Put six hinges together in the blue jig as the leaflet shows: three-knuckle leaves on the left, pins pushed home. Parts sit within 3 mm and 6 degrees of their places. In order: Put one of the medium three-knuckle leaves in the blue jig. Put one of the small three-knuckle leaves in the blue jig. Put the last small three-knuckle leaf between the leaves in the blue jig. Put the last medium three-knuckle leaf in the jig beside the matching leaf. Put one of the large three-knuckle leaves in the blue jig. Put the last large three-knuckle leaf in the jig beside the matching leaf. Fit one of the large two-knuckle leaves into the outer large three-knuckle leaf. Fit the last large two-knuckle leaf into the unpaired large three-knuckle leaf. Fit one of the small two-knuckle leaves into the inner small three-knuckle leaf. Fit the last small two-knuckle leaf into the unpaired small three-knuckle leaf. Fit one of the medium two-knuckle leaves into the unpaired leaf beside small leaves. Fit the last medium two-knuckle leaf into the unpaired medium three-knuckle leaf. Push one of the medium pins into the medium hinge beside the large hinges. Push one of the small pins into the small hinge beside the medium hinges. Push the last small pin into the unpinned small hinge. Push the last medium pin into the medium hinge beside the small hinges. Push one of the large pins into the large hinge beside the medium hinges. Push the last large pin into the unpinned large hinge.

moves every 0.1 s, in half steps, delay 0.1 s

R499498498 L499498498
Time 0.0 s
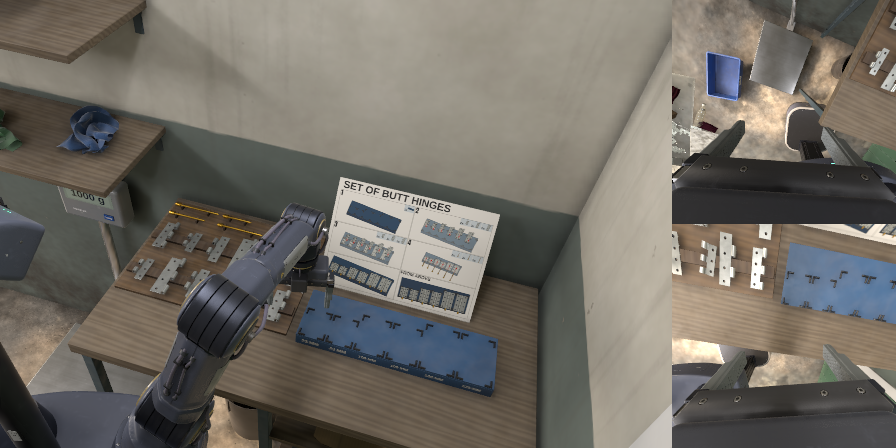C543 R501737440500600500600500498110e474657370 L326733472500600500600500498110e321659396

B502505502
B505518507
B509533513
B512543518
L493502499 B513544518
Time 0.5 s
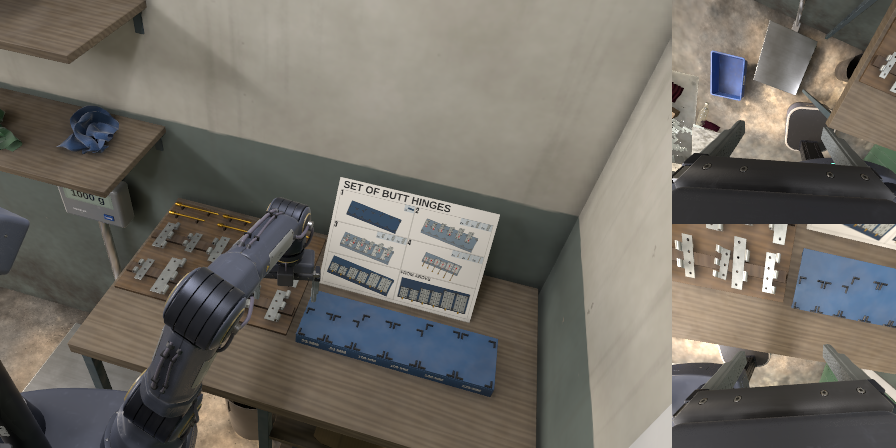C543 R490737445500600500600500501110e468657373 L314733473500600500600500501110e314659396

B511538516
B506523509
hold
hold
hold
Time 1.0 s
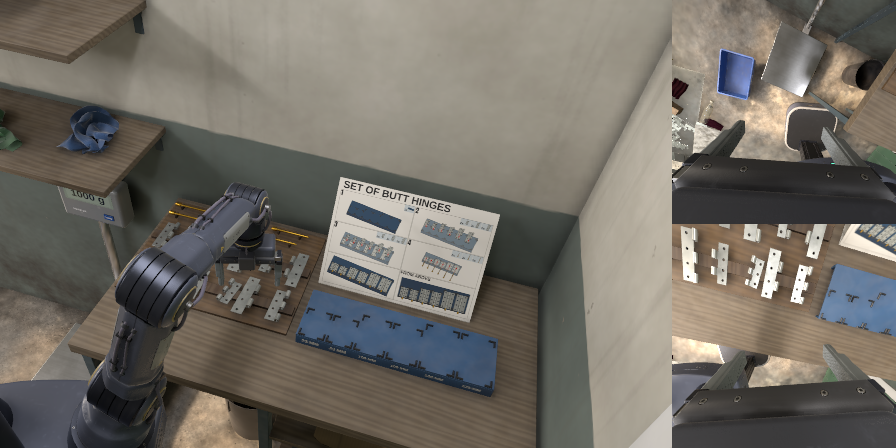C543 R474737452500600500600500505110e452657380 L297733474500600500600500504110e297659397

hold
hold
hold
hold
R498500501500500500460
R491504510500500500460
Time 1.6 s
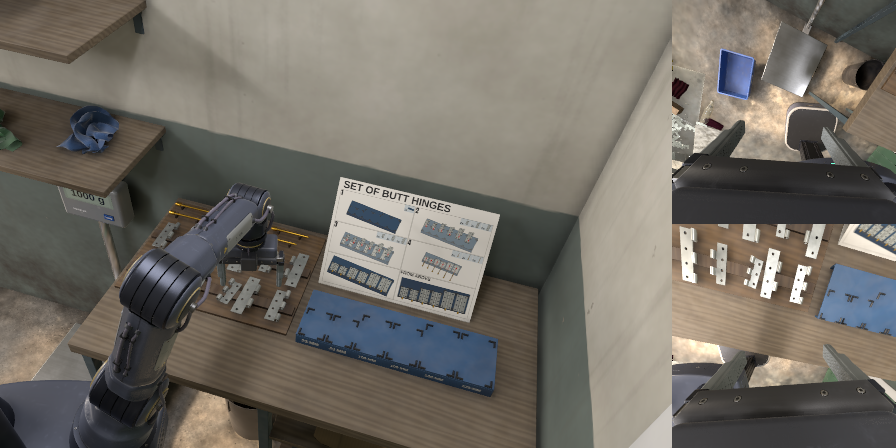C543 R474737453500600500600500505110e452657380 L298733474500600500600500504110e297659397

R480510524500500500460
R465520541500502500460
R452528557500506500460
R440534570500508500460
R432536582502508499460
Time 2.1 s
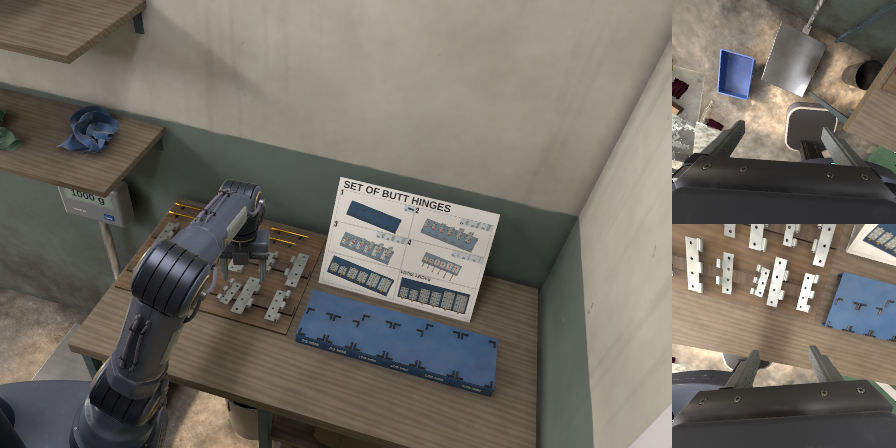C543 R468741461500600499600500503070e455658388 L298733474500600500600500504110e297659397

R431538583502508499460
R432538580501510502471
R432538582501510502500
R433538584503510501500
R432538582502508499500
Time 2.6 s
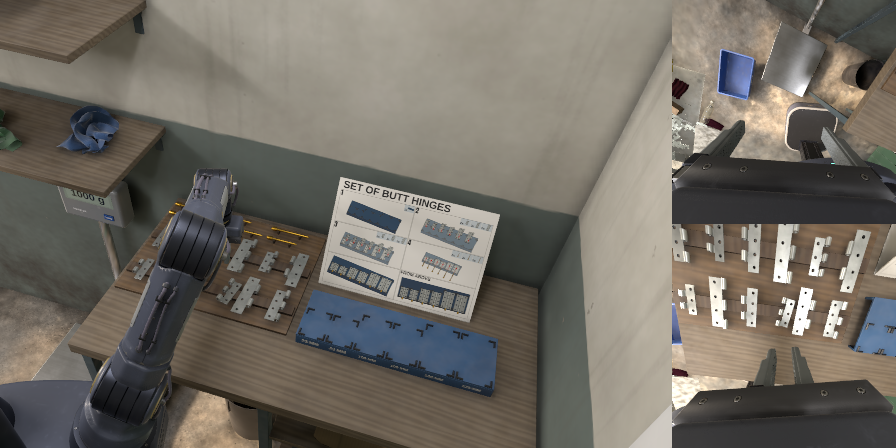C543 R451751482500600499600500495021e458663410 L298733474500600500600500504110e297659397

R432538582502508499500
R432538582502508499500
R432538582503510501500
R434538581501510502500
R432540582501508502500
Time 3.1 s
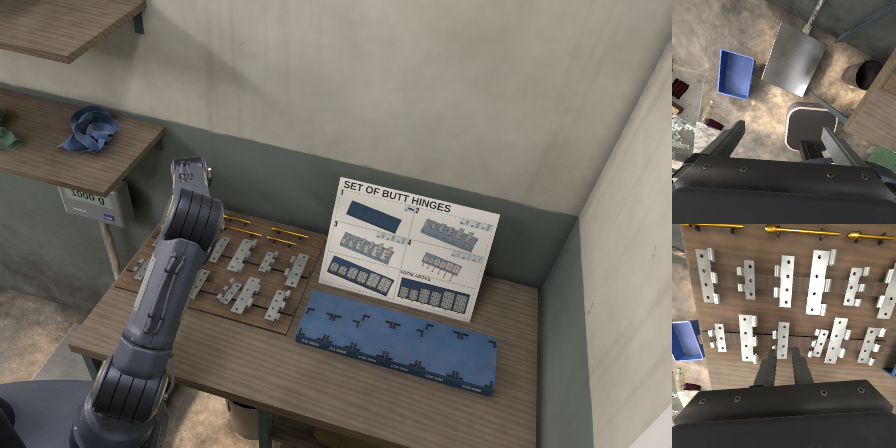C543 R433761504500600500599500487021e452672434 L298733474500600500600500504110e297659397

R432540582502508499500
R432540582502508499500
R436538581502510499500
R436542581503510501500
R446546568503508501500
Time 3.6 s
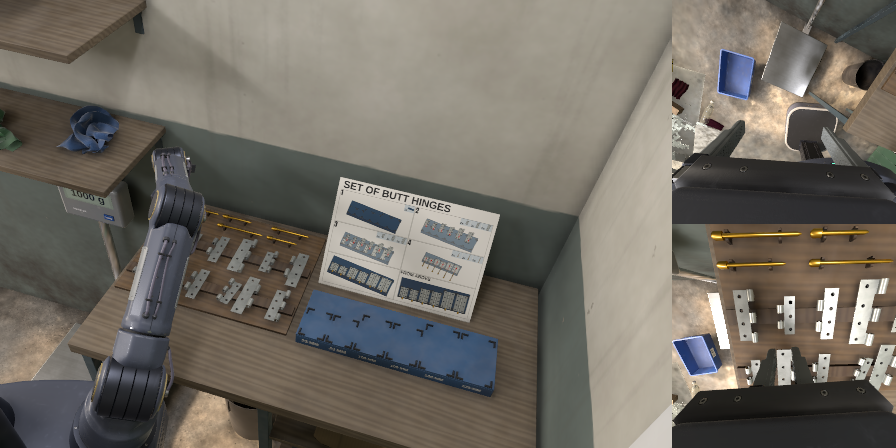C543 R416772525500600499598500479021e438689454 L298733474500600500600500504110e297659397

R457548553500506500500
R476540530
R490532513502502499500
R501516502
hold
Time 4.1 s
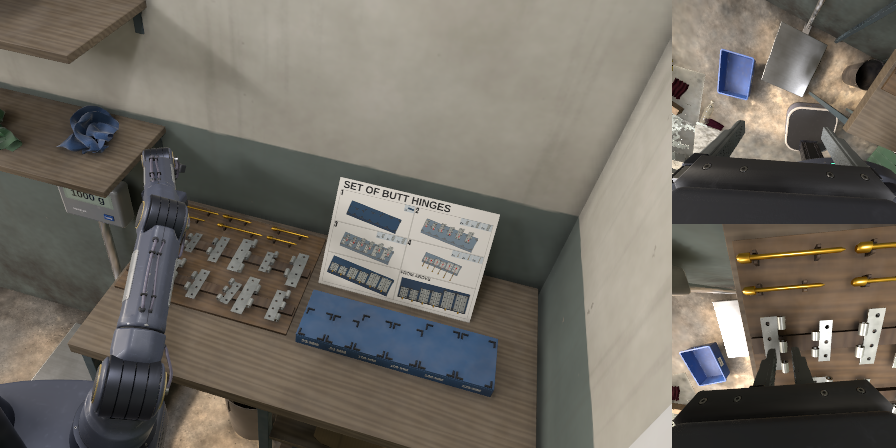C543 R406783537500600499597500474021e428705464 L297733474500600500600500504110e297659397

hold
hold
R501500497
R501506497501500502500
R498516496
R498522496
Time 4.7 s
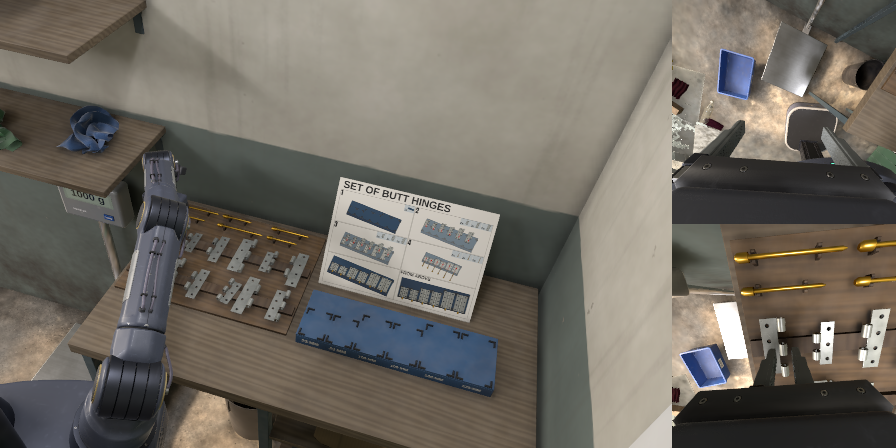C543 R407784537500600500597500474021e428705464 L297733474500600500600500504110e297659397

R498526496
R501520497
R501512497
R502504499
hold
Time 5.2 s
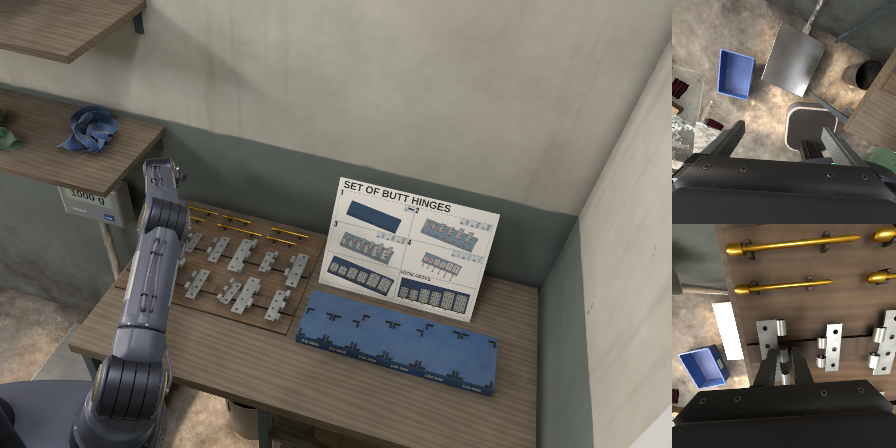C543 R406790537500600500597500474021e428707465 L297733474500600500600500504110e297659397

hold
R499498498500502500479
hold
R499498498500500500500
R501500497
hold
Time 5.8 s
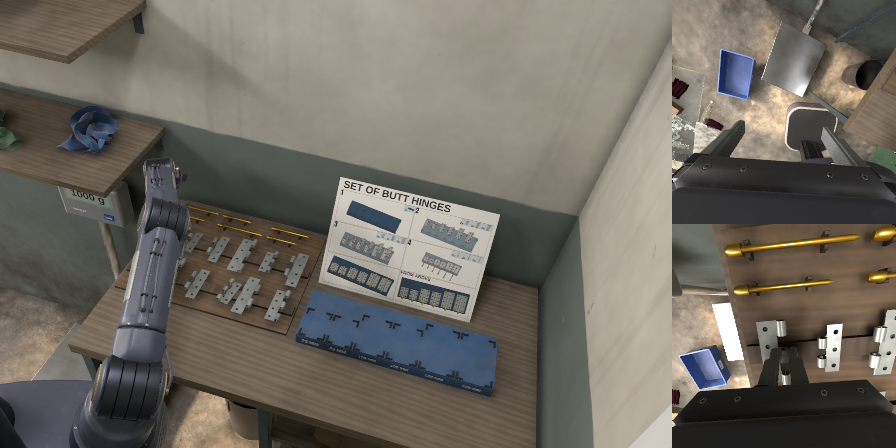C543 R406790537500600500596500473013e428707465 L297733474500600500600500504110e297659397

hold
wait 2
R501482497
R505464496
R521442487
R545436473
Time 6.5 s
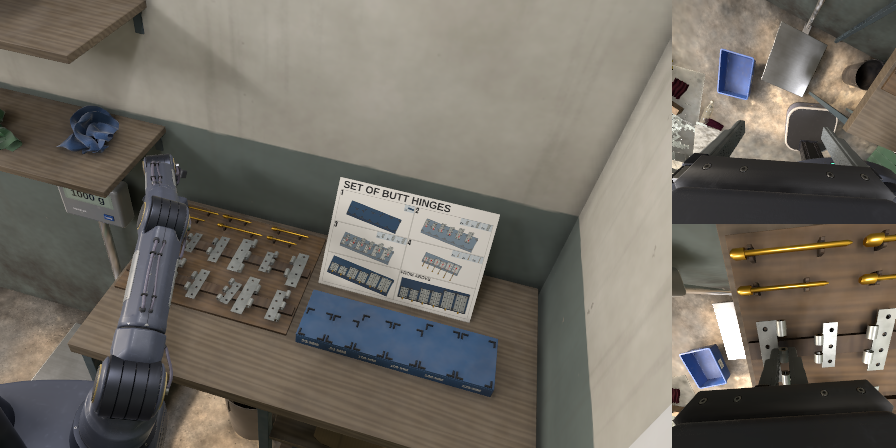C543 R407785537500600500596500473012e428706464 L297733474500600500600500504110e297659397

R573450457e563440463
R594472446
R603490440
R607496438
R603498440
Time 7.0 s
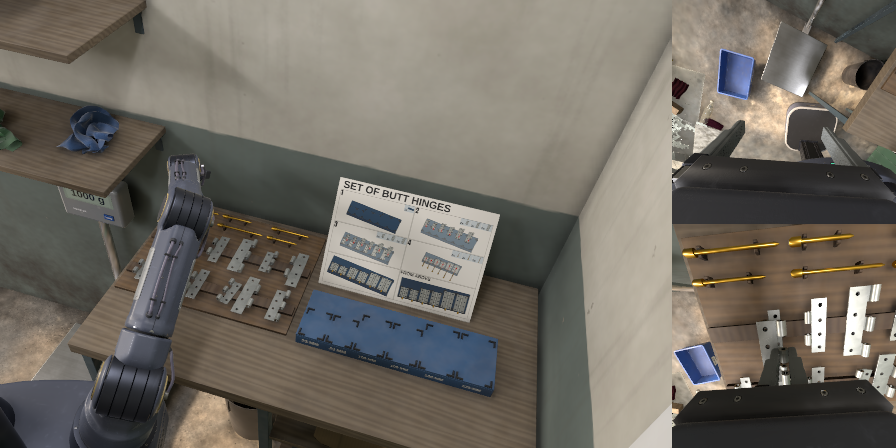C543 R428777525499600500596501473012e443691454 L298733474500600500600500504110e297659397

R603498440
R603498440
R605498439
R603496440
R605496439
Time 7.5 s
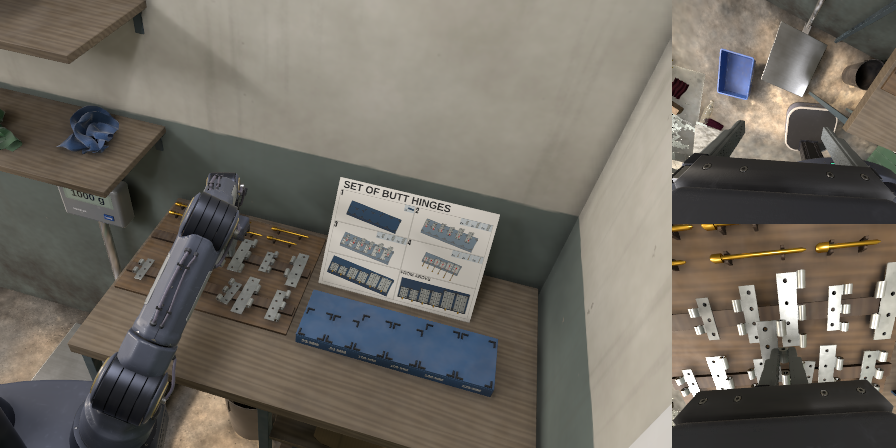C543 R454777510500600500596500474012e457682442 L298733474500600500600500504110e297659397

R603498440
R603498440
R605498439
R601498441
R604498437
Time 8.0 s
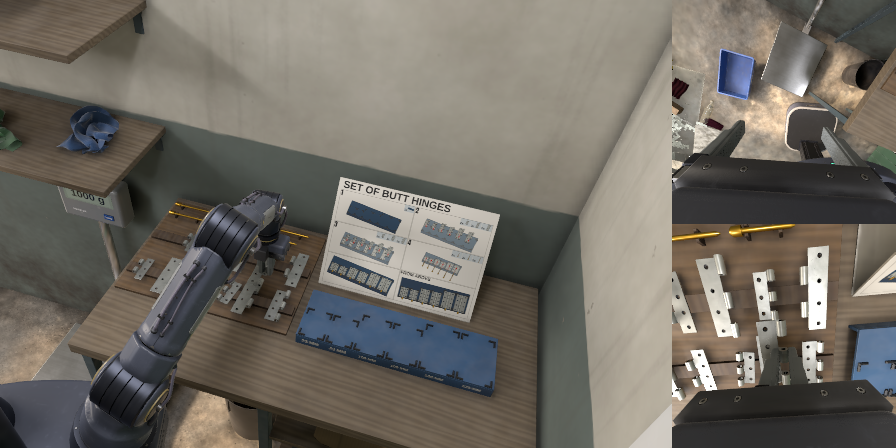C543 R481777495499600500596501474012e468678429 L298733474500600500600500504110e297659397

R605498439
R605498439e536506466
R601498441
R606496437
R601496441
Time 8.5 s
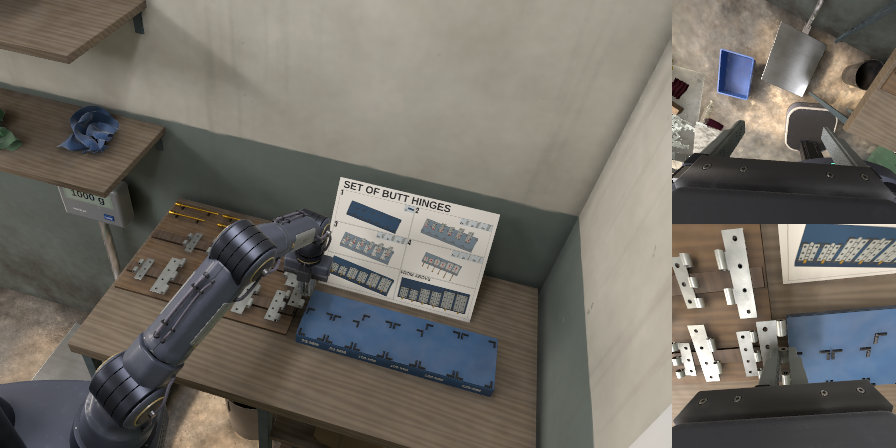C543 R508777479499600500596501473012e476678420 L298733474500600500600500504110e297659397

R601498441
R605500439
R603498440
R601500441
R589506448
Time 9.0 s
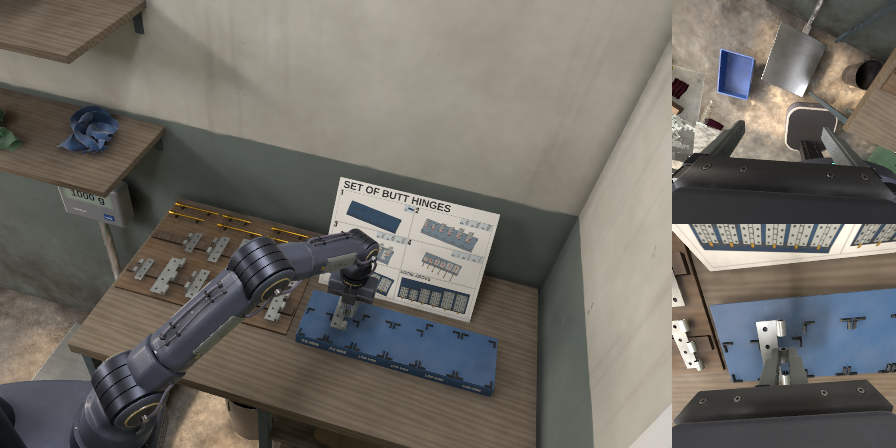C543 R535777464499600500596501473012e484683415 L298733474500600500600500504110e297659397

R576514453
R548520469
R520522485
R505516496
hold
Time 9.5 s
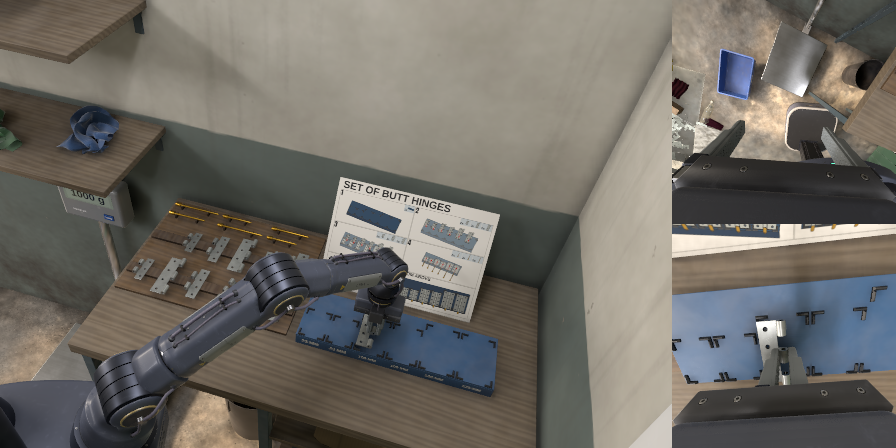C543 R548782457499600500596501473012e491691413 L298733474500600500600500504110e297659397

hold
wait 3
R497494497
hold
hold
hold
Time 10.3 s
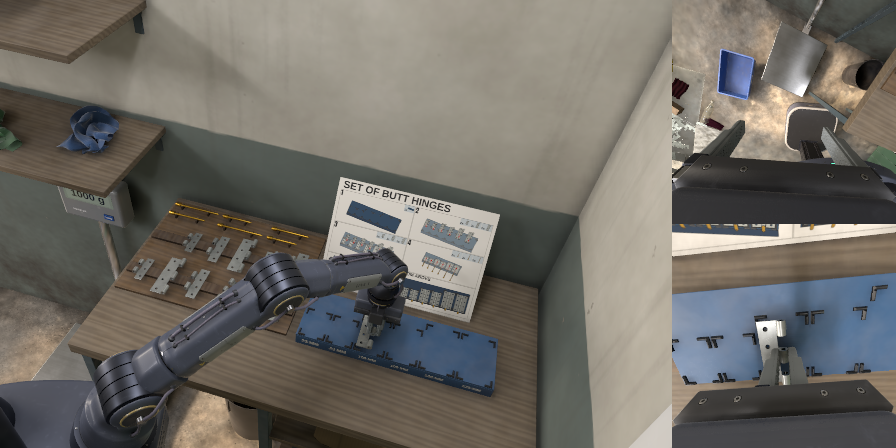C543 R548782456500600500596500473012e491691413 L298733474500600500600500504110e297659397

R499502498
R499508498
R499510498
R499510498
R497506499
R497504499
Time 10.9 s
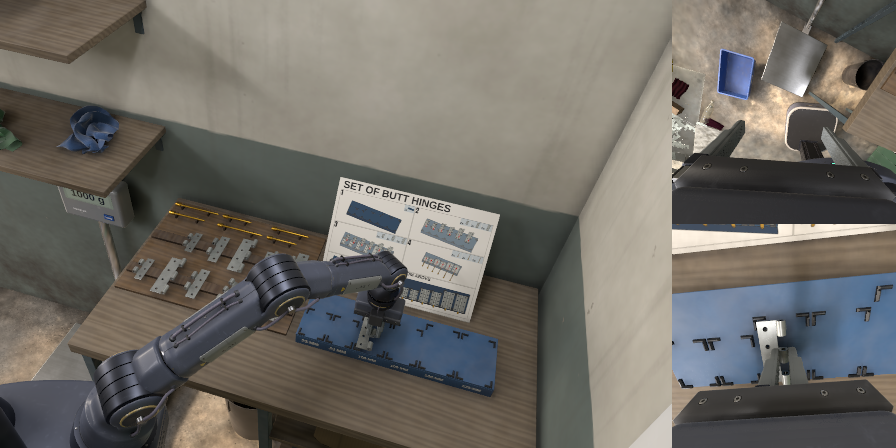C543 R548784456500600500596500473012e492692414 L298733474500600500600500504110e297659397

R497500499
hold
hold
R498498496500500500510
R498498496500500500509
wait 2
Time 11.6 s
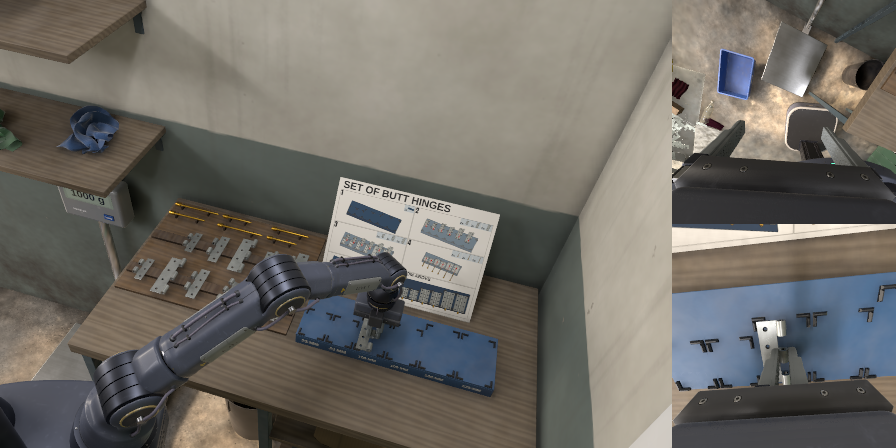C543 R548785456500600500596500473016e492692414 L298733474500600500600500504110e297659397

R497490499
R497474499
R485460511
R461458531
R436466555
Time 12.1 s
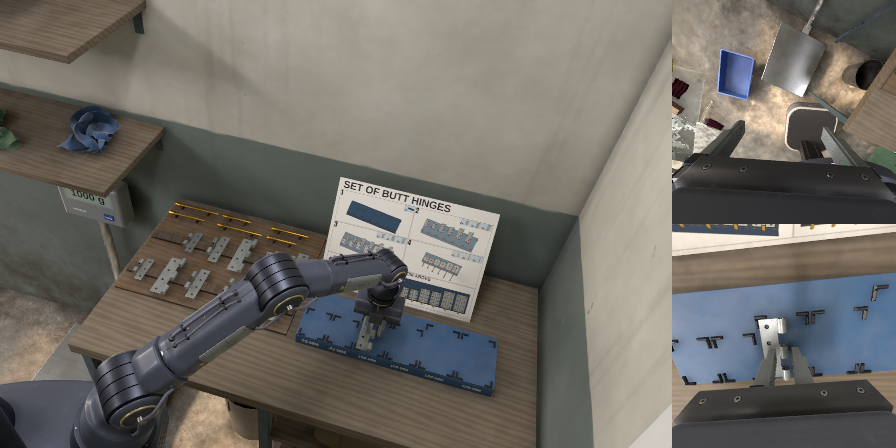C543 R548781457500600500596500473021e491690414 L298733474500600500600500504110e297659397

R420482568
R412492575
R409496577
R410496576
R409498577
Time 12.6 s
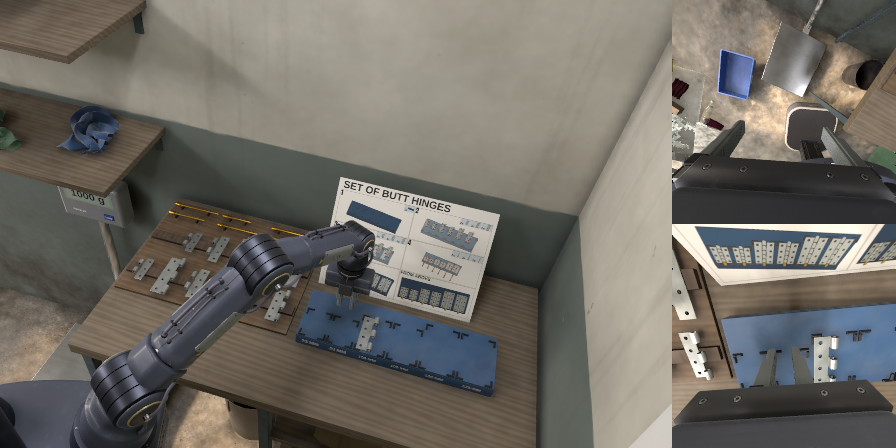C543 R528777474500600500596500473021e483685420 L298733474500600500600500504110e297659397

R409500577e480504534
R409498577
R412498575
R411498578
R412500575
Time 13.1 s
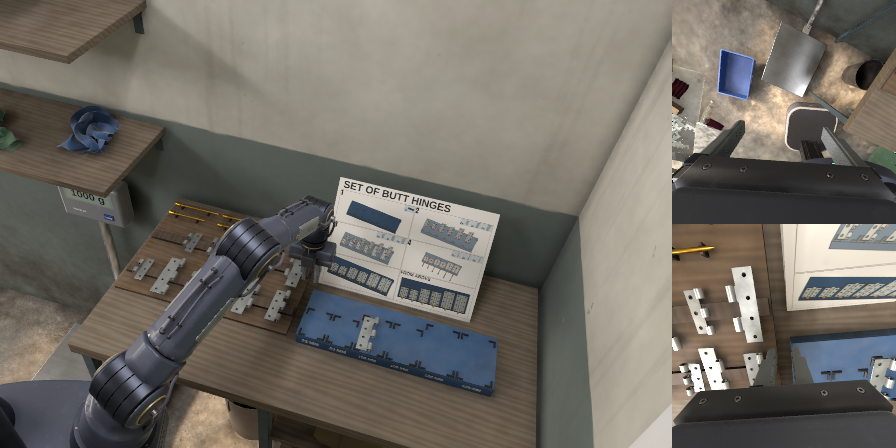C543 R505777494500600500596500473021e476685429 L298733474500600500600500504110e297659397

R412500575
R418506569
R425516564
R449524543
R474528522
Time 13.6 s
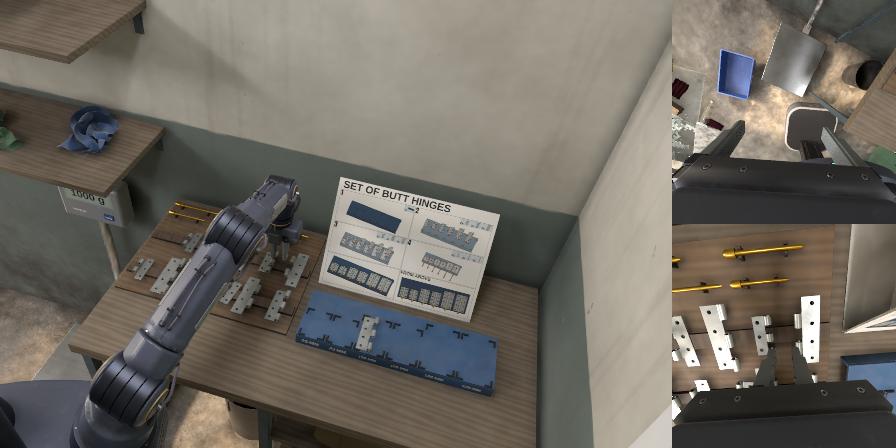C543 R484779513500600500596500473021e468690442 L298733474500600500600500504110e297659397

R493522505
R499512498
R499502498
hold
hold
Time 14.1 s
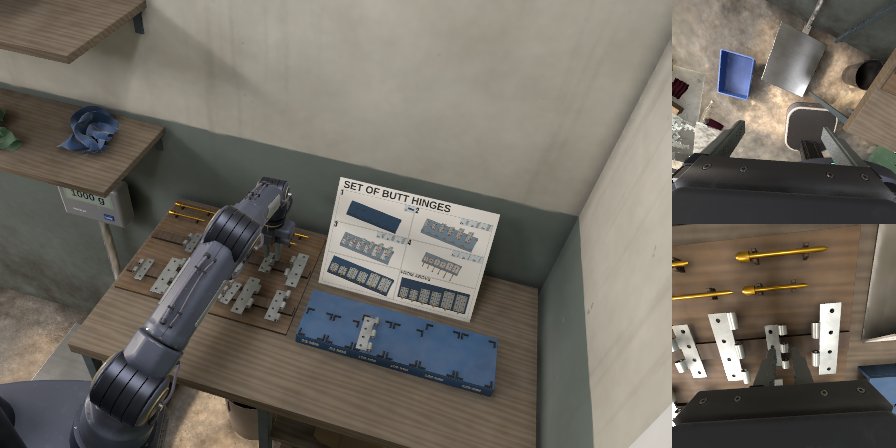C543 R481784516500600500596500473021e467693445 L298733474500600500600500504110e297659397

R499508498
R499520498
R501528497
R501524497
R499516498
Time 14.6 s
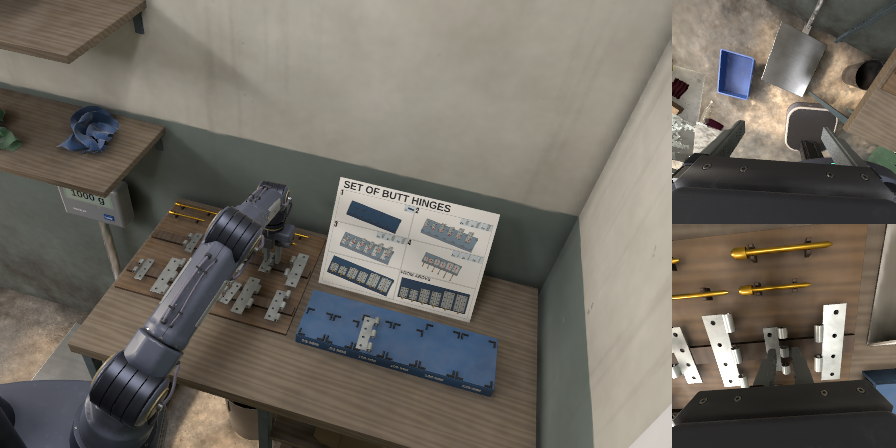C543 R481788516500600500596500473021e467695446 L298733474500600500600500504110e297659397

R499508498
R499502498
hold
hold
R499498498500502500479
hold
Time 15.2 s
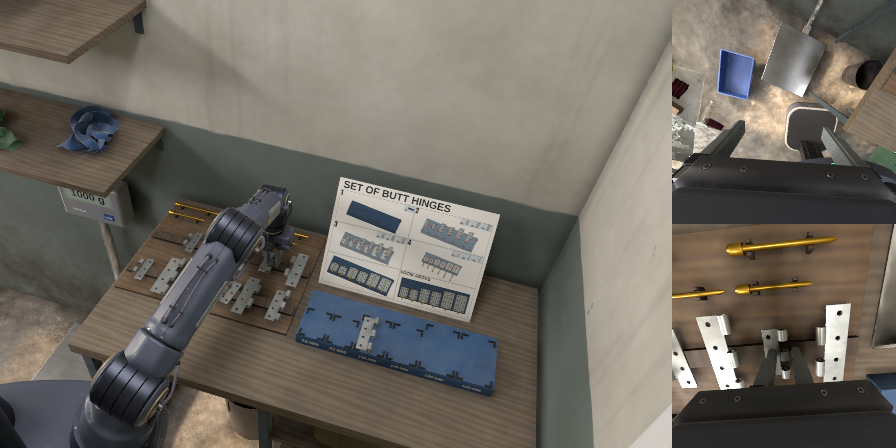C543 R481790516500600500596500473021e467696447 L298733474500600500600500504110e297659397

hold
hold
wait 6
R501498497
hold
hold
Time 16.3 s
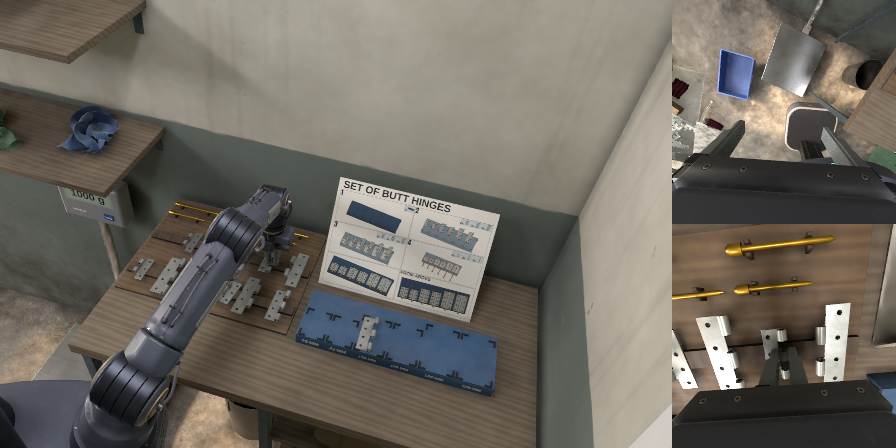C543 R481790516500600500596500473012e467696447 L298733474500600500600500504110e297659397

hold
R499482498
R502464495
R511444480
R522440458
R539452432
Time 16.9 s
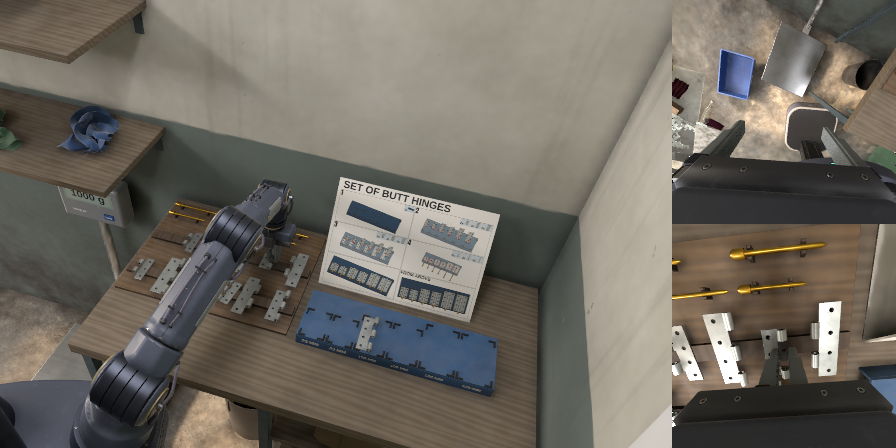C543 R482784515500600500596500473012e467693444 L298733474500600500600500504110e297659397

R551470409
R558486400
R559494397
R558498400
R558498400
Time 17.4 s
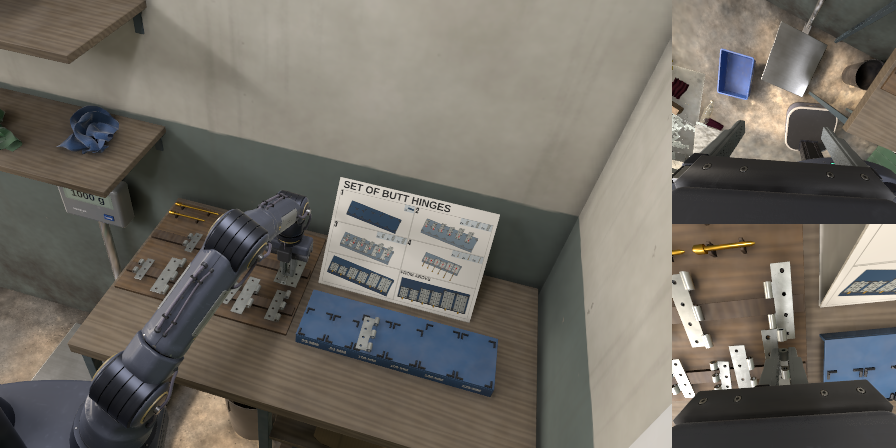C543 R494777493500600500596500473012e472681428 L298733474500600500600500504110e297659397

R556498401
R555502399
R551508409
R542514429
R525520455
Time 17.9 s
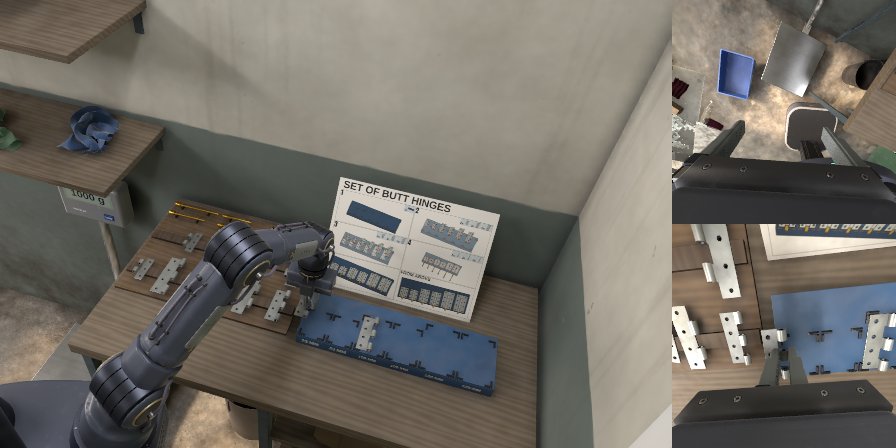C543 R509778469500600500596500473012e475674414 L298733474500600500600500504110e297659397

R510522478
R501514493
hold
R499498498
hold
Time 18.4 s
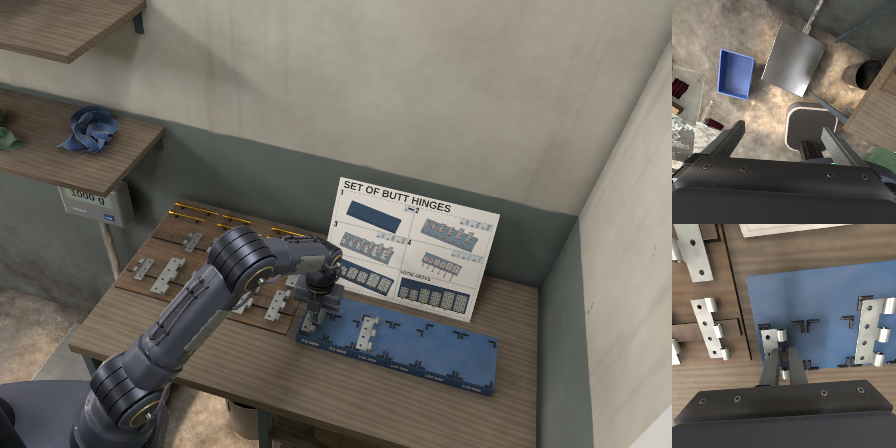C543 R512782463500600500596500472012e477675413 L298733474500600500600500504110e297659397

hold
R497504499
R498508501
R499510498
R499508498
R499508498
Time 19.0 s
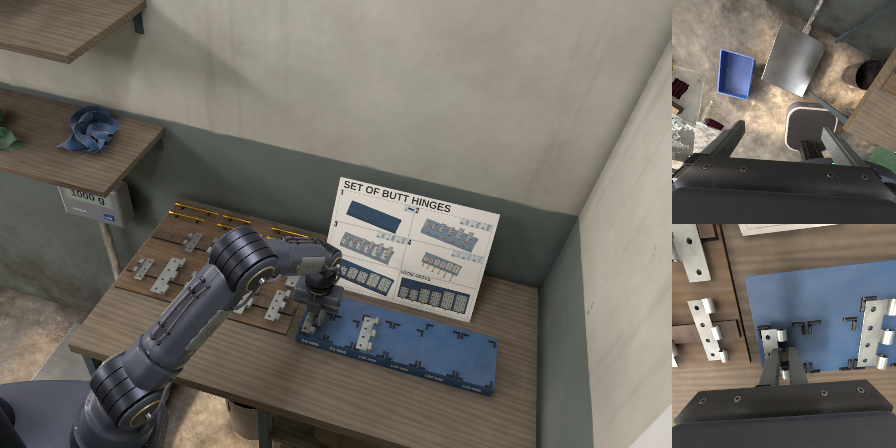C543 R512784463500600500596500472012e477676413 L298733474500600500600500504110e297659397

R499506498
hold
hold
R499500498500498500510
R499500498500498500509
hold
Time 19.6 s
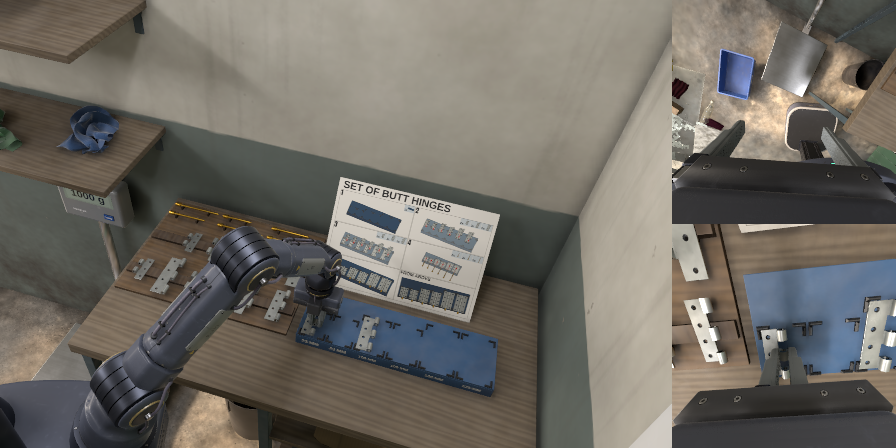C543 R512785463500600500596500473013e478677414 L298733474500600500600500504110e297659397

hold
R499494498
R499480498
R494466500502502499500
R469460513e485482485
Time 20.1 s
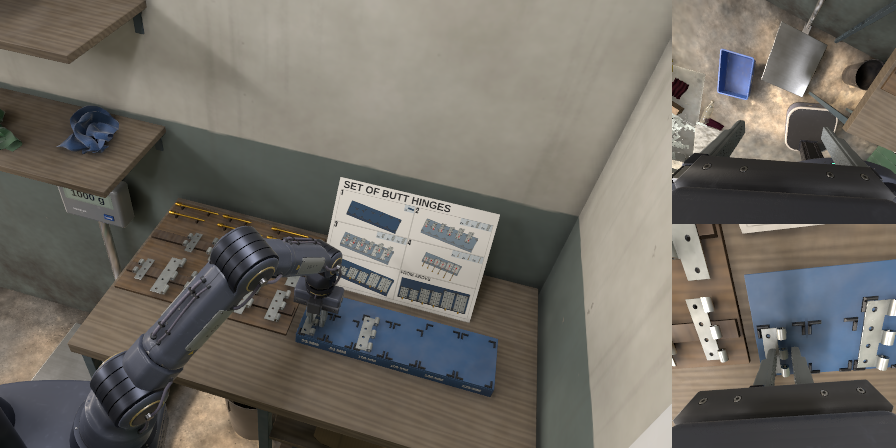C543 R513783463500600500596500473021e477676414 L298733474500600500600500504110e297659397

R437464526500504500500
R411474537500506500500
R397486543500508500500
R391496545500508500500
R390498548501508502500
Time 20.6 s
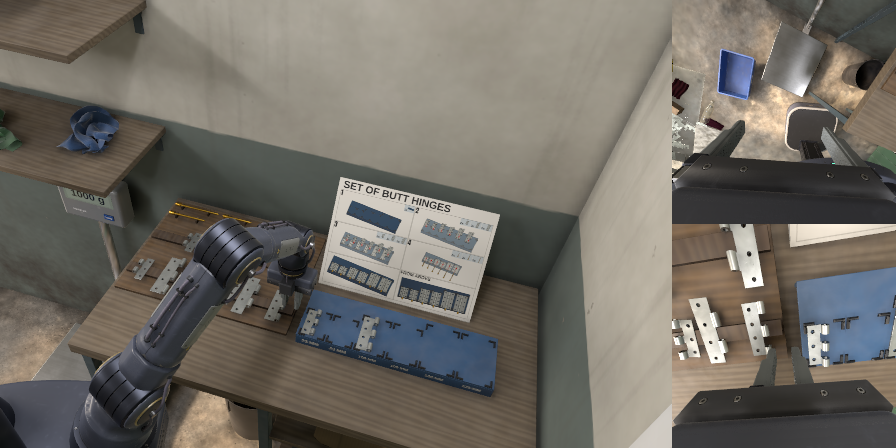C543 R494777471500600500595500468021e471671413 L298733474500600500600500504110e297659397

R389498546501506502500
R389498546500506500500
R391500545500508500500
R394504546500508500500
R404514540501506502500
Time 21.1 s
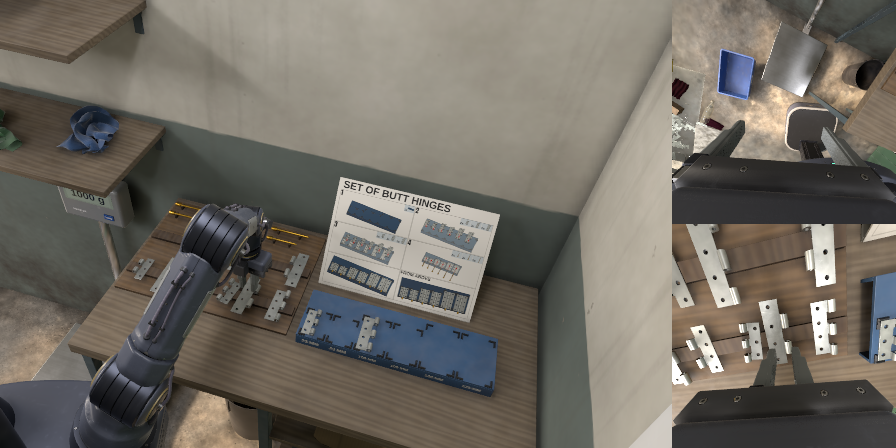C543 R465777484500600500593500462021e464670420 L298733474500600500600500504110e297659397

R424522531501504502500
R456528518500504500500
R480526508
R496516500
hold
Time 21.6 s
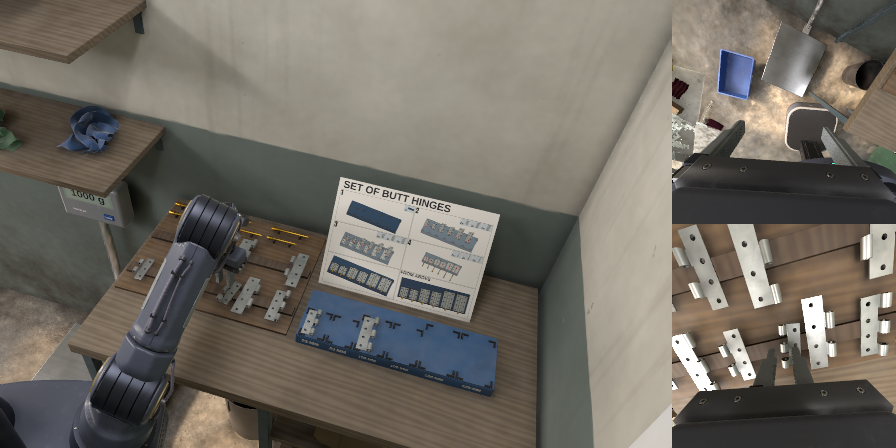C543 R452783490500600500591500459021e460674430 L298733474500600500600500504110e297659397

R501500497
hold
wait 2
R499510498
R499522498
R501528497
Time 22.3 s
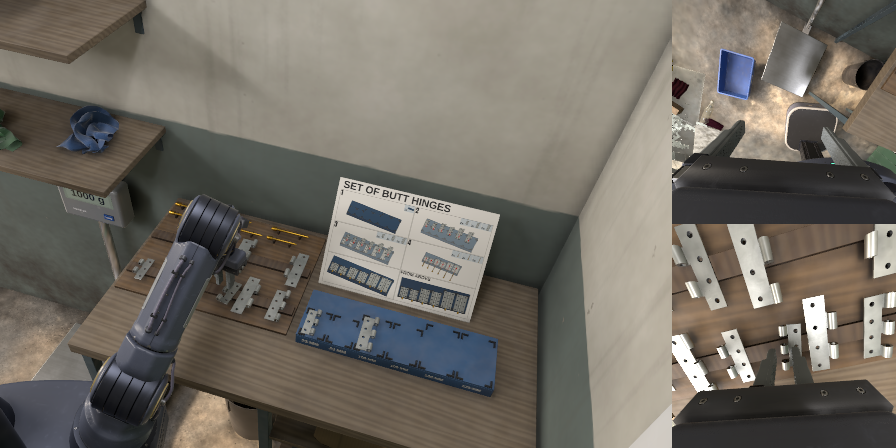C543 R452785490500600500591500459021e460674431 L298733474500600500600500504110e297659397

R501524497
R501516497
R499508498
R499502498503500501500
hold
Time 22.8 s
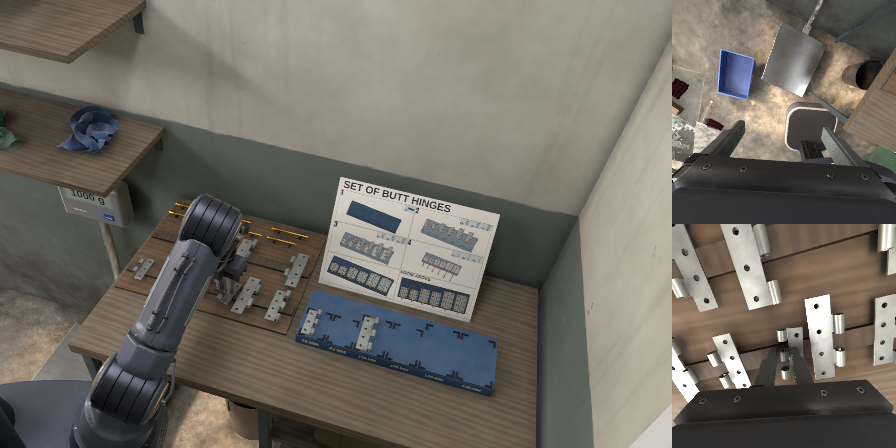C543 R452790490500600500591500459021e460677434 L298733474500600500600500504110e297659397

hold
R502498499500500500479
hold
hold
R499498498
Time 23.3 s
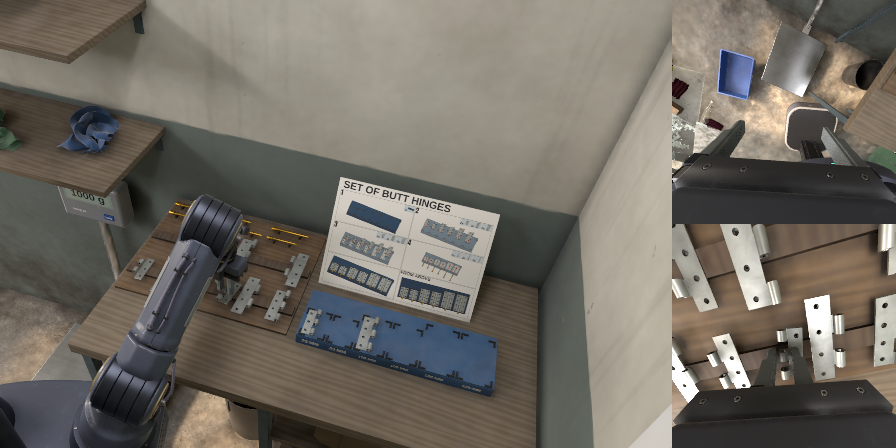C543 R452790490499600501591501459014e460677433 L298733474500600500600500504110e297659397

hold
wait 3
R499482498
R501466497500504500500
R510450494500524500500
R523446488500546500500
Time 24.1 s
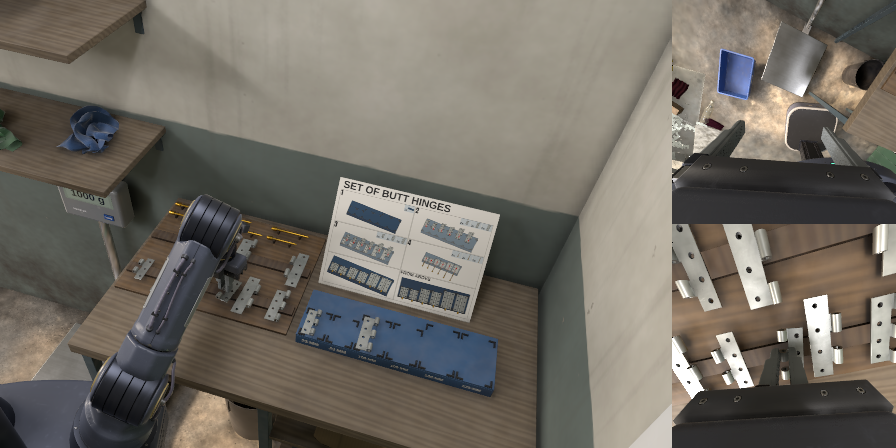C543 R452787490499600501591501459012e460675432 L298733474500600500600500504110e297659397

R541454483500562500500
R554468478500566500500
R564482471500570500500
R566490471500570500500e512494478
R566496471500568500500
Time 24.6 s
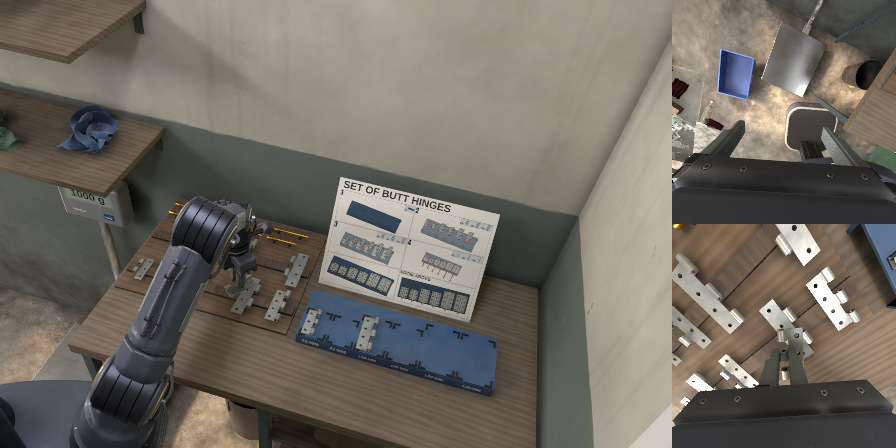C543 R463777485500600501559501419012e459670423 L298733474500600500600500504110e297659397

R568498472499568498500
R566498472499570498500
R565498473500570500500
R566498471500568500500
R568500470500568500500
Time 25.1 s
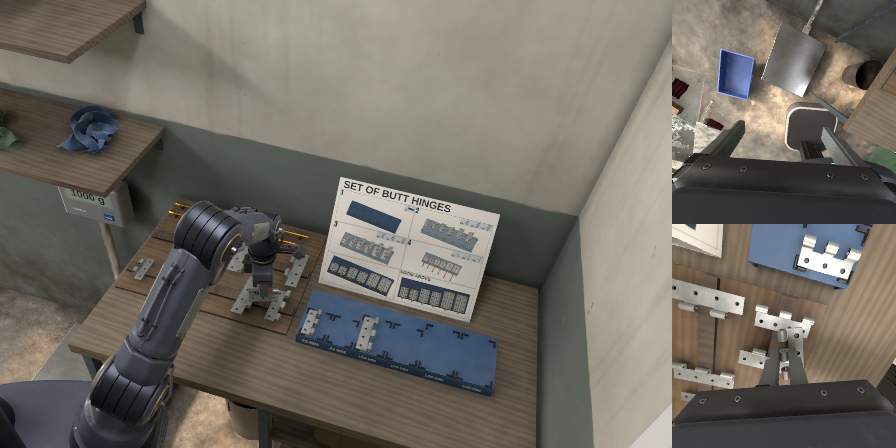C543 R480777479500600501500501400012e462669420 L298733474500600500600500504110e297659397

R566498471500568500500
R566498471500570500500
R565498473500570500500
R565498473499568498500
R566498471499568498500
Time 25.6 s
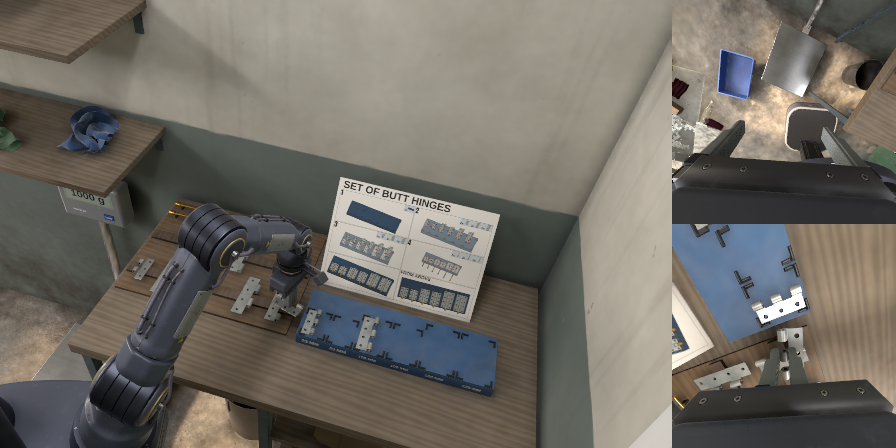C543 R497777471500600500442500419012e464670419 L298733474500600500600500504110e297659397

R564498471500568500500
R564500471502570499500
R568498472501570497500
R566500471499570498500
R564502471500568500500
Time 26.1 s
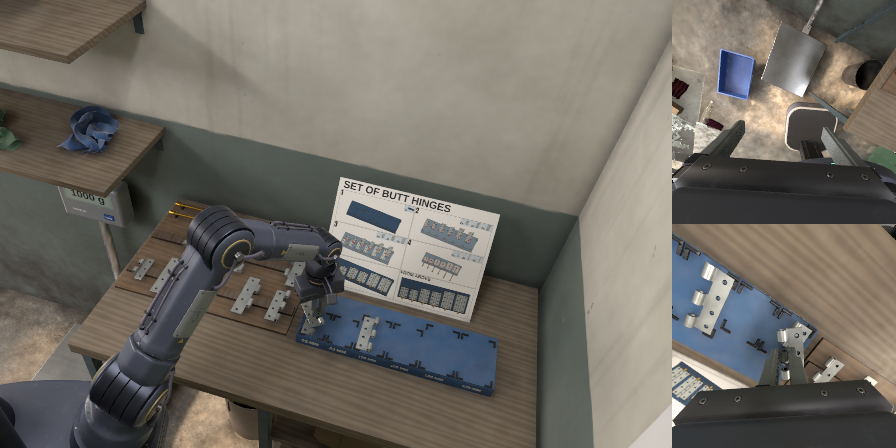C543 R514777465501600500405501468012e467673422 L298733474500600500600500504110e297659397

R564508471500568500500e527526513
R558514474500564500500
R538520482500546500500
R516522491501526497500
R503514497501510497500
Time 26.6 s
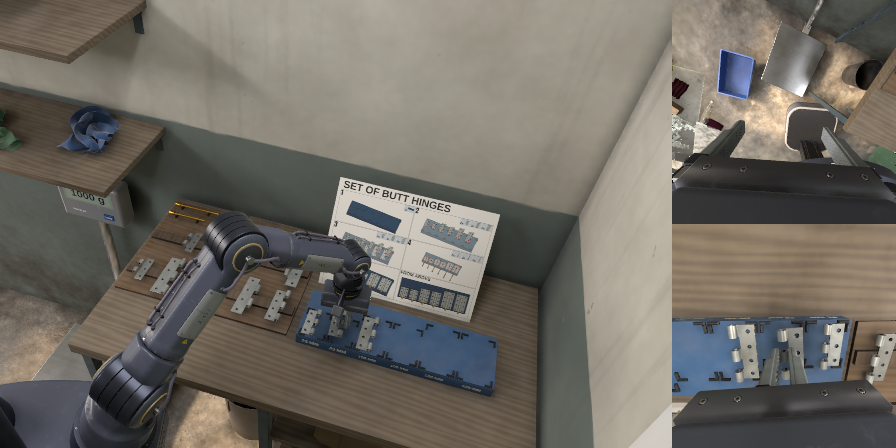C543 R529780459500600499402500522012e472679425 L298733474500600500600500504110e297659397

R499504498
hold
hold
R497502499
R495506498501500502500
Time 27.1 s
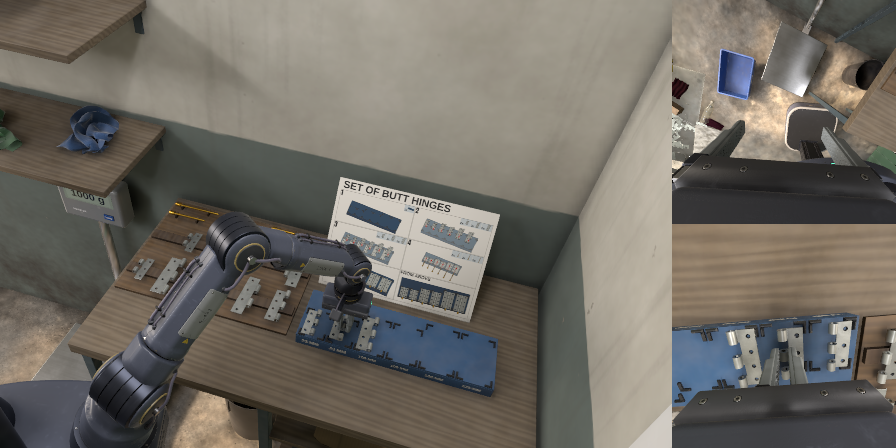C543 R530782458501600500404501527012e473680426 L298733474500600500600500504110e297659397

R495510498
R497510499
R499508498
R499504498
hold
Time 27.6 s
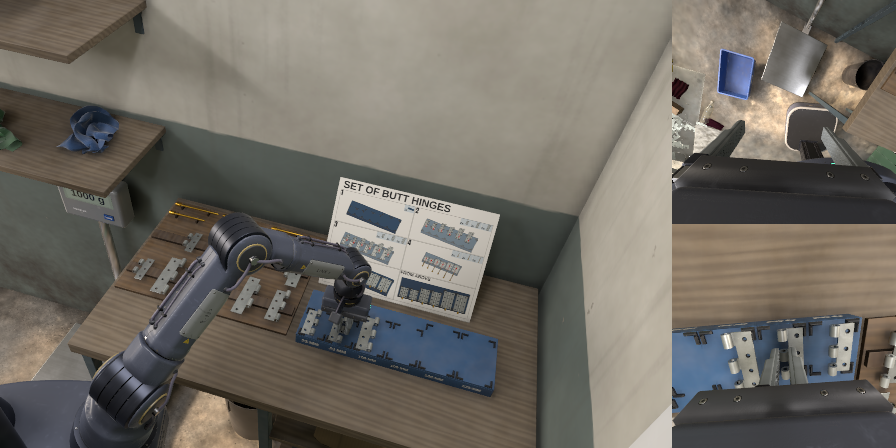C543 R529785458500600500404500527012e473681427 L298733474500600500600500504110e297659397

hold
R499498498500500500510
R499498498500500500509
hold
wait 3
R499496498
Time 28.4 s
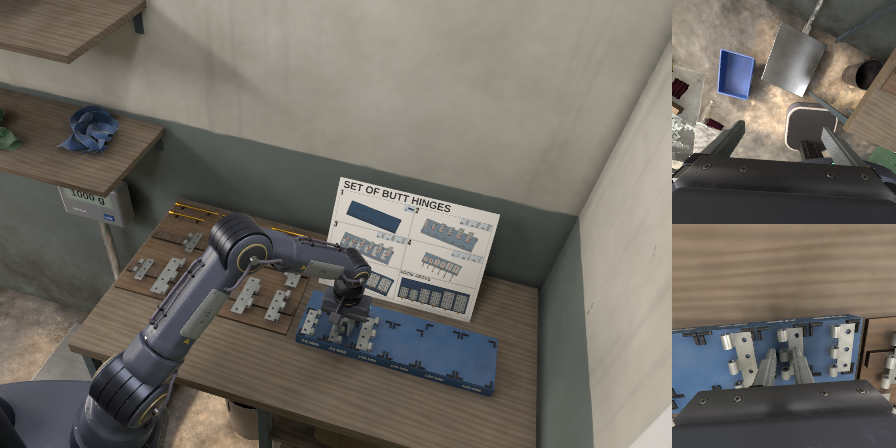C543 R529785458500600500404500527021e474681427 L298733474500600500600500504110e297659397

R499484498500498500500
R497468499500494500500
R491464504500470500500
R482470508500446500500
R472480512500430500500
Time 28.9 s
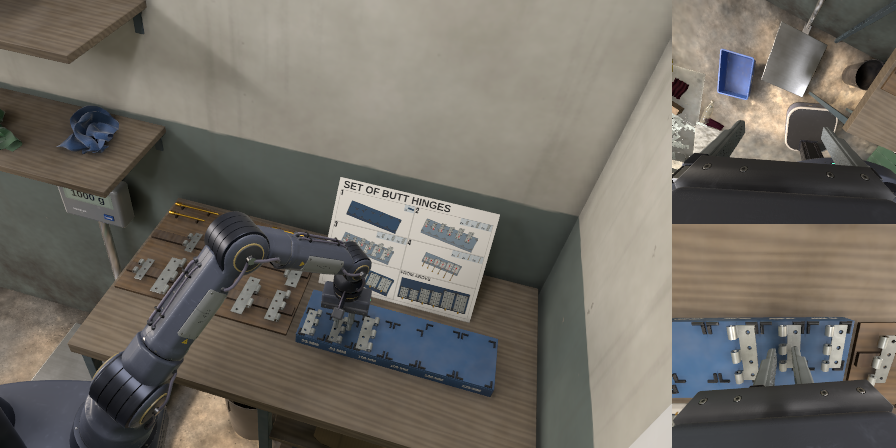C543 R528780459500600500401500513021e472679425 L298733474500600500600500504110e297659397

R469486513500430500500
R468490516500430500500
R468492516500428500500
R468494516500428500500
R467496514500428500500
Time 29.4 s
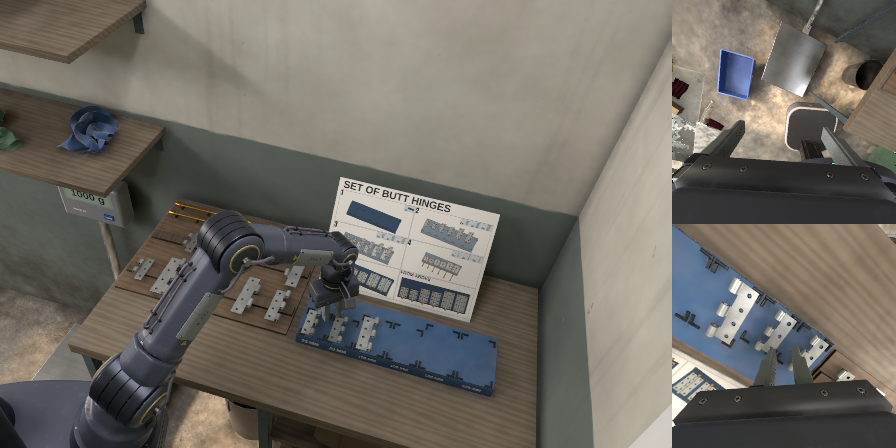C543 R521777463501600500412500452021e470675422 L298733474500600500600500504110e297659397

R466498516500428500500
R466498516500428500500
R468496516500430500500
R467498514500428500500
R465498515501430502500
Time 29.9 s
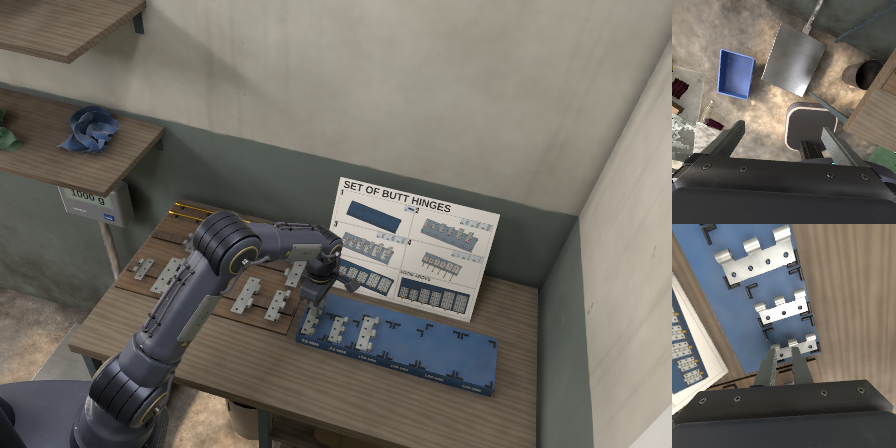C543 R512777467501600500458500409021e469673419 L298733474500600500600500504110e297659397

R466498516501428502500
R467498514500430500500
R467500514500428500500
R466500516500428500500
R468500516500428500500e507502497
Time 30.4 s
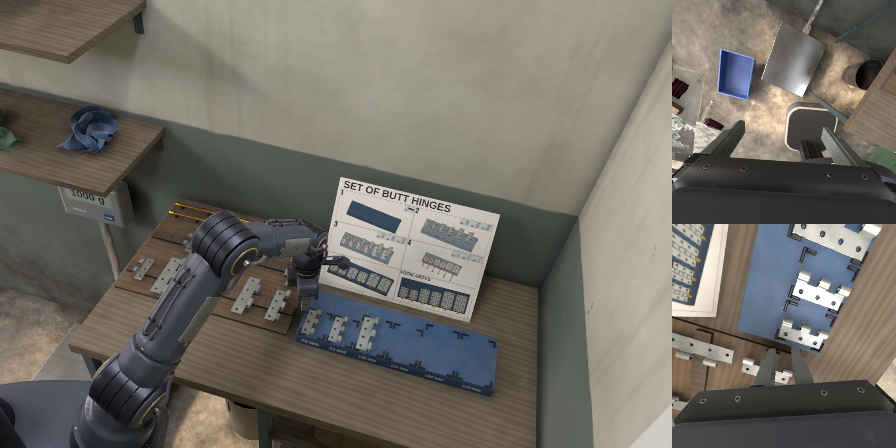C543 R504777472500600501521500402021e469672418 L298733474500600500600500504110e297659397

R468500516500430500500e507502497
R467502514500430500500e506504500
R467506514500430500500
R467508514500428500500
R471512514500430500500
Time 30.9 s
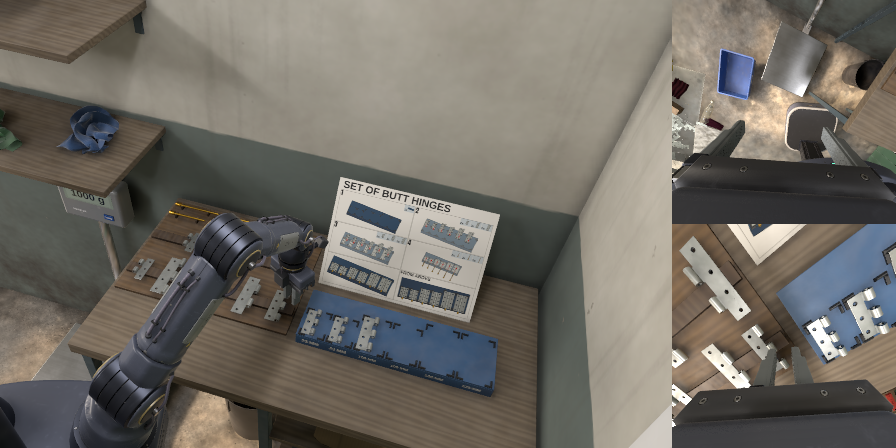C543 R495778476500600500574500433021e470673418 L298733474500600500600500504110e297659397

R473516513500432500500
R483522507500448500500
R492522501500468500500
R497514499500484500500
hold
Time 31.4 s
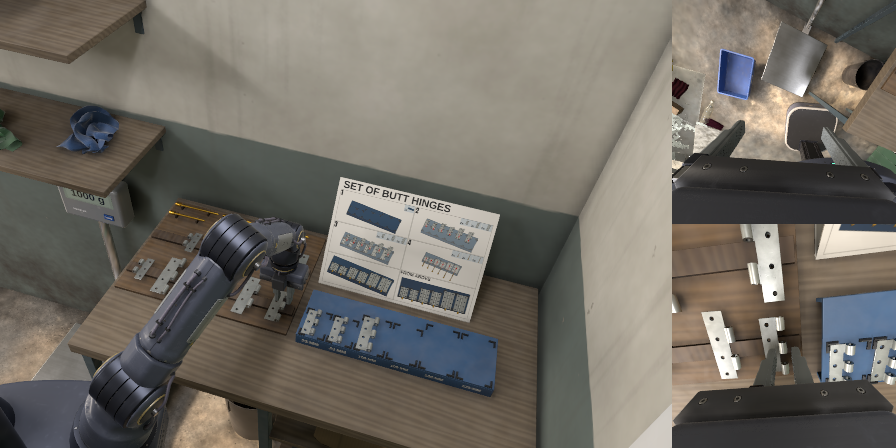C543 R491783478500600500596500473021e472675420 L298733474500600500600500504110e297659397

hold
hold
R499510498
R497522497501502502500
R497528497
R499524498
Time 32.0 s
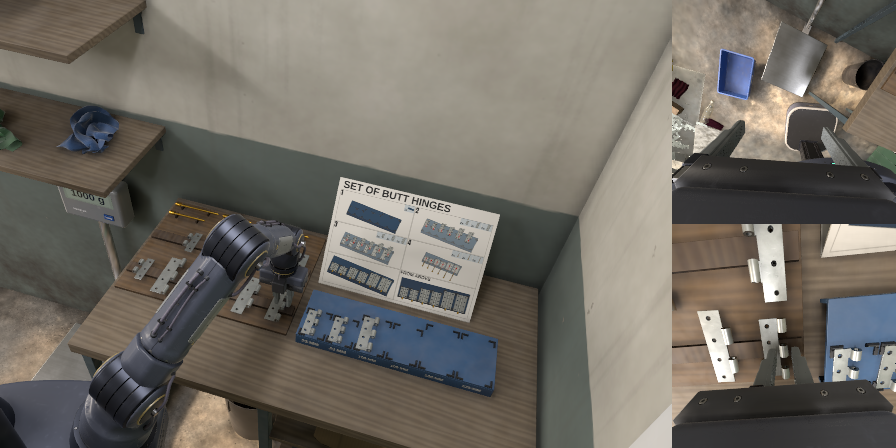C543 R491787478499600500596501473021e473676421 L298733474500600500600500504110e297659397

R499516498
R499508498
hold
hold
R499498498500500500479
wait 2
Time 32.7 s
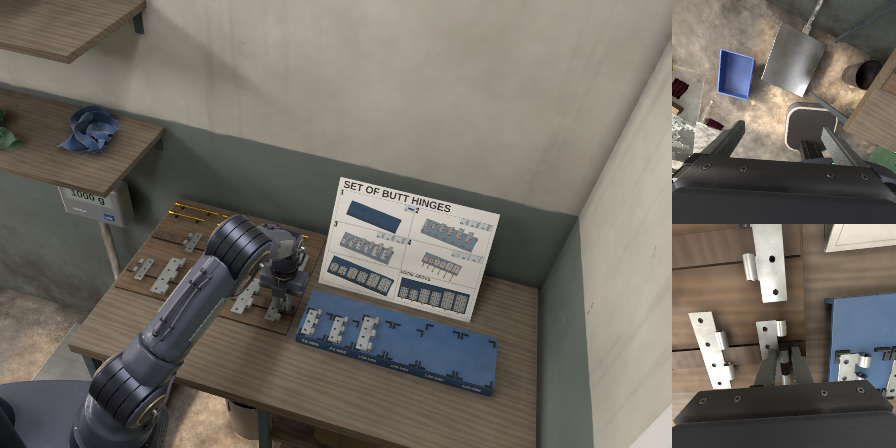C543 R491790478499600500596501473021e474678423 L298733474500600500600500504110e297659397

hold
hold
hold
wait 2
R499484498
R501468497
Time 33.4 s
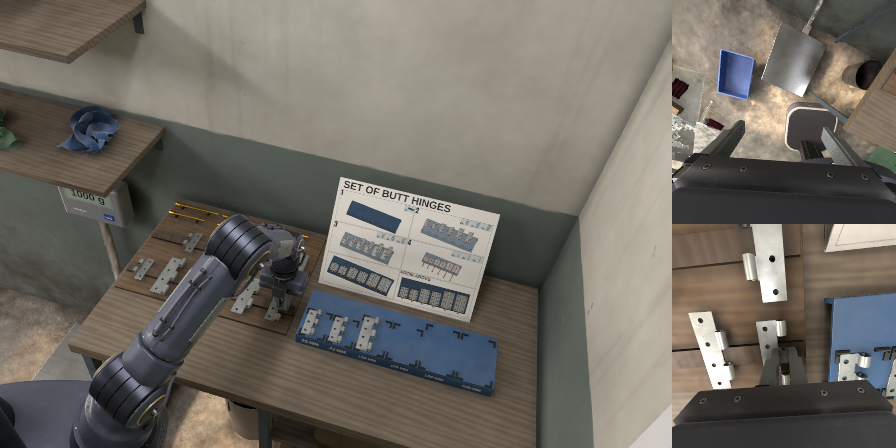C543 R491790478499600500596501473012e474678423 L298733474500600500600500504110e297659397

R510446492
R524438484
R552448468
R574468454
R575490451
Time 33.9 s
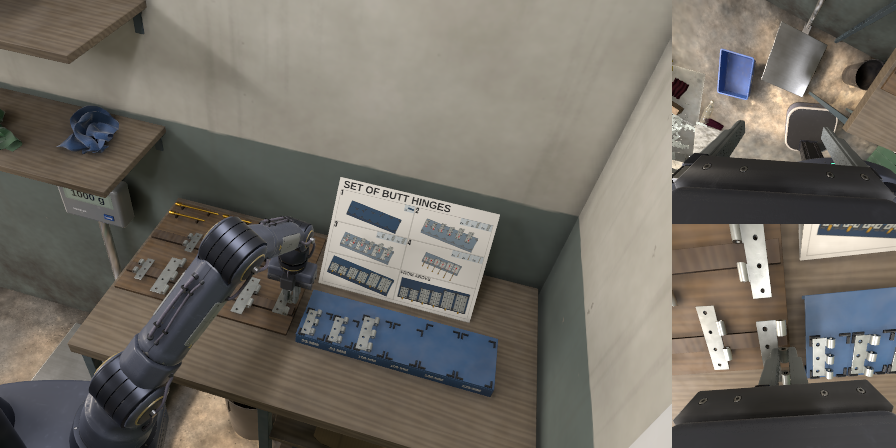C543 R498778474499600500596501473012e472674416 L298733474500600500600500504110e297659397

R564498461
R541506474
R520510485
R508508492
hold
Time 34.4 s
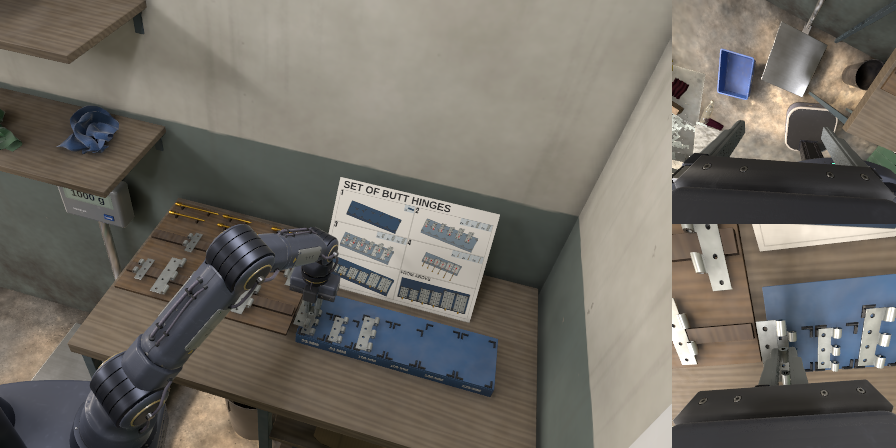C543 R510779467499600500596501473012e476675413 L298733474500600500600500504110e297659397

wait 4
R497496499
hold
hold
R497498499
hold
hold
B498493500
B494482500
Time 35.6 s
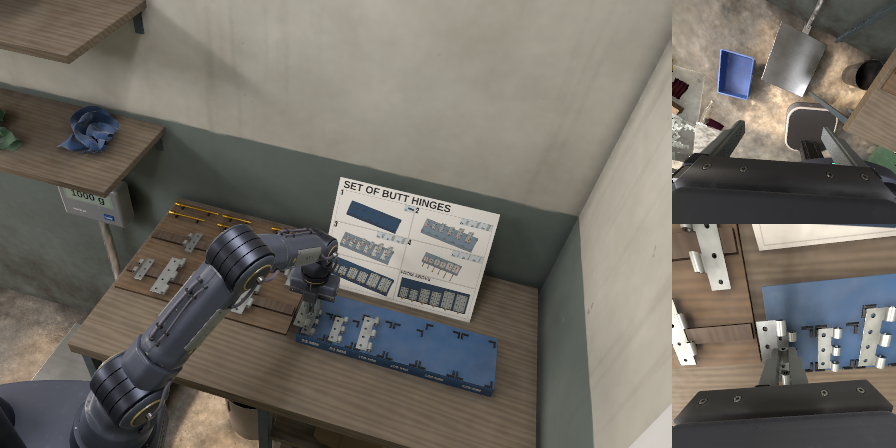C543 R510779467499600500596501473012e476675413 L298733474500600500600500504110e297659397

B489468500
B485457500
R506500498 B483448500
B481442500
B479438500
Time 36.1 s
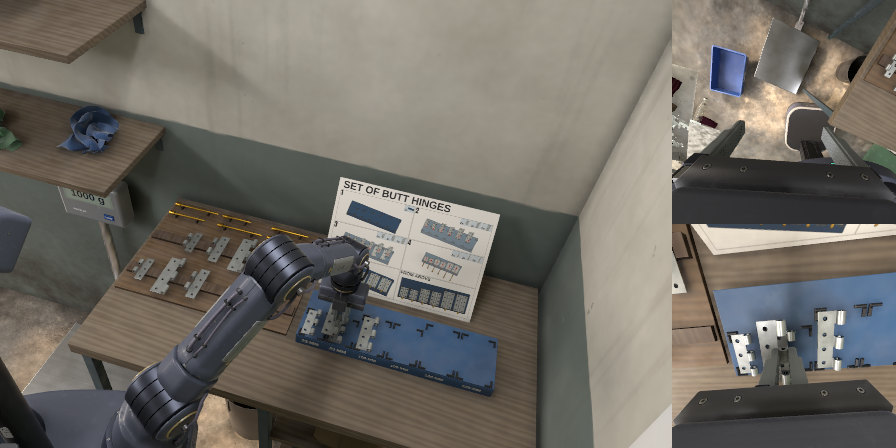C543 R530779461499600500596501473012e493675408 L318733468500600500600500504110e315659392

B479437500
B480441500
B482446500
B486457500
B489467500
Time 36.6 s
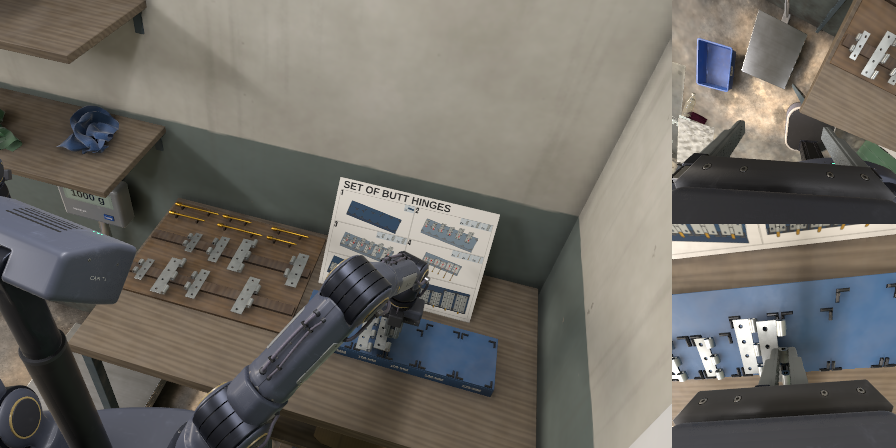C543 R561779453499600500596501473012e524675399 L349733459500600500600500504110e345659383

B493481500
hold
hold
hold
hold
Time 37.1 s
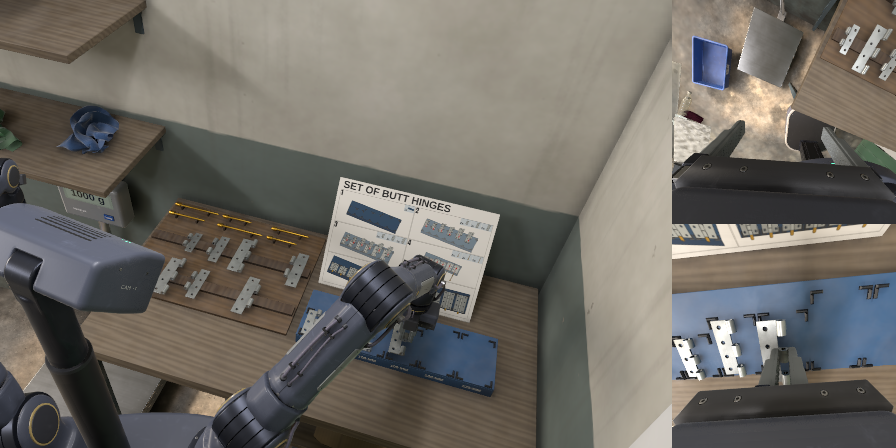C543 R567779451499600500596501473012e533675397 L355734457500600500600500505110e355659381

hold
hold
hold
R500512500
R503524501
R503524501
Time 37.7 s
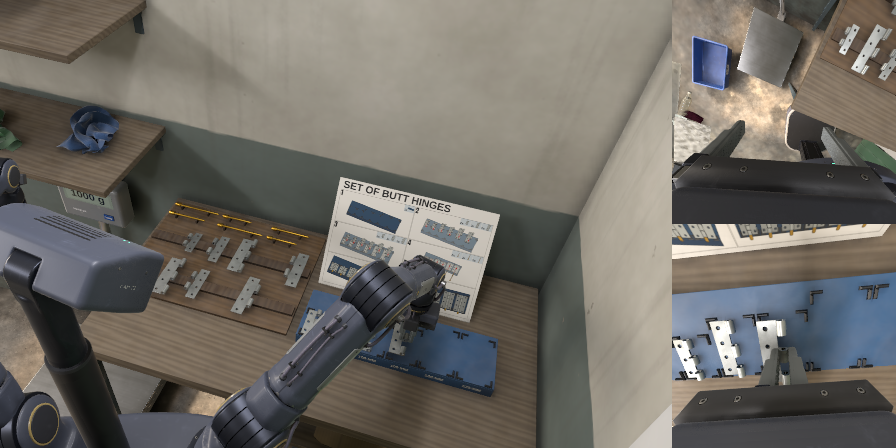C543 R567780451499600500596501473012e533675397 L355733457500600500600500504110e355659380

R500514500
R499506498
R498506496
R498508496
R499506498
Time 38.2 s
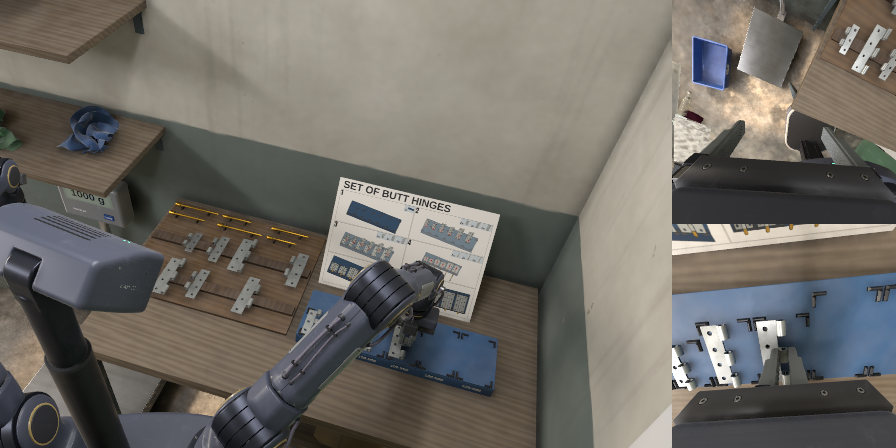C543 R568784451499600500596501473012e535677399 L355733457500600500600500504110e355659380

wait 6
R499498498
hold
hold
R499500498500500500510
R499500498500500500509
hold
hold
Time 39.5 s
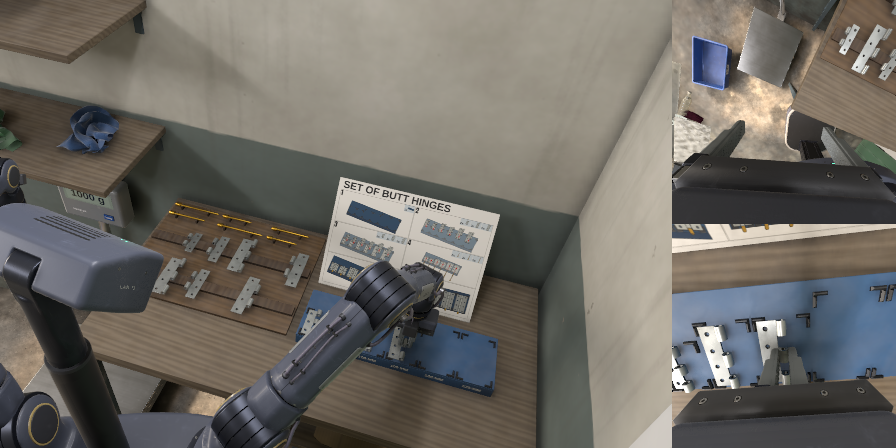C543 R568785451499600500596501473018e535678399 L355733457500600500600500504110e355659380

hold
hold
R498488496
R498474496
R482462503
R454460515
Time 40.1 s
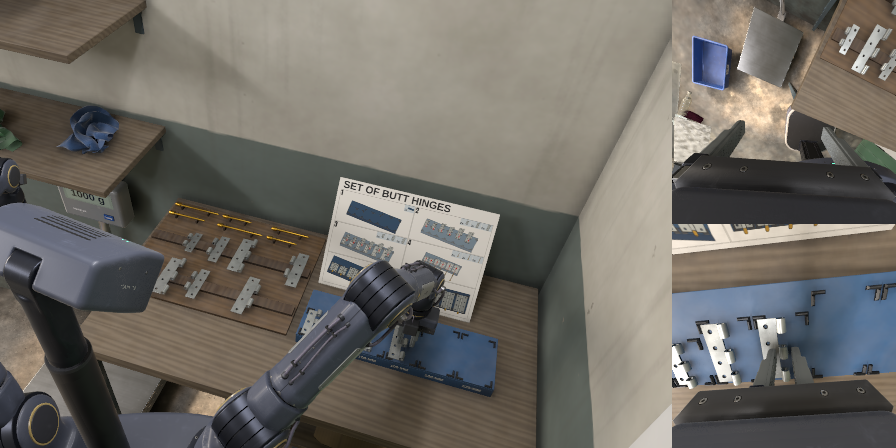C543 R568782451499600500596501473021e535677398 L355733457500600500600500504110e355659380

R423468523
R404482529
R392492532
R386496534
R386498534
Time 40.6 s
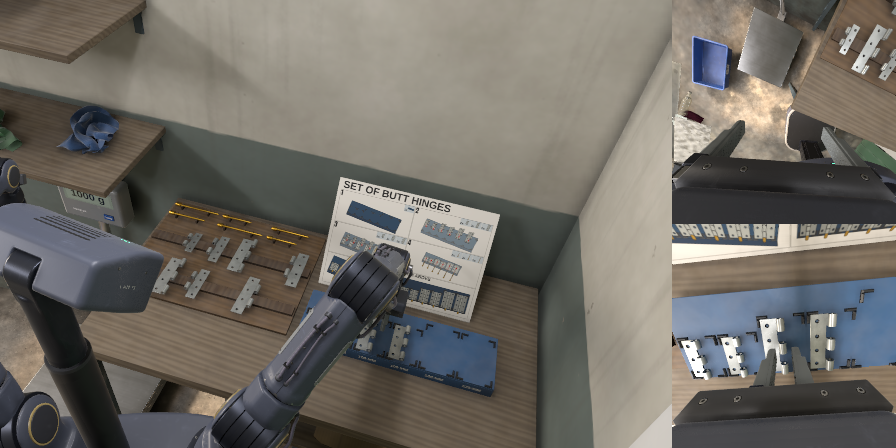C543 R546777458499600500596501473021e528671398 L355733457500600500600500504110e355659380

R388498533
R390498533
R390498533
R390500533
R388500533
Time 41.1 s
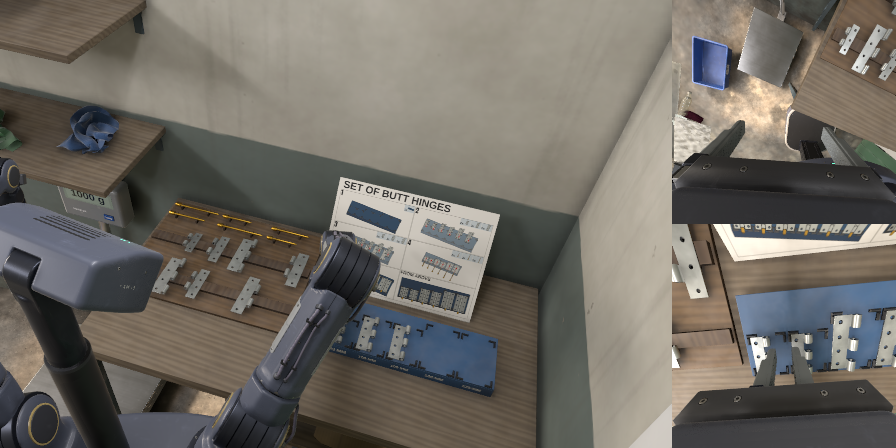C543 R518777467499600500596501473021e520670404 L355733457500600500600500504110e355659380

R388498533e471510540
R390498533
R388498533
R389498535
R389498535
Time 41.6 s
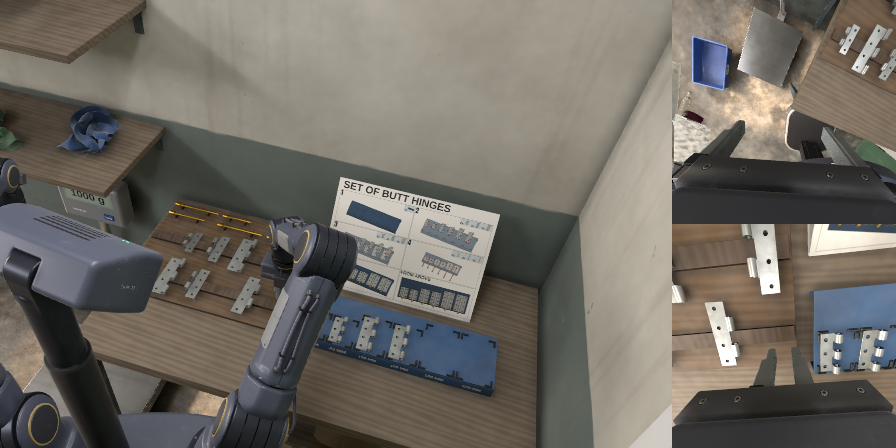C543 R489777476499600500596501473021e512672415 L355733457500600500600500504110e355660380

R391498534
R388498533
R390500533
R390500533
R390498533502500499500
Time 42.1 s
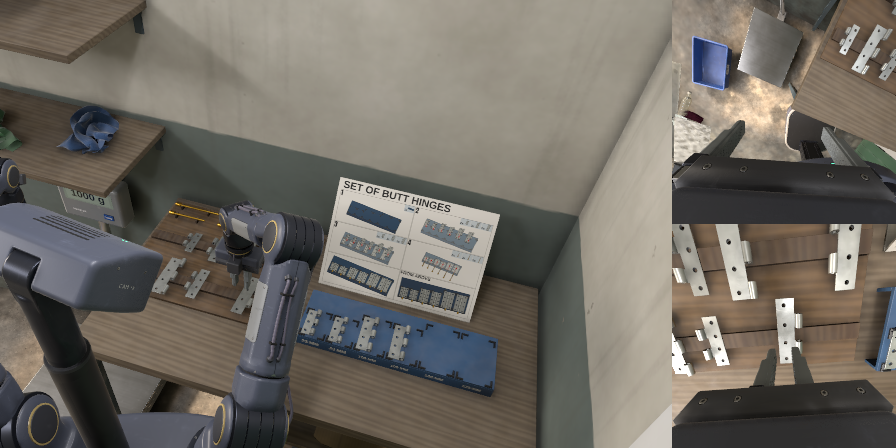C543 R461777485499600500596501473021e497677427 L355733457500600500600500504110e355659380

R390498533e433536541
R393500534
R391500534
R391502534
R400508531
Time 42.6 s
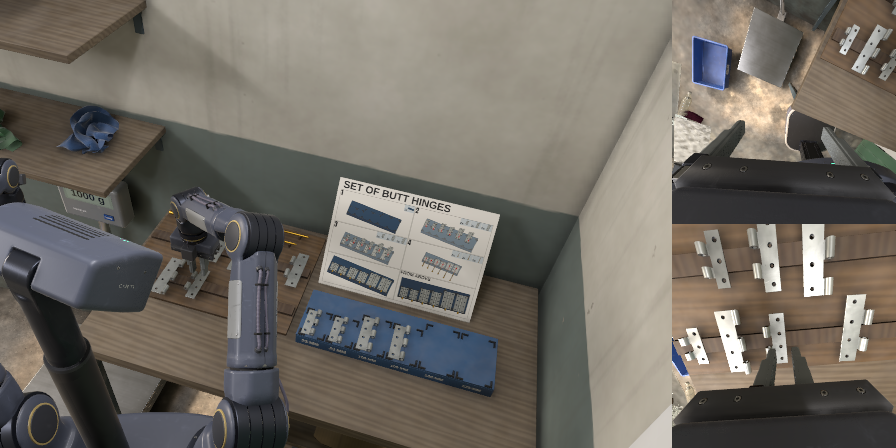C543 R432777494500600500596500473021e479686436 L355733457500600500600500504110e355659380

R414518527
R439524519
R471528508
R492522501
hold
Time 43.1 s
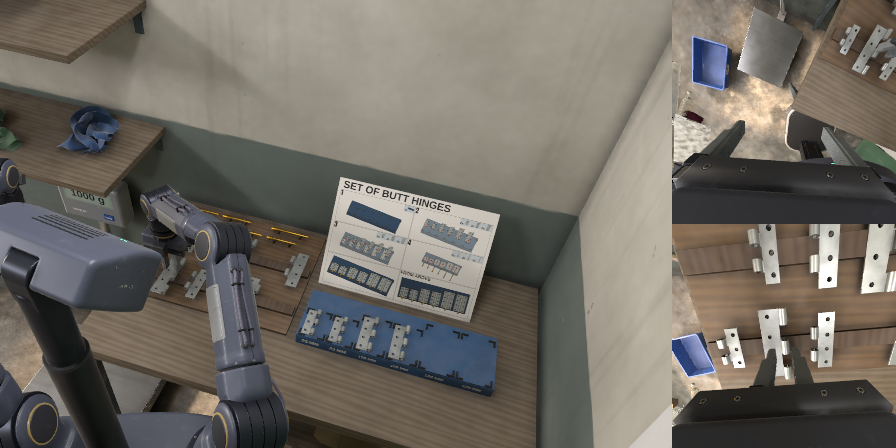C543 R416783499500600500596500473021e463698442 L355733457500600500600500504110e355659380

R502502499
hold
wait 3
R504498498
hold
R504498498
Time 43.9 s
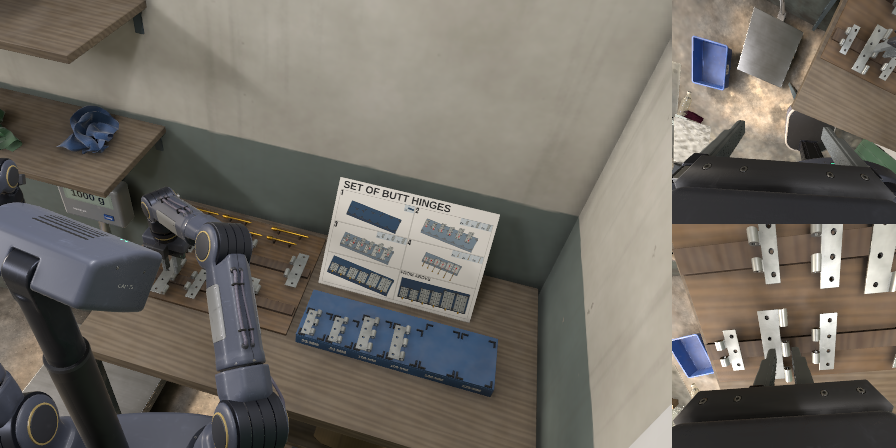C543 R416784500500600500596500473021e463699442 L355733457500600500600500504110e355659380

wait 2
R505508496
R506520493
R504526494
R501524497
R501516497
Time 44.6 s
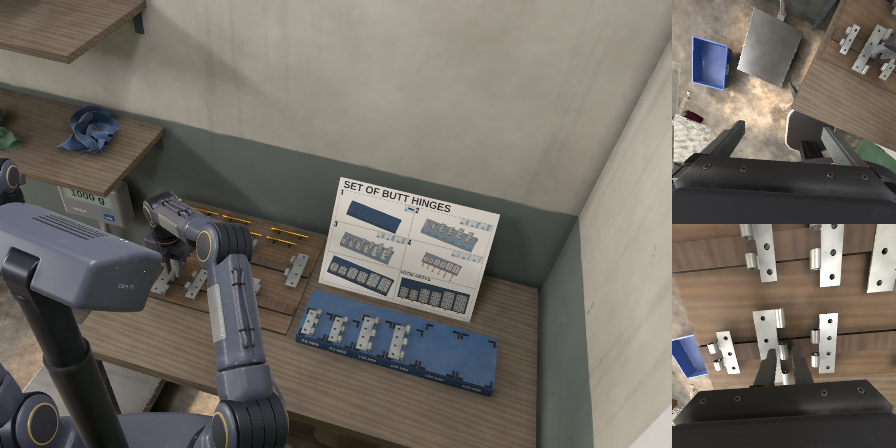C543 R417787499500600500596500473021e464699442 L355733457500600500600500504110e355659380

R504510498
hold
R502500499
R501498497500500500479
hold
R501498497
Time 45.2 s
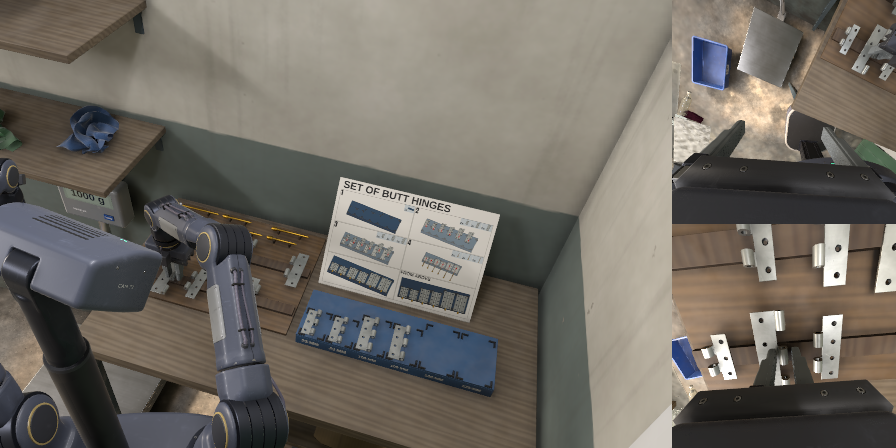C543 R417790499500600500596500473021e463701443 L355733457500600500600500504110e355659380

hold
hold
hold
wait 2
R502482499
R506464498
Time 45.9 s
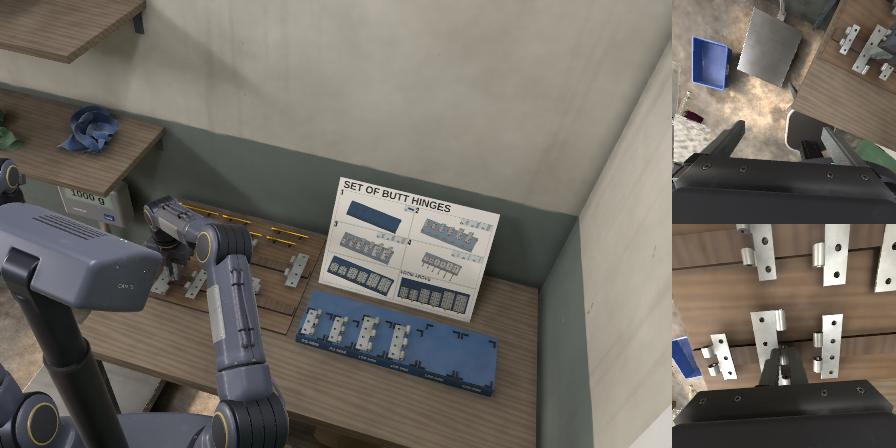C543 R417790499500600500596500473012e463701443 L355733457500600500600500504110e355659380

R521444493
R543440484
R575450477
R598470470e581446477
R612486467
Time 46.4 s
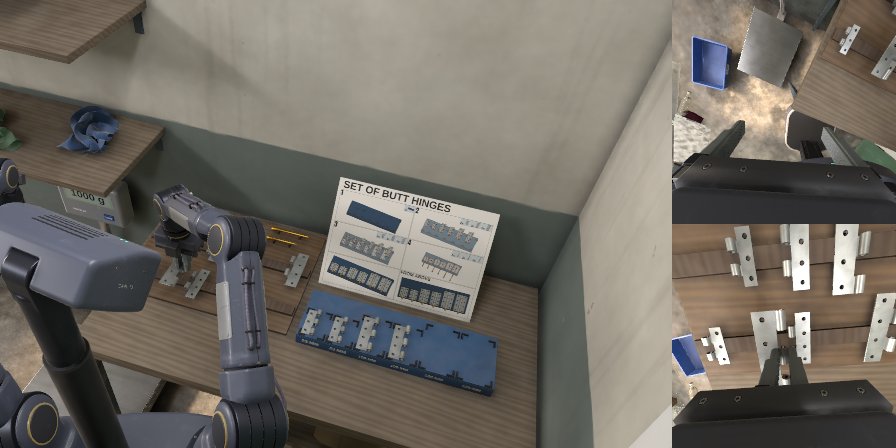C543 R428778496500600501596500473012e471691439 L355733457500600500600500504110e355659380

R611494465
R613498464
R612498467
R610498467
R612498467
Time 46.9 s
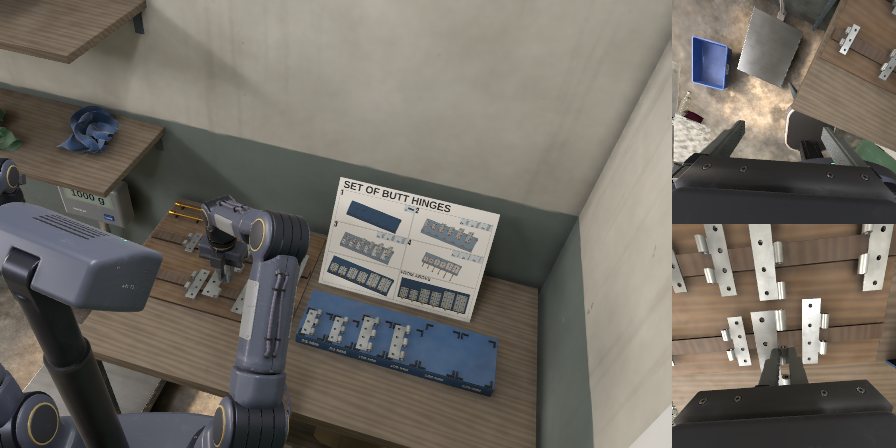C543 R456777488500600501596500473012e491680431 L355733457500600500600500504110e355659380

R611498465
R611496465
R611498465
R609498466
R612498467
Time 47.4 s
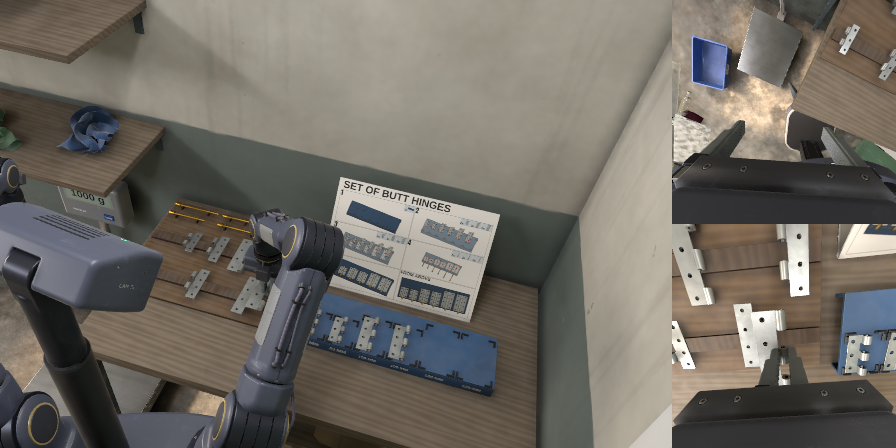C543 R484777479500600500596500473012e506673420 L355733457500600500600500504110e355659380

R610496467
R614498466e548496459
R611498465
R609498466
R607498466
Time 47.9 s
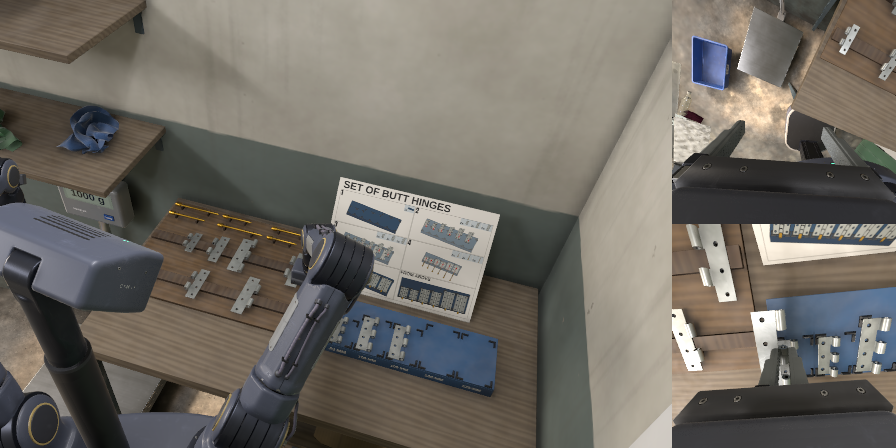C543 R513777471499600500596501473012e518671409 L355733457500600500600500504110e355659380

R612498467500500500500
R609498466
R609498466
R607498466
R609498466
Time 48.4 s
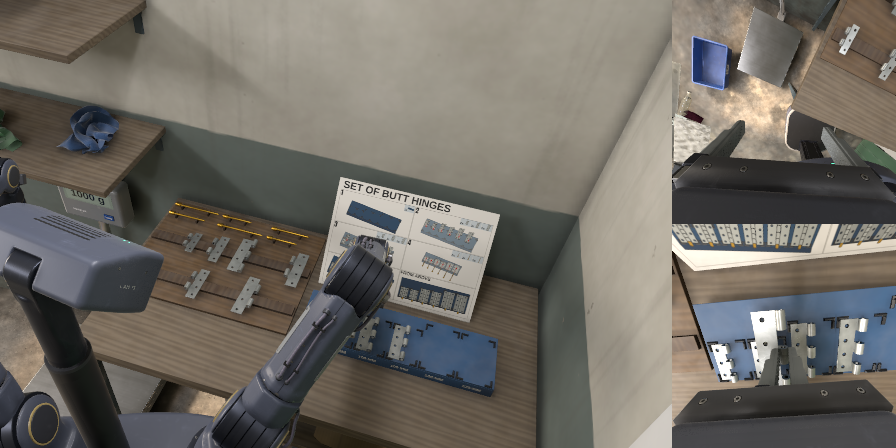C543 R541777462499600500596501473012e525671401 L355733457500600500600500504110e355659380

R609498466
R609498466
R607498466
R609498466
R605500467
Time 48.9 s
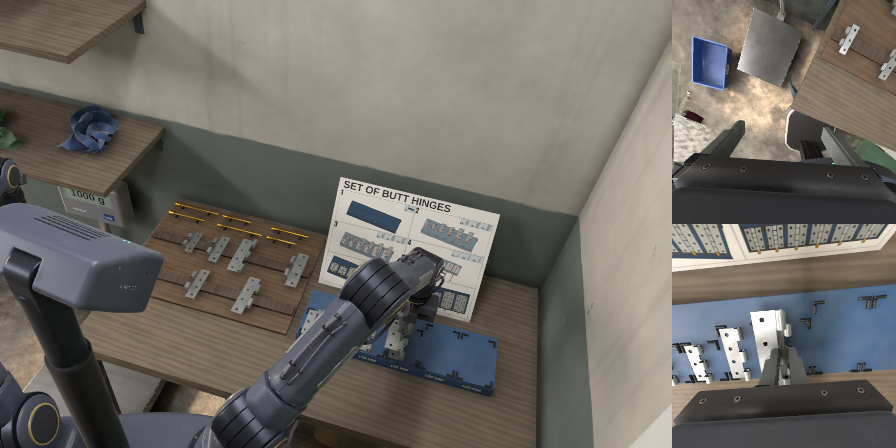C543 R569777454499600500596501473012e533675399 L355733457500600500600500504110e355659380

R598506470
R579514476
R550520484
R522522491
R505512496
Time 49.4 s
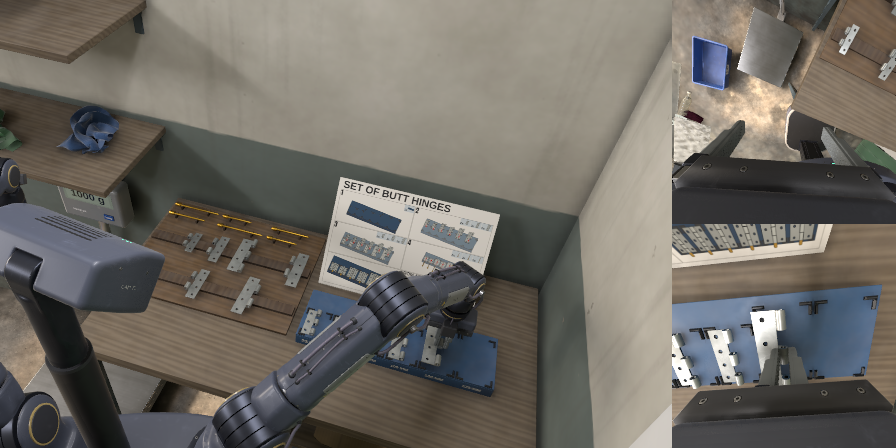C543 R589781448499600500596501473012e541683399 L355733457500600500600500504110e355659380

R499504498
hold
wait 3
R495496498
hold
hold
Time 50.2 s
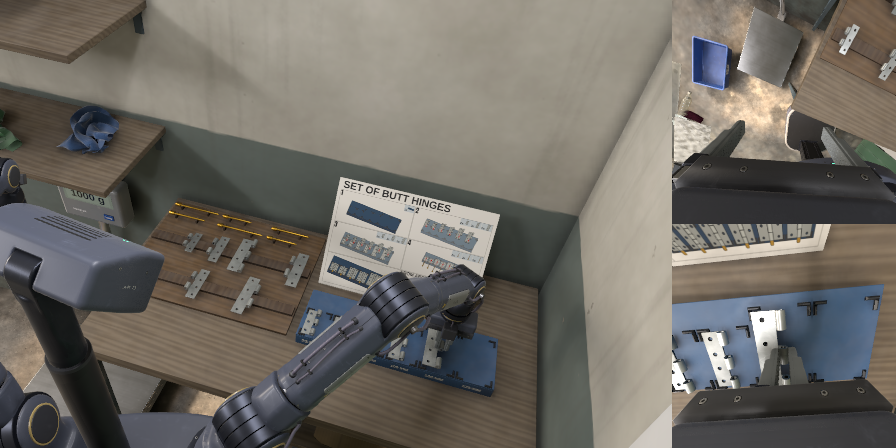C543 R589782448499600500596501473012e542684400 L355733457500600500600500504110e355659380

hold
R498502501
R498506501
R497508499
R499508498
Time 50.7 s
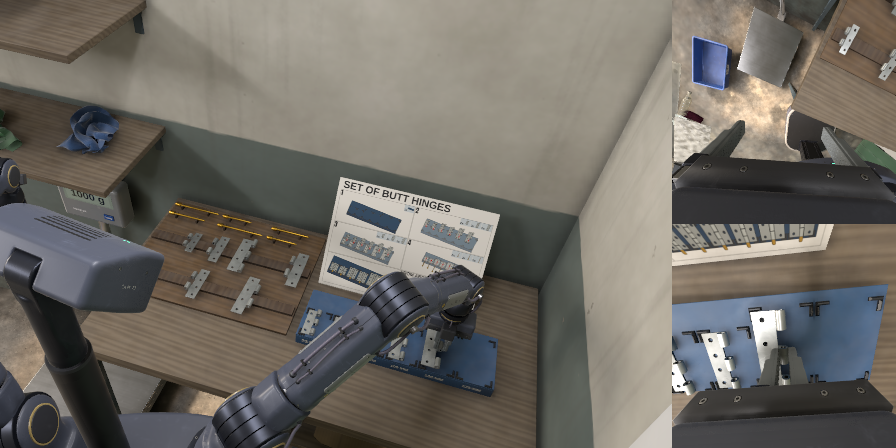C543 R589783448499600500596501473012e542685400 L355733457500600500600500504110e355659380

R499506498
R499504498
hold
hold
hold
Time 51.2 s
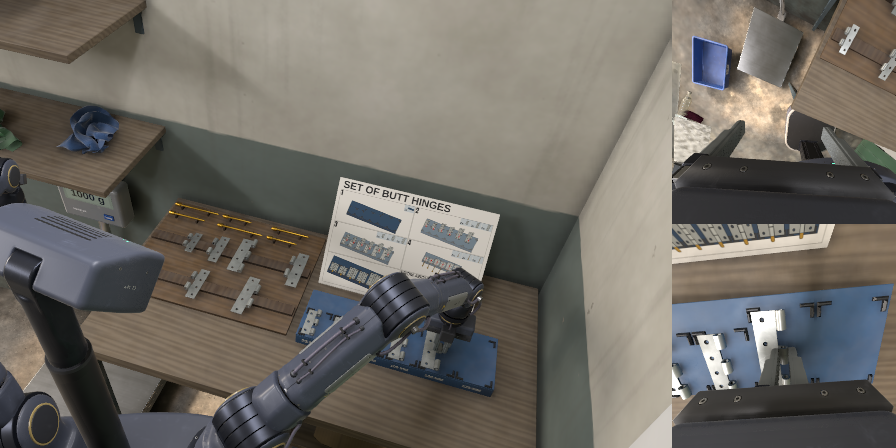C543 R589785448500600500596500473012e542685400 L355733457500600500600500504110e355659380

R497498499500500500510
R497498499500500500509
hold
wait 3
R499490498
R498474496
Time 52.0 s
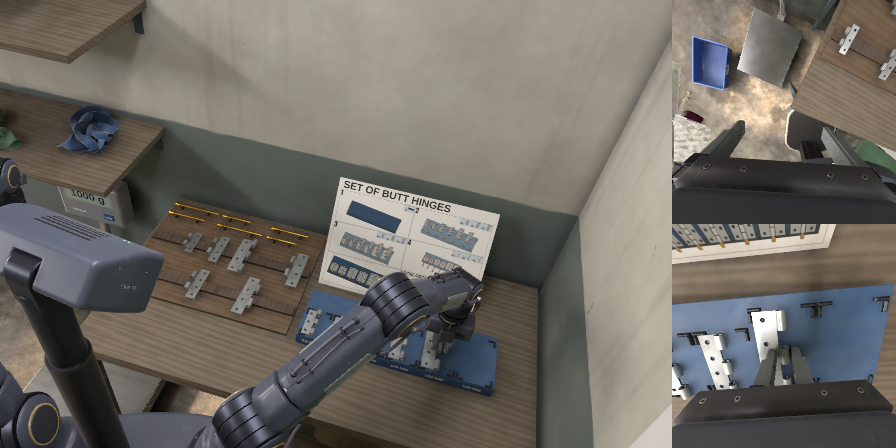C543 R589785448499600500596501473021e542685400 L355733457500600500600500504110e355659380

R485462506
R459458521e482476492
R431468537
R413480547
R403492553
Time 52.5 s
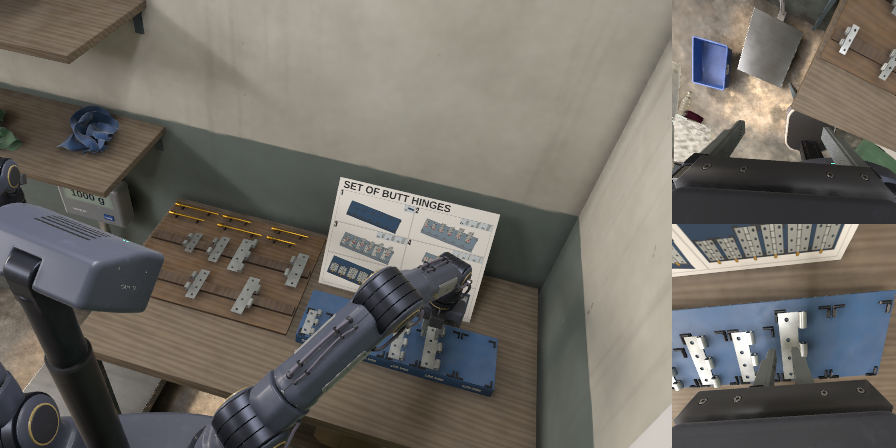C543 R579777454500600500596501473021e539681399 L355733457500600500600500504110e355659380

R401496554
R399498555
R399498555
R399500555
R400500557
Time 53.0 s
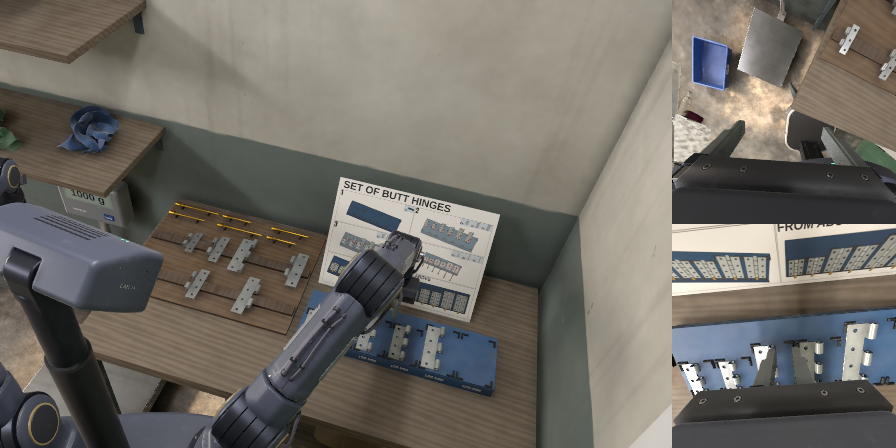C543 R554777468500600500596500473021e531677405 L355733457500600500600500504110e355659380

R400498557
R398496557
R403498553
R401498554
R401500554
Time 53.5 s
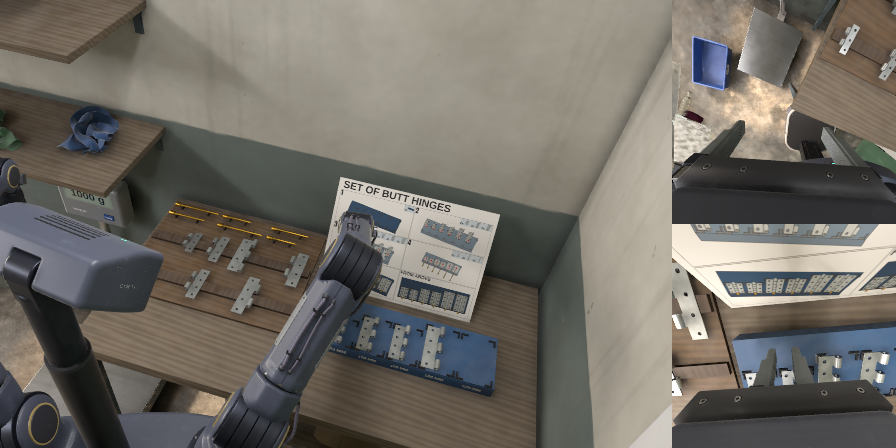C543 R529777483500600500596500473021e523678415 L355733457500600500600500504110e355659380

R398498557
R400498557
R402498556
R398498557
R401498554e455534549
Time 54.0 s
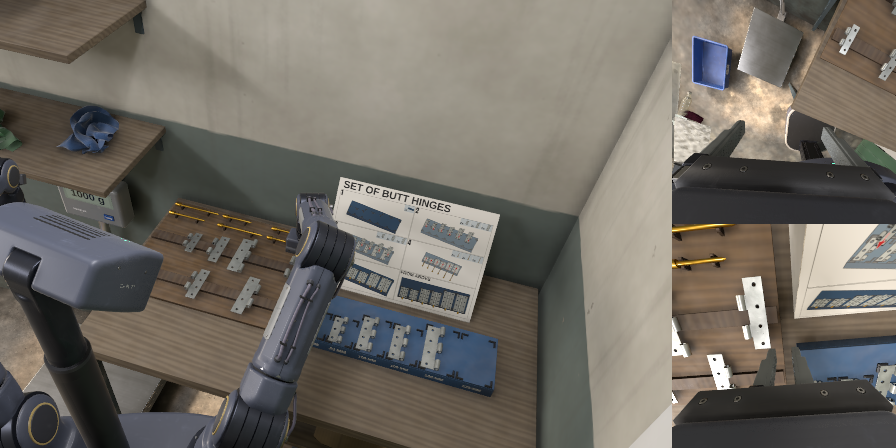C543 R503777498500600500596500473021e512682427 L355733457500600500600500504110e355659380

R399498555
R400500557
R402500556
R400502557
R410508550
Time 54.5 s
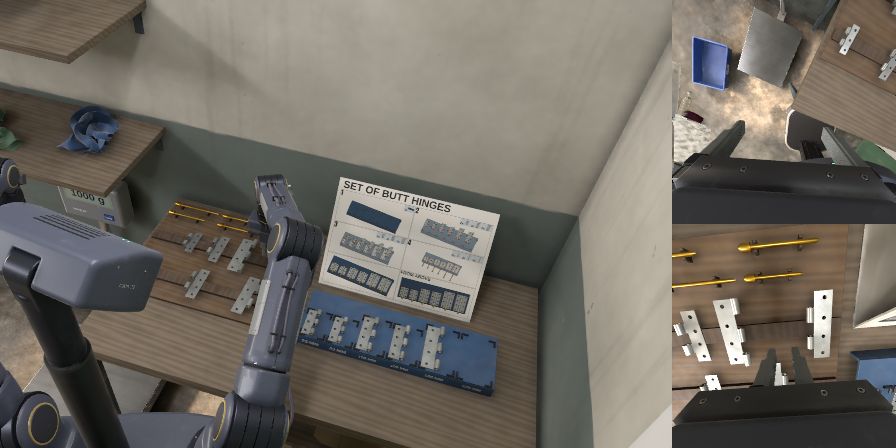C543 R478777513500600500596500473021e498692439 L355733457500600500600500504110e355659380

R421518544
R445526529
R471528514
R493522503
hold
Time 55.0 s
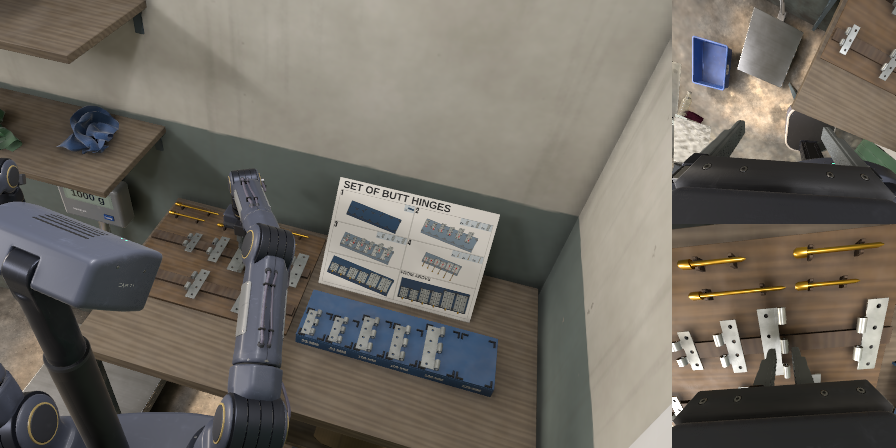C543 R463783521500600500596500473021e485705448 L355733457500600500600500504110e355659380

hold
hold
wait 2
R504498498
hold
R503500497
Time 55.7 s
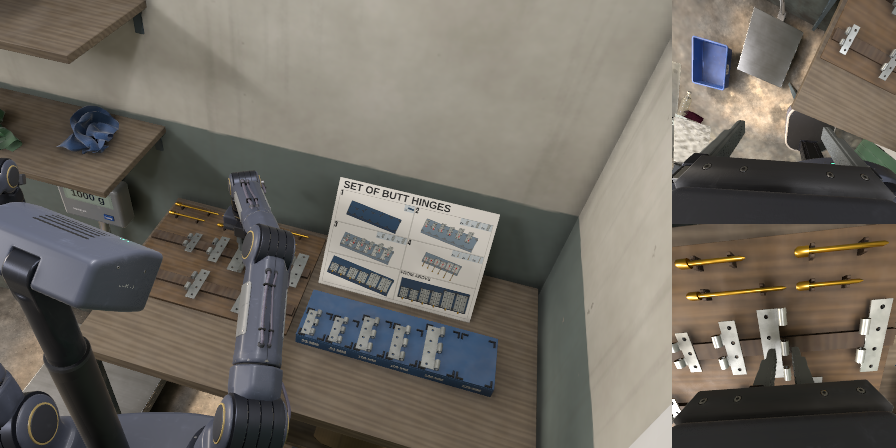C543 R463783521500600500596500473021e485705448 L355733457500600500600500504110e355659380

hold
hold
hold
R502510499
R502520499
R503526497
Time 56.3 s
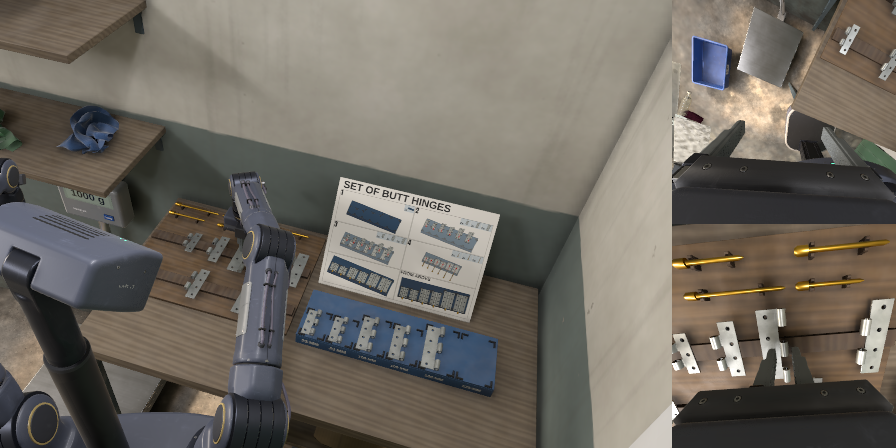C543 R463785521500600500596500473021e485706448 L355733457500600500600500504110e355659380

R501524497
R501516497
R501510497
hold
hold
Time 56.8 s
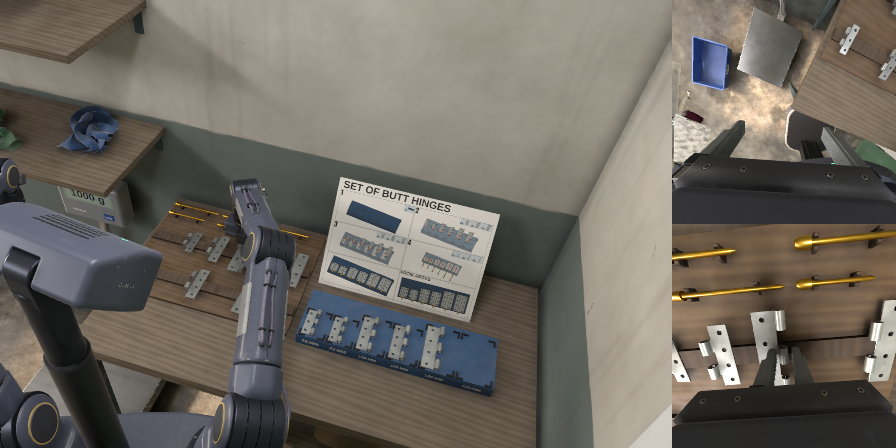C543 R463790521500600500596500473021e485708449 L355733457500600500600500504110e355659380

hold
R499498498500500500479
hold
hold
hold
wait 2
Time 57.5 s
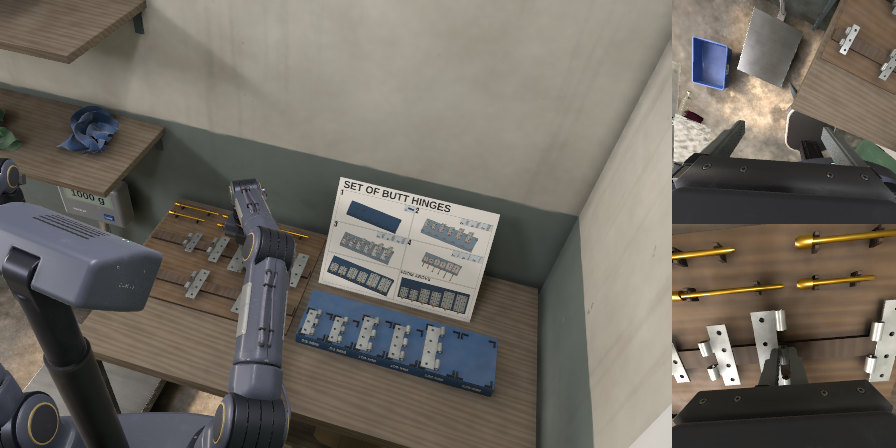C543 R463790521500600500596500473012e485708449 L355733457500600500600500504110e355659380

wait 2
R502482499
R505464496
R519444488
R539438475
R568450461
R586470447
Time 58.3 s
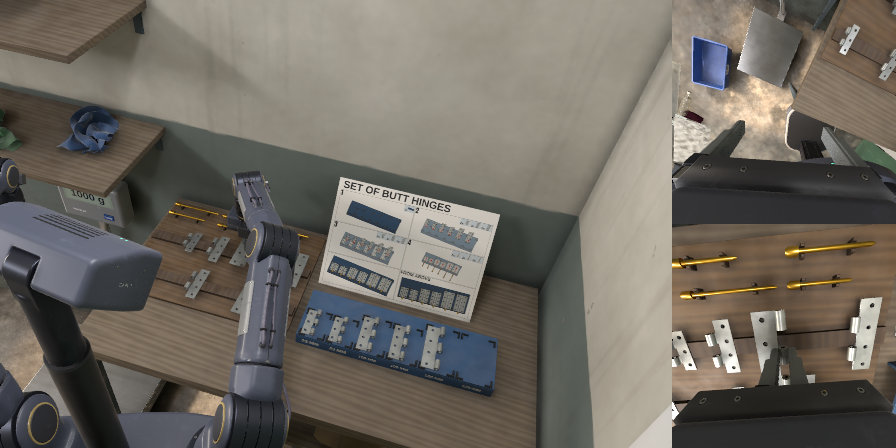C543 R467781519500600500596500473012e488701446 L355733457500600500600500504110e355659380

R598486438
R596494434
R595496432
R596498430
R595498430e558468448
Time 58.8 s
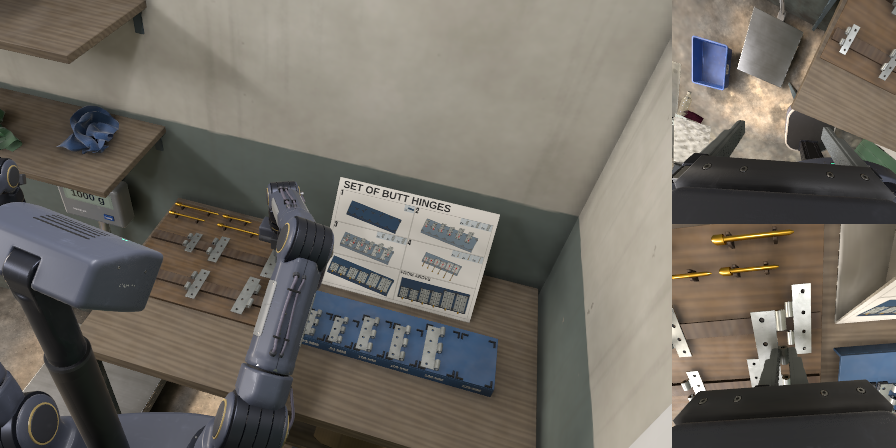C543 R490777504500600500596501473012e504686433 L355733457500600500600500504110e355659380

R593498433e555474449
R595496432
R595496432
R596498434
R597498436
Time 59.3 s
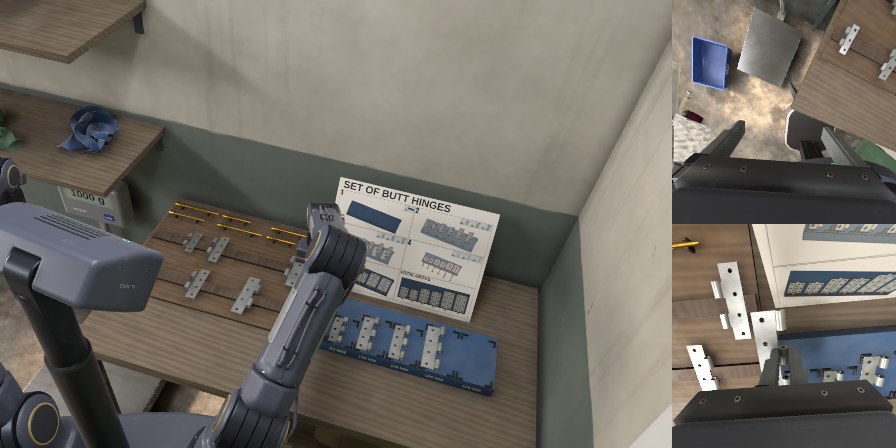C543 R514777487500600500596500473012e518678419 L355733457500600500600500504110e355659380

R598498440
R599498441
R603498444
R601498447
R607498449
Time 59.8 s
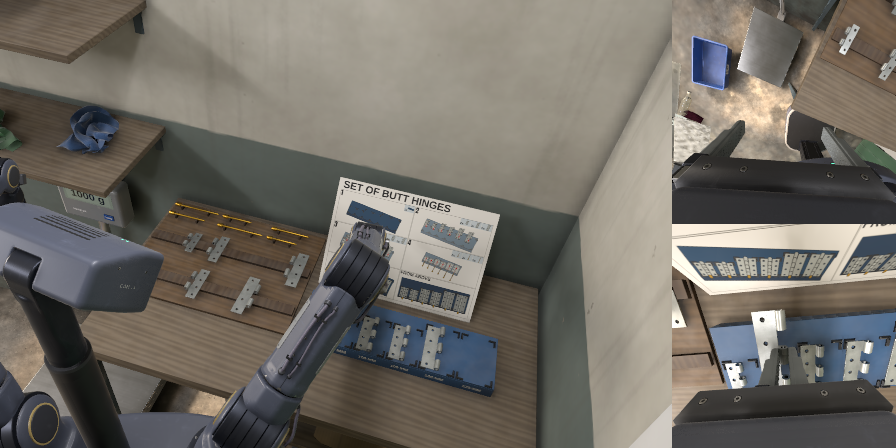C543 R540777472499600500596501473012e526675408 L355733457500600500600500504110e355659380

R605496454
R605496456
R605498456
R608498457
R608498457
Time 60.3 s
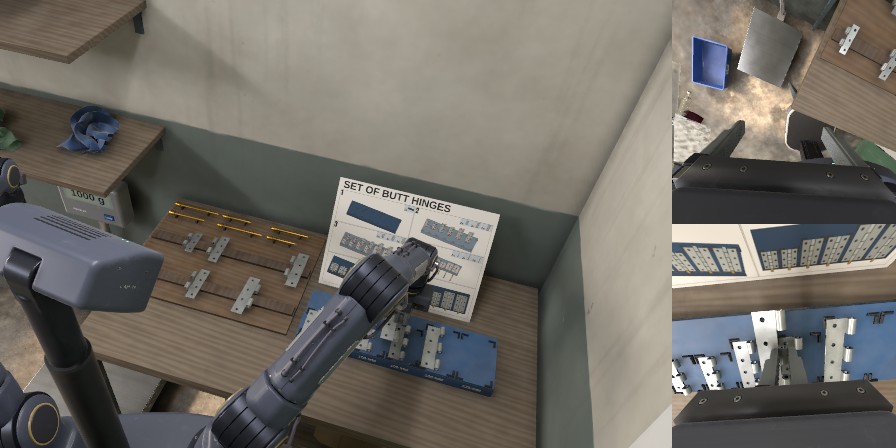C543 R567777461499600500596501473012e533678403 L355733457500600500600500504110e355659380

R606498458
R606498458
R606498454e546544490
R604500453
R590506456
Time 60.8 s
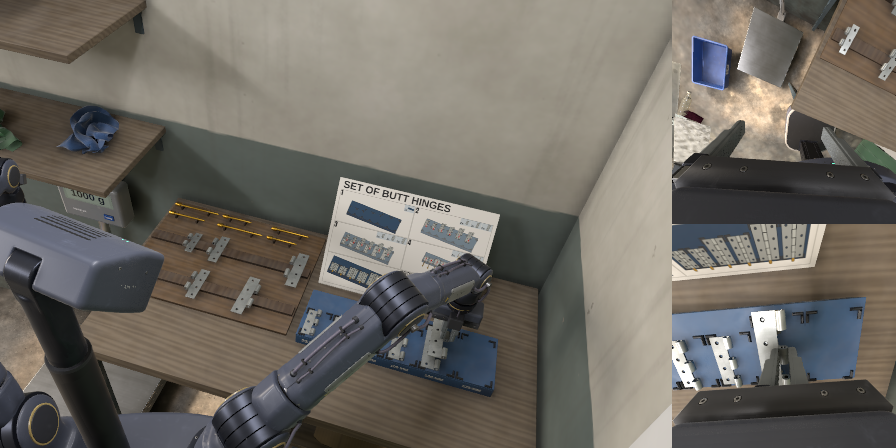C543 R595777450499600500596501473012e543687401 L355733457500600500600500504110e355659380

R573514463
R544520475
R521522487
R503514497
hold
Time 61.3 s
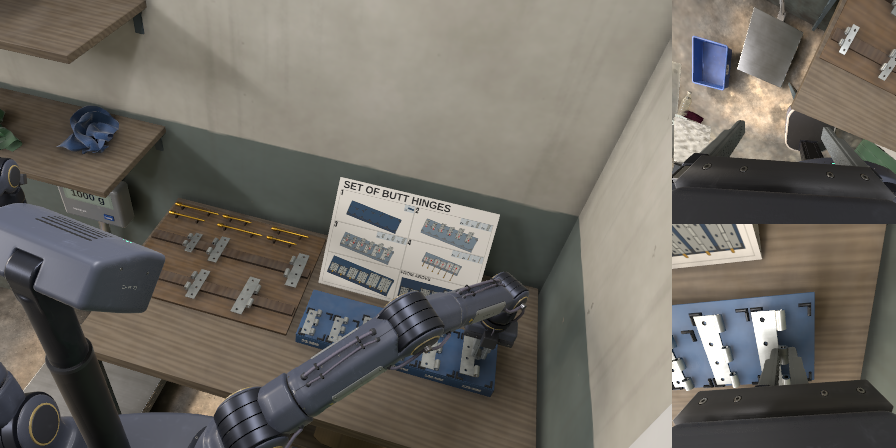C543 R611781443499600500596501473012e551697400 L355733457500600500600500504110e355659380

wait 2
R499496498
hold
R497502497
R497506497
R497508497
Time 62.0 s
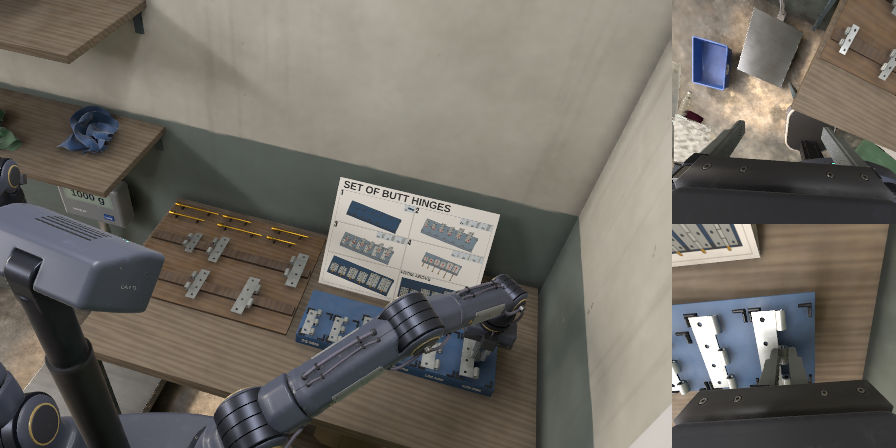C543 R611783442500600500596500473012e551697400 L355733457500600500600500504110e355659380

R497508499
R497506499
R499504498
R499502498
hold
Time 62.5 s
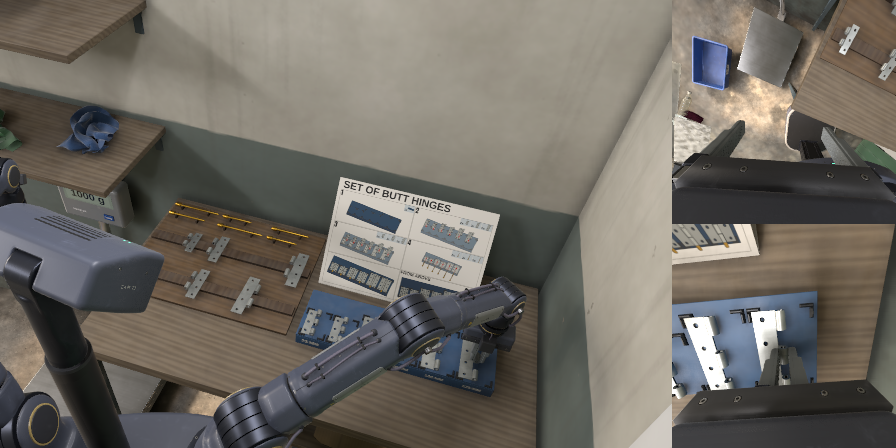C543 R611785442499600500596501473012e552698400 L355733457500600500600500504110e355659380

hold
R499502498500500500510
R499502498500500500509
hold
R499500498499500498500
hold
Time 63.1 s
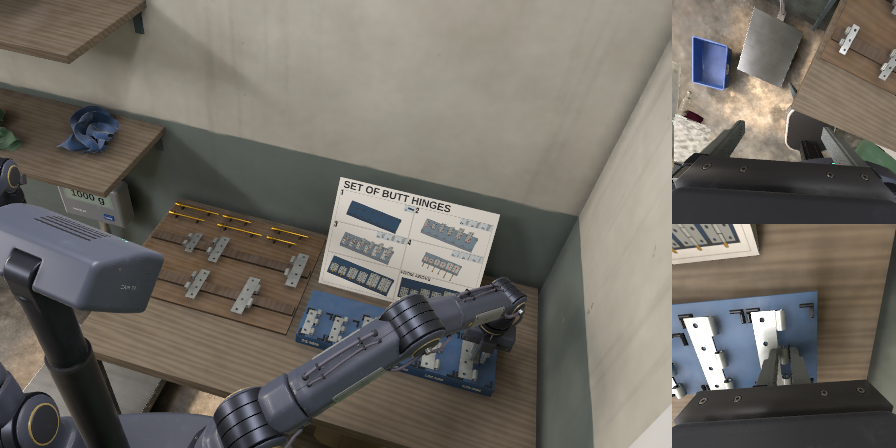C543 R611785442499600500596501473022e552698400 L355733457500600500600500504110e355659381

R497498499
R497490499
R497474499
R483460501
R454458508
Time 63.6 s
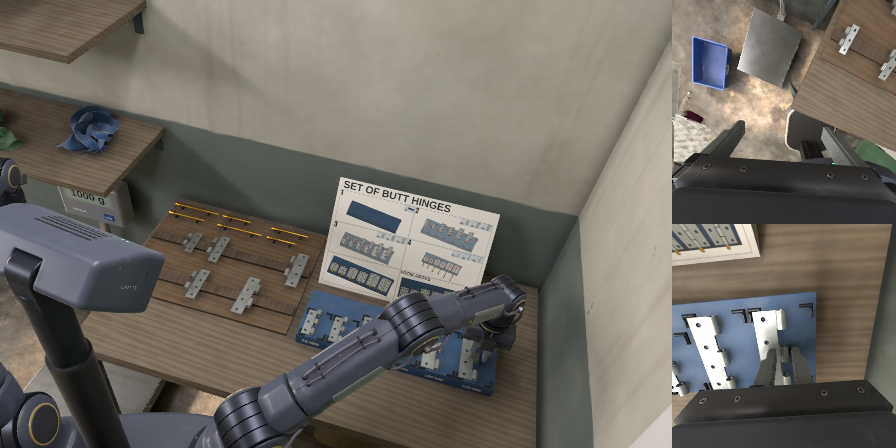C543 R611783443499600500596500473021e551697400 L355733457500600500600500504110e355659380

R423466519
R400480524
R392490526
R386496528
R386498528500502500500
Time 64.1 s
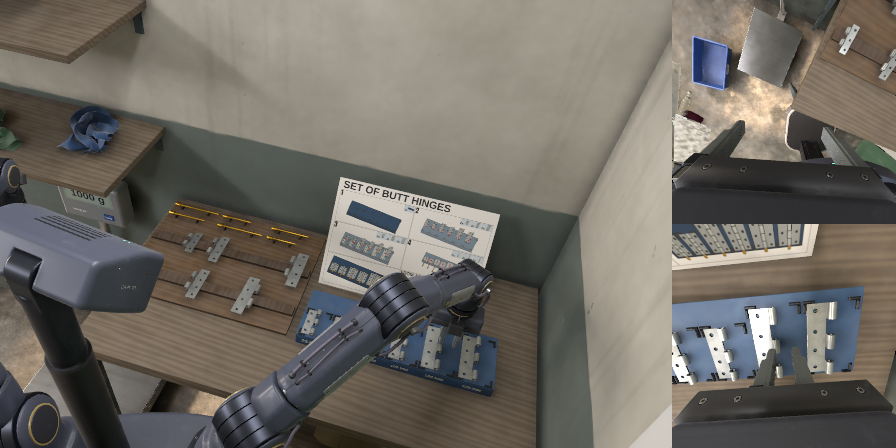C543 R589777448500600500596500473021e542683398 L355733457500600500600500504110e355659380

R386498528
R386498528
R388498527501500502500
R388498527
R388498527
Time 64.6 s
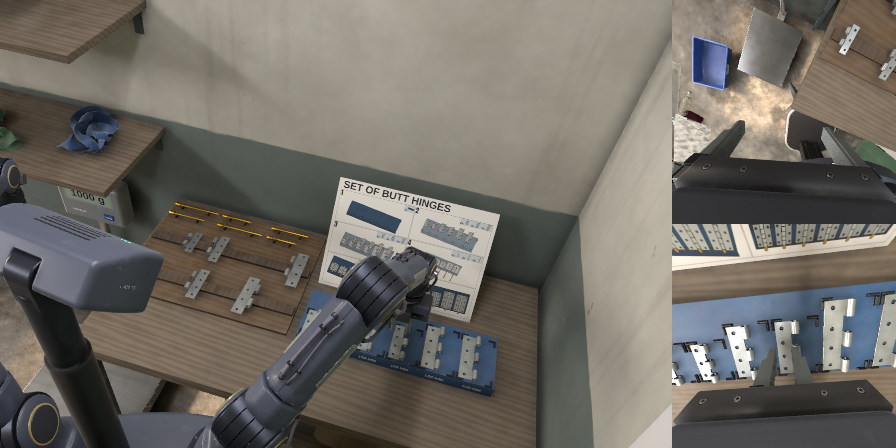C543 R561777456500600500596500472021e531674399 L355733457500600500600500504110e355659380

R386498528
R386498528e479490511
R388498527500502500500
R388498527
R386498528
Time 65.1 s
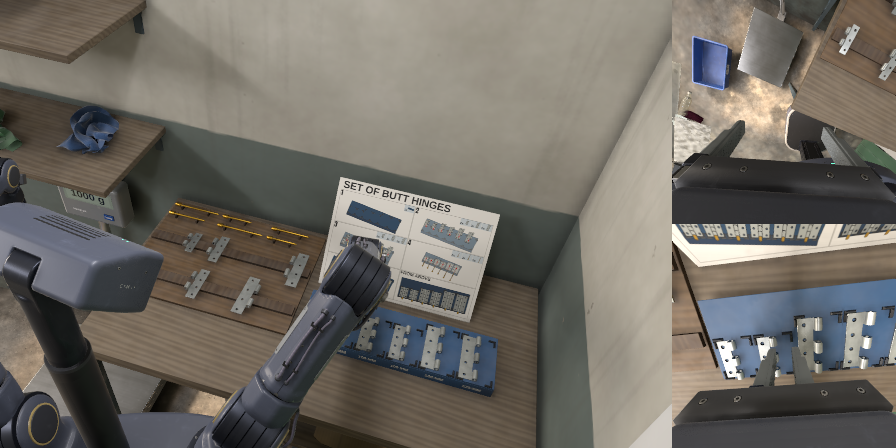C543 R532777463500600500596500472021e524670401 L355733457500600500600500504110e355659380

R386498528
R390498526
R388498527
R388498527
R390500528
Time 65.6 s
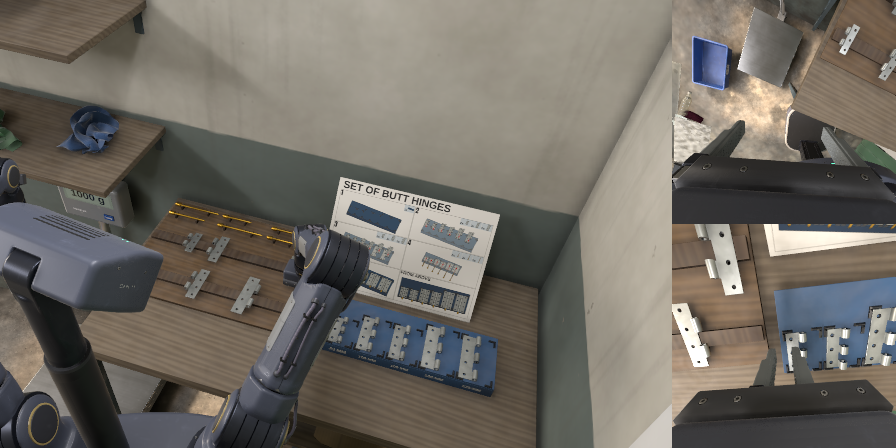C543 R503777470500600500596500471021e516670409 L355733457500600500600500504110e355659380

R389500529501502502500
R390502526
R398508525
R412518522
R439524515e472522538
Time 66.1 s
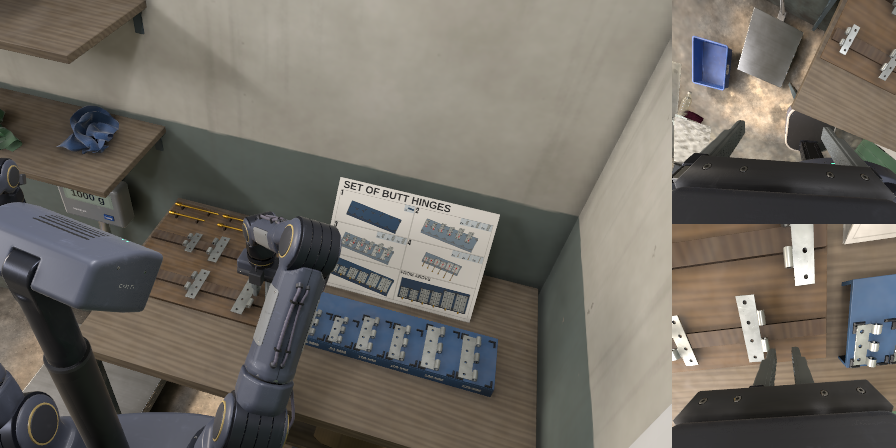C543 R476778478500600500596500471021e505673420 L355733457500600500600500504110e355659380

R468528507e487520527
R492522501
hold
R501502497
hold
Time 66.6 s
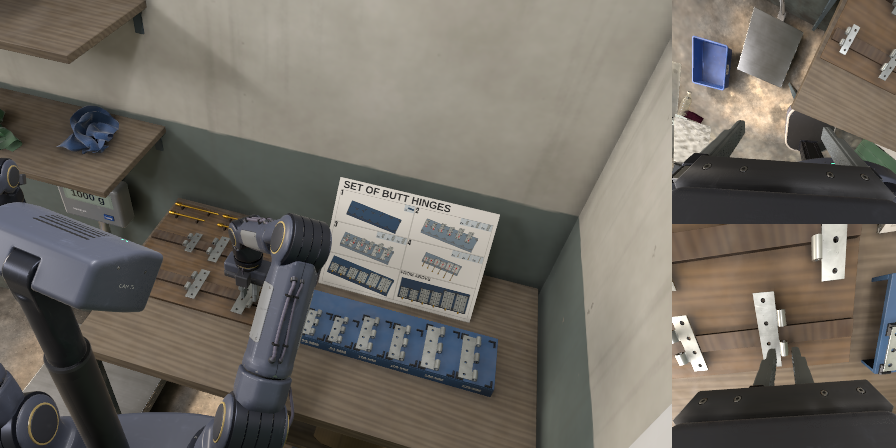C543 R469783480499600500596501471021e501677426 L355733457500600500600500504110e355659380

hold
R499510498
R499522498
R500528496
R501524497
R501516497
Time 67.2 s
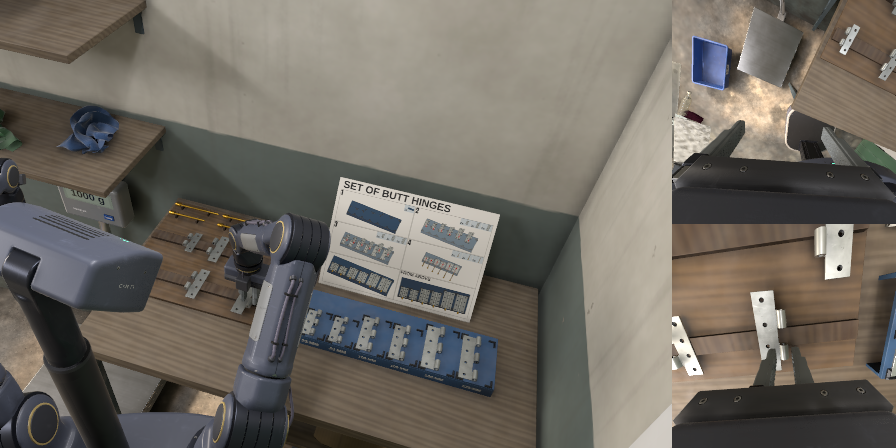C543 R469787479499600500596501471021e500678427 L355733457500600500600500504110e355659380

R500508500
hold
hold
R501498497502500499479
hold
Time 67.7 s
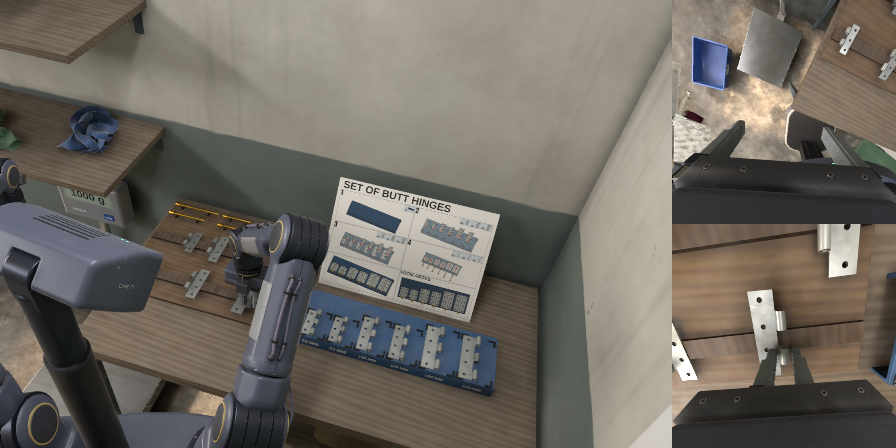C543 R469790479499600500596501471021e500679429 L355733457500600500600500504110e355659380

hold
hold
hold
hold
hold
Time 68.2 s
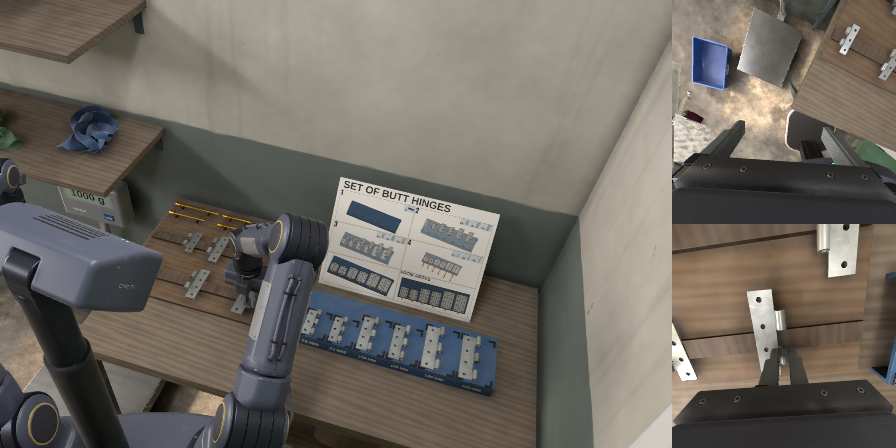C543 R469790479500600501596500471012e500679428 L355733457500600500600500504110e355659380

hold
R502484499
R504464498500504500500
R519444494500520500500
R543440489500540500500
R575452482500556500500
R598472476500564500500
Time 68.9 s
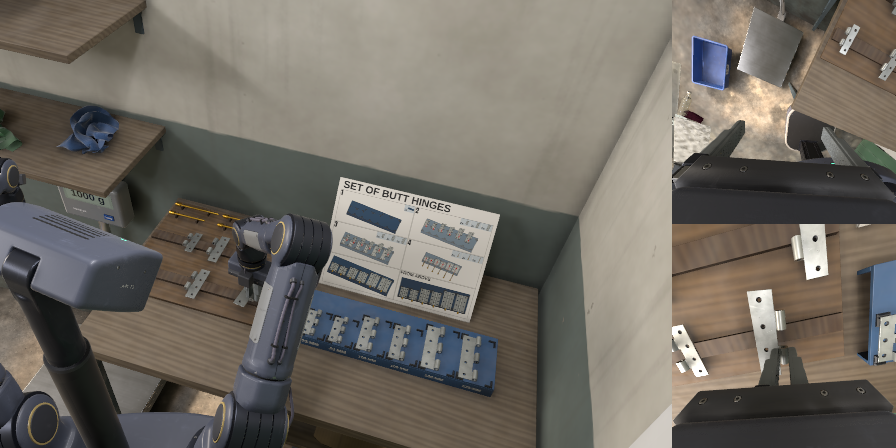C543 R473780478500600501591500458012e502674422 L355733457500600500600500504110e355659380

R615488474500568500500
R617496475500570500500
R613498475500568500500
R617498473500570500500
R615498474500570500500
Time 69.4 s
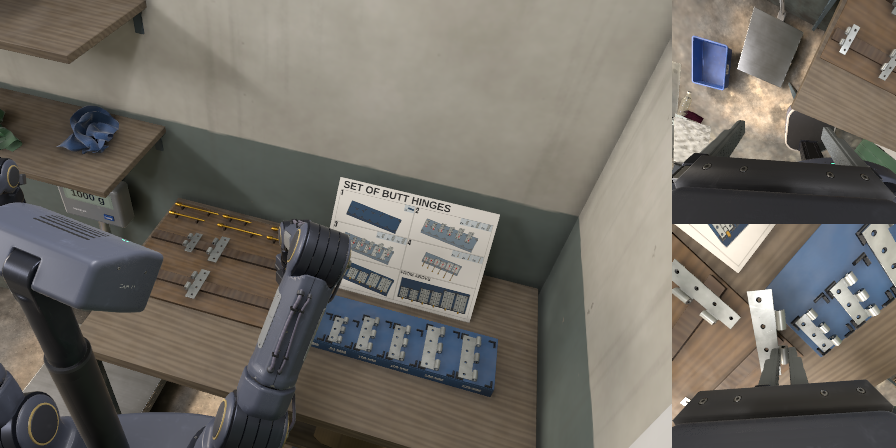C543 R501777473500600500551500414012e510669412 L355733457500600500600500504110e355659380

R613498475500568500500e528500480
R615498474499568498500e528504484
R615498474499568498500
R614498472501570497500
R615498474502570499500
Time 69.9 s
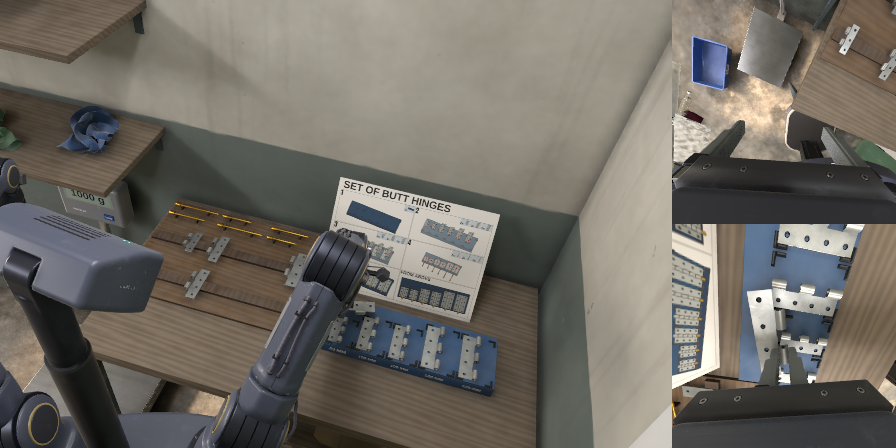C543 R530777466500600500492500400012e516669407 L355733457500600500600500504110e355659380

R615498474502568499500
R613498475500568500500
R612498473499568498500
R612498473499568498500
R614498472499570498500
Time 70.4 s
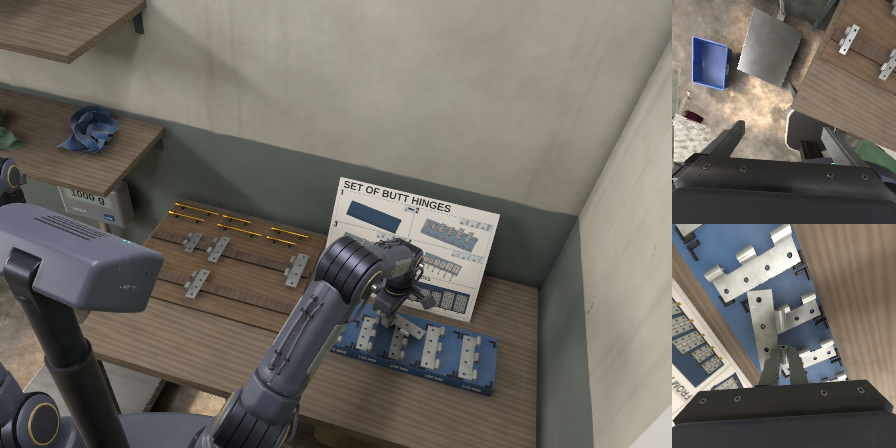C543 R559777460500600500436500423012e522673408 L355733457500600500600500504110e355659380

R617498473500570500500
R613498475502568499500
R615498474501570497500
R610498474499568498500
R612500473499568498500
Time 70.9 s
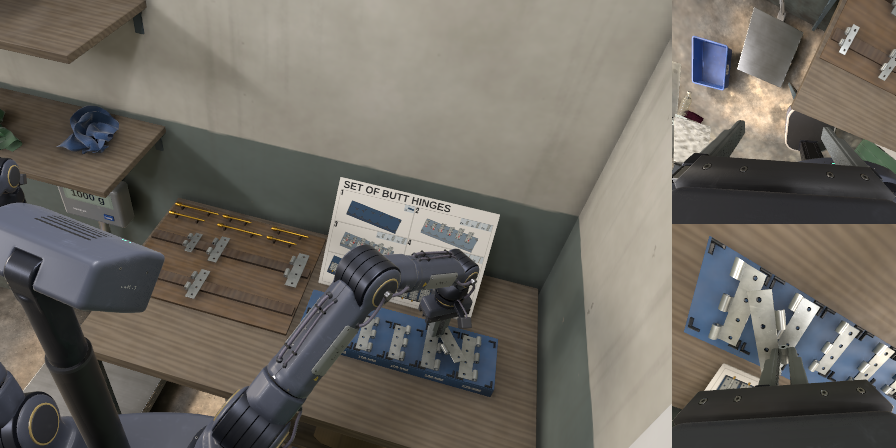C543 R589777454500600500403500475012e532683413 L355733457500600500600500504110e355659380

R598504476501560497500
R580510480501550497500
R551516487500534500500
R527518491500518500500
R507512497
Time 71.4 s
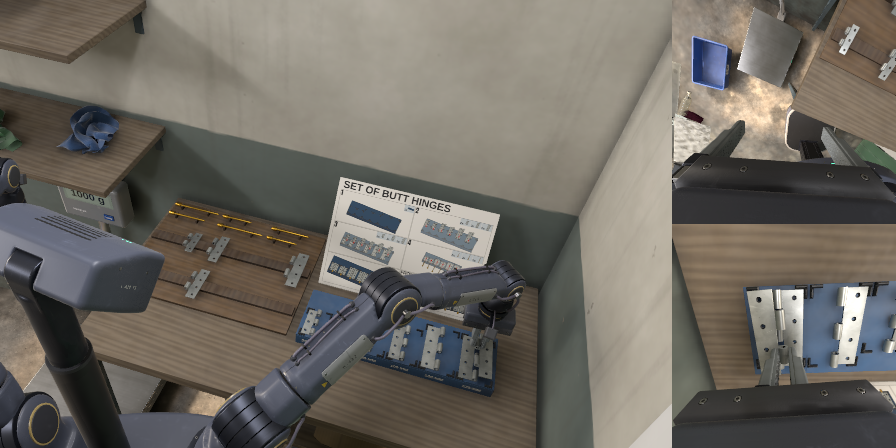C543 R612780448500600499403500524012e544700415 L355733457500600500600500504110e355659380

R501502497501502497500
hold
hold
hold
hold
R497496499
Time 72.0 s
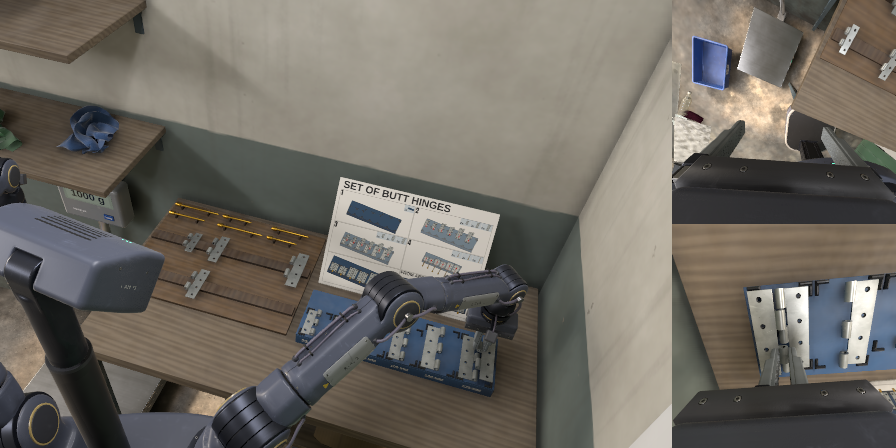C543 R613781448501600500404501527012e545702416 L355733457500600500600500504110e355659380

R496496500
hold
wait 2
R498498496498500501500
R498500494
hold
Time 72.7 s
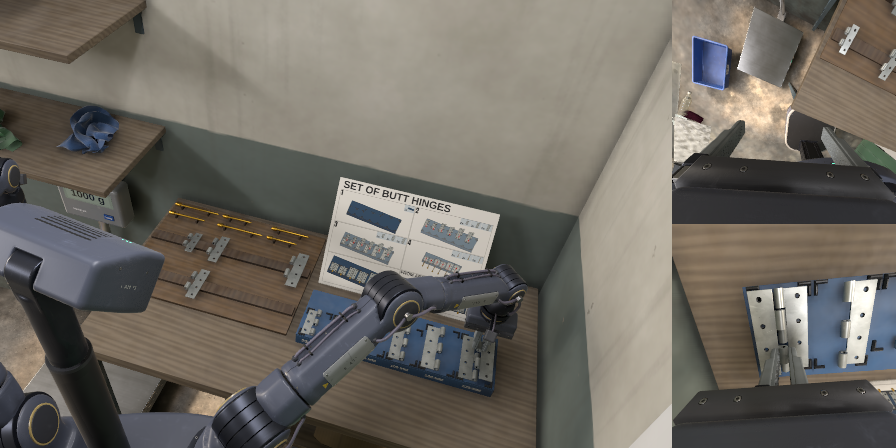C543 R613781448500600499404500527012e545702416 L355733457500600500600500504110e355659380

R497500497
hold
R498498501
hold
R498500501
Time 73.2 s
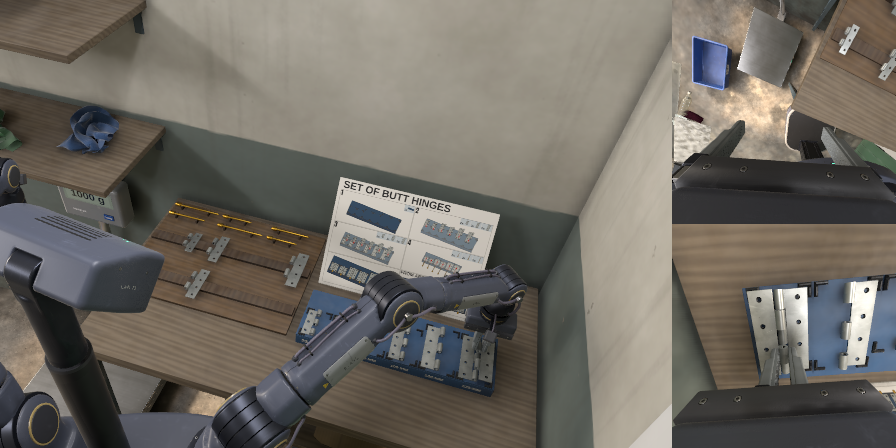C543 R613782448500600499404500527012e545702416 L355733457500600500600500504110e355659380

R499502498
R498506496
R498508496
R497508497
R497506499
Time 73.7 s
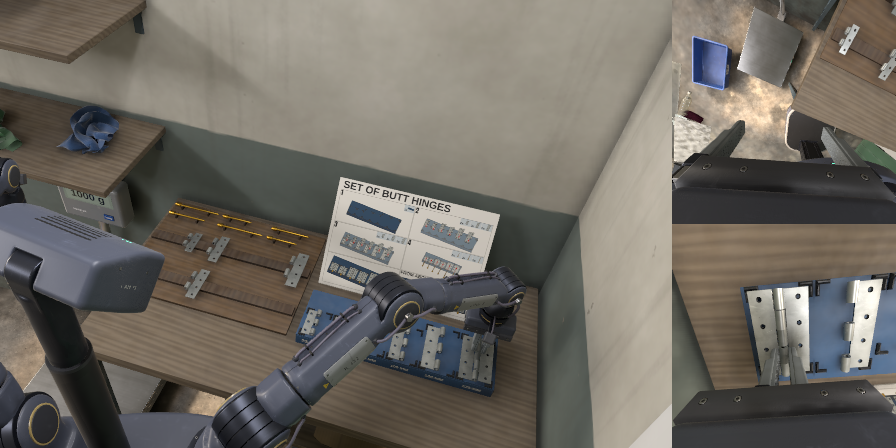C543 R613784448500600499404500527012e545703416 L355733457500600500600500504110e355659380

R499502498
R499500498
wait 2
R499498498500500500510
R499498498500500500509
hold
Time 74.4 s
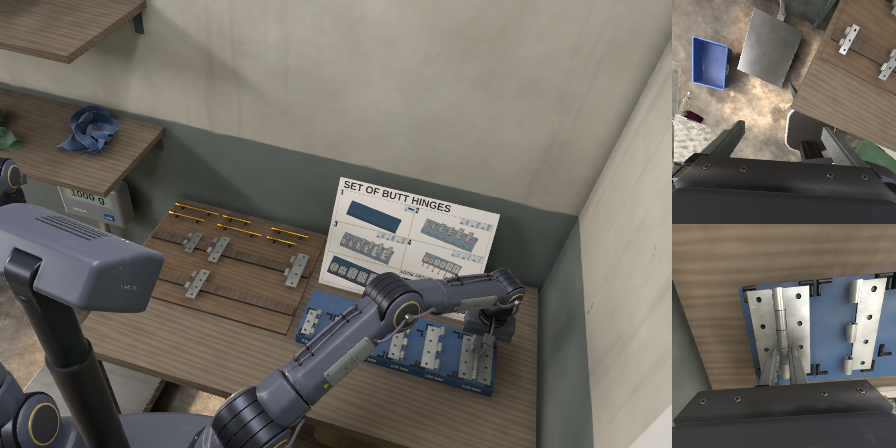C543 R613785448500600499404500527012e545703416 L355733457500600500600500504110e355659380

hold
R497488497
R497472497500498500500
R481460506500484500500
R452460520500462500500
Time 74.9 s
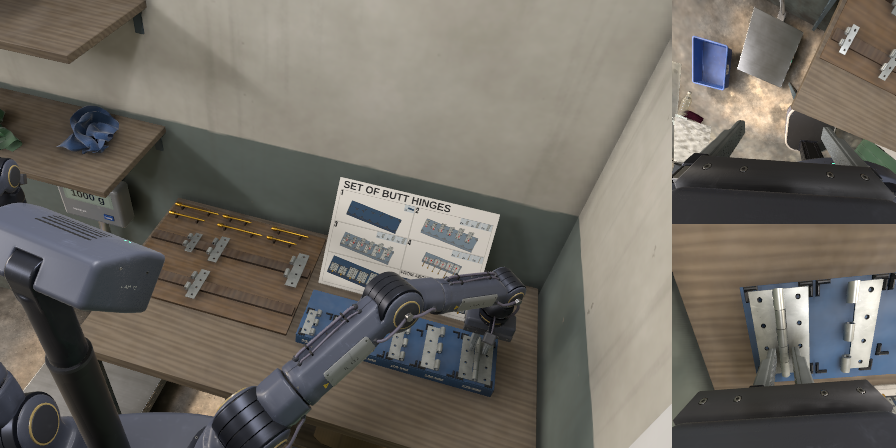C543 R613783448500600499403500526021e545702416 L355733457500600500600500504110e355659380

R424468536502442499500
R405482544500430500500e454438498
R396492547500424500500
R394496548500424500500
R396496547500426500500
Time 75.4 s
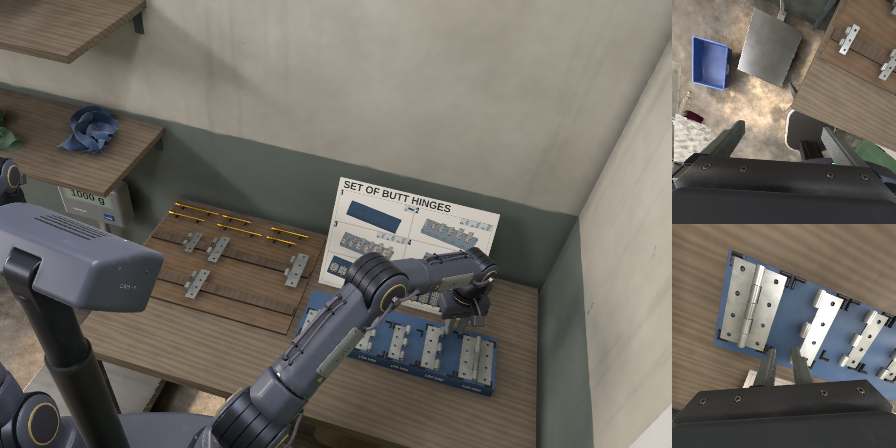C543 R594777457501600500403501477021e535688416 L355733457500600500600500505110e355659380

R396498547498426501500
R394498548499424503500
R396498547501426502500
R398498547501428502500
R394498548500426500500
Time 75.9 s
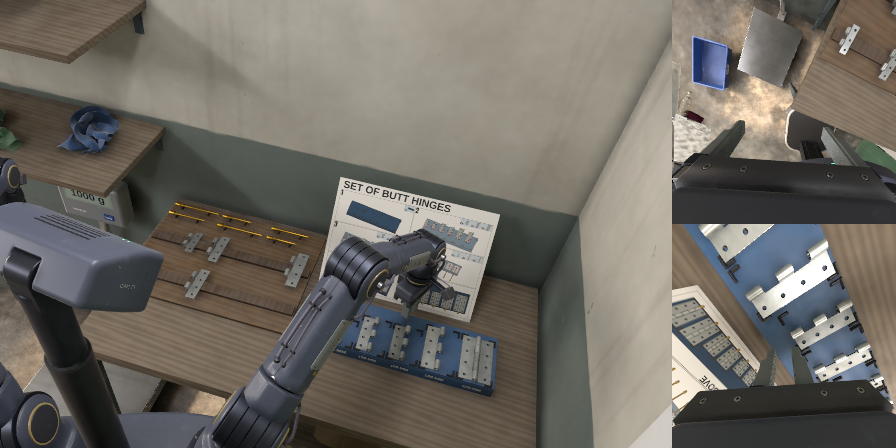C543 R568777470501600500438500422021e525680416 L355733457500600500600500504110e355659380

R394498548500426500500
R394498548500426500500
R396498547500426500500
R398500547500426500500
R398498547501426502500
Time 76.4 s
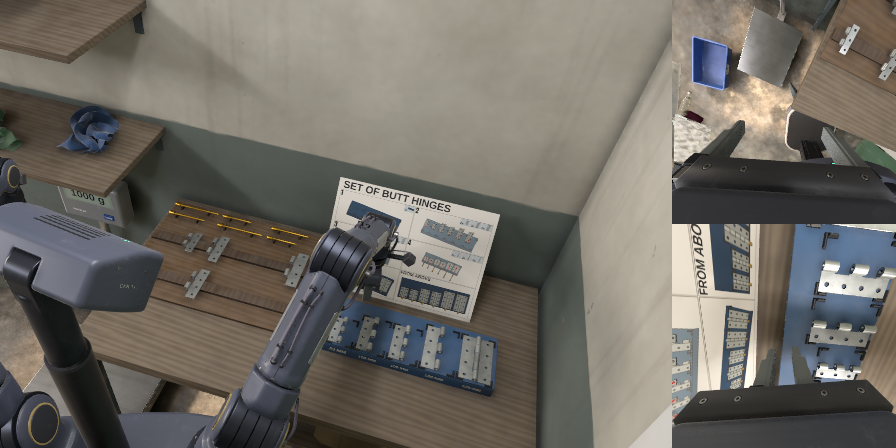C543 R541777483501600500499500400021e518678419 L355733457500600500600500504110e355659380

R398498547501426502500
R396498547500426500500
R399498548500426500500e478522535
R399498548500426500500e479526537
R400502546500428500500
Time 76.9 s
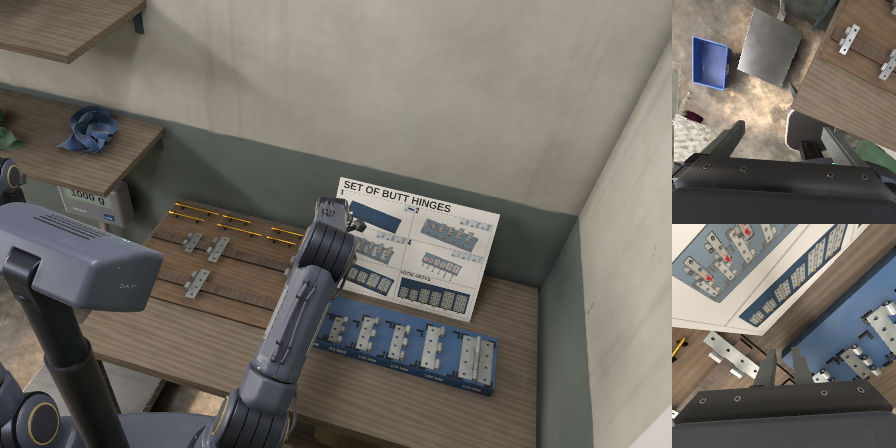C543 R515777495500600500561500421021e512681426 L355733457500600500600500504110e355659380

R401508543500430500500
R414516538501436502500
R438524528501450502500
R469528515500470500500
R489524505500486500500
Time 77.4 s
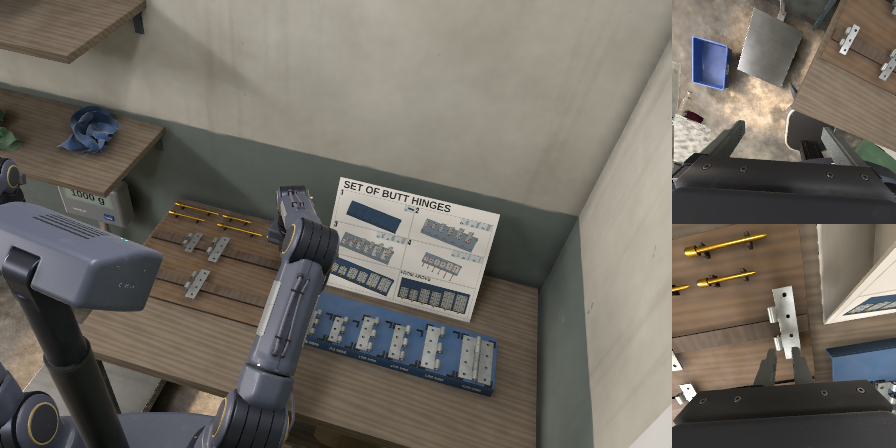C543 R493780506500600500595500468021e505689435 L355733457500600500600500504110e355659380

hold
hold
hold
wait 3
R503500497
hold
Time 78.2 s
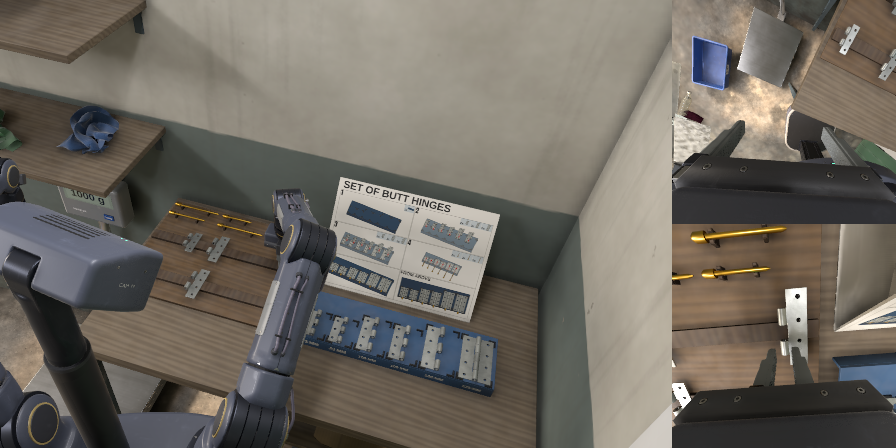C543 R491783507500600500596500474021e505691437 L355733457500600500600500504110e355659380

hold
hold
R499510498
R499522498
R501528497
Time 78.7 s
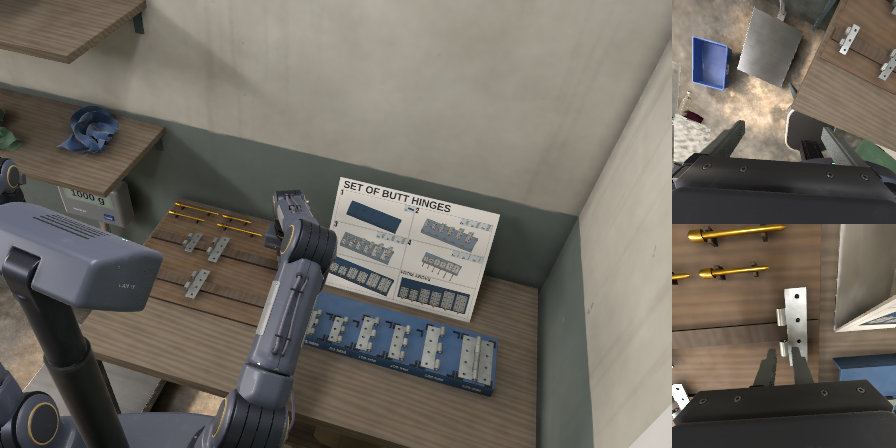C543 R491785507500600500596500474021e505691437 L355733457500600500600500504110e355659380

R502524499
R501516497
R499508498
R499502498
hold
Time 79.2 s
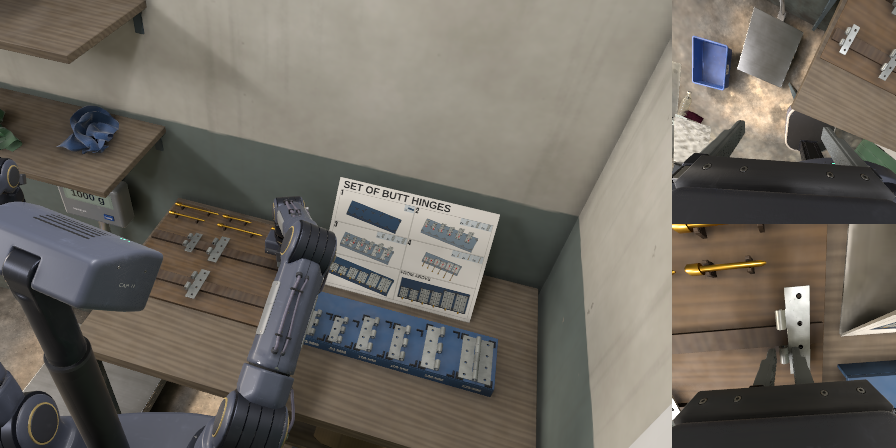C543 R491790507500600500596500474021e505693439 L355733457500600500600500504110e355659380

hold
R502498499502500499479
hold
hold
hold
hold
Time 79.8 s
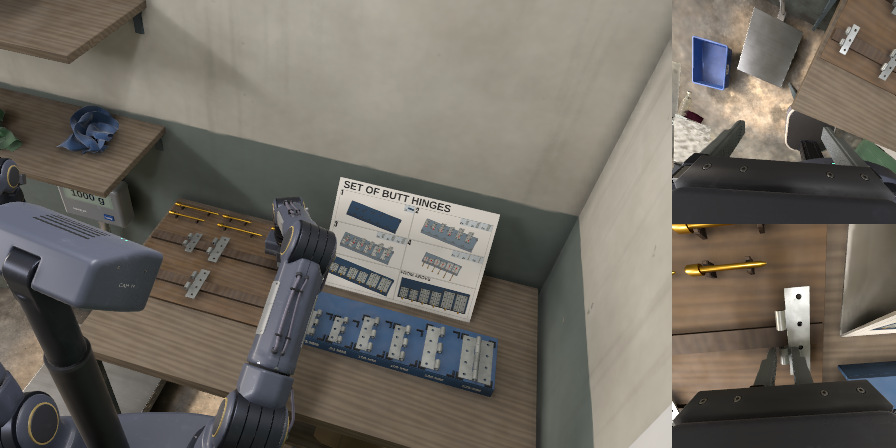C543 R491790507500600501596500474014e505693439 L355733457500600500600500504110e355659380

hold
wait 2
R499482498
R500464494
R496444476
R496438450
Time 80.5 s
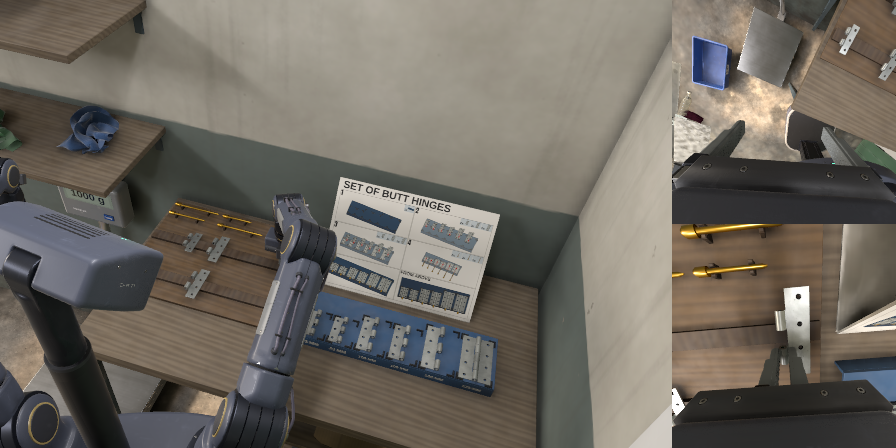C543 R491786506500600501596500474012e505692438 L355733457500600500600500504110e355659380

R507450419
R526470400
R548488398
R565494406
R582498412
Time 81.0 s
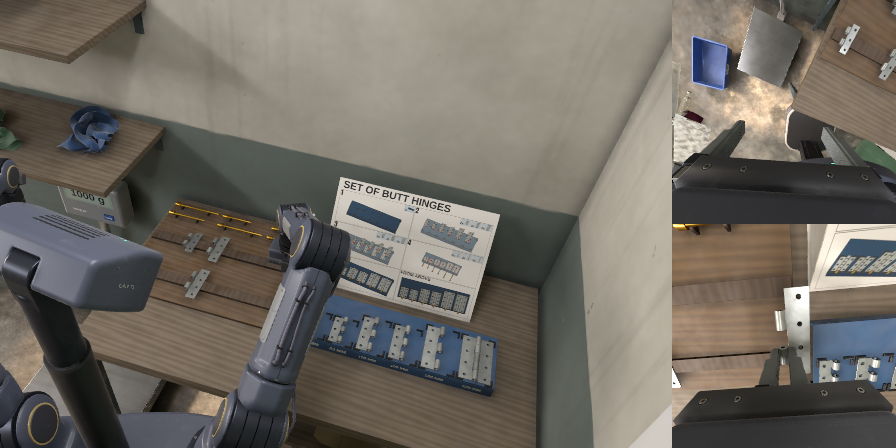C543 R497777485500600501596500474012e510676422 L355733457500600500600500504110e355659380

R591498421
R596498430
R599498437
R603498440
R605498446
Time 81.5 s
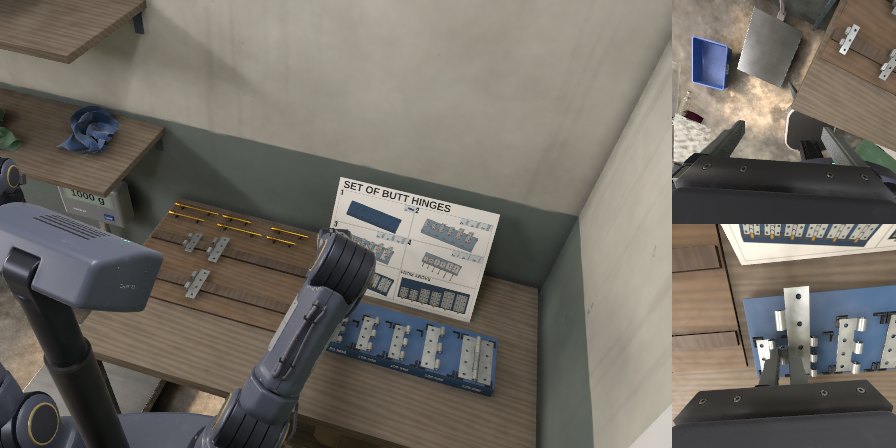C543 R521777467500600501596500474012e519670406 L355733457500600500600500504110e355659380

R609498448
R610498452
R609498455e531510476
R608498457
R612498458
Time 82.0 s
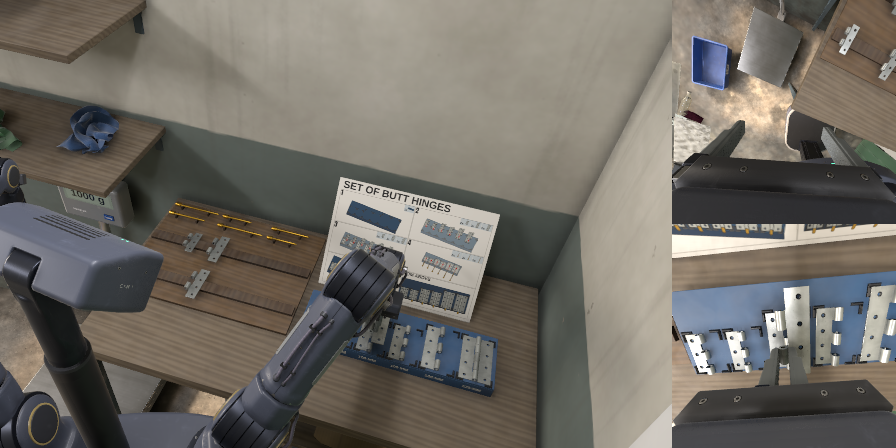C543 R549777455500600501596501474012e525670397 L355733457500600500600500504110e355659380

R611498460
R612498462
R610500463
R600504469
R582510474
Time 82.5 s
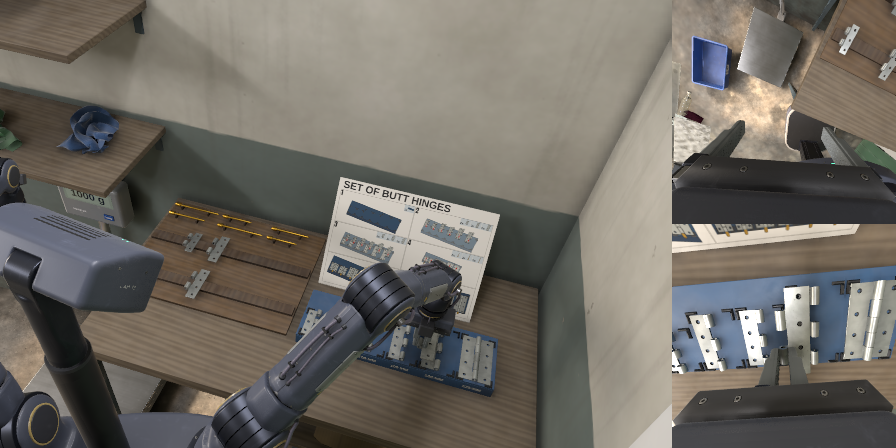C543 R578777445499600500596501474012e534675395 L355733457500600500600500504110e355659380

R551516483
R528520488
R507514497
hold
hold
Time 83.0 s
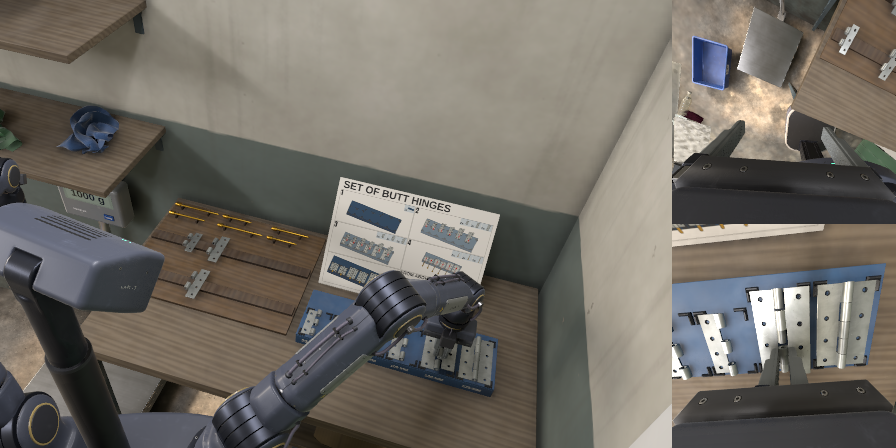C543 R588781442500600500596500474012e539680397 L355733457500600500600500504110e355659380

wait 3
R497496499
hold
hold
R497498499
hold
hold
R498500496
R498502496
R498502496
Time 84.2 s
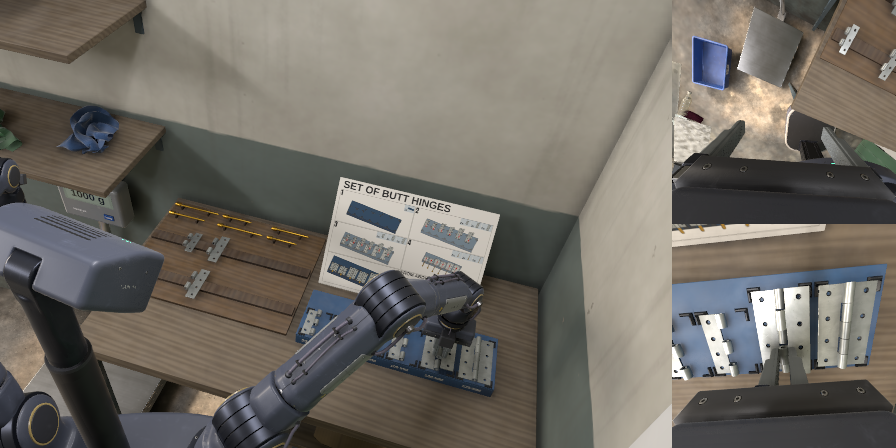C543 R587782442500600500596500474012e539680397 L355733457500600500600500504110e355659380

R499500498
hold
R498500501
hold
R500500500
R499500498
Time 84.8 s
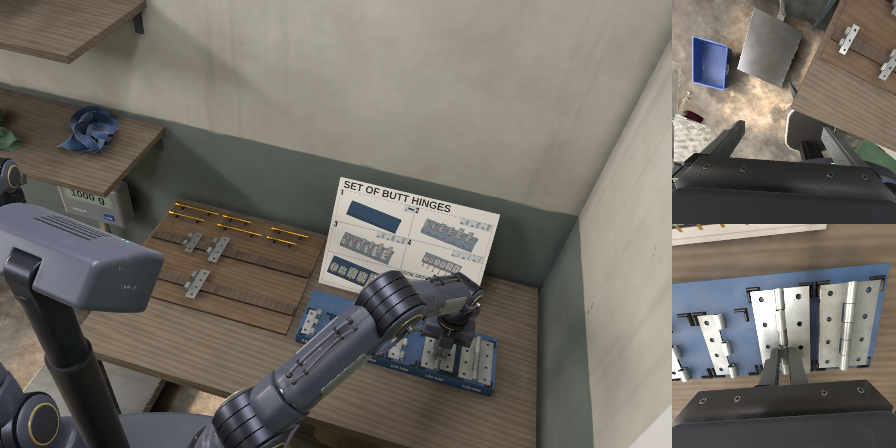C543 R587783442500600500596500474012e540681397 L355733457500600500600500504110e355659380

R499504498
R498508496
R498510496
R498508496
R497504499
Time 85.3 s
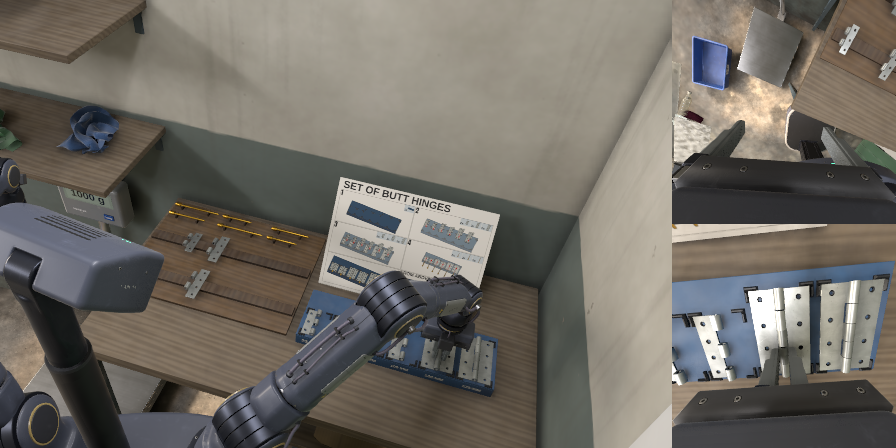C543 R587785442500600501596500474012e540681397 L355733457500600500600500504110e355659380

hold
hold
hold
R499498498500500500510
R499498498500500500509
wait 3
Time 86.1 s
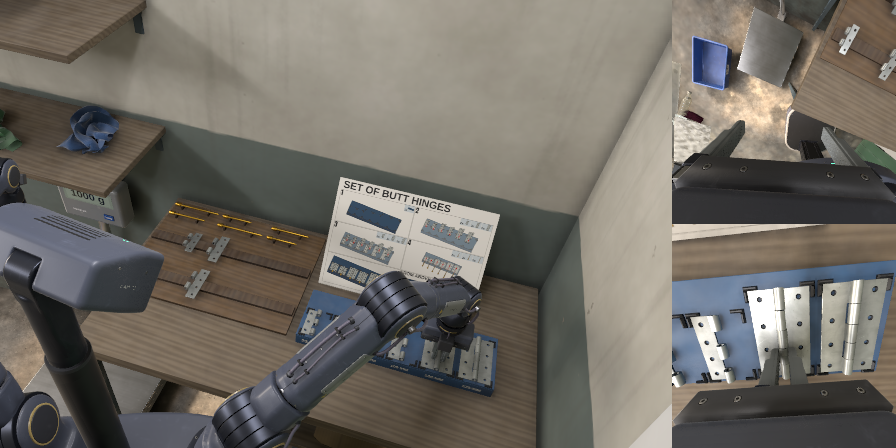C543 R587785442500600501596500474012e540682398 L355733457500600500600500504110e355659381

hold
R499496498
R499484498
R494468502
R474460515
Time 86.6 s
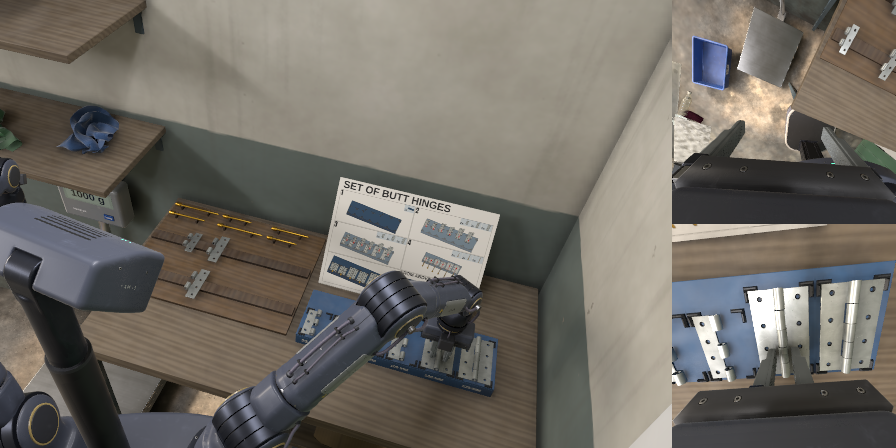C543 R587784442500600500596500474021e540681397 L355733457500600500600500504110e355659381

R450462530
R425474544
R410484555
R405494557
R405496557
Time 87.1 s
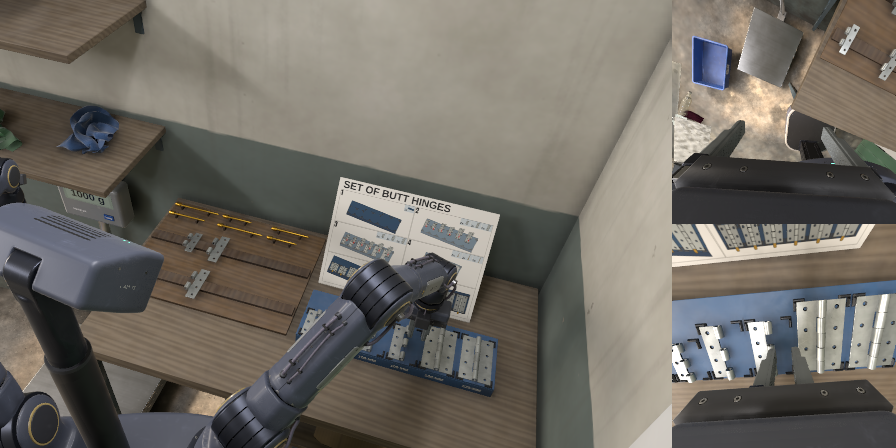C543 R571777453500600500596500474021e534676398 L355733457500600500600500504110e355659381

R403498560
R402498560
R403500558
R405498557
R403498558501500502500
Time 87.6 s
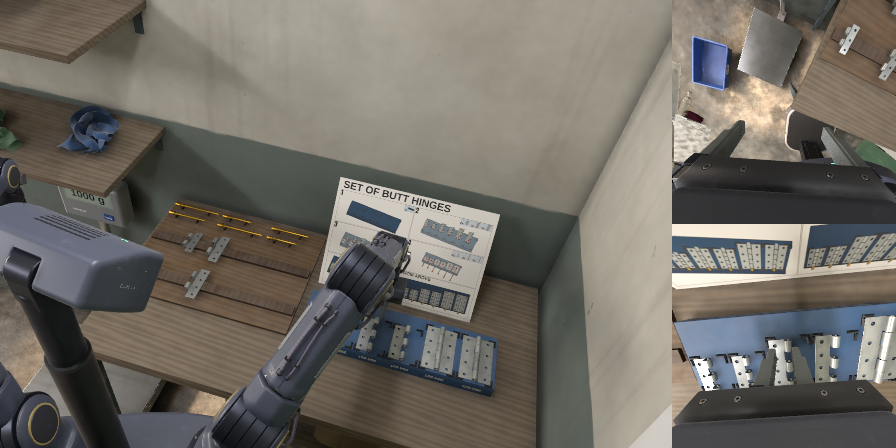C543 R547777468500600500596500473021e527674405 L355733457500600500600500504110e355659380

R407498558
R405498559
R403498560e475516543
R403498560
R403500560
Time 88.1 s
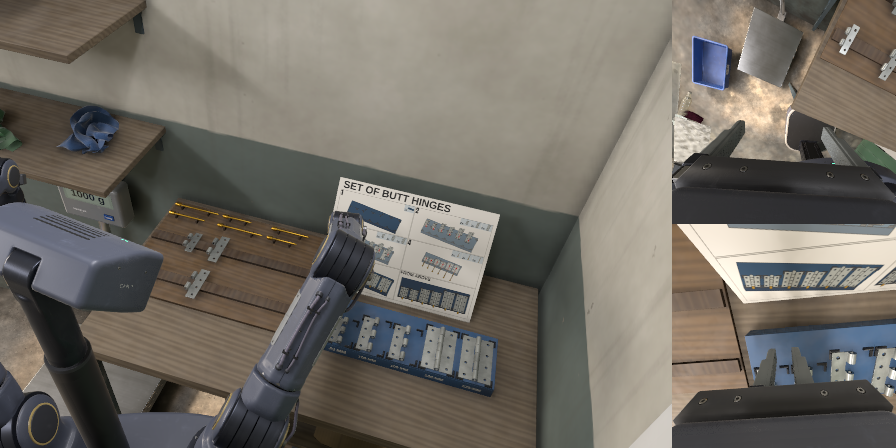C543 R522777484500600500596500473021e520676415 L355733457500600500600500504110e355659380

R406500556
R405498557
R403498560
R405498559
R407500558
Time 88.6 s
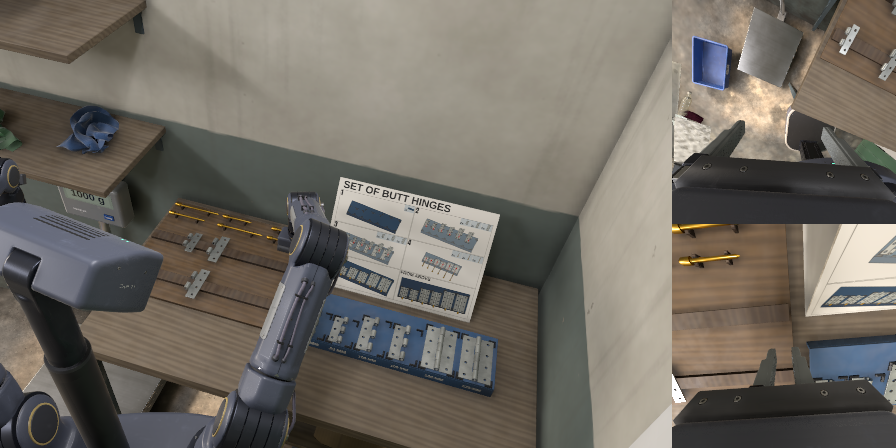C543 R498777499500600500596500473021e509682428 L355733457500600500600500504110e355659380

R405500557
R419502549
R431504542
R457510527
R478514514
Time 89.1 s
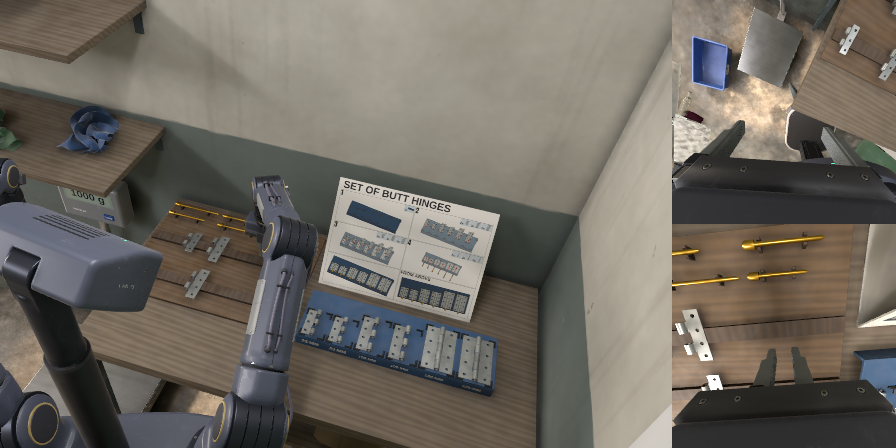C543 R477778512500600500596500473021e496691439 L355733457500600500600500504110e355659380

R493510503
hold
hold
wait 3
R504498498
hold
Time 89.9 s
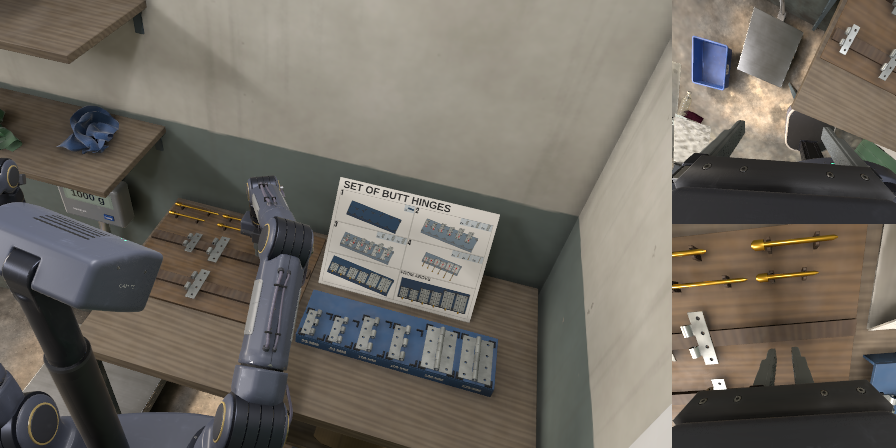C543 R475780513500600501596501473021e493694441 L355733457500600500600500504110e355659380

hold
hold
hold
B502507500
B506518500
B511532500
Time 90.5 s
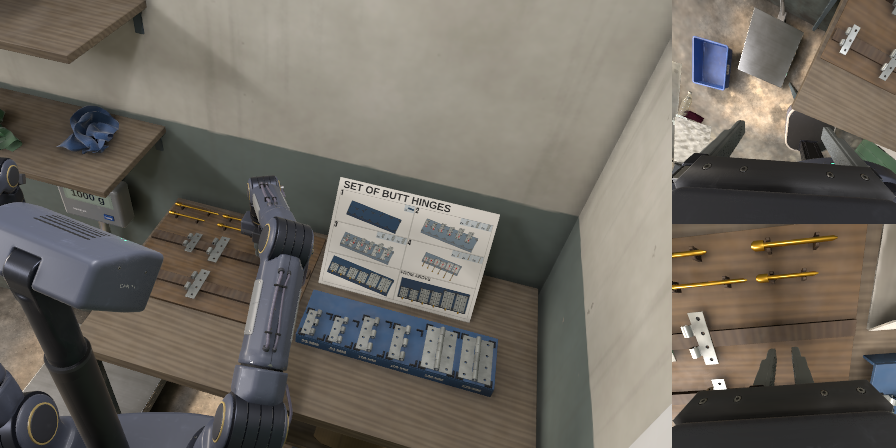C543 R475780514499600501596501473021e493694441 L354733458500600500600500504110e354659380

B514543500
B517552500
B520560500
R499498498 B521563500
B520562500
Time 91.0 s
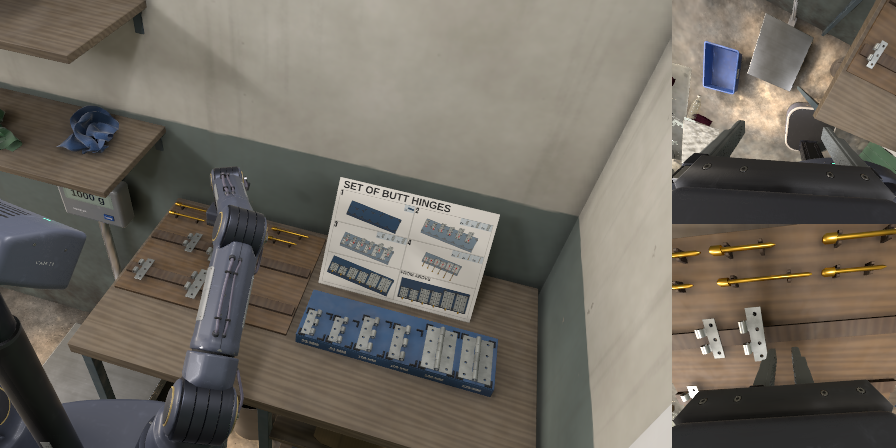C543 R449780521499600501596501473021e470694448 L328733465500600500600500505110e331659387

B519559501
B517552501
B515545500
B511532500
B507521500
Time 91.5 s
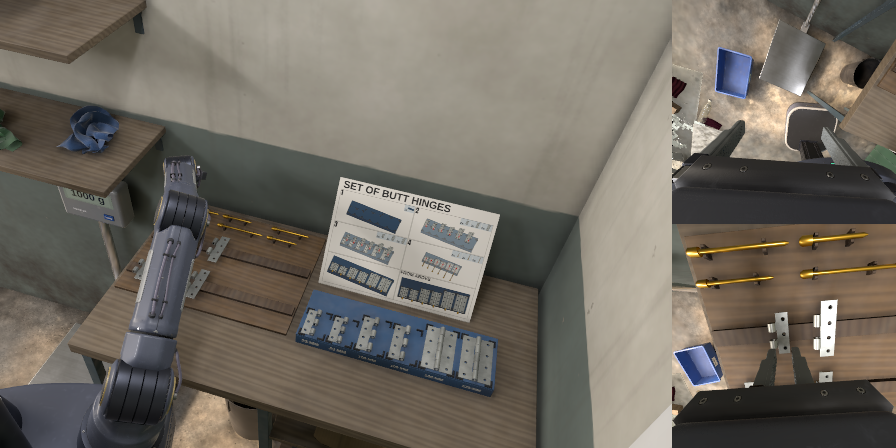C543 R421780529500600501596500474021e441694456 L300734472500600500600500505110e302659395

hold
hold
hold
hold
hold
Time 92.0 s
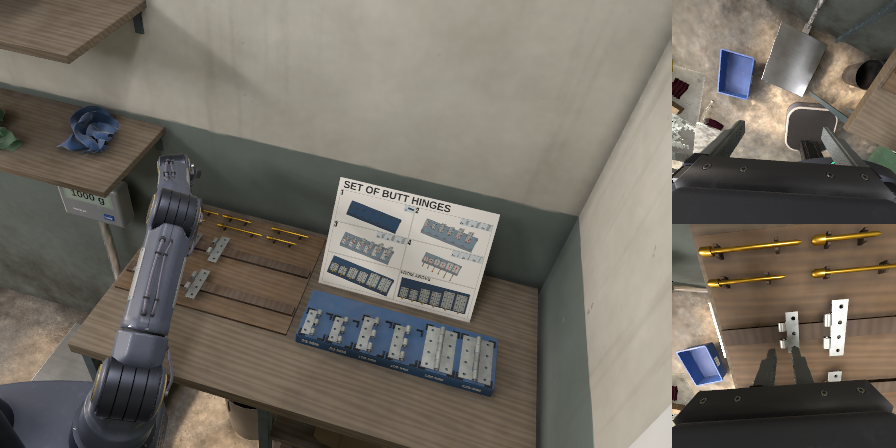C543 R418780529499600501596501474021e436694457 L297733473500600500600500505110e297659396

hold
hold
R502524499
R504548500
R504550498
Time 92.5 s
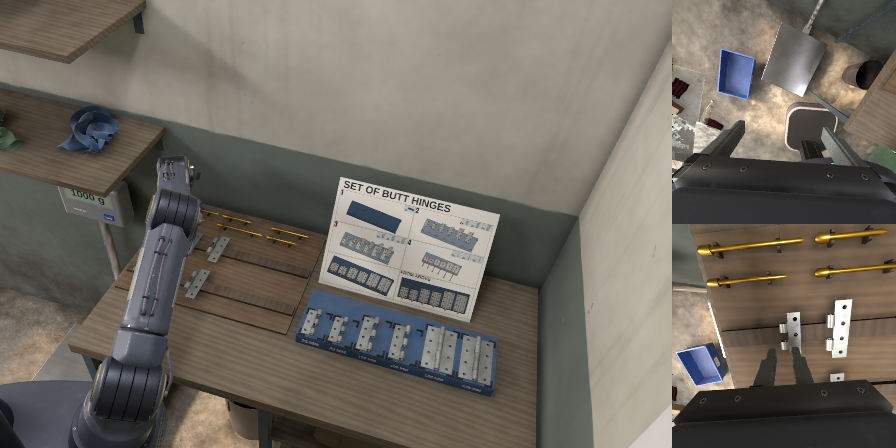C543 R418783530500600501596501474021e436694458 L297733473500600500600500505110e297659396

R502534499
R501516497
R501510497
hold
hold
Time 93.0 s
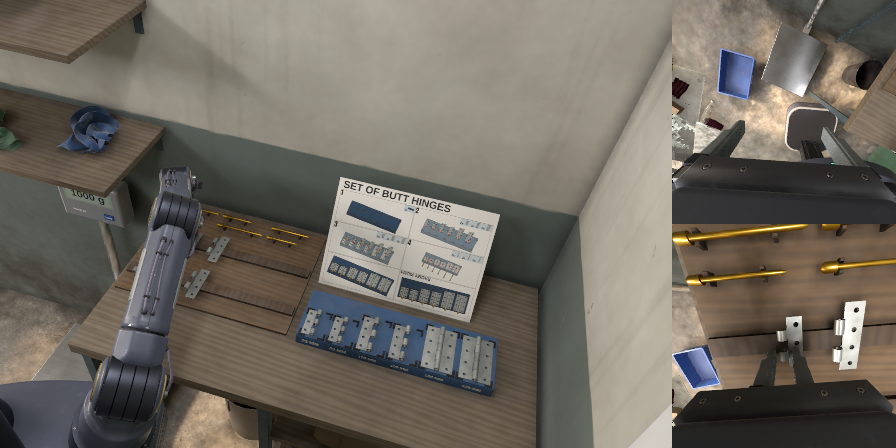C543 R418790530500600501596501474021e436698460 L297733473500600500600500505110e297659396

hold
R501498497500500500479
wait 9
R499498498
hold
hold
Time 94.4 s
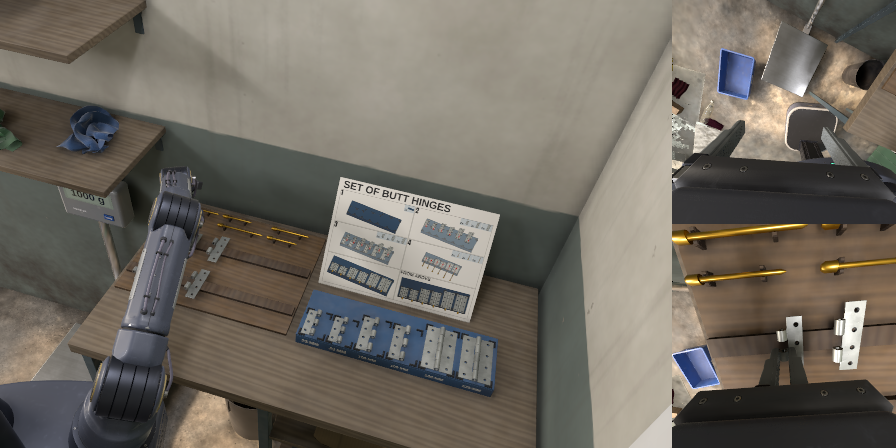C543 R418790530500600500596501474012e436698460 L297733473500600500600500505110e297659396

R499482498
R503464497
R516446487
R536440472
R564450456
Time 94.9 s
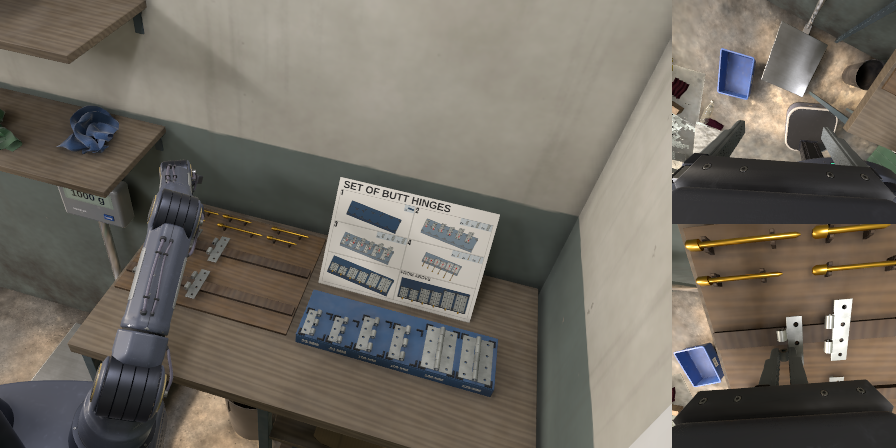C543 R420782528500600501596501474012e437695458 L297733473500600500600500505110e297659396

R587468443
R596488434
R597496432
R595498432
R595498432
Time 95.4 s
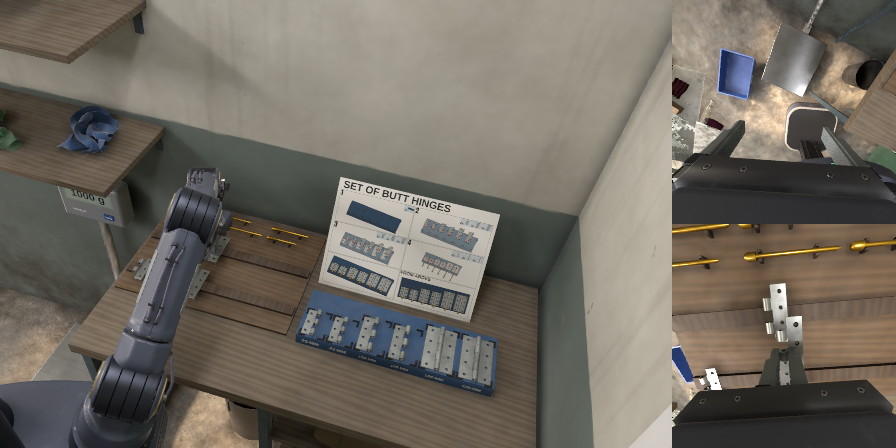C543 R442777513499600501596501474012e449682445 L297733473500600500600500505110e297659396

R594498433
R594498435
R598498433
R597498432
R595498432
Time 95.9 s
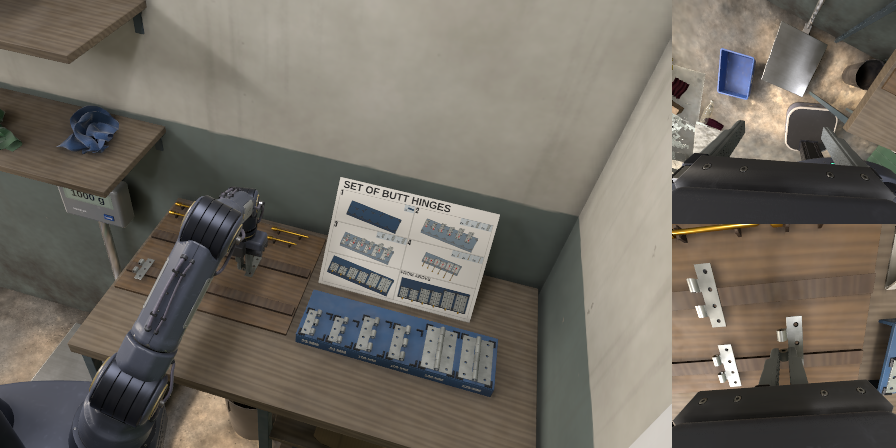C543 R467777497499600501596501474012e460676432 L297733473500600500600500505110e297659396

R594498435
R594498435
R595498432
R594498433
R597498432
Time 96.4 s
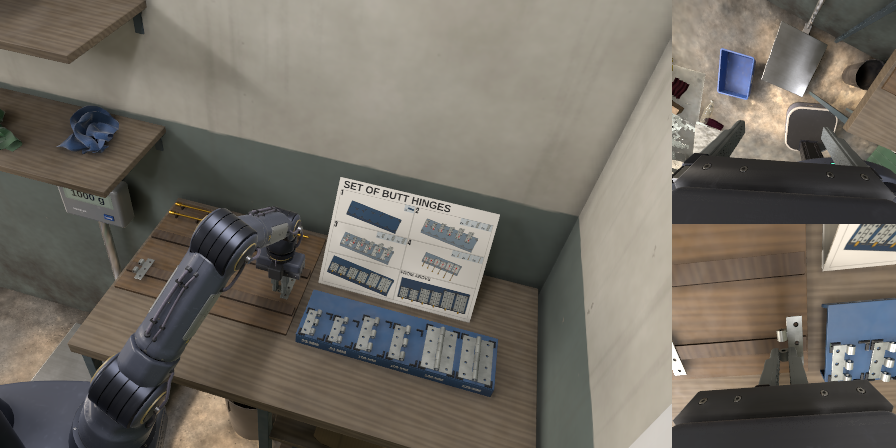C543 R491777480499600501596501474012e468673421 L297733473500600500600500505110e297659396

R596498434
R595498432
R594498433
R594500433
R584506441e531518481
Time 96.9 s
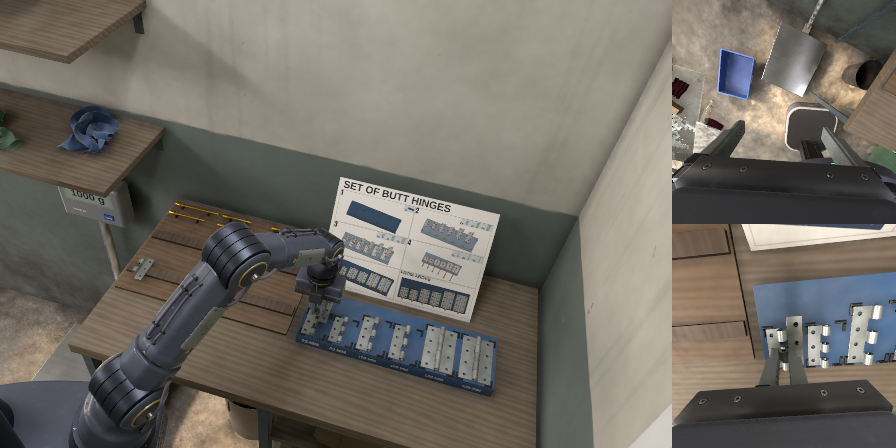C543 R516777463499600501596501474012e474674413 L297733473500600500600500505110e297659396

R567512453
R543516469
R519520483
R504514494
hold
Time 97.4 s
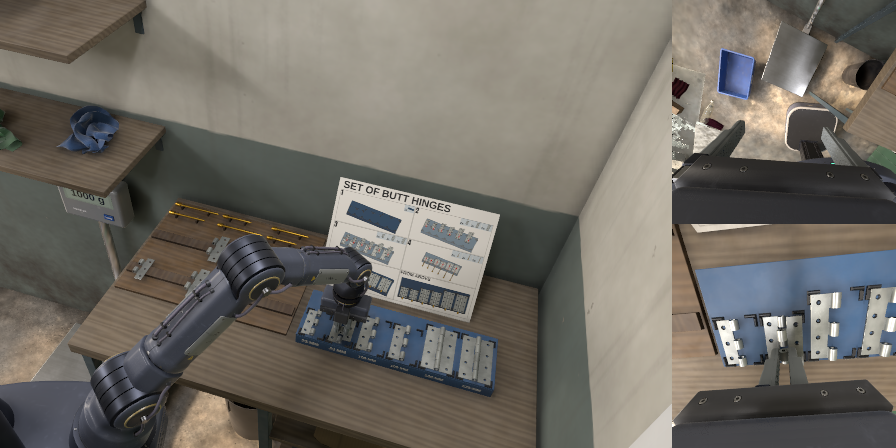C543 R528781455499600501596501474012e480678411 L297733473500600500600500505110e297660396

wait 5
R497496499
hold
hold
hold
R499500498
R498502496
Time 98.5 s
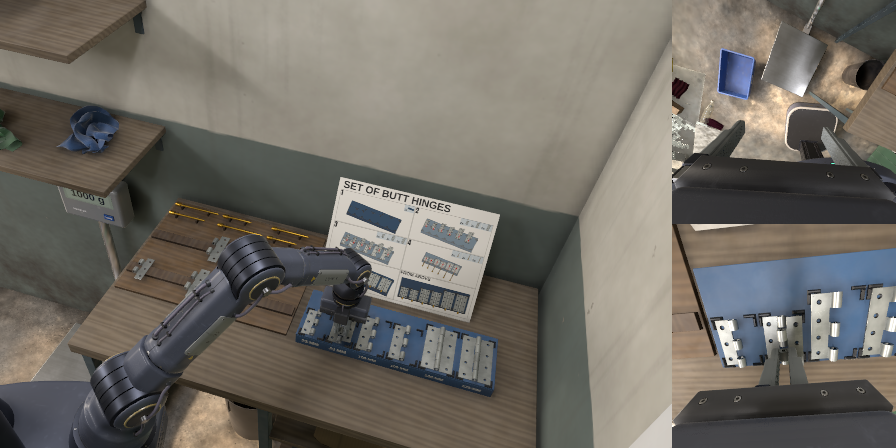C543 R528781455499600500596501474012e480678411 L297733473500600500600500505110e297660396

R498504496
hold
hold
R498498501
hold
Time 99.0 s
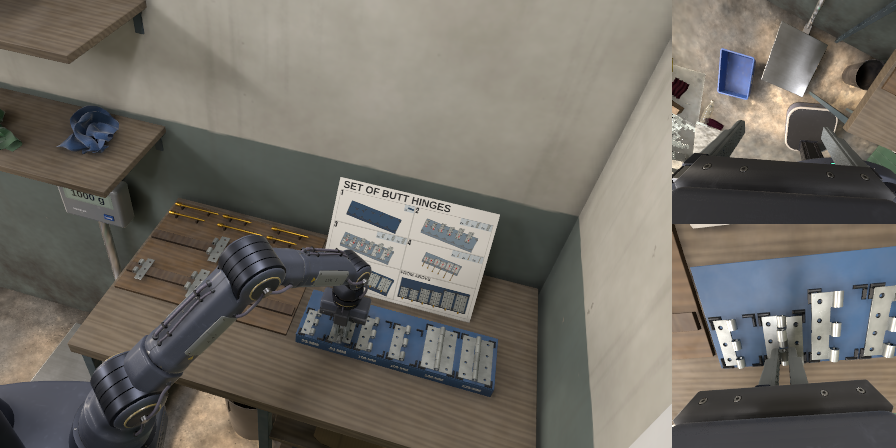C543 R528782455499600500596501474012e481679411 L297733473500600500600500505110e297660396

R500500500
R499504498
R499506498
R498508496
R498508496
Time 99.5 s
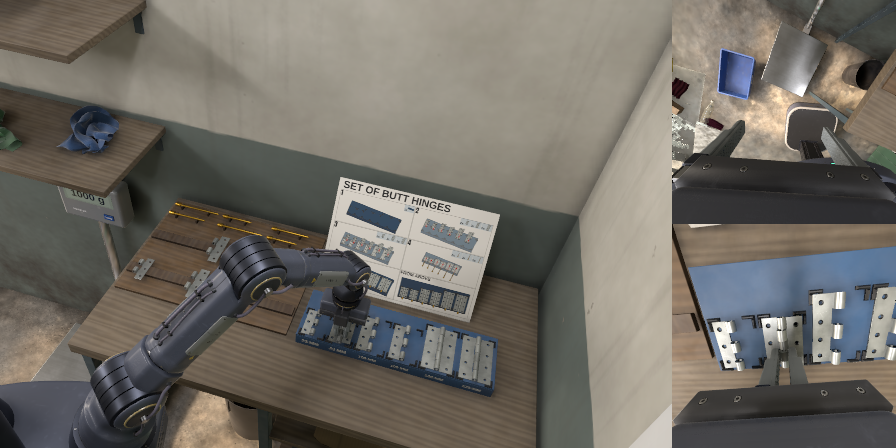C543 R528784455500600500596501474012e481679412 L297733473500600500600500505110e297660396

R498508496
R497508499
hold
hold
R497508499500500500510
R497508499500500500509
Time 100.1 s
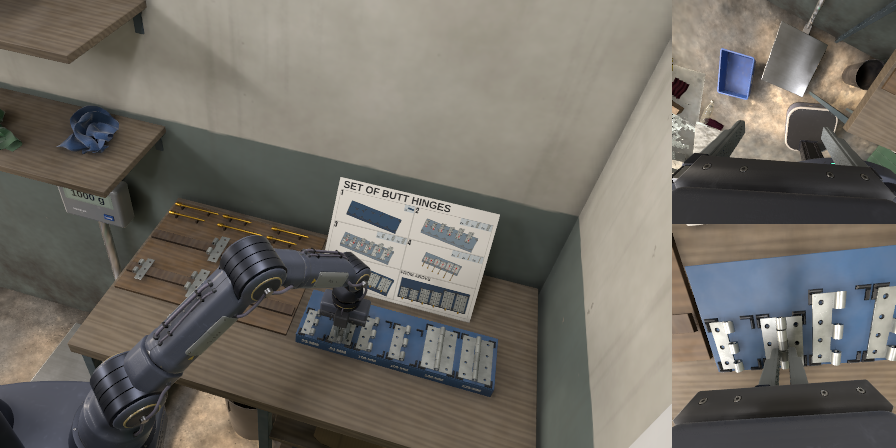C543 R528784455500600501596500473012e481680412 L297733473500600500600500505110e297660397

hold
hold
R498490496500500500497
R498474496
R484462502
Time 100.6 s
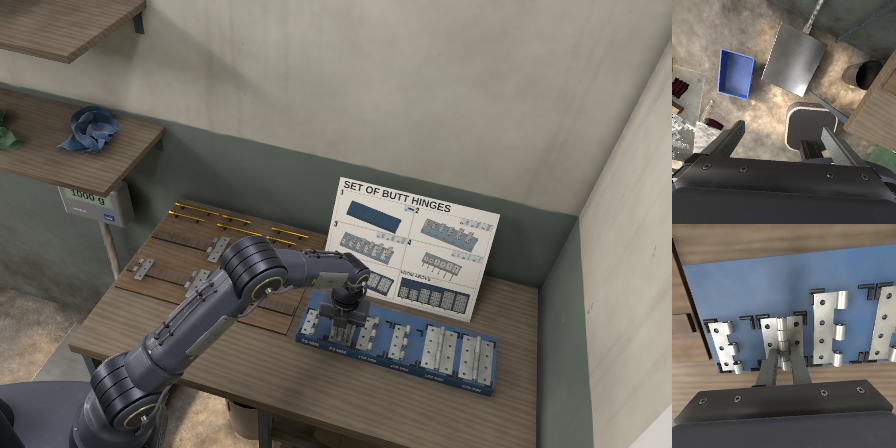C543 R528785455500600500596500473018e481680412 L297733473500600500600500505110e297660396

R456458514
R426468524501500502500
R405478531
R393490535501500502500
R390496537
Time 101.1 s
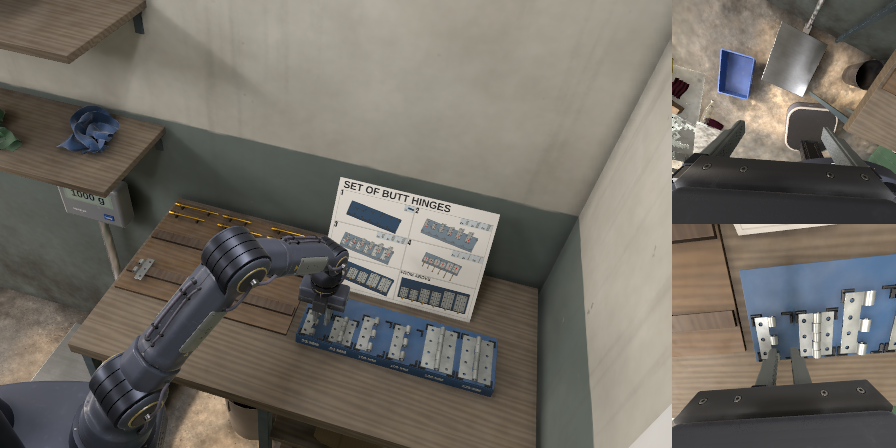C543 R512777460499600501596501473018e474673410 L297733473500600500600500505110e297660396

R389498535
R389498535501500502500
R392498536
R392498536501500502500
R392498536
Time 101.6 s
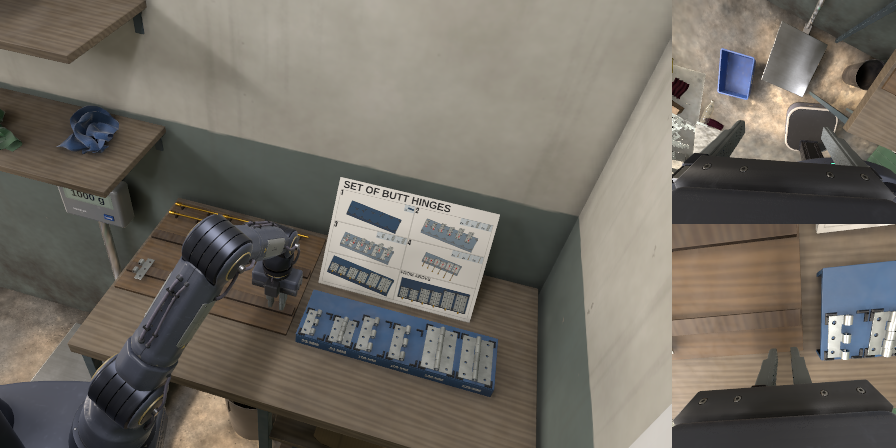C543 R484777470499600501596502473018e467668412 L297733473500600500600500505110e297660396

R393498534501500502500
R393500535
R390500537
R390500537501500502500
R389498535
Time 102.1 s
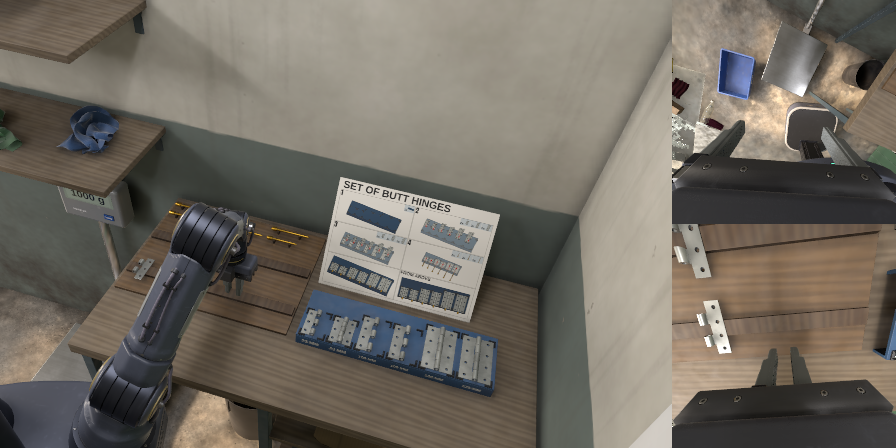C543 R457777479498600501596502473018e461668418 L297733473500600500600500505110e297660396

R389498535
R390498537501500502500e473512546
R392498536502500504500e472514546
R395498535
R393498535
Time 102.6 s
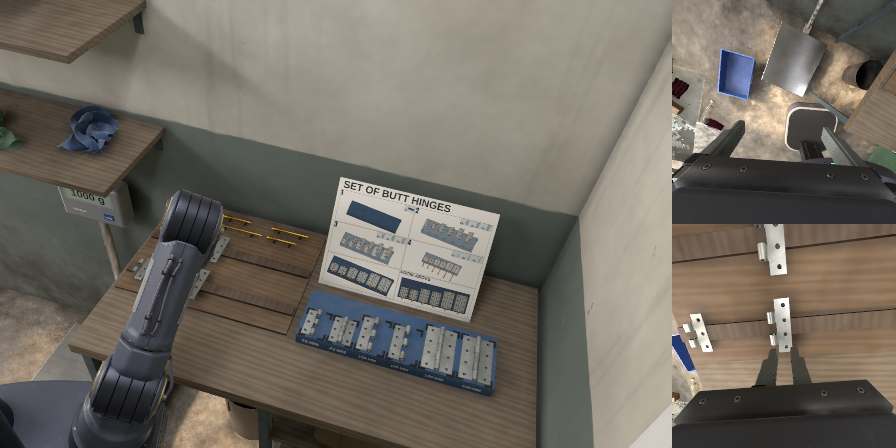C543 R429777489496600501596504473018e453670429 L297733473500600500600500505110e297659396

R390498537
R393500535501500502500
R392502536
R401508532
R416518526501498502500
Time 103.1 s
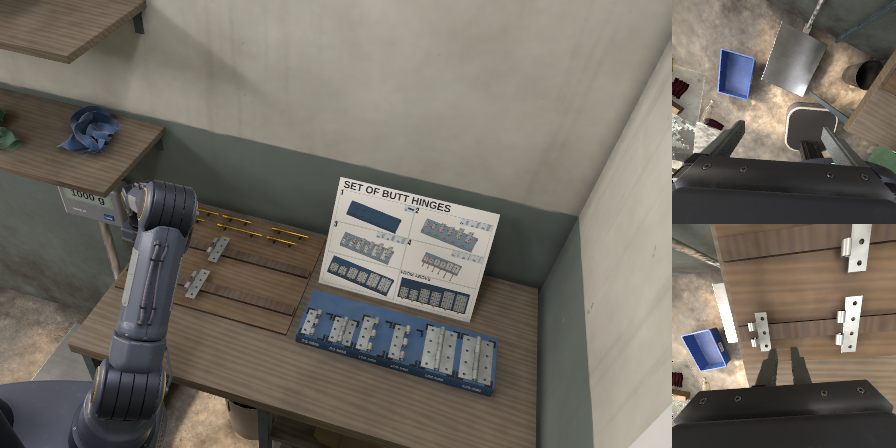C543 R401777499496600501596505473018e439675441 L297733473500600500600500505110e297659396

R443524519
R472528510501500502500
R490522502
R499512498
hold
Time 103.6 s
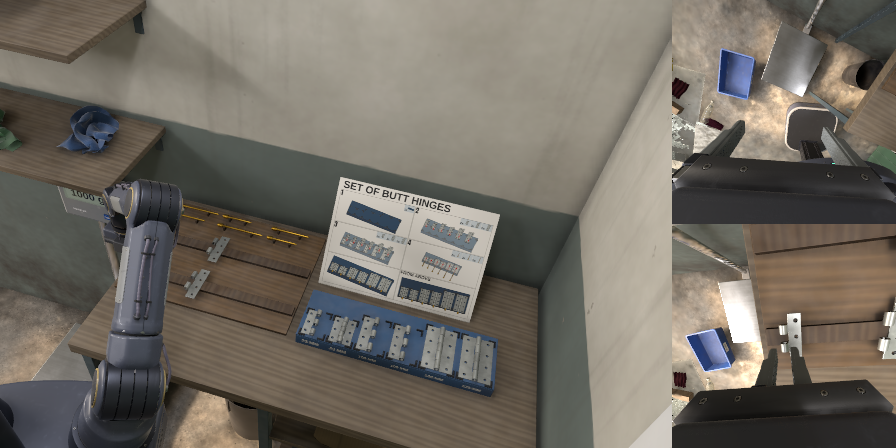C543 R390783502495600501596505473018e431680448 L297733473500600500600500505110e297659396

hold
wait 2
R504498498
hold
hold
R501500497
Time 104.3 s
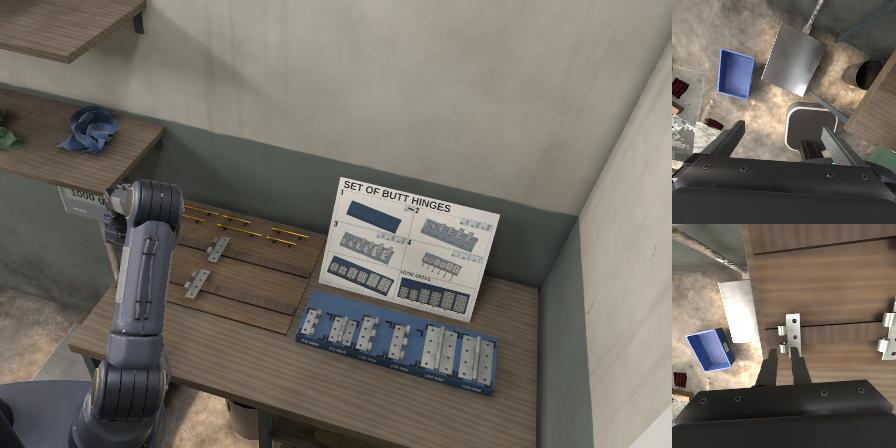C543 R391784502495600502596505474018e431680448 L297733473500600500600500505110e297659396

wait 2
R501510497
R499522498
R499528498
R500524500
R499516498
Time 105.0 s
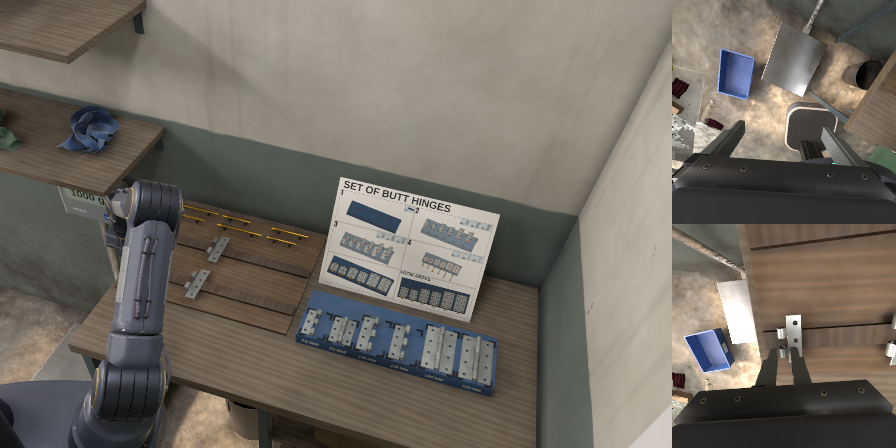C543 R390788502495600501596505474018e430682449 L297733473500600500600500505110e297659396

R500508500
hold
R501500497
R501500497500500500482
hold
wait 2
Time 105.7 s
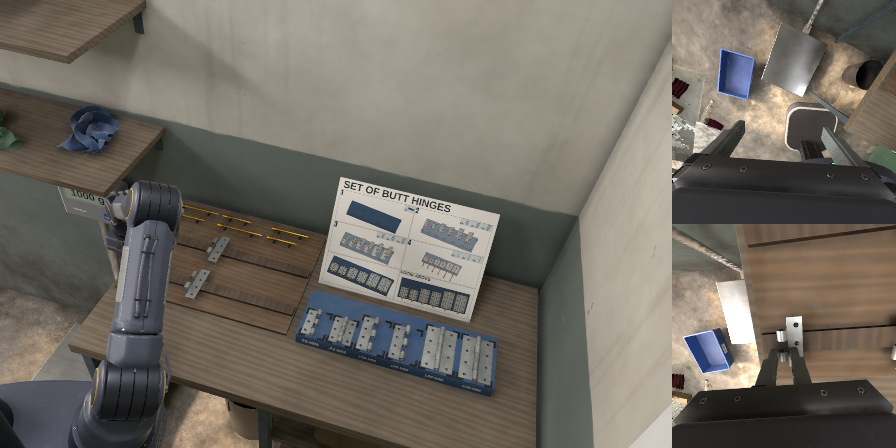C543 R390790502495600502596505474018e430683451 L297733473500600500600500505110e297659396

hold
hold
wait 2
R501484497
R503466497
R517448493
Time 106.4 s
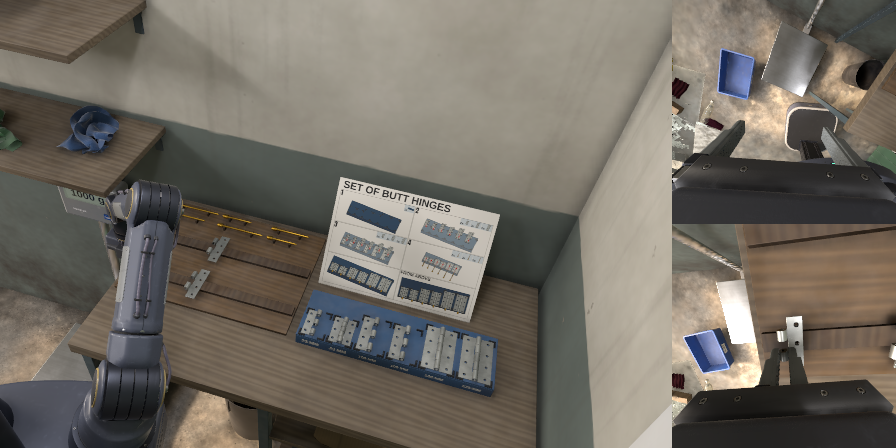C543 R391788502495600501596505473012e430683450 L297733473500600500600500505110e297659396

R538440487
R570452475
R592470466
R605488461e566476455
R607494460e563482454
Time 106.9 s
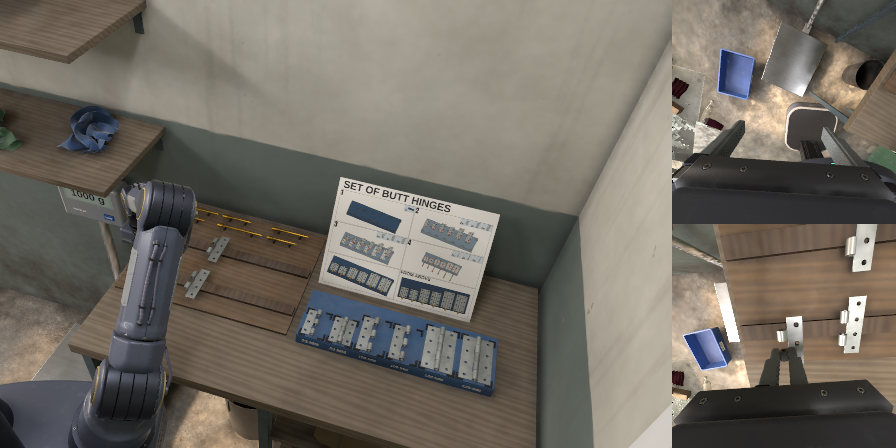C543 R406777497495600502596506474012e439675441 L297733473500600500600500505110e297659396

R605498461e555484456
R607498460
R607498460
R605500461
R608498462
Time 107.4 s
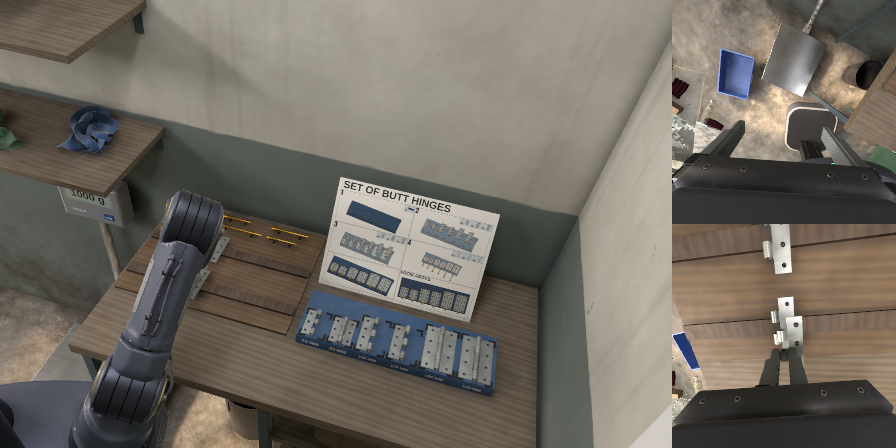C543 R433777487495600502596506474012e453670429 L297733473500600500600500505110e297659396

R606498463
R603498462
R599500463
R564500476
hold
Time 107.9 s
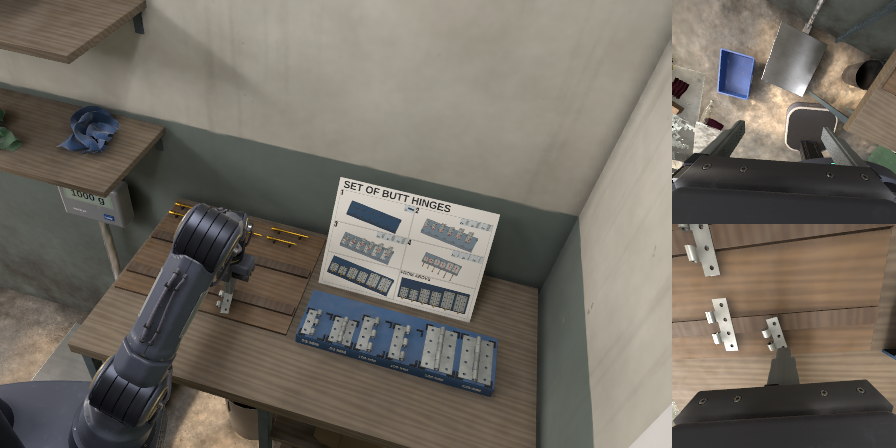C543 R459777478495600502596506473000e461668418 L297733473500600500600500505110e297659396

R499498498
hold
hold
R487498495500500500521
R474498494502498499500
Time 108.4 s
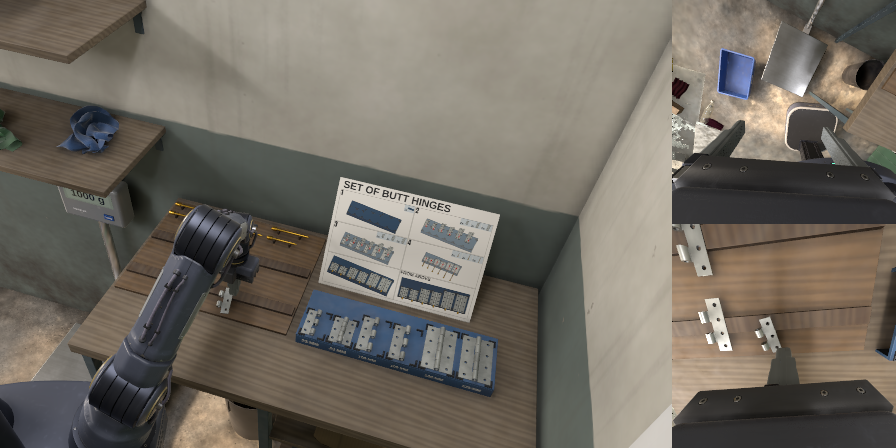C543 R460777478495600502596505474000e462668417 L297733473500600500600500505110e297659396

R465498493508490494500
R463500494515482489500
R464506496520478485500
R468512496520478485500
R480518498515482489500
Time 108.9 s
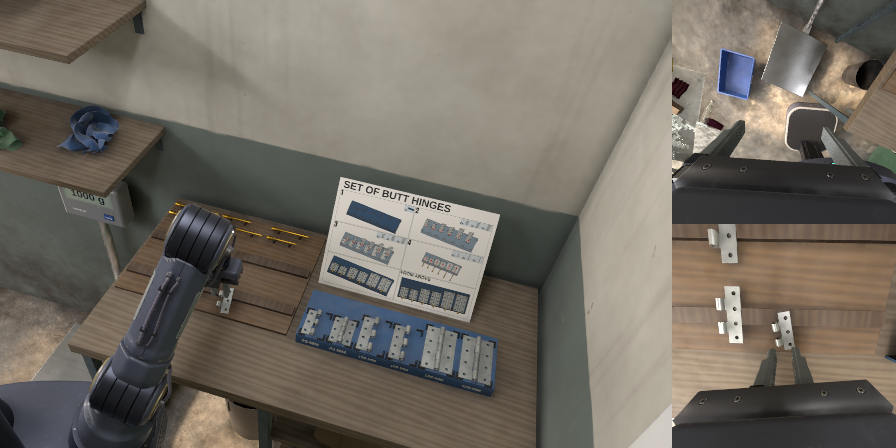C543 R451778477502599512599500486021e459665414 L297733473500600500600500505110e297659396

R490518498508490494500
R497512499
hold
hold
hold
R503524503
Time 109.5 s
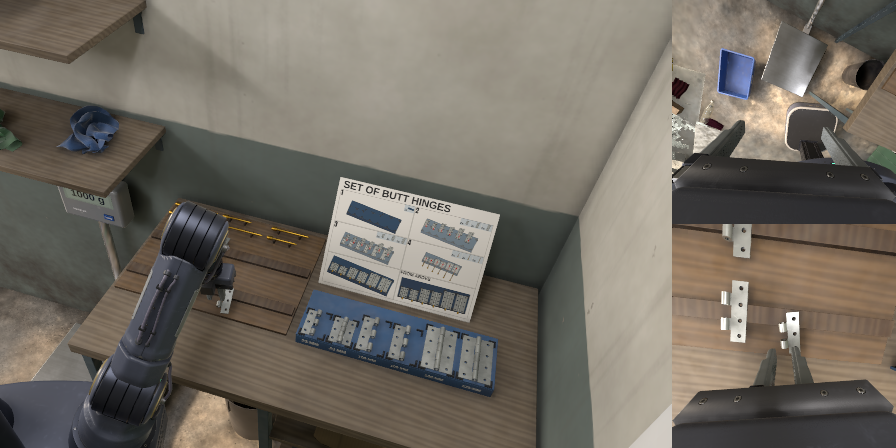C543 R449781477505598517600497492021e457665415 L297733473500600500600500505110e297659396

R504548509499500498500
R503550507
R502532504
R500516500
R500508500
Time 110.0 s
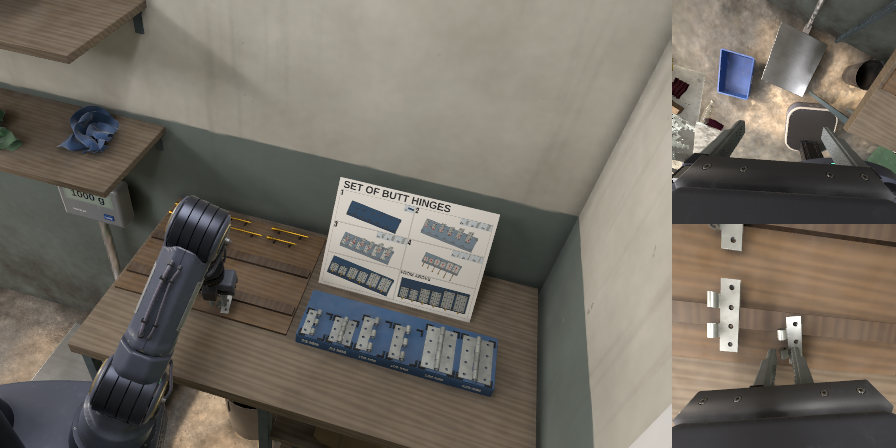C543 R450790478505598517600496492021e457668423 L297733473500600500600500505110e297659396

R500504500
hold
hold
R501498497500500500479
hold
hold
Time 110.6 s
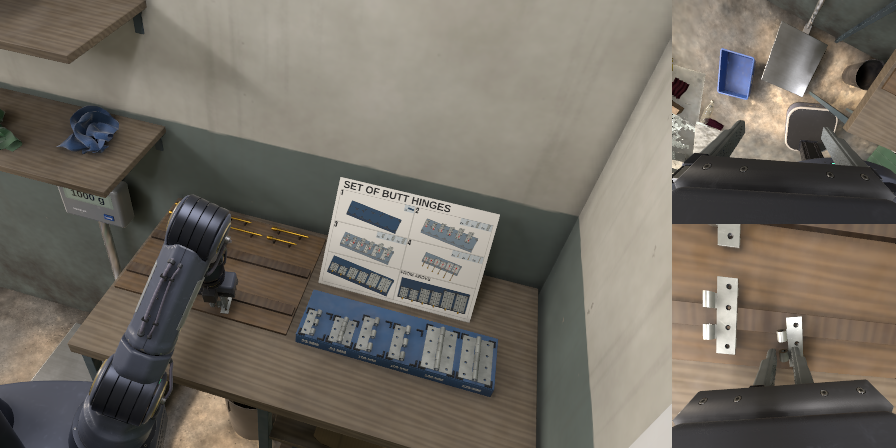C543 R450791478505598517600496492021e457669425 L297733473500600500600500505110e297659396

hold
hold
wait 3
R499484498
R501468497
R511448495500502500500
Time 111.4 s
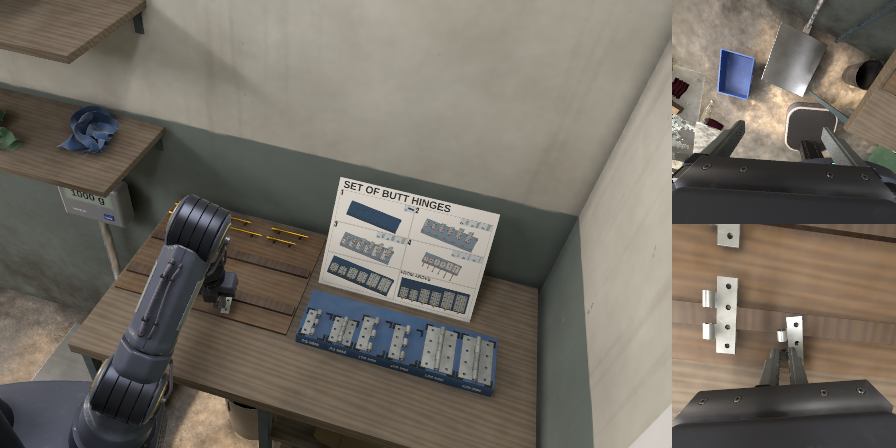C543 R450790478505598517600496492012e457669424 L297733473500600500600500505110e297659396

R527438491496506502500
R553444482494506502500
R580462473493506505500
R599480468493508503500
R601492467493510503500
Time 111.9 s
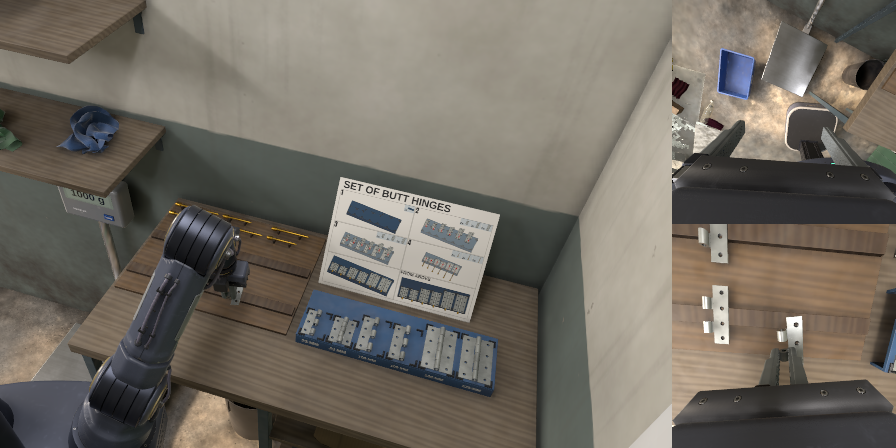C543 R460778475504599513599497488012e460665411 L297733473500600500600500505110e297659396

R602498469493508503500
R602498469493508503500
R603498466493508503500
R601500467492508501500
R601500467494508500500
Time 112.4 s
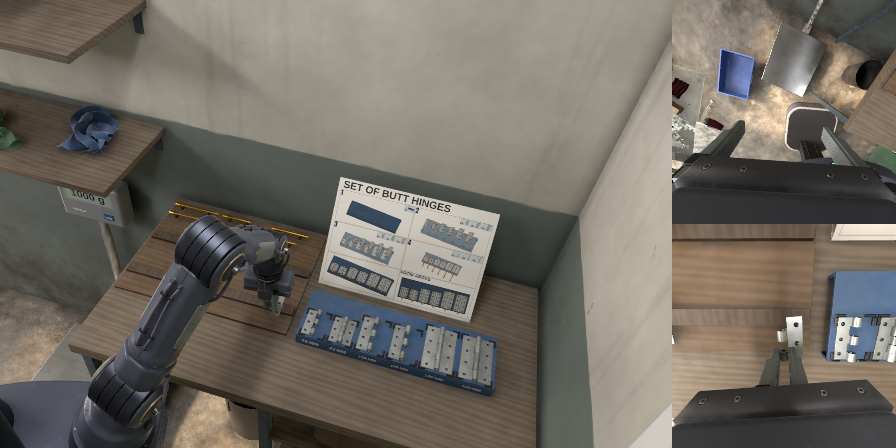C543 R486777467501600506598500481012e465666408 L297733473500600500600500505110e297659396

R597502468494508502500
R587506470494508502500
R568512476494506502500
R543516484
R518518492
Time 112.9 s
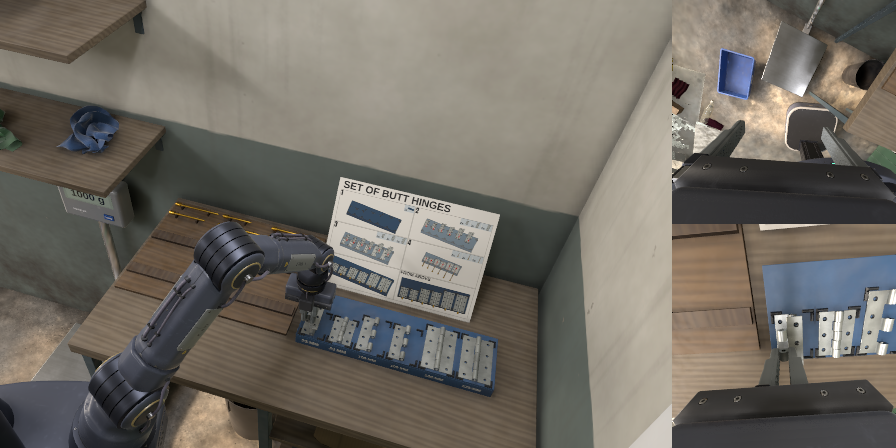C543 R509779460499600501597501475012e472671410 L297733473500600500600500505110e297659396

R503512497499500498500
hold
hold
hold
hold
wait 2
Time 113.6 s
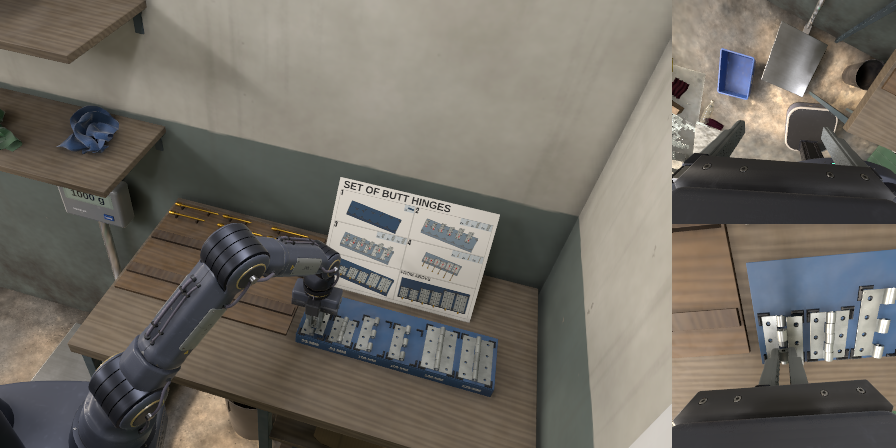C543 R511781459500600500597500474012e474673412 L297733473500600500600500505110e297659396

R497498499
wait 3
R499500498
R499502498
hold
R499502498
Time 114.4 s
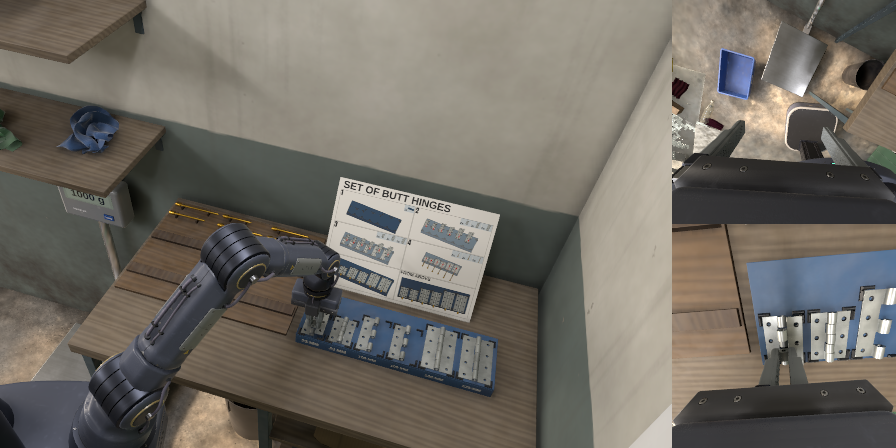C543 R511782460500600500597500474012e474673412 L297733473500600500600500505110e297659396

hold
R500500500
hold
R500500500
R499502498
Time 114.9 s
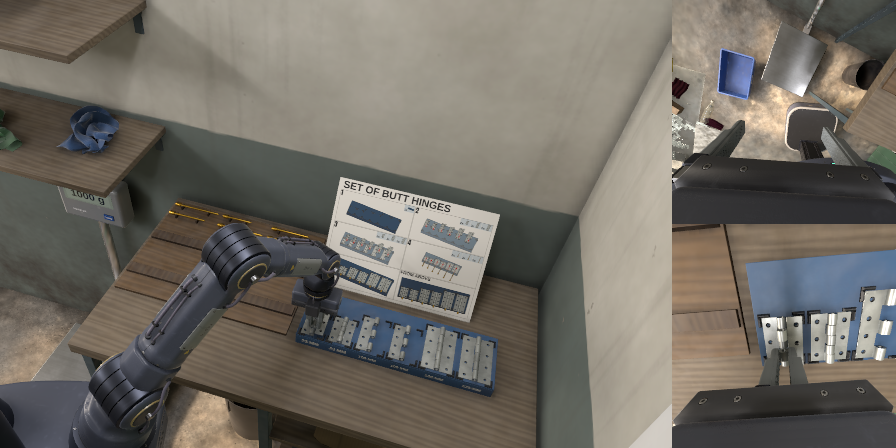C543 R511782460500600500597500474012e474673412 L297733473500600500600500505110e297659396

R498506496
R498508496
R498510496
R499508498
R499506498
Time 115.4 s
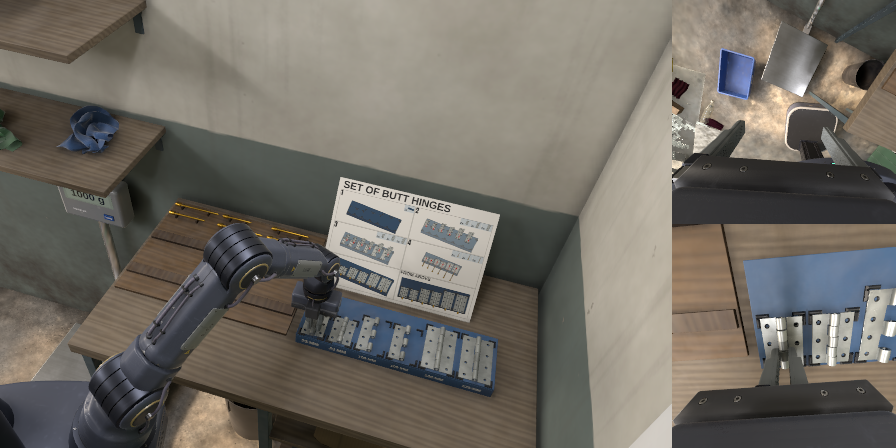C543 R511784460500600500597500474012e475674413 L297733473500600500600500505110e297659396

hold
hold
R499506498500500500510
R499506498500500500509
hold
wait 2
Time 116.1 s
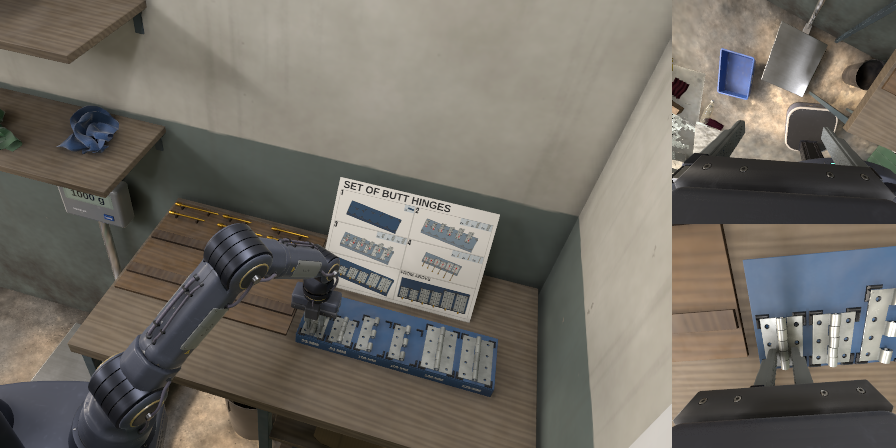C543 R511785460500600500597500474022e475675413 L297733473500600500600500505110e297659397

hold
R497488499
R497472499
R483462505
R452460515
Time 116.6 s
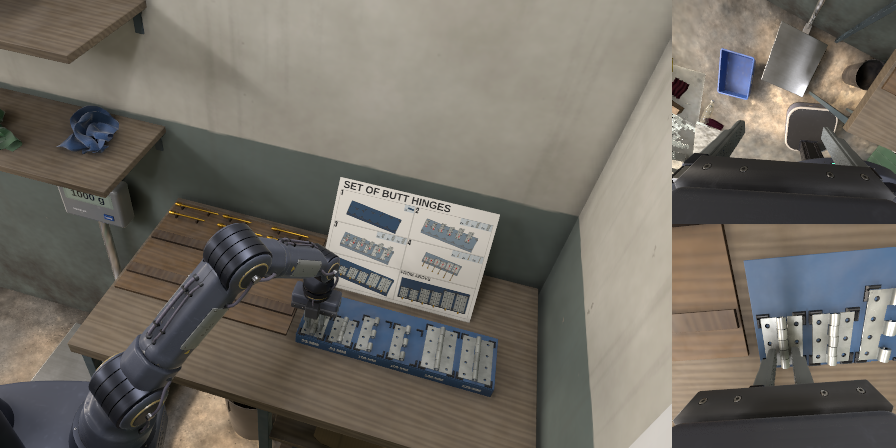C543 R511783460500600500597500474021e474674413 L297733473500600500600500505110e297659396

R423470528
R402482534
R391494539
R387498540e480492510
R391498539501502502500
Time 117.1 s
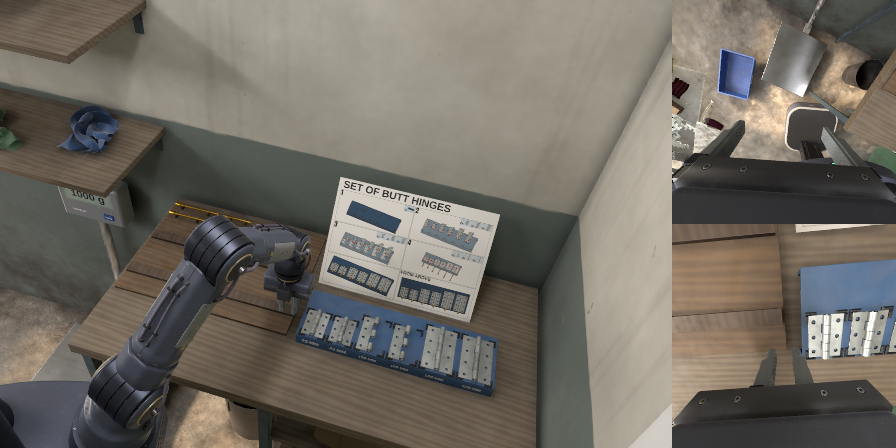C543 R492777467500600500597500474021e467668412 L297733473500600500600500505110e297659396

R390498537
R385498541
R389498540
R387500540
R389498540
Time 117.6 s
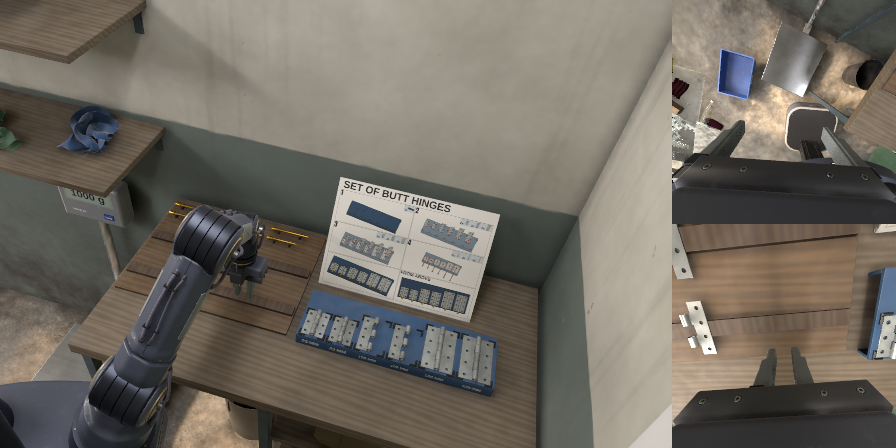C543 R464777478500600500596500473021e461668417 L297733473500600500600500505110e297659396

R389500540
R391502539
R398508536
R413516531
R437524522
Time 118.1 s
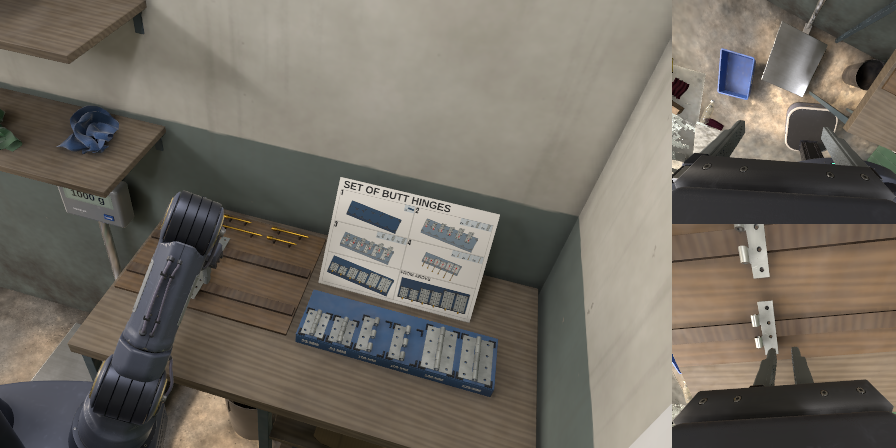C543 R435778488500600500596500473021e453670429 L297733473500600500600500505110e297659396

R468528511
R490524502
hold
hold
hold
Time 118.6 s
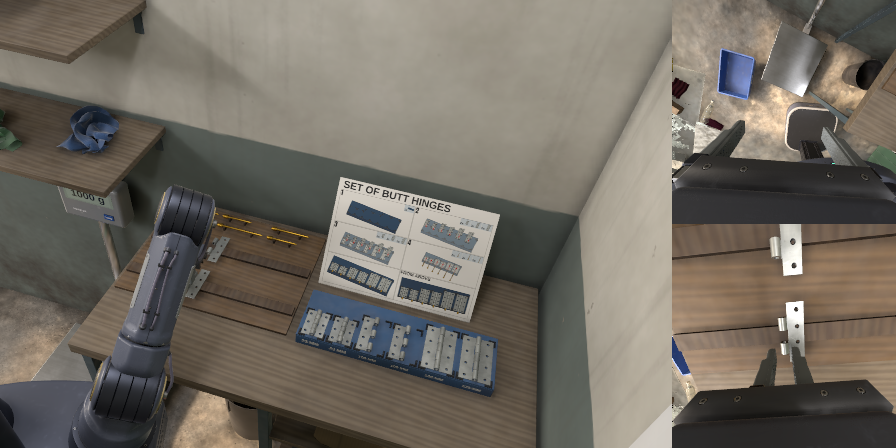C543 R427783491499600500596501473021e448673436 L297733473500600500600500505110e297659396

hold
hold
hold
R501500497
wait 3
R501510497
R501522497
R501528497
R500524500
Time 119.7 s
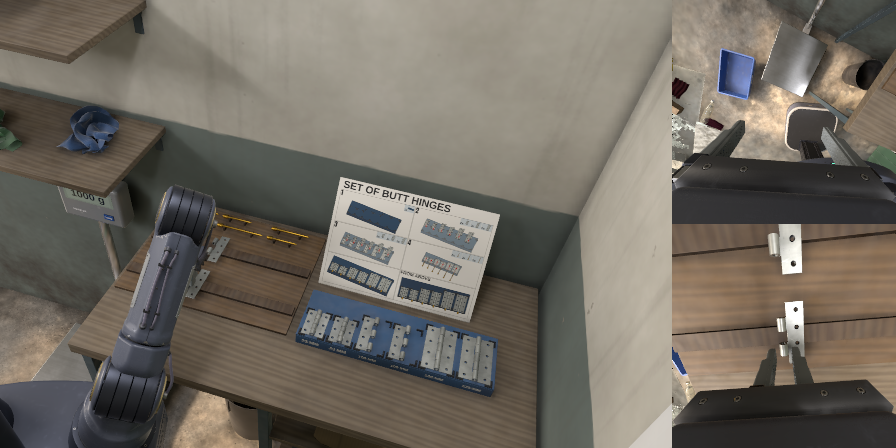C543 R427786491499600500596501474021e448674437 L297733473500600500600500505110e297659396

R499516498
R499508498
hold
hold
R502500499500500500479
hold
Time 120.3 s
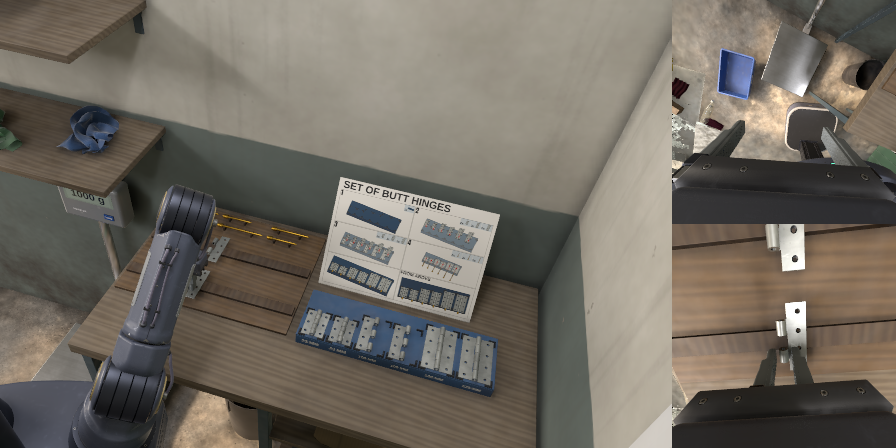C543 R427790491499600500596501474021e448676439 L297733473500600500600500505110e297659396

hold
R499498498
hold
hold
hold
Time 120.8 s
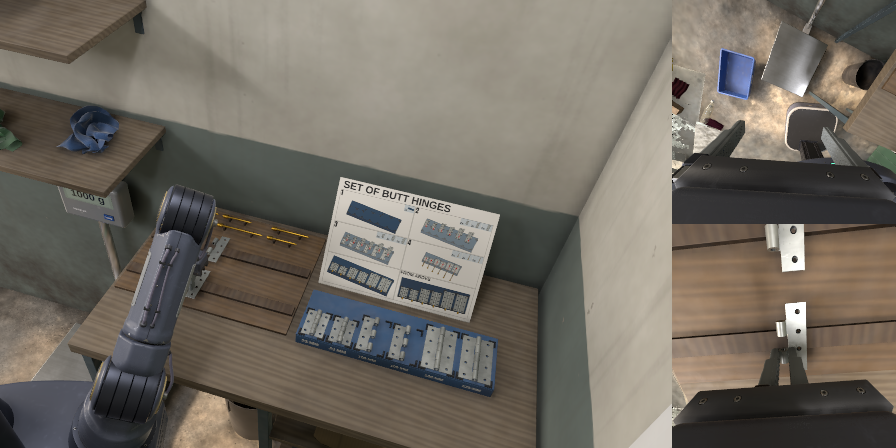C543 R427790491499600500596501474012e448676439 L297733473500600500600500505110e297659396

hold
R501480497
R505462496
R522444491
R547440483
R578452474
R601472467
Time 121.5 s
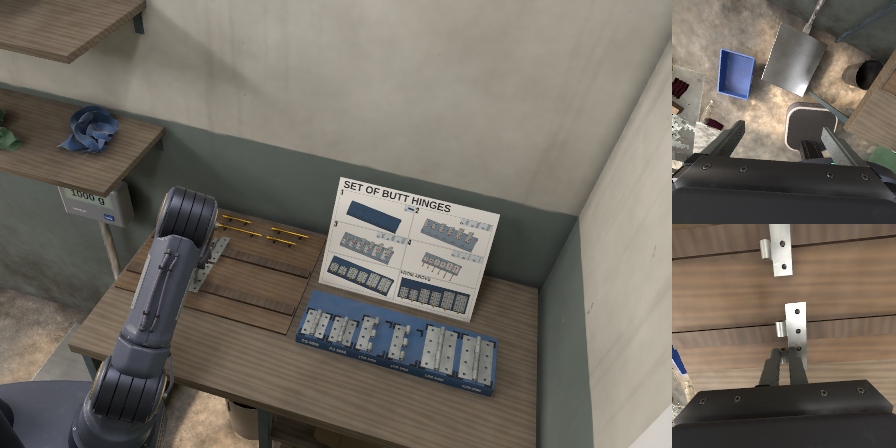C543 R431780489499600500596501474012e451671432 L297733473500600500600500505110e297659396

R616490461
R613496460
R611498460
R614498462
R616498461
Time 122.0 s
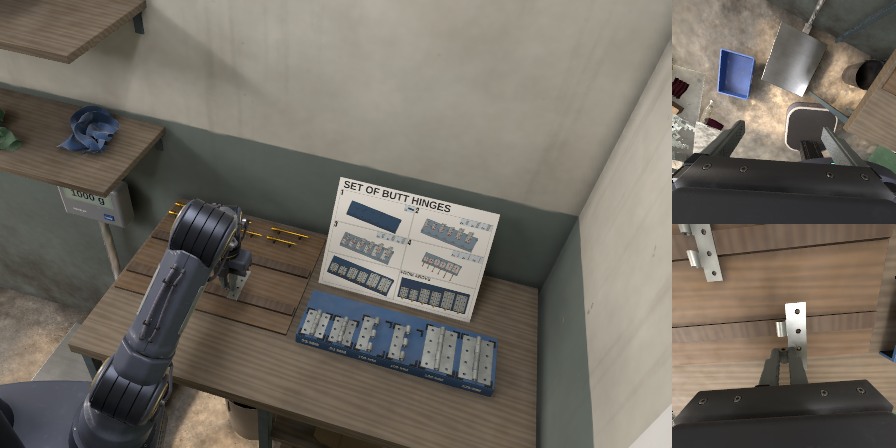C543 R459777480499600500596501474012e460668420 L297733473500600500600500505110e297659396

R612498462e531504474
R614498462e531508476
R612498462
R613498460
R615498459
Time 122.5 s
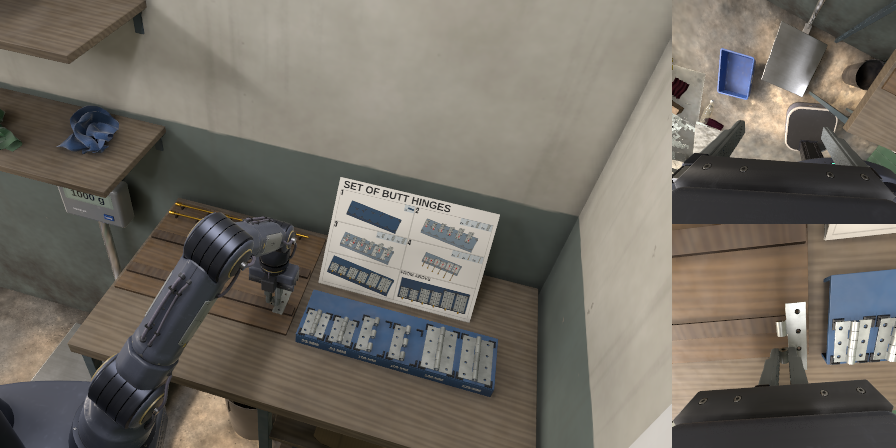C543 R488777471499600500596501474012e468669413 L297733473500600500600500505110e297659396

R613500460
R614498462
R612498462
R612498462
R613500460
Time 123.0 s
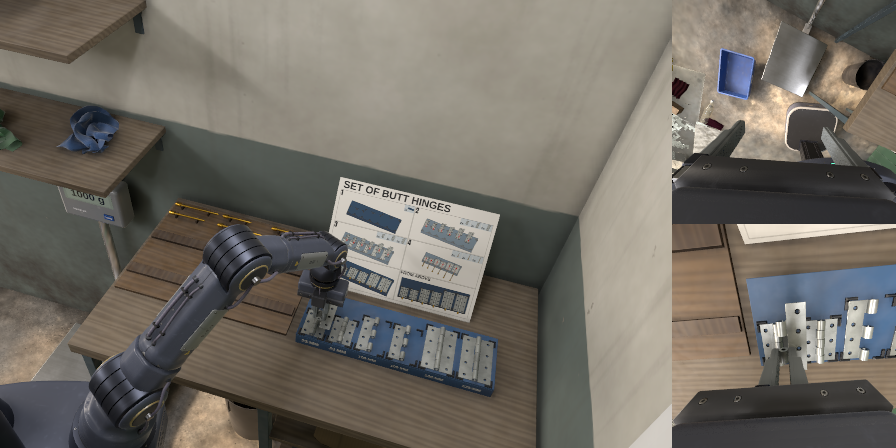C543 R517777461499600500596501474012e476675412 L297733473500600500600500505110e297659396

R613500460
R598504466
R584510472
R553518480
R526520489
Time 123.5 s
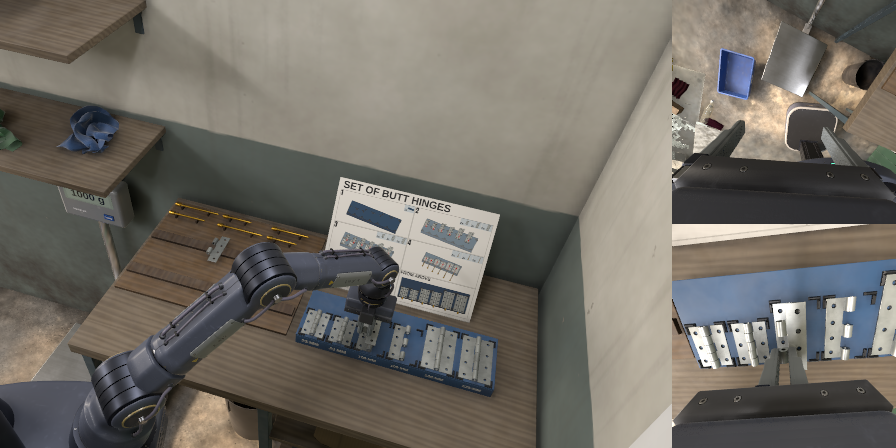C543 R544778453499600500596501474012e486685413 L297733473500600500600500505110e297659396

R507514495
hold
hold
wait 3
R497496499
R496496500
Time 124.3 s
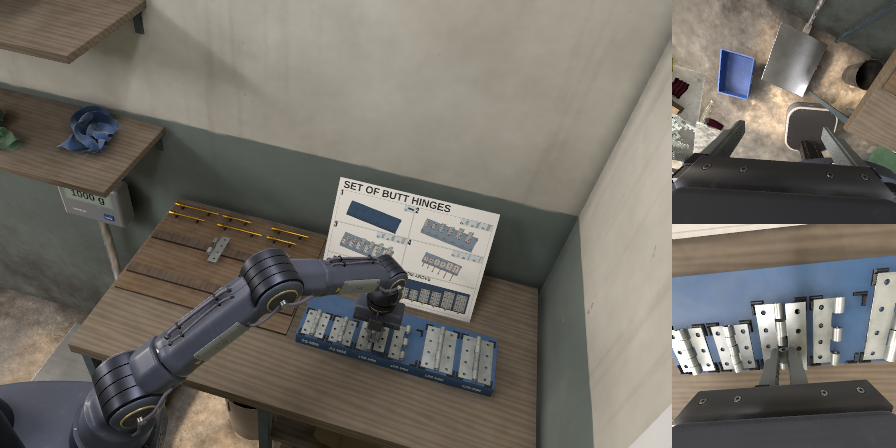C543 R547782451499600500596501474012e489688413 L297733473500600500600500505110e297659396

hold
R497496499
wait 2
R498500496
hold
R497502497
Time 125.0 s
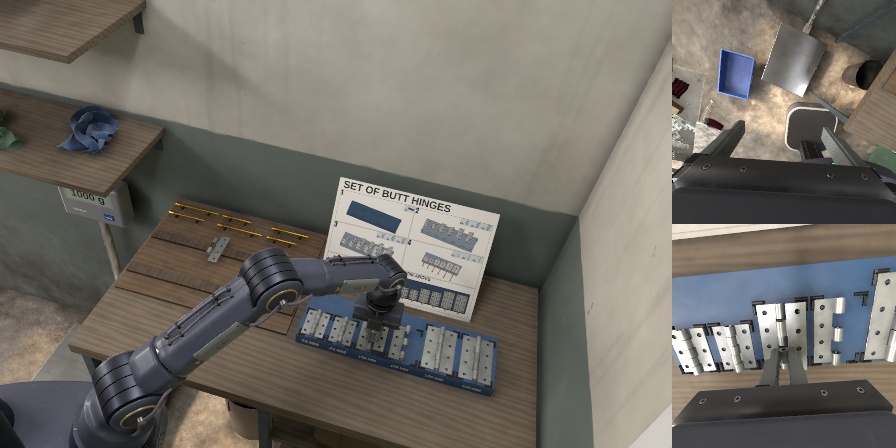C543 R547782451499600500596501474012e488688413 L297733473500600500600500505110e297659396

R497500499
R498500501499500498500
hold
hold
R500500500
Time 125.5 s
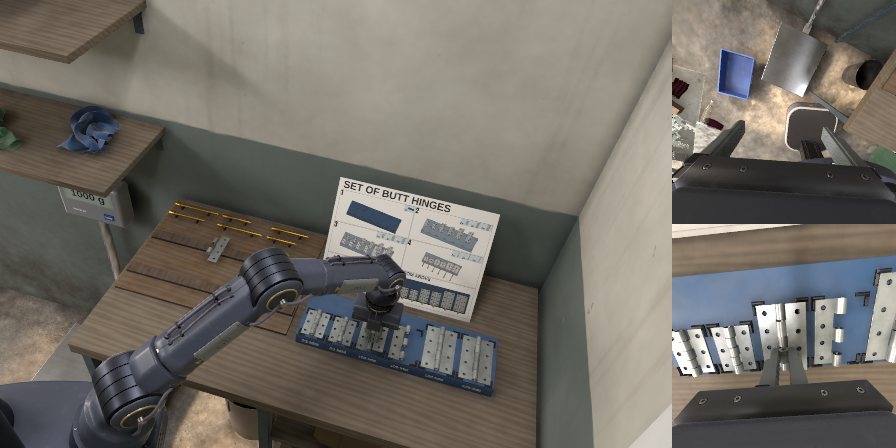C543 R547782452500600499596500474012e488688413 L297733473500600500600500505110e297659396

R499502498
R497506497
R497508497
R497508497
R499506498
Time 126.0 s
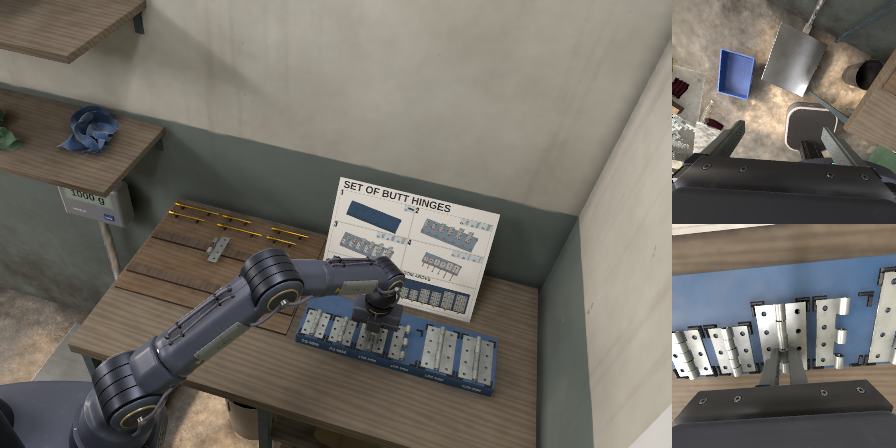C543 R547784452500600500596500474012e489689414 L297733473500600500600500505110e297659396

R499506498
hold
hold
R499506498500500500510
R499506498500500500509
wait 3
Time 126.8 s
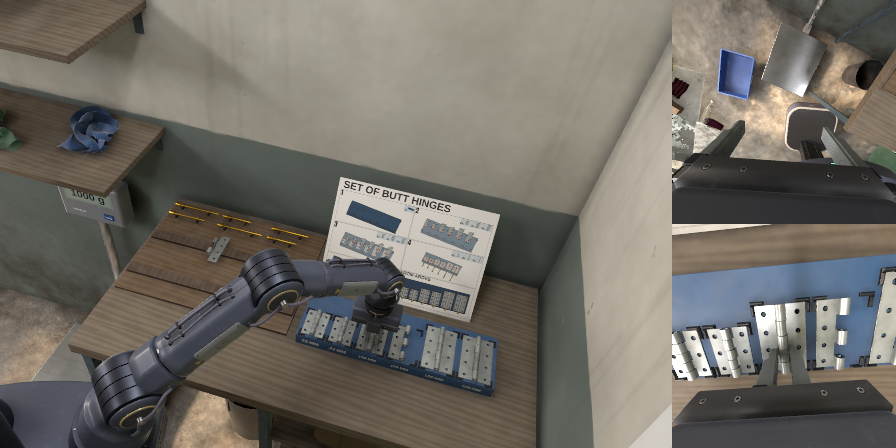C543 R547785452500600500596500474021e489689414 L297733473500600500600500505110e297659397

hold
R497488497
R497474497
R485462506
R462458522
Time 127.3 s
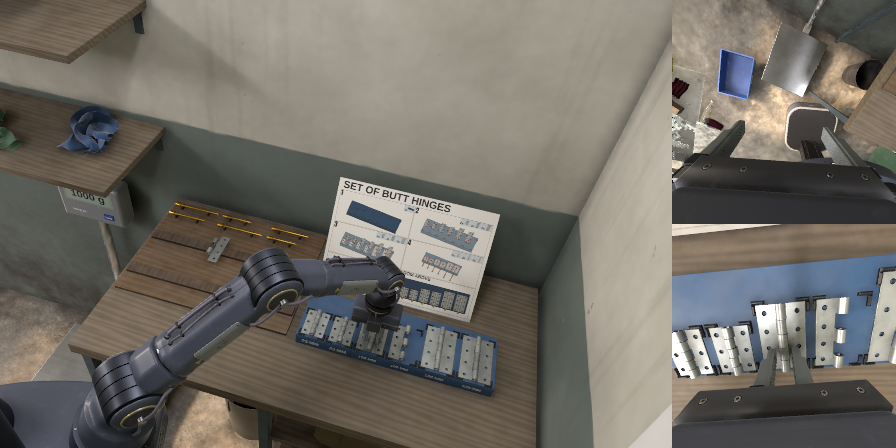C543 R547783452500600500596500474021e489688413 L297733473500600500600500505110e297659396

R436466539
R416480552
R405490559
R403496559
R403496559
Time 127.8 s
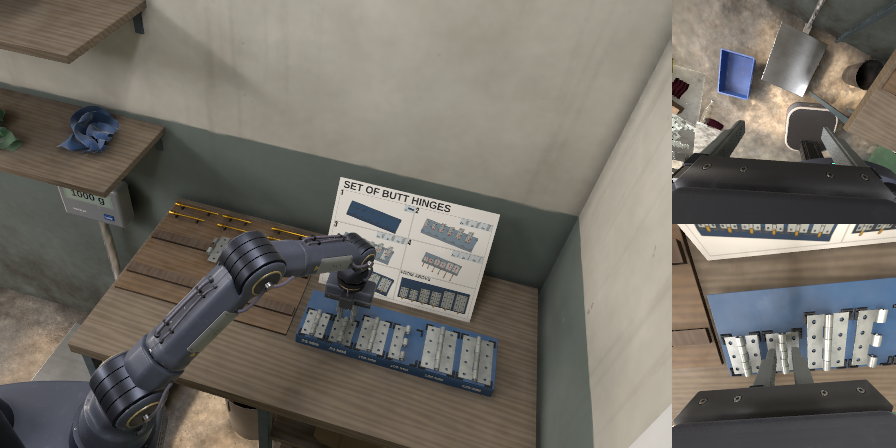C543 R528777464500600500596500474021e480680415 L297733473500600500600500505110e297659396

R402498560
R405498559e477490518
R402498562
R402498562
R404498561
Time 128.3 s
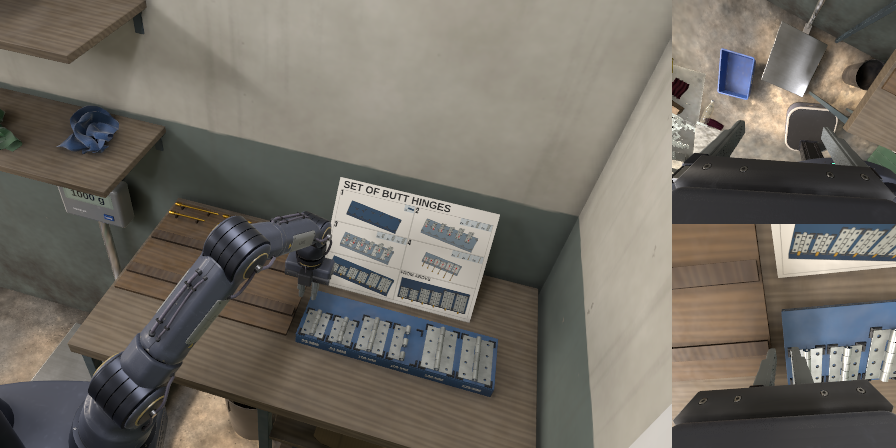C543 R504777480500600500596500474021e473677420 L297733473500600500600500505110e297659396

R403500559
R403500559
R402498560
R404498561
R404498561
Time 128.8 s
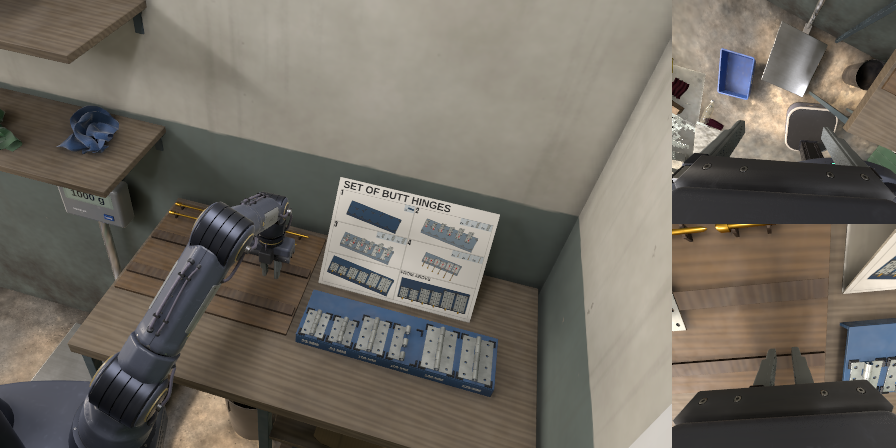C543 R479777496500600500596500474021e466677429 L297733473500600500600500505110e297659396

R405498559
R405498559
R407498558
R405500559
R403502559
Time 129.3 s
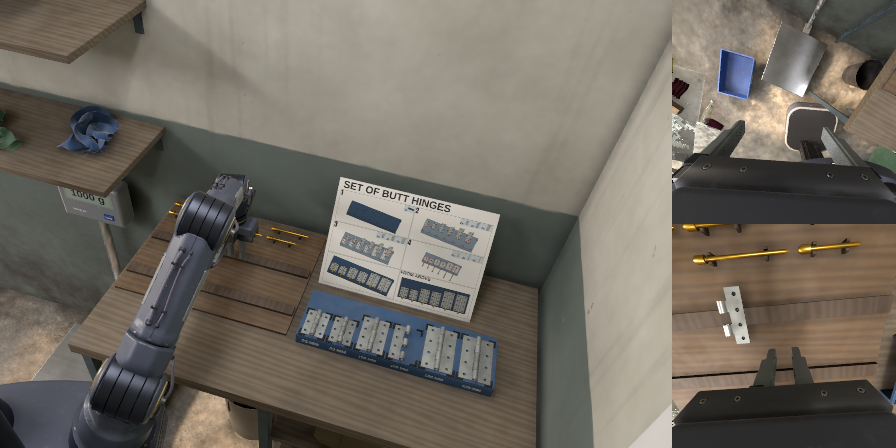C543 R455777511500600500596500474021e456681441 L297733473500600500600500505110e297659396

R412508554
R424518547
R448526532
R473528518
R493520505
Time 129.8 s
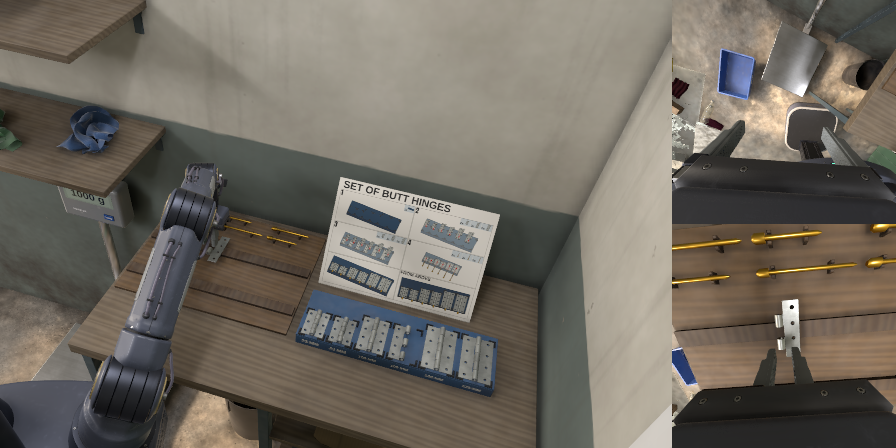C543 R436781523500600499596500474021e445689452 L297733473500600500600500505110e297659396

R499510498
hold
hold
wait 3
R504500498
hold
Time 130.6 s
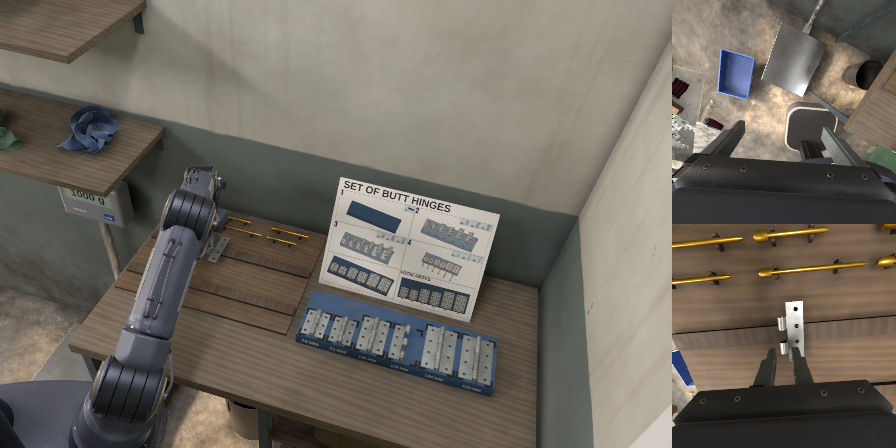C543 R436783523500600500596500474021e445690453 L297733473500600500600500505110e297659396

hold
hold
R499510498
R498522496
R498528496
R499524498
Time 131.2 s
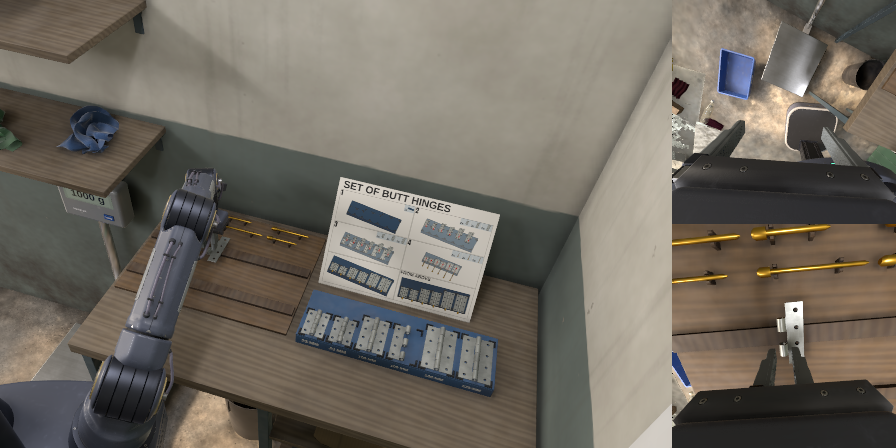C543 R436786523500600500596500474021e445691454 L297733473500600500600500505110e297659396

R502516499
R502508499
hold
hold
R501498497502500499479
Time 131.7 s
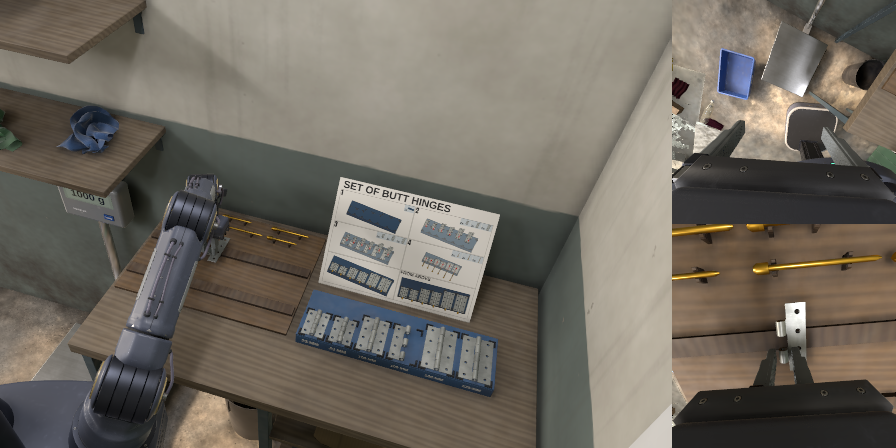C543 R436790524500600500596500474021e445693455 L297733473500600500600500505110e297659396

hold
hold
R499498498
hold
hold
hold
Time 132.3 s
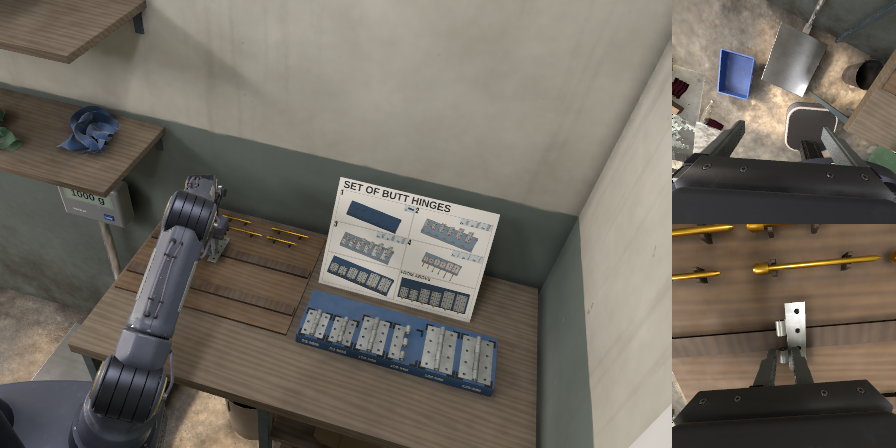C543 R436790523500600500596500474021e445693455 L297733473500600500600500505110e297659396

hold
hold
hold
R501482497
R505462496
R521444487
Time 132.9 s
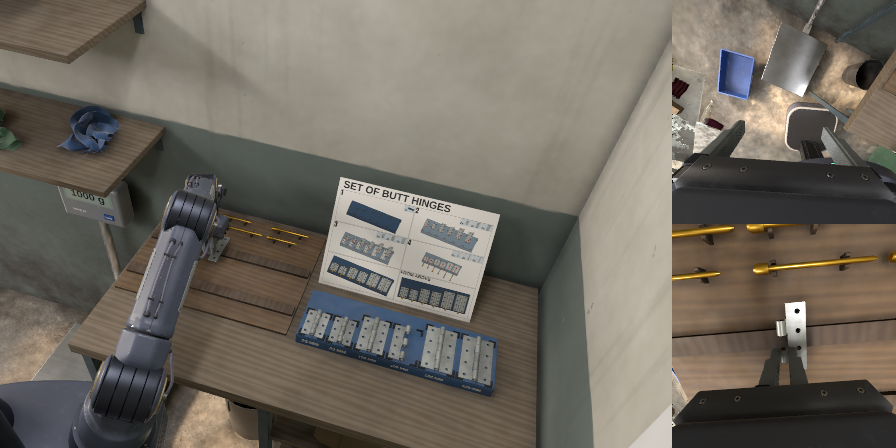C543 R436788523500600500596500474012e445692455 L297733473500600500600500505110e297659396

R543438473
R572452455e546464455
R592472445
R602490438
R602496438
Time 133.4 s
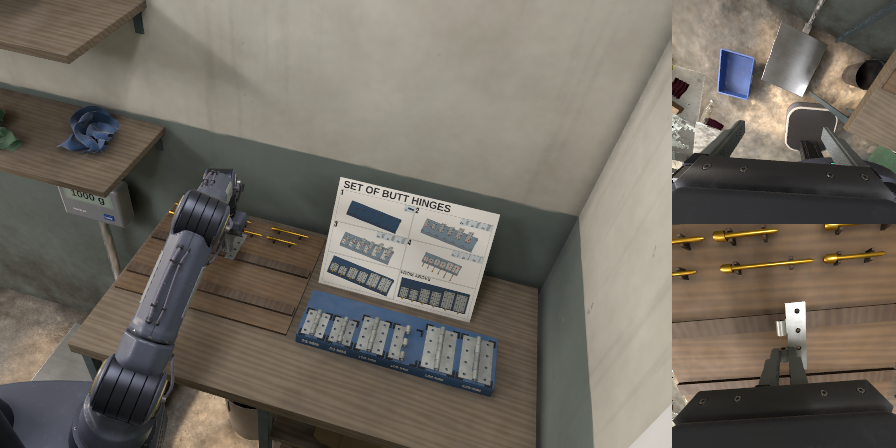C543 R452777514500600501596500474012e453684445 L297733473500600500600500505110e297659396

R601498436
R601498436
R601498436
R600498439
R602498438
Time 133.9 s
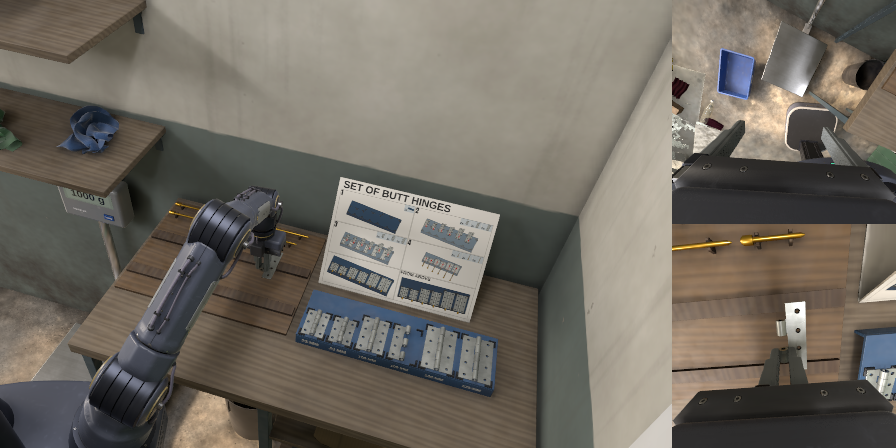C543 R478777498500600501596500474012e464679433 L297733473500600500600500505110e297659396

R604498437
R603498436
R604496437
R600498439
R602498438
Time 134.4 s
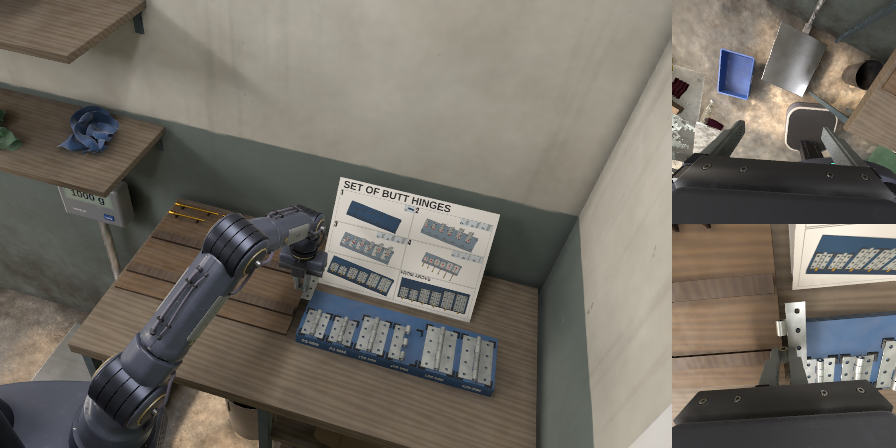C543 R505777483500600501596500474012e472678423 L297733473500600500600500505110e297659396

R603498436
R601498436
R603498436
R603498436
R600498439
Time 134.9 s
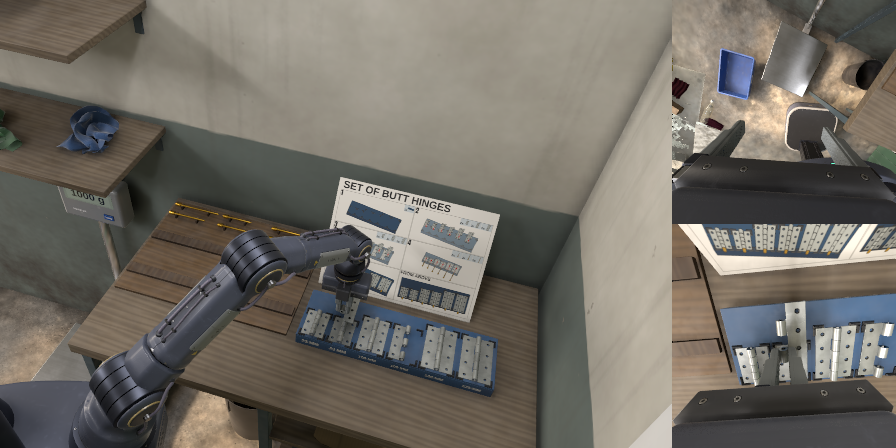C543 R531777467500600501596500474012e481682418 L297733473500600500600500505110e297659396

R602498438
R602498438
R600500437
R589504444
R575508452
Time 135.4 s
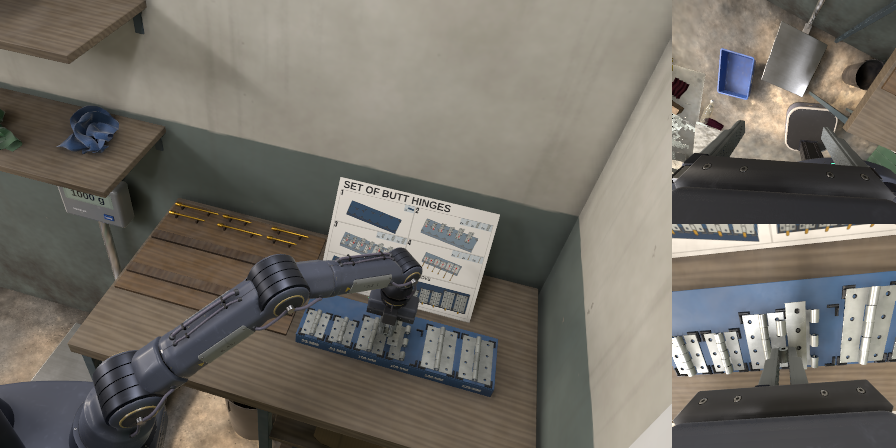C543 R557777452500600500596500474012e492693414 L297733473500600500600500505110e297659396

R550514469
R524518486
R507514495
hold
hold
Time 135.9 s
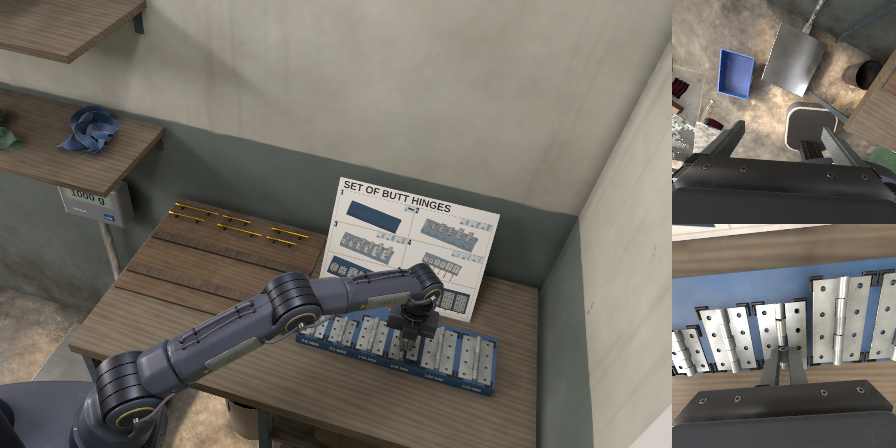C543 R567781446500600500596500474012e498703413 L297733473500600500600500505110e297659396

hold
hold
hold
R497496499
R496496500
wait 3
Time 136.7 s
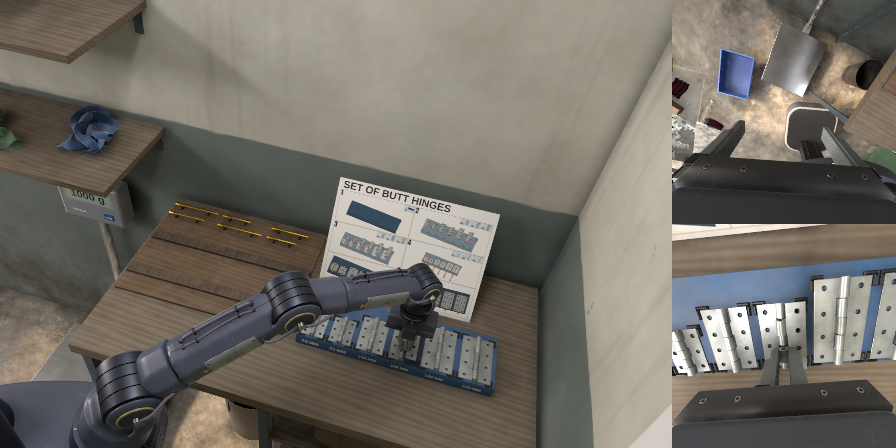C543 R566781446500600500596500474012e498703413 L297733473500600500600500505110e297659396

R498498496
R498500496501502502500
R498502496
hold
R498500501
hold
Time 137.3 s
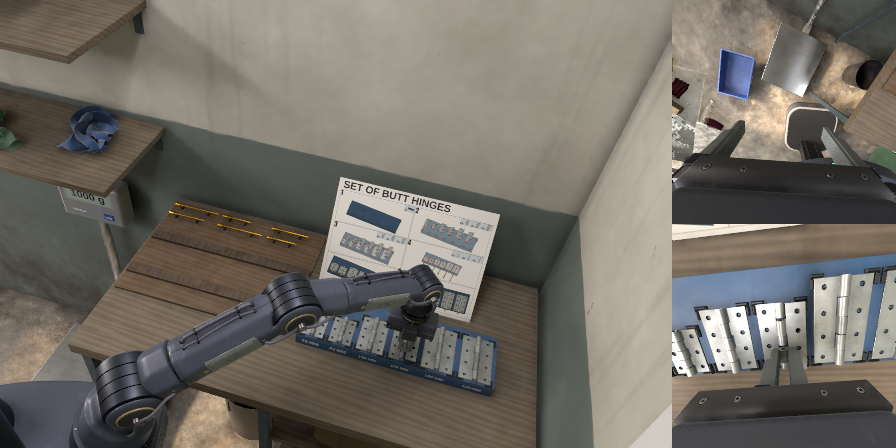C543 R566782446499600501596501473012e498704413 L297733473500600500600500505110e297659396

R498498501
R500500500
R499502498
R498506496
R498506496
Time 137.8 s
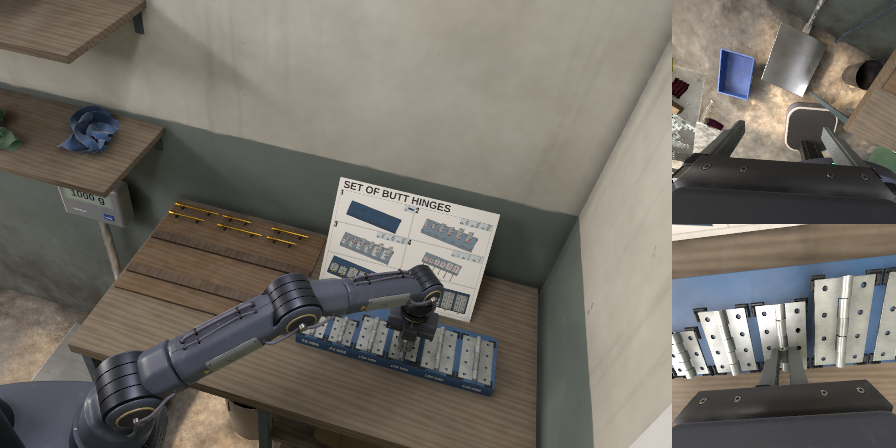C543 R566783446499600501596501473012e498704414 L297733473500600500600500505110e297659396

R497508497
R497506497
R499504498
R499500498
hold
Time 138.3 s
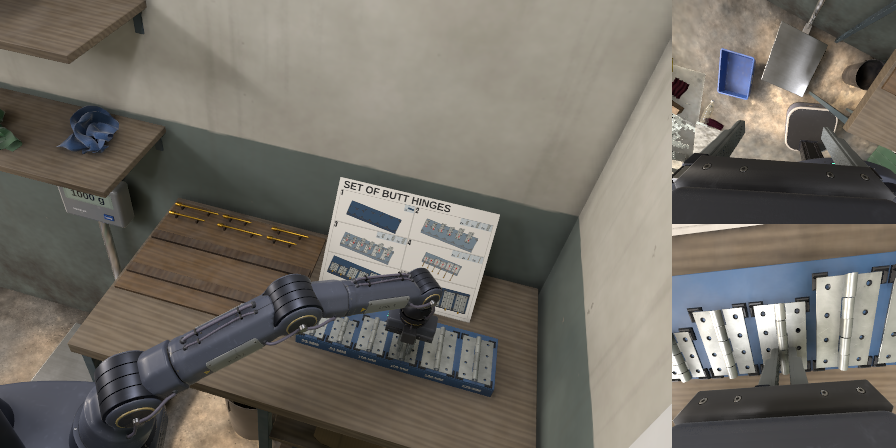C543 R566785446499600501596501473012e499705413 L297733473500600500600500505110e297659396

hold
hold
R499498498500500500510
R499498498500500500509
hold
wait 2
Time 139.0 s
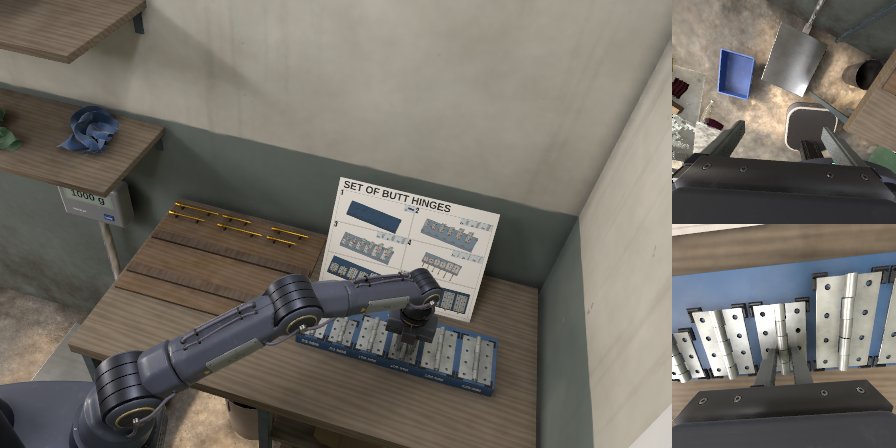C543 R566785446499600501596501473021e499705413 L297733473500600500600500505110e297659396

hold
R497488499502500499497
R497472499
R489456509502506499500
R471448529503518501500
R449454554506528504500
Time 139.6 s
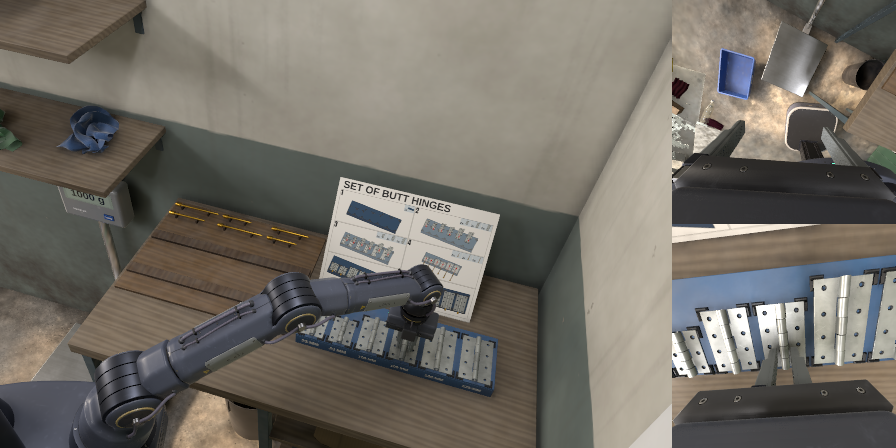C543 R566781447500600502596501471018e497702413 L297733473500600500600500505110e297659396

R431470574509534505500
R422486584509536505500
R420494589507536506500
R418496590509536505500
R419498587509536505500
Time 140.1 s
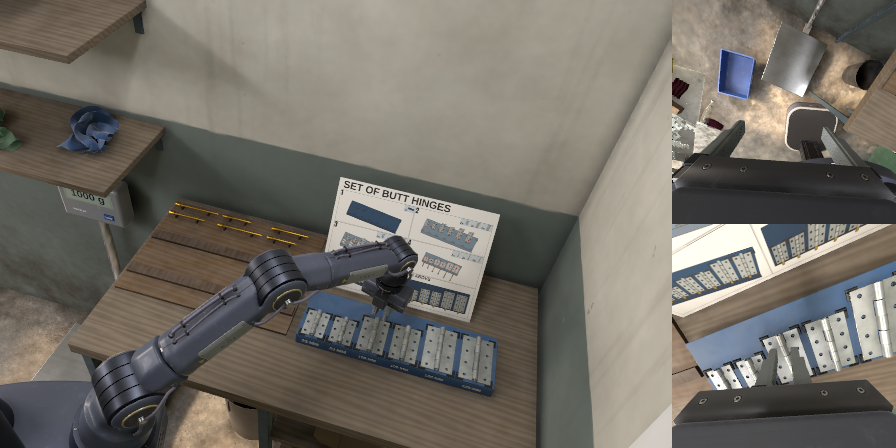C543 R549774466497600508583507445018e489693418 L297733473500600500600500505110e297659396

R419496587509538505500e472482522
R421498587509538505500
R421498587509538505500
R422496589509536505500
R420496589509536505500
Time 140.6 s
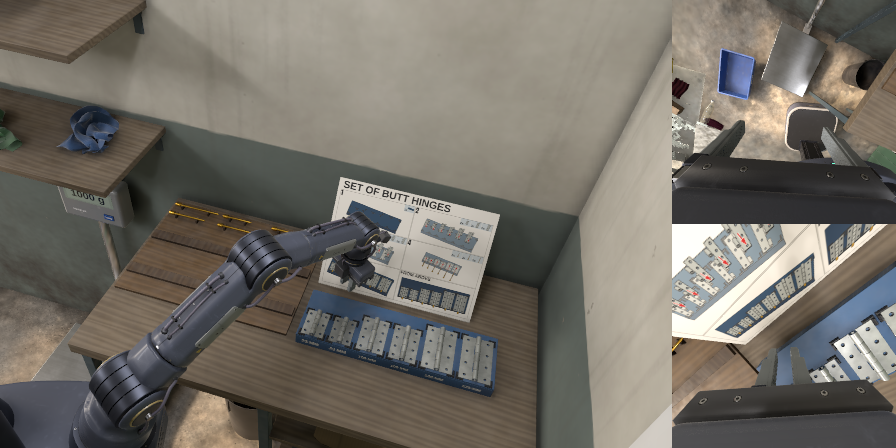C543 R529774489497599516561514422018e482688425 L297733473500600500600500505110e297659396

R420498589509538505500
R419498587509538505500
R421496587508536503500
R422496589508536503500
R422498589509538505500
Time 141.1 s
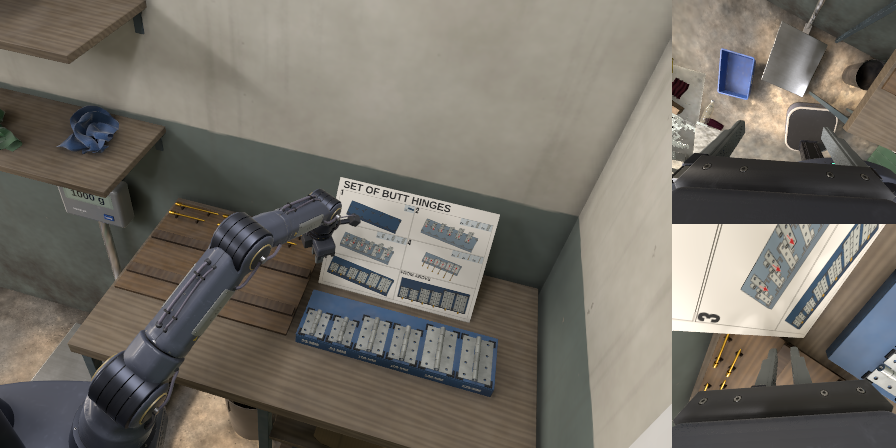C543 R509774512500597523532522408018e472687435 L297733473500600500600500505110e297659396

R422498589510538504500
R422496589509538505500
R422500589509538505500
R422506589509538505500
R432520576510534502500
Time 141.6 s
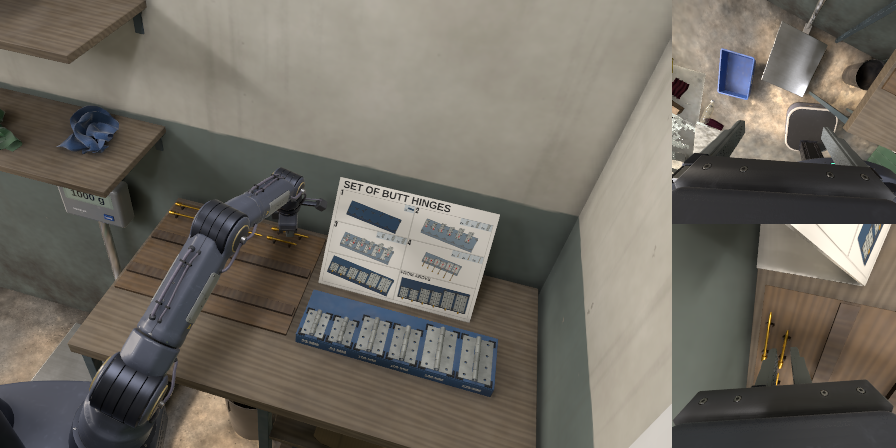C543 R490774535504596529499529404018e460692449 L297733473500600500600500505110e297659396

R446538559508530503500
R466548538505524502500
R485542517505516502500
R497524503
R501510497
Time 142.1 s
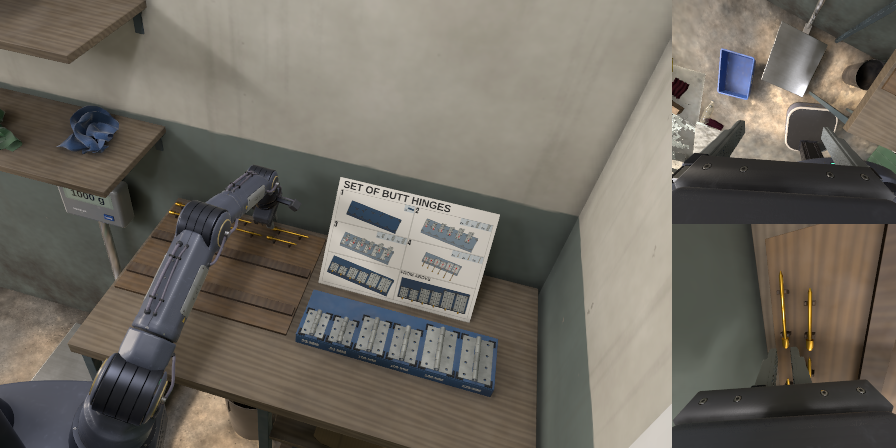C543 R478783549509594533476534409018e450702458 L297733473500600500600500505110e297659396

R499500498500500500500
R499498498
hold
R502504499
R501514502500498500500
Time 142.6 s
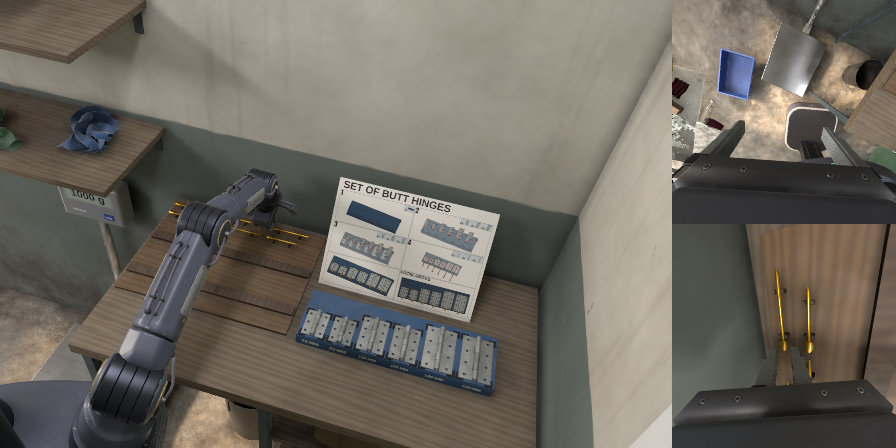C543 R478785549509594533475534410018e450703459 L297733473500600500600500505110e297659396

R502524506
R502526506
R502520506
R499510503
R500502500
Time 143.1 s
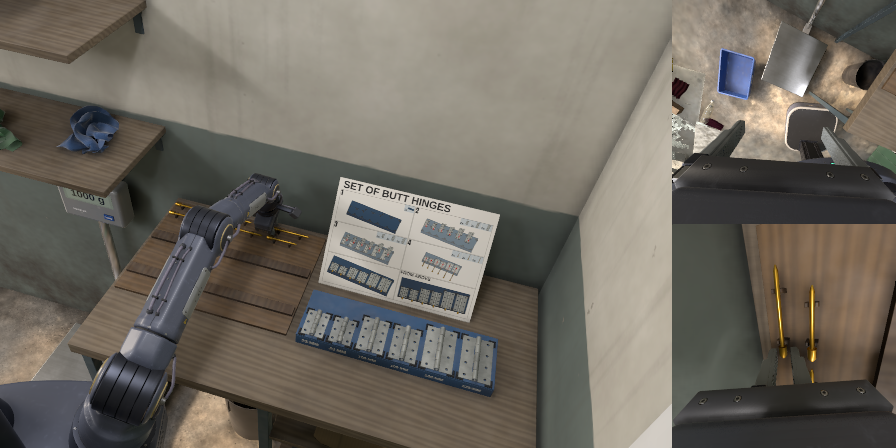C543 R478790551509594533476534409018e451707461 L297733473500600500600500505110e297659396

hold
R499498498500500500482
hold
hold
hold
hold
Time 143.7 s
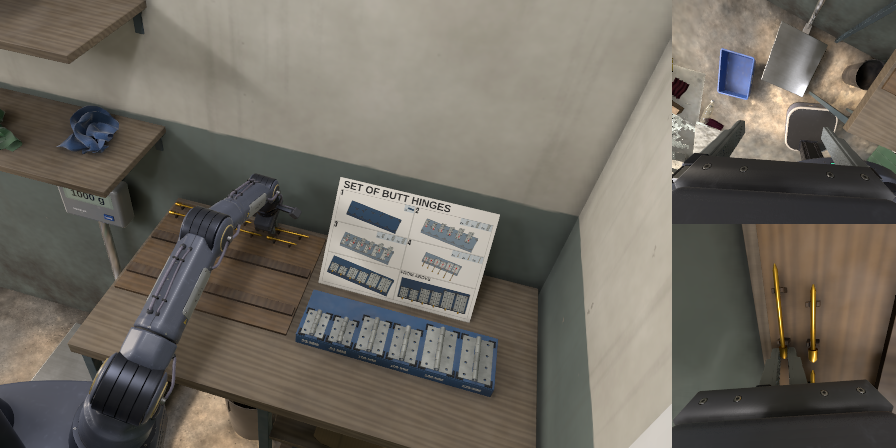C543 R478791551509594533476534409010e451708461 L297733473500600500600500505110e297659396

hold
R499482498
R500462496500498500500
R498438484499490498500
R496426465497482497500
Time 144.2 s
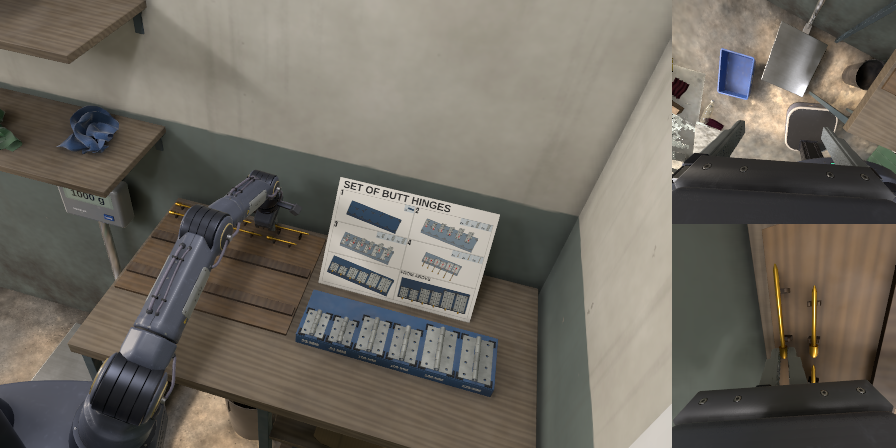C543 R478786550509594533477534409011e451706460 L297733473500600500600500505110e297659396

R493432431494474496500
R493454404492472497500
R493476388492472497500
R495490383492470497500
R500498379492470497500
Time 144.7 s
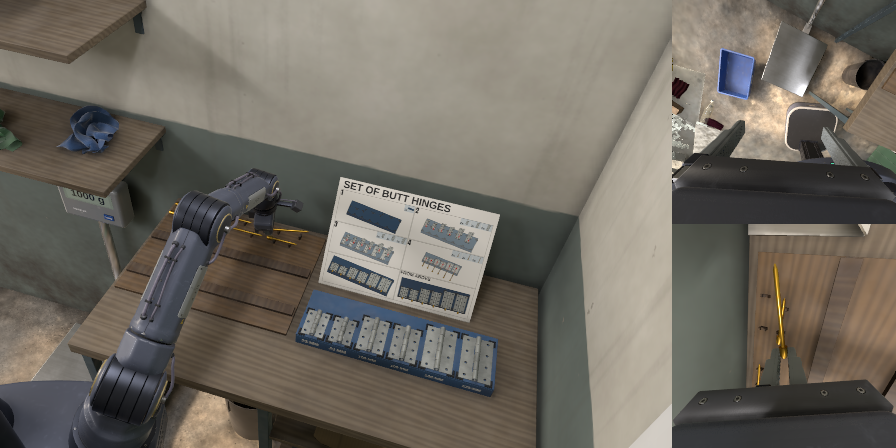C543 R477774530505595530499530405011e453685446 L297733473500600500600500505110e297659396

R503498377492470497500
R509498380492470497500
R512500382492472497500
R518500380492472497500
R522500381494470496500
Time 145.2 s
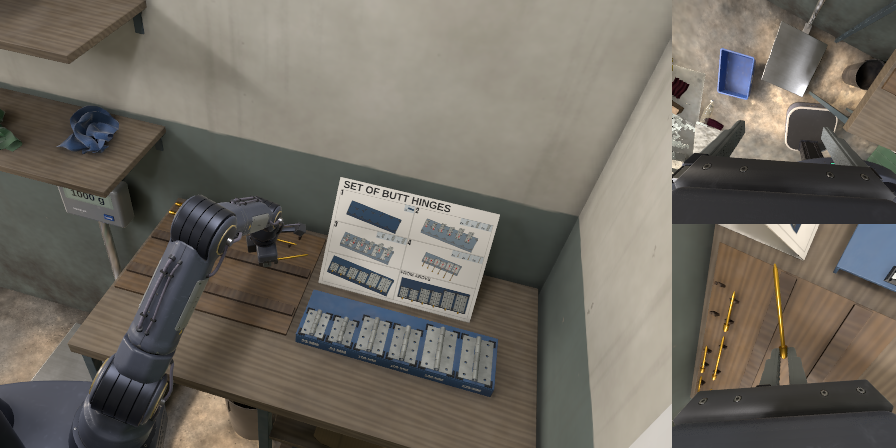C543 R479774499501597525525524406011e458671427 L297733473500600500600500505110e297659396

R530498384492470497500
R537498385492470497500
R543500389492472497500
R548500391492472497500
R558500394492470497500
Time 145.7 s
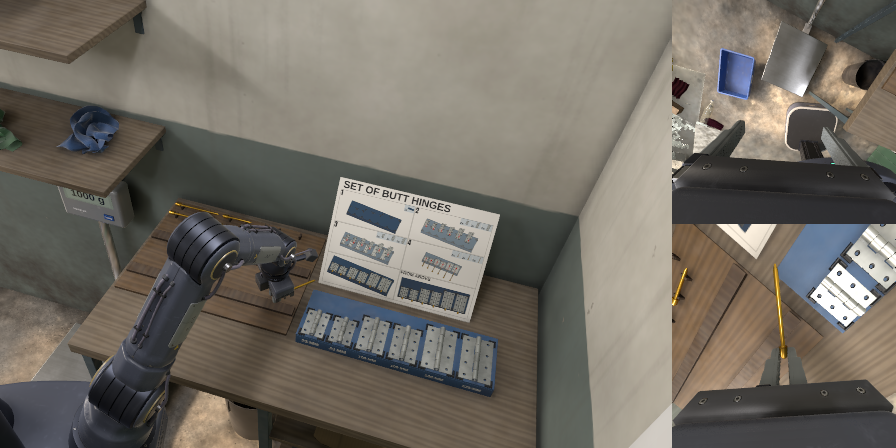C543 R487774471498598519550518415011e462665408 L297733473500600500600500505110e297659396

R566498399494470496500
R573498405494470496500
R579498413492470497500
R586500421492470497500
R593500427494470496500
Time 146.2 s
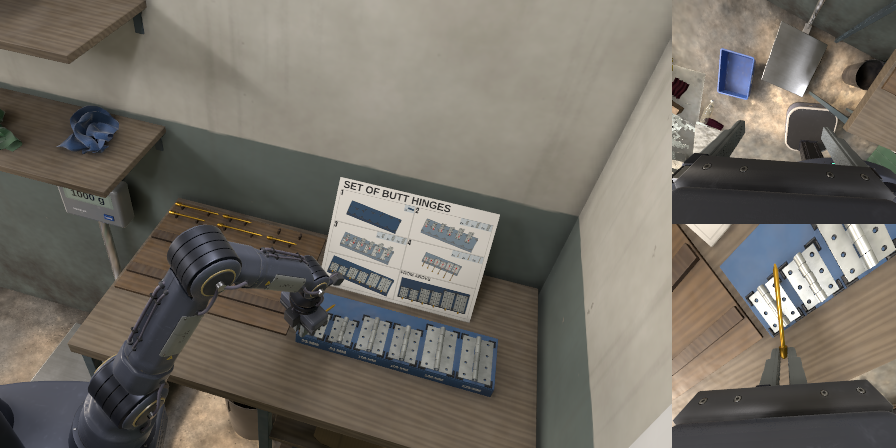C543 R505774447496599513571512430011e464663400 L297733473500600500600500505110e297659396

R597500432493470494500
R600498437493470494500
R604498442494470496500
R603498446494472496500e550536505
R604500448493472494500
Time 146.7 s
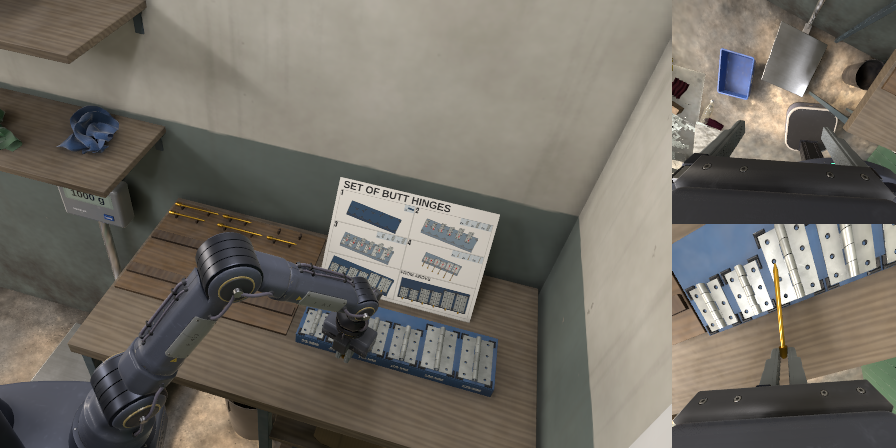C543 R531774431496600506587506451011e473669402 L297733473500600500600500505110e297659397

R605500450493472494500
R595498457494474496500
R580498463496478495500
R559498471497484497500
R538498482499492498500
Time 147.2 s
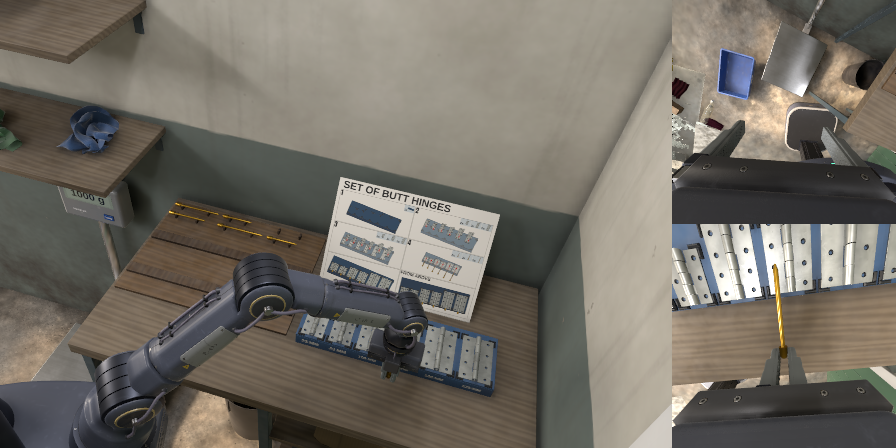C543 R555774420499600501596501471011e486681403 L297733473500600500600500505110e297659397

R518498491
hold
hold
hold
R493510479
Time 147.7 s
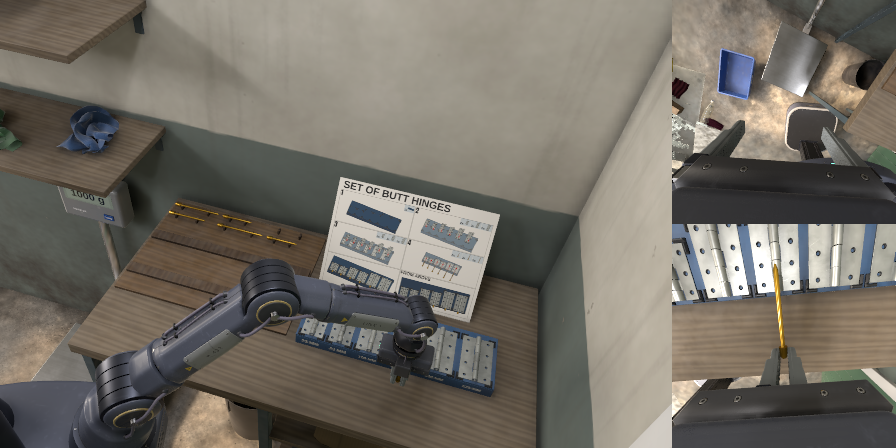C543 R559774418499600500596501473011e489684403 L297733473500600500600500505110e297659397

R488524462
R486536456
R489540468
R492534482
R498524494
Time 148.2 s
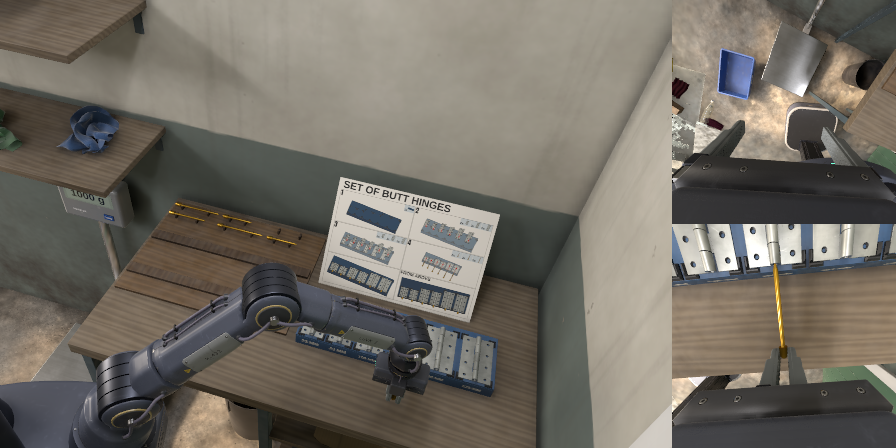C543 R557782411499600501596501473011e490684401 L297733473500600500600500505110e297659397

R499512503
R500506506
R501500508
R502498510
R501498513
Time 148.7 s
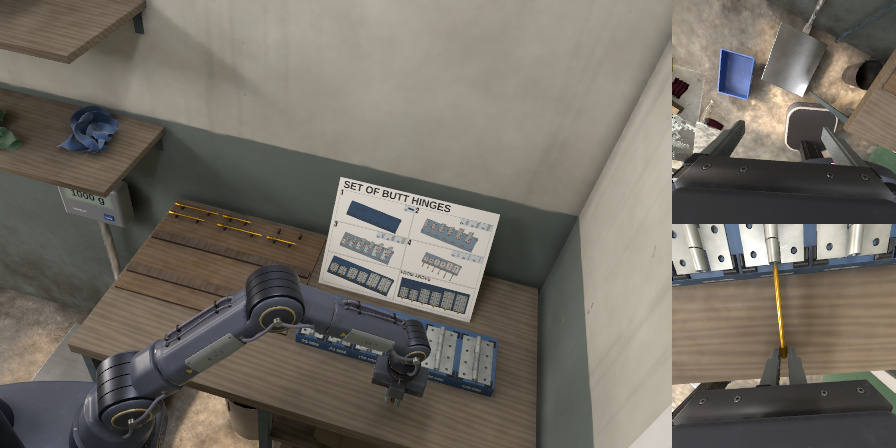C543 R557785412499600500596501473011e491686402 L297733473500600500600500505110e297659397

R501498513
R501498508
hold
hold
hold
R502496510
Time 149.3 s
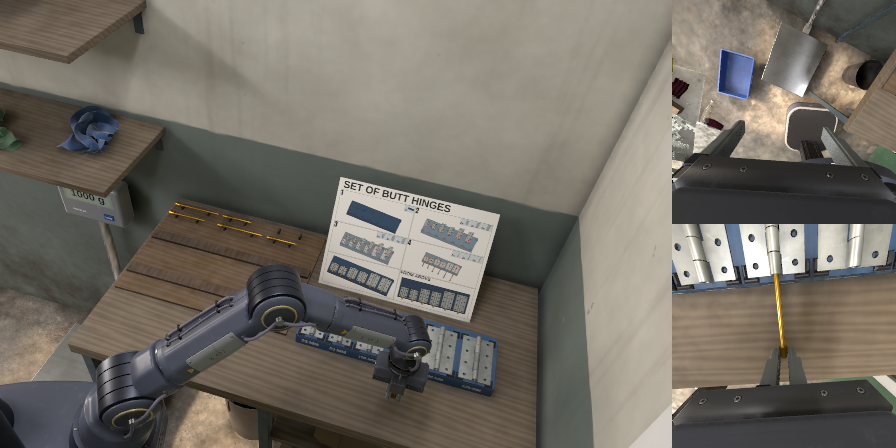C543 R558785415499600500596501473011e491687403 L297733473500600500600500505110e297659397

R506496526
R511498543
R514498555
R517498562
R514498561
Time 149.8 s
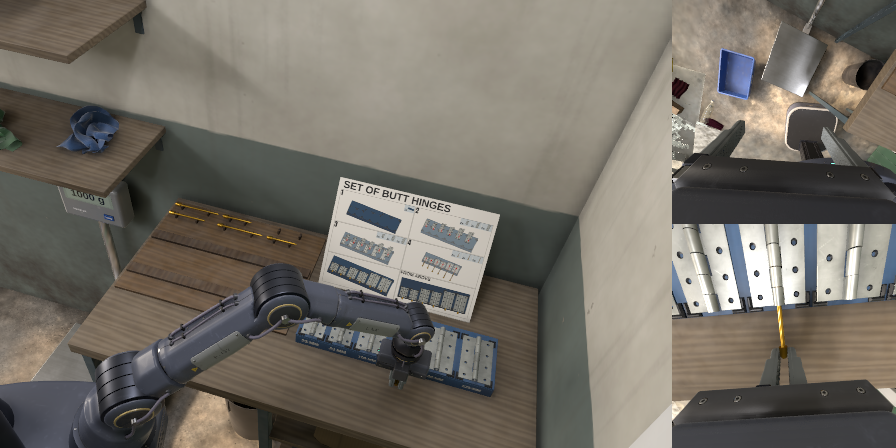C543 R560785424499600500596501473011e493690406 L297733473500600500600500505110e297659397

R513498553
R511498543
R508498529
R503498518
R500498506
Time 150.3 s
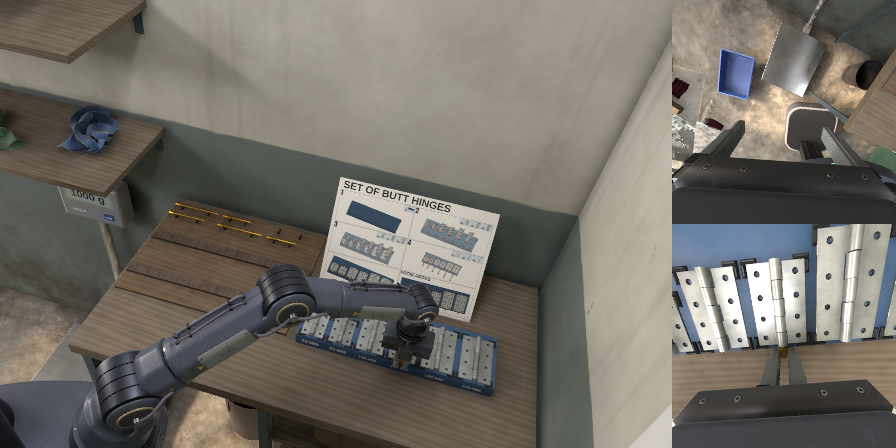C543 R564785436499600500596501473011e495697412 L297733473500600500600500505110e297659396

hold
hold
hold
R498498501502500499510
R498498501502500499508
hold
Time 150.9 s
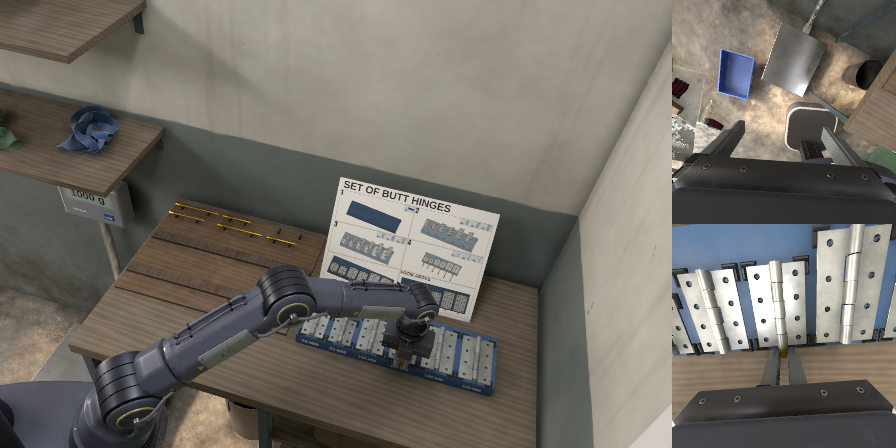C543 R564786436499600500596501473012e495697412 L297733473500600500600500505110e297659397

hold
hold
hold
R498494496
R498480496
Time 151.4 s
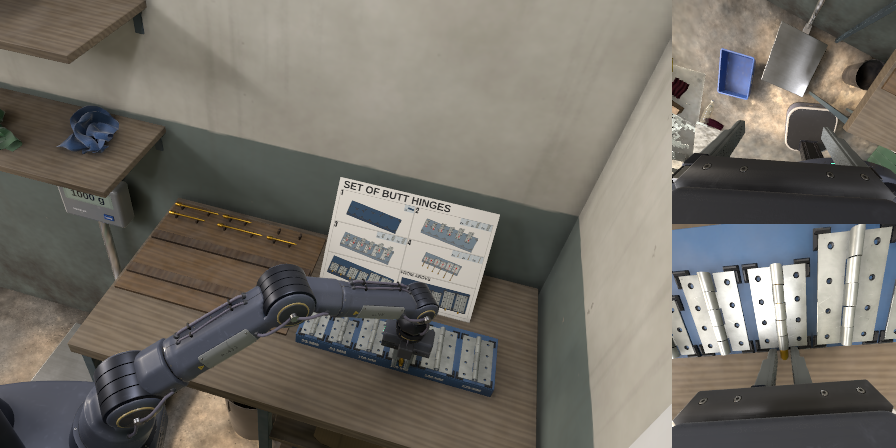C543 R564786436499600501596501473019e495697412 L297733473500600500600500505110e297659397

R496464500500502500500
R480450519503512501500
R461446542505524502500
R439460566506532504500
R427478580506536504500
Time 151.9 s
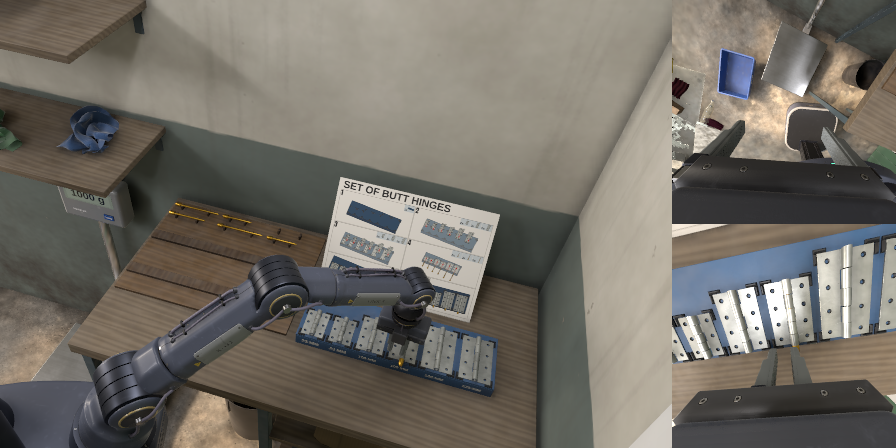C543 R559776442499600503593502463019e491692413 L297733473500600500600500505110e297659396

R417492588509538505500
R417494588509538505500
R417496588509536505500
R420498589509536505500
R420498589509536505500
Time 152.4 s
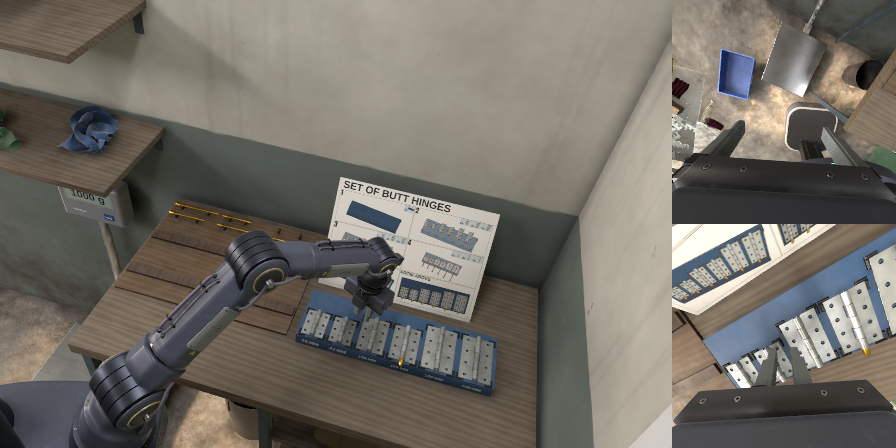C543 R539774465497599510576509435019e482683419 L297733473500600500600500505110e297659396

R418498590509538505500
R418496590509538505500
R422496589509538505500
R422498589509536505500
R418498590509538505500
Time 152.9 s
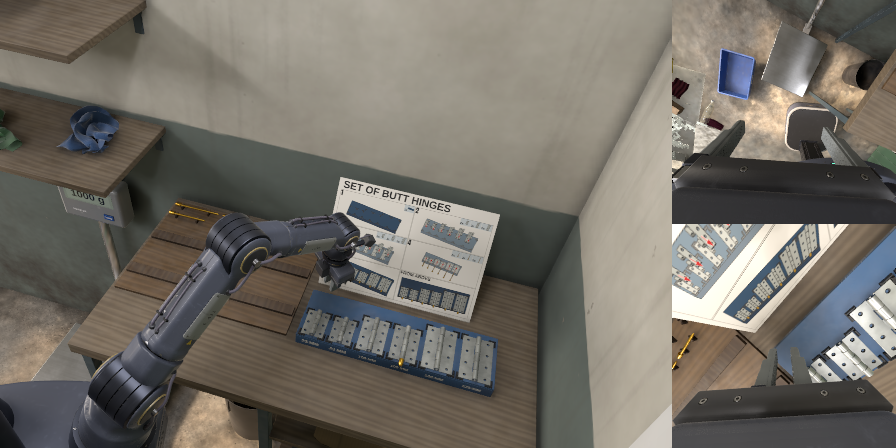C543 R518774488497598519550517415019e473680426 L297733473500600500600500505110e297659396

R421498587508538503500
R420496589510538502500
R421498591510536504500
R424498588509536505500
R422498589509536505500
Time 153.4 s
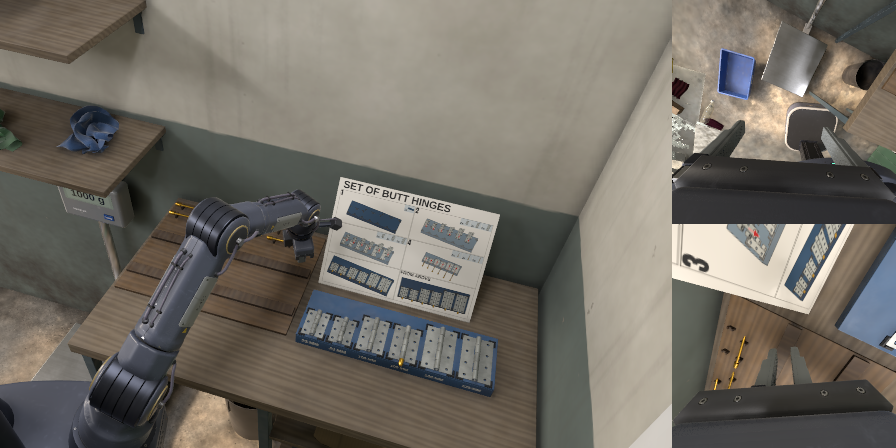C543 R498774512501597526519525405019e462680436 L297733473500600500600500505110e297659396

R420498589509538505500
R421502587509538505500
R425510585508536503500
R440530568508532503500
R454546551508528503500
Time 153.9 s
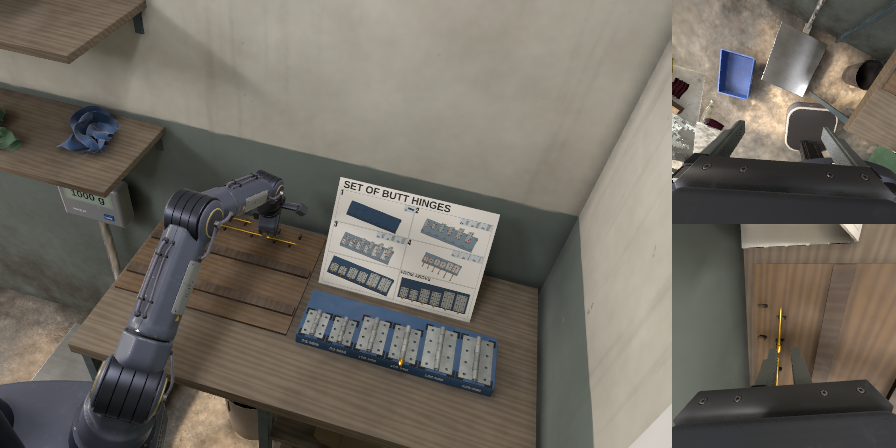C543 R479776534507595531487531406019e449686449 L297733473500600500600500505110e297659396

R478546526505520502500
R491534510504512500500
R499518498
hold
hold
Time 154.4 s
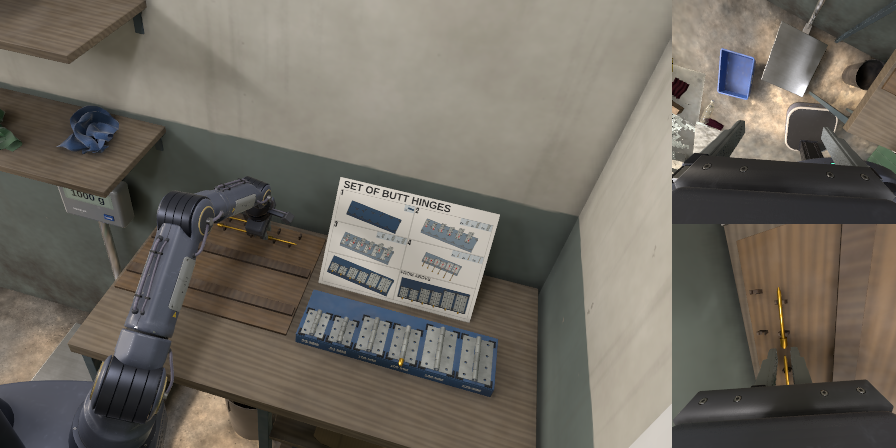C543 R474785539510594533475534410019e443693455 L297733473500600500600500505110e297659396

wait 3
R502498499
hold
R501500497
hold
hold
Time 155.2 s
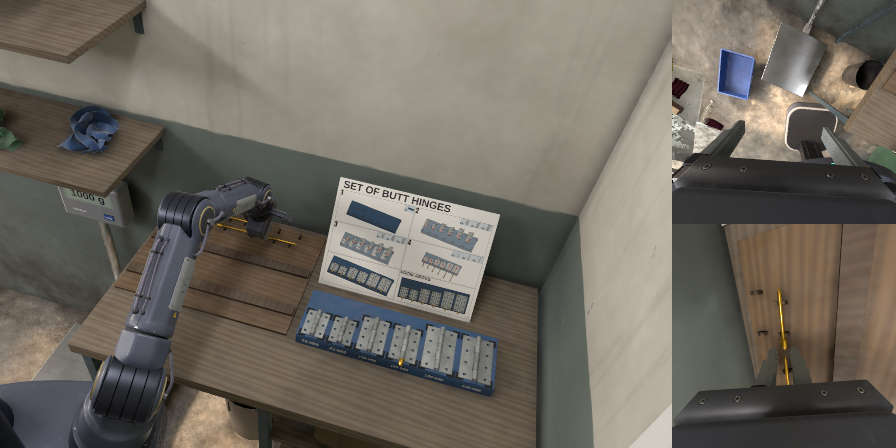C543 R475785539510594533475534410019e443693455 L297733473500600500600500505110e297659396

R501508502
R502520506
R500526506
R500524506
R502514504
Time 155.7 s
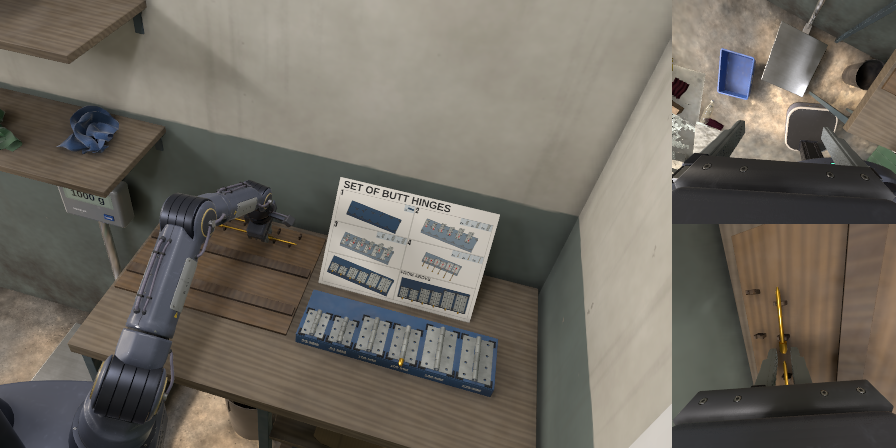C543 R475789541510594533475534410019e444695457 L297733473500600500600500505110e297659396

R503508501
hold
hold
R499498498500498500481
hold
hold
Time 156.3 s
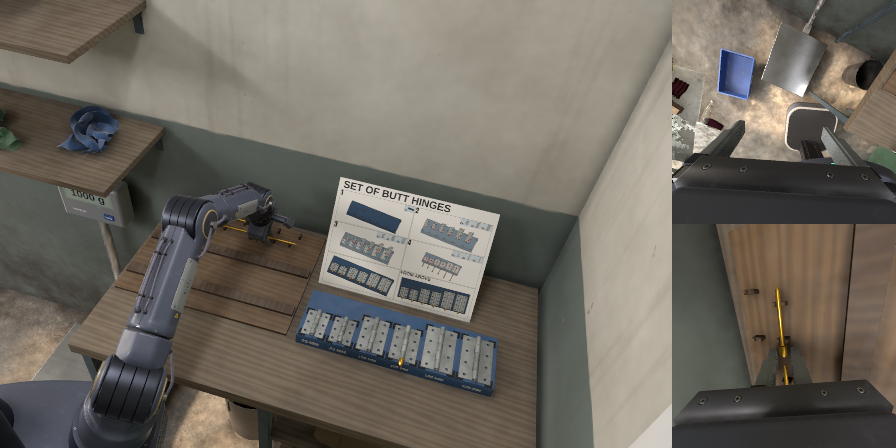C543 R475791541510594533475534409019e444697458 L297733473500600500600500505110e297659396

hold
hold
hold
hold
hold
R499482498
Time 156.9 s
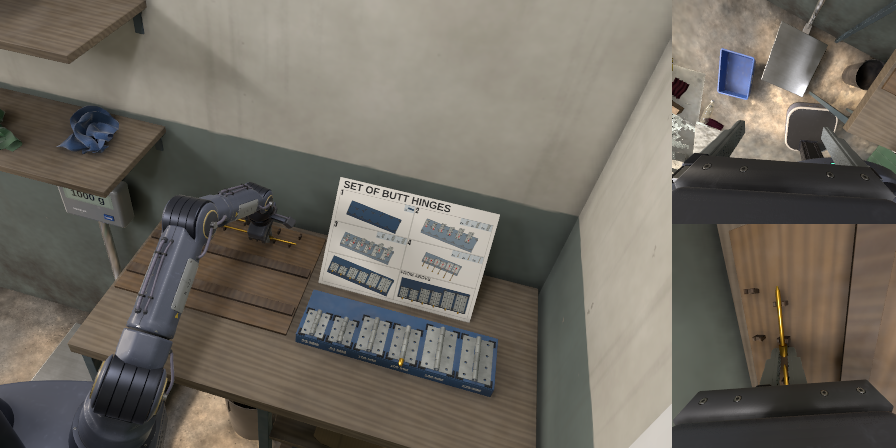C543 R475791541509594533476534409010e444697458 L297733473500600500600500505110e297659396

R500462496500498500500
R504436483497486499500
R511426465494474496500
R522432437491464495500
R531454412491460495500
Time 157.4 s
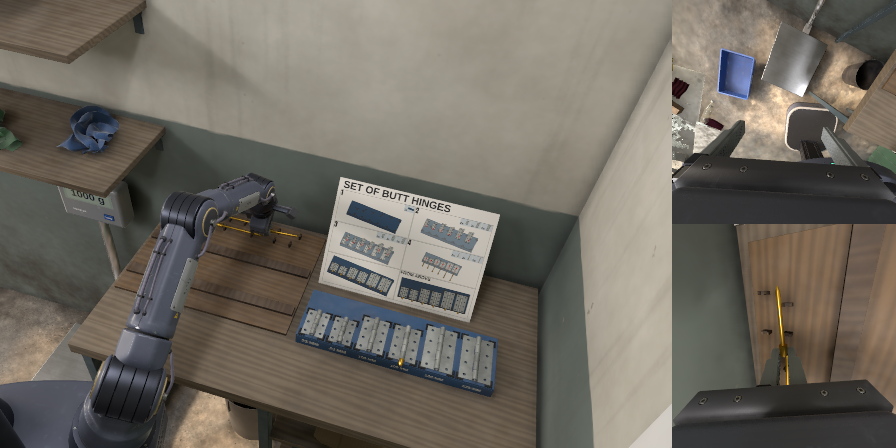C543 R476780538508594532484533407010e445691453 L297733473500600500600500505110e297659396

R534478395490460498500
R533492391490460498500
R532498389490460496500
R531500387491460493500
R531500387491460495500
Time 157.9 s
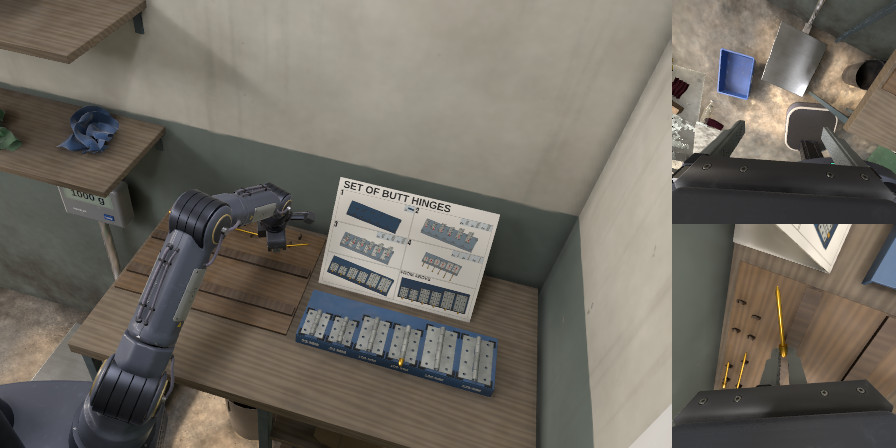C543 R484774513501596526520526405010e455677437 L297733473500600500600500505110e297659396

R533500387490460496500
R535498390490460496500
R537498390490460496500
R540498388491460495500
R542500392491460495500
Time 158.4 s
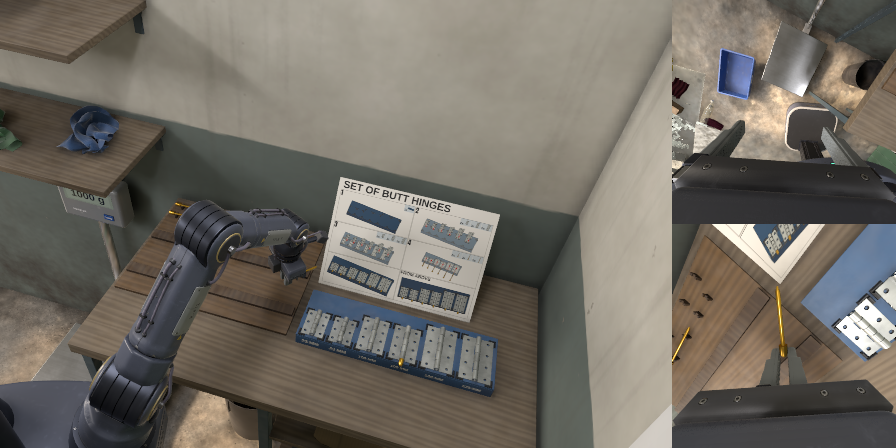C543 R493774485497598518553517417011e462669420 L297733473500600500600500505110e297659396

R547500394491460495500
R551500394490460496500
R555498397490460496500
R556498401491460493500
R556498401491460493500
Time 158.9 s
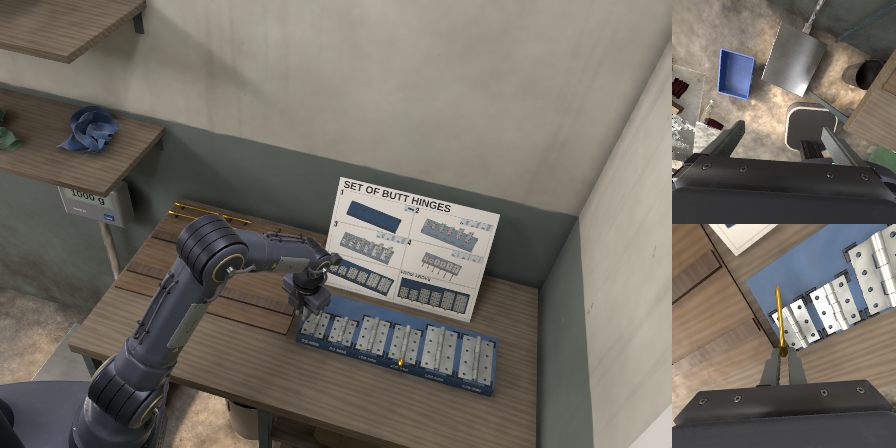C543 R506774458496599509579509440011e465666409 L297733473500600500600500505110e297659396

R556498399491460495500
R551498403491462495500
R542498413492468497500
R529498438494478496500
R519498457497488497500
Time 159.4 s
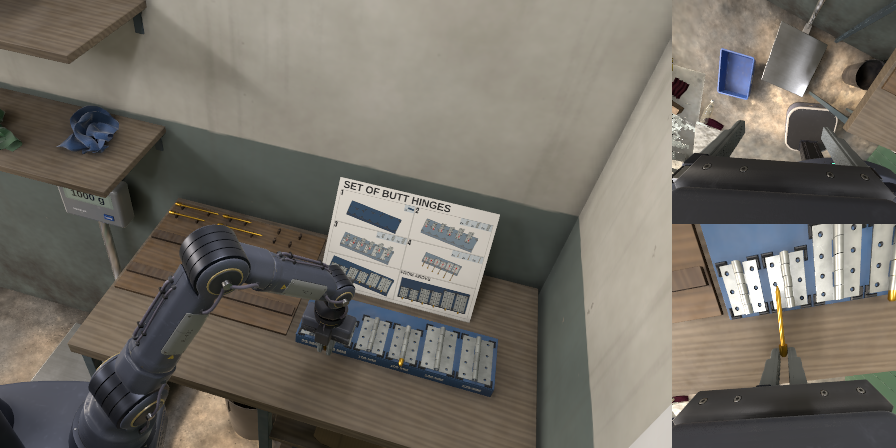C543 R519774434499600501595502469011e467666402 L297733473500600500600500505110e297659396

R507500480
R502498490
hold
R499498498
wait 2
R497500499
hold
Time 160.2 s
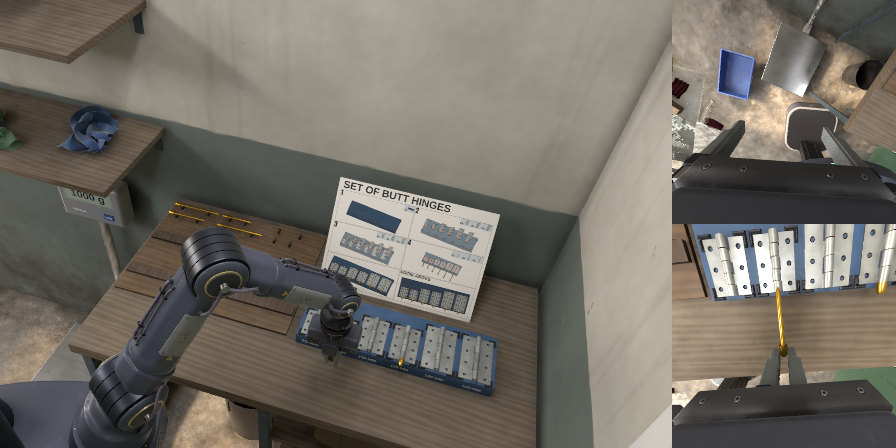C543 R521774429500600500596500474011e467666401 L297733473500600500600500505110e297659397

hold
hold
R498508494
R496520491
R495530489
R497534493
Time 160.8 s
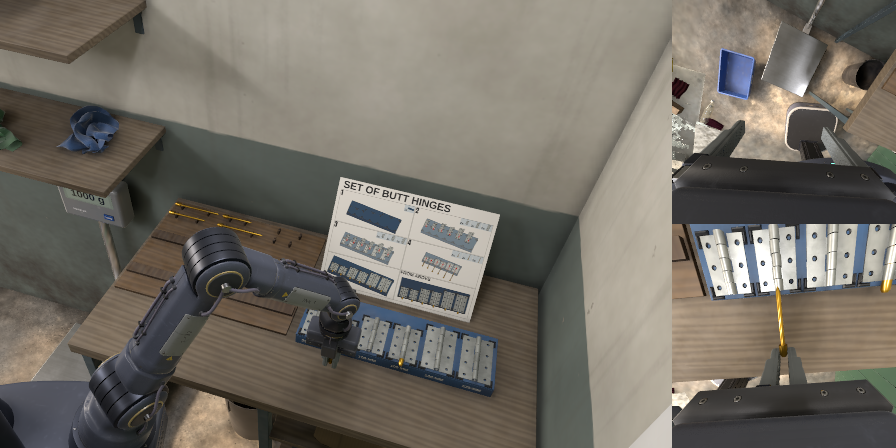C543 R521777428500600500596500474011e468666402 L297733473500600500600500505110e297659397

R498532494
R498526496
R499520498
R499518498
R500514500
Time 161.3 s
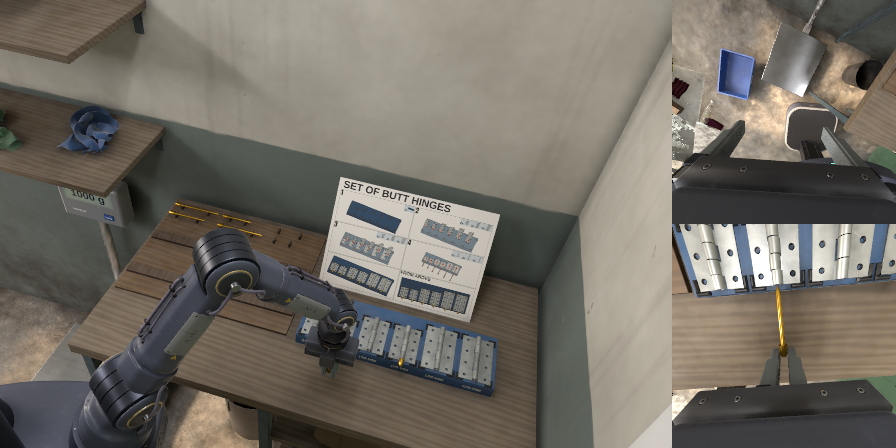C543 R520784427500600500596500474011e471669405 L297733473500600500600500505110e297659397

R499510498
hold
hold
R499496498
R498492496
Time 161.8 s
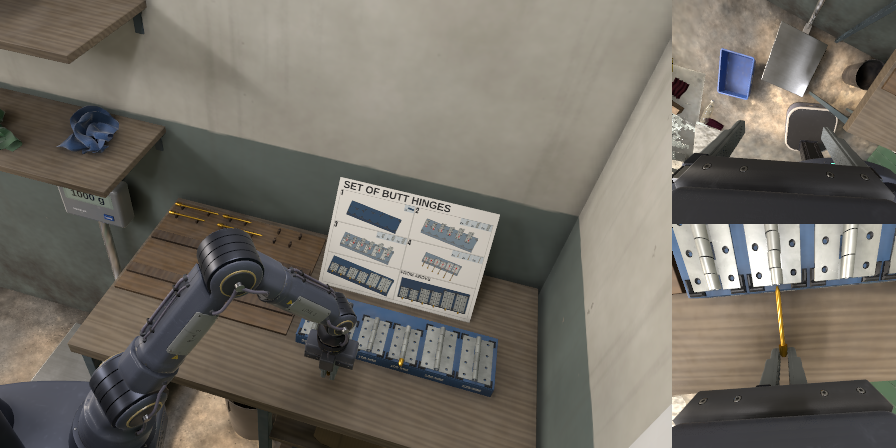C543 R521787427500600500596500474011e473670406 L297733473500600500600500505110e297659397

R499490498
R499492498
R502496504
R501498508
R503500512
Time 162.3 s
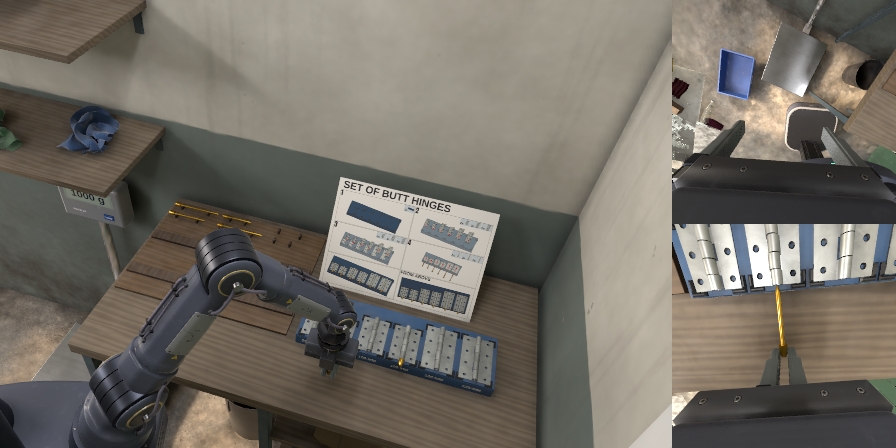C543 R521785428500600500596500474011e472670405 L297733473500600500600500505110e297659397

R503498512
R503498507
hold
R499498498
hold
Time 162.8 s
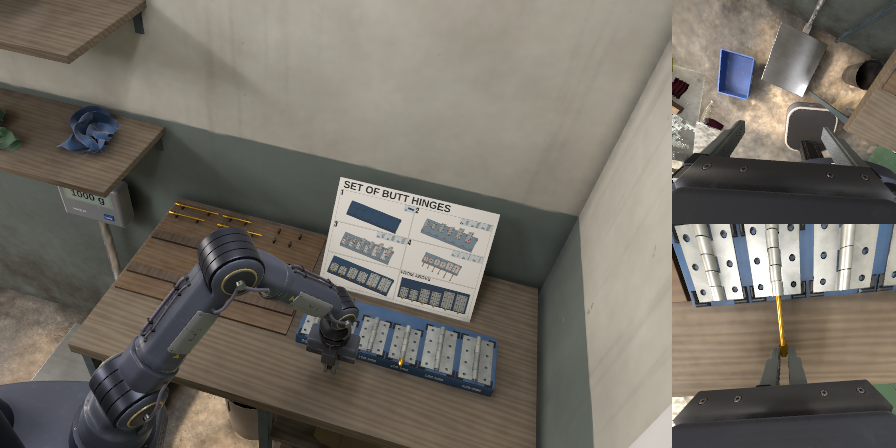C543 R521786430500600500596500474011e473670407 L297733473500600500600500505110e297659397

R500498500
R503498512
R507498527
R512498545
R513500553
R512498551
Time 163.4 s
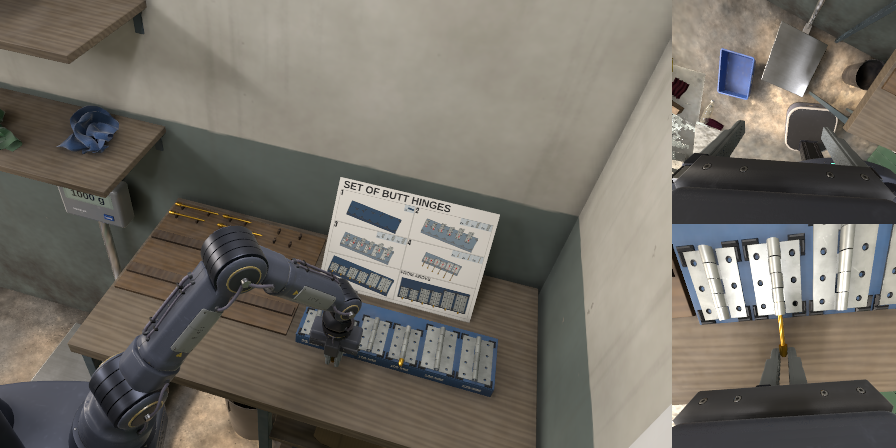C543 R523785437500600500596500474011e474672409 L297733473500600500600500505110e297659397

R511498543
R509498531
R504498520502500499500
hold
hold
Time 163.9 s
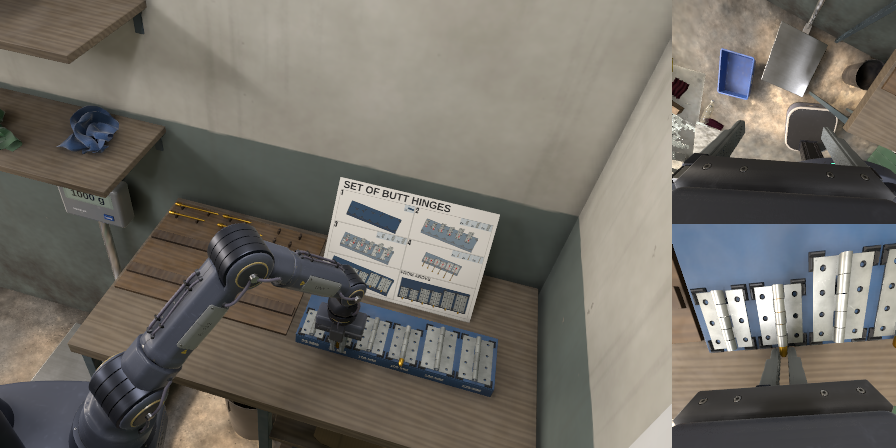C543 R526786446500600500596500474011e475676414 L297733473500600500600500505110e297659396

hold
hold
R500498500503500501510
R499498498503500501508
hold
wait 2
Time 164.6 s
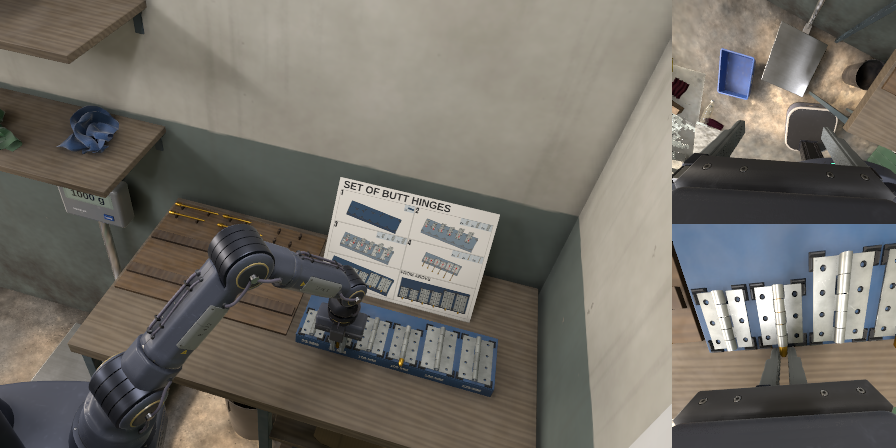C543 R526786446499600500596501474011e476676414 L297733473500600500600500505110e297659396

R499498498
R499496498
R499484498
R496466502500502500500
R483452518501510502500
R467446540503520503500
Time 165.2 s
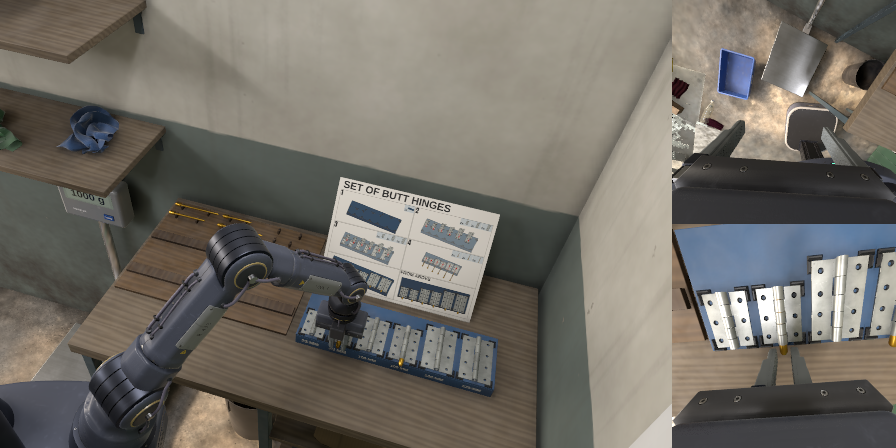C543 R526783446499600501596501473019e475674413 L297733473500600500600500505110e297659396

R448458563506528504500
R434476581508534503500
R427492591508536503500
R425496592508534503500
R427498591509534505500
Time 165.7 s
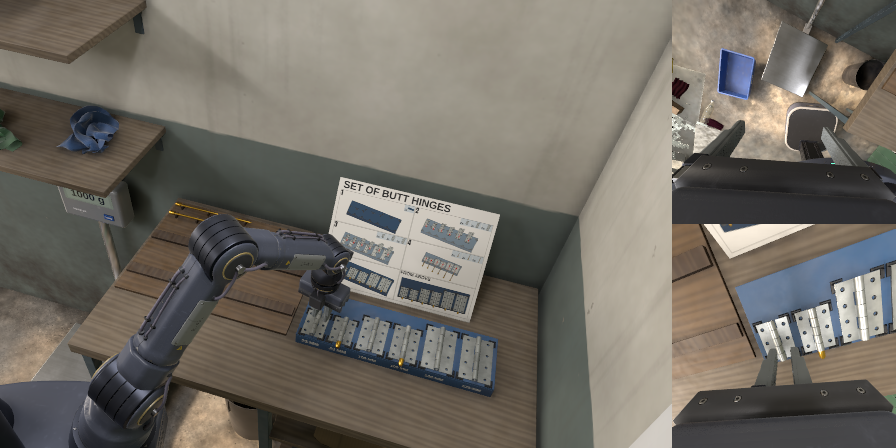C543 R513774463498600506587505451019e468670415 L297733473500600500600500505110e297659396

R427498591509534505500
R428498593509536505500
R431498589509534505500
R429498590509534505500
R430498587508534503500
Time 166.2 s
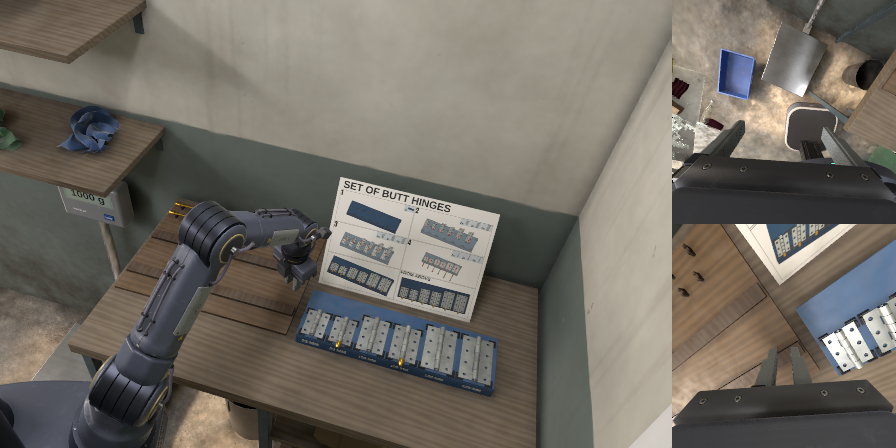C543 R494774487497599514568512427019e462672424 L297733473500600500600500505110e297659396

R431498589508534503500
R428498593509536505500
R431498589509534505500
R431498589509534505500
R431498589508534503500
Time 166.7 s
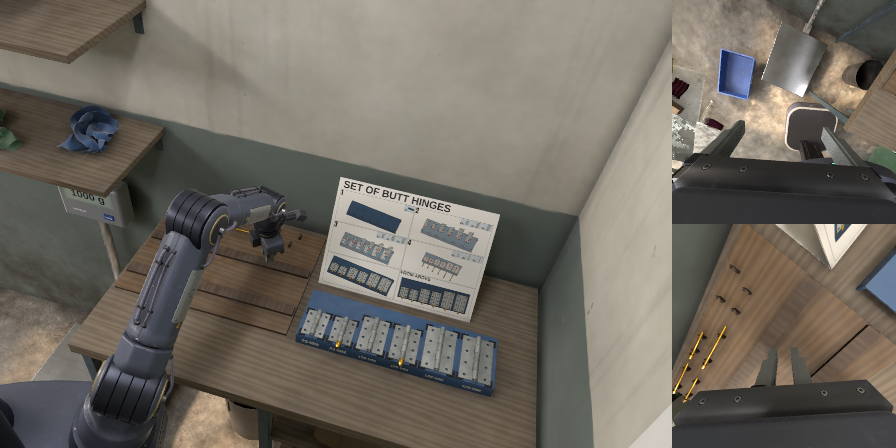C543 R477774510498598521542519411019e453675436 L297733473500600500600500505110e297659396

R430498592508534503500
R431496589508534503500
R431496589510534504500
R432498587510534504500
R431500589509534505500
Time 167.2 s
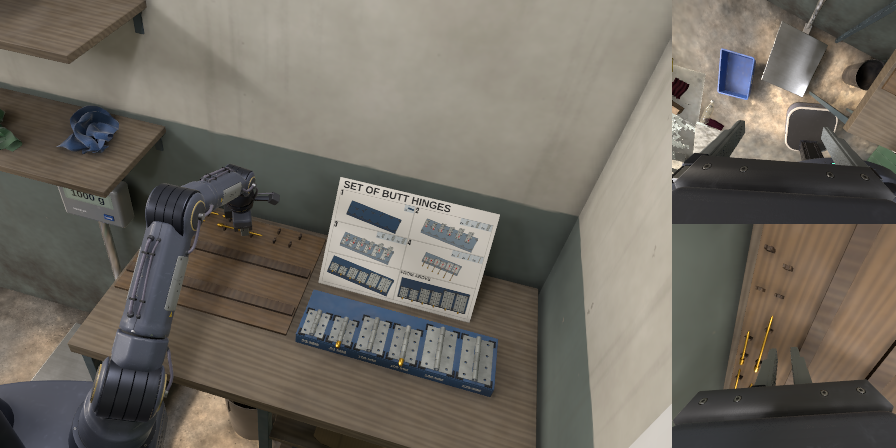C543 R459774534502596527513526404019e439683449 L297733473500600500600500505110e297659396

R430506592509536505500
R436514587508534503500
R448530569508530503500
R462544548508526503500
R484544524505516502500
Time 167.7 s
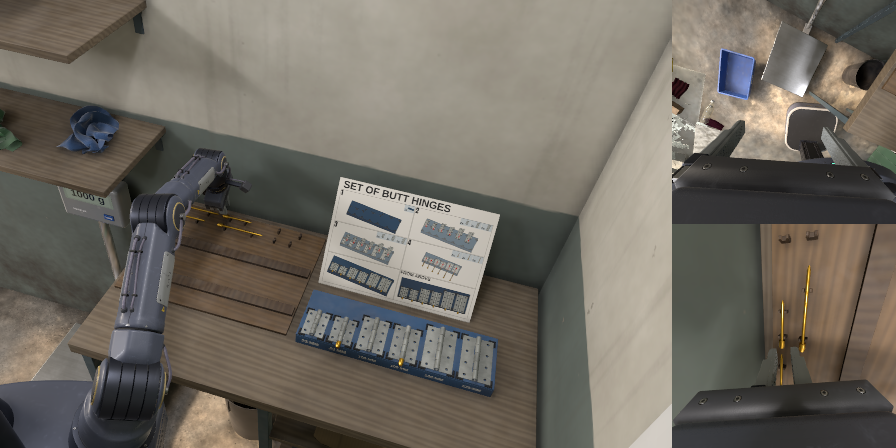C543 R442777556507595531483532407019e426701462 L297733473500600500600500505110e297659396

R495532509504508500500
R502516499
hold
R501498497500500500500
hold
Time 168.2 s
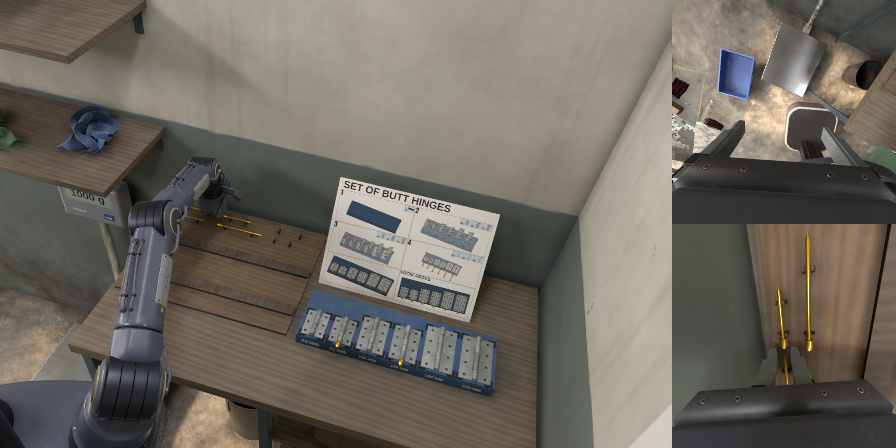C543 R440785559510594533476535409019e424707465 L297733473500600500600500505110e297659396

R501500497
hold
hold
R501498497
R503498497
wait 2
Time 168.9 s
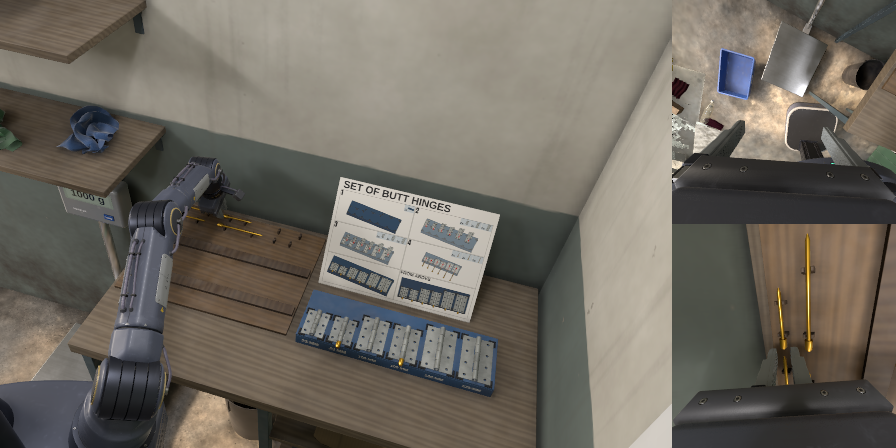C543 R440785559510594533475535409019e424708465 L297733473500600500600500505110e297659396

hold
R501508502
R502520506
R503526507
R500522506
R500514504
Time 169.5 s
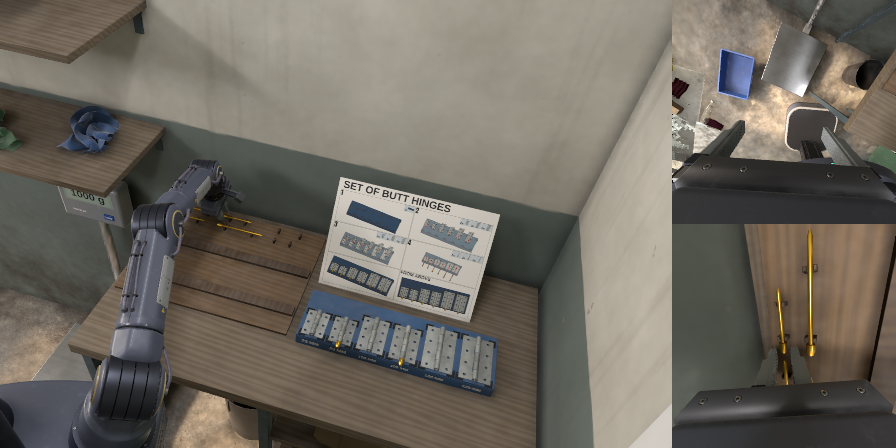C543 R440788560510594533475534409019e425711466 L297733473500600500600500505110e297659396

R500508500
R502502499
hold
R501498497500500500482
hold
hold
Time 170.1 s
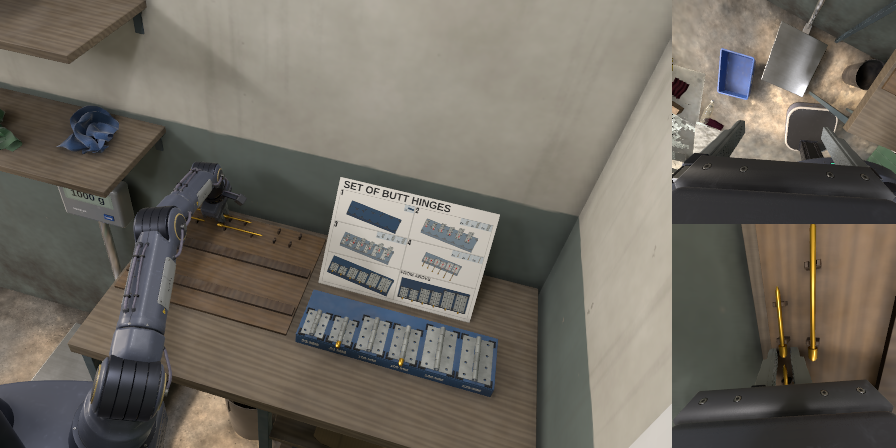C543 R440791561510594533475534409019e425714467 L297733473500600500600500505110e297659396

hold
hold
hold
hold
hold
R499482498
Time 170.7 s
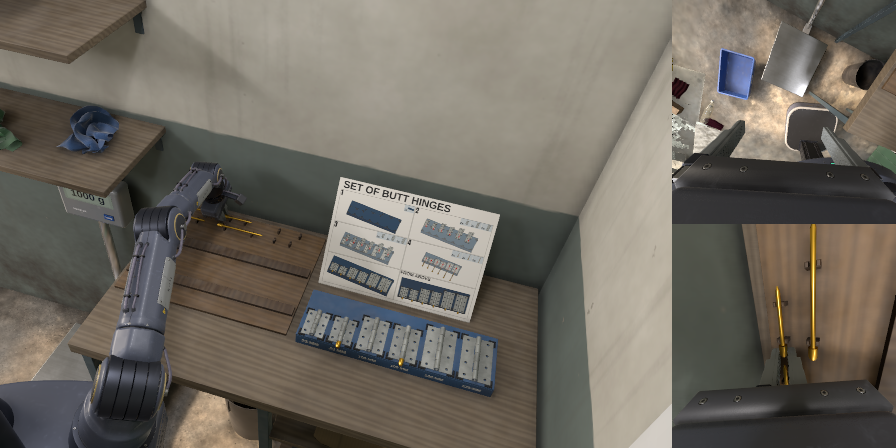C543 R440791561510594533475534409010e425714467 L297733473500600500600500505110e297659396

R500464496500498500500
R505440487499490498500
R512430471495480498500
R525432444492470497500
R537448417492466497500
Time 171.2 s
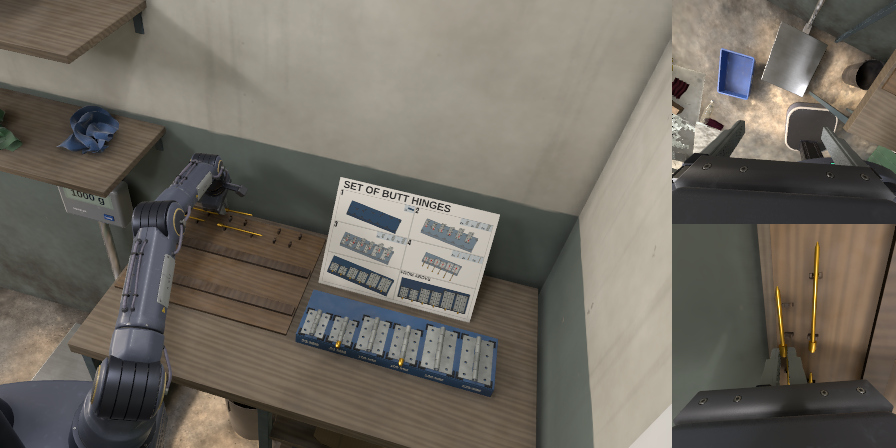C543 R441781559508594533482534408011e426706464 L297733473500600500600500505110e297659396

R542470398492466497500
R542488392492466497500
R541498390491464495500
R542500392491466495500
R542500392491466495500
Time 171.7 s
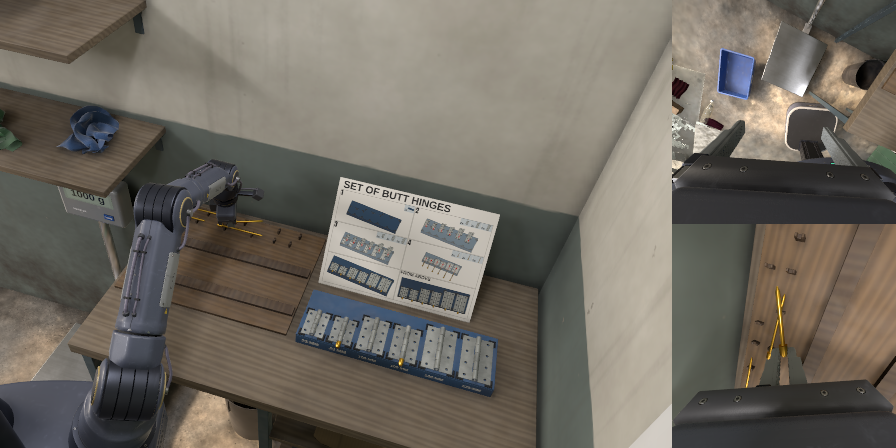C543 R451774535502596528512528405011e435683449 L297733473500600500600500505110e297659396

R541500390492466497500
R541500390492466497500
R543500389490466496500
R544498393490466496500
R548498391491466495500
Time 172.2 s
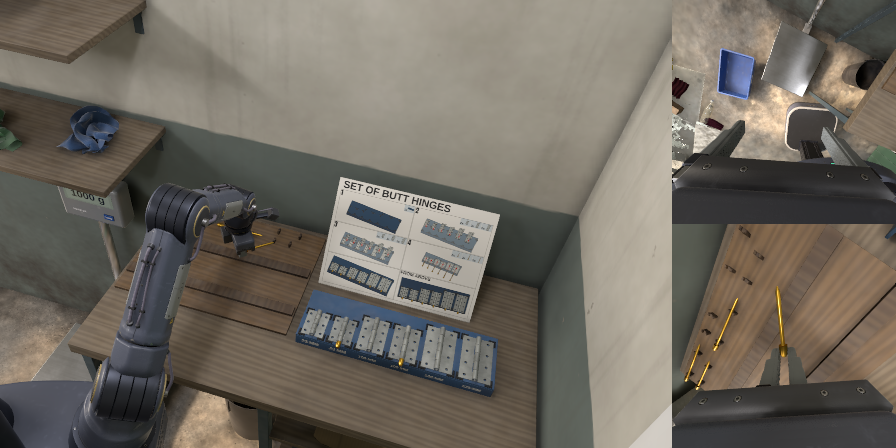C543 R462774507498598522541521411011e446671433 L297733473500600500600500505110e297659396

R550498395492466497500
R551500394491466495500
R554500400491466495500
R557500398491466495500
R562498399492466497500
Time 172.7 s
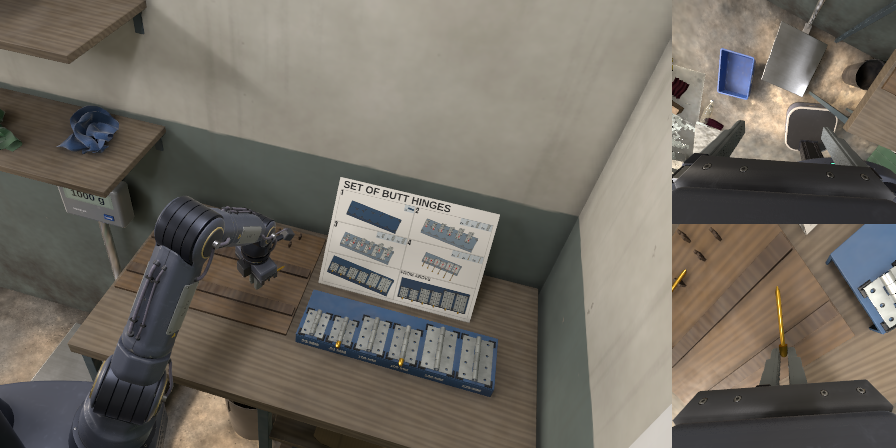C543 R475774481497599514567513427011e455665417 L297733473500600500600500505110e297659396

R563498400492466497500
R562498403491466495500
R564498404491466495500
R565500400491464495500
R560500404493466494500
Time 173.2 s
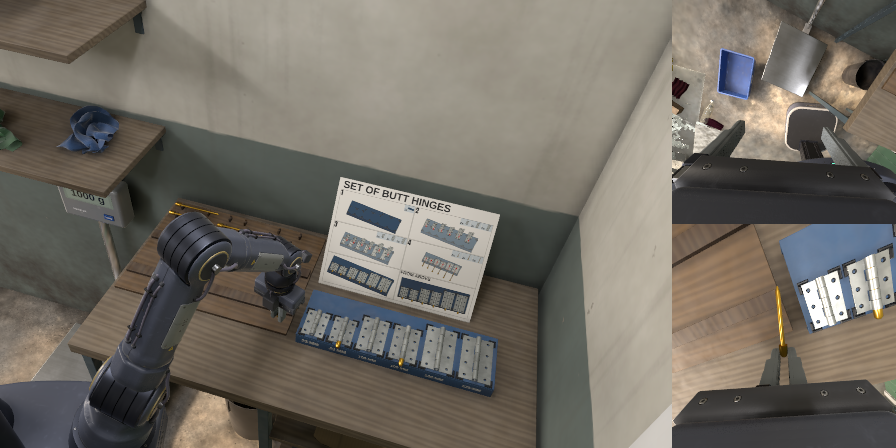C543 R491774456497600506587506450011e459662405 L297733473500600500600500505110e297659396

R552498411493470494500
R542498424494476496500
R529498445495482498500
R519498462497490499500
R509498481
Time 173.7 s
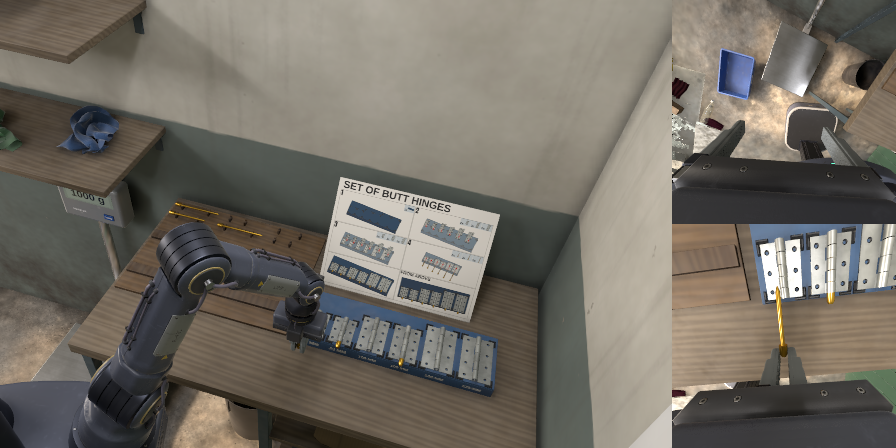C543 R503774436499600501596501472011e460661399 L297733473500600500600500505110e297659397

hold
hold
R499498498
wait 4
R497498499
hold
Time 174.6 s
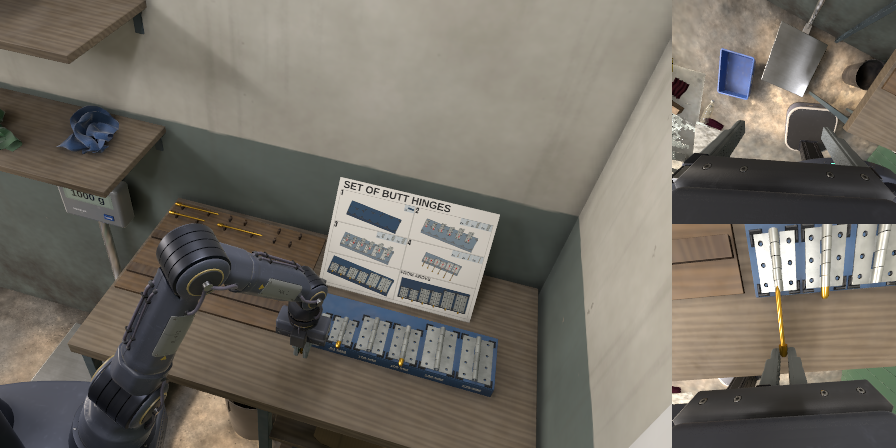C543 R504774433500600500596500474011e460661398 L297733473500600500600500505110e297659397

hold
hold
R498512490
R498528484
R498540484
R497542488
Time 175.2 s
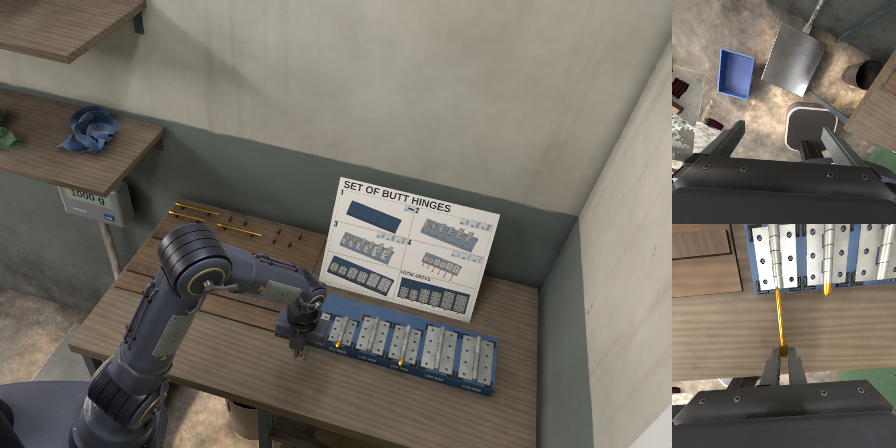C543 R504777432500600500596500474011e461662399 L297733473500600500600500505110e297659397

R497534493
R497524499
R499512503
R502506506
R504500509
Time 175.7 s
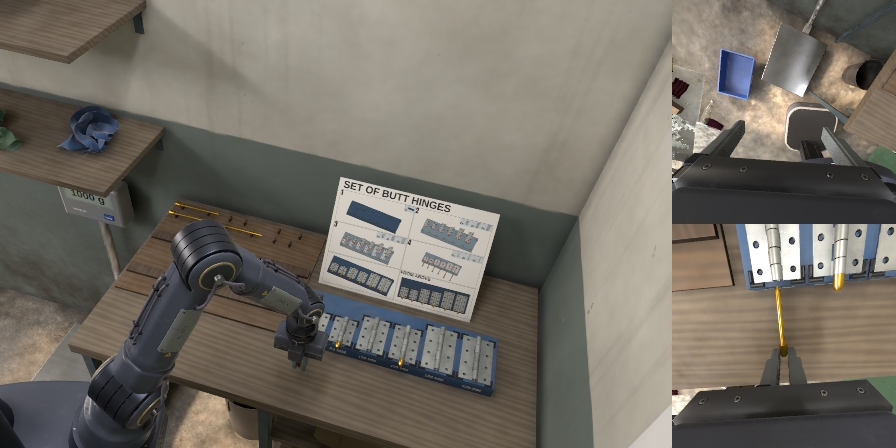C543 R503785431500600500596500474011e464664404 L297733473500600500600500505110e297659396

R503500512
R504500514
R503500512
hold
R501498502
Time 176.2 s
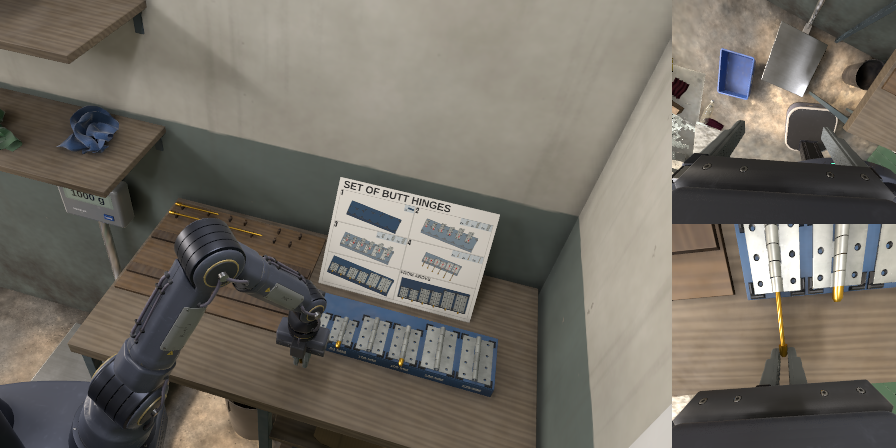C543 R505785434500600500596500474011e465665406 L297733473500600500600500505110e297659396

hold
hold
R503500512
R507500527
R512498545
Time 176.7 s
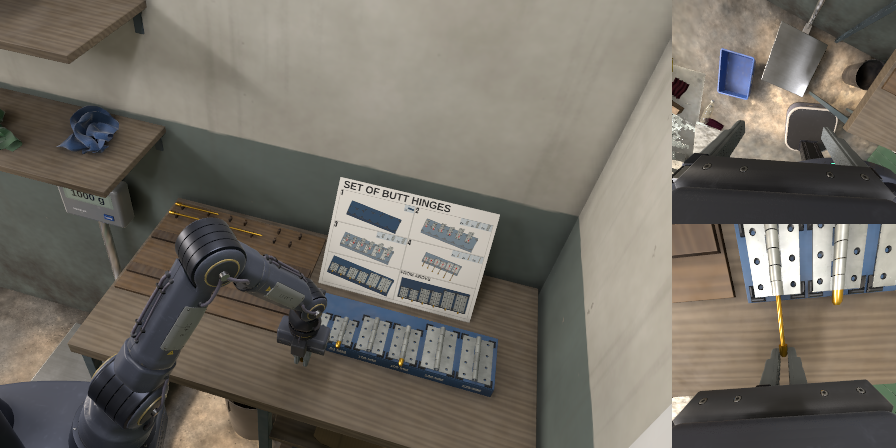C543 R505785435500600500596500474011e465666407 L297733473500600500600500505110e297659396

R513498553
R513498553
R511500543
R509498531
R506498519
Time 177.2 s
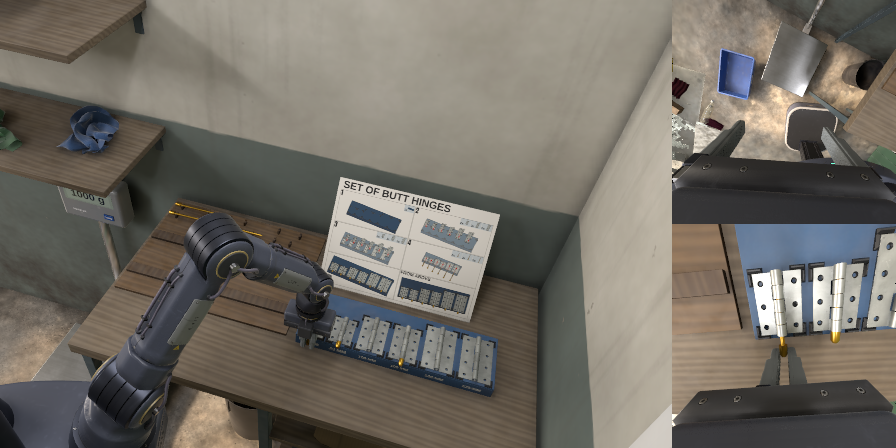C543 R508786448500600500596500474011e467669414 L297733473500600500600500505110e297659396

R502498510
hold
hold
R500498500
R499498498502500499510
R499498498502500499508
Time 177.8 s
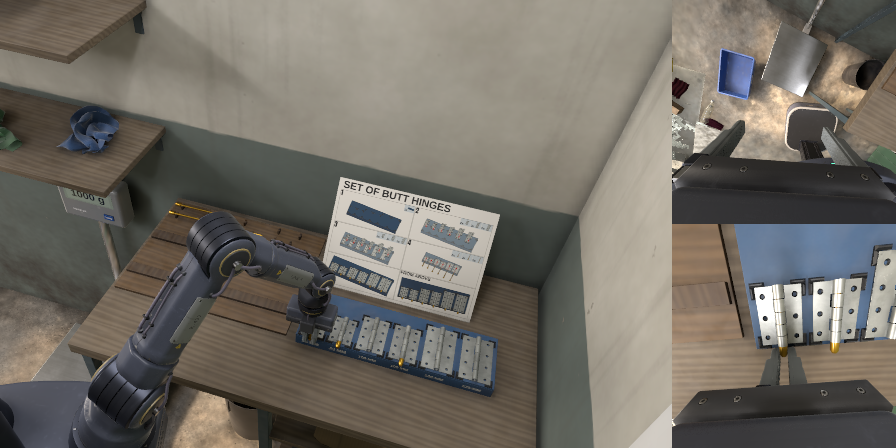C543 R509786450499600500596500474011e467670416 L297733473500600500600500505110e297659396

hold
hold
hold
hold
R499496498
R499482498
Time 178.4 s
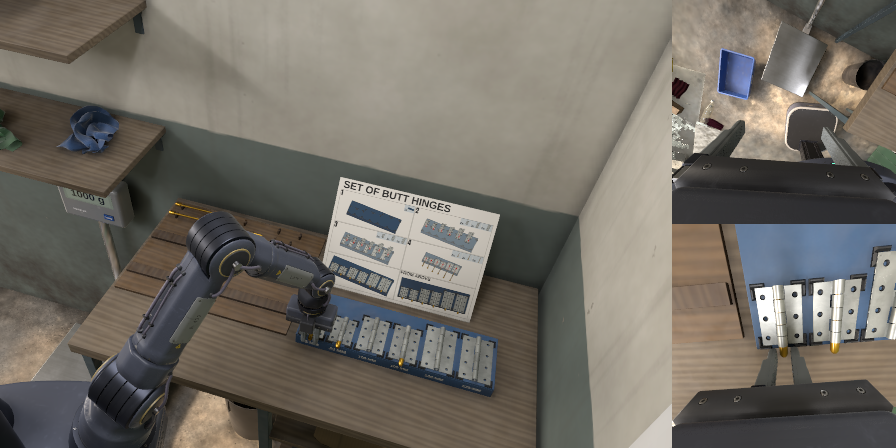C543 R509785451500600501596500474019e467670415 L297733473500600500600500505110e297659396

R496466502500502500500
R479452517503512503500
R458450539507522506500
R435466562508528508500
R420486574508530510500
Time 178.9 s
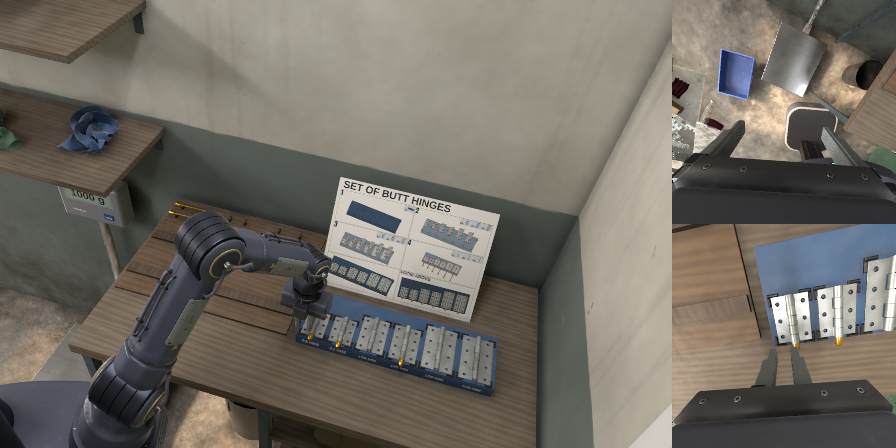C543 R504776456498600504593504464019e464667412 L297733473500600500600500505110e297659396

R413500582508532510500
R413504582508534510500
R413506583510534509500
R415506583510532509500
R414506581511532511500
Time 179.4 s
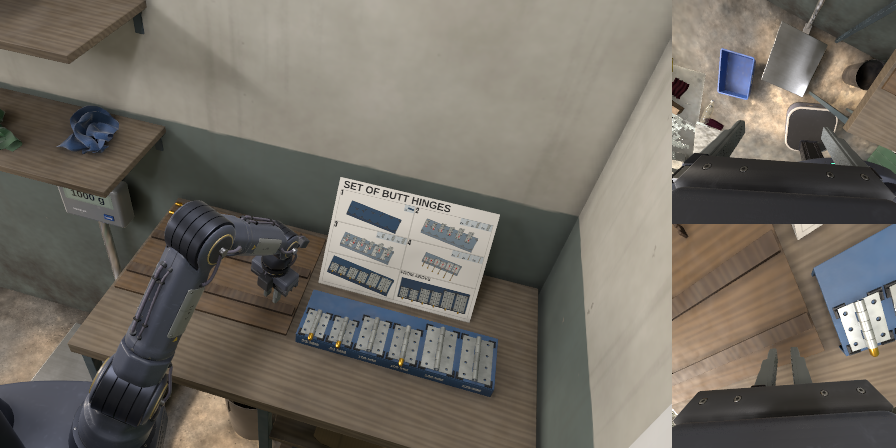C543 R482777477492599513578514439019e459667417 L297733473500600500600500505110e297659396

R415504583511532511500
R413504583510534509500
R413504583510534509500
R413506583510534509500
R419504581510532509500
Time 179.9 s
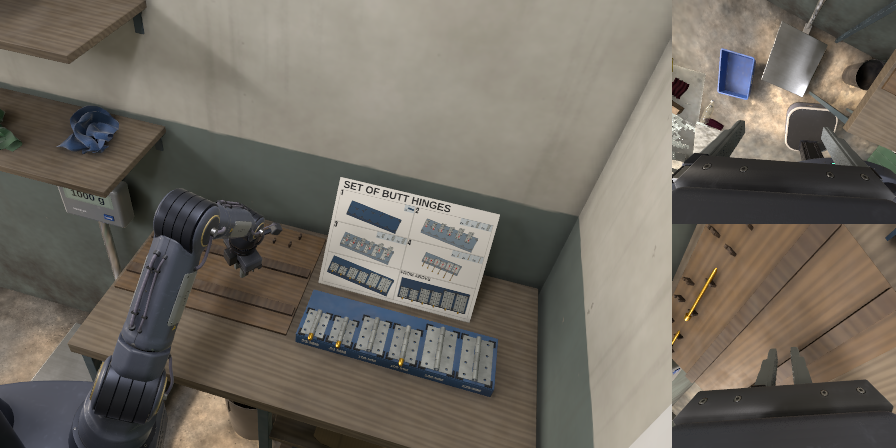C543 R460778499489597523556525421019e451669428 L297733473500600500600500505110e297659396

R417504582510532509500
R417504582510532509500
R417506582510532509500e433524547
R417504582510532509500e427528548
R416504580510532509500e425532544
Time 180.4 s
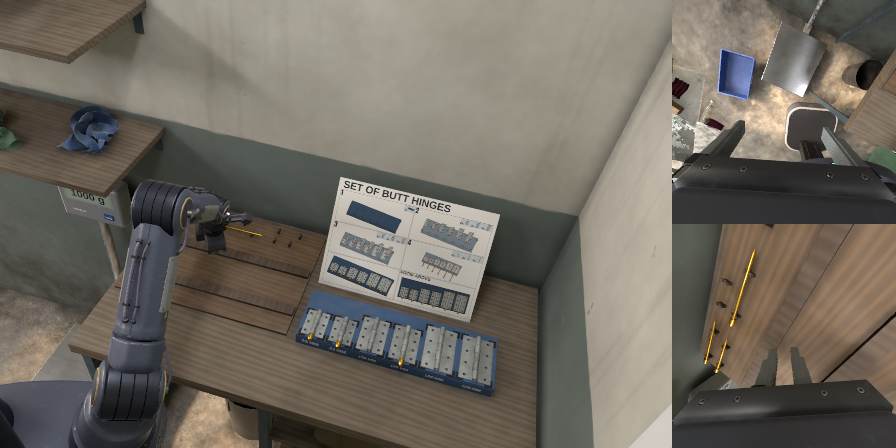C543 R438780521490594534529535411019e437674440 L297733473500600500600500505110e297659396

R419504581511532511500e424538540
R419506581511532511500e421544539
R418504584510534509500e416550537
R417504582510534509500
R419504581510532509500
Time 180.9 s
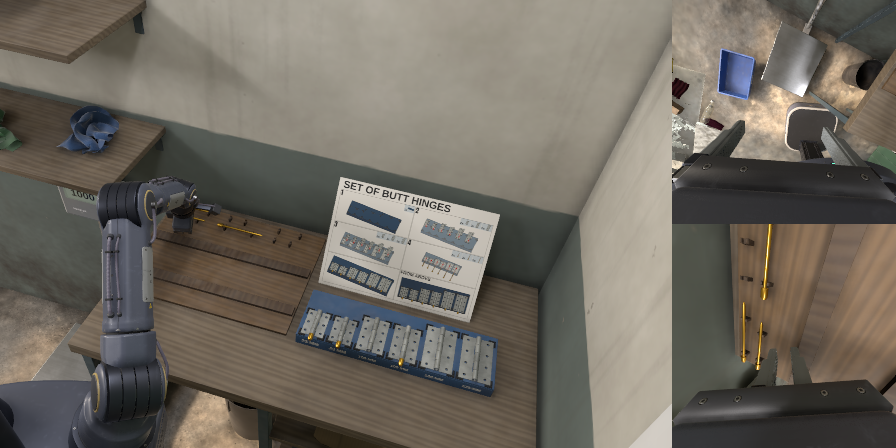C543 R417782542494590544499544410019e417684451 L297733473500600500600500505110e297659396

R428506573509530507500
R439506562509526505500
R459510541506516504500
R477512523503508503500
R494508507503504501500
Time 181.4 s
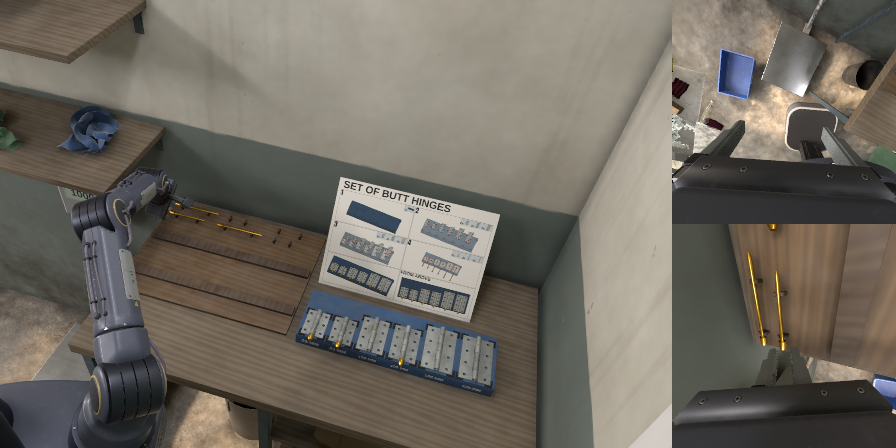C543 R401784558500587549478548415019e400700457 L297733473500600500600500505110e297659396

hold
hold
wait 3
R504498498
R506498500
hold
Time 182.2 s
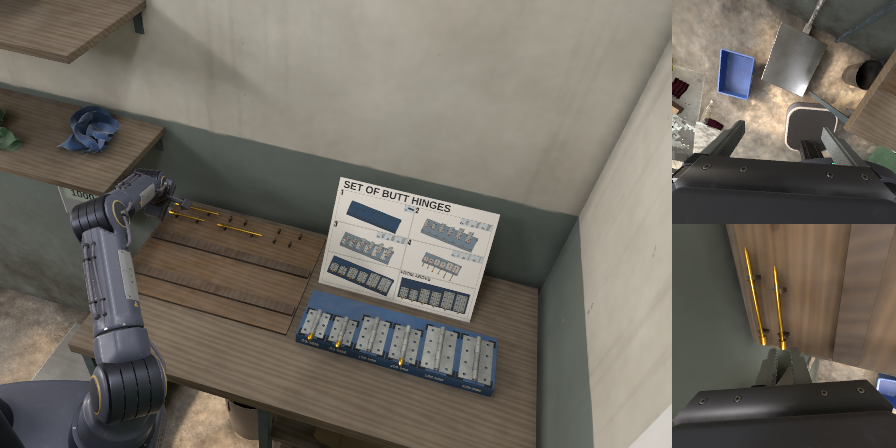C543 R401785558500586550477549416019e399701457 L297733473500600500600500505110e297659396

hold
hold
R500508504
R499518509501498502500
R500524511
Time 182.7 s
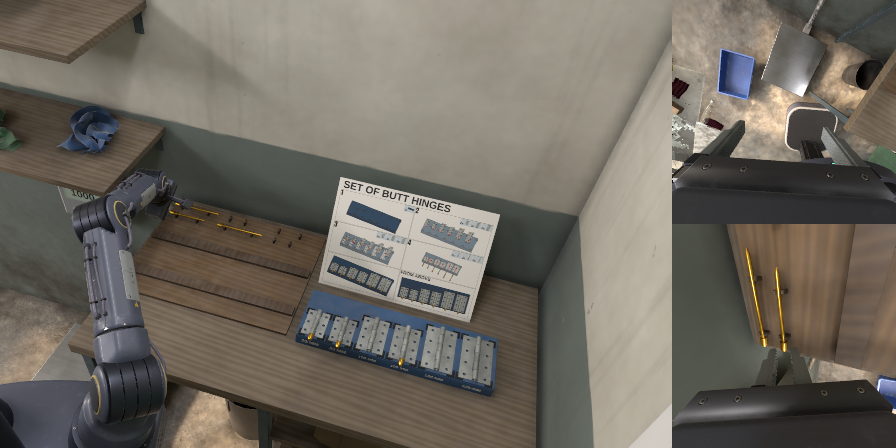C543 R401786559500586550477549416019e399702458 L297733473500600500600500505110e297659396

R502520510
R499512509
R502506504
R502502499
hold
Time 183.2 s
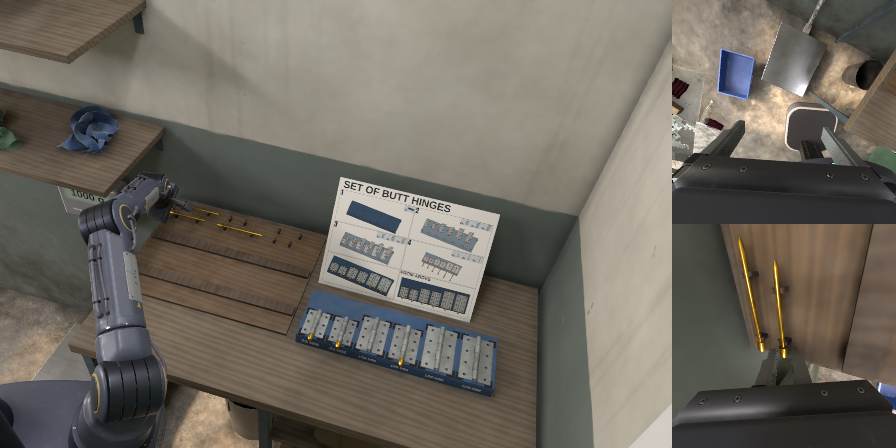C543 R401790562499586550478549416019e401707460 L297733473500600500600500505110e297659396

hold
R501500497500500500482
hold
hold
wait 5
R501482497
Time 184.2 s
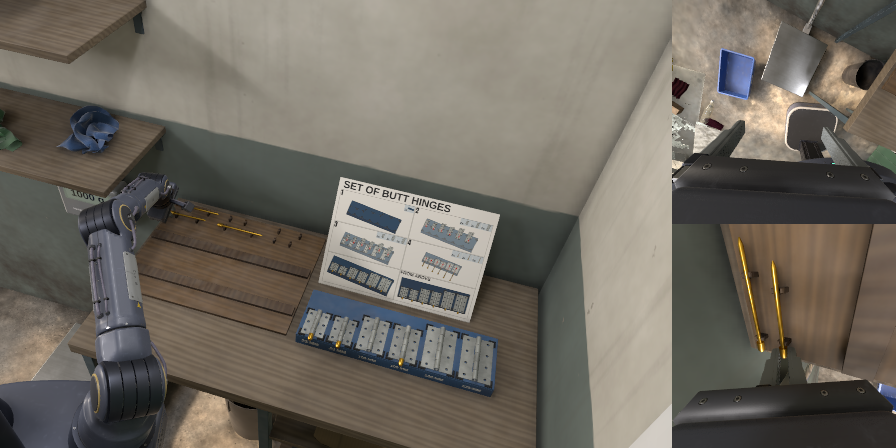C543 R401790562499586551478549416011e400707460 L297733473500600500600500505110e297659396

R506466493498498501500
R528460473497492499500
R552470448494484496500
R572480427493476494500
R578486416491472495500
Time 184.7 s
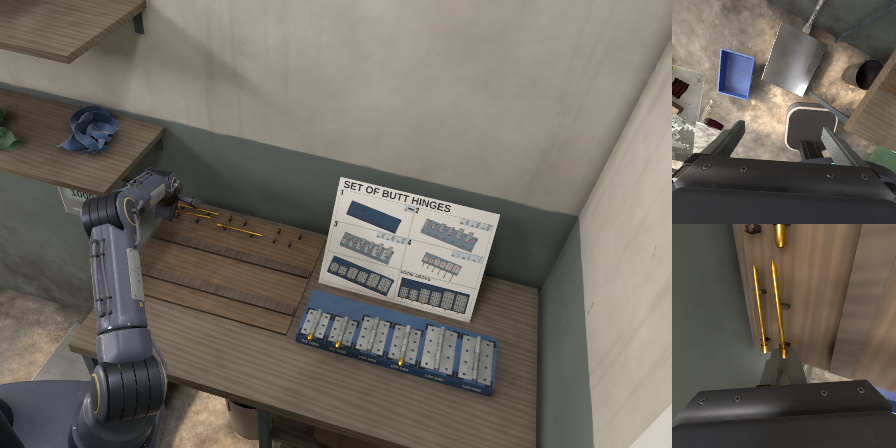C543 R408784555497588548485547413011e404698458 L297733473500600500600500505110e297659396

R579492409490472496500
R579492409490474496500
R577494410490474496500
R578494407490472496500
R577494408490472496500
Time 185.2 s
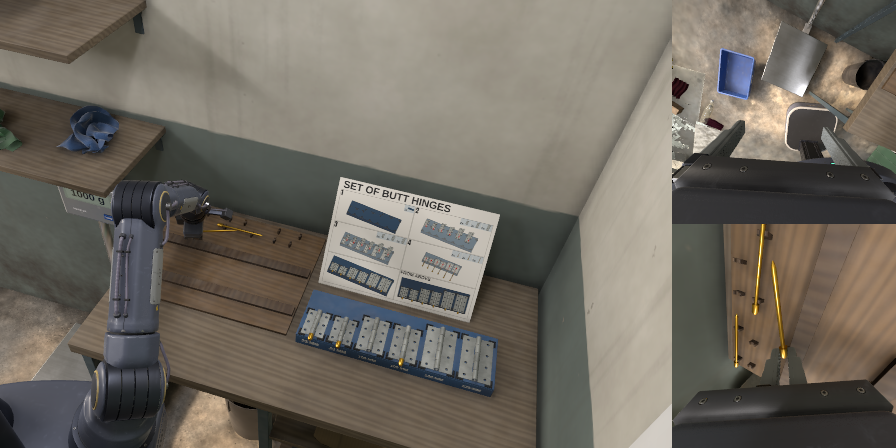C543 R428782532490591539509540409011e425681449 L297733473500600500600500505110e297659396

R578492407491472495500
R578492407491474495500
R580494406491474495500
R577494410490474496500
R580494411490472496500
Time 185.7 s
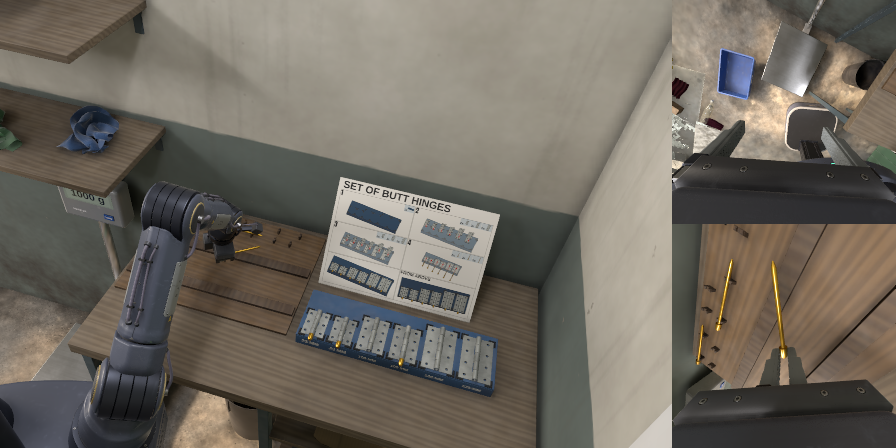C543 R448781509485594530532533411011e443672436 L297733473500600500600500505110e297659396

R580492411490472496500
R583494412491474495500
R585494413491474493500
R587492417491474493500
R589492416490472496500
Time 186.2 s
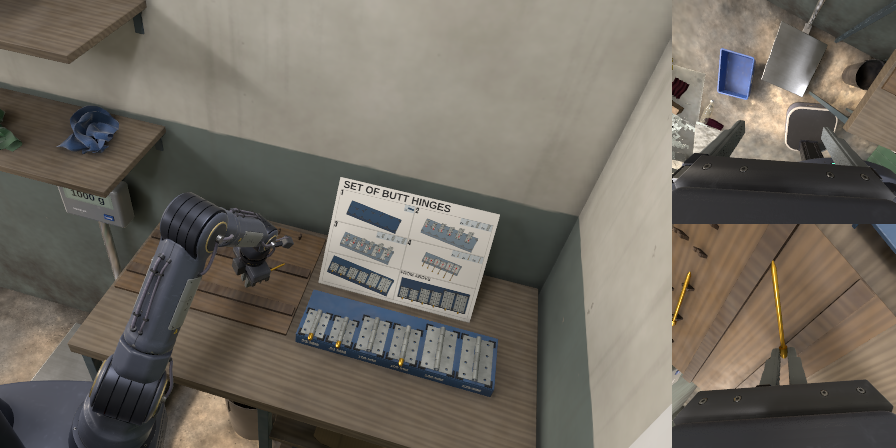C543 R469779487484597518554524419011e455668425 L297733473500600500600500505110e297659396

R591492417490472496500
R593492421491474495500
R592492425491474495500
R592492425491474495500
R594494424491472493500
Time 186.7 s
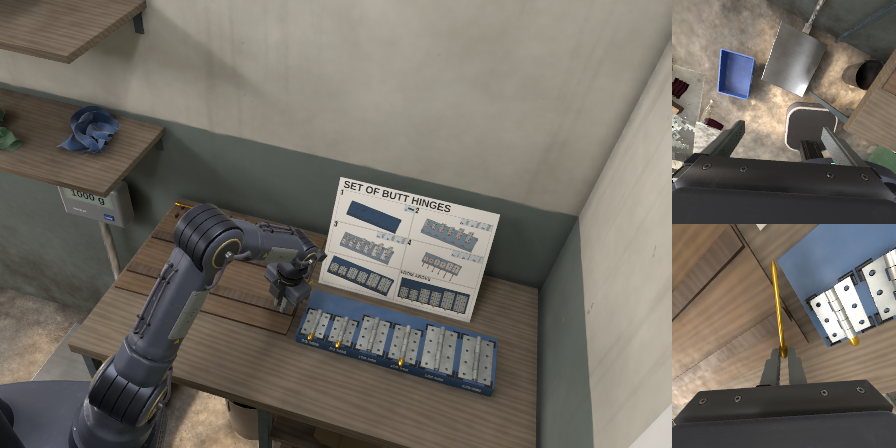C543 R492777467485599507573516433011e462668418 L297733473500600500600500505110e297659396

R596492423491472493500
R595492426491472495500
R595492426491474495500
R592492425491474495500
R595492422491472493500
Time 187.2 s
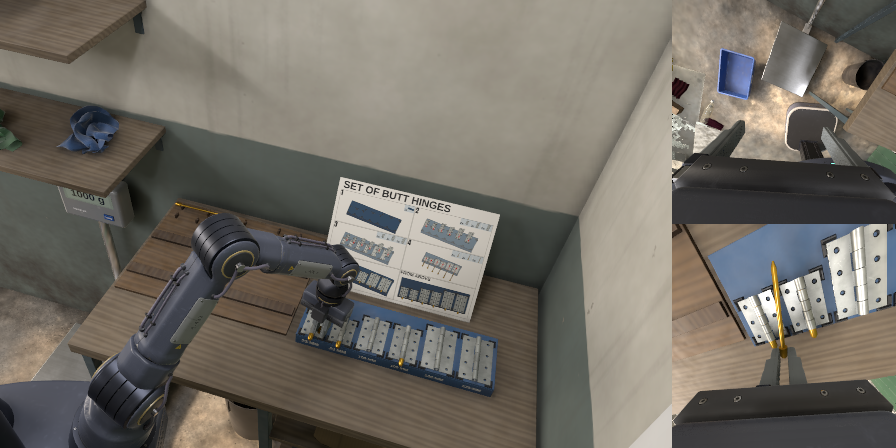C543 R517776448489599496587508452011e469671416 L297733473500600500600500505110e297659396

R593492422491472493500
R579492430491476495500
R569492437494480496500
R550494453497486497500
R533496469497492497500
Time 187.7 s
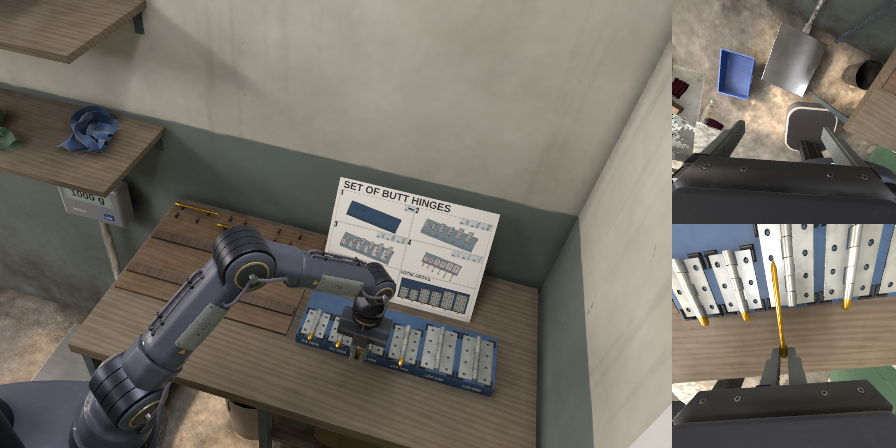C543 R538774430494599487596502471011e477676414 L297733473500600500600500505110e297659396

R515496483
hold
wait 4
R497498499
R495498498
hold
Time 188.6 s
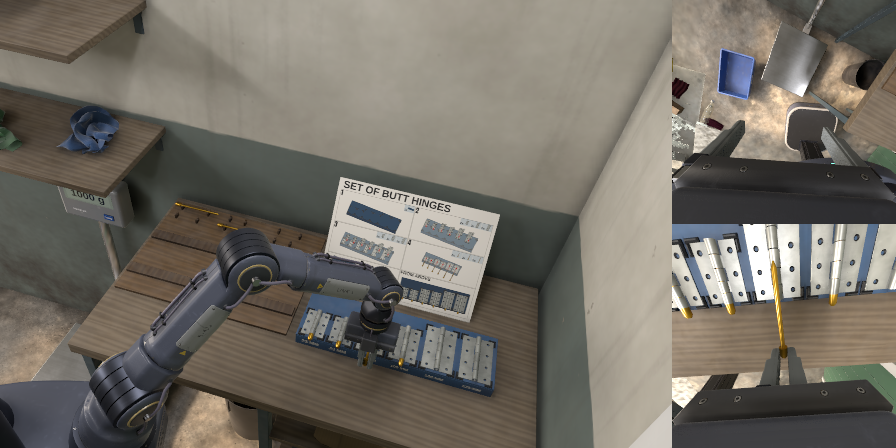C543 R541774428496599486596500473011e478678414 L297733473500600500600500505110e297659397

hold
hold
R490512470502500499500
R483528442
R481538434
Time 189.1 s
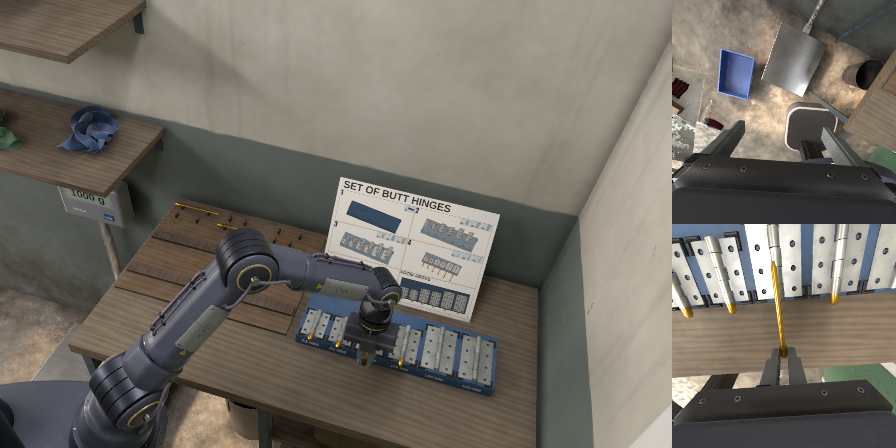C543 R540775426496599486596500474011e478677413 L297733473500600500600500505110e297659396

R486540450
R493534473
R496526491
R499514503
R500506506
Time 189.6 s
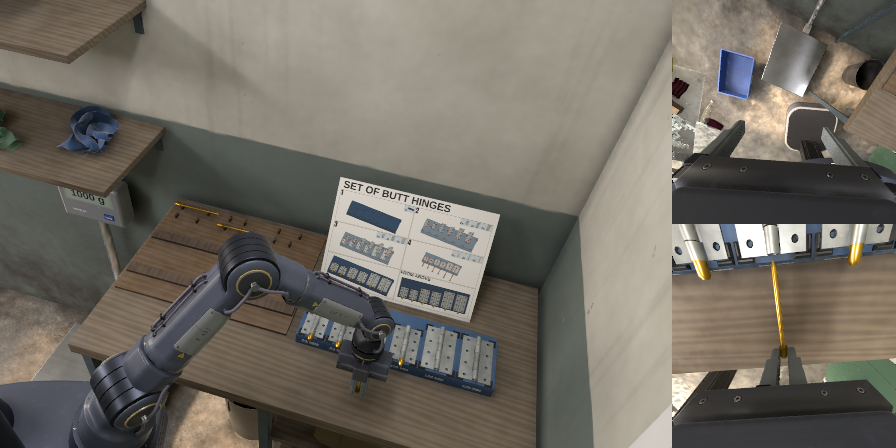C543 R537784416496599486596500473011e479677411 L297733473500600500600500505110e297659397

R502500510
R503498512
R503498512
R503498512
hold
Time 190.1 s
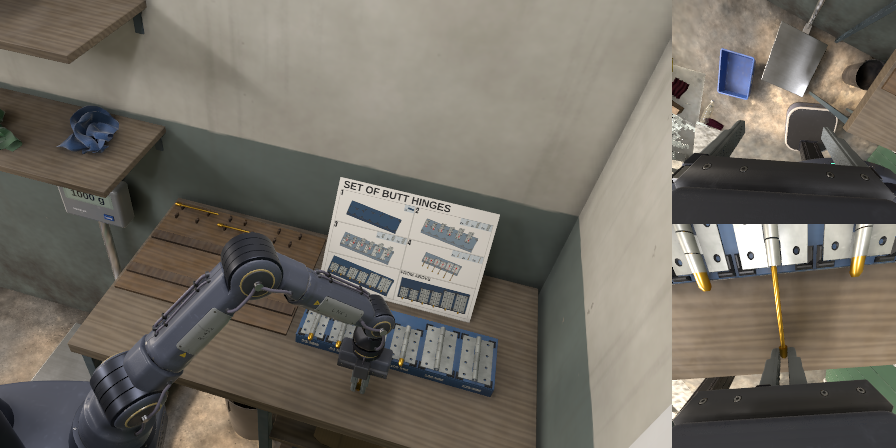C543 R538785419496599486596500473011e480679413 L297733473500600500600500505110e297659397

hold
hold
R503498512
R507498527
R512498545
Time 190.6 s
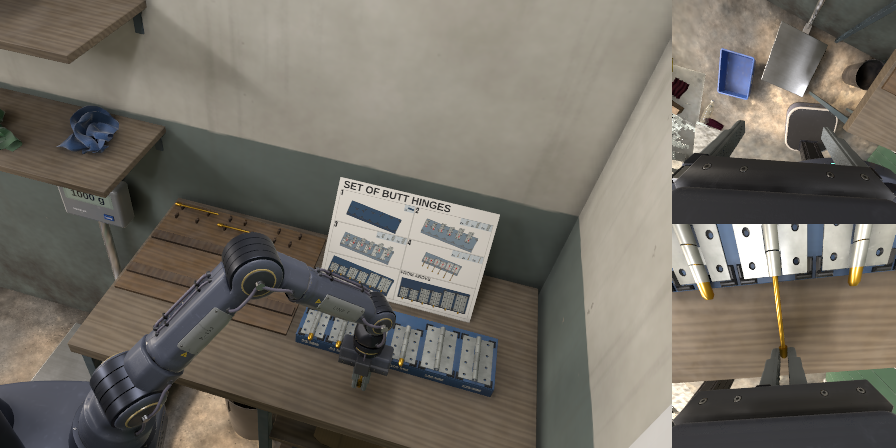C543 R539785421496599486596500473011e481679413 L297733473500600500600500505110e297659397

R513498553
R516498559
R516498560
R514498555
R511498541
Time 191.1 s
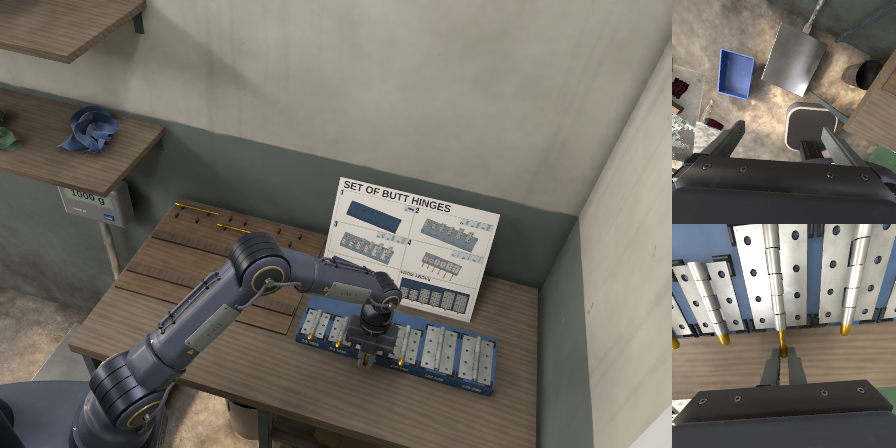C543 R543785436496599486596501473011e483685420 L297733473500600500600500505110e297659396

R507498527
R503498518
R501498508
hold
hold
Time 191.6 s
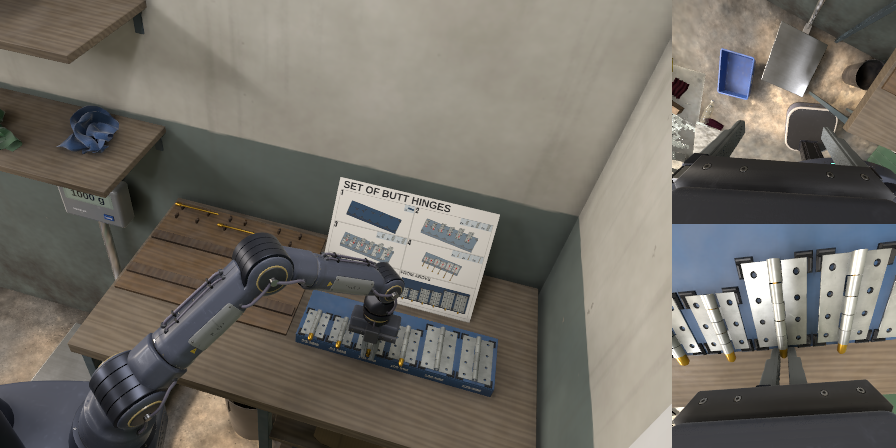C543 R544785441496599486596500473011e484688423 L297733473500600500600500505110e297659396

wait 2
R497498499502502499510
R497498499502502499508
R498498501500500500500
R500498500
R499496498
R498482496
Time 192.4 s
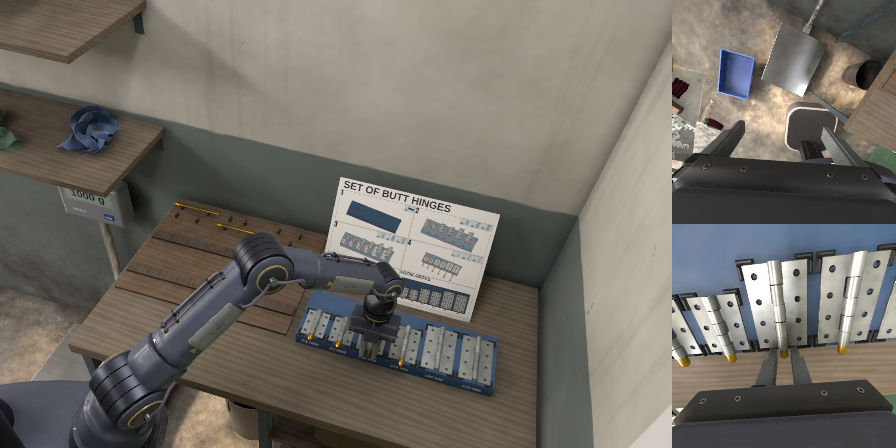C543 R544785442496599486596500473019e484689423 L297733473500600500600500505110e297659396

R494466500502502499500
R476452516504510500500
R454452536506518504500
R432466556507524506500
R418486569509526505500e461476516
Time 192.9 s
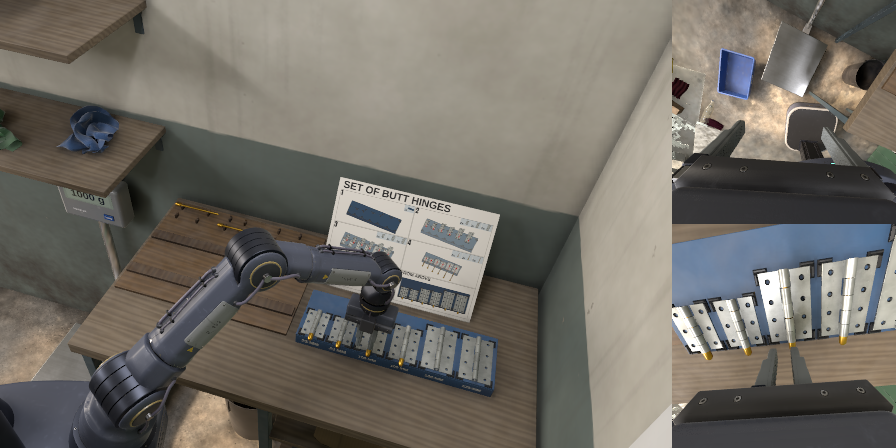C543 R540777445494599489594502467019e480683422 L297733473500600500600500505110e297659396

R410498576509526505500e460478519
R409502579509526505500
R409504579509526505500
R409506579509528505500
R409506579509528505500
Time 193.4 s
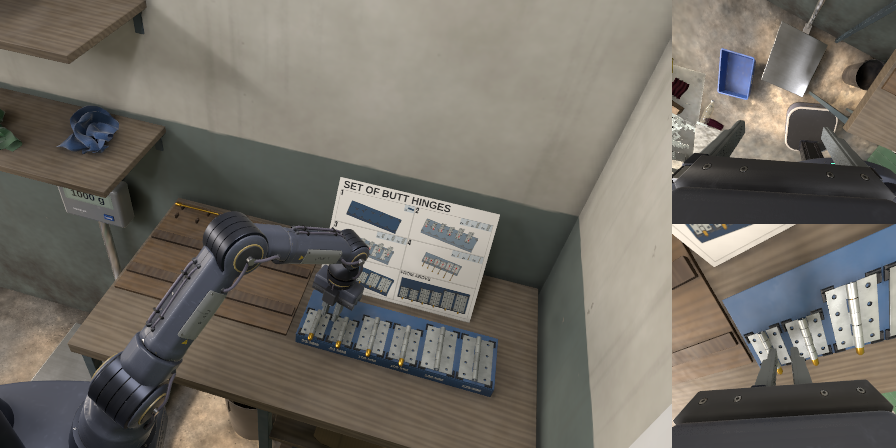C543 R518776464488599498584509447019e471678425 L297733473500600500600500505110e297659396

R409506579510528504500
R410506576510526504500
R409504579511526506500
R409504579509526507500
R409504579509528505500
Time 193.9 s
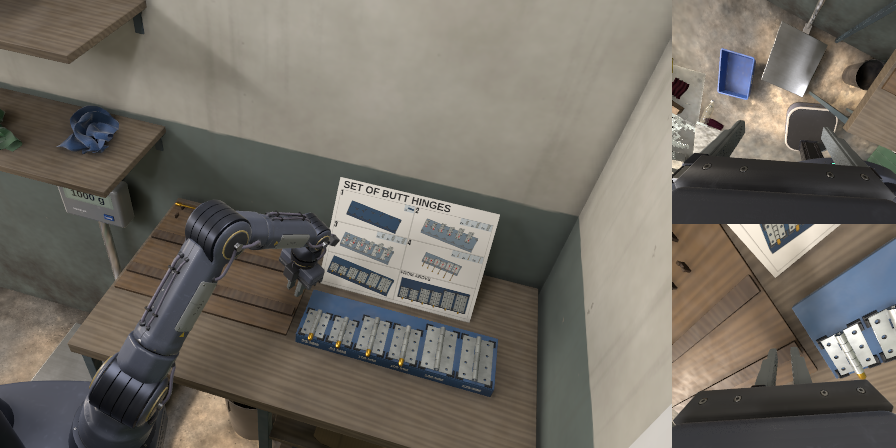C543 R495778485485598509568517429019e463676430 L297733473500600500600500505110e297659396

R413504577509528505500
R411506578510528504500
R414506575510526504500
R409504579509526505500
R412504580509528505500
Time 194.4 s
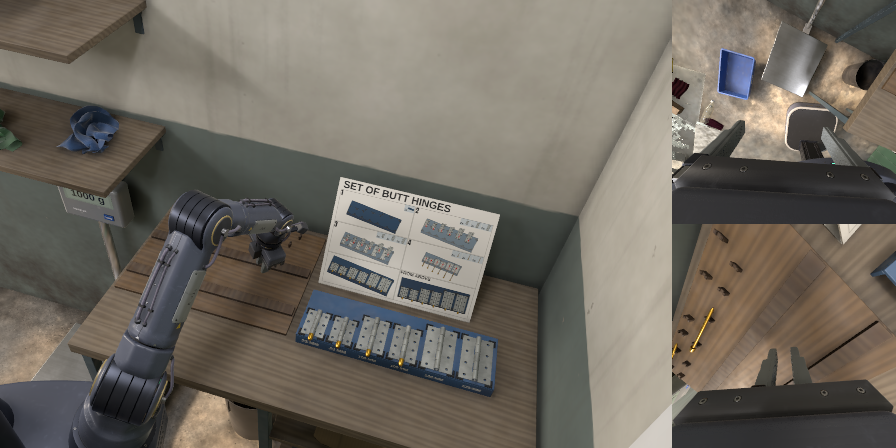C543 R473780505485597521548525416019e454676437 L297733473500600500600500505110e297659396

R413504577510528504500
R413504577511526506500
R411504578511526506500
R415504576509526505500
R415504576510528504500
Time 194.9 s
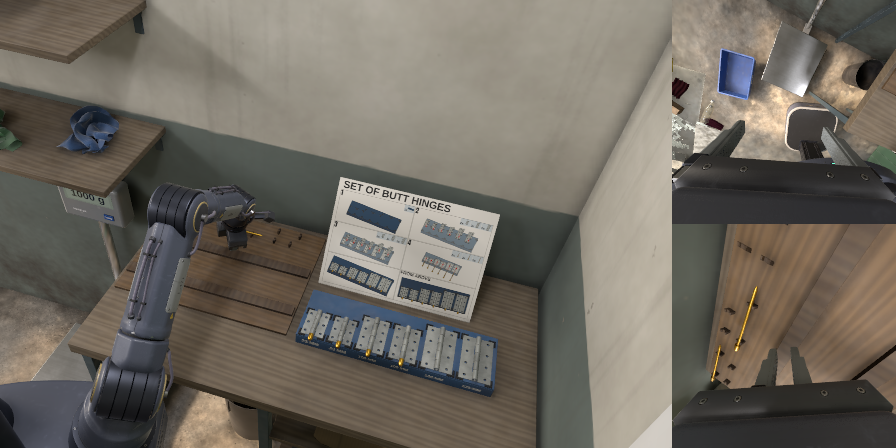C543 R450782526486594532526534410019e441680446 L297733473500600500600500505110e297659396

R413504577510528504500
R413504577510528504500
R417504576509526505500
R417504576509526505500
R417504576510526504500
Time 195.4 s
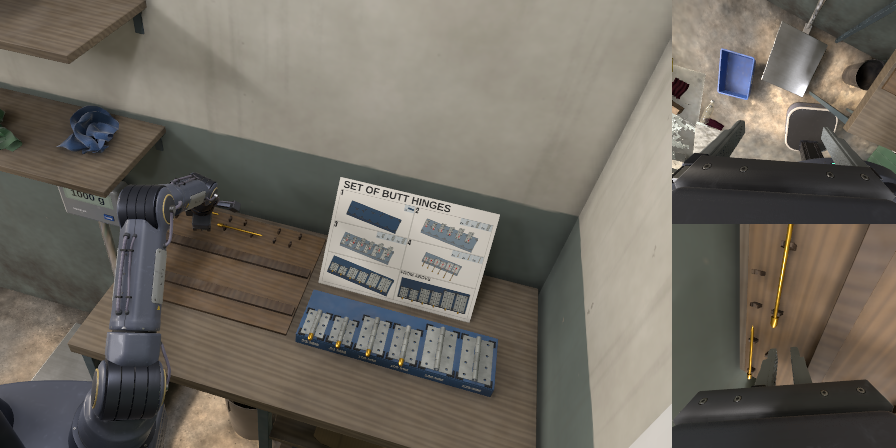C543 R428783546492591541502541409019e423690455 L297733473500600500600500505110e297659396

R415504576510528504500
R426504567510524504500
R436504559508520503500
R454502541505514502500
R468500526503508501500
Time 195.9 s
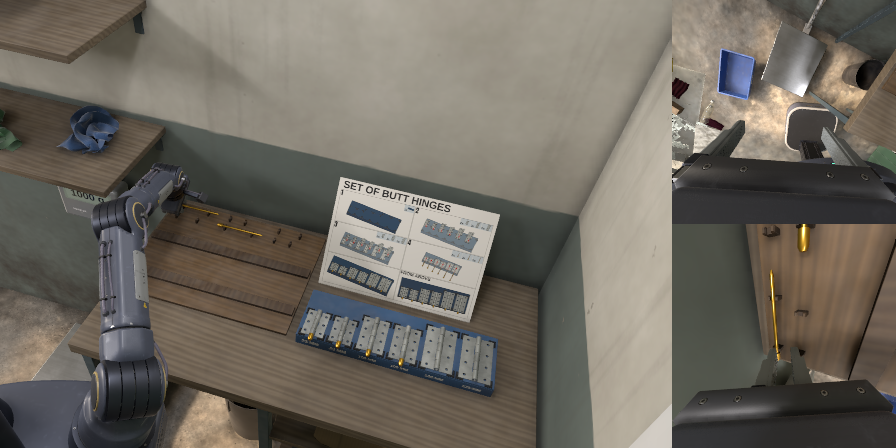C543 R408785565498587549481548414019e406707462 L297733473500600500600500505110e297659396

R486498512503504501500
hold
hold
hold
hold
hold
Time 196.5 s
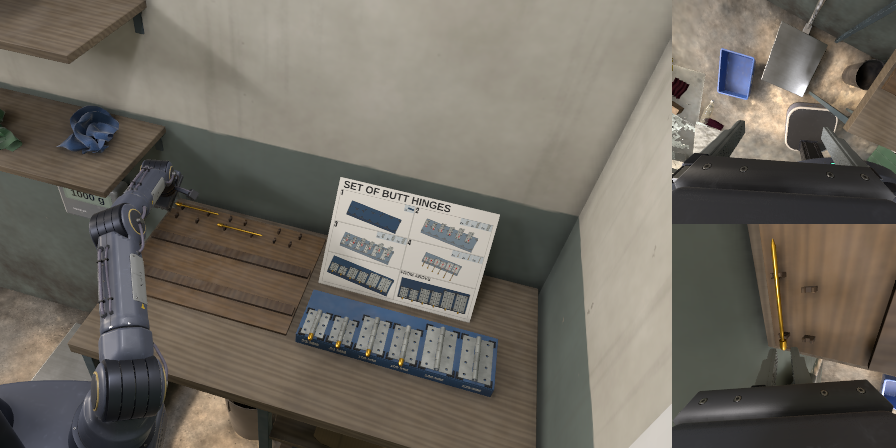C543 R403785568500587550477549416019e404712463 L297733473500600500600500505110e297659396

R504498498
R506498498
hold
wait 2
R502508504
R501518508
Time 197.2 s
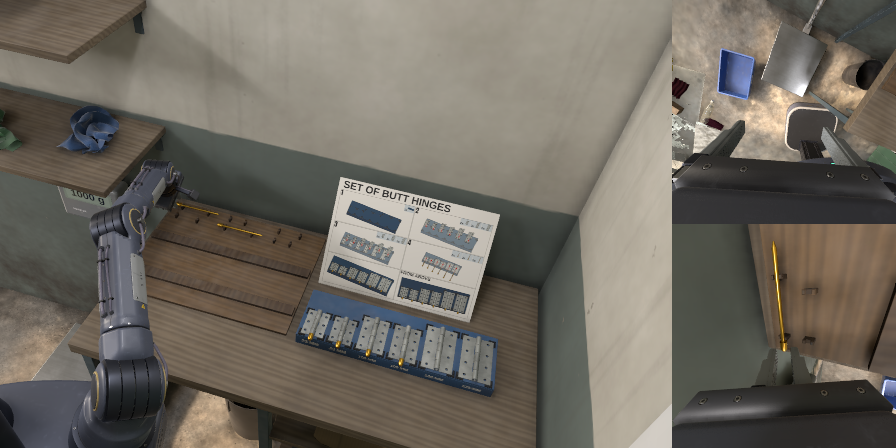C543 R404785568499587550477549416019e404712463 L297733473500600500600500505110e297659396

R502524510
R500520511
R500514506
R502506504
hold
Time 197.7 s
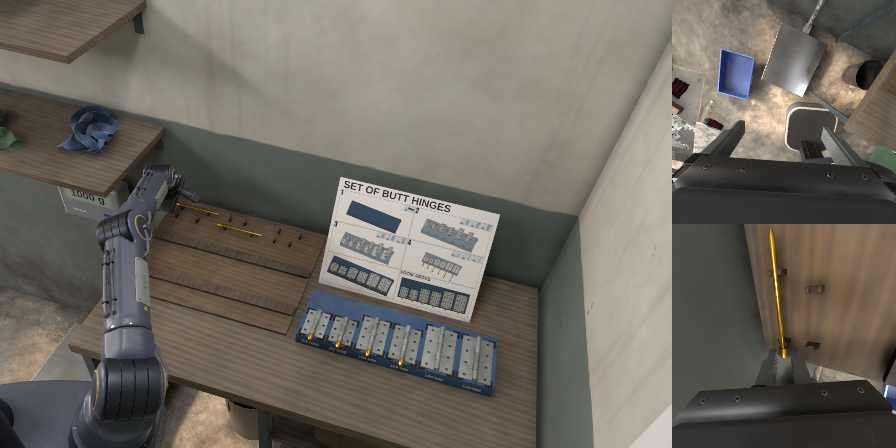C543 R404790571500587550477549416019e406719466 L297733473500600500600500505110e297659396

hold
hold
R501500497500498500482
hold
hold
hold
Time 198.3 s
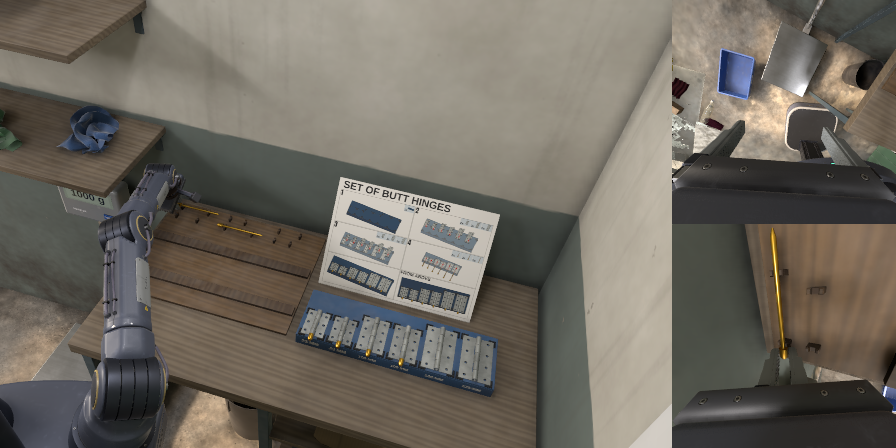C543 R404790571499587550478548415011e406719466 L297733473500600500600500505110e297659396

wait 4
R501482497
R506466493
R525460472499492498500
R550470447497484497500
R568478424492478497500
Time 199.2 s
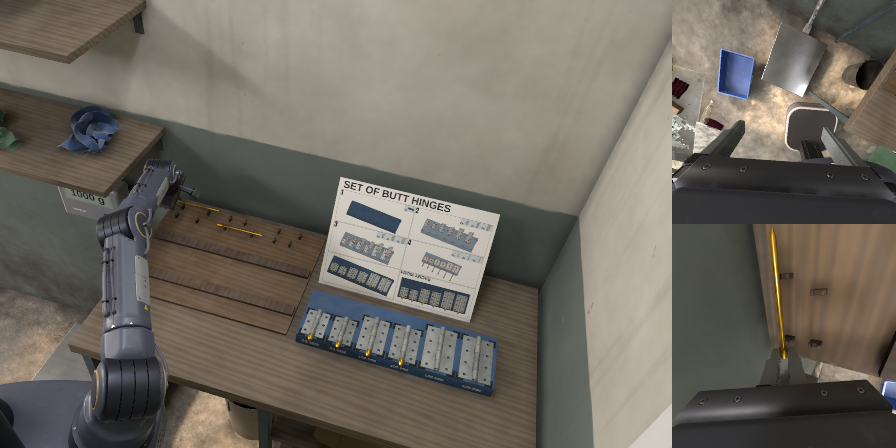C543 R406786570499587550480548415011e406714465 L297733473500600500600500505110e297659396

R577486414490476496500
R579492409490474496500
R576494406491474495500e560432467
R574494407491474495500e561440464
R574494407491474495500e565448464
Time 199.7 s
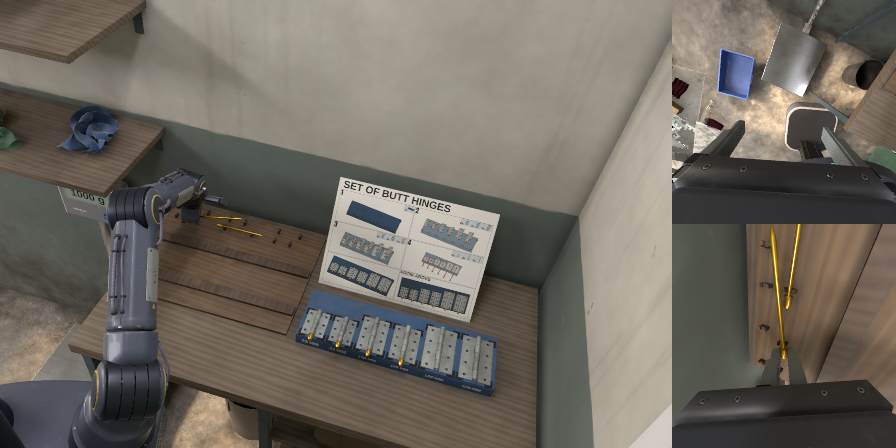C543 R424782549492590543500543410011e419691456 L297733473500600500600500505110e297659396

R576494406490474496500
R574494407490474496500
R576494406491474495500
R578494405491474495500
R577494408491474495500
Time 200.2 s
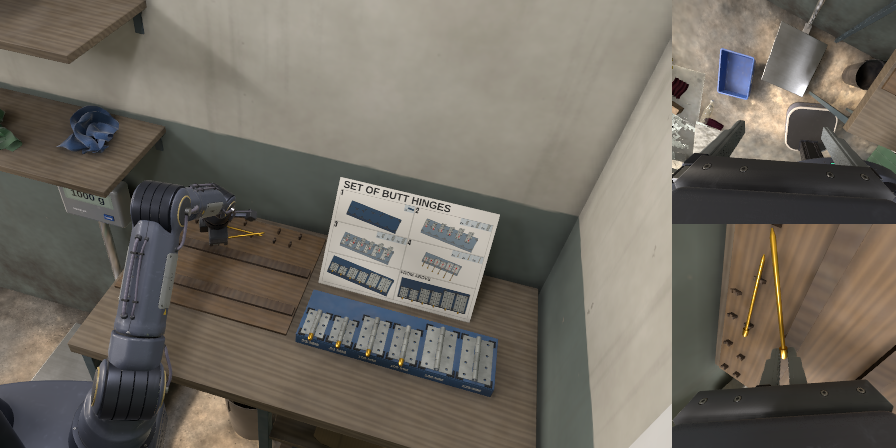C543 R443781525487593534523536410011e436678445 L297733473500600500600500505110e297659396

R577494408490474496500
R578494407490474496500
R579492409491476495500
R580492411491476495500
R581494413491474495500
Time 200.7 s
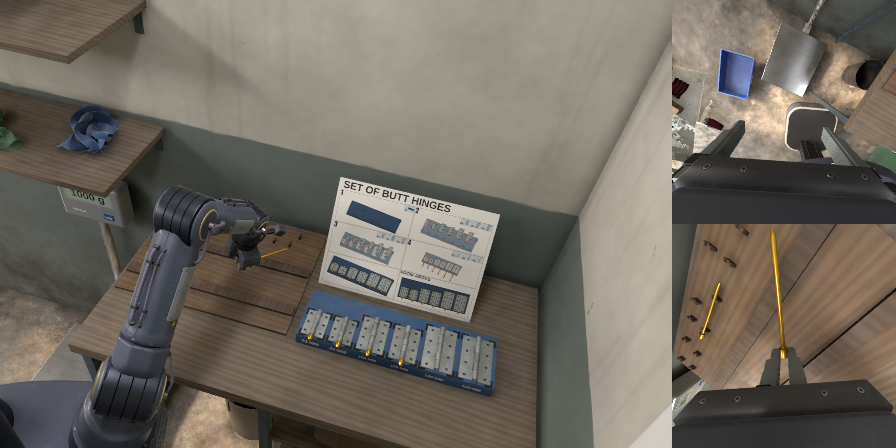C543 R462780502484596524544528415011e450672433 L297733473500600500600500505110e297659396

R585494413491474495500
R584494415491474495500
R585492417491476495500
R587492418491476495500
R590492419491474495500
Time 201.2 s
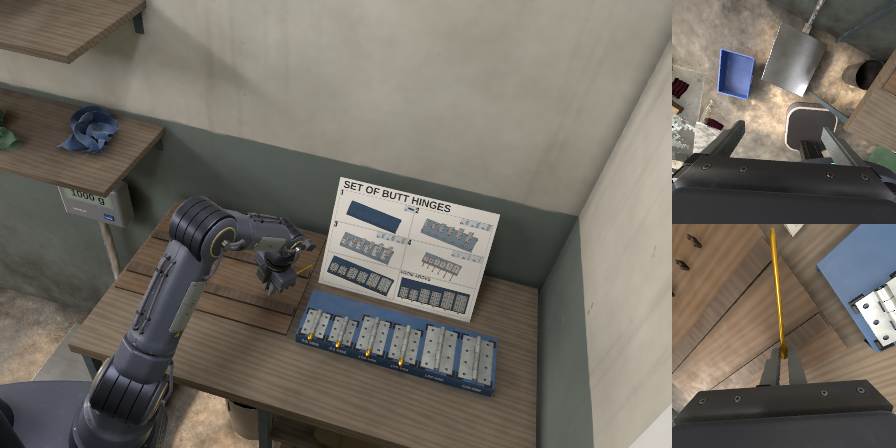C543 R484779480484598513564520426011e459670424 L297733473500600500600500505110e297659396

R590492419491474495500
R590492424491474495500
R593492421491474495500
R592494423491474495500
R593492422491474493500
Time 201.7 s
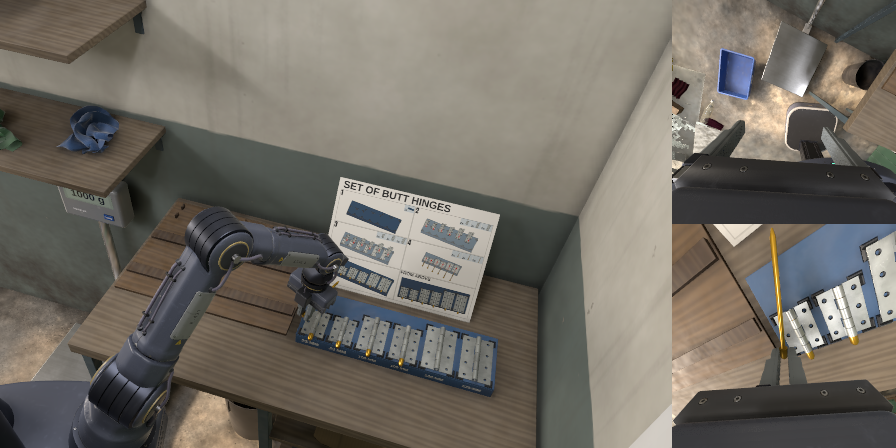C543 R507777460486599502580513441011e467672419 L297733473500600500600500505110e297659396

R590492424491476493500
R591492421493476494500
R588492420493476494500
R589492418491474495500
R576492427491476495500
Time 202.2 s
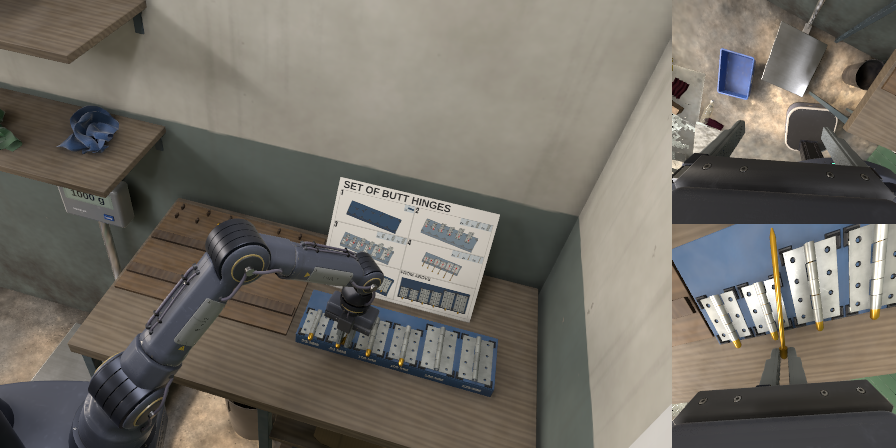C543 R531775440491599493591505460011e475676417 L297733473500600500600500505110e297659396

R565494436494480496500
R548494454497488497500
R530496468497494499500
R513496484499496498500
hold
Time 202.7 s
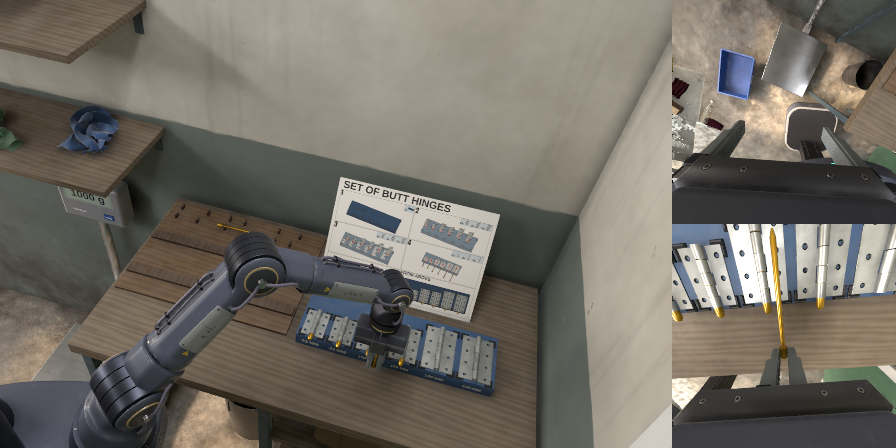C543 R546774426495599487596501474011e481681415 L297733473500600500600500505110e297659396

hold
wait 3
R497498499
R495498498
hold
hold
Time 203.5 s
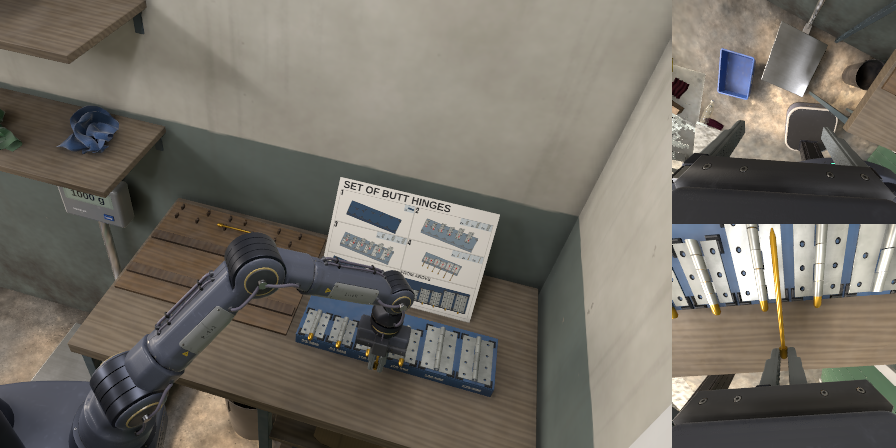C543 R546774426496599486597501475011e481681415 L297733473500600500600500505110e297659396

hold
B499496500
B495485500
B490470500
B486457500
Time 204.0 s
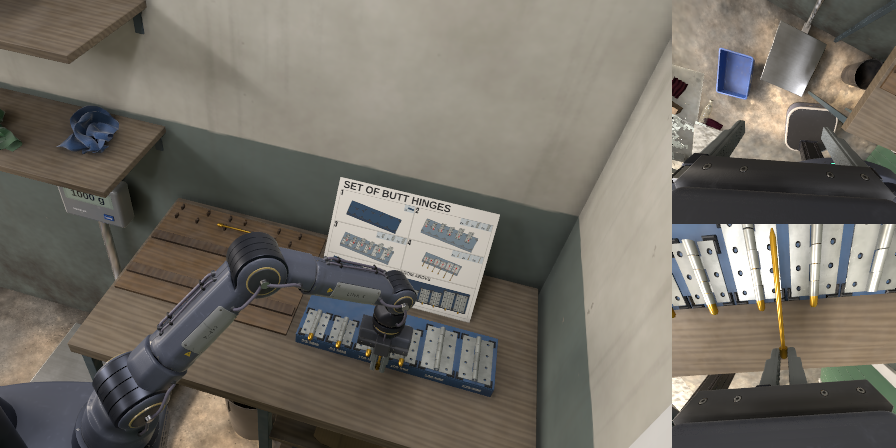C543 R549774425496599486597500475011e483681414 L300734472500600500600500505110e299659396

B483448500
B482446500
B484451500
B487460500
B492474500
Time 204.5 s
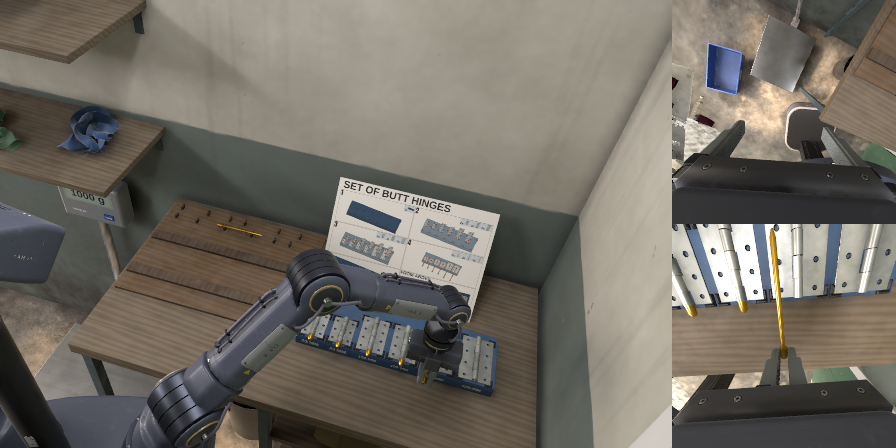C543 R576774417495599487597501475011e508681407 L327733465500600500600500505110e324659389

hold
hold
R496496500
hold
hold
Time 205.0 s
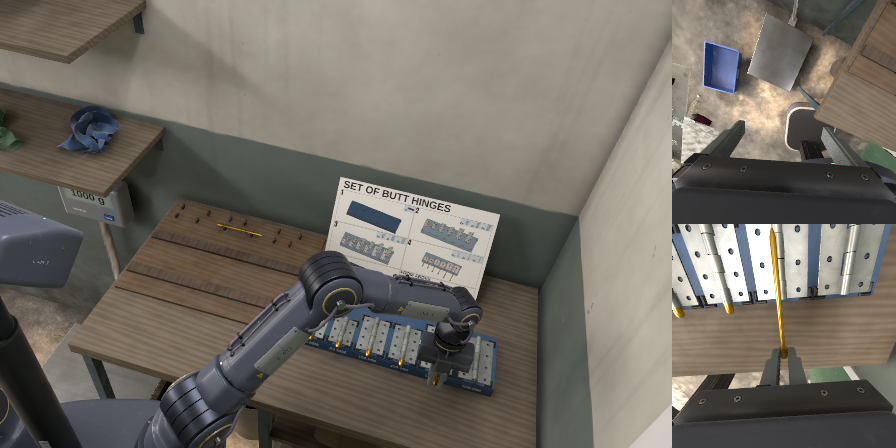C543 R579774417496599486597500475011e515680406 L330734464500600500600500505110e331659387

hold
hold
R489506468
R483516438
R479522424
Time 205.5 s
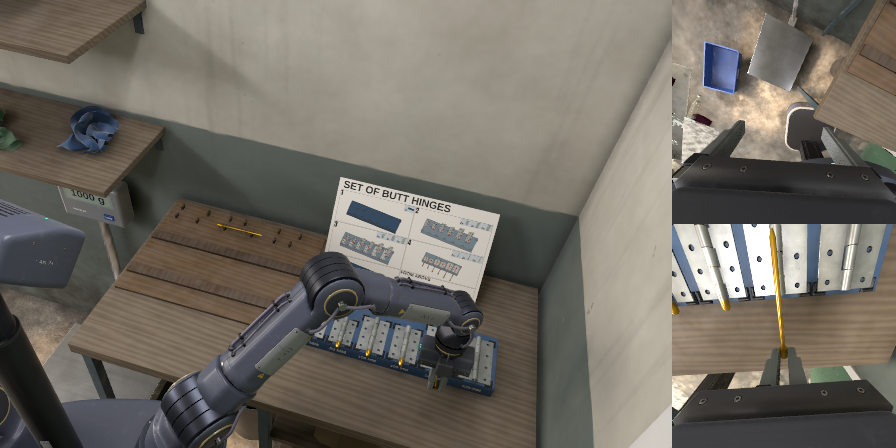C543 R579775413496599486597501475011e515680405 L331733464500600500600500505110e331659387

R483522438
R485526448
R489528457
R492526475
R497520493
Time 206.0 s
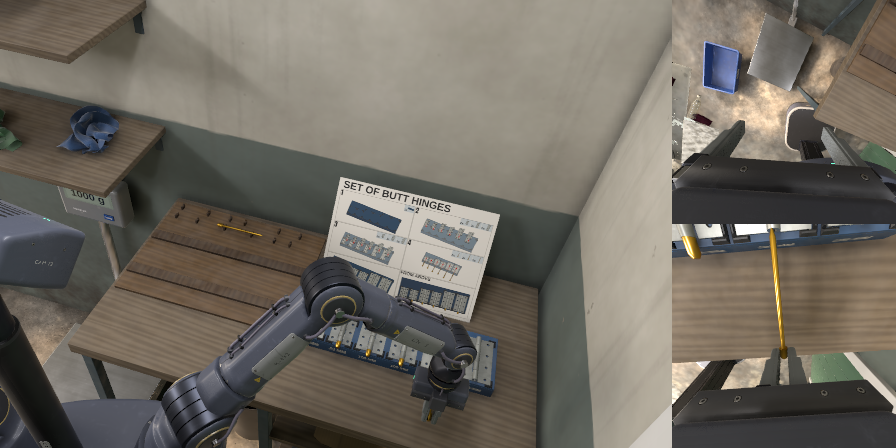C543 R575782399496599487597501475011e515678400 L331733464500600500600500505110e331659387

R500514504
R501506508
R502500510
R502498510
R503498512
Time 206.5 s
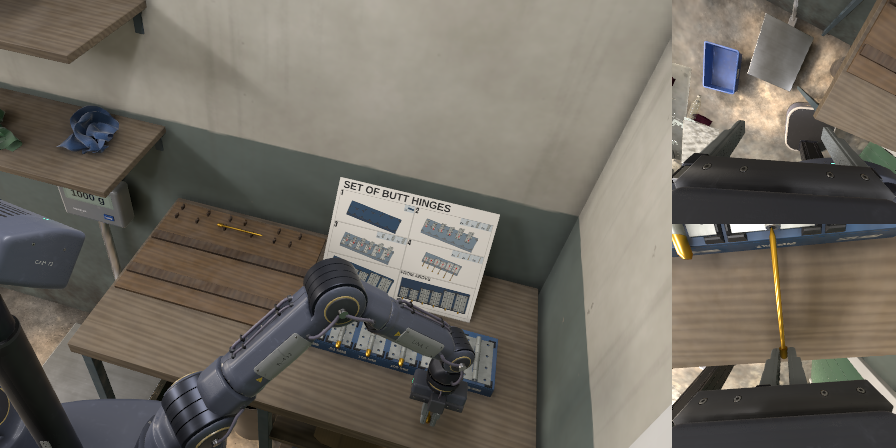C543 R576785401496599486597501475011e516680401 L331733464500600500600500505110e331659387

R503498512
R501498508
hold
hold
hold
R502498510
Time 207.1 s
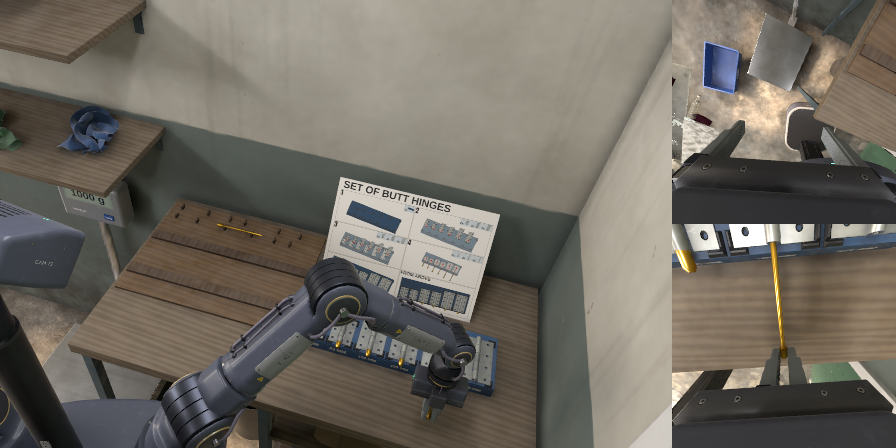C543 R577785403496599486597501474011e516681402 L331733464500600500600500505110e331659387

R506498526
R509498542
R512498551
R516498560
R516498565
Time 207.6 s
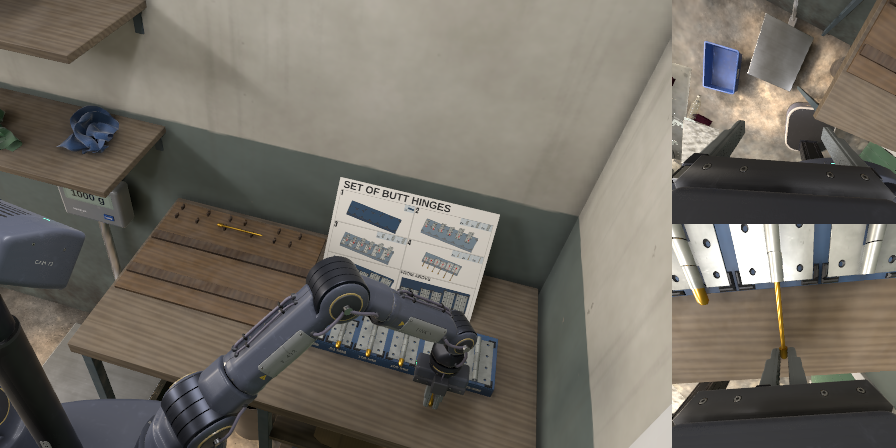C543 R579785412496599486597501474011e517683406 L331733464500600500600500505110e331659387

R516498565
R516498559
R514498550
R510498539
R506498526
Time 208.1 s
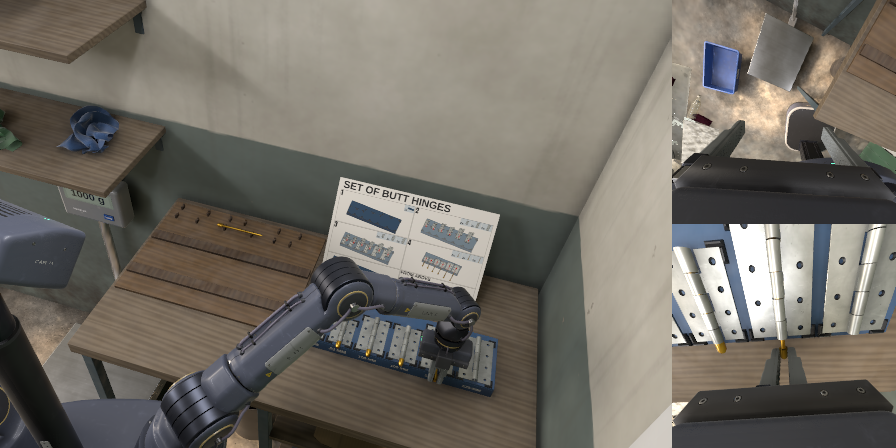C543 R583785428496599486597501474011e520690412 L331733464500600500600500505110e331659387

R502498516
R501498508
hold
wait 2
R498498501502500499510
R498498501502500499508
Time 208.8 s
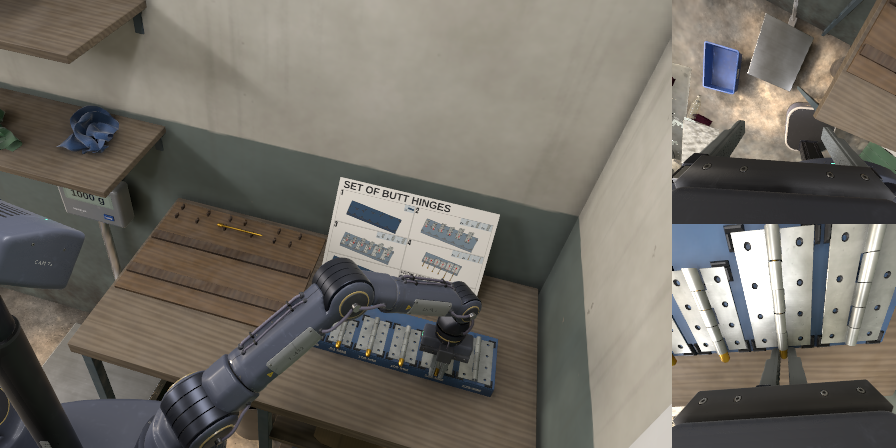C543 R584785430496599486597501474011e521693414 L331733464500600500600500505110e331659387

hold
hold
R498494496
R498482496
R496466500500502500500
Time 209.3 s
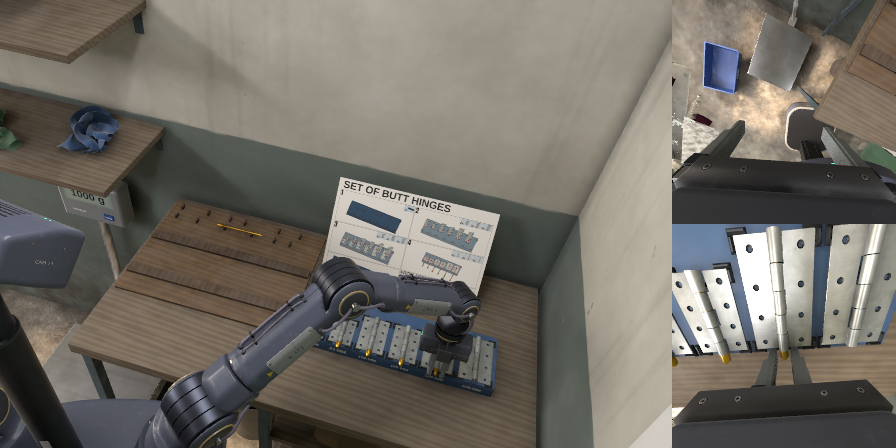C543 R584785431496599487597501474019e520692414 L331733464500600500600500505110e331659387

R479452513502508499500
R458448530504516500500
R434460551506522500500
R418478562507526501500
R410490570507526501500
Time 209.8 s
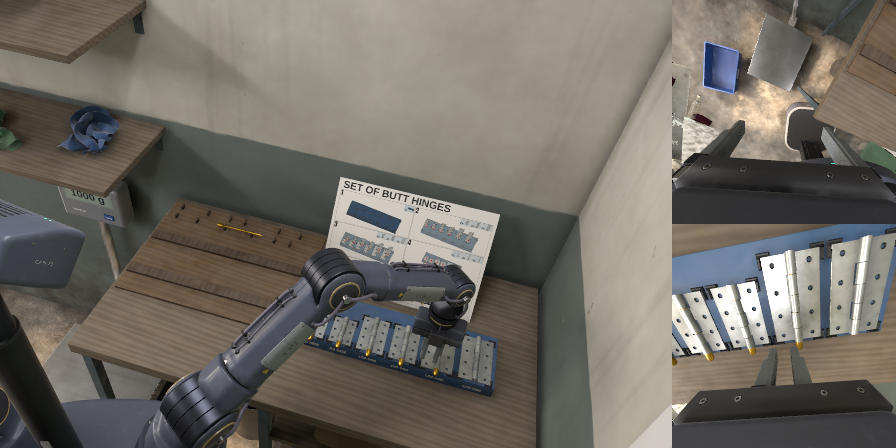C543 R577775437495599490594501465019e514685413 L331733464500600500600500505110e331659387

R408494571507528501500
R406498571507526501500
R408498571507526501500
R408498571508526503500
R412498569508526503500
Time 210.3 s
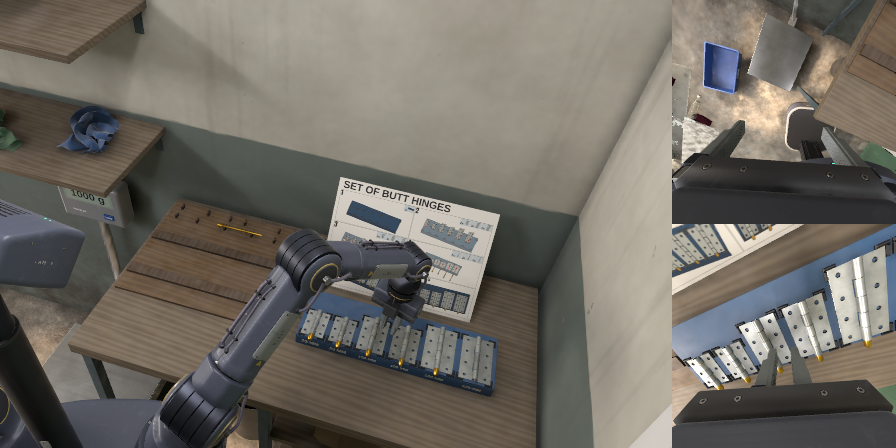C543 R553774455493600497583505444019e504677416 L331733464500600500600500505110e331659387

R412498569507526501500
R409498572507526501500
R406498571507526501500
R408498571507528501500e456494525
R411498572507528501500
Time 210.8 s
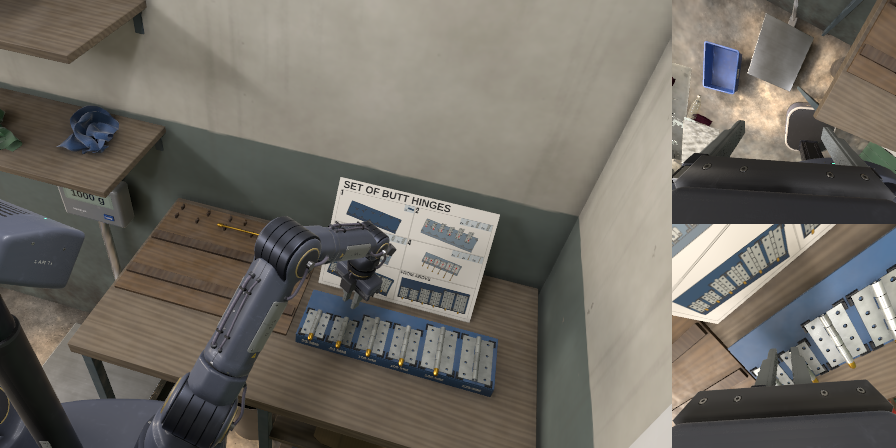C543 R531774474492600505568510427019e494673419 L331733464500600500600500505110e331659387

R412498571509526501500
R410498570509526501500
R408498571509526501500
R411498572507526501500
R411498572507526501500
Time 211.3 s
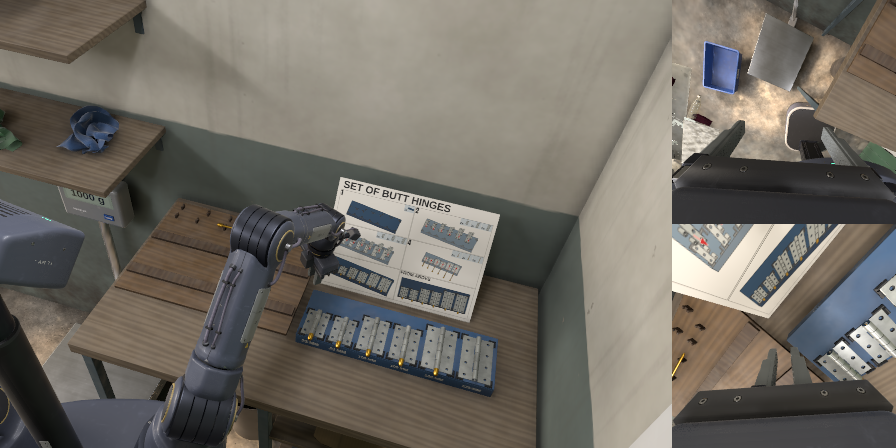C543 R508774492493599514548515414019e483673425 L331733464500600500600500505110e331659387

R412498571507526501500
R411498572508526503500
R412498569509526501500
R412498569509526501500
R410498570509526501500
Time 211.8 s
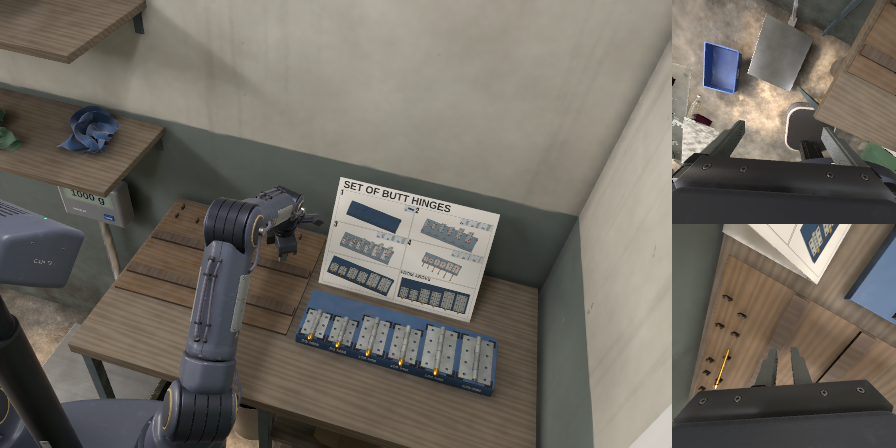C543 R485774511496598521527521406019e469676434 L331733464500600500600500505110e331659387

R411498572507528501500
R412498571507526501500
R411498572507526501500
R414498570509526501500
R415498567509526501500
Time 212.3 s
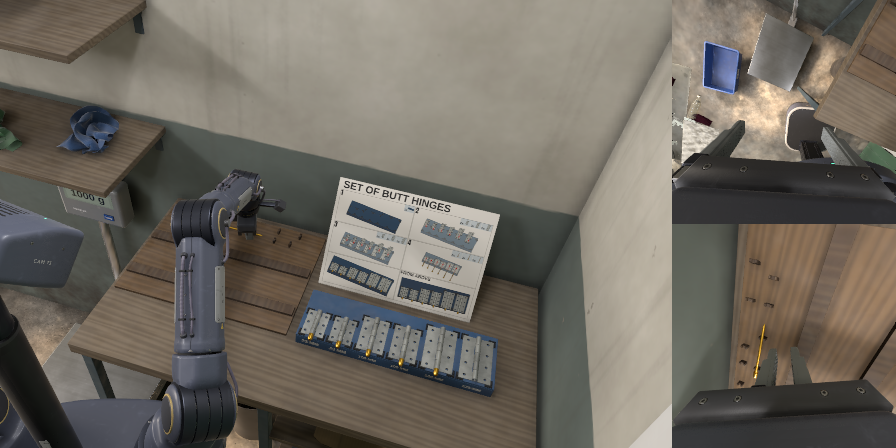C543 R462774530501596527504527404019e451686443 L331733464500600500600500505110e331659387

R414504570509526501500
R419514566507526501500
R432532554507524501500
R453544537507520501500
R478544520505514502500
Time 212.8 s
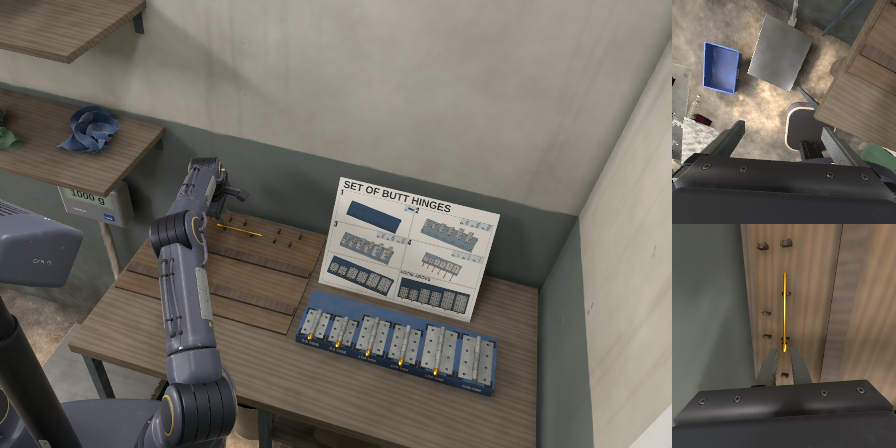C543 R441777547508595531482532407019e438705451 L331733464500600500600500505110e331659387

R494532507
R502518499503502501500
R501504497
hold
hold
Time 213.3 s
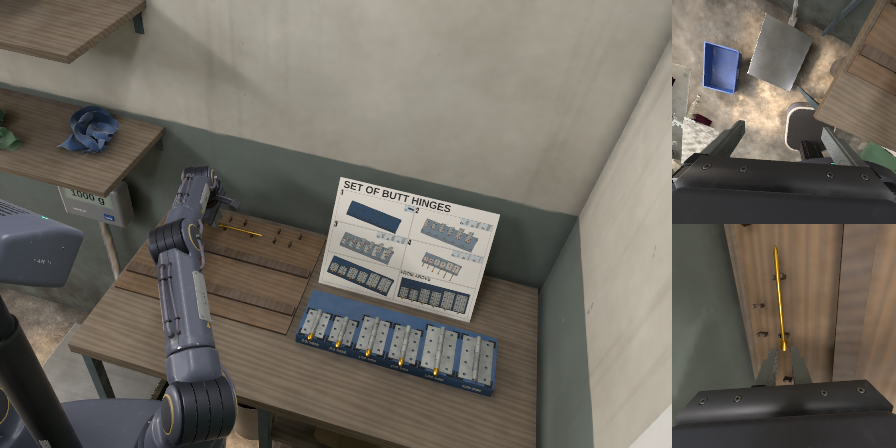C543 R438785550509594533476535409019e436711453 L331733464500600500600500505110e331659387

hold
hold
R504498498
R506498498
hold
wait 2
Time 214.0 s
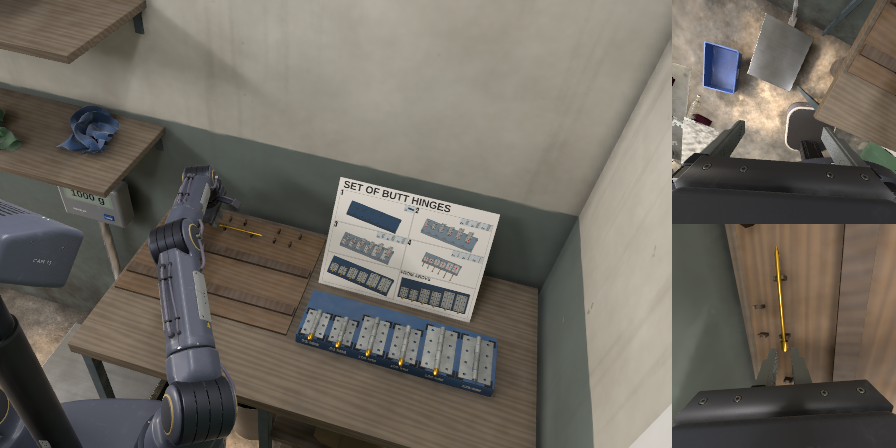C543 R438785550509594533476535409019e437711453 L331733464500600500600500505110e331659387

R502510499
R503522503
R504528505
R502524506
R502514504
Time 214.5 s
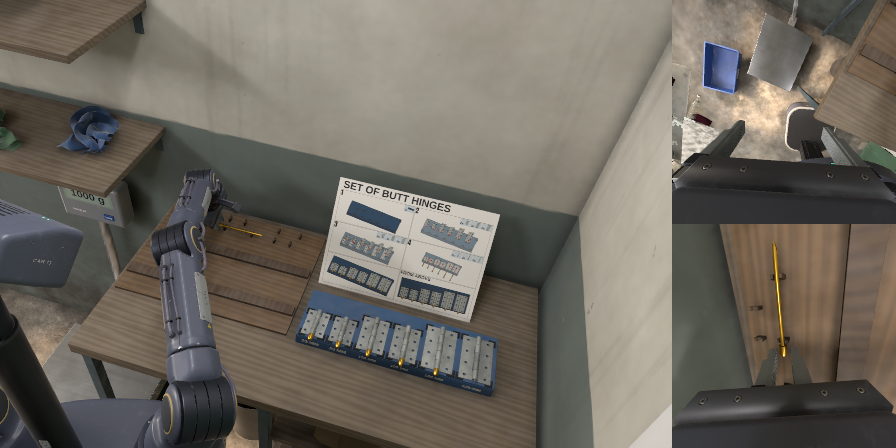C543 R439789551509594533476534409019e437714455 L331733464500600500600500505110e331659387

R503508501
hold
R501500497
R501498497500502500482
hold
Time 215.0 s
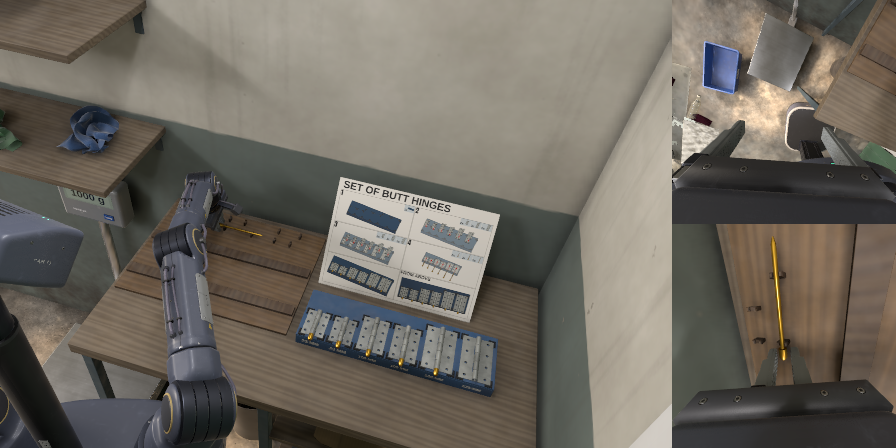C543 R439791551509594533476534409019e438716455 L331733464500600500600500505110e331659387

hold
R501498497
hold
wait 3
R501482497
R501462493500498500500
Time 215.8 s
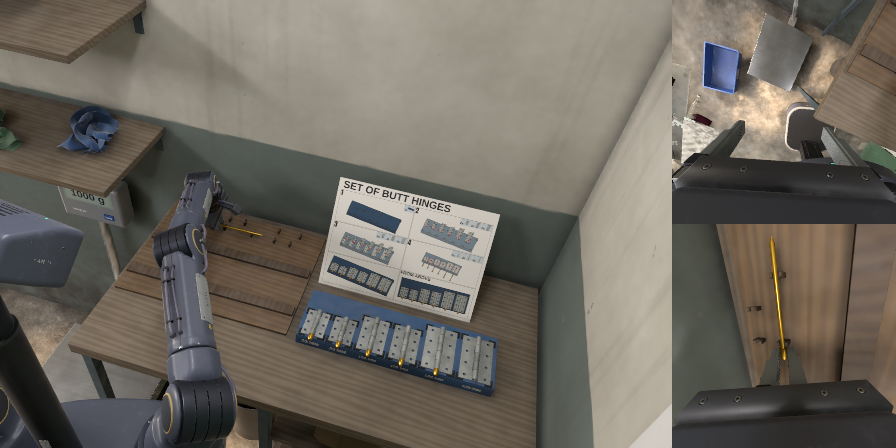C543 R439791551509594533475535409011e437717455 L331733464500600500600500505110e331659387

R506434482499492498500
R513424464497484497500
R524430438497480497500
R535454412495478498500
R543478395494478496500e510398440
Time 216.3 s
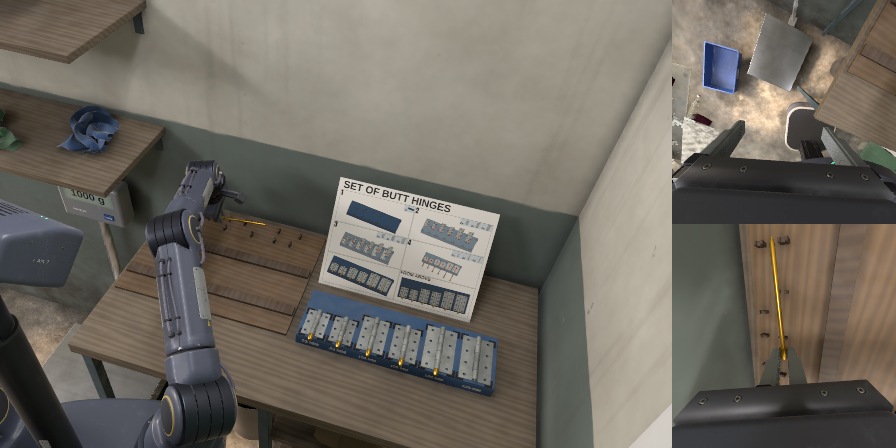C543 R442776542507594533486533407011e438701449 L331733464500600500600500505110e331659387

R550492391494478496500e520410440
R553498387492478497500e533420443
R556500390493478499500e547430446
R560500393494478496500
R563500392494476496500
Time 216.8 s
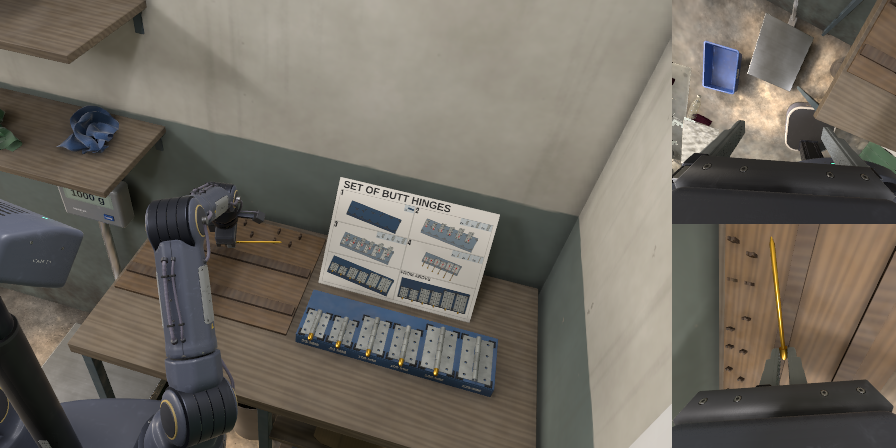C543 R455774515503596529506529405011e445677434 L331733464500600500600500505110e331659387

R563498396492476497500
R568500398493478499500
R573500398495478498500
R574500402494478496500
R576498406494478496500
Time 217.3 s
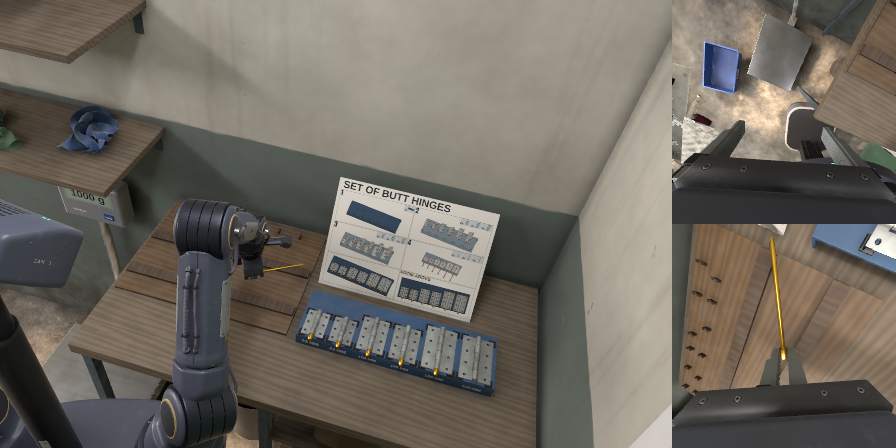C543 R472774489500597526527525407011e461664419 L331733464500600500600500505110e331659387

R577500408494478496500
R580500411494478496500
R583500414494478496500
R588498414495476498500
R587498418495478498500
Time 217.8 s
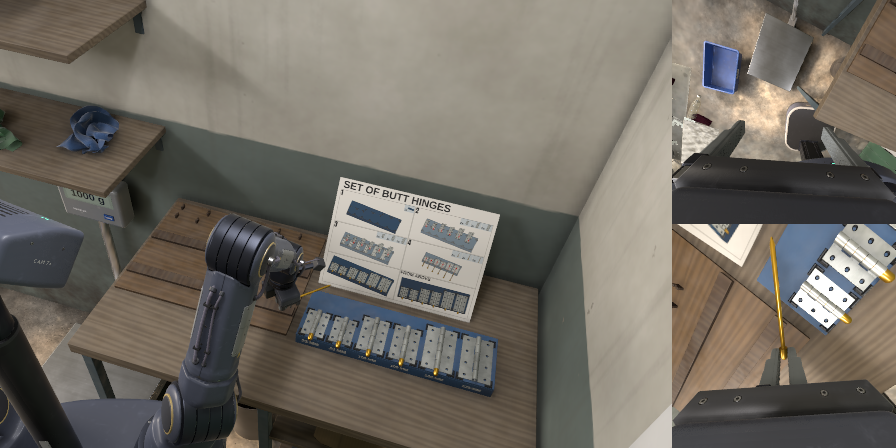C543 R492774466498598521546519413011e478660404 L331733464500600500600500505110e331659387

R595498420494478496500
R597500425494476496500
R596500430494476496500
R601500430494476496500
R602498434494478496500
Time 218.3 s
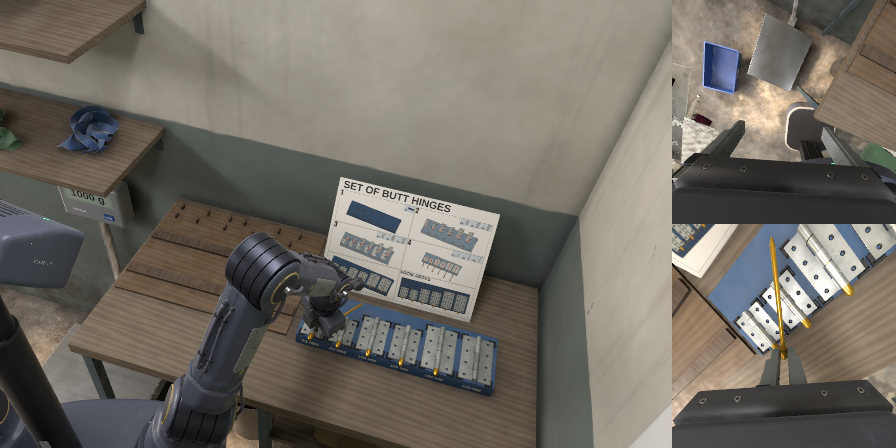C543 R517774447496599515563514424011e487660394 L331733464500600500600500505110e331659387

R602498438494478496500
R606498441494476496500
R607500445494476496500
R608500447496476495500
R610500446496476495500
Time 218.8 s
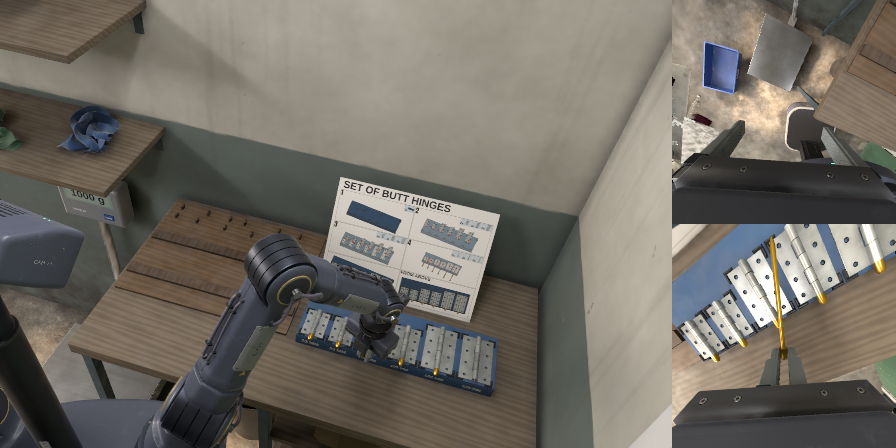C543 R544774432496599509578509438011e494663397 L331733464500600500600500505110e331659387

R609498449495478498500
R608498451495478498500
R609498450496476495500
R609498450496476495500
R611498450496476495500
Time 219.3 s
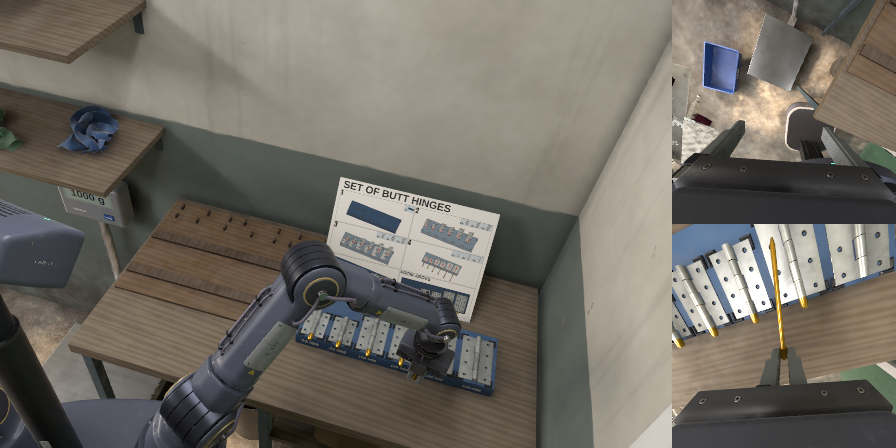C543 R572774419497600505589505455011e506673404 L331733464500600500600500505110e331659387

R609500450496478495500
R598500455496480495500
R588498457496482495500
R563496470497488497500
R541496479499494498500
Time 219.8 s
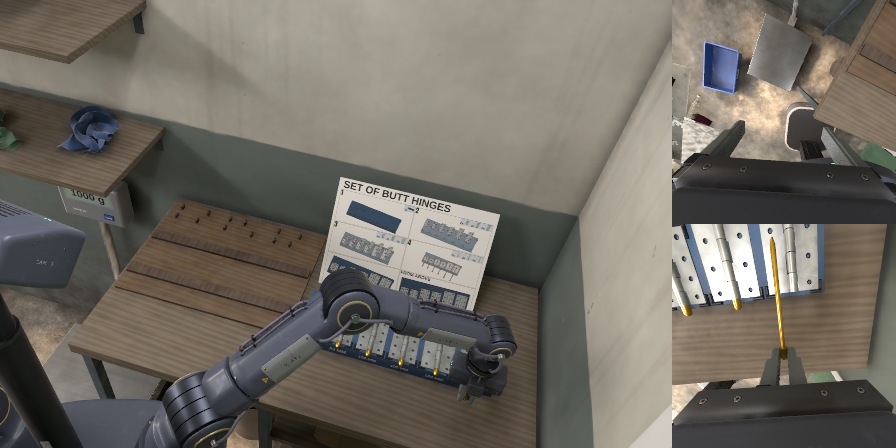C543 R597775408499600500596501472011e523689404 L331733464500600500600500505110e331659387

R521498489
hold
hold
hold
hold
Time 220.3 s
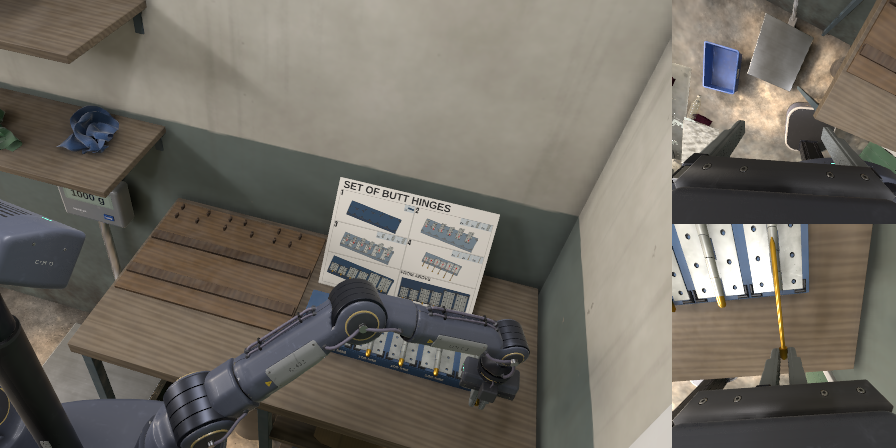C543 R601775406499600500596501473011e527693403 L331733464500600500600500505110e331659387

hold
R496496500
hold
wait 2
R491506473
R485516452
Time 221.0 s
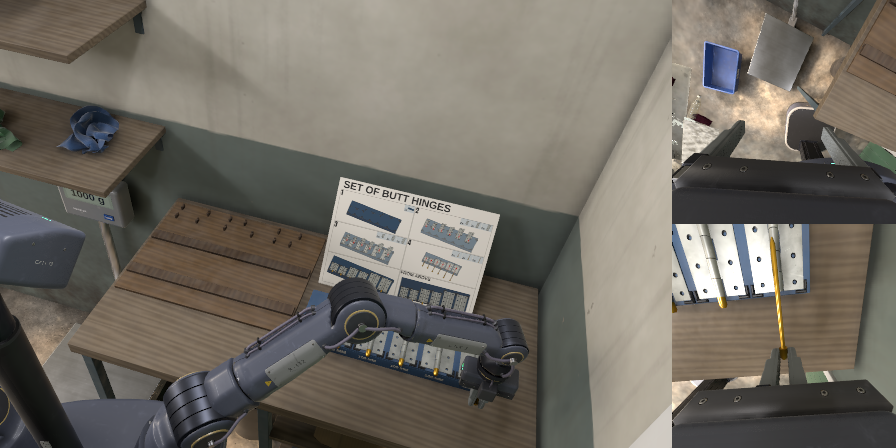C543 R601774406499600500596501473011e526693403 L331733464500600500600500505110e331659387

R483522442e496490491
R484524450
R488526460
R491528467
R494524481
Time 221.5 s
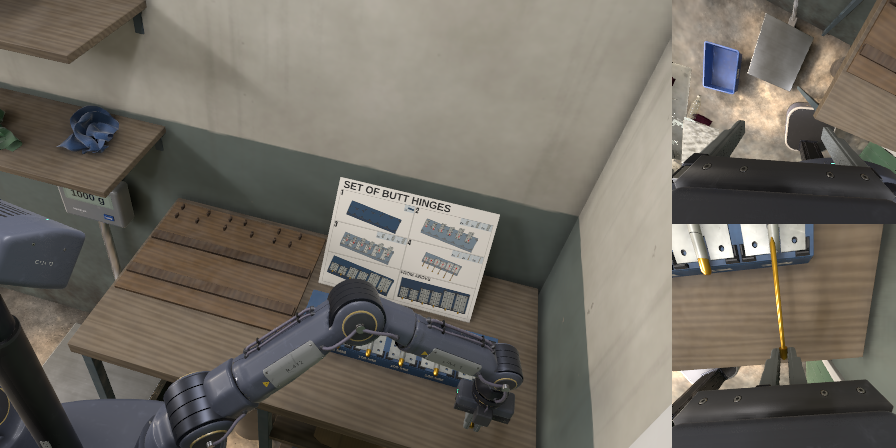C543 R598780395499600500596501473011e526691400 L331733464500600500600500505110e331659387

R498520494
R499510503
R500506506
R501500508
R503498512
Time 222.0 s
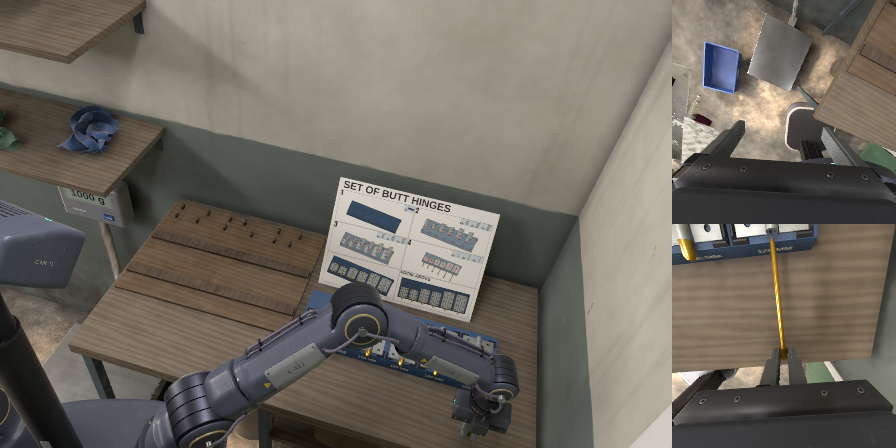C543 R597785394499600500596501473011e527693400 L331733464500600500600500505110e331659387

R503498512
R503500512
R501498508
hold
R497498499
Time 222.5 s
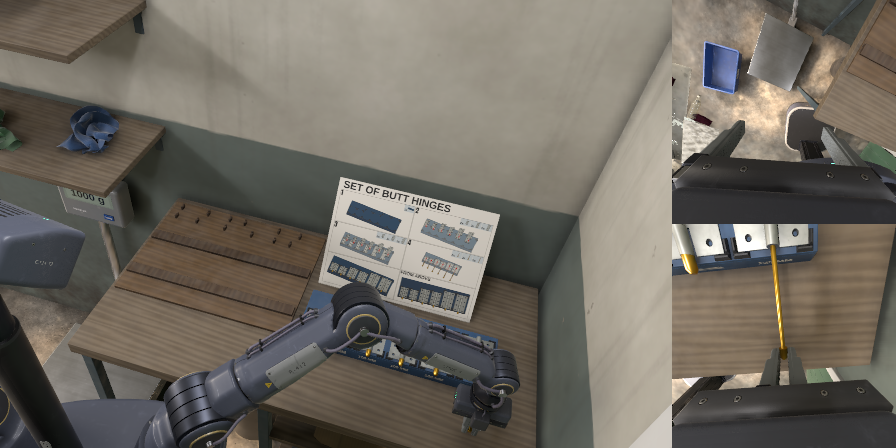C543 R598786397499600500596501473011e528694401 L331733464500600500600500505110e331659387

hold
R498498501
R502498510
R505498524
R510498539
R512498551
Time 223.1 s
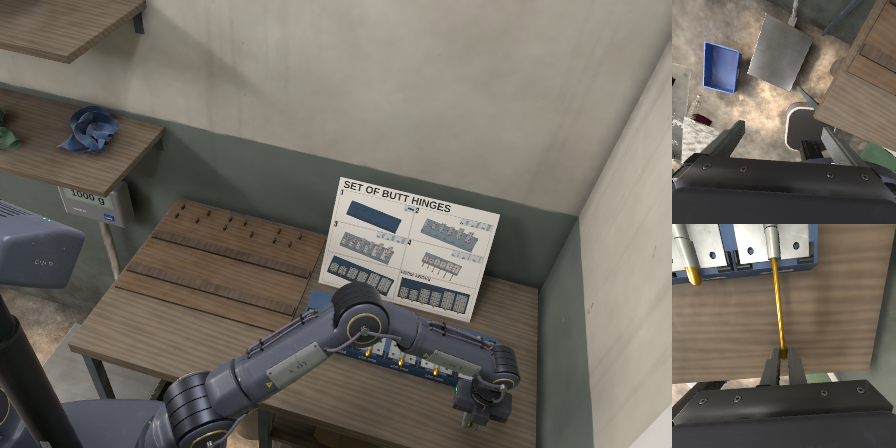C543 R599786400499600500596501473011e528695402 L331733464500600500600500505110e331659387

R514498561
R516498565
R516498565
R516498560
R512498551
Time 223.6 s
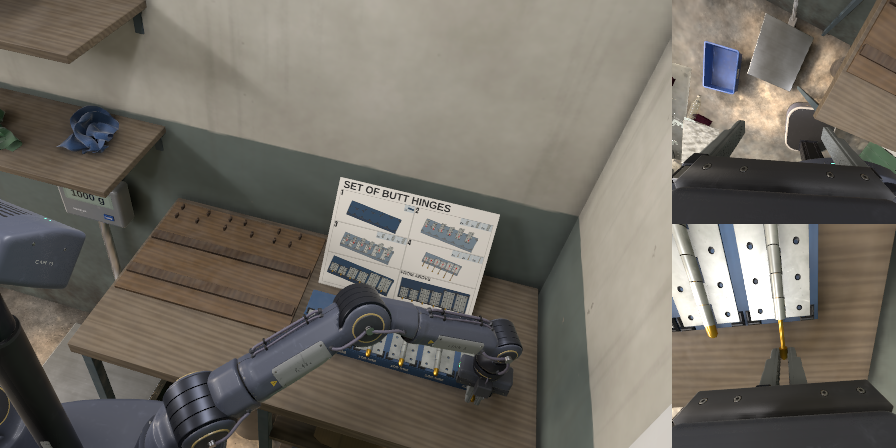C543 R604786416499600500596501473011e530702407 L331733464500600500600500505110e331659387

R510498539
R506498526
R502498516
hold
hold
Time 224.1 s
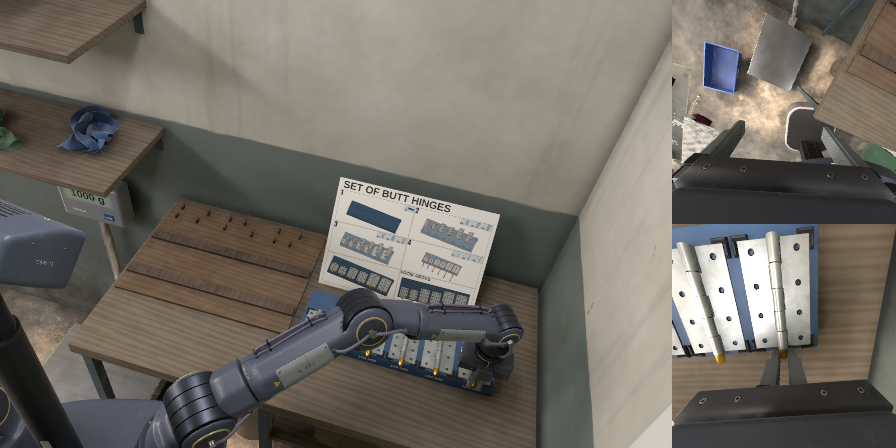C543 R606786425499600500596501473011e531708410 L331733464500600500600500505110e331659387

hold
hold
R499498498500500500510
R499498498500500500508
hold
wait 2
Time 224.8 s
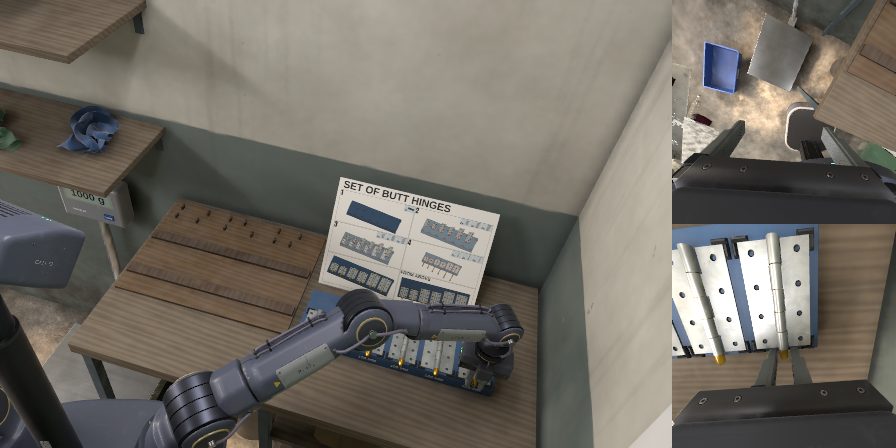C543 R606786425499600500596501473021e532709410 L331733464500600500600500505110e331659387

hold
R498494496
R497484499
R497470499
R497450497
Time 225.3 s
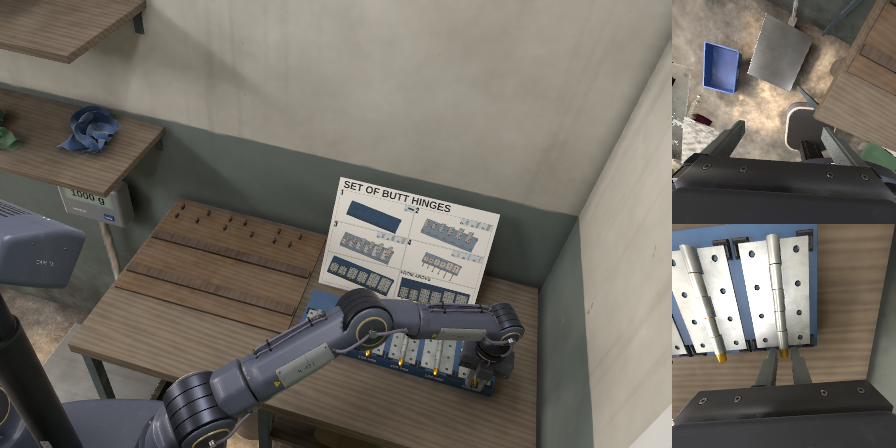C543 R606784425499600500596501473019e531708410 L331733464500600500600500505110e331659387

R491436495
R480418493
R466414490
R450414484
R443424482
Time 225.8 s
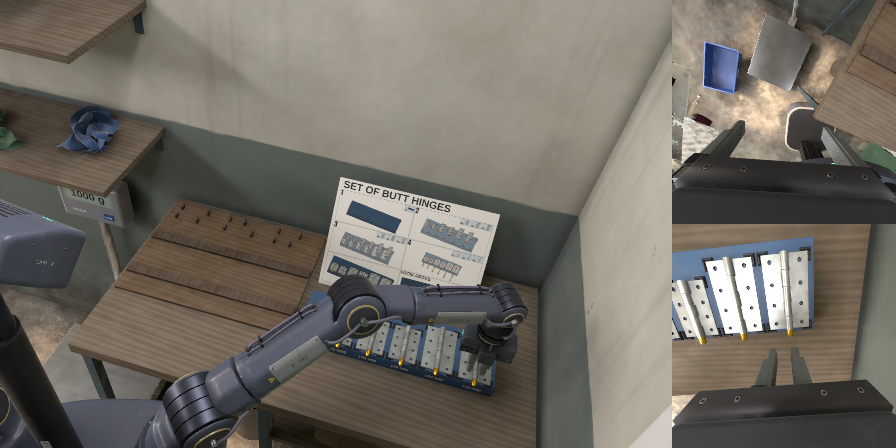C543 R601766423500600500596500473019e527697409 L331733464500600500600500505110e331659387

R446438484
R455452486
R467466488e470466495
R477476492
hold
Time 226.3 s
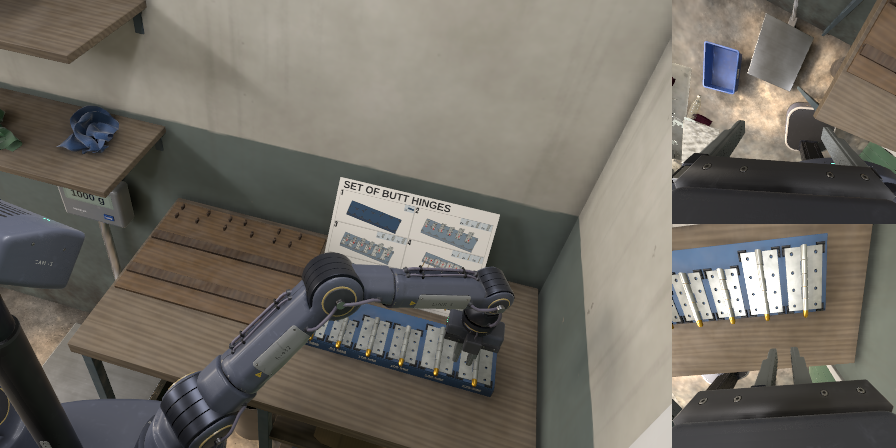C543 R590753420500600500596500473019e515681406 L331733464500600500600500505110e331659387

R497494497
hold
hold
hold
hold
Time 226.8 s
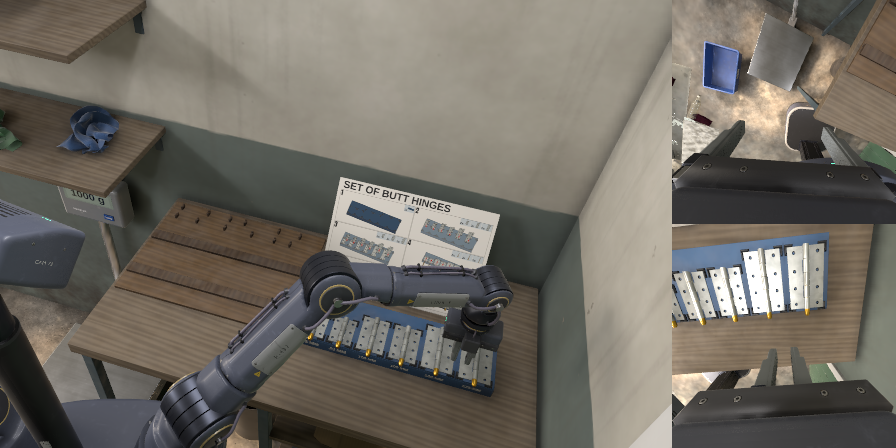C543 R590753420499600500596501473019e514680406 L331733464500600500600500505110e331659387

hold
hold
hold
hold
hold
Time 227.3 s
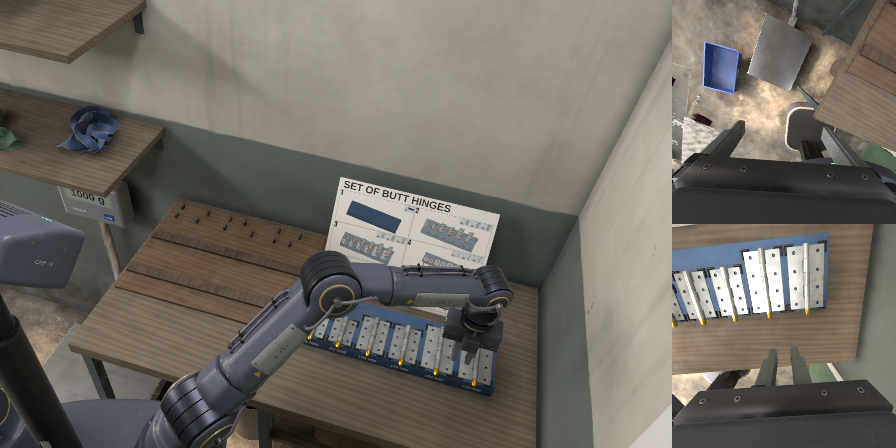C543 R590753420499600500596501473019e514680406 L331733464500600500600500505110e331659387

done
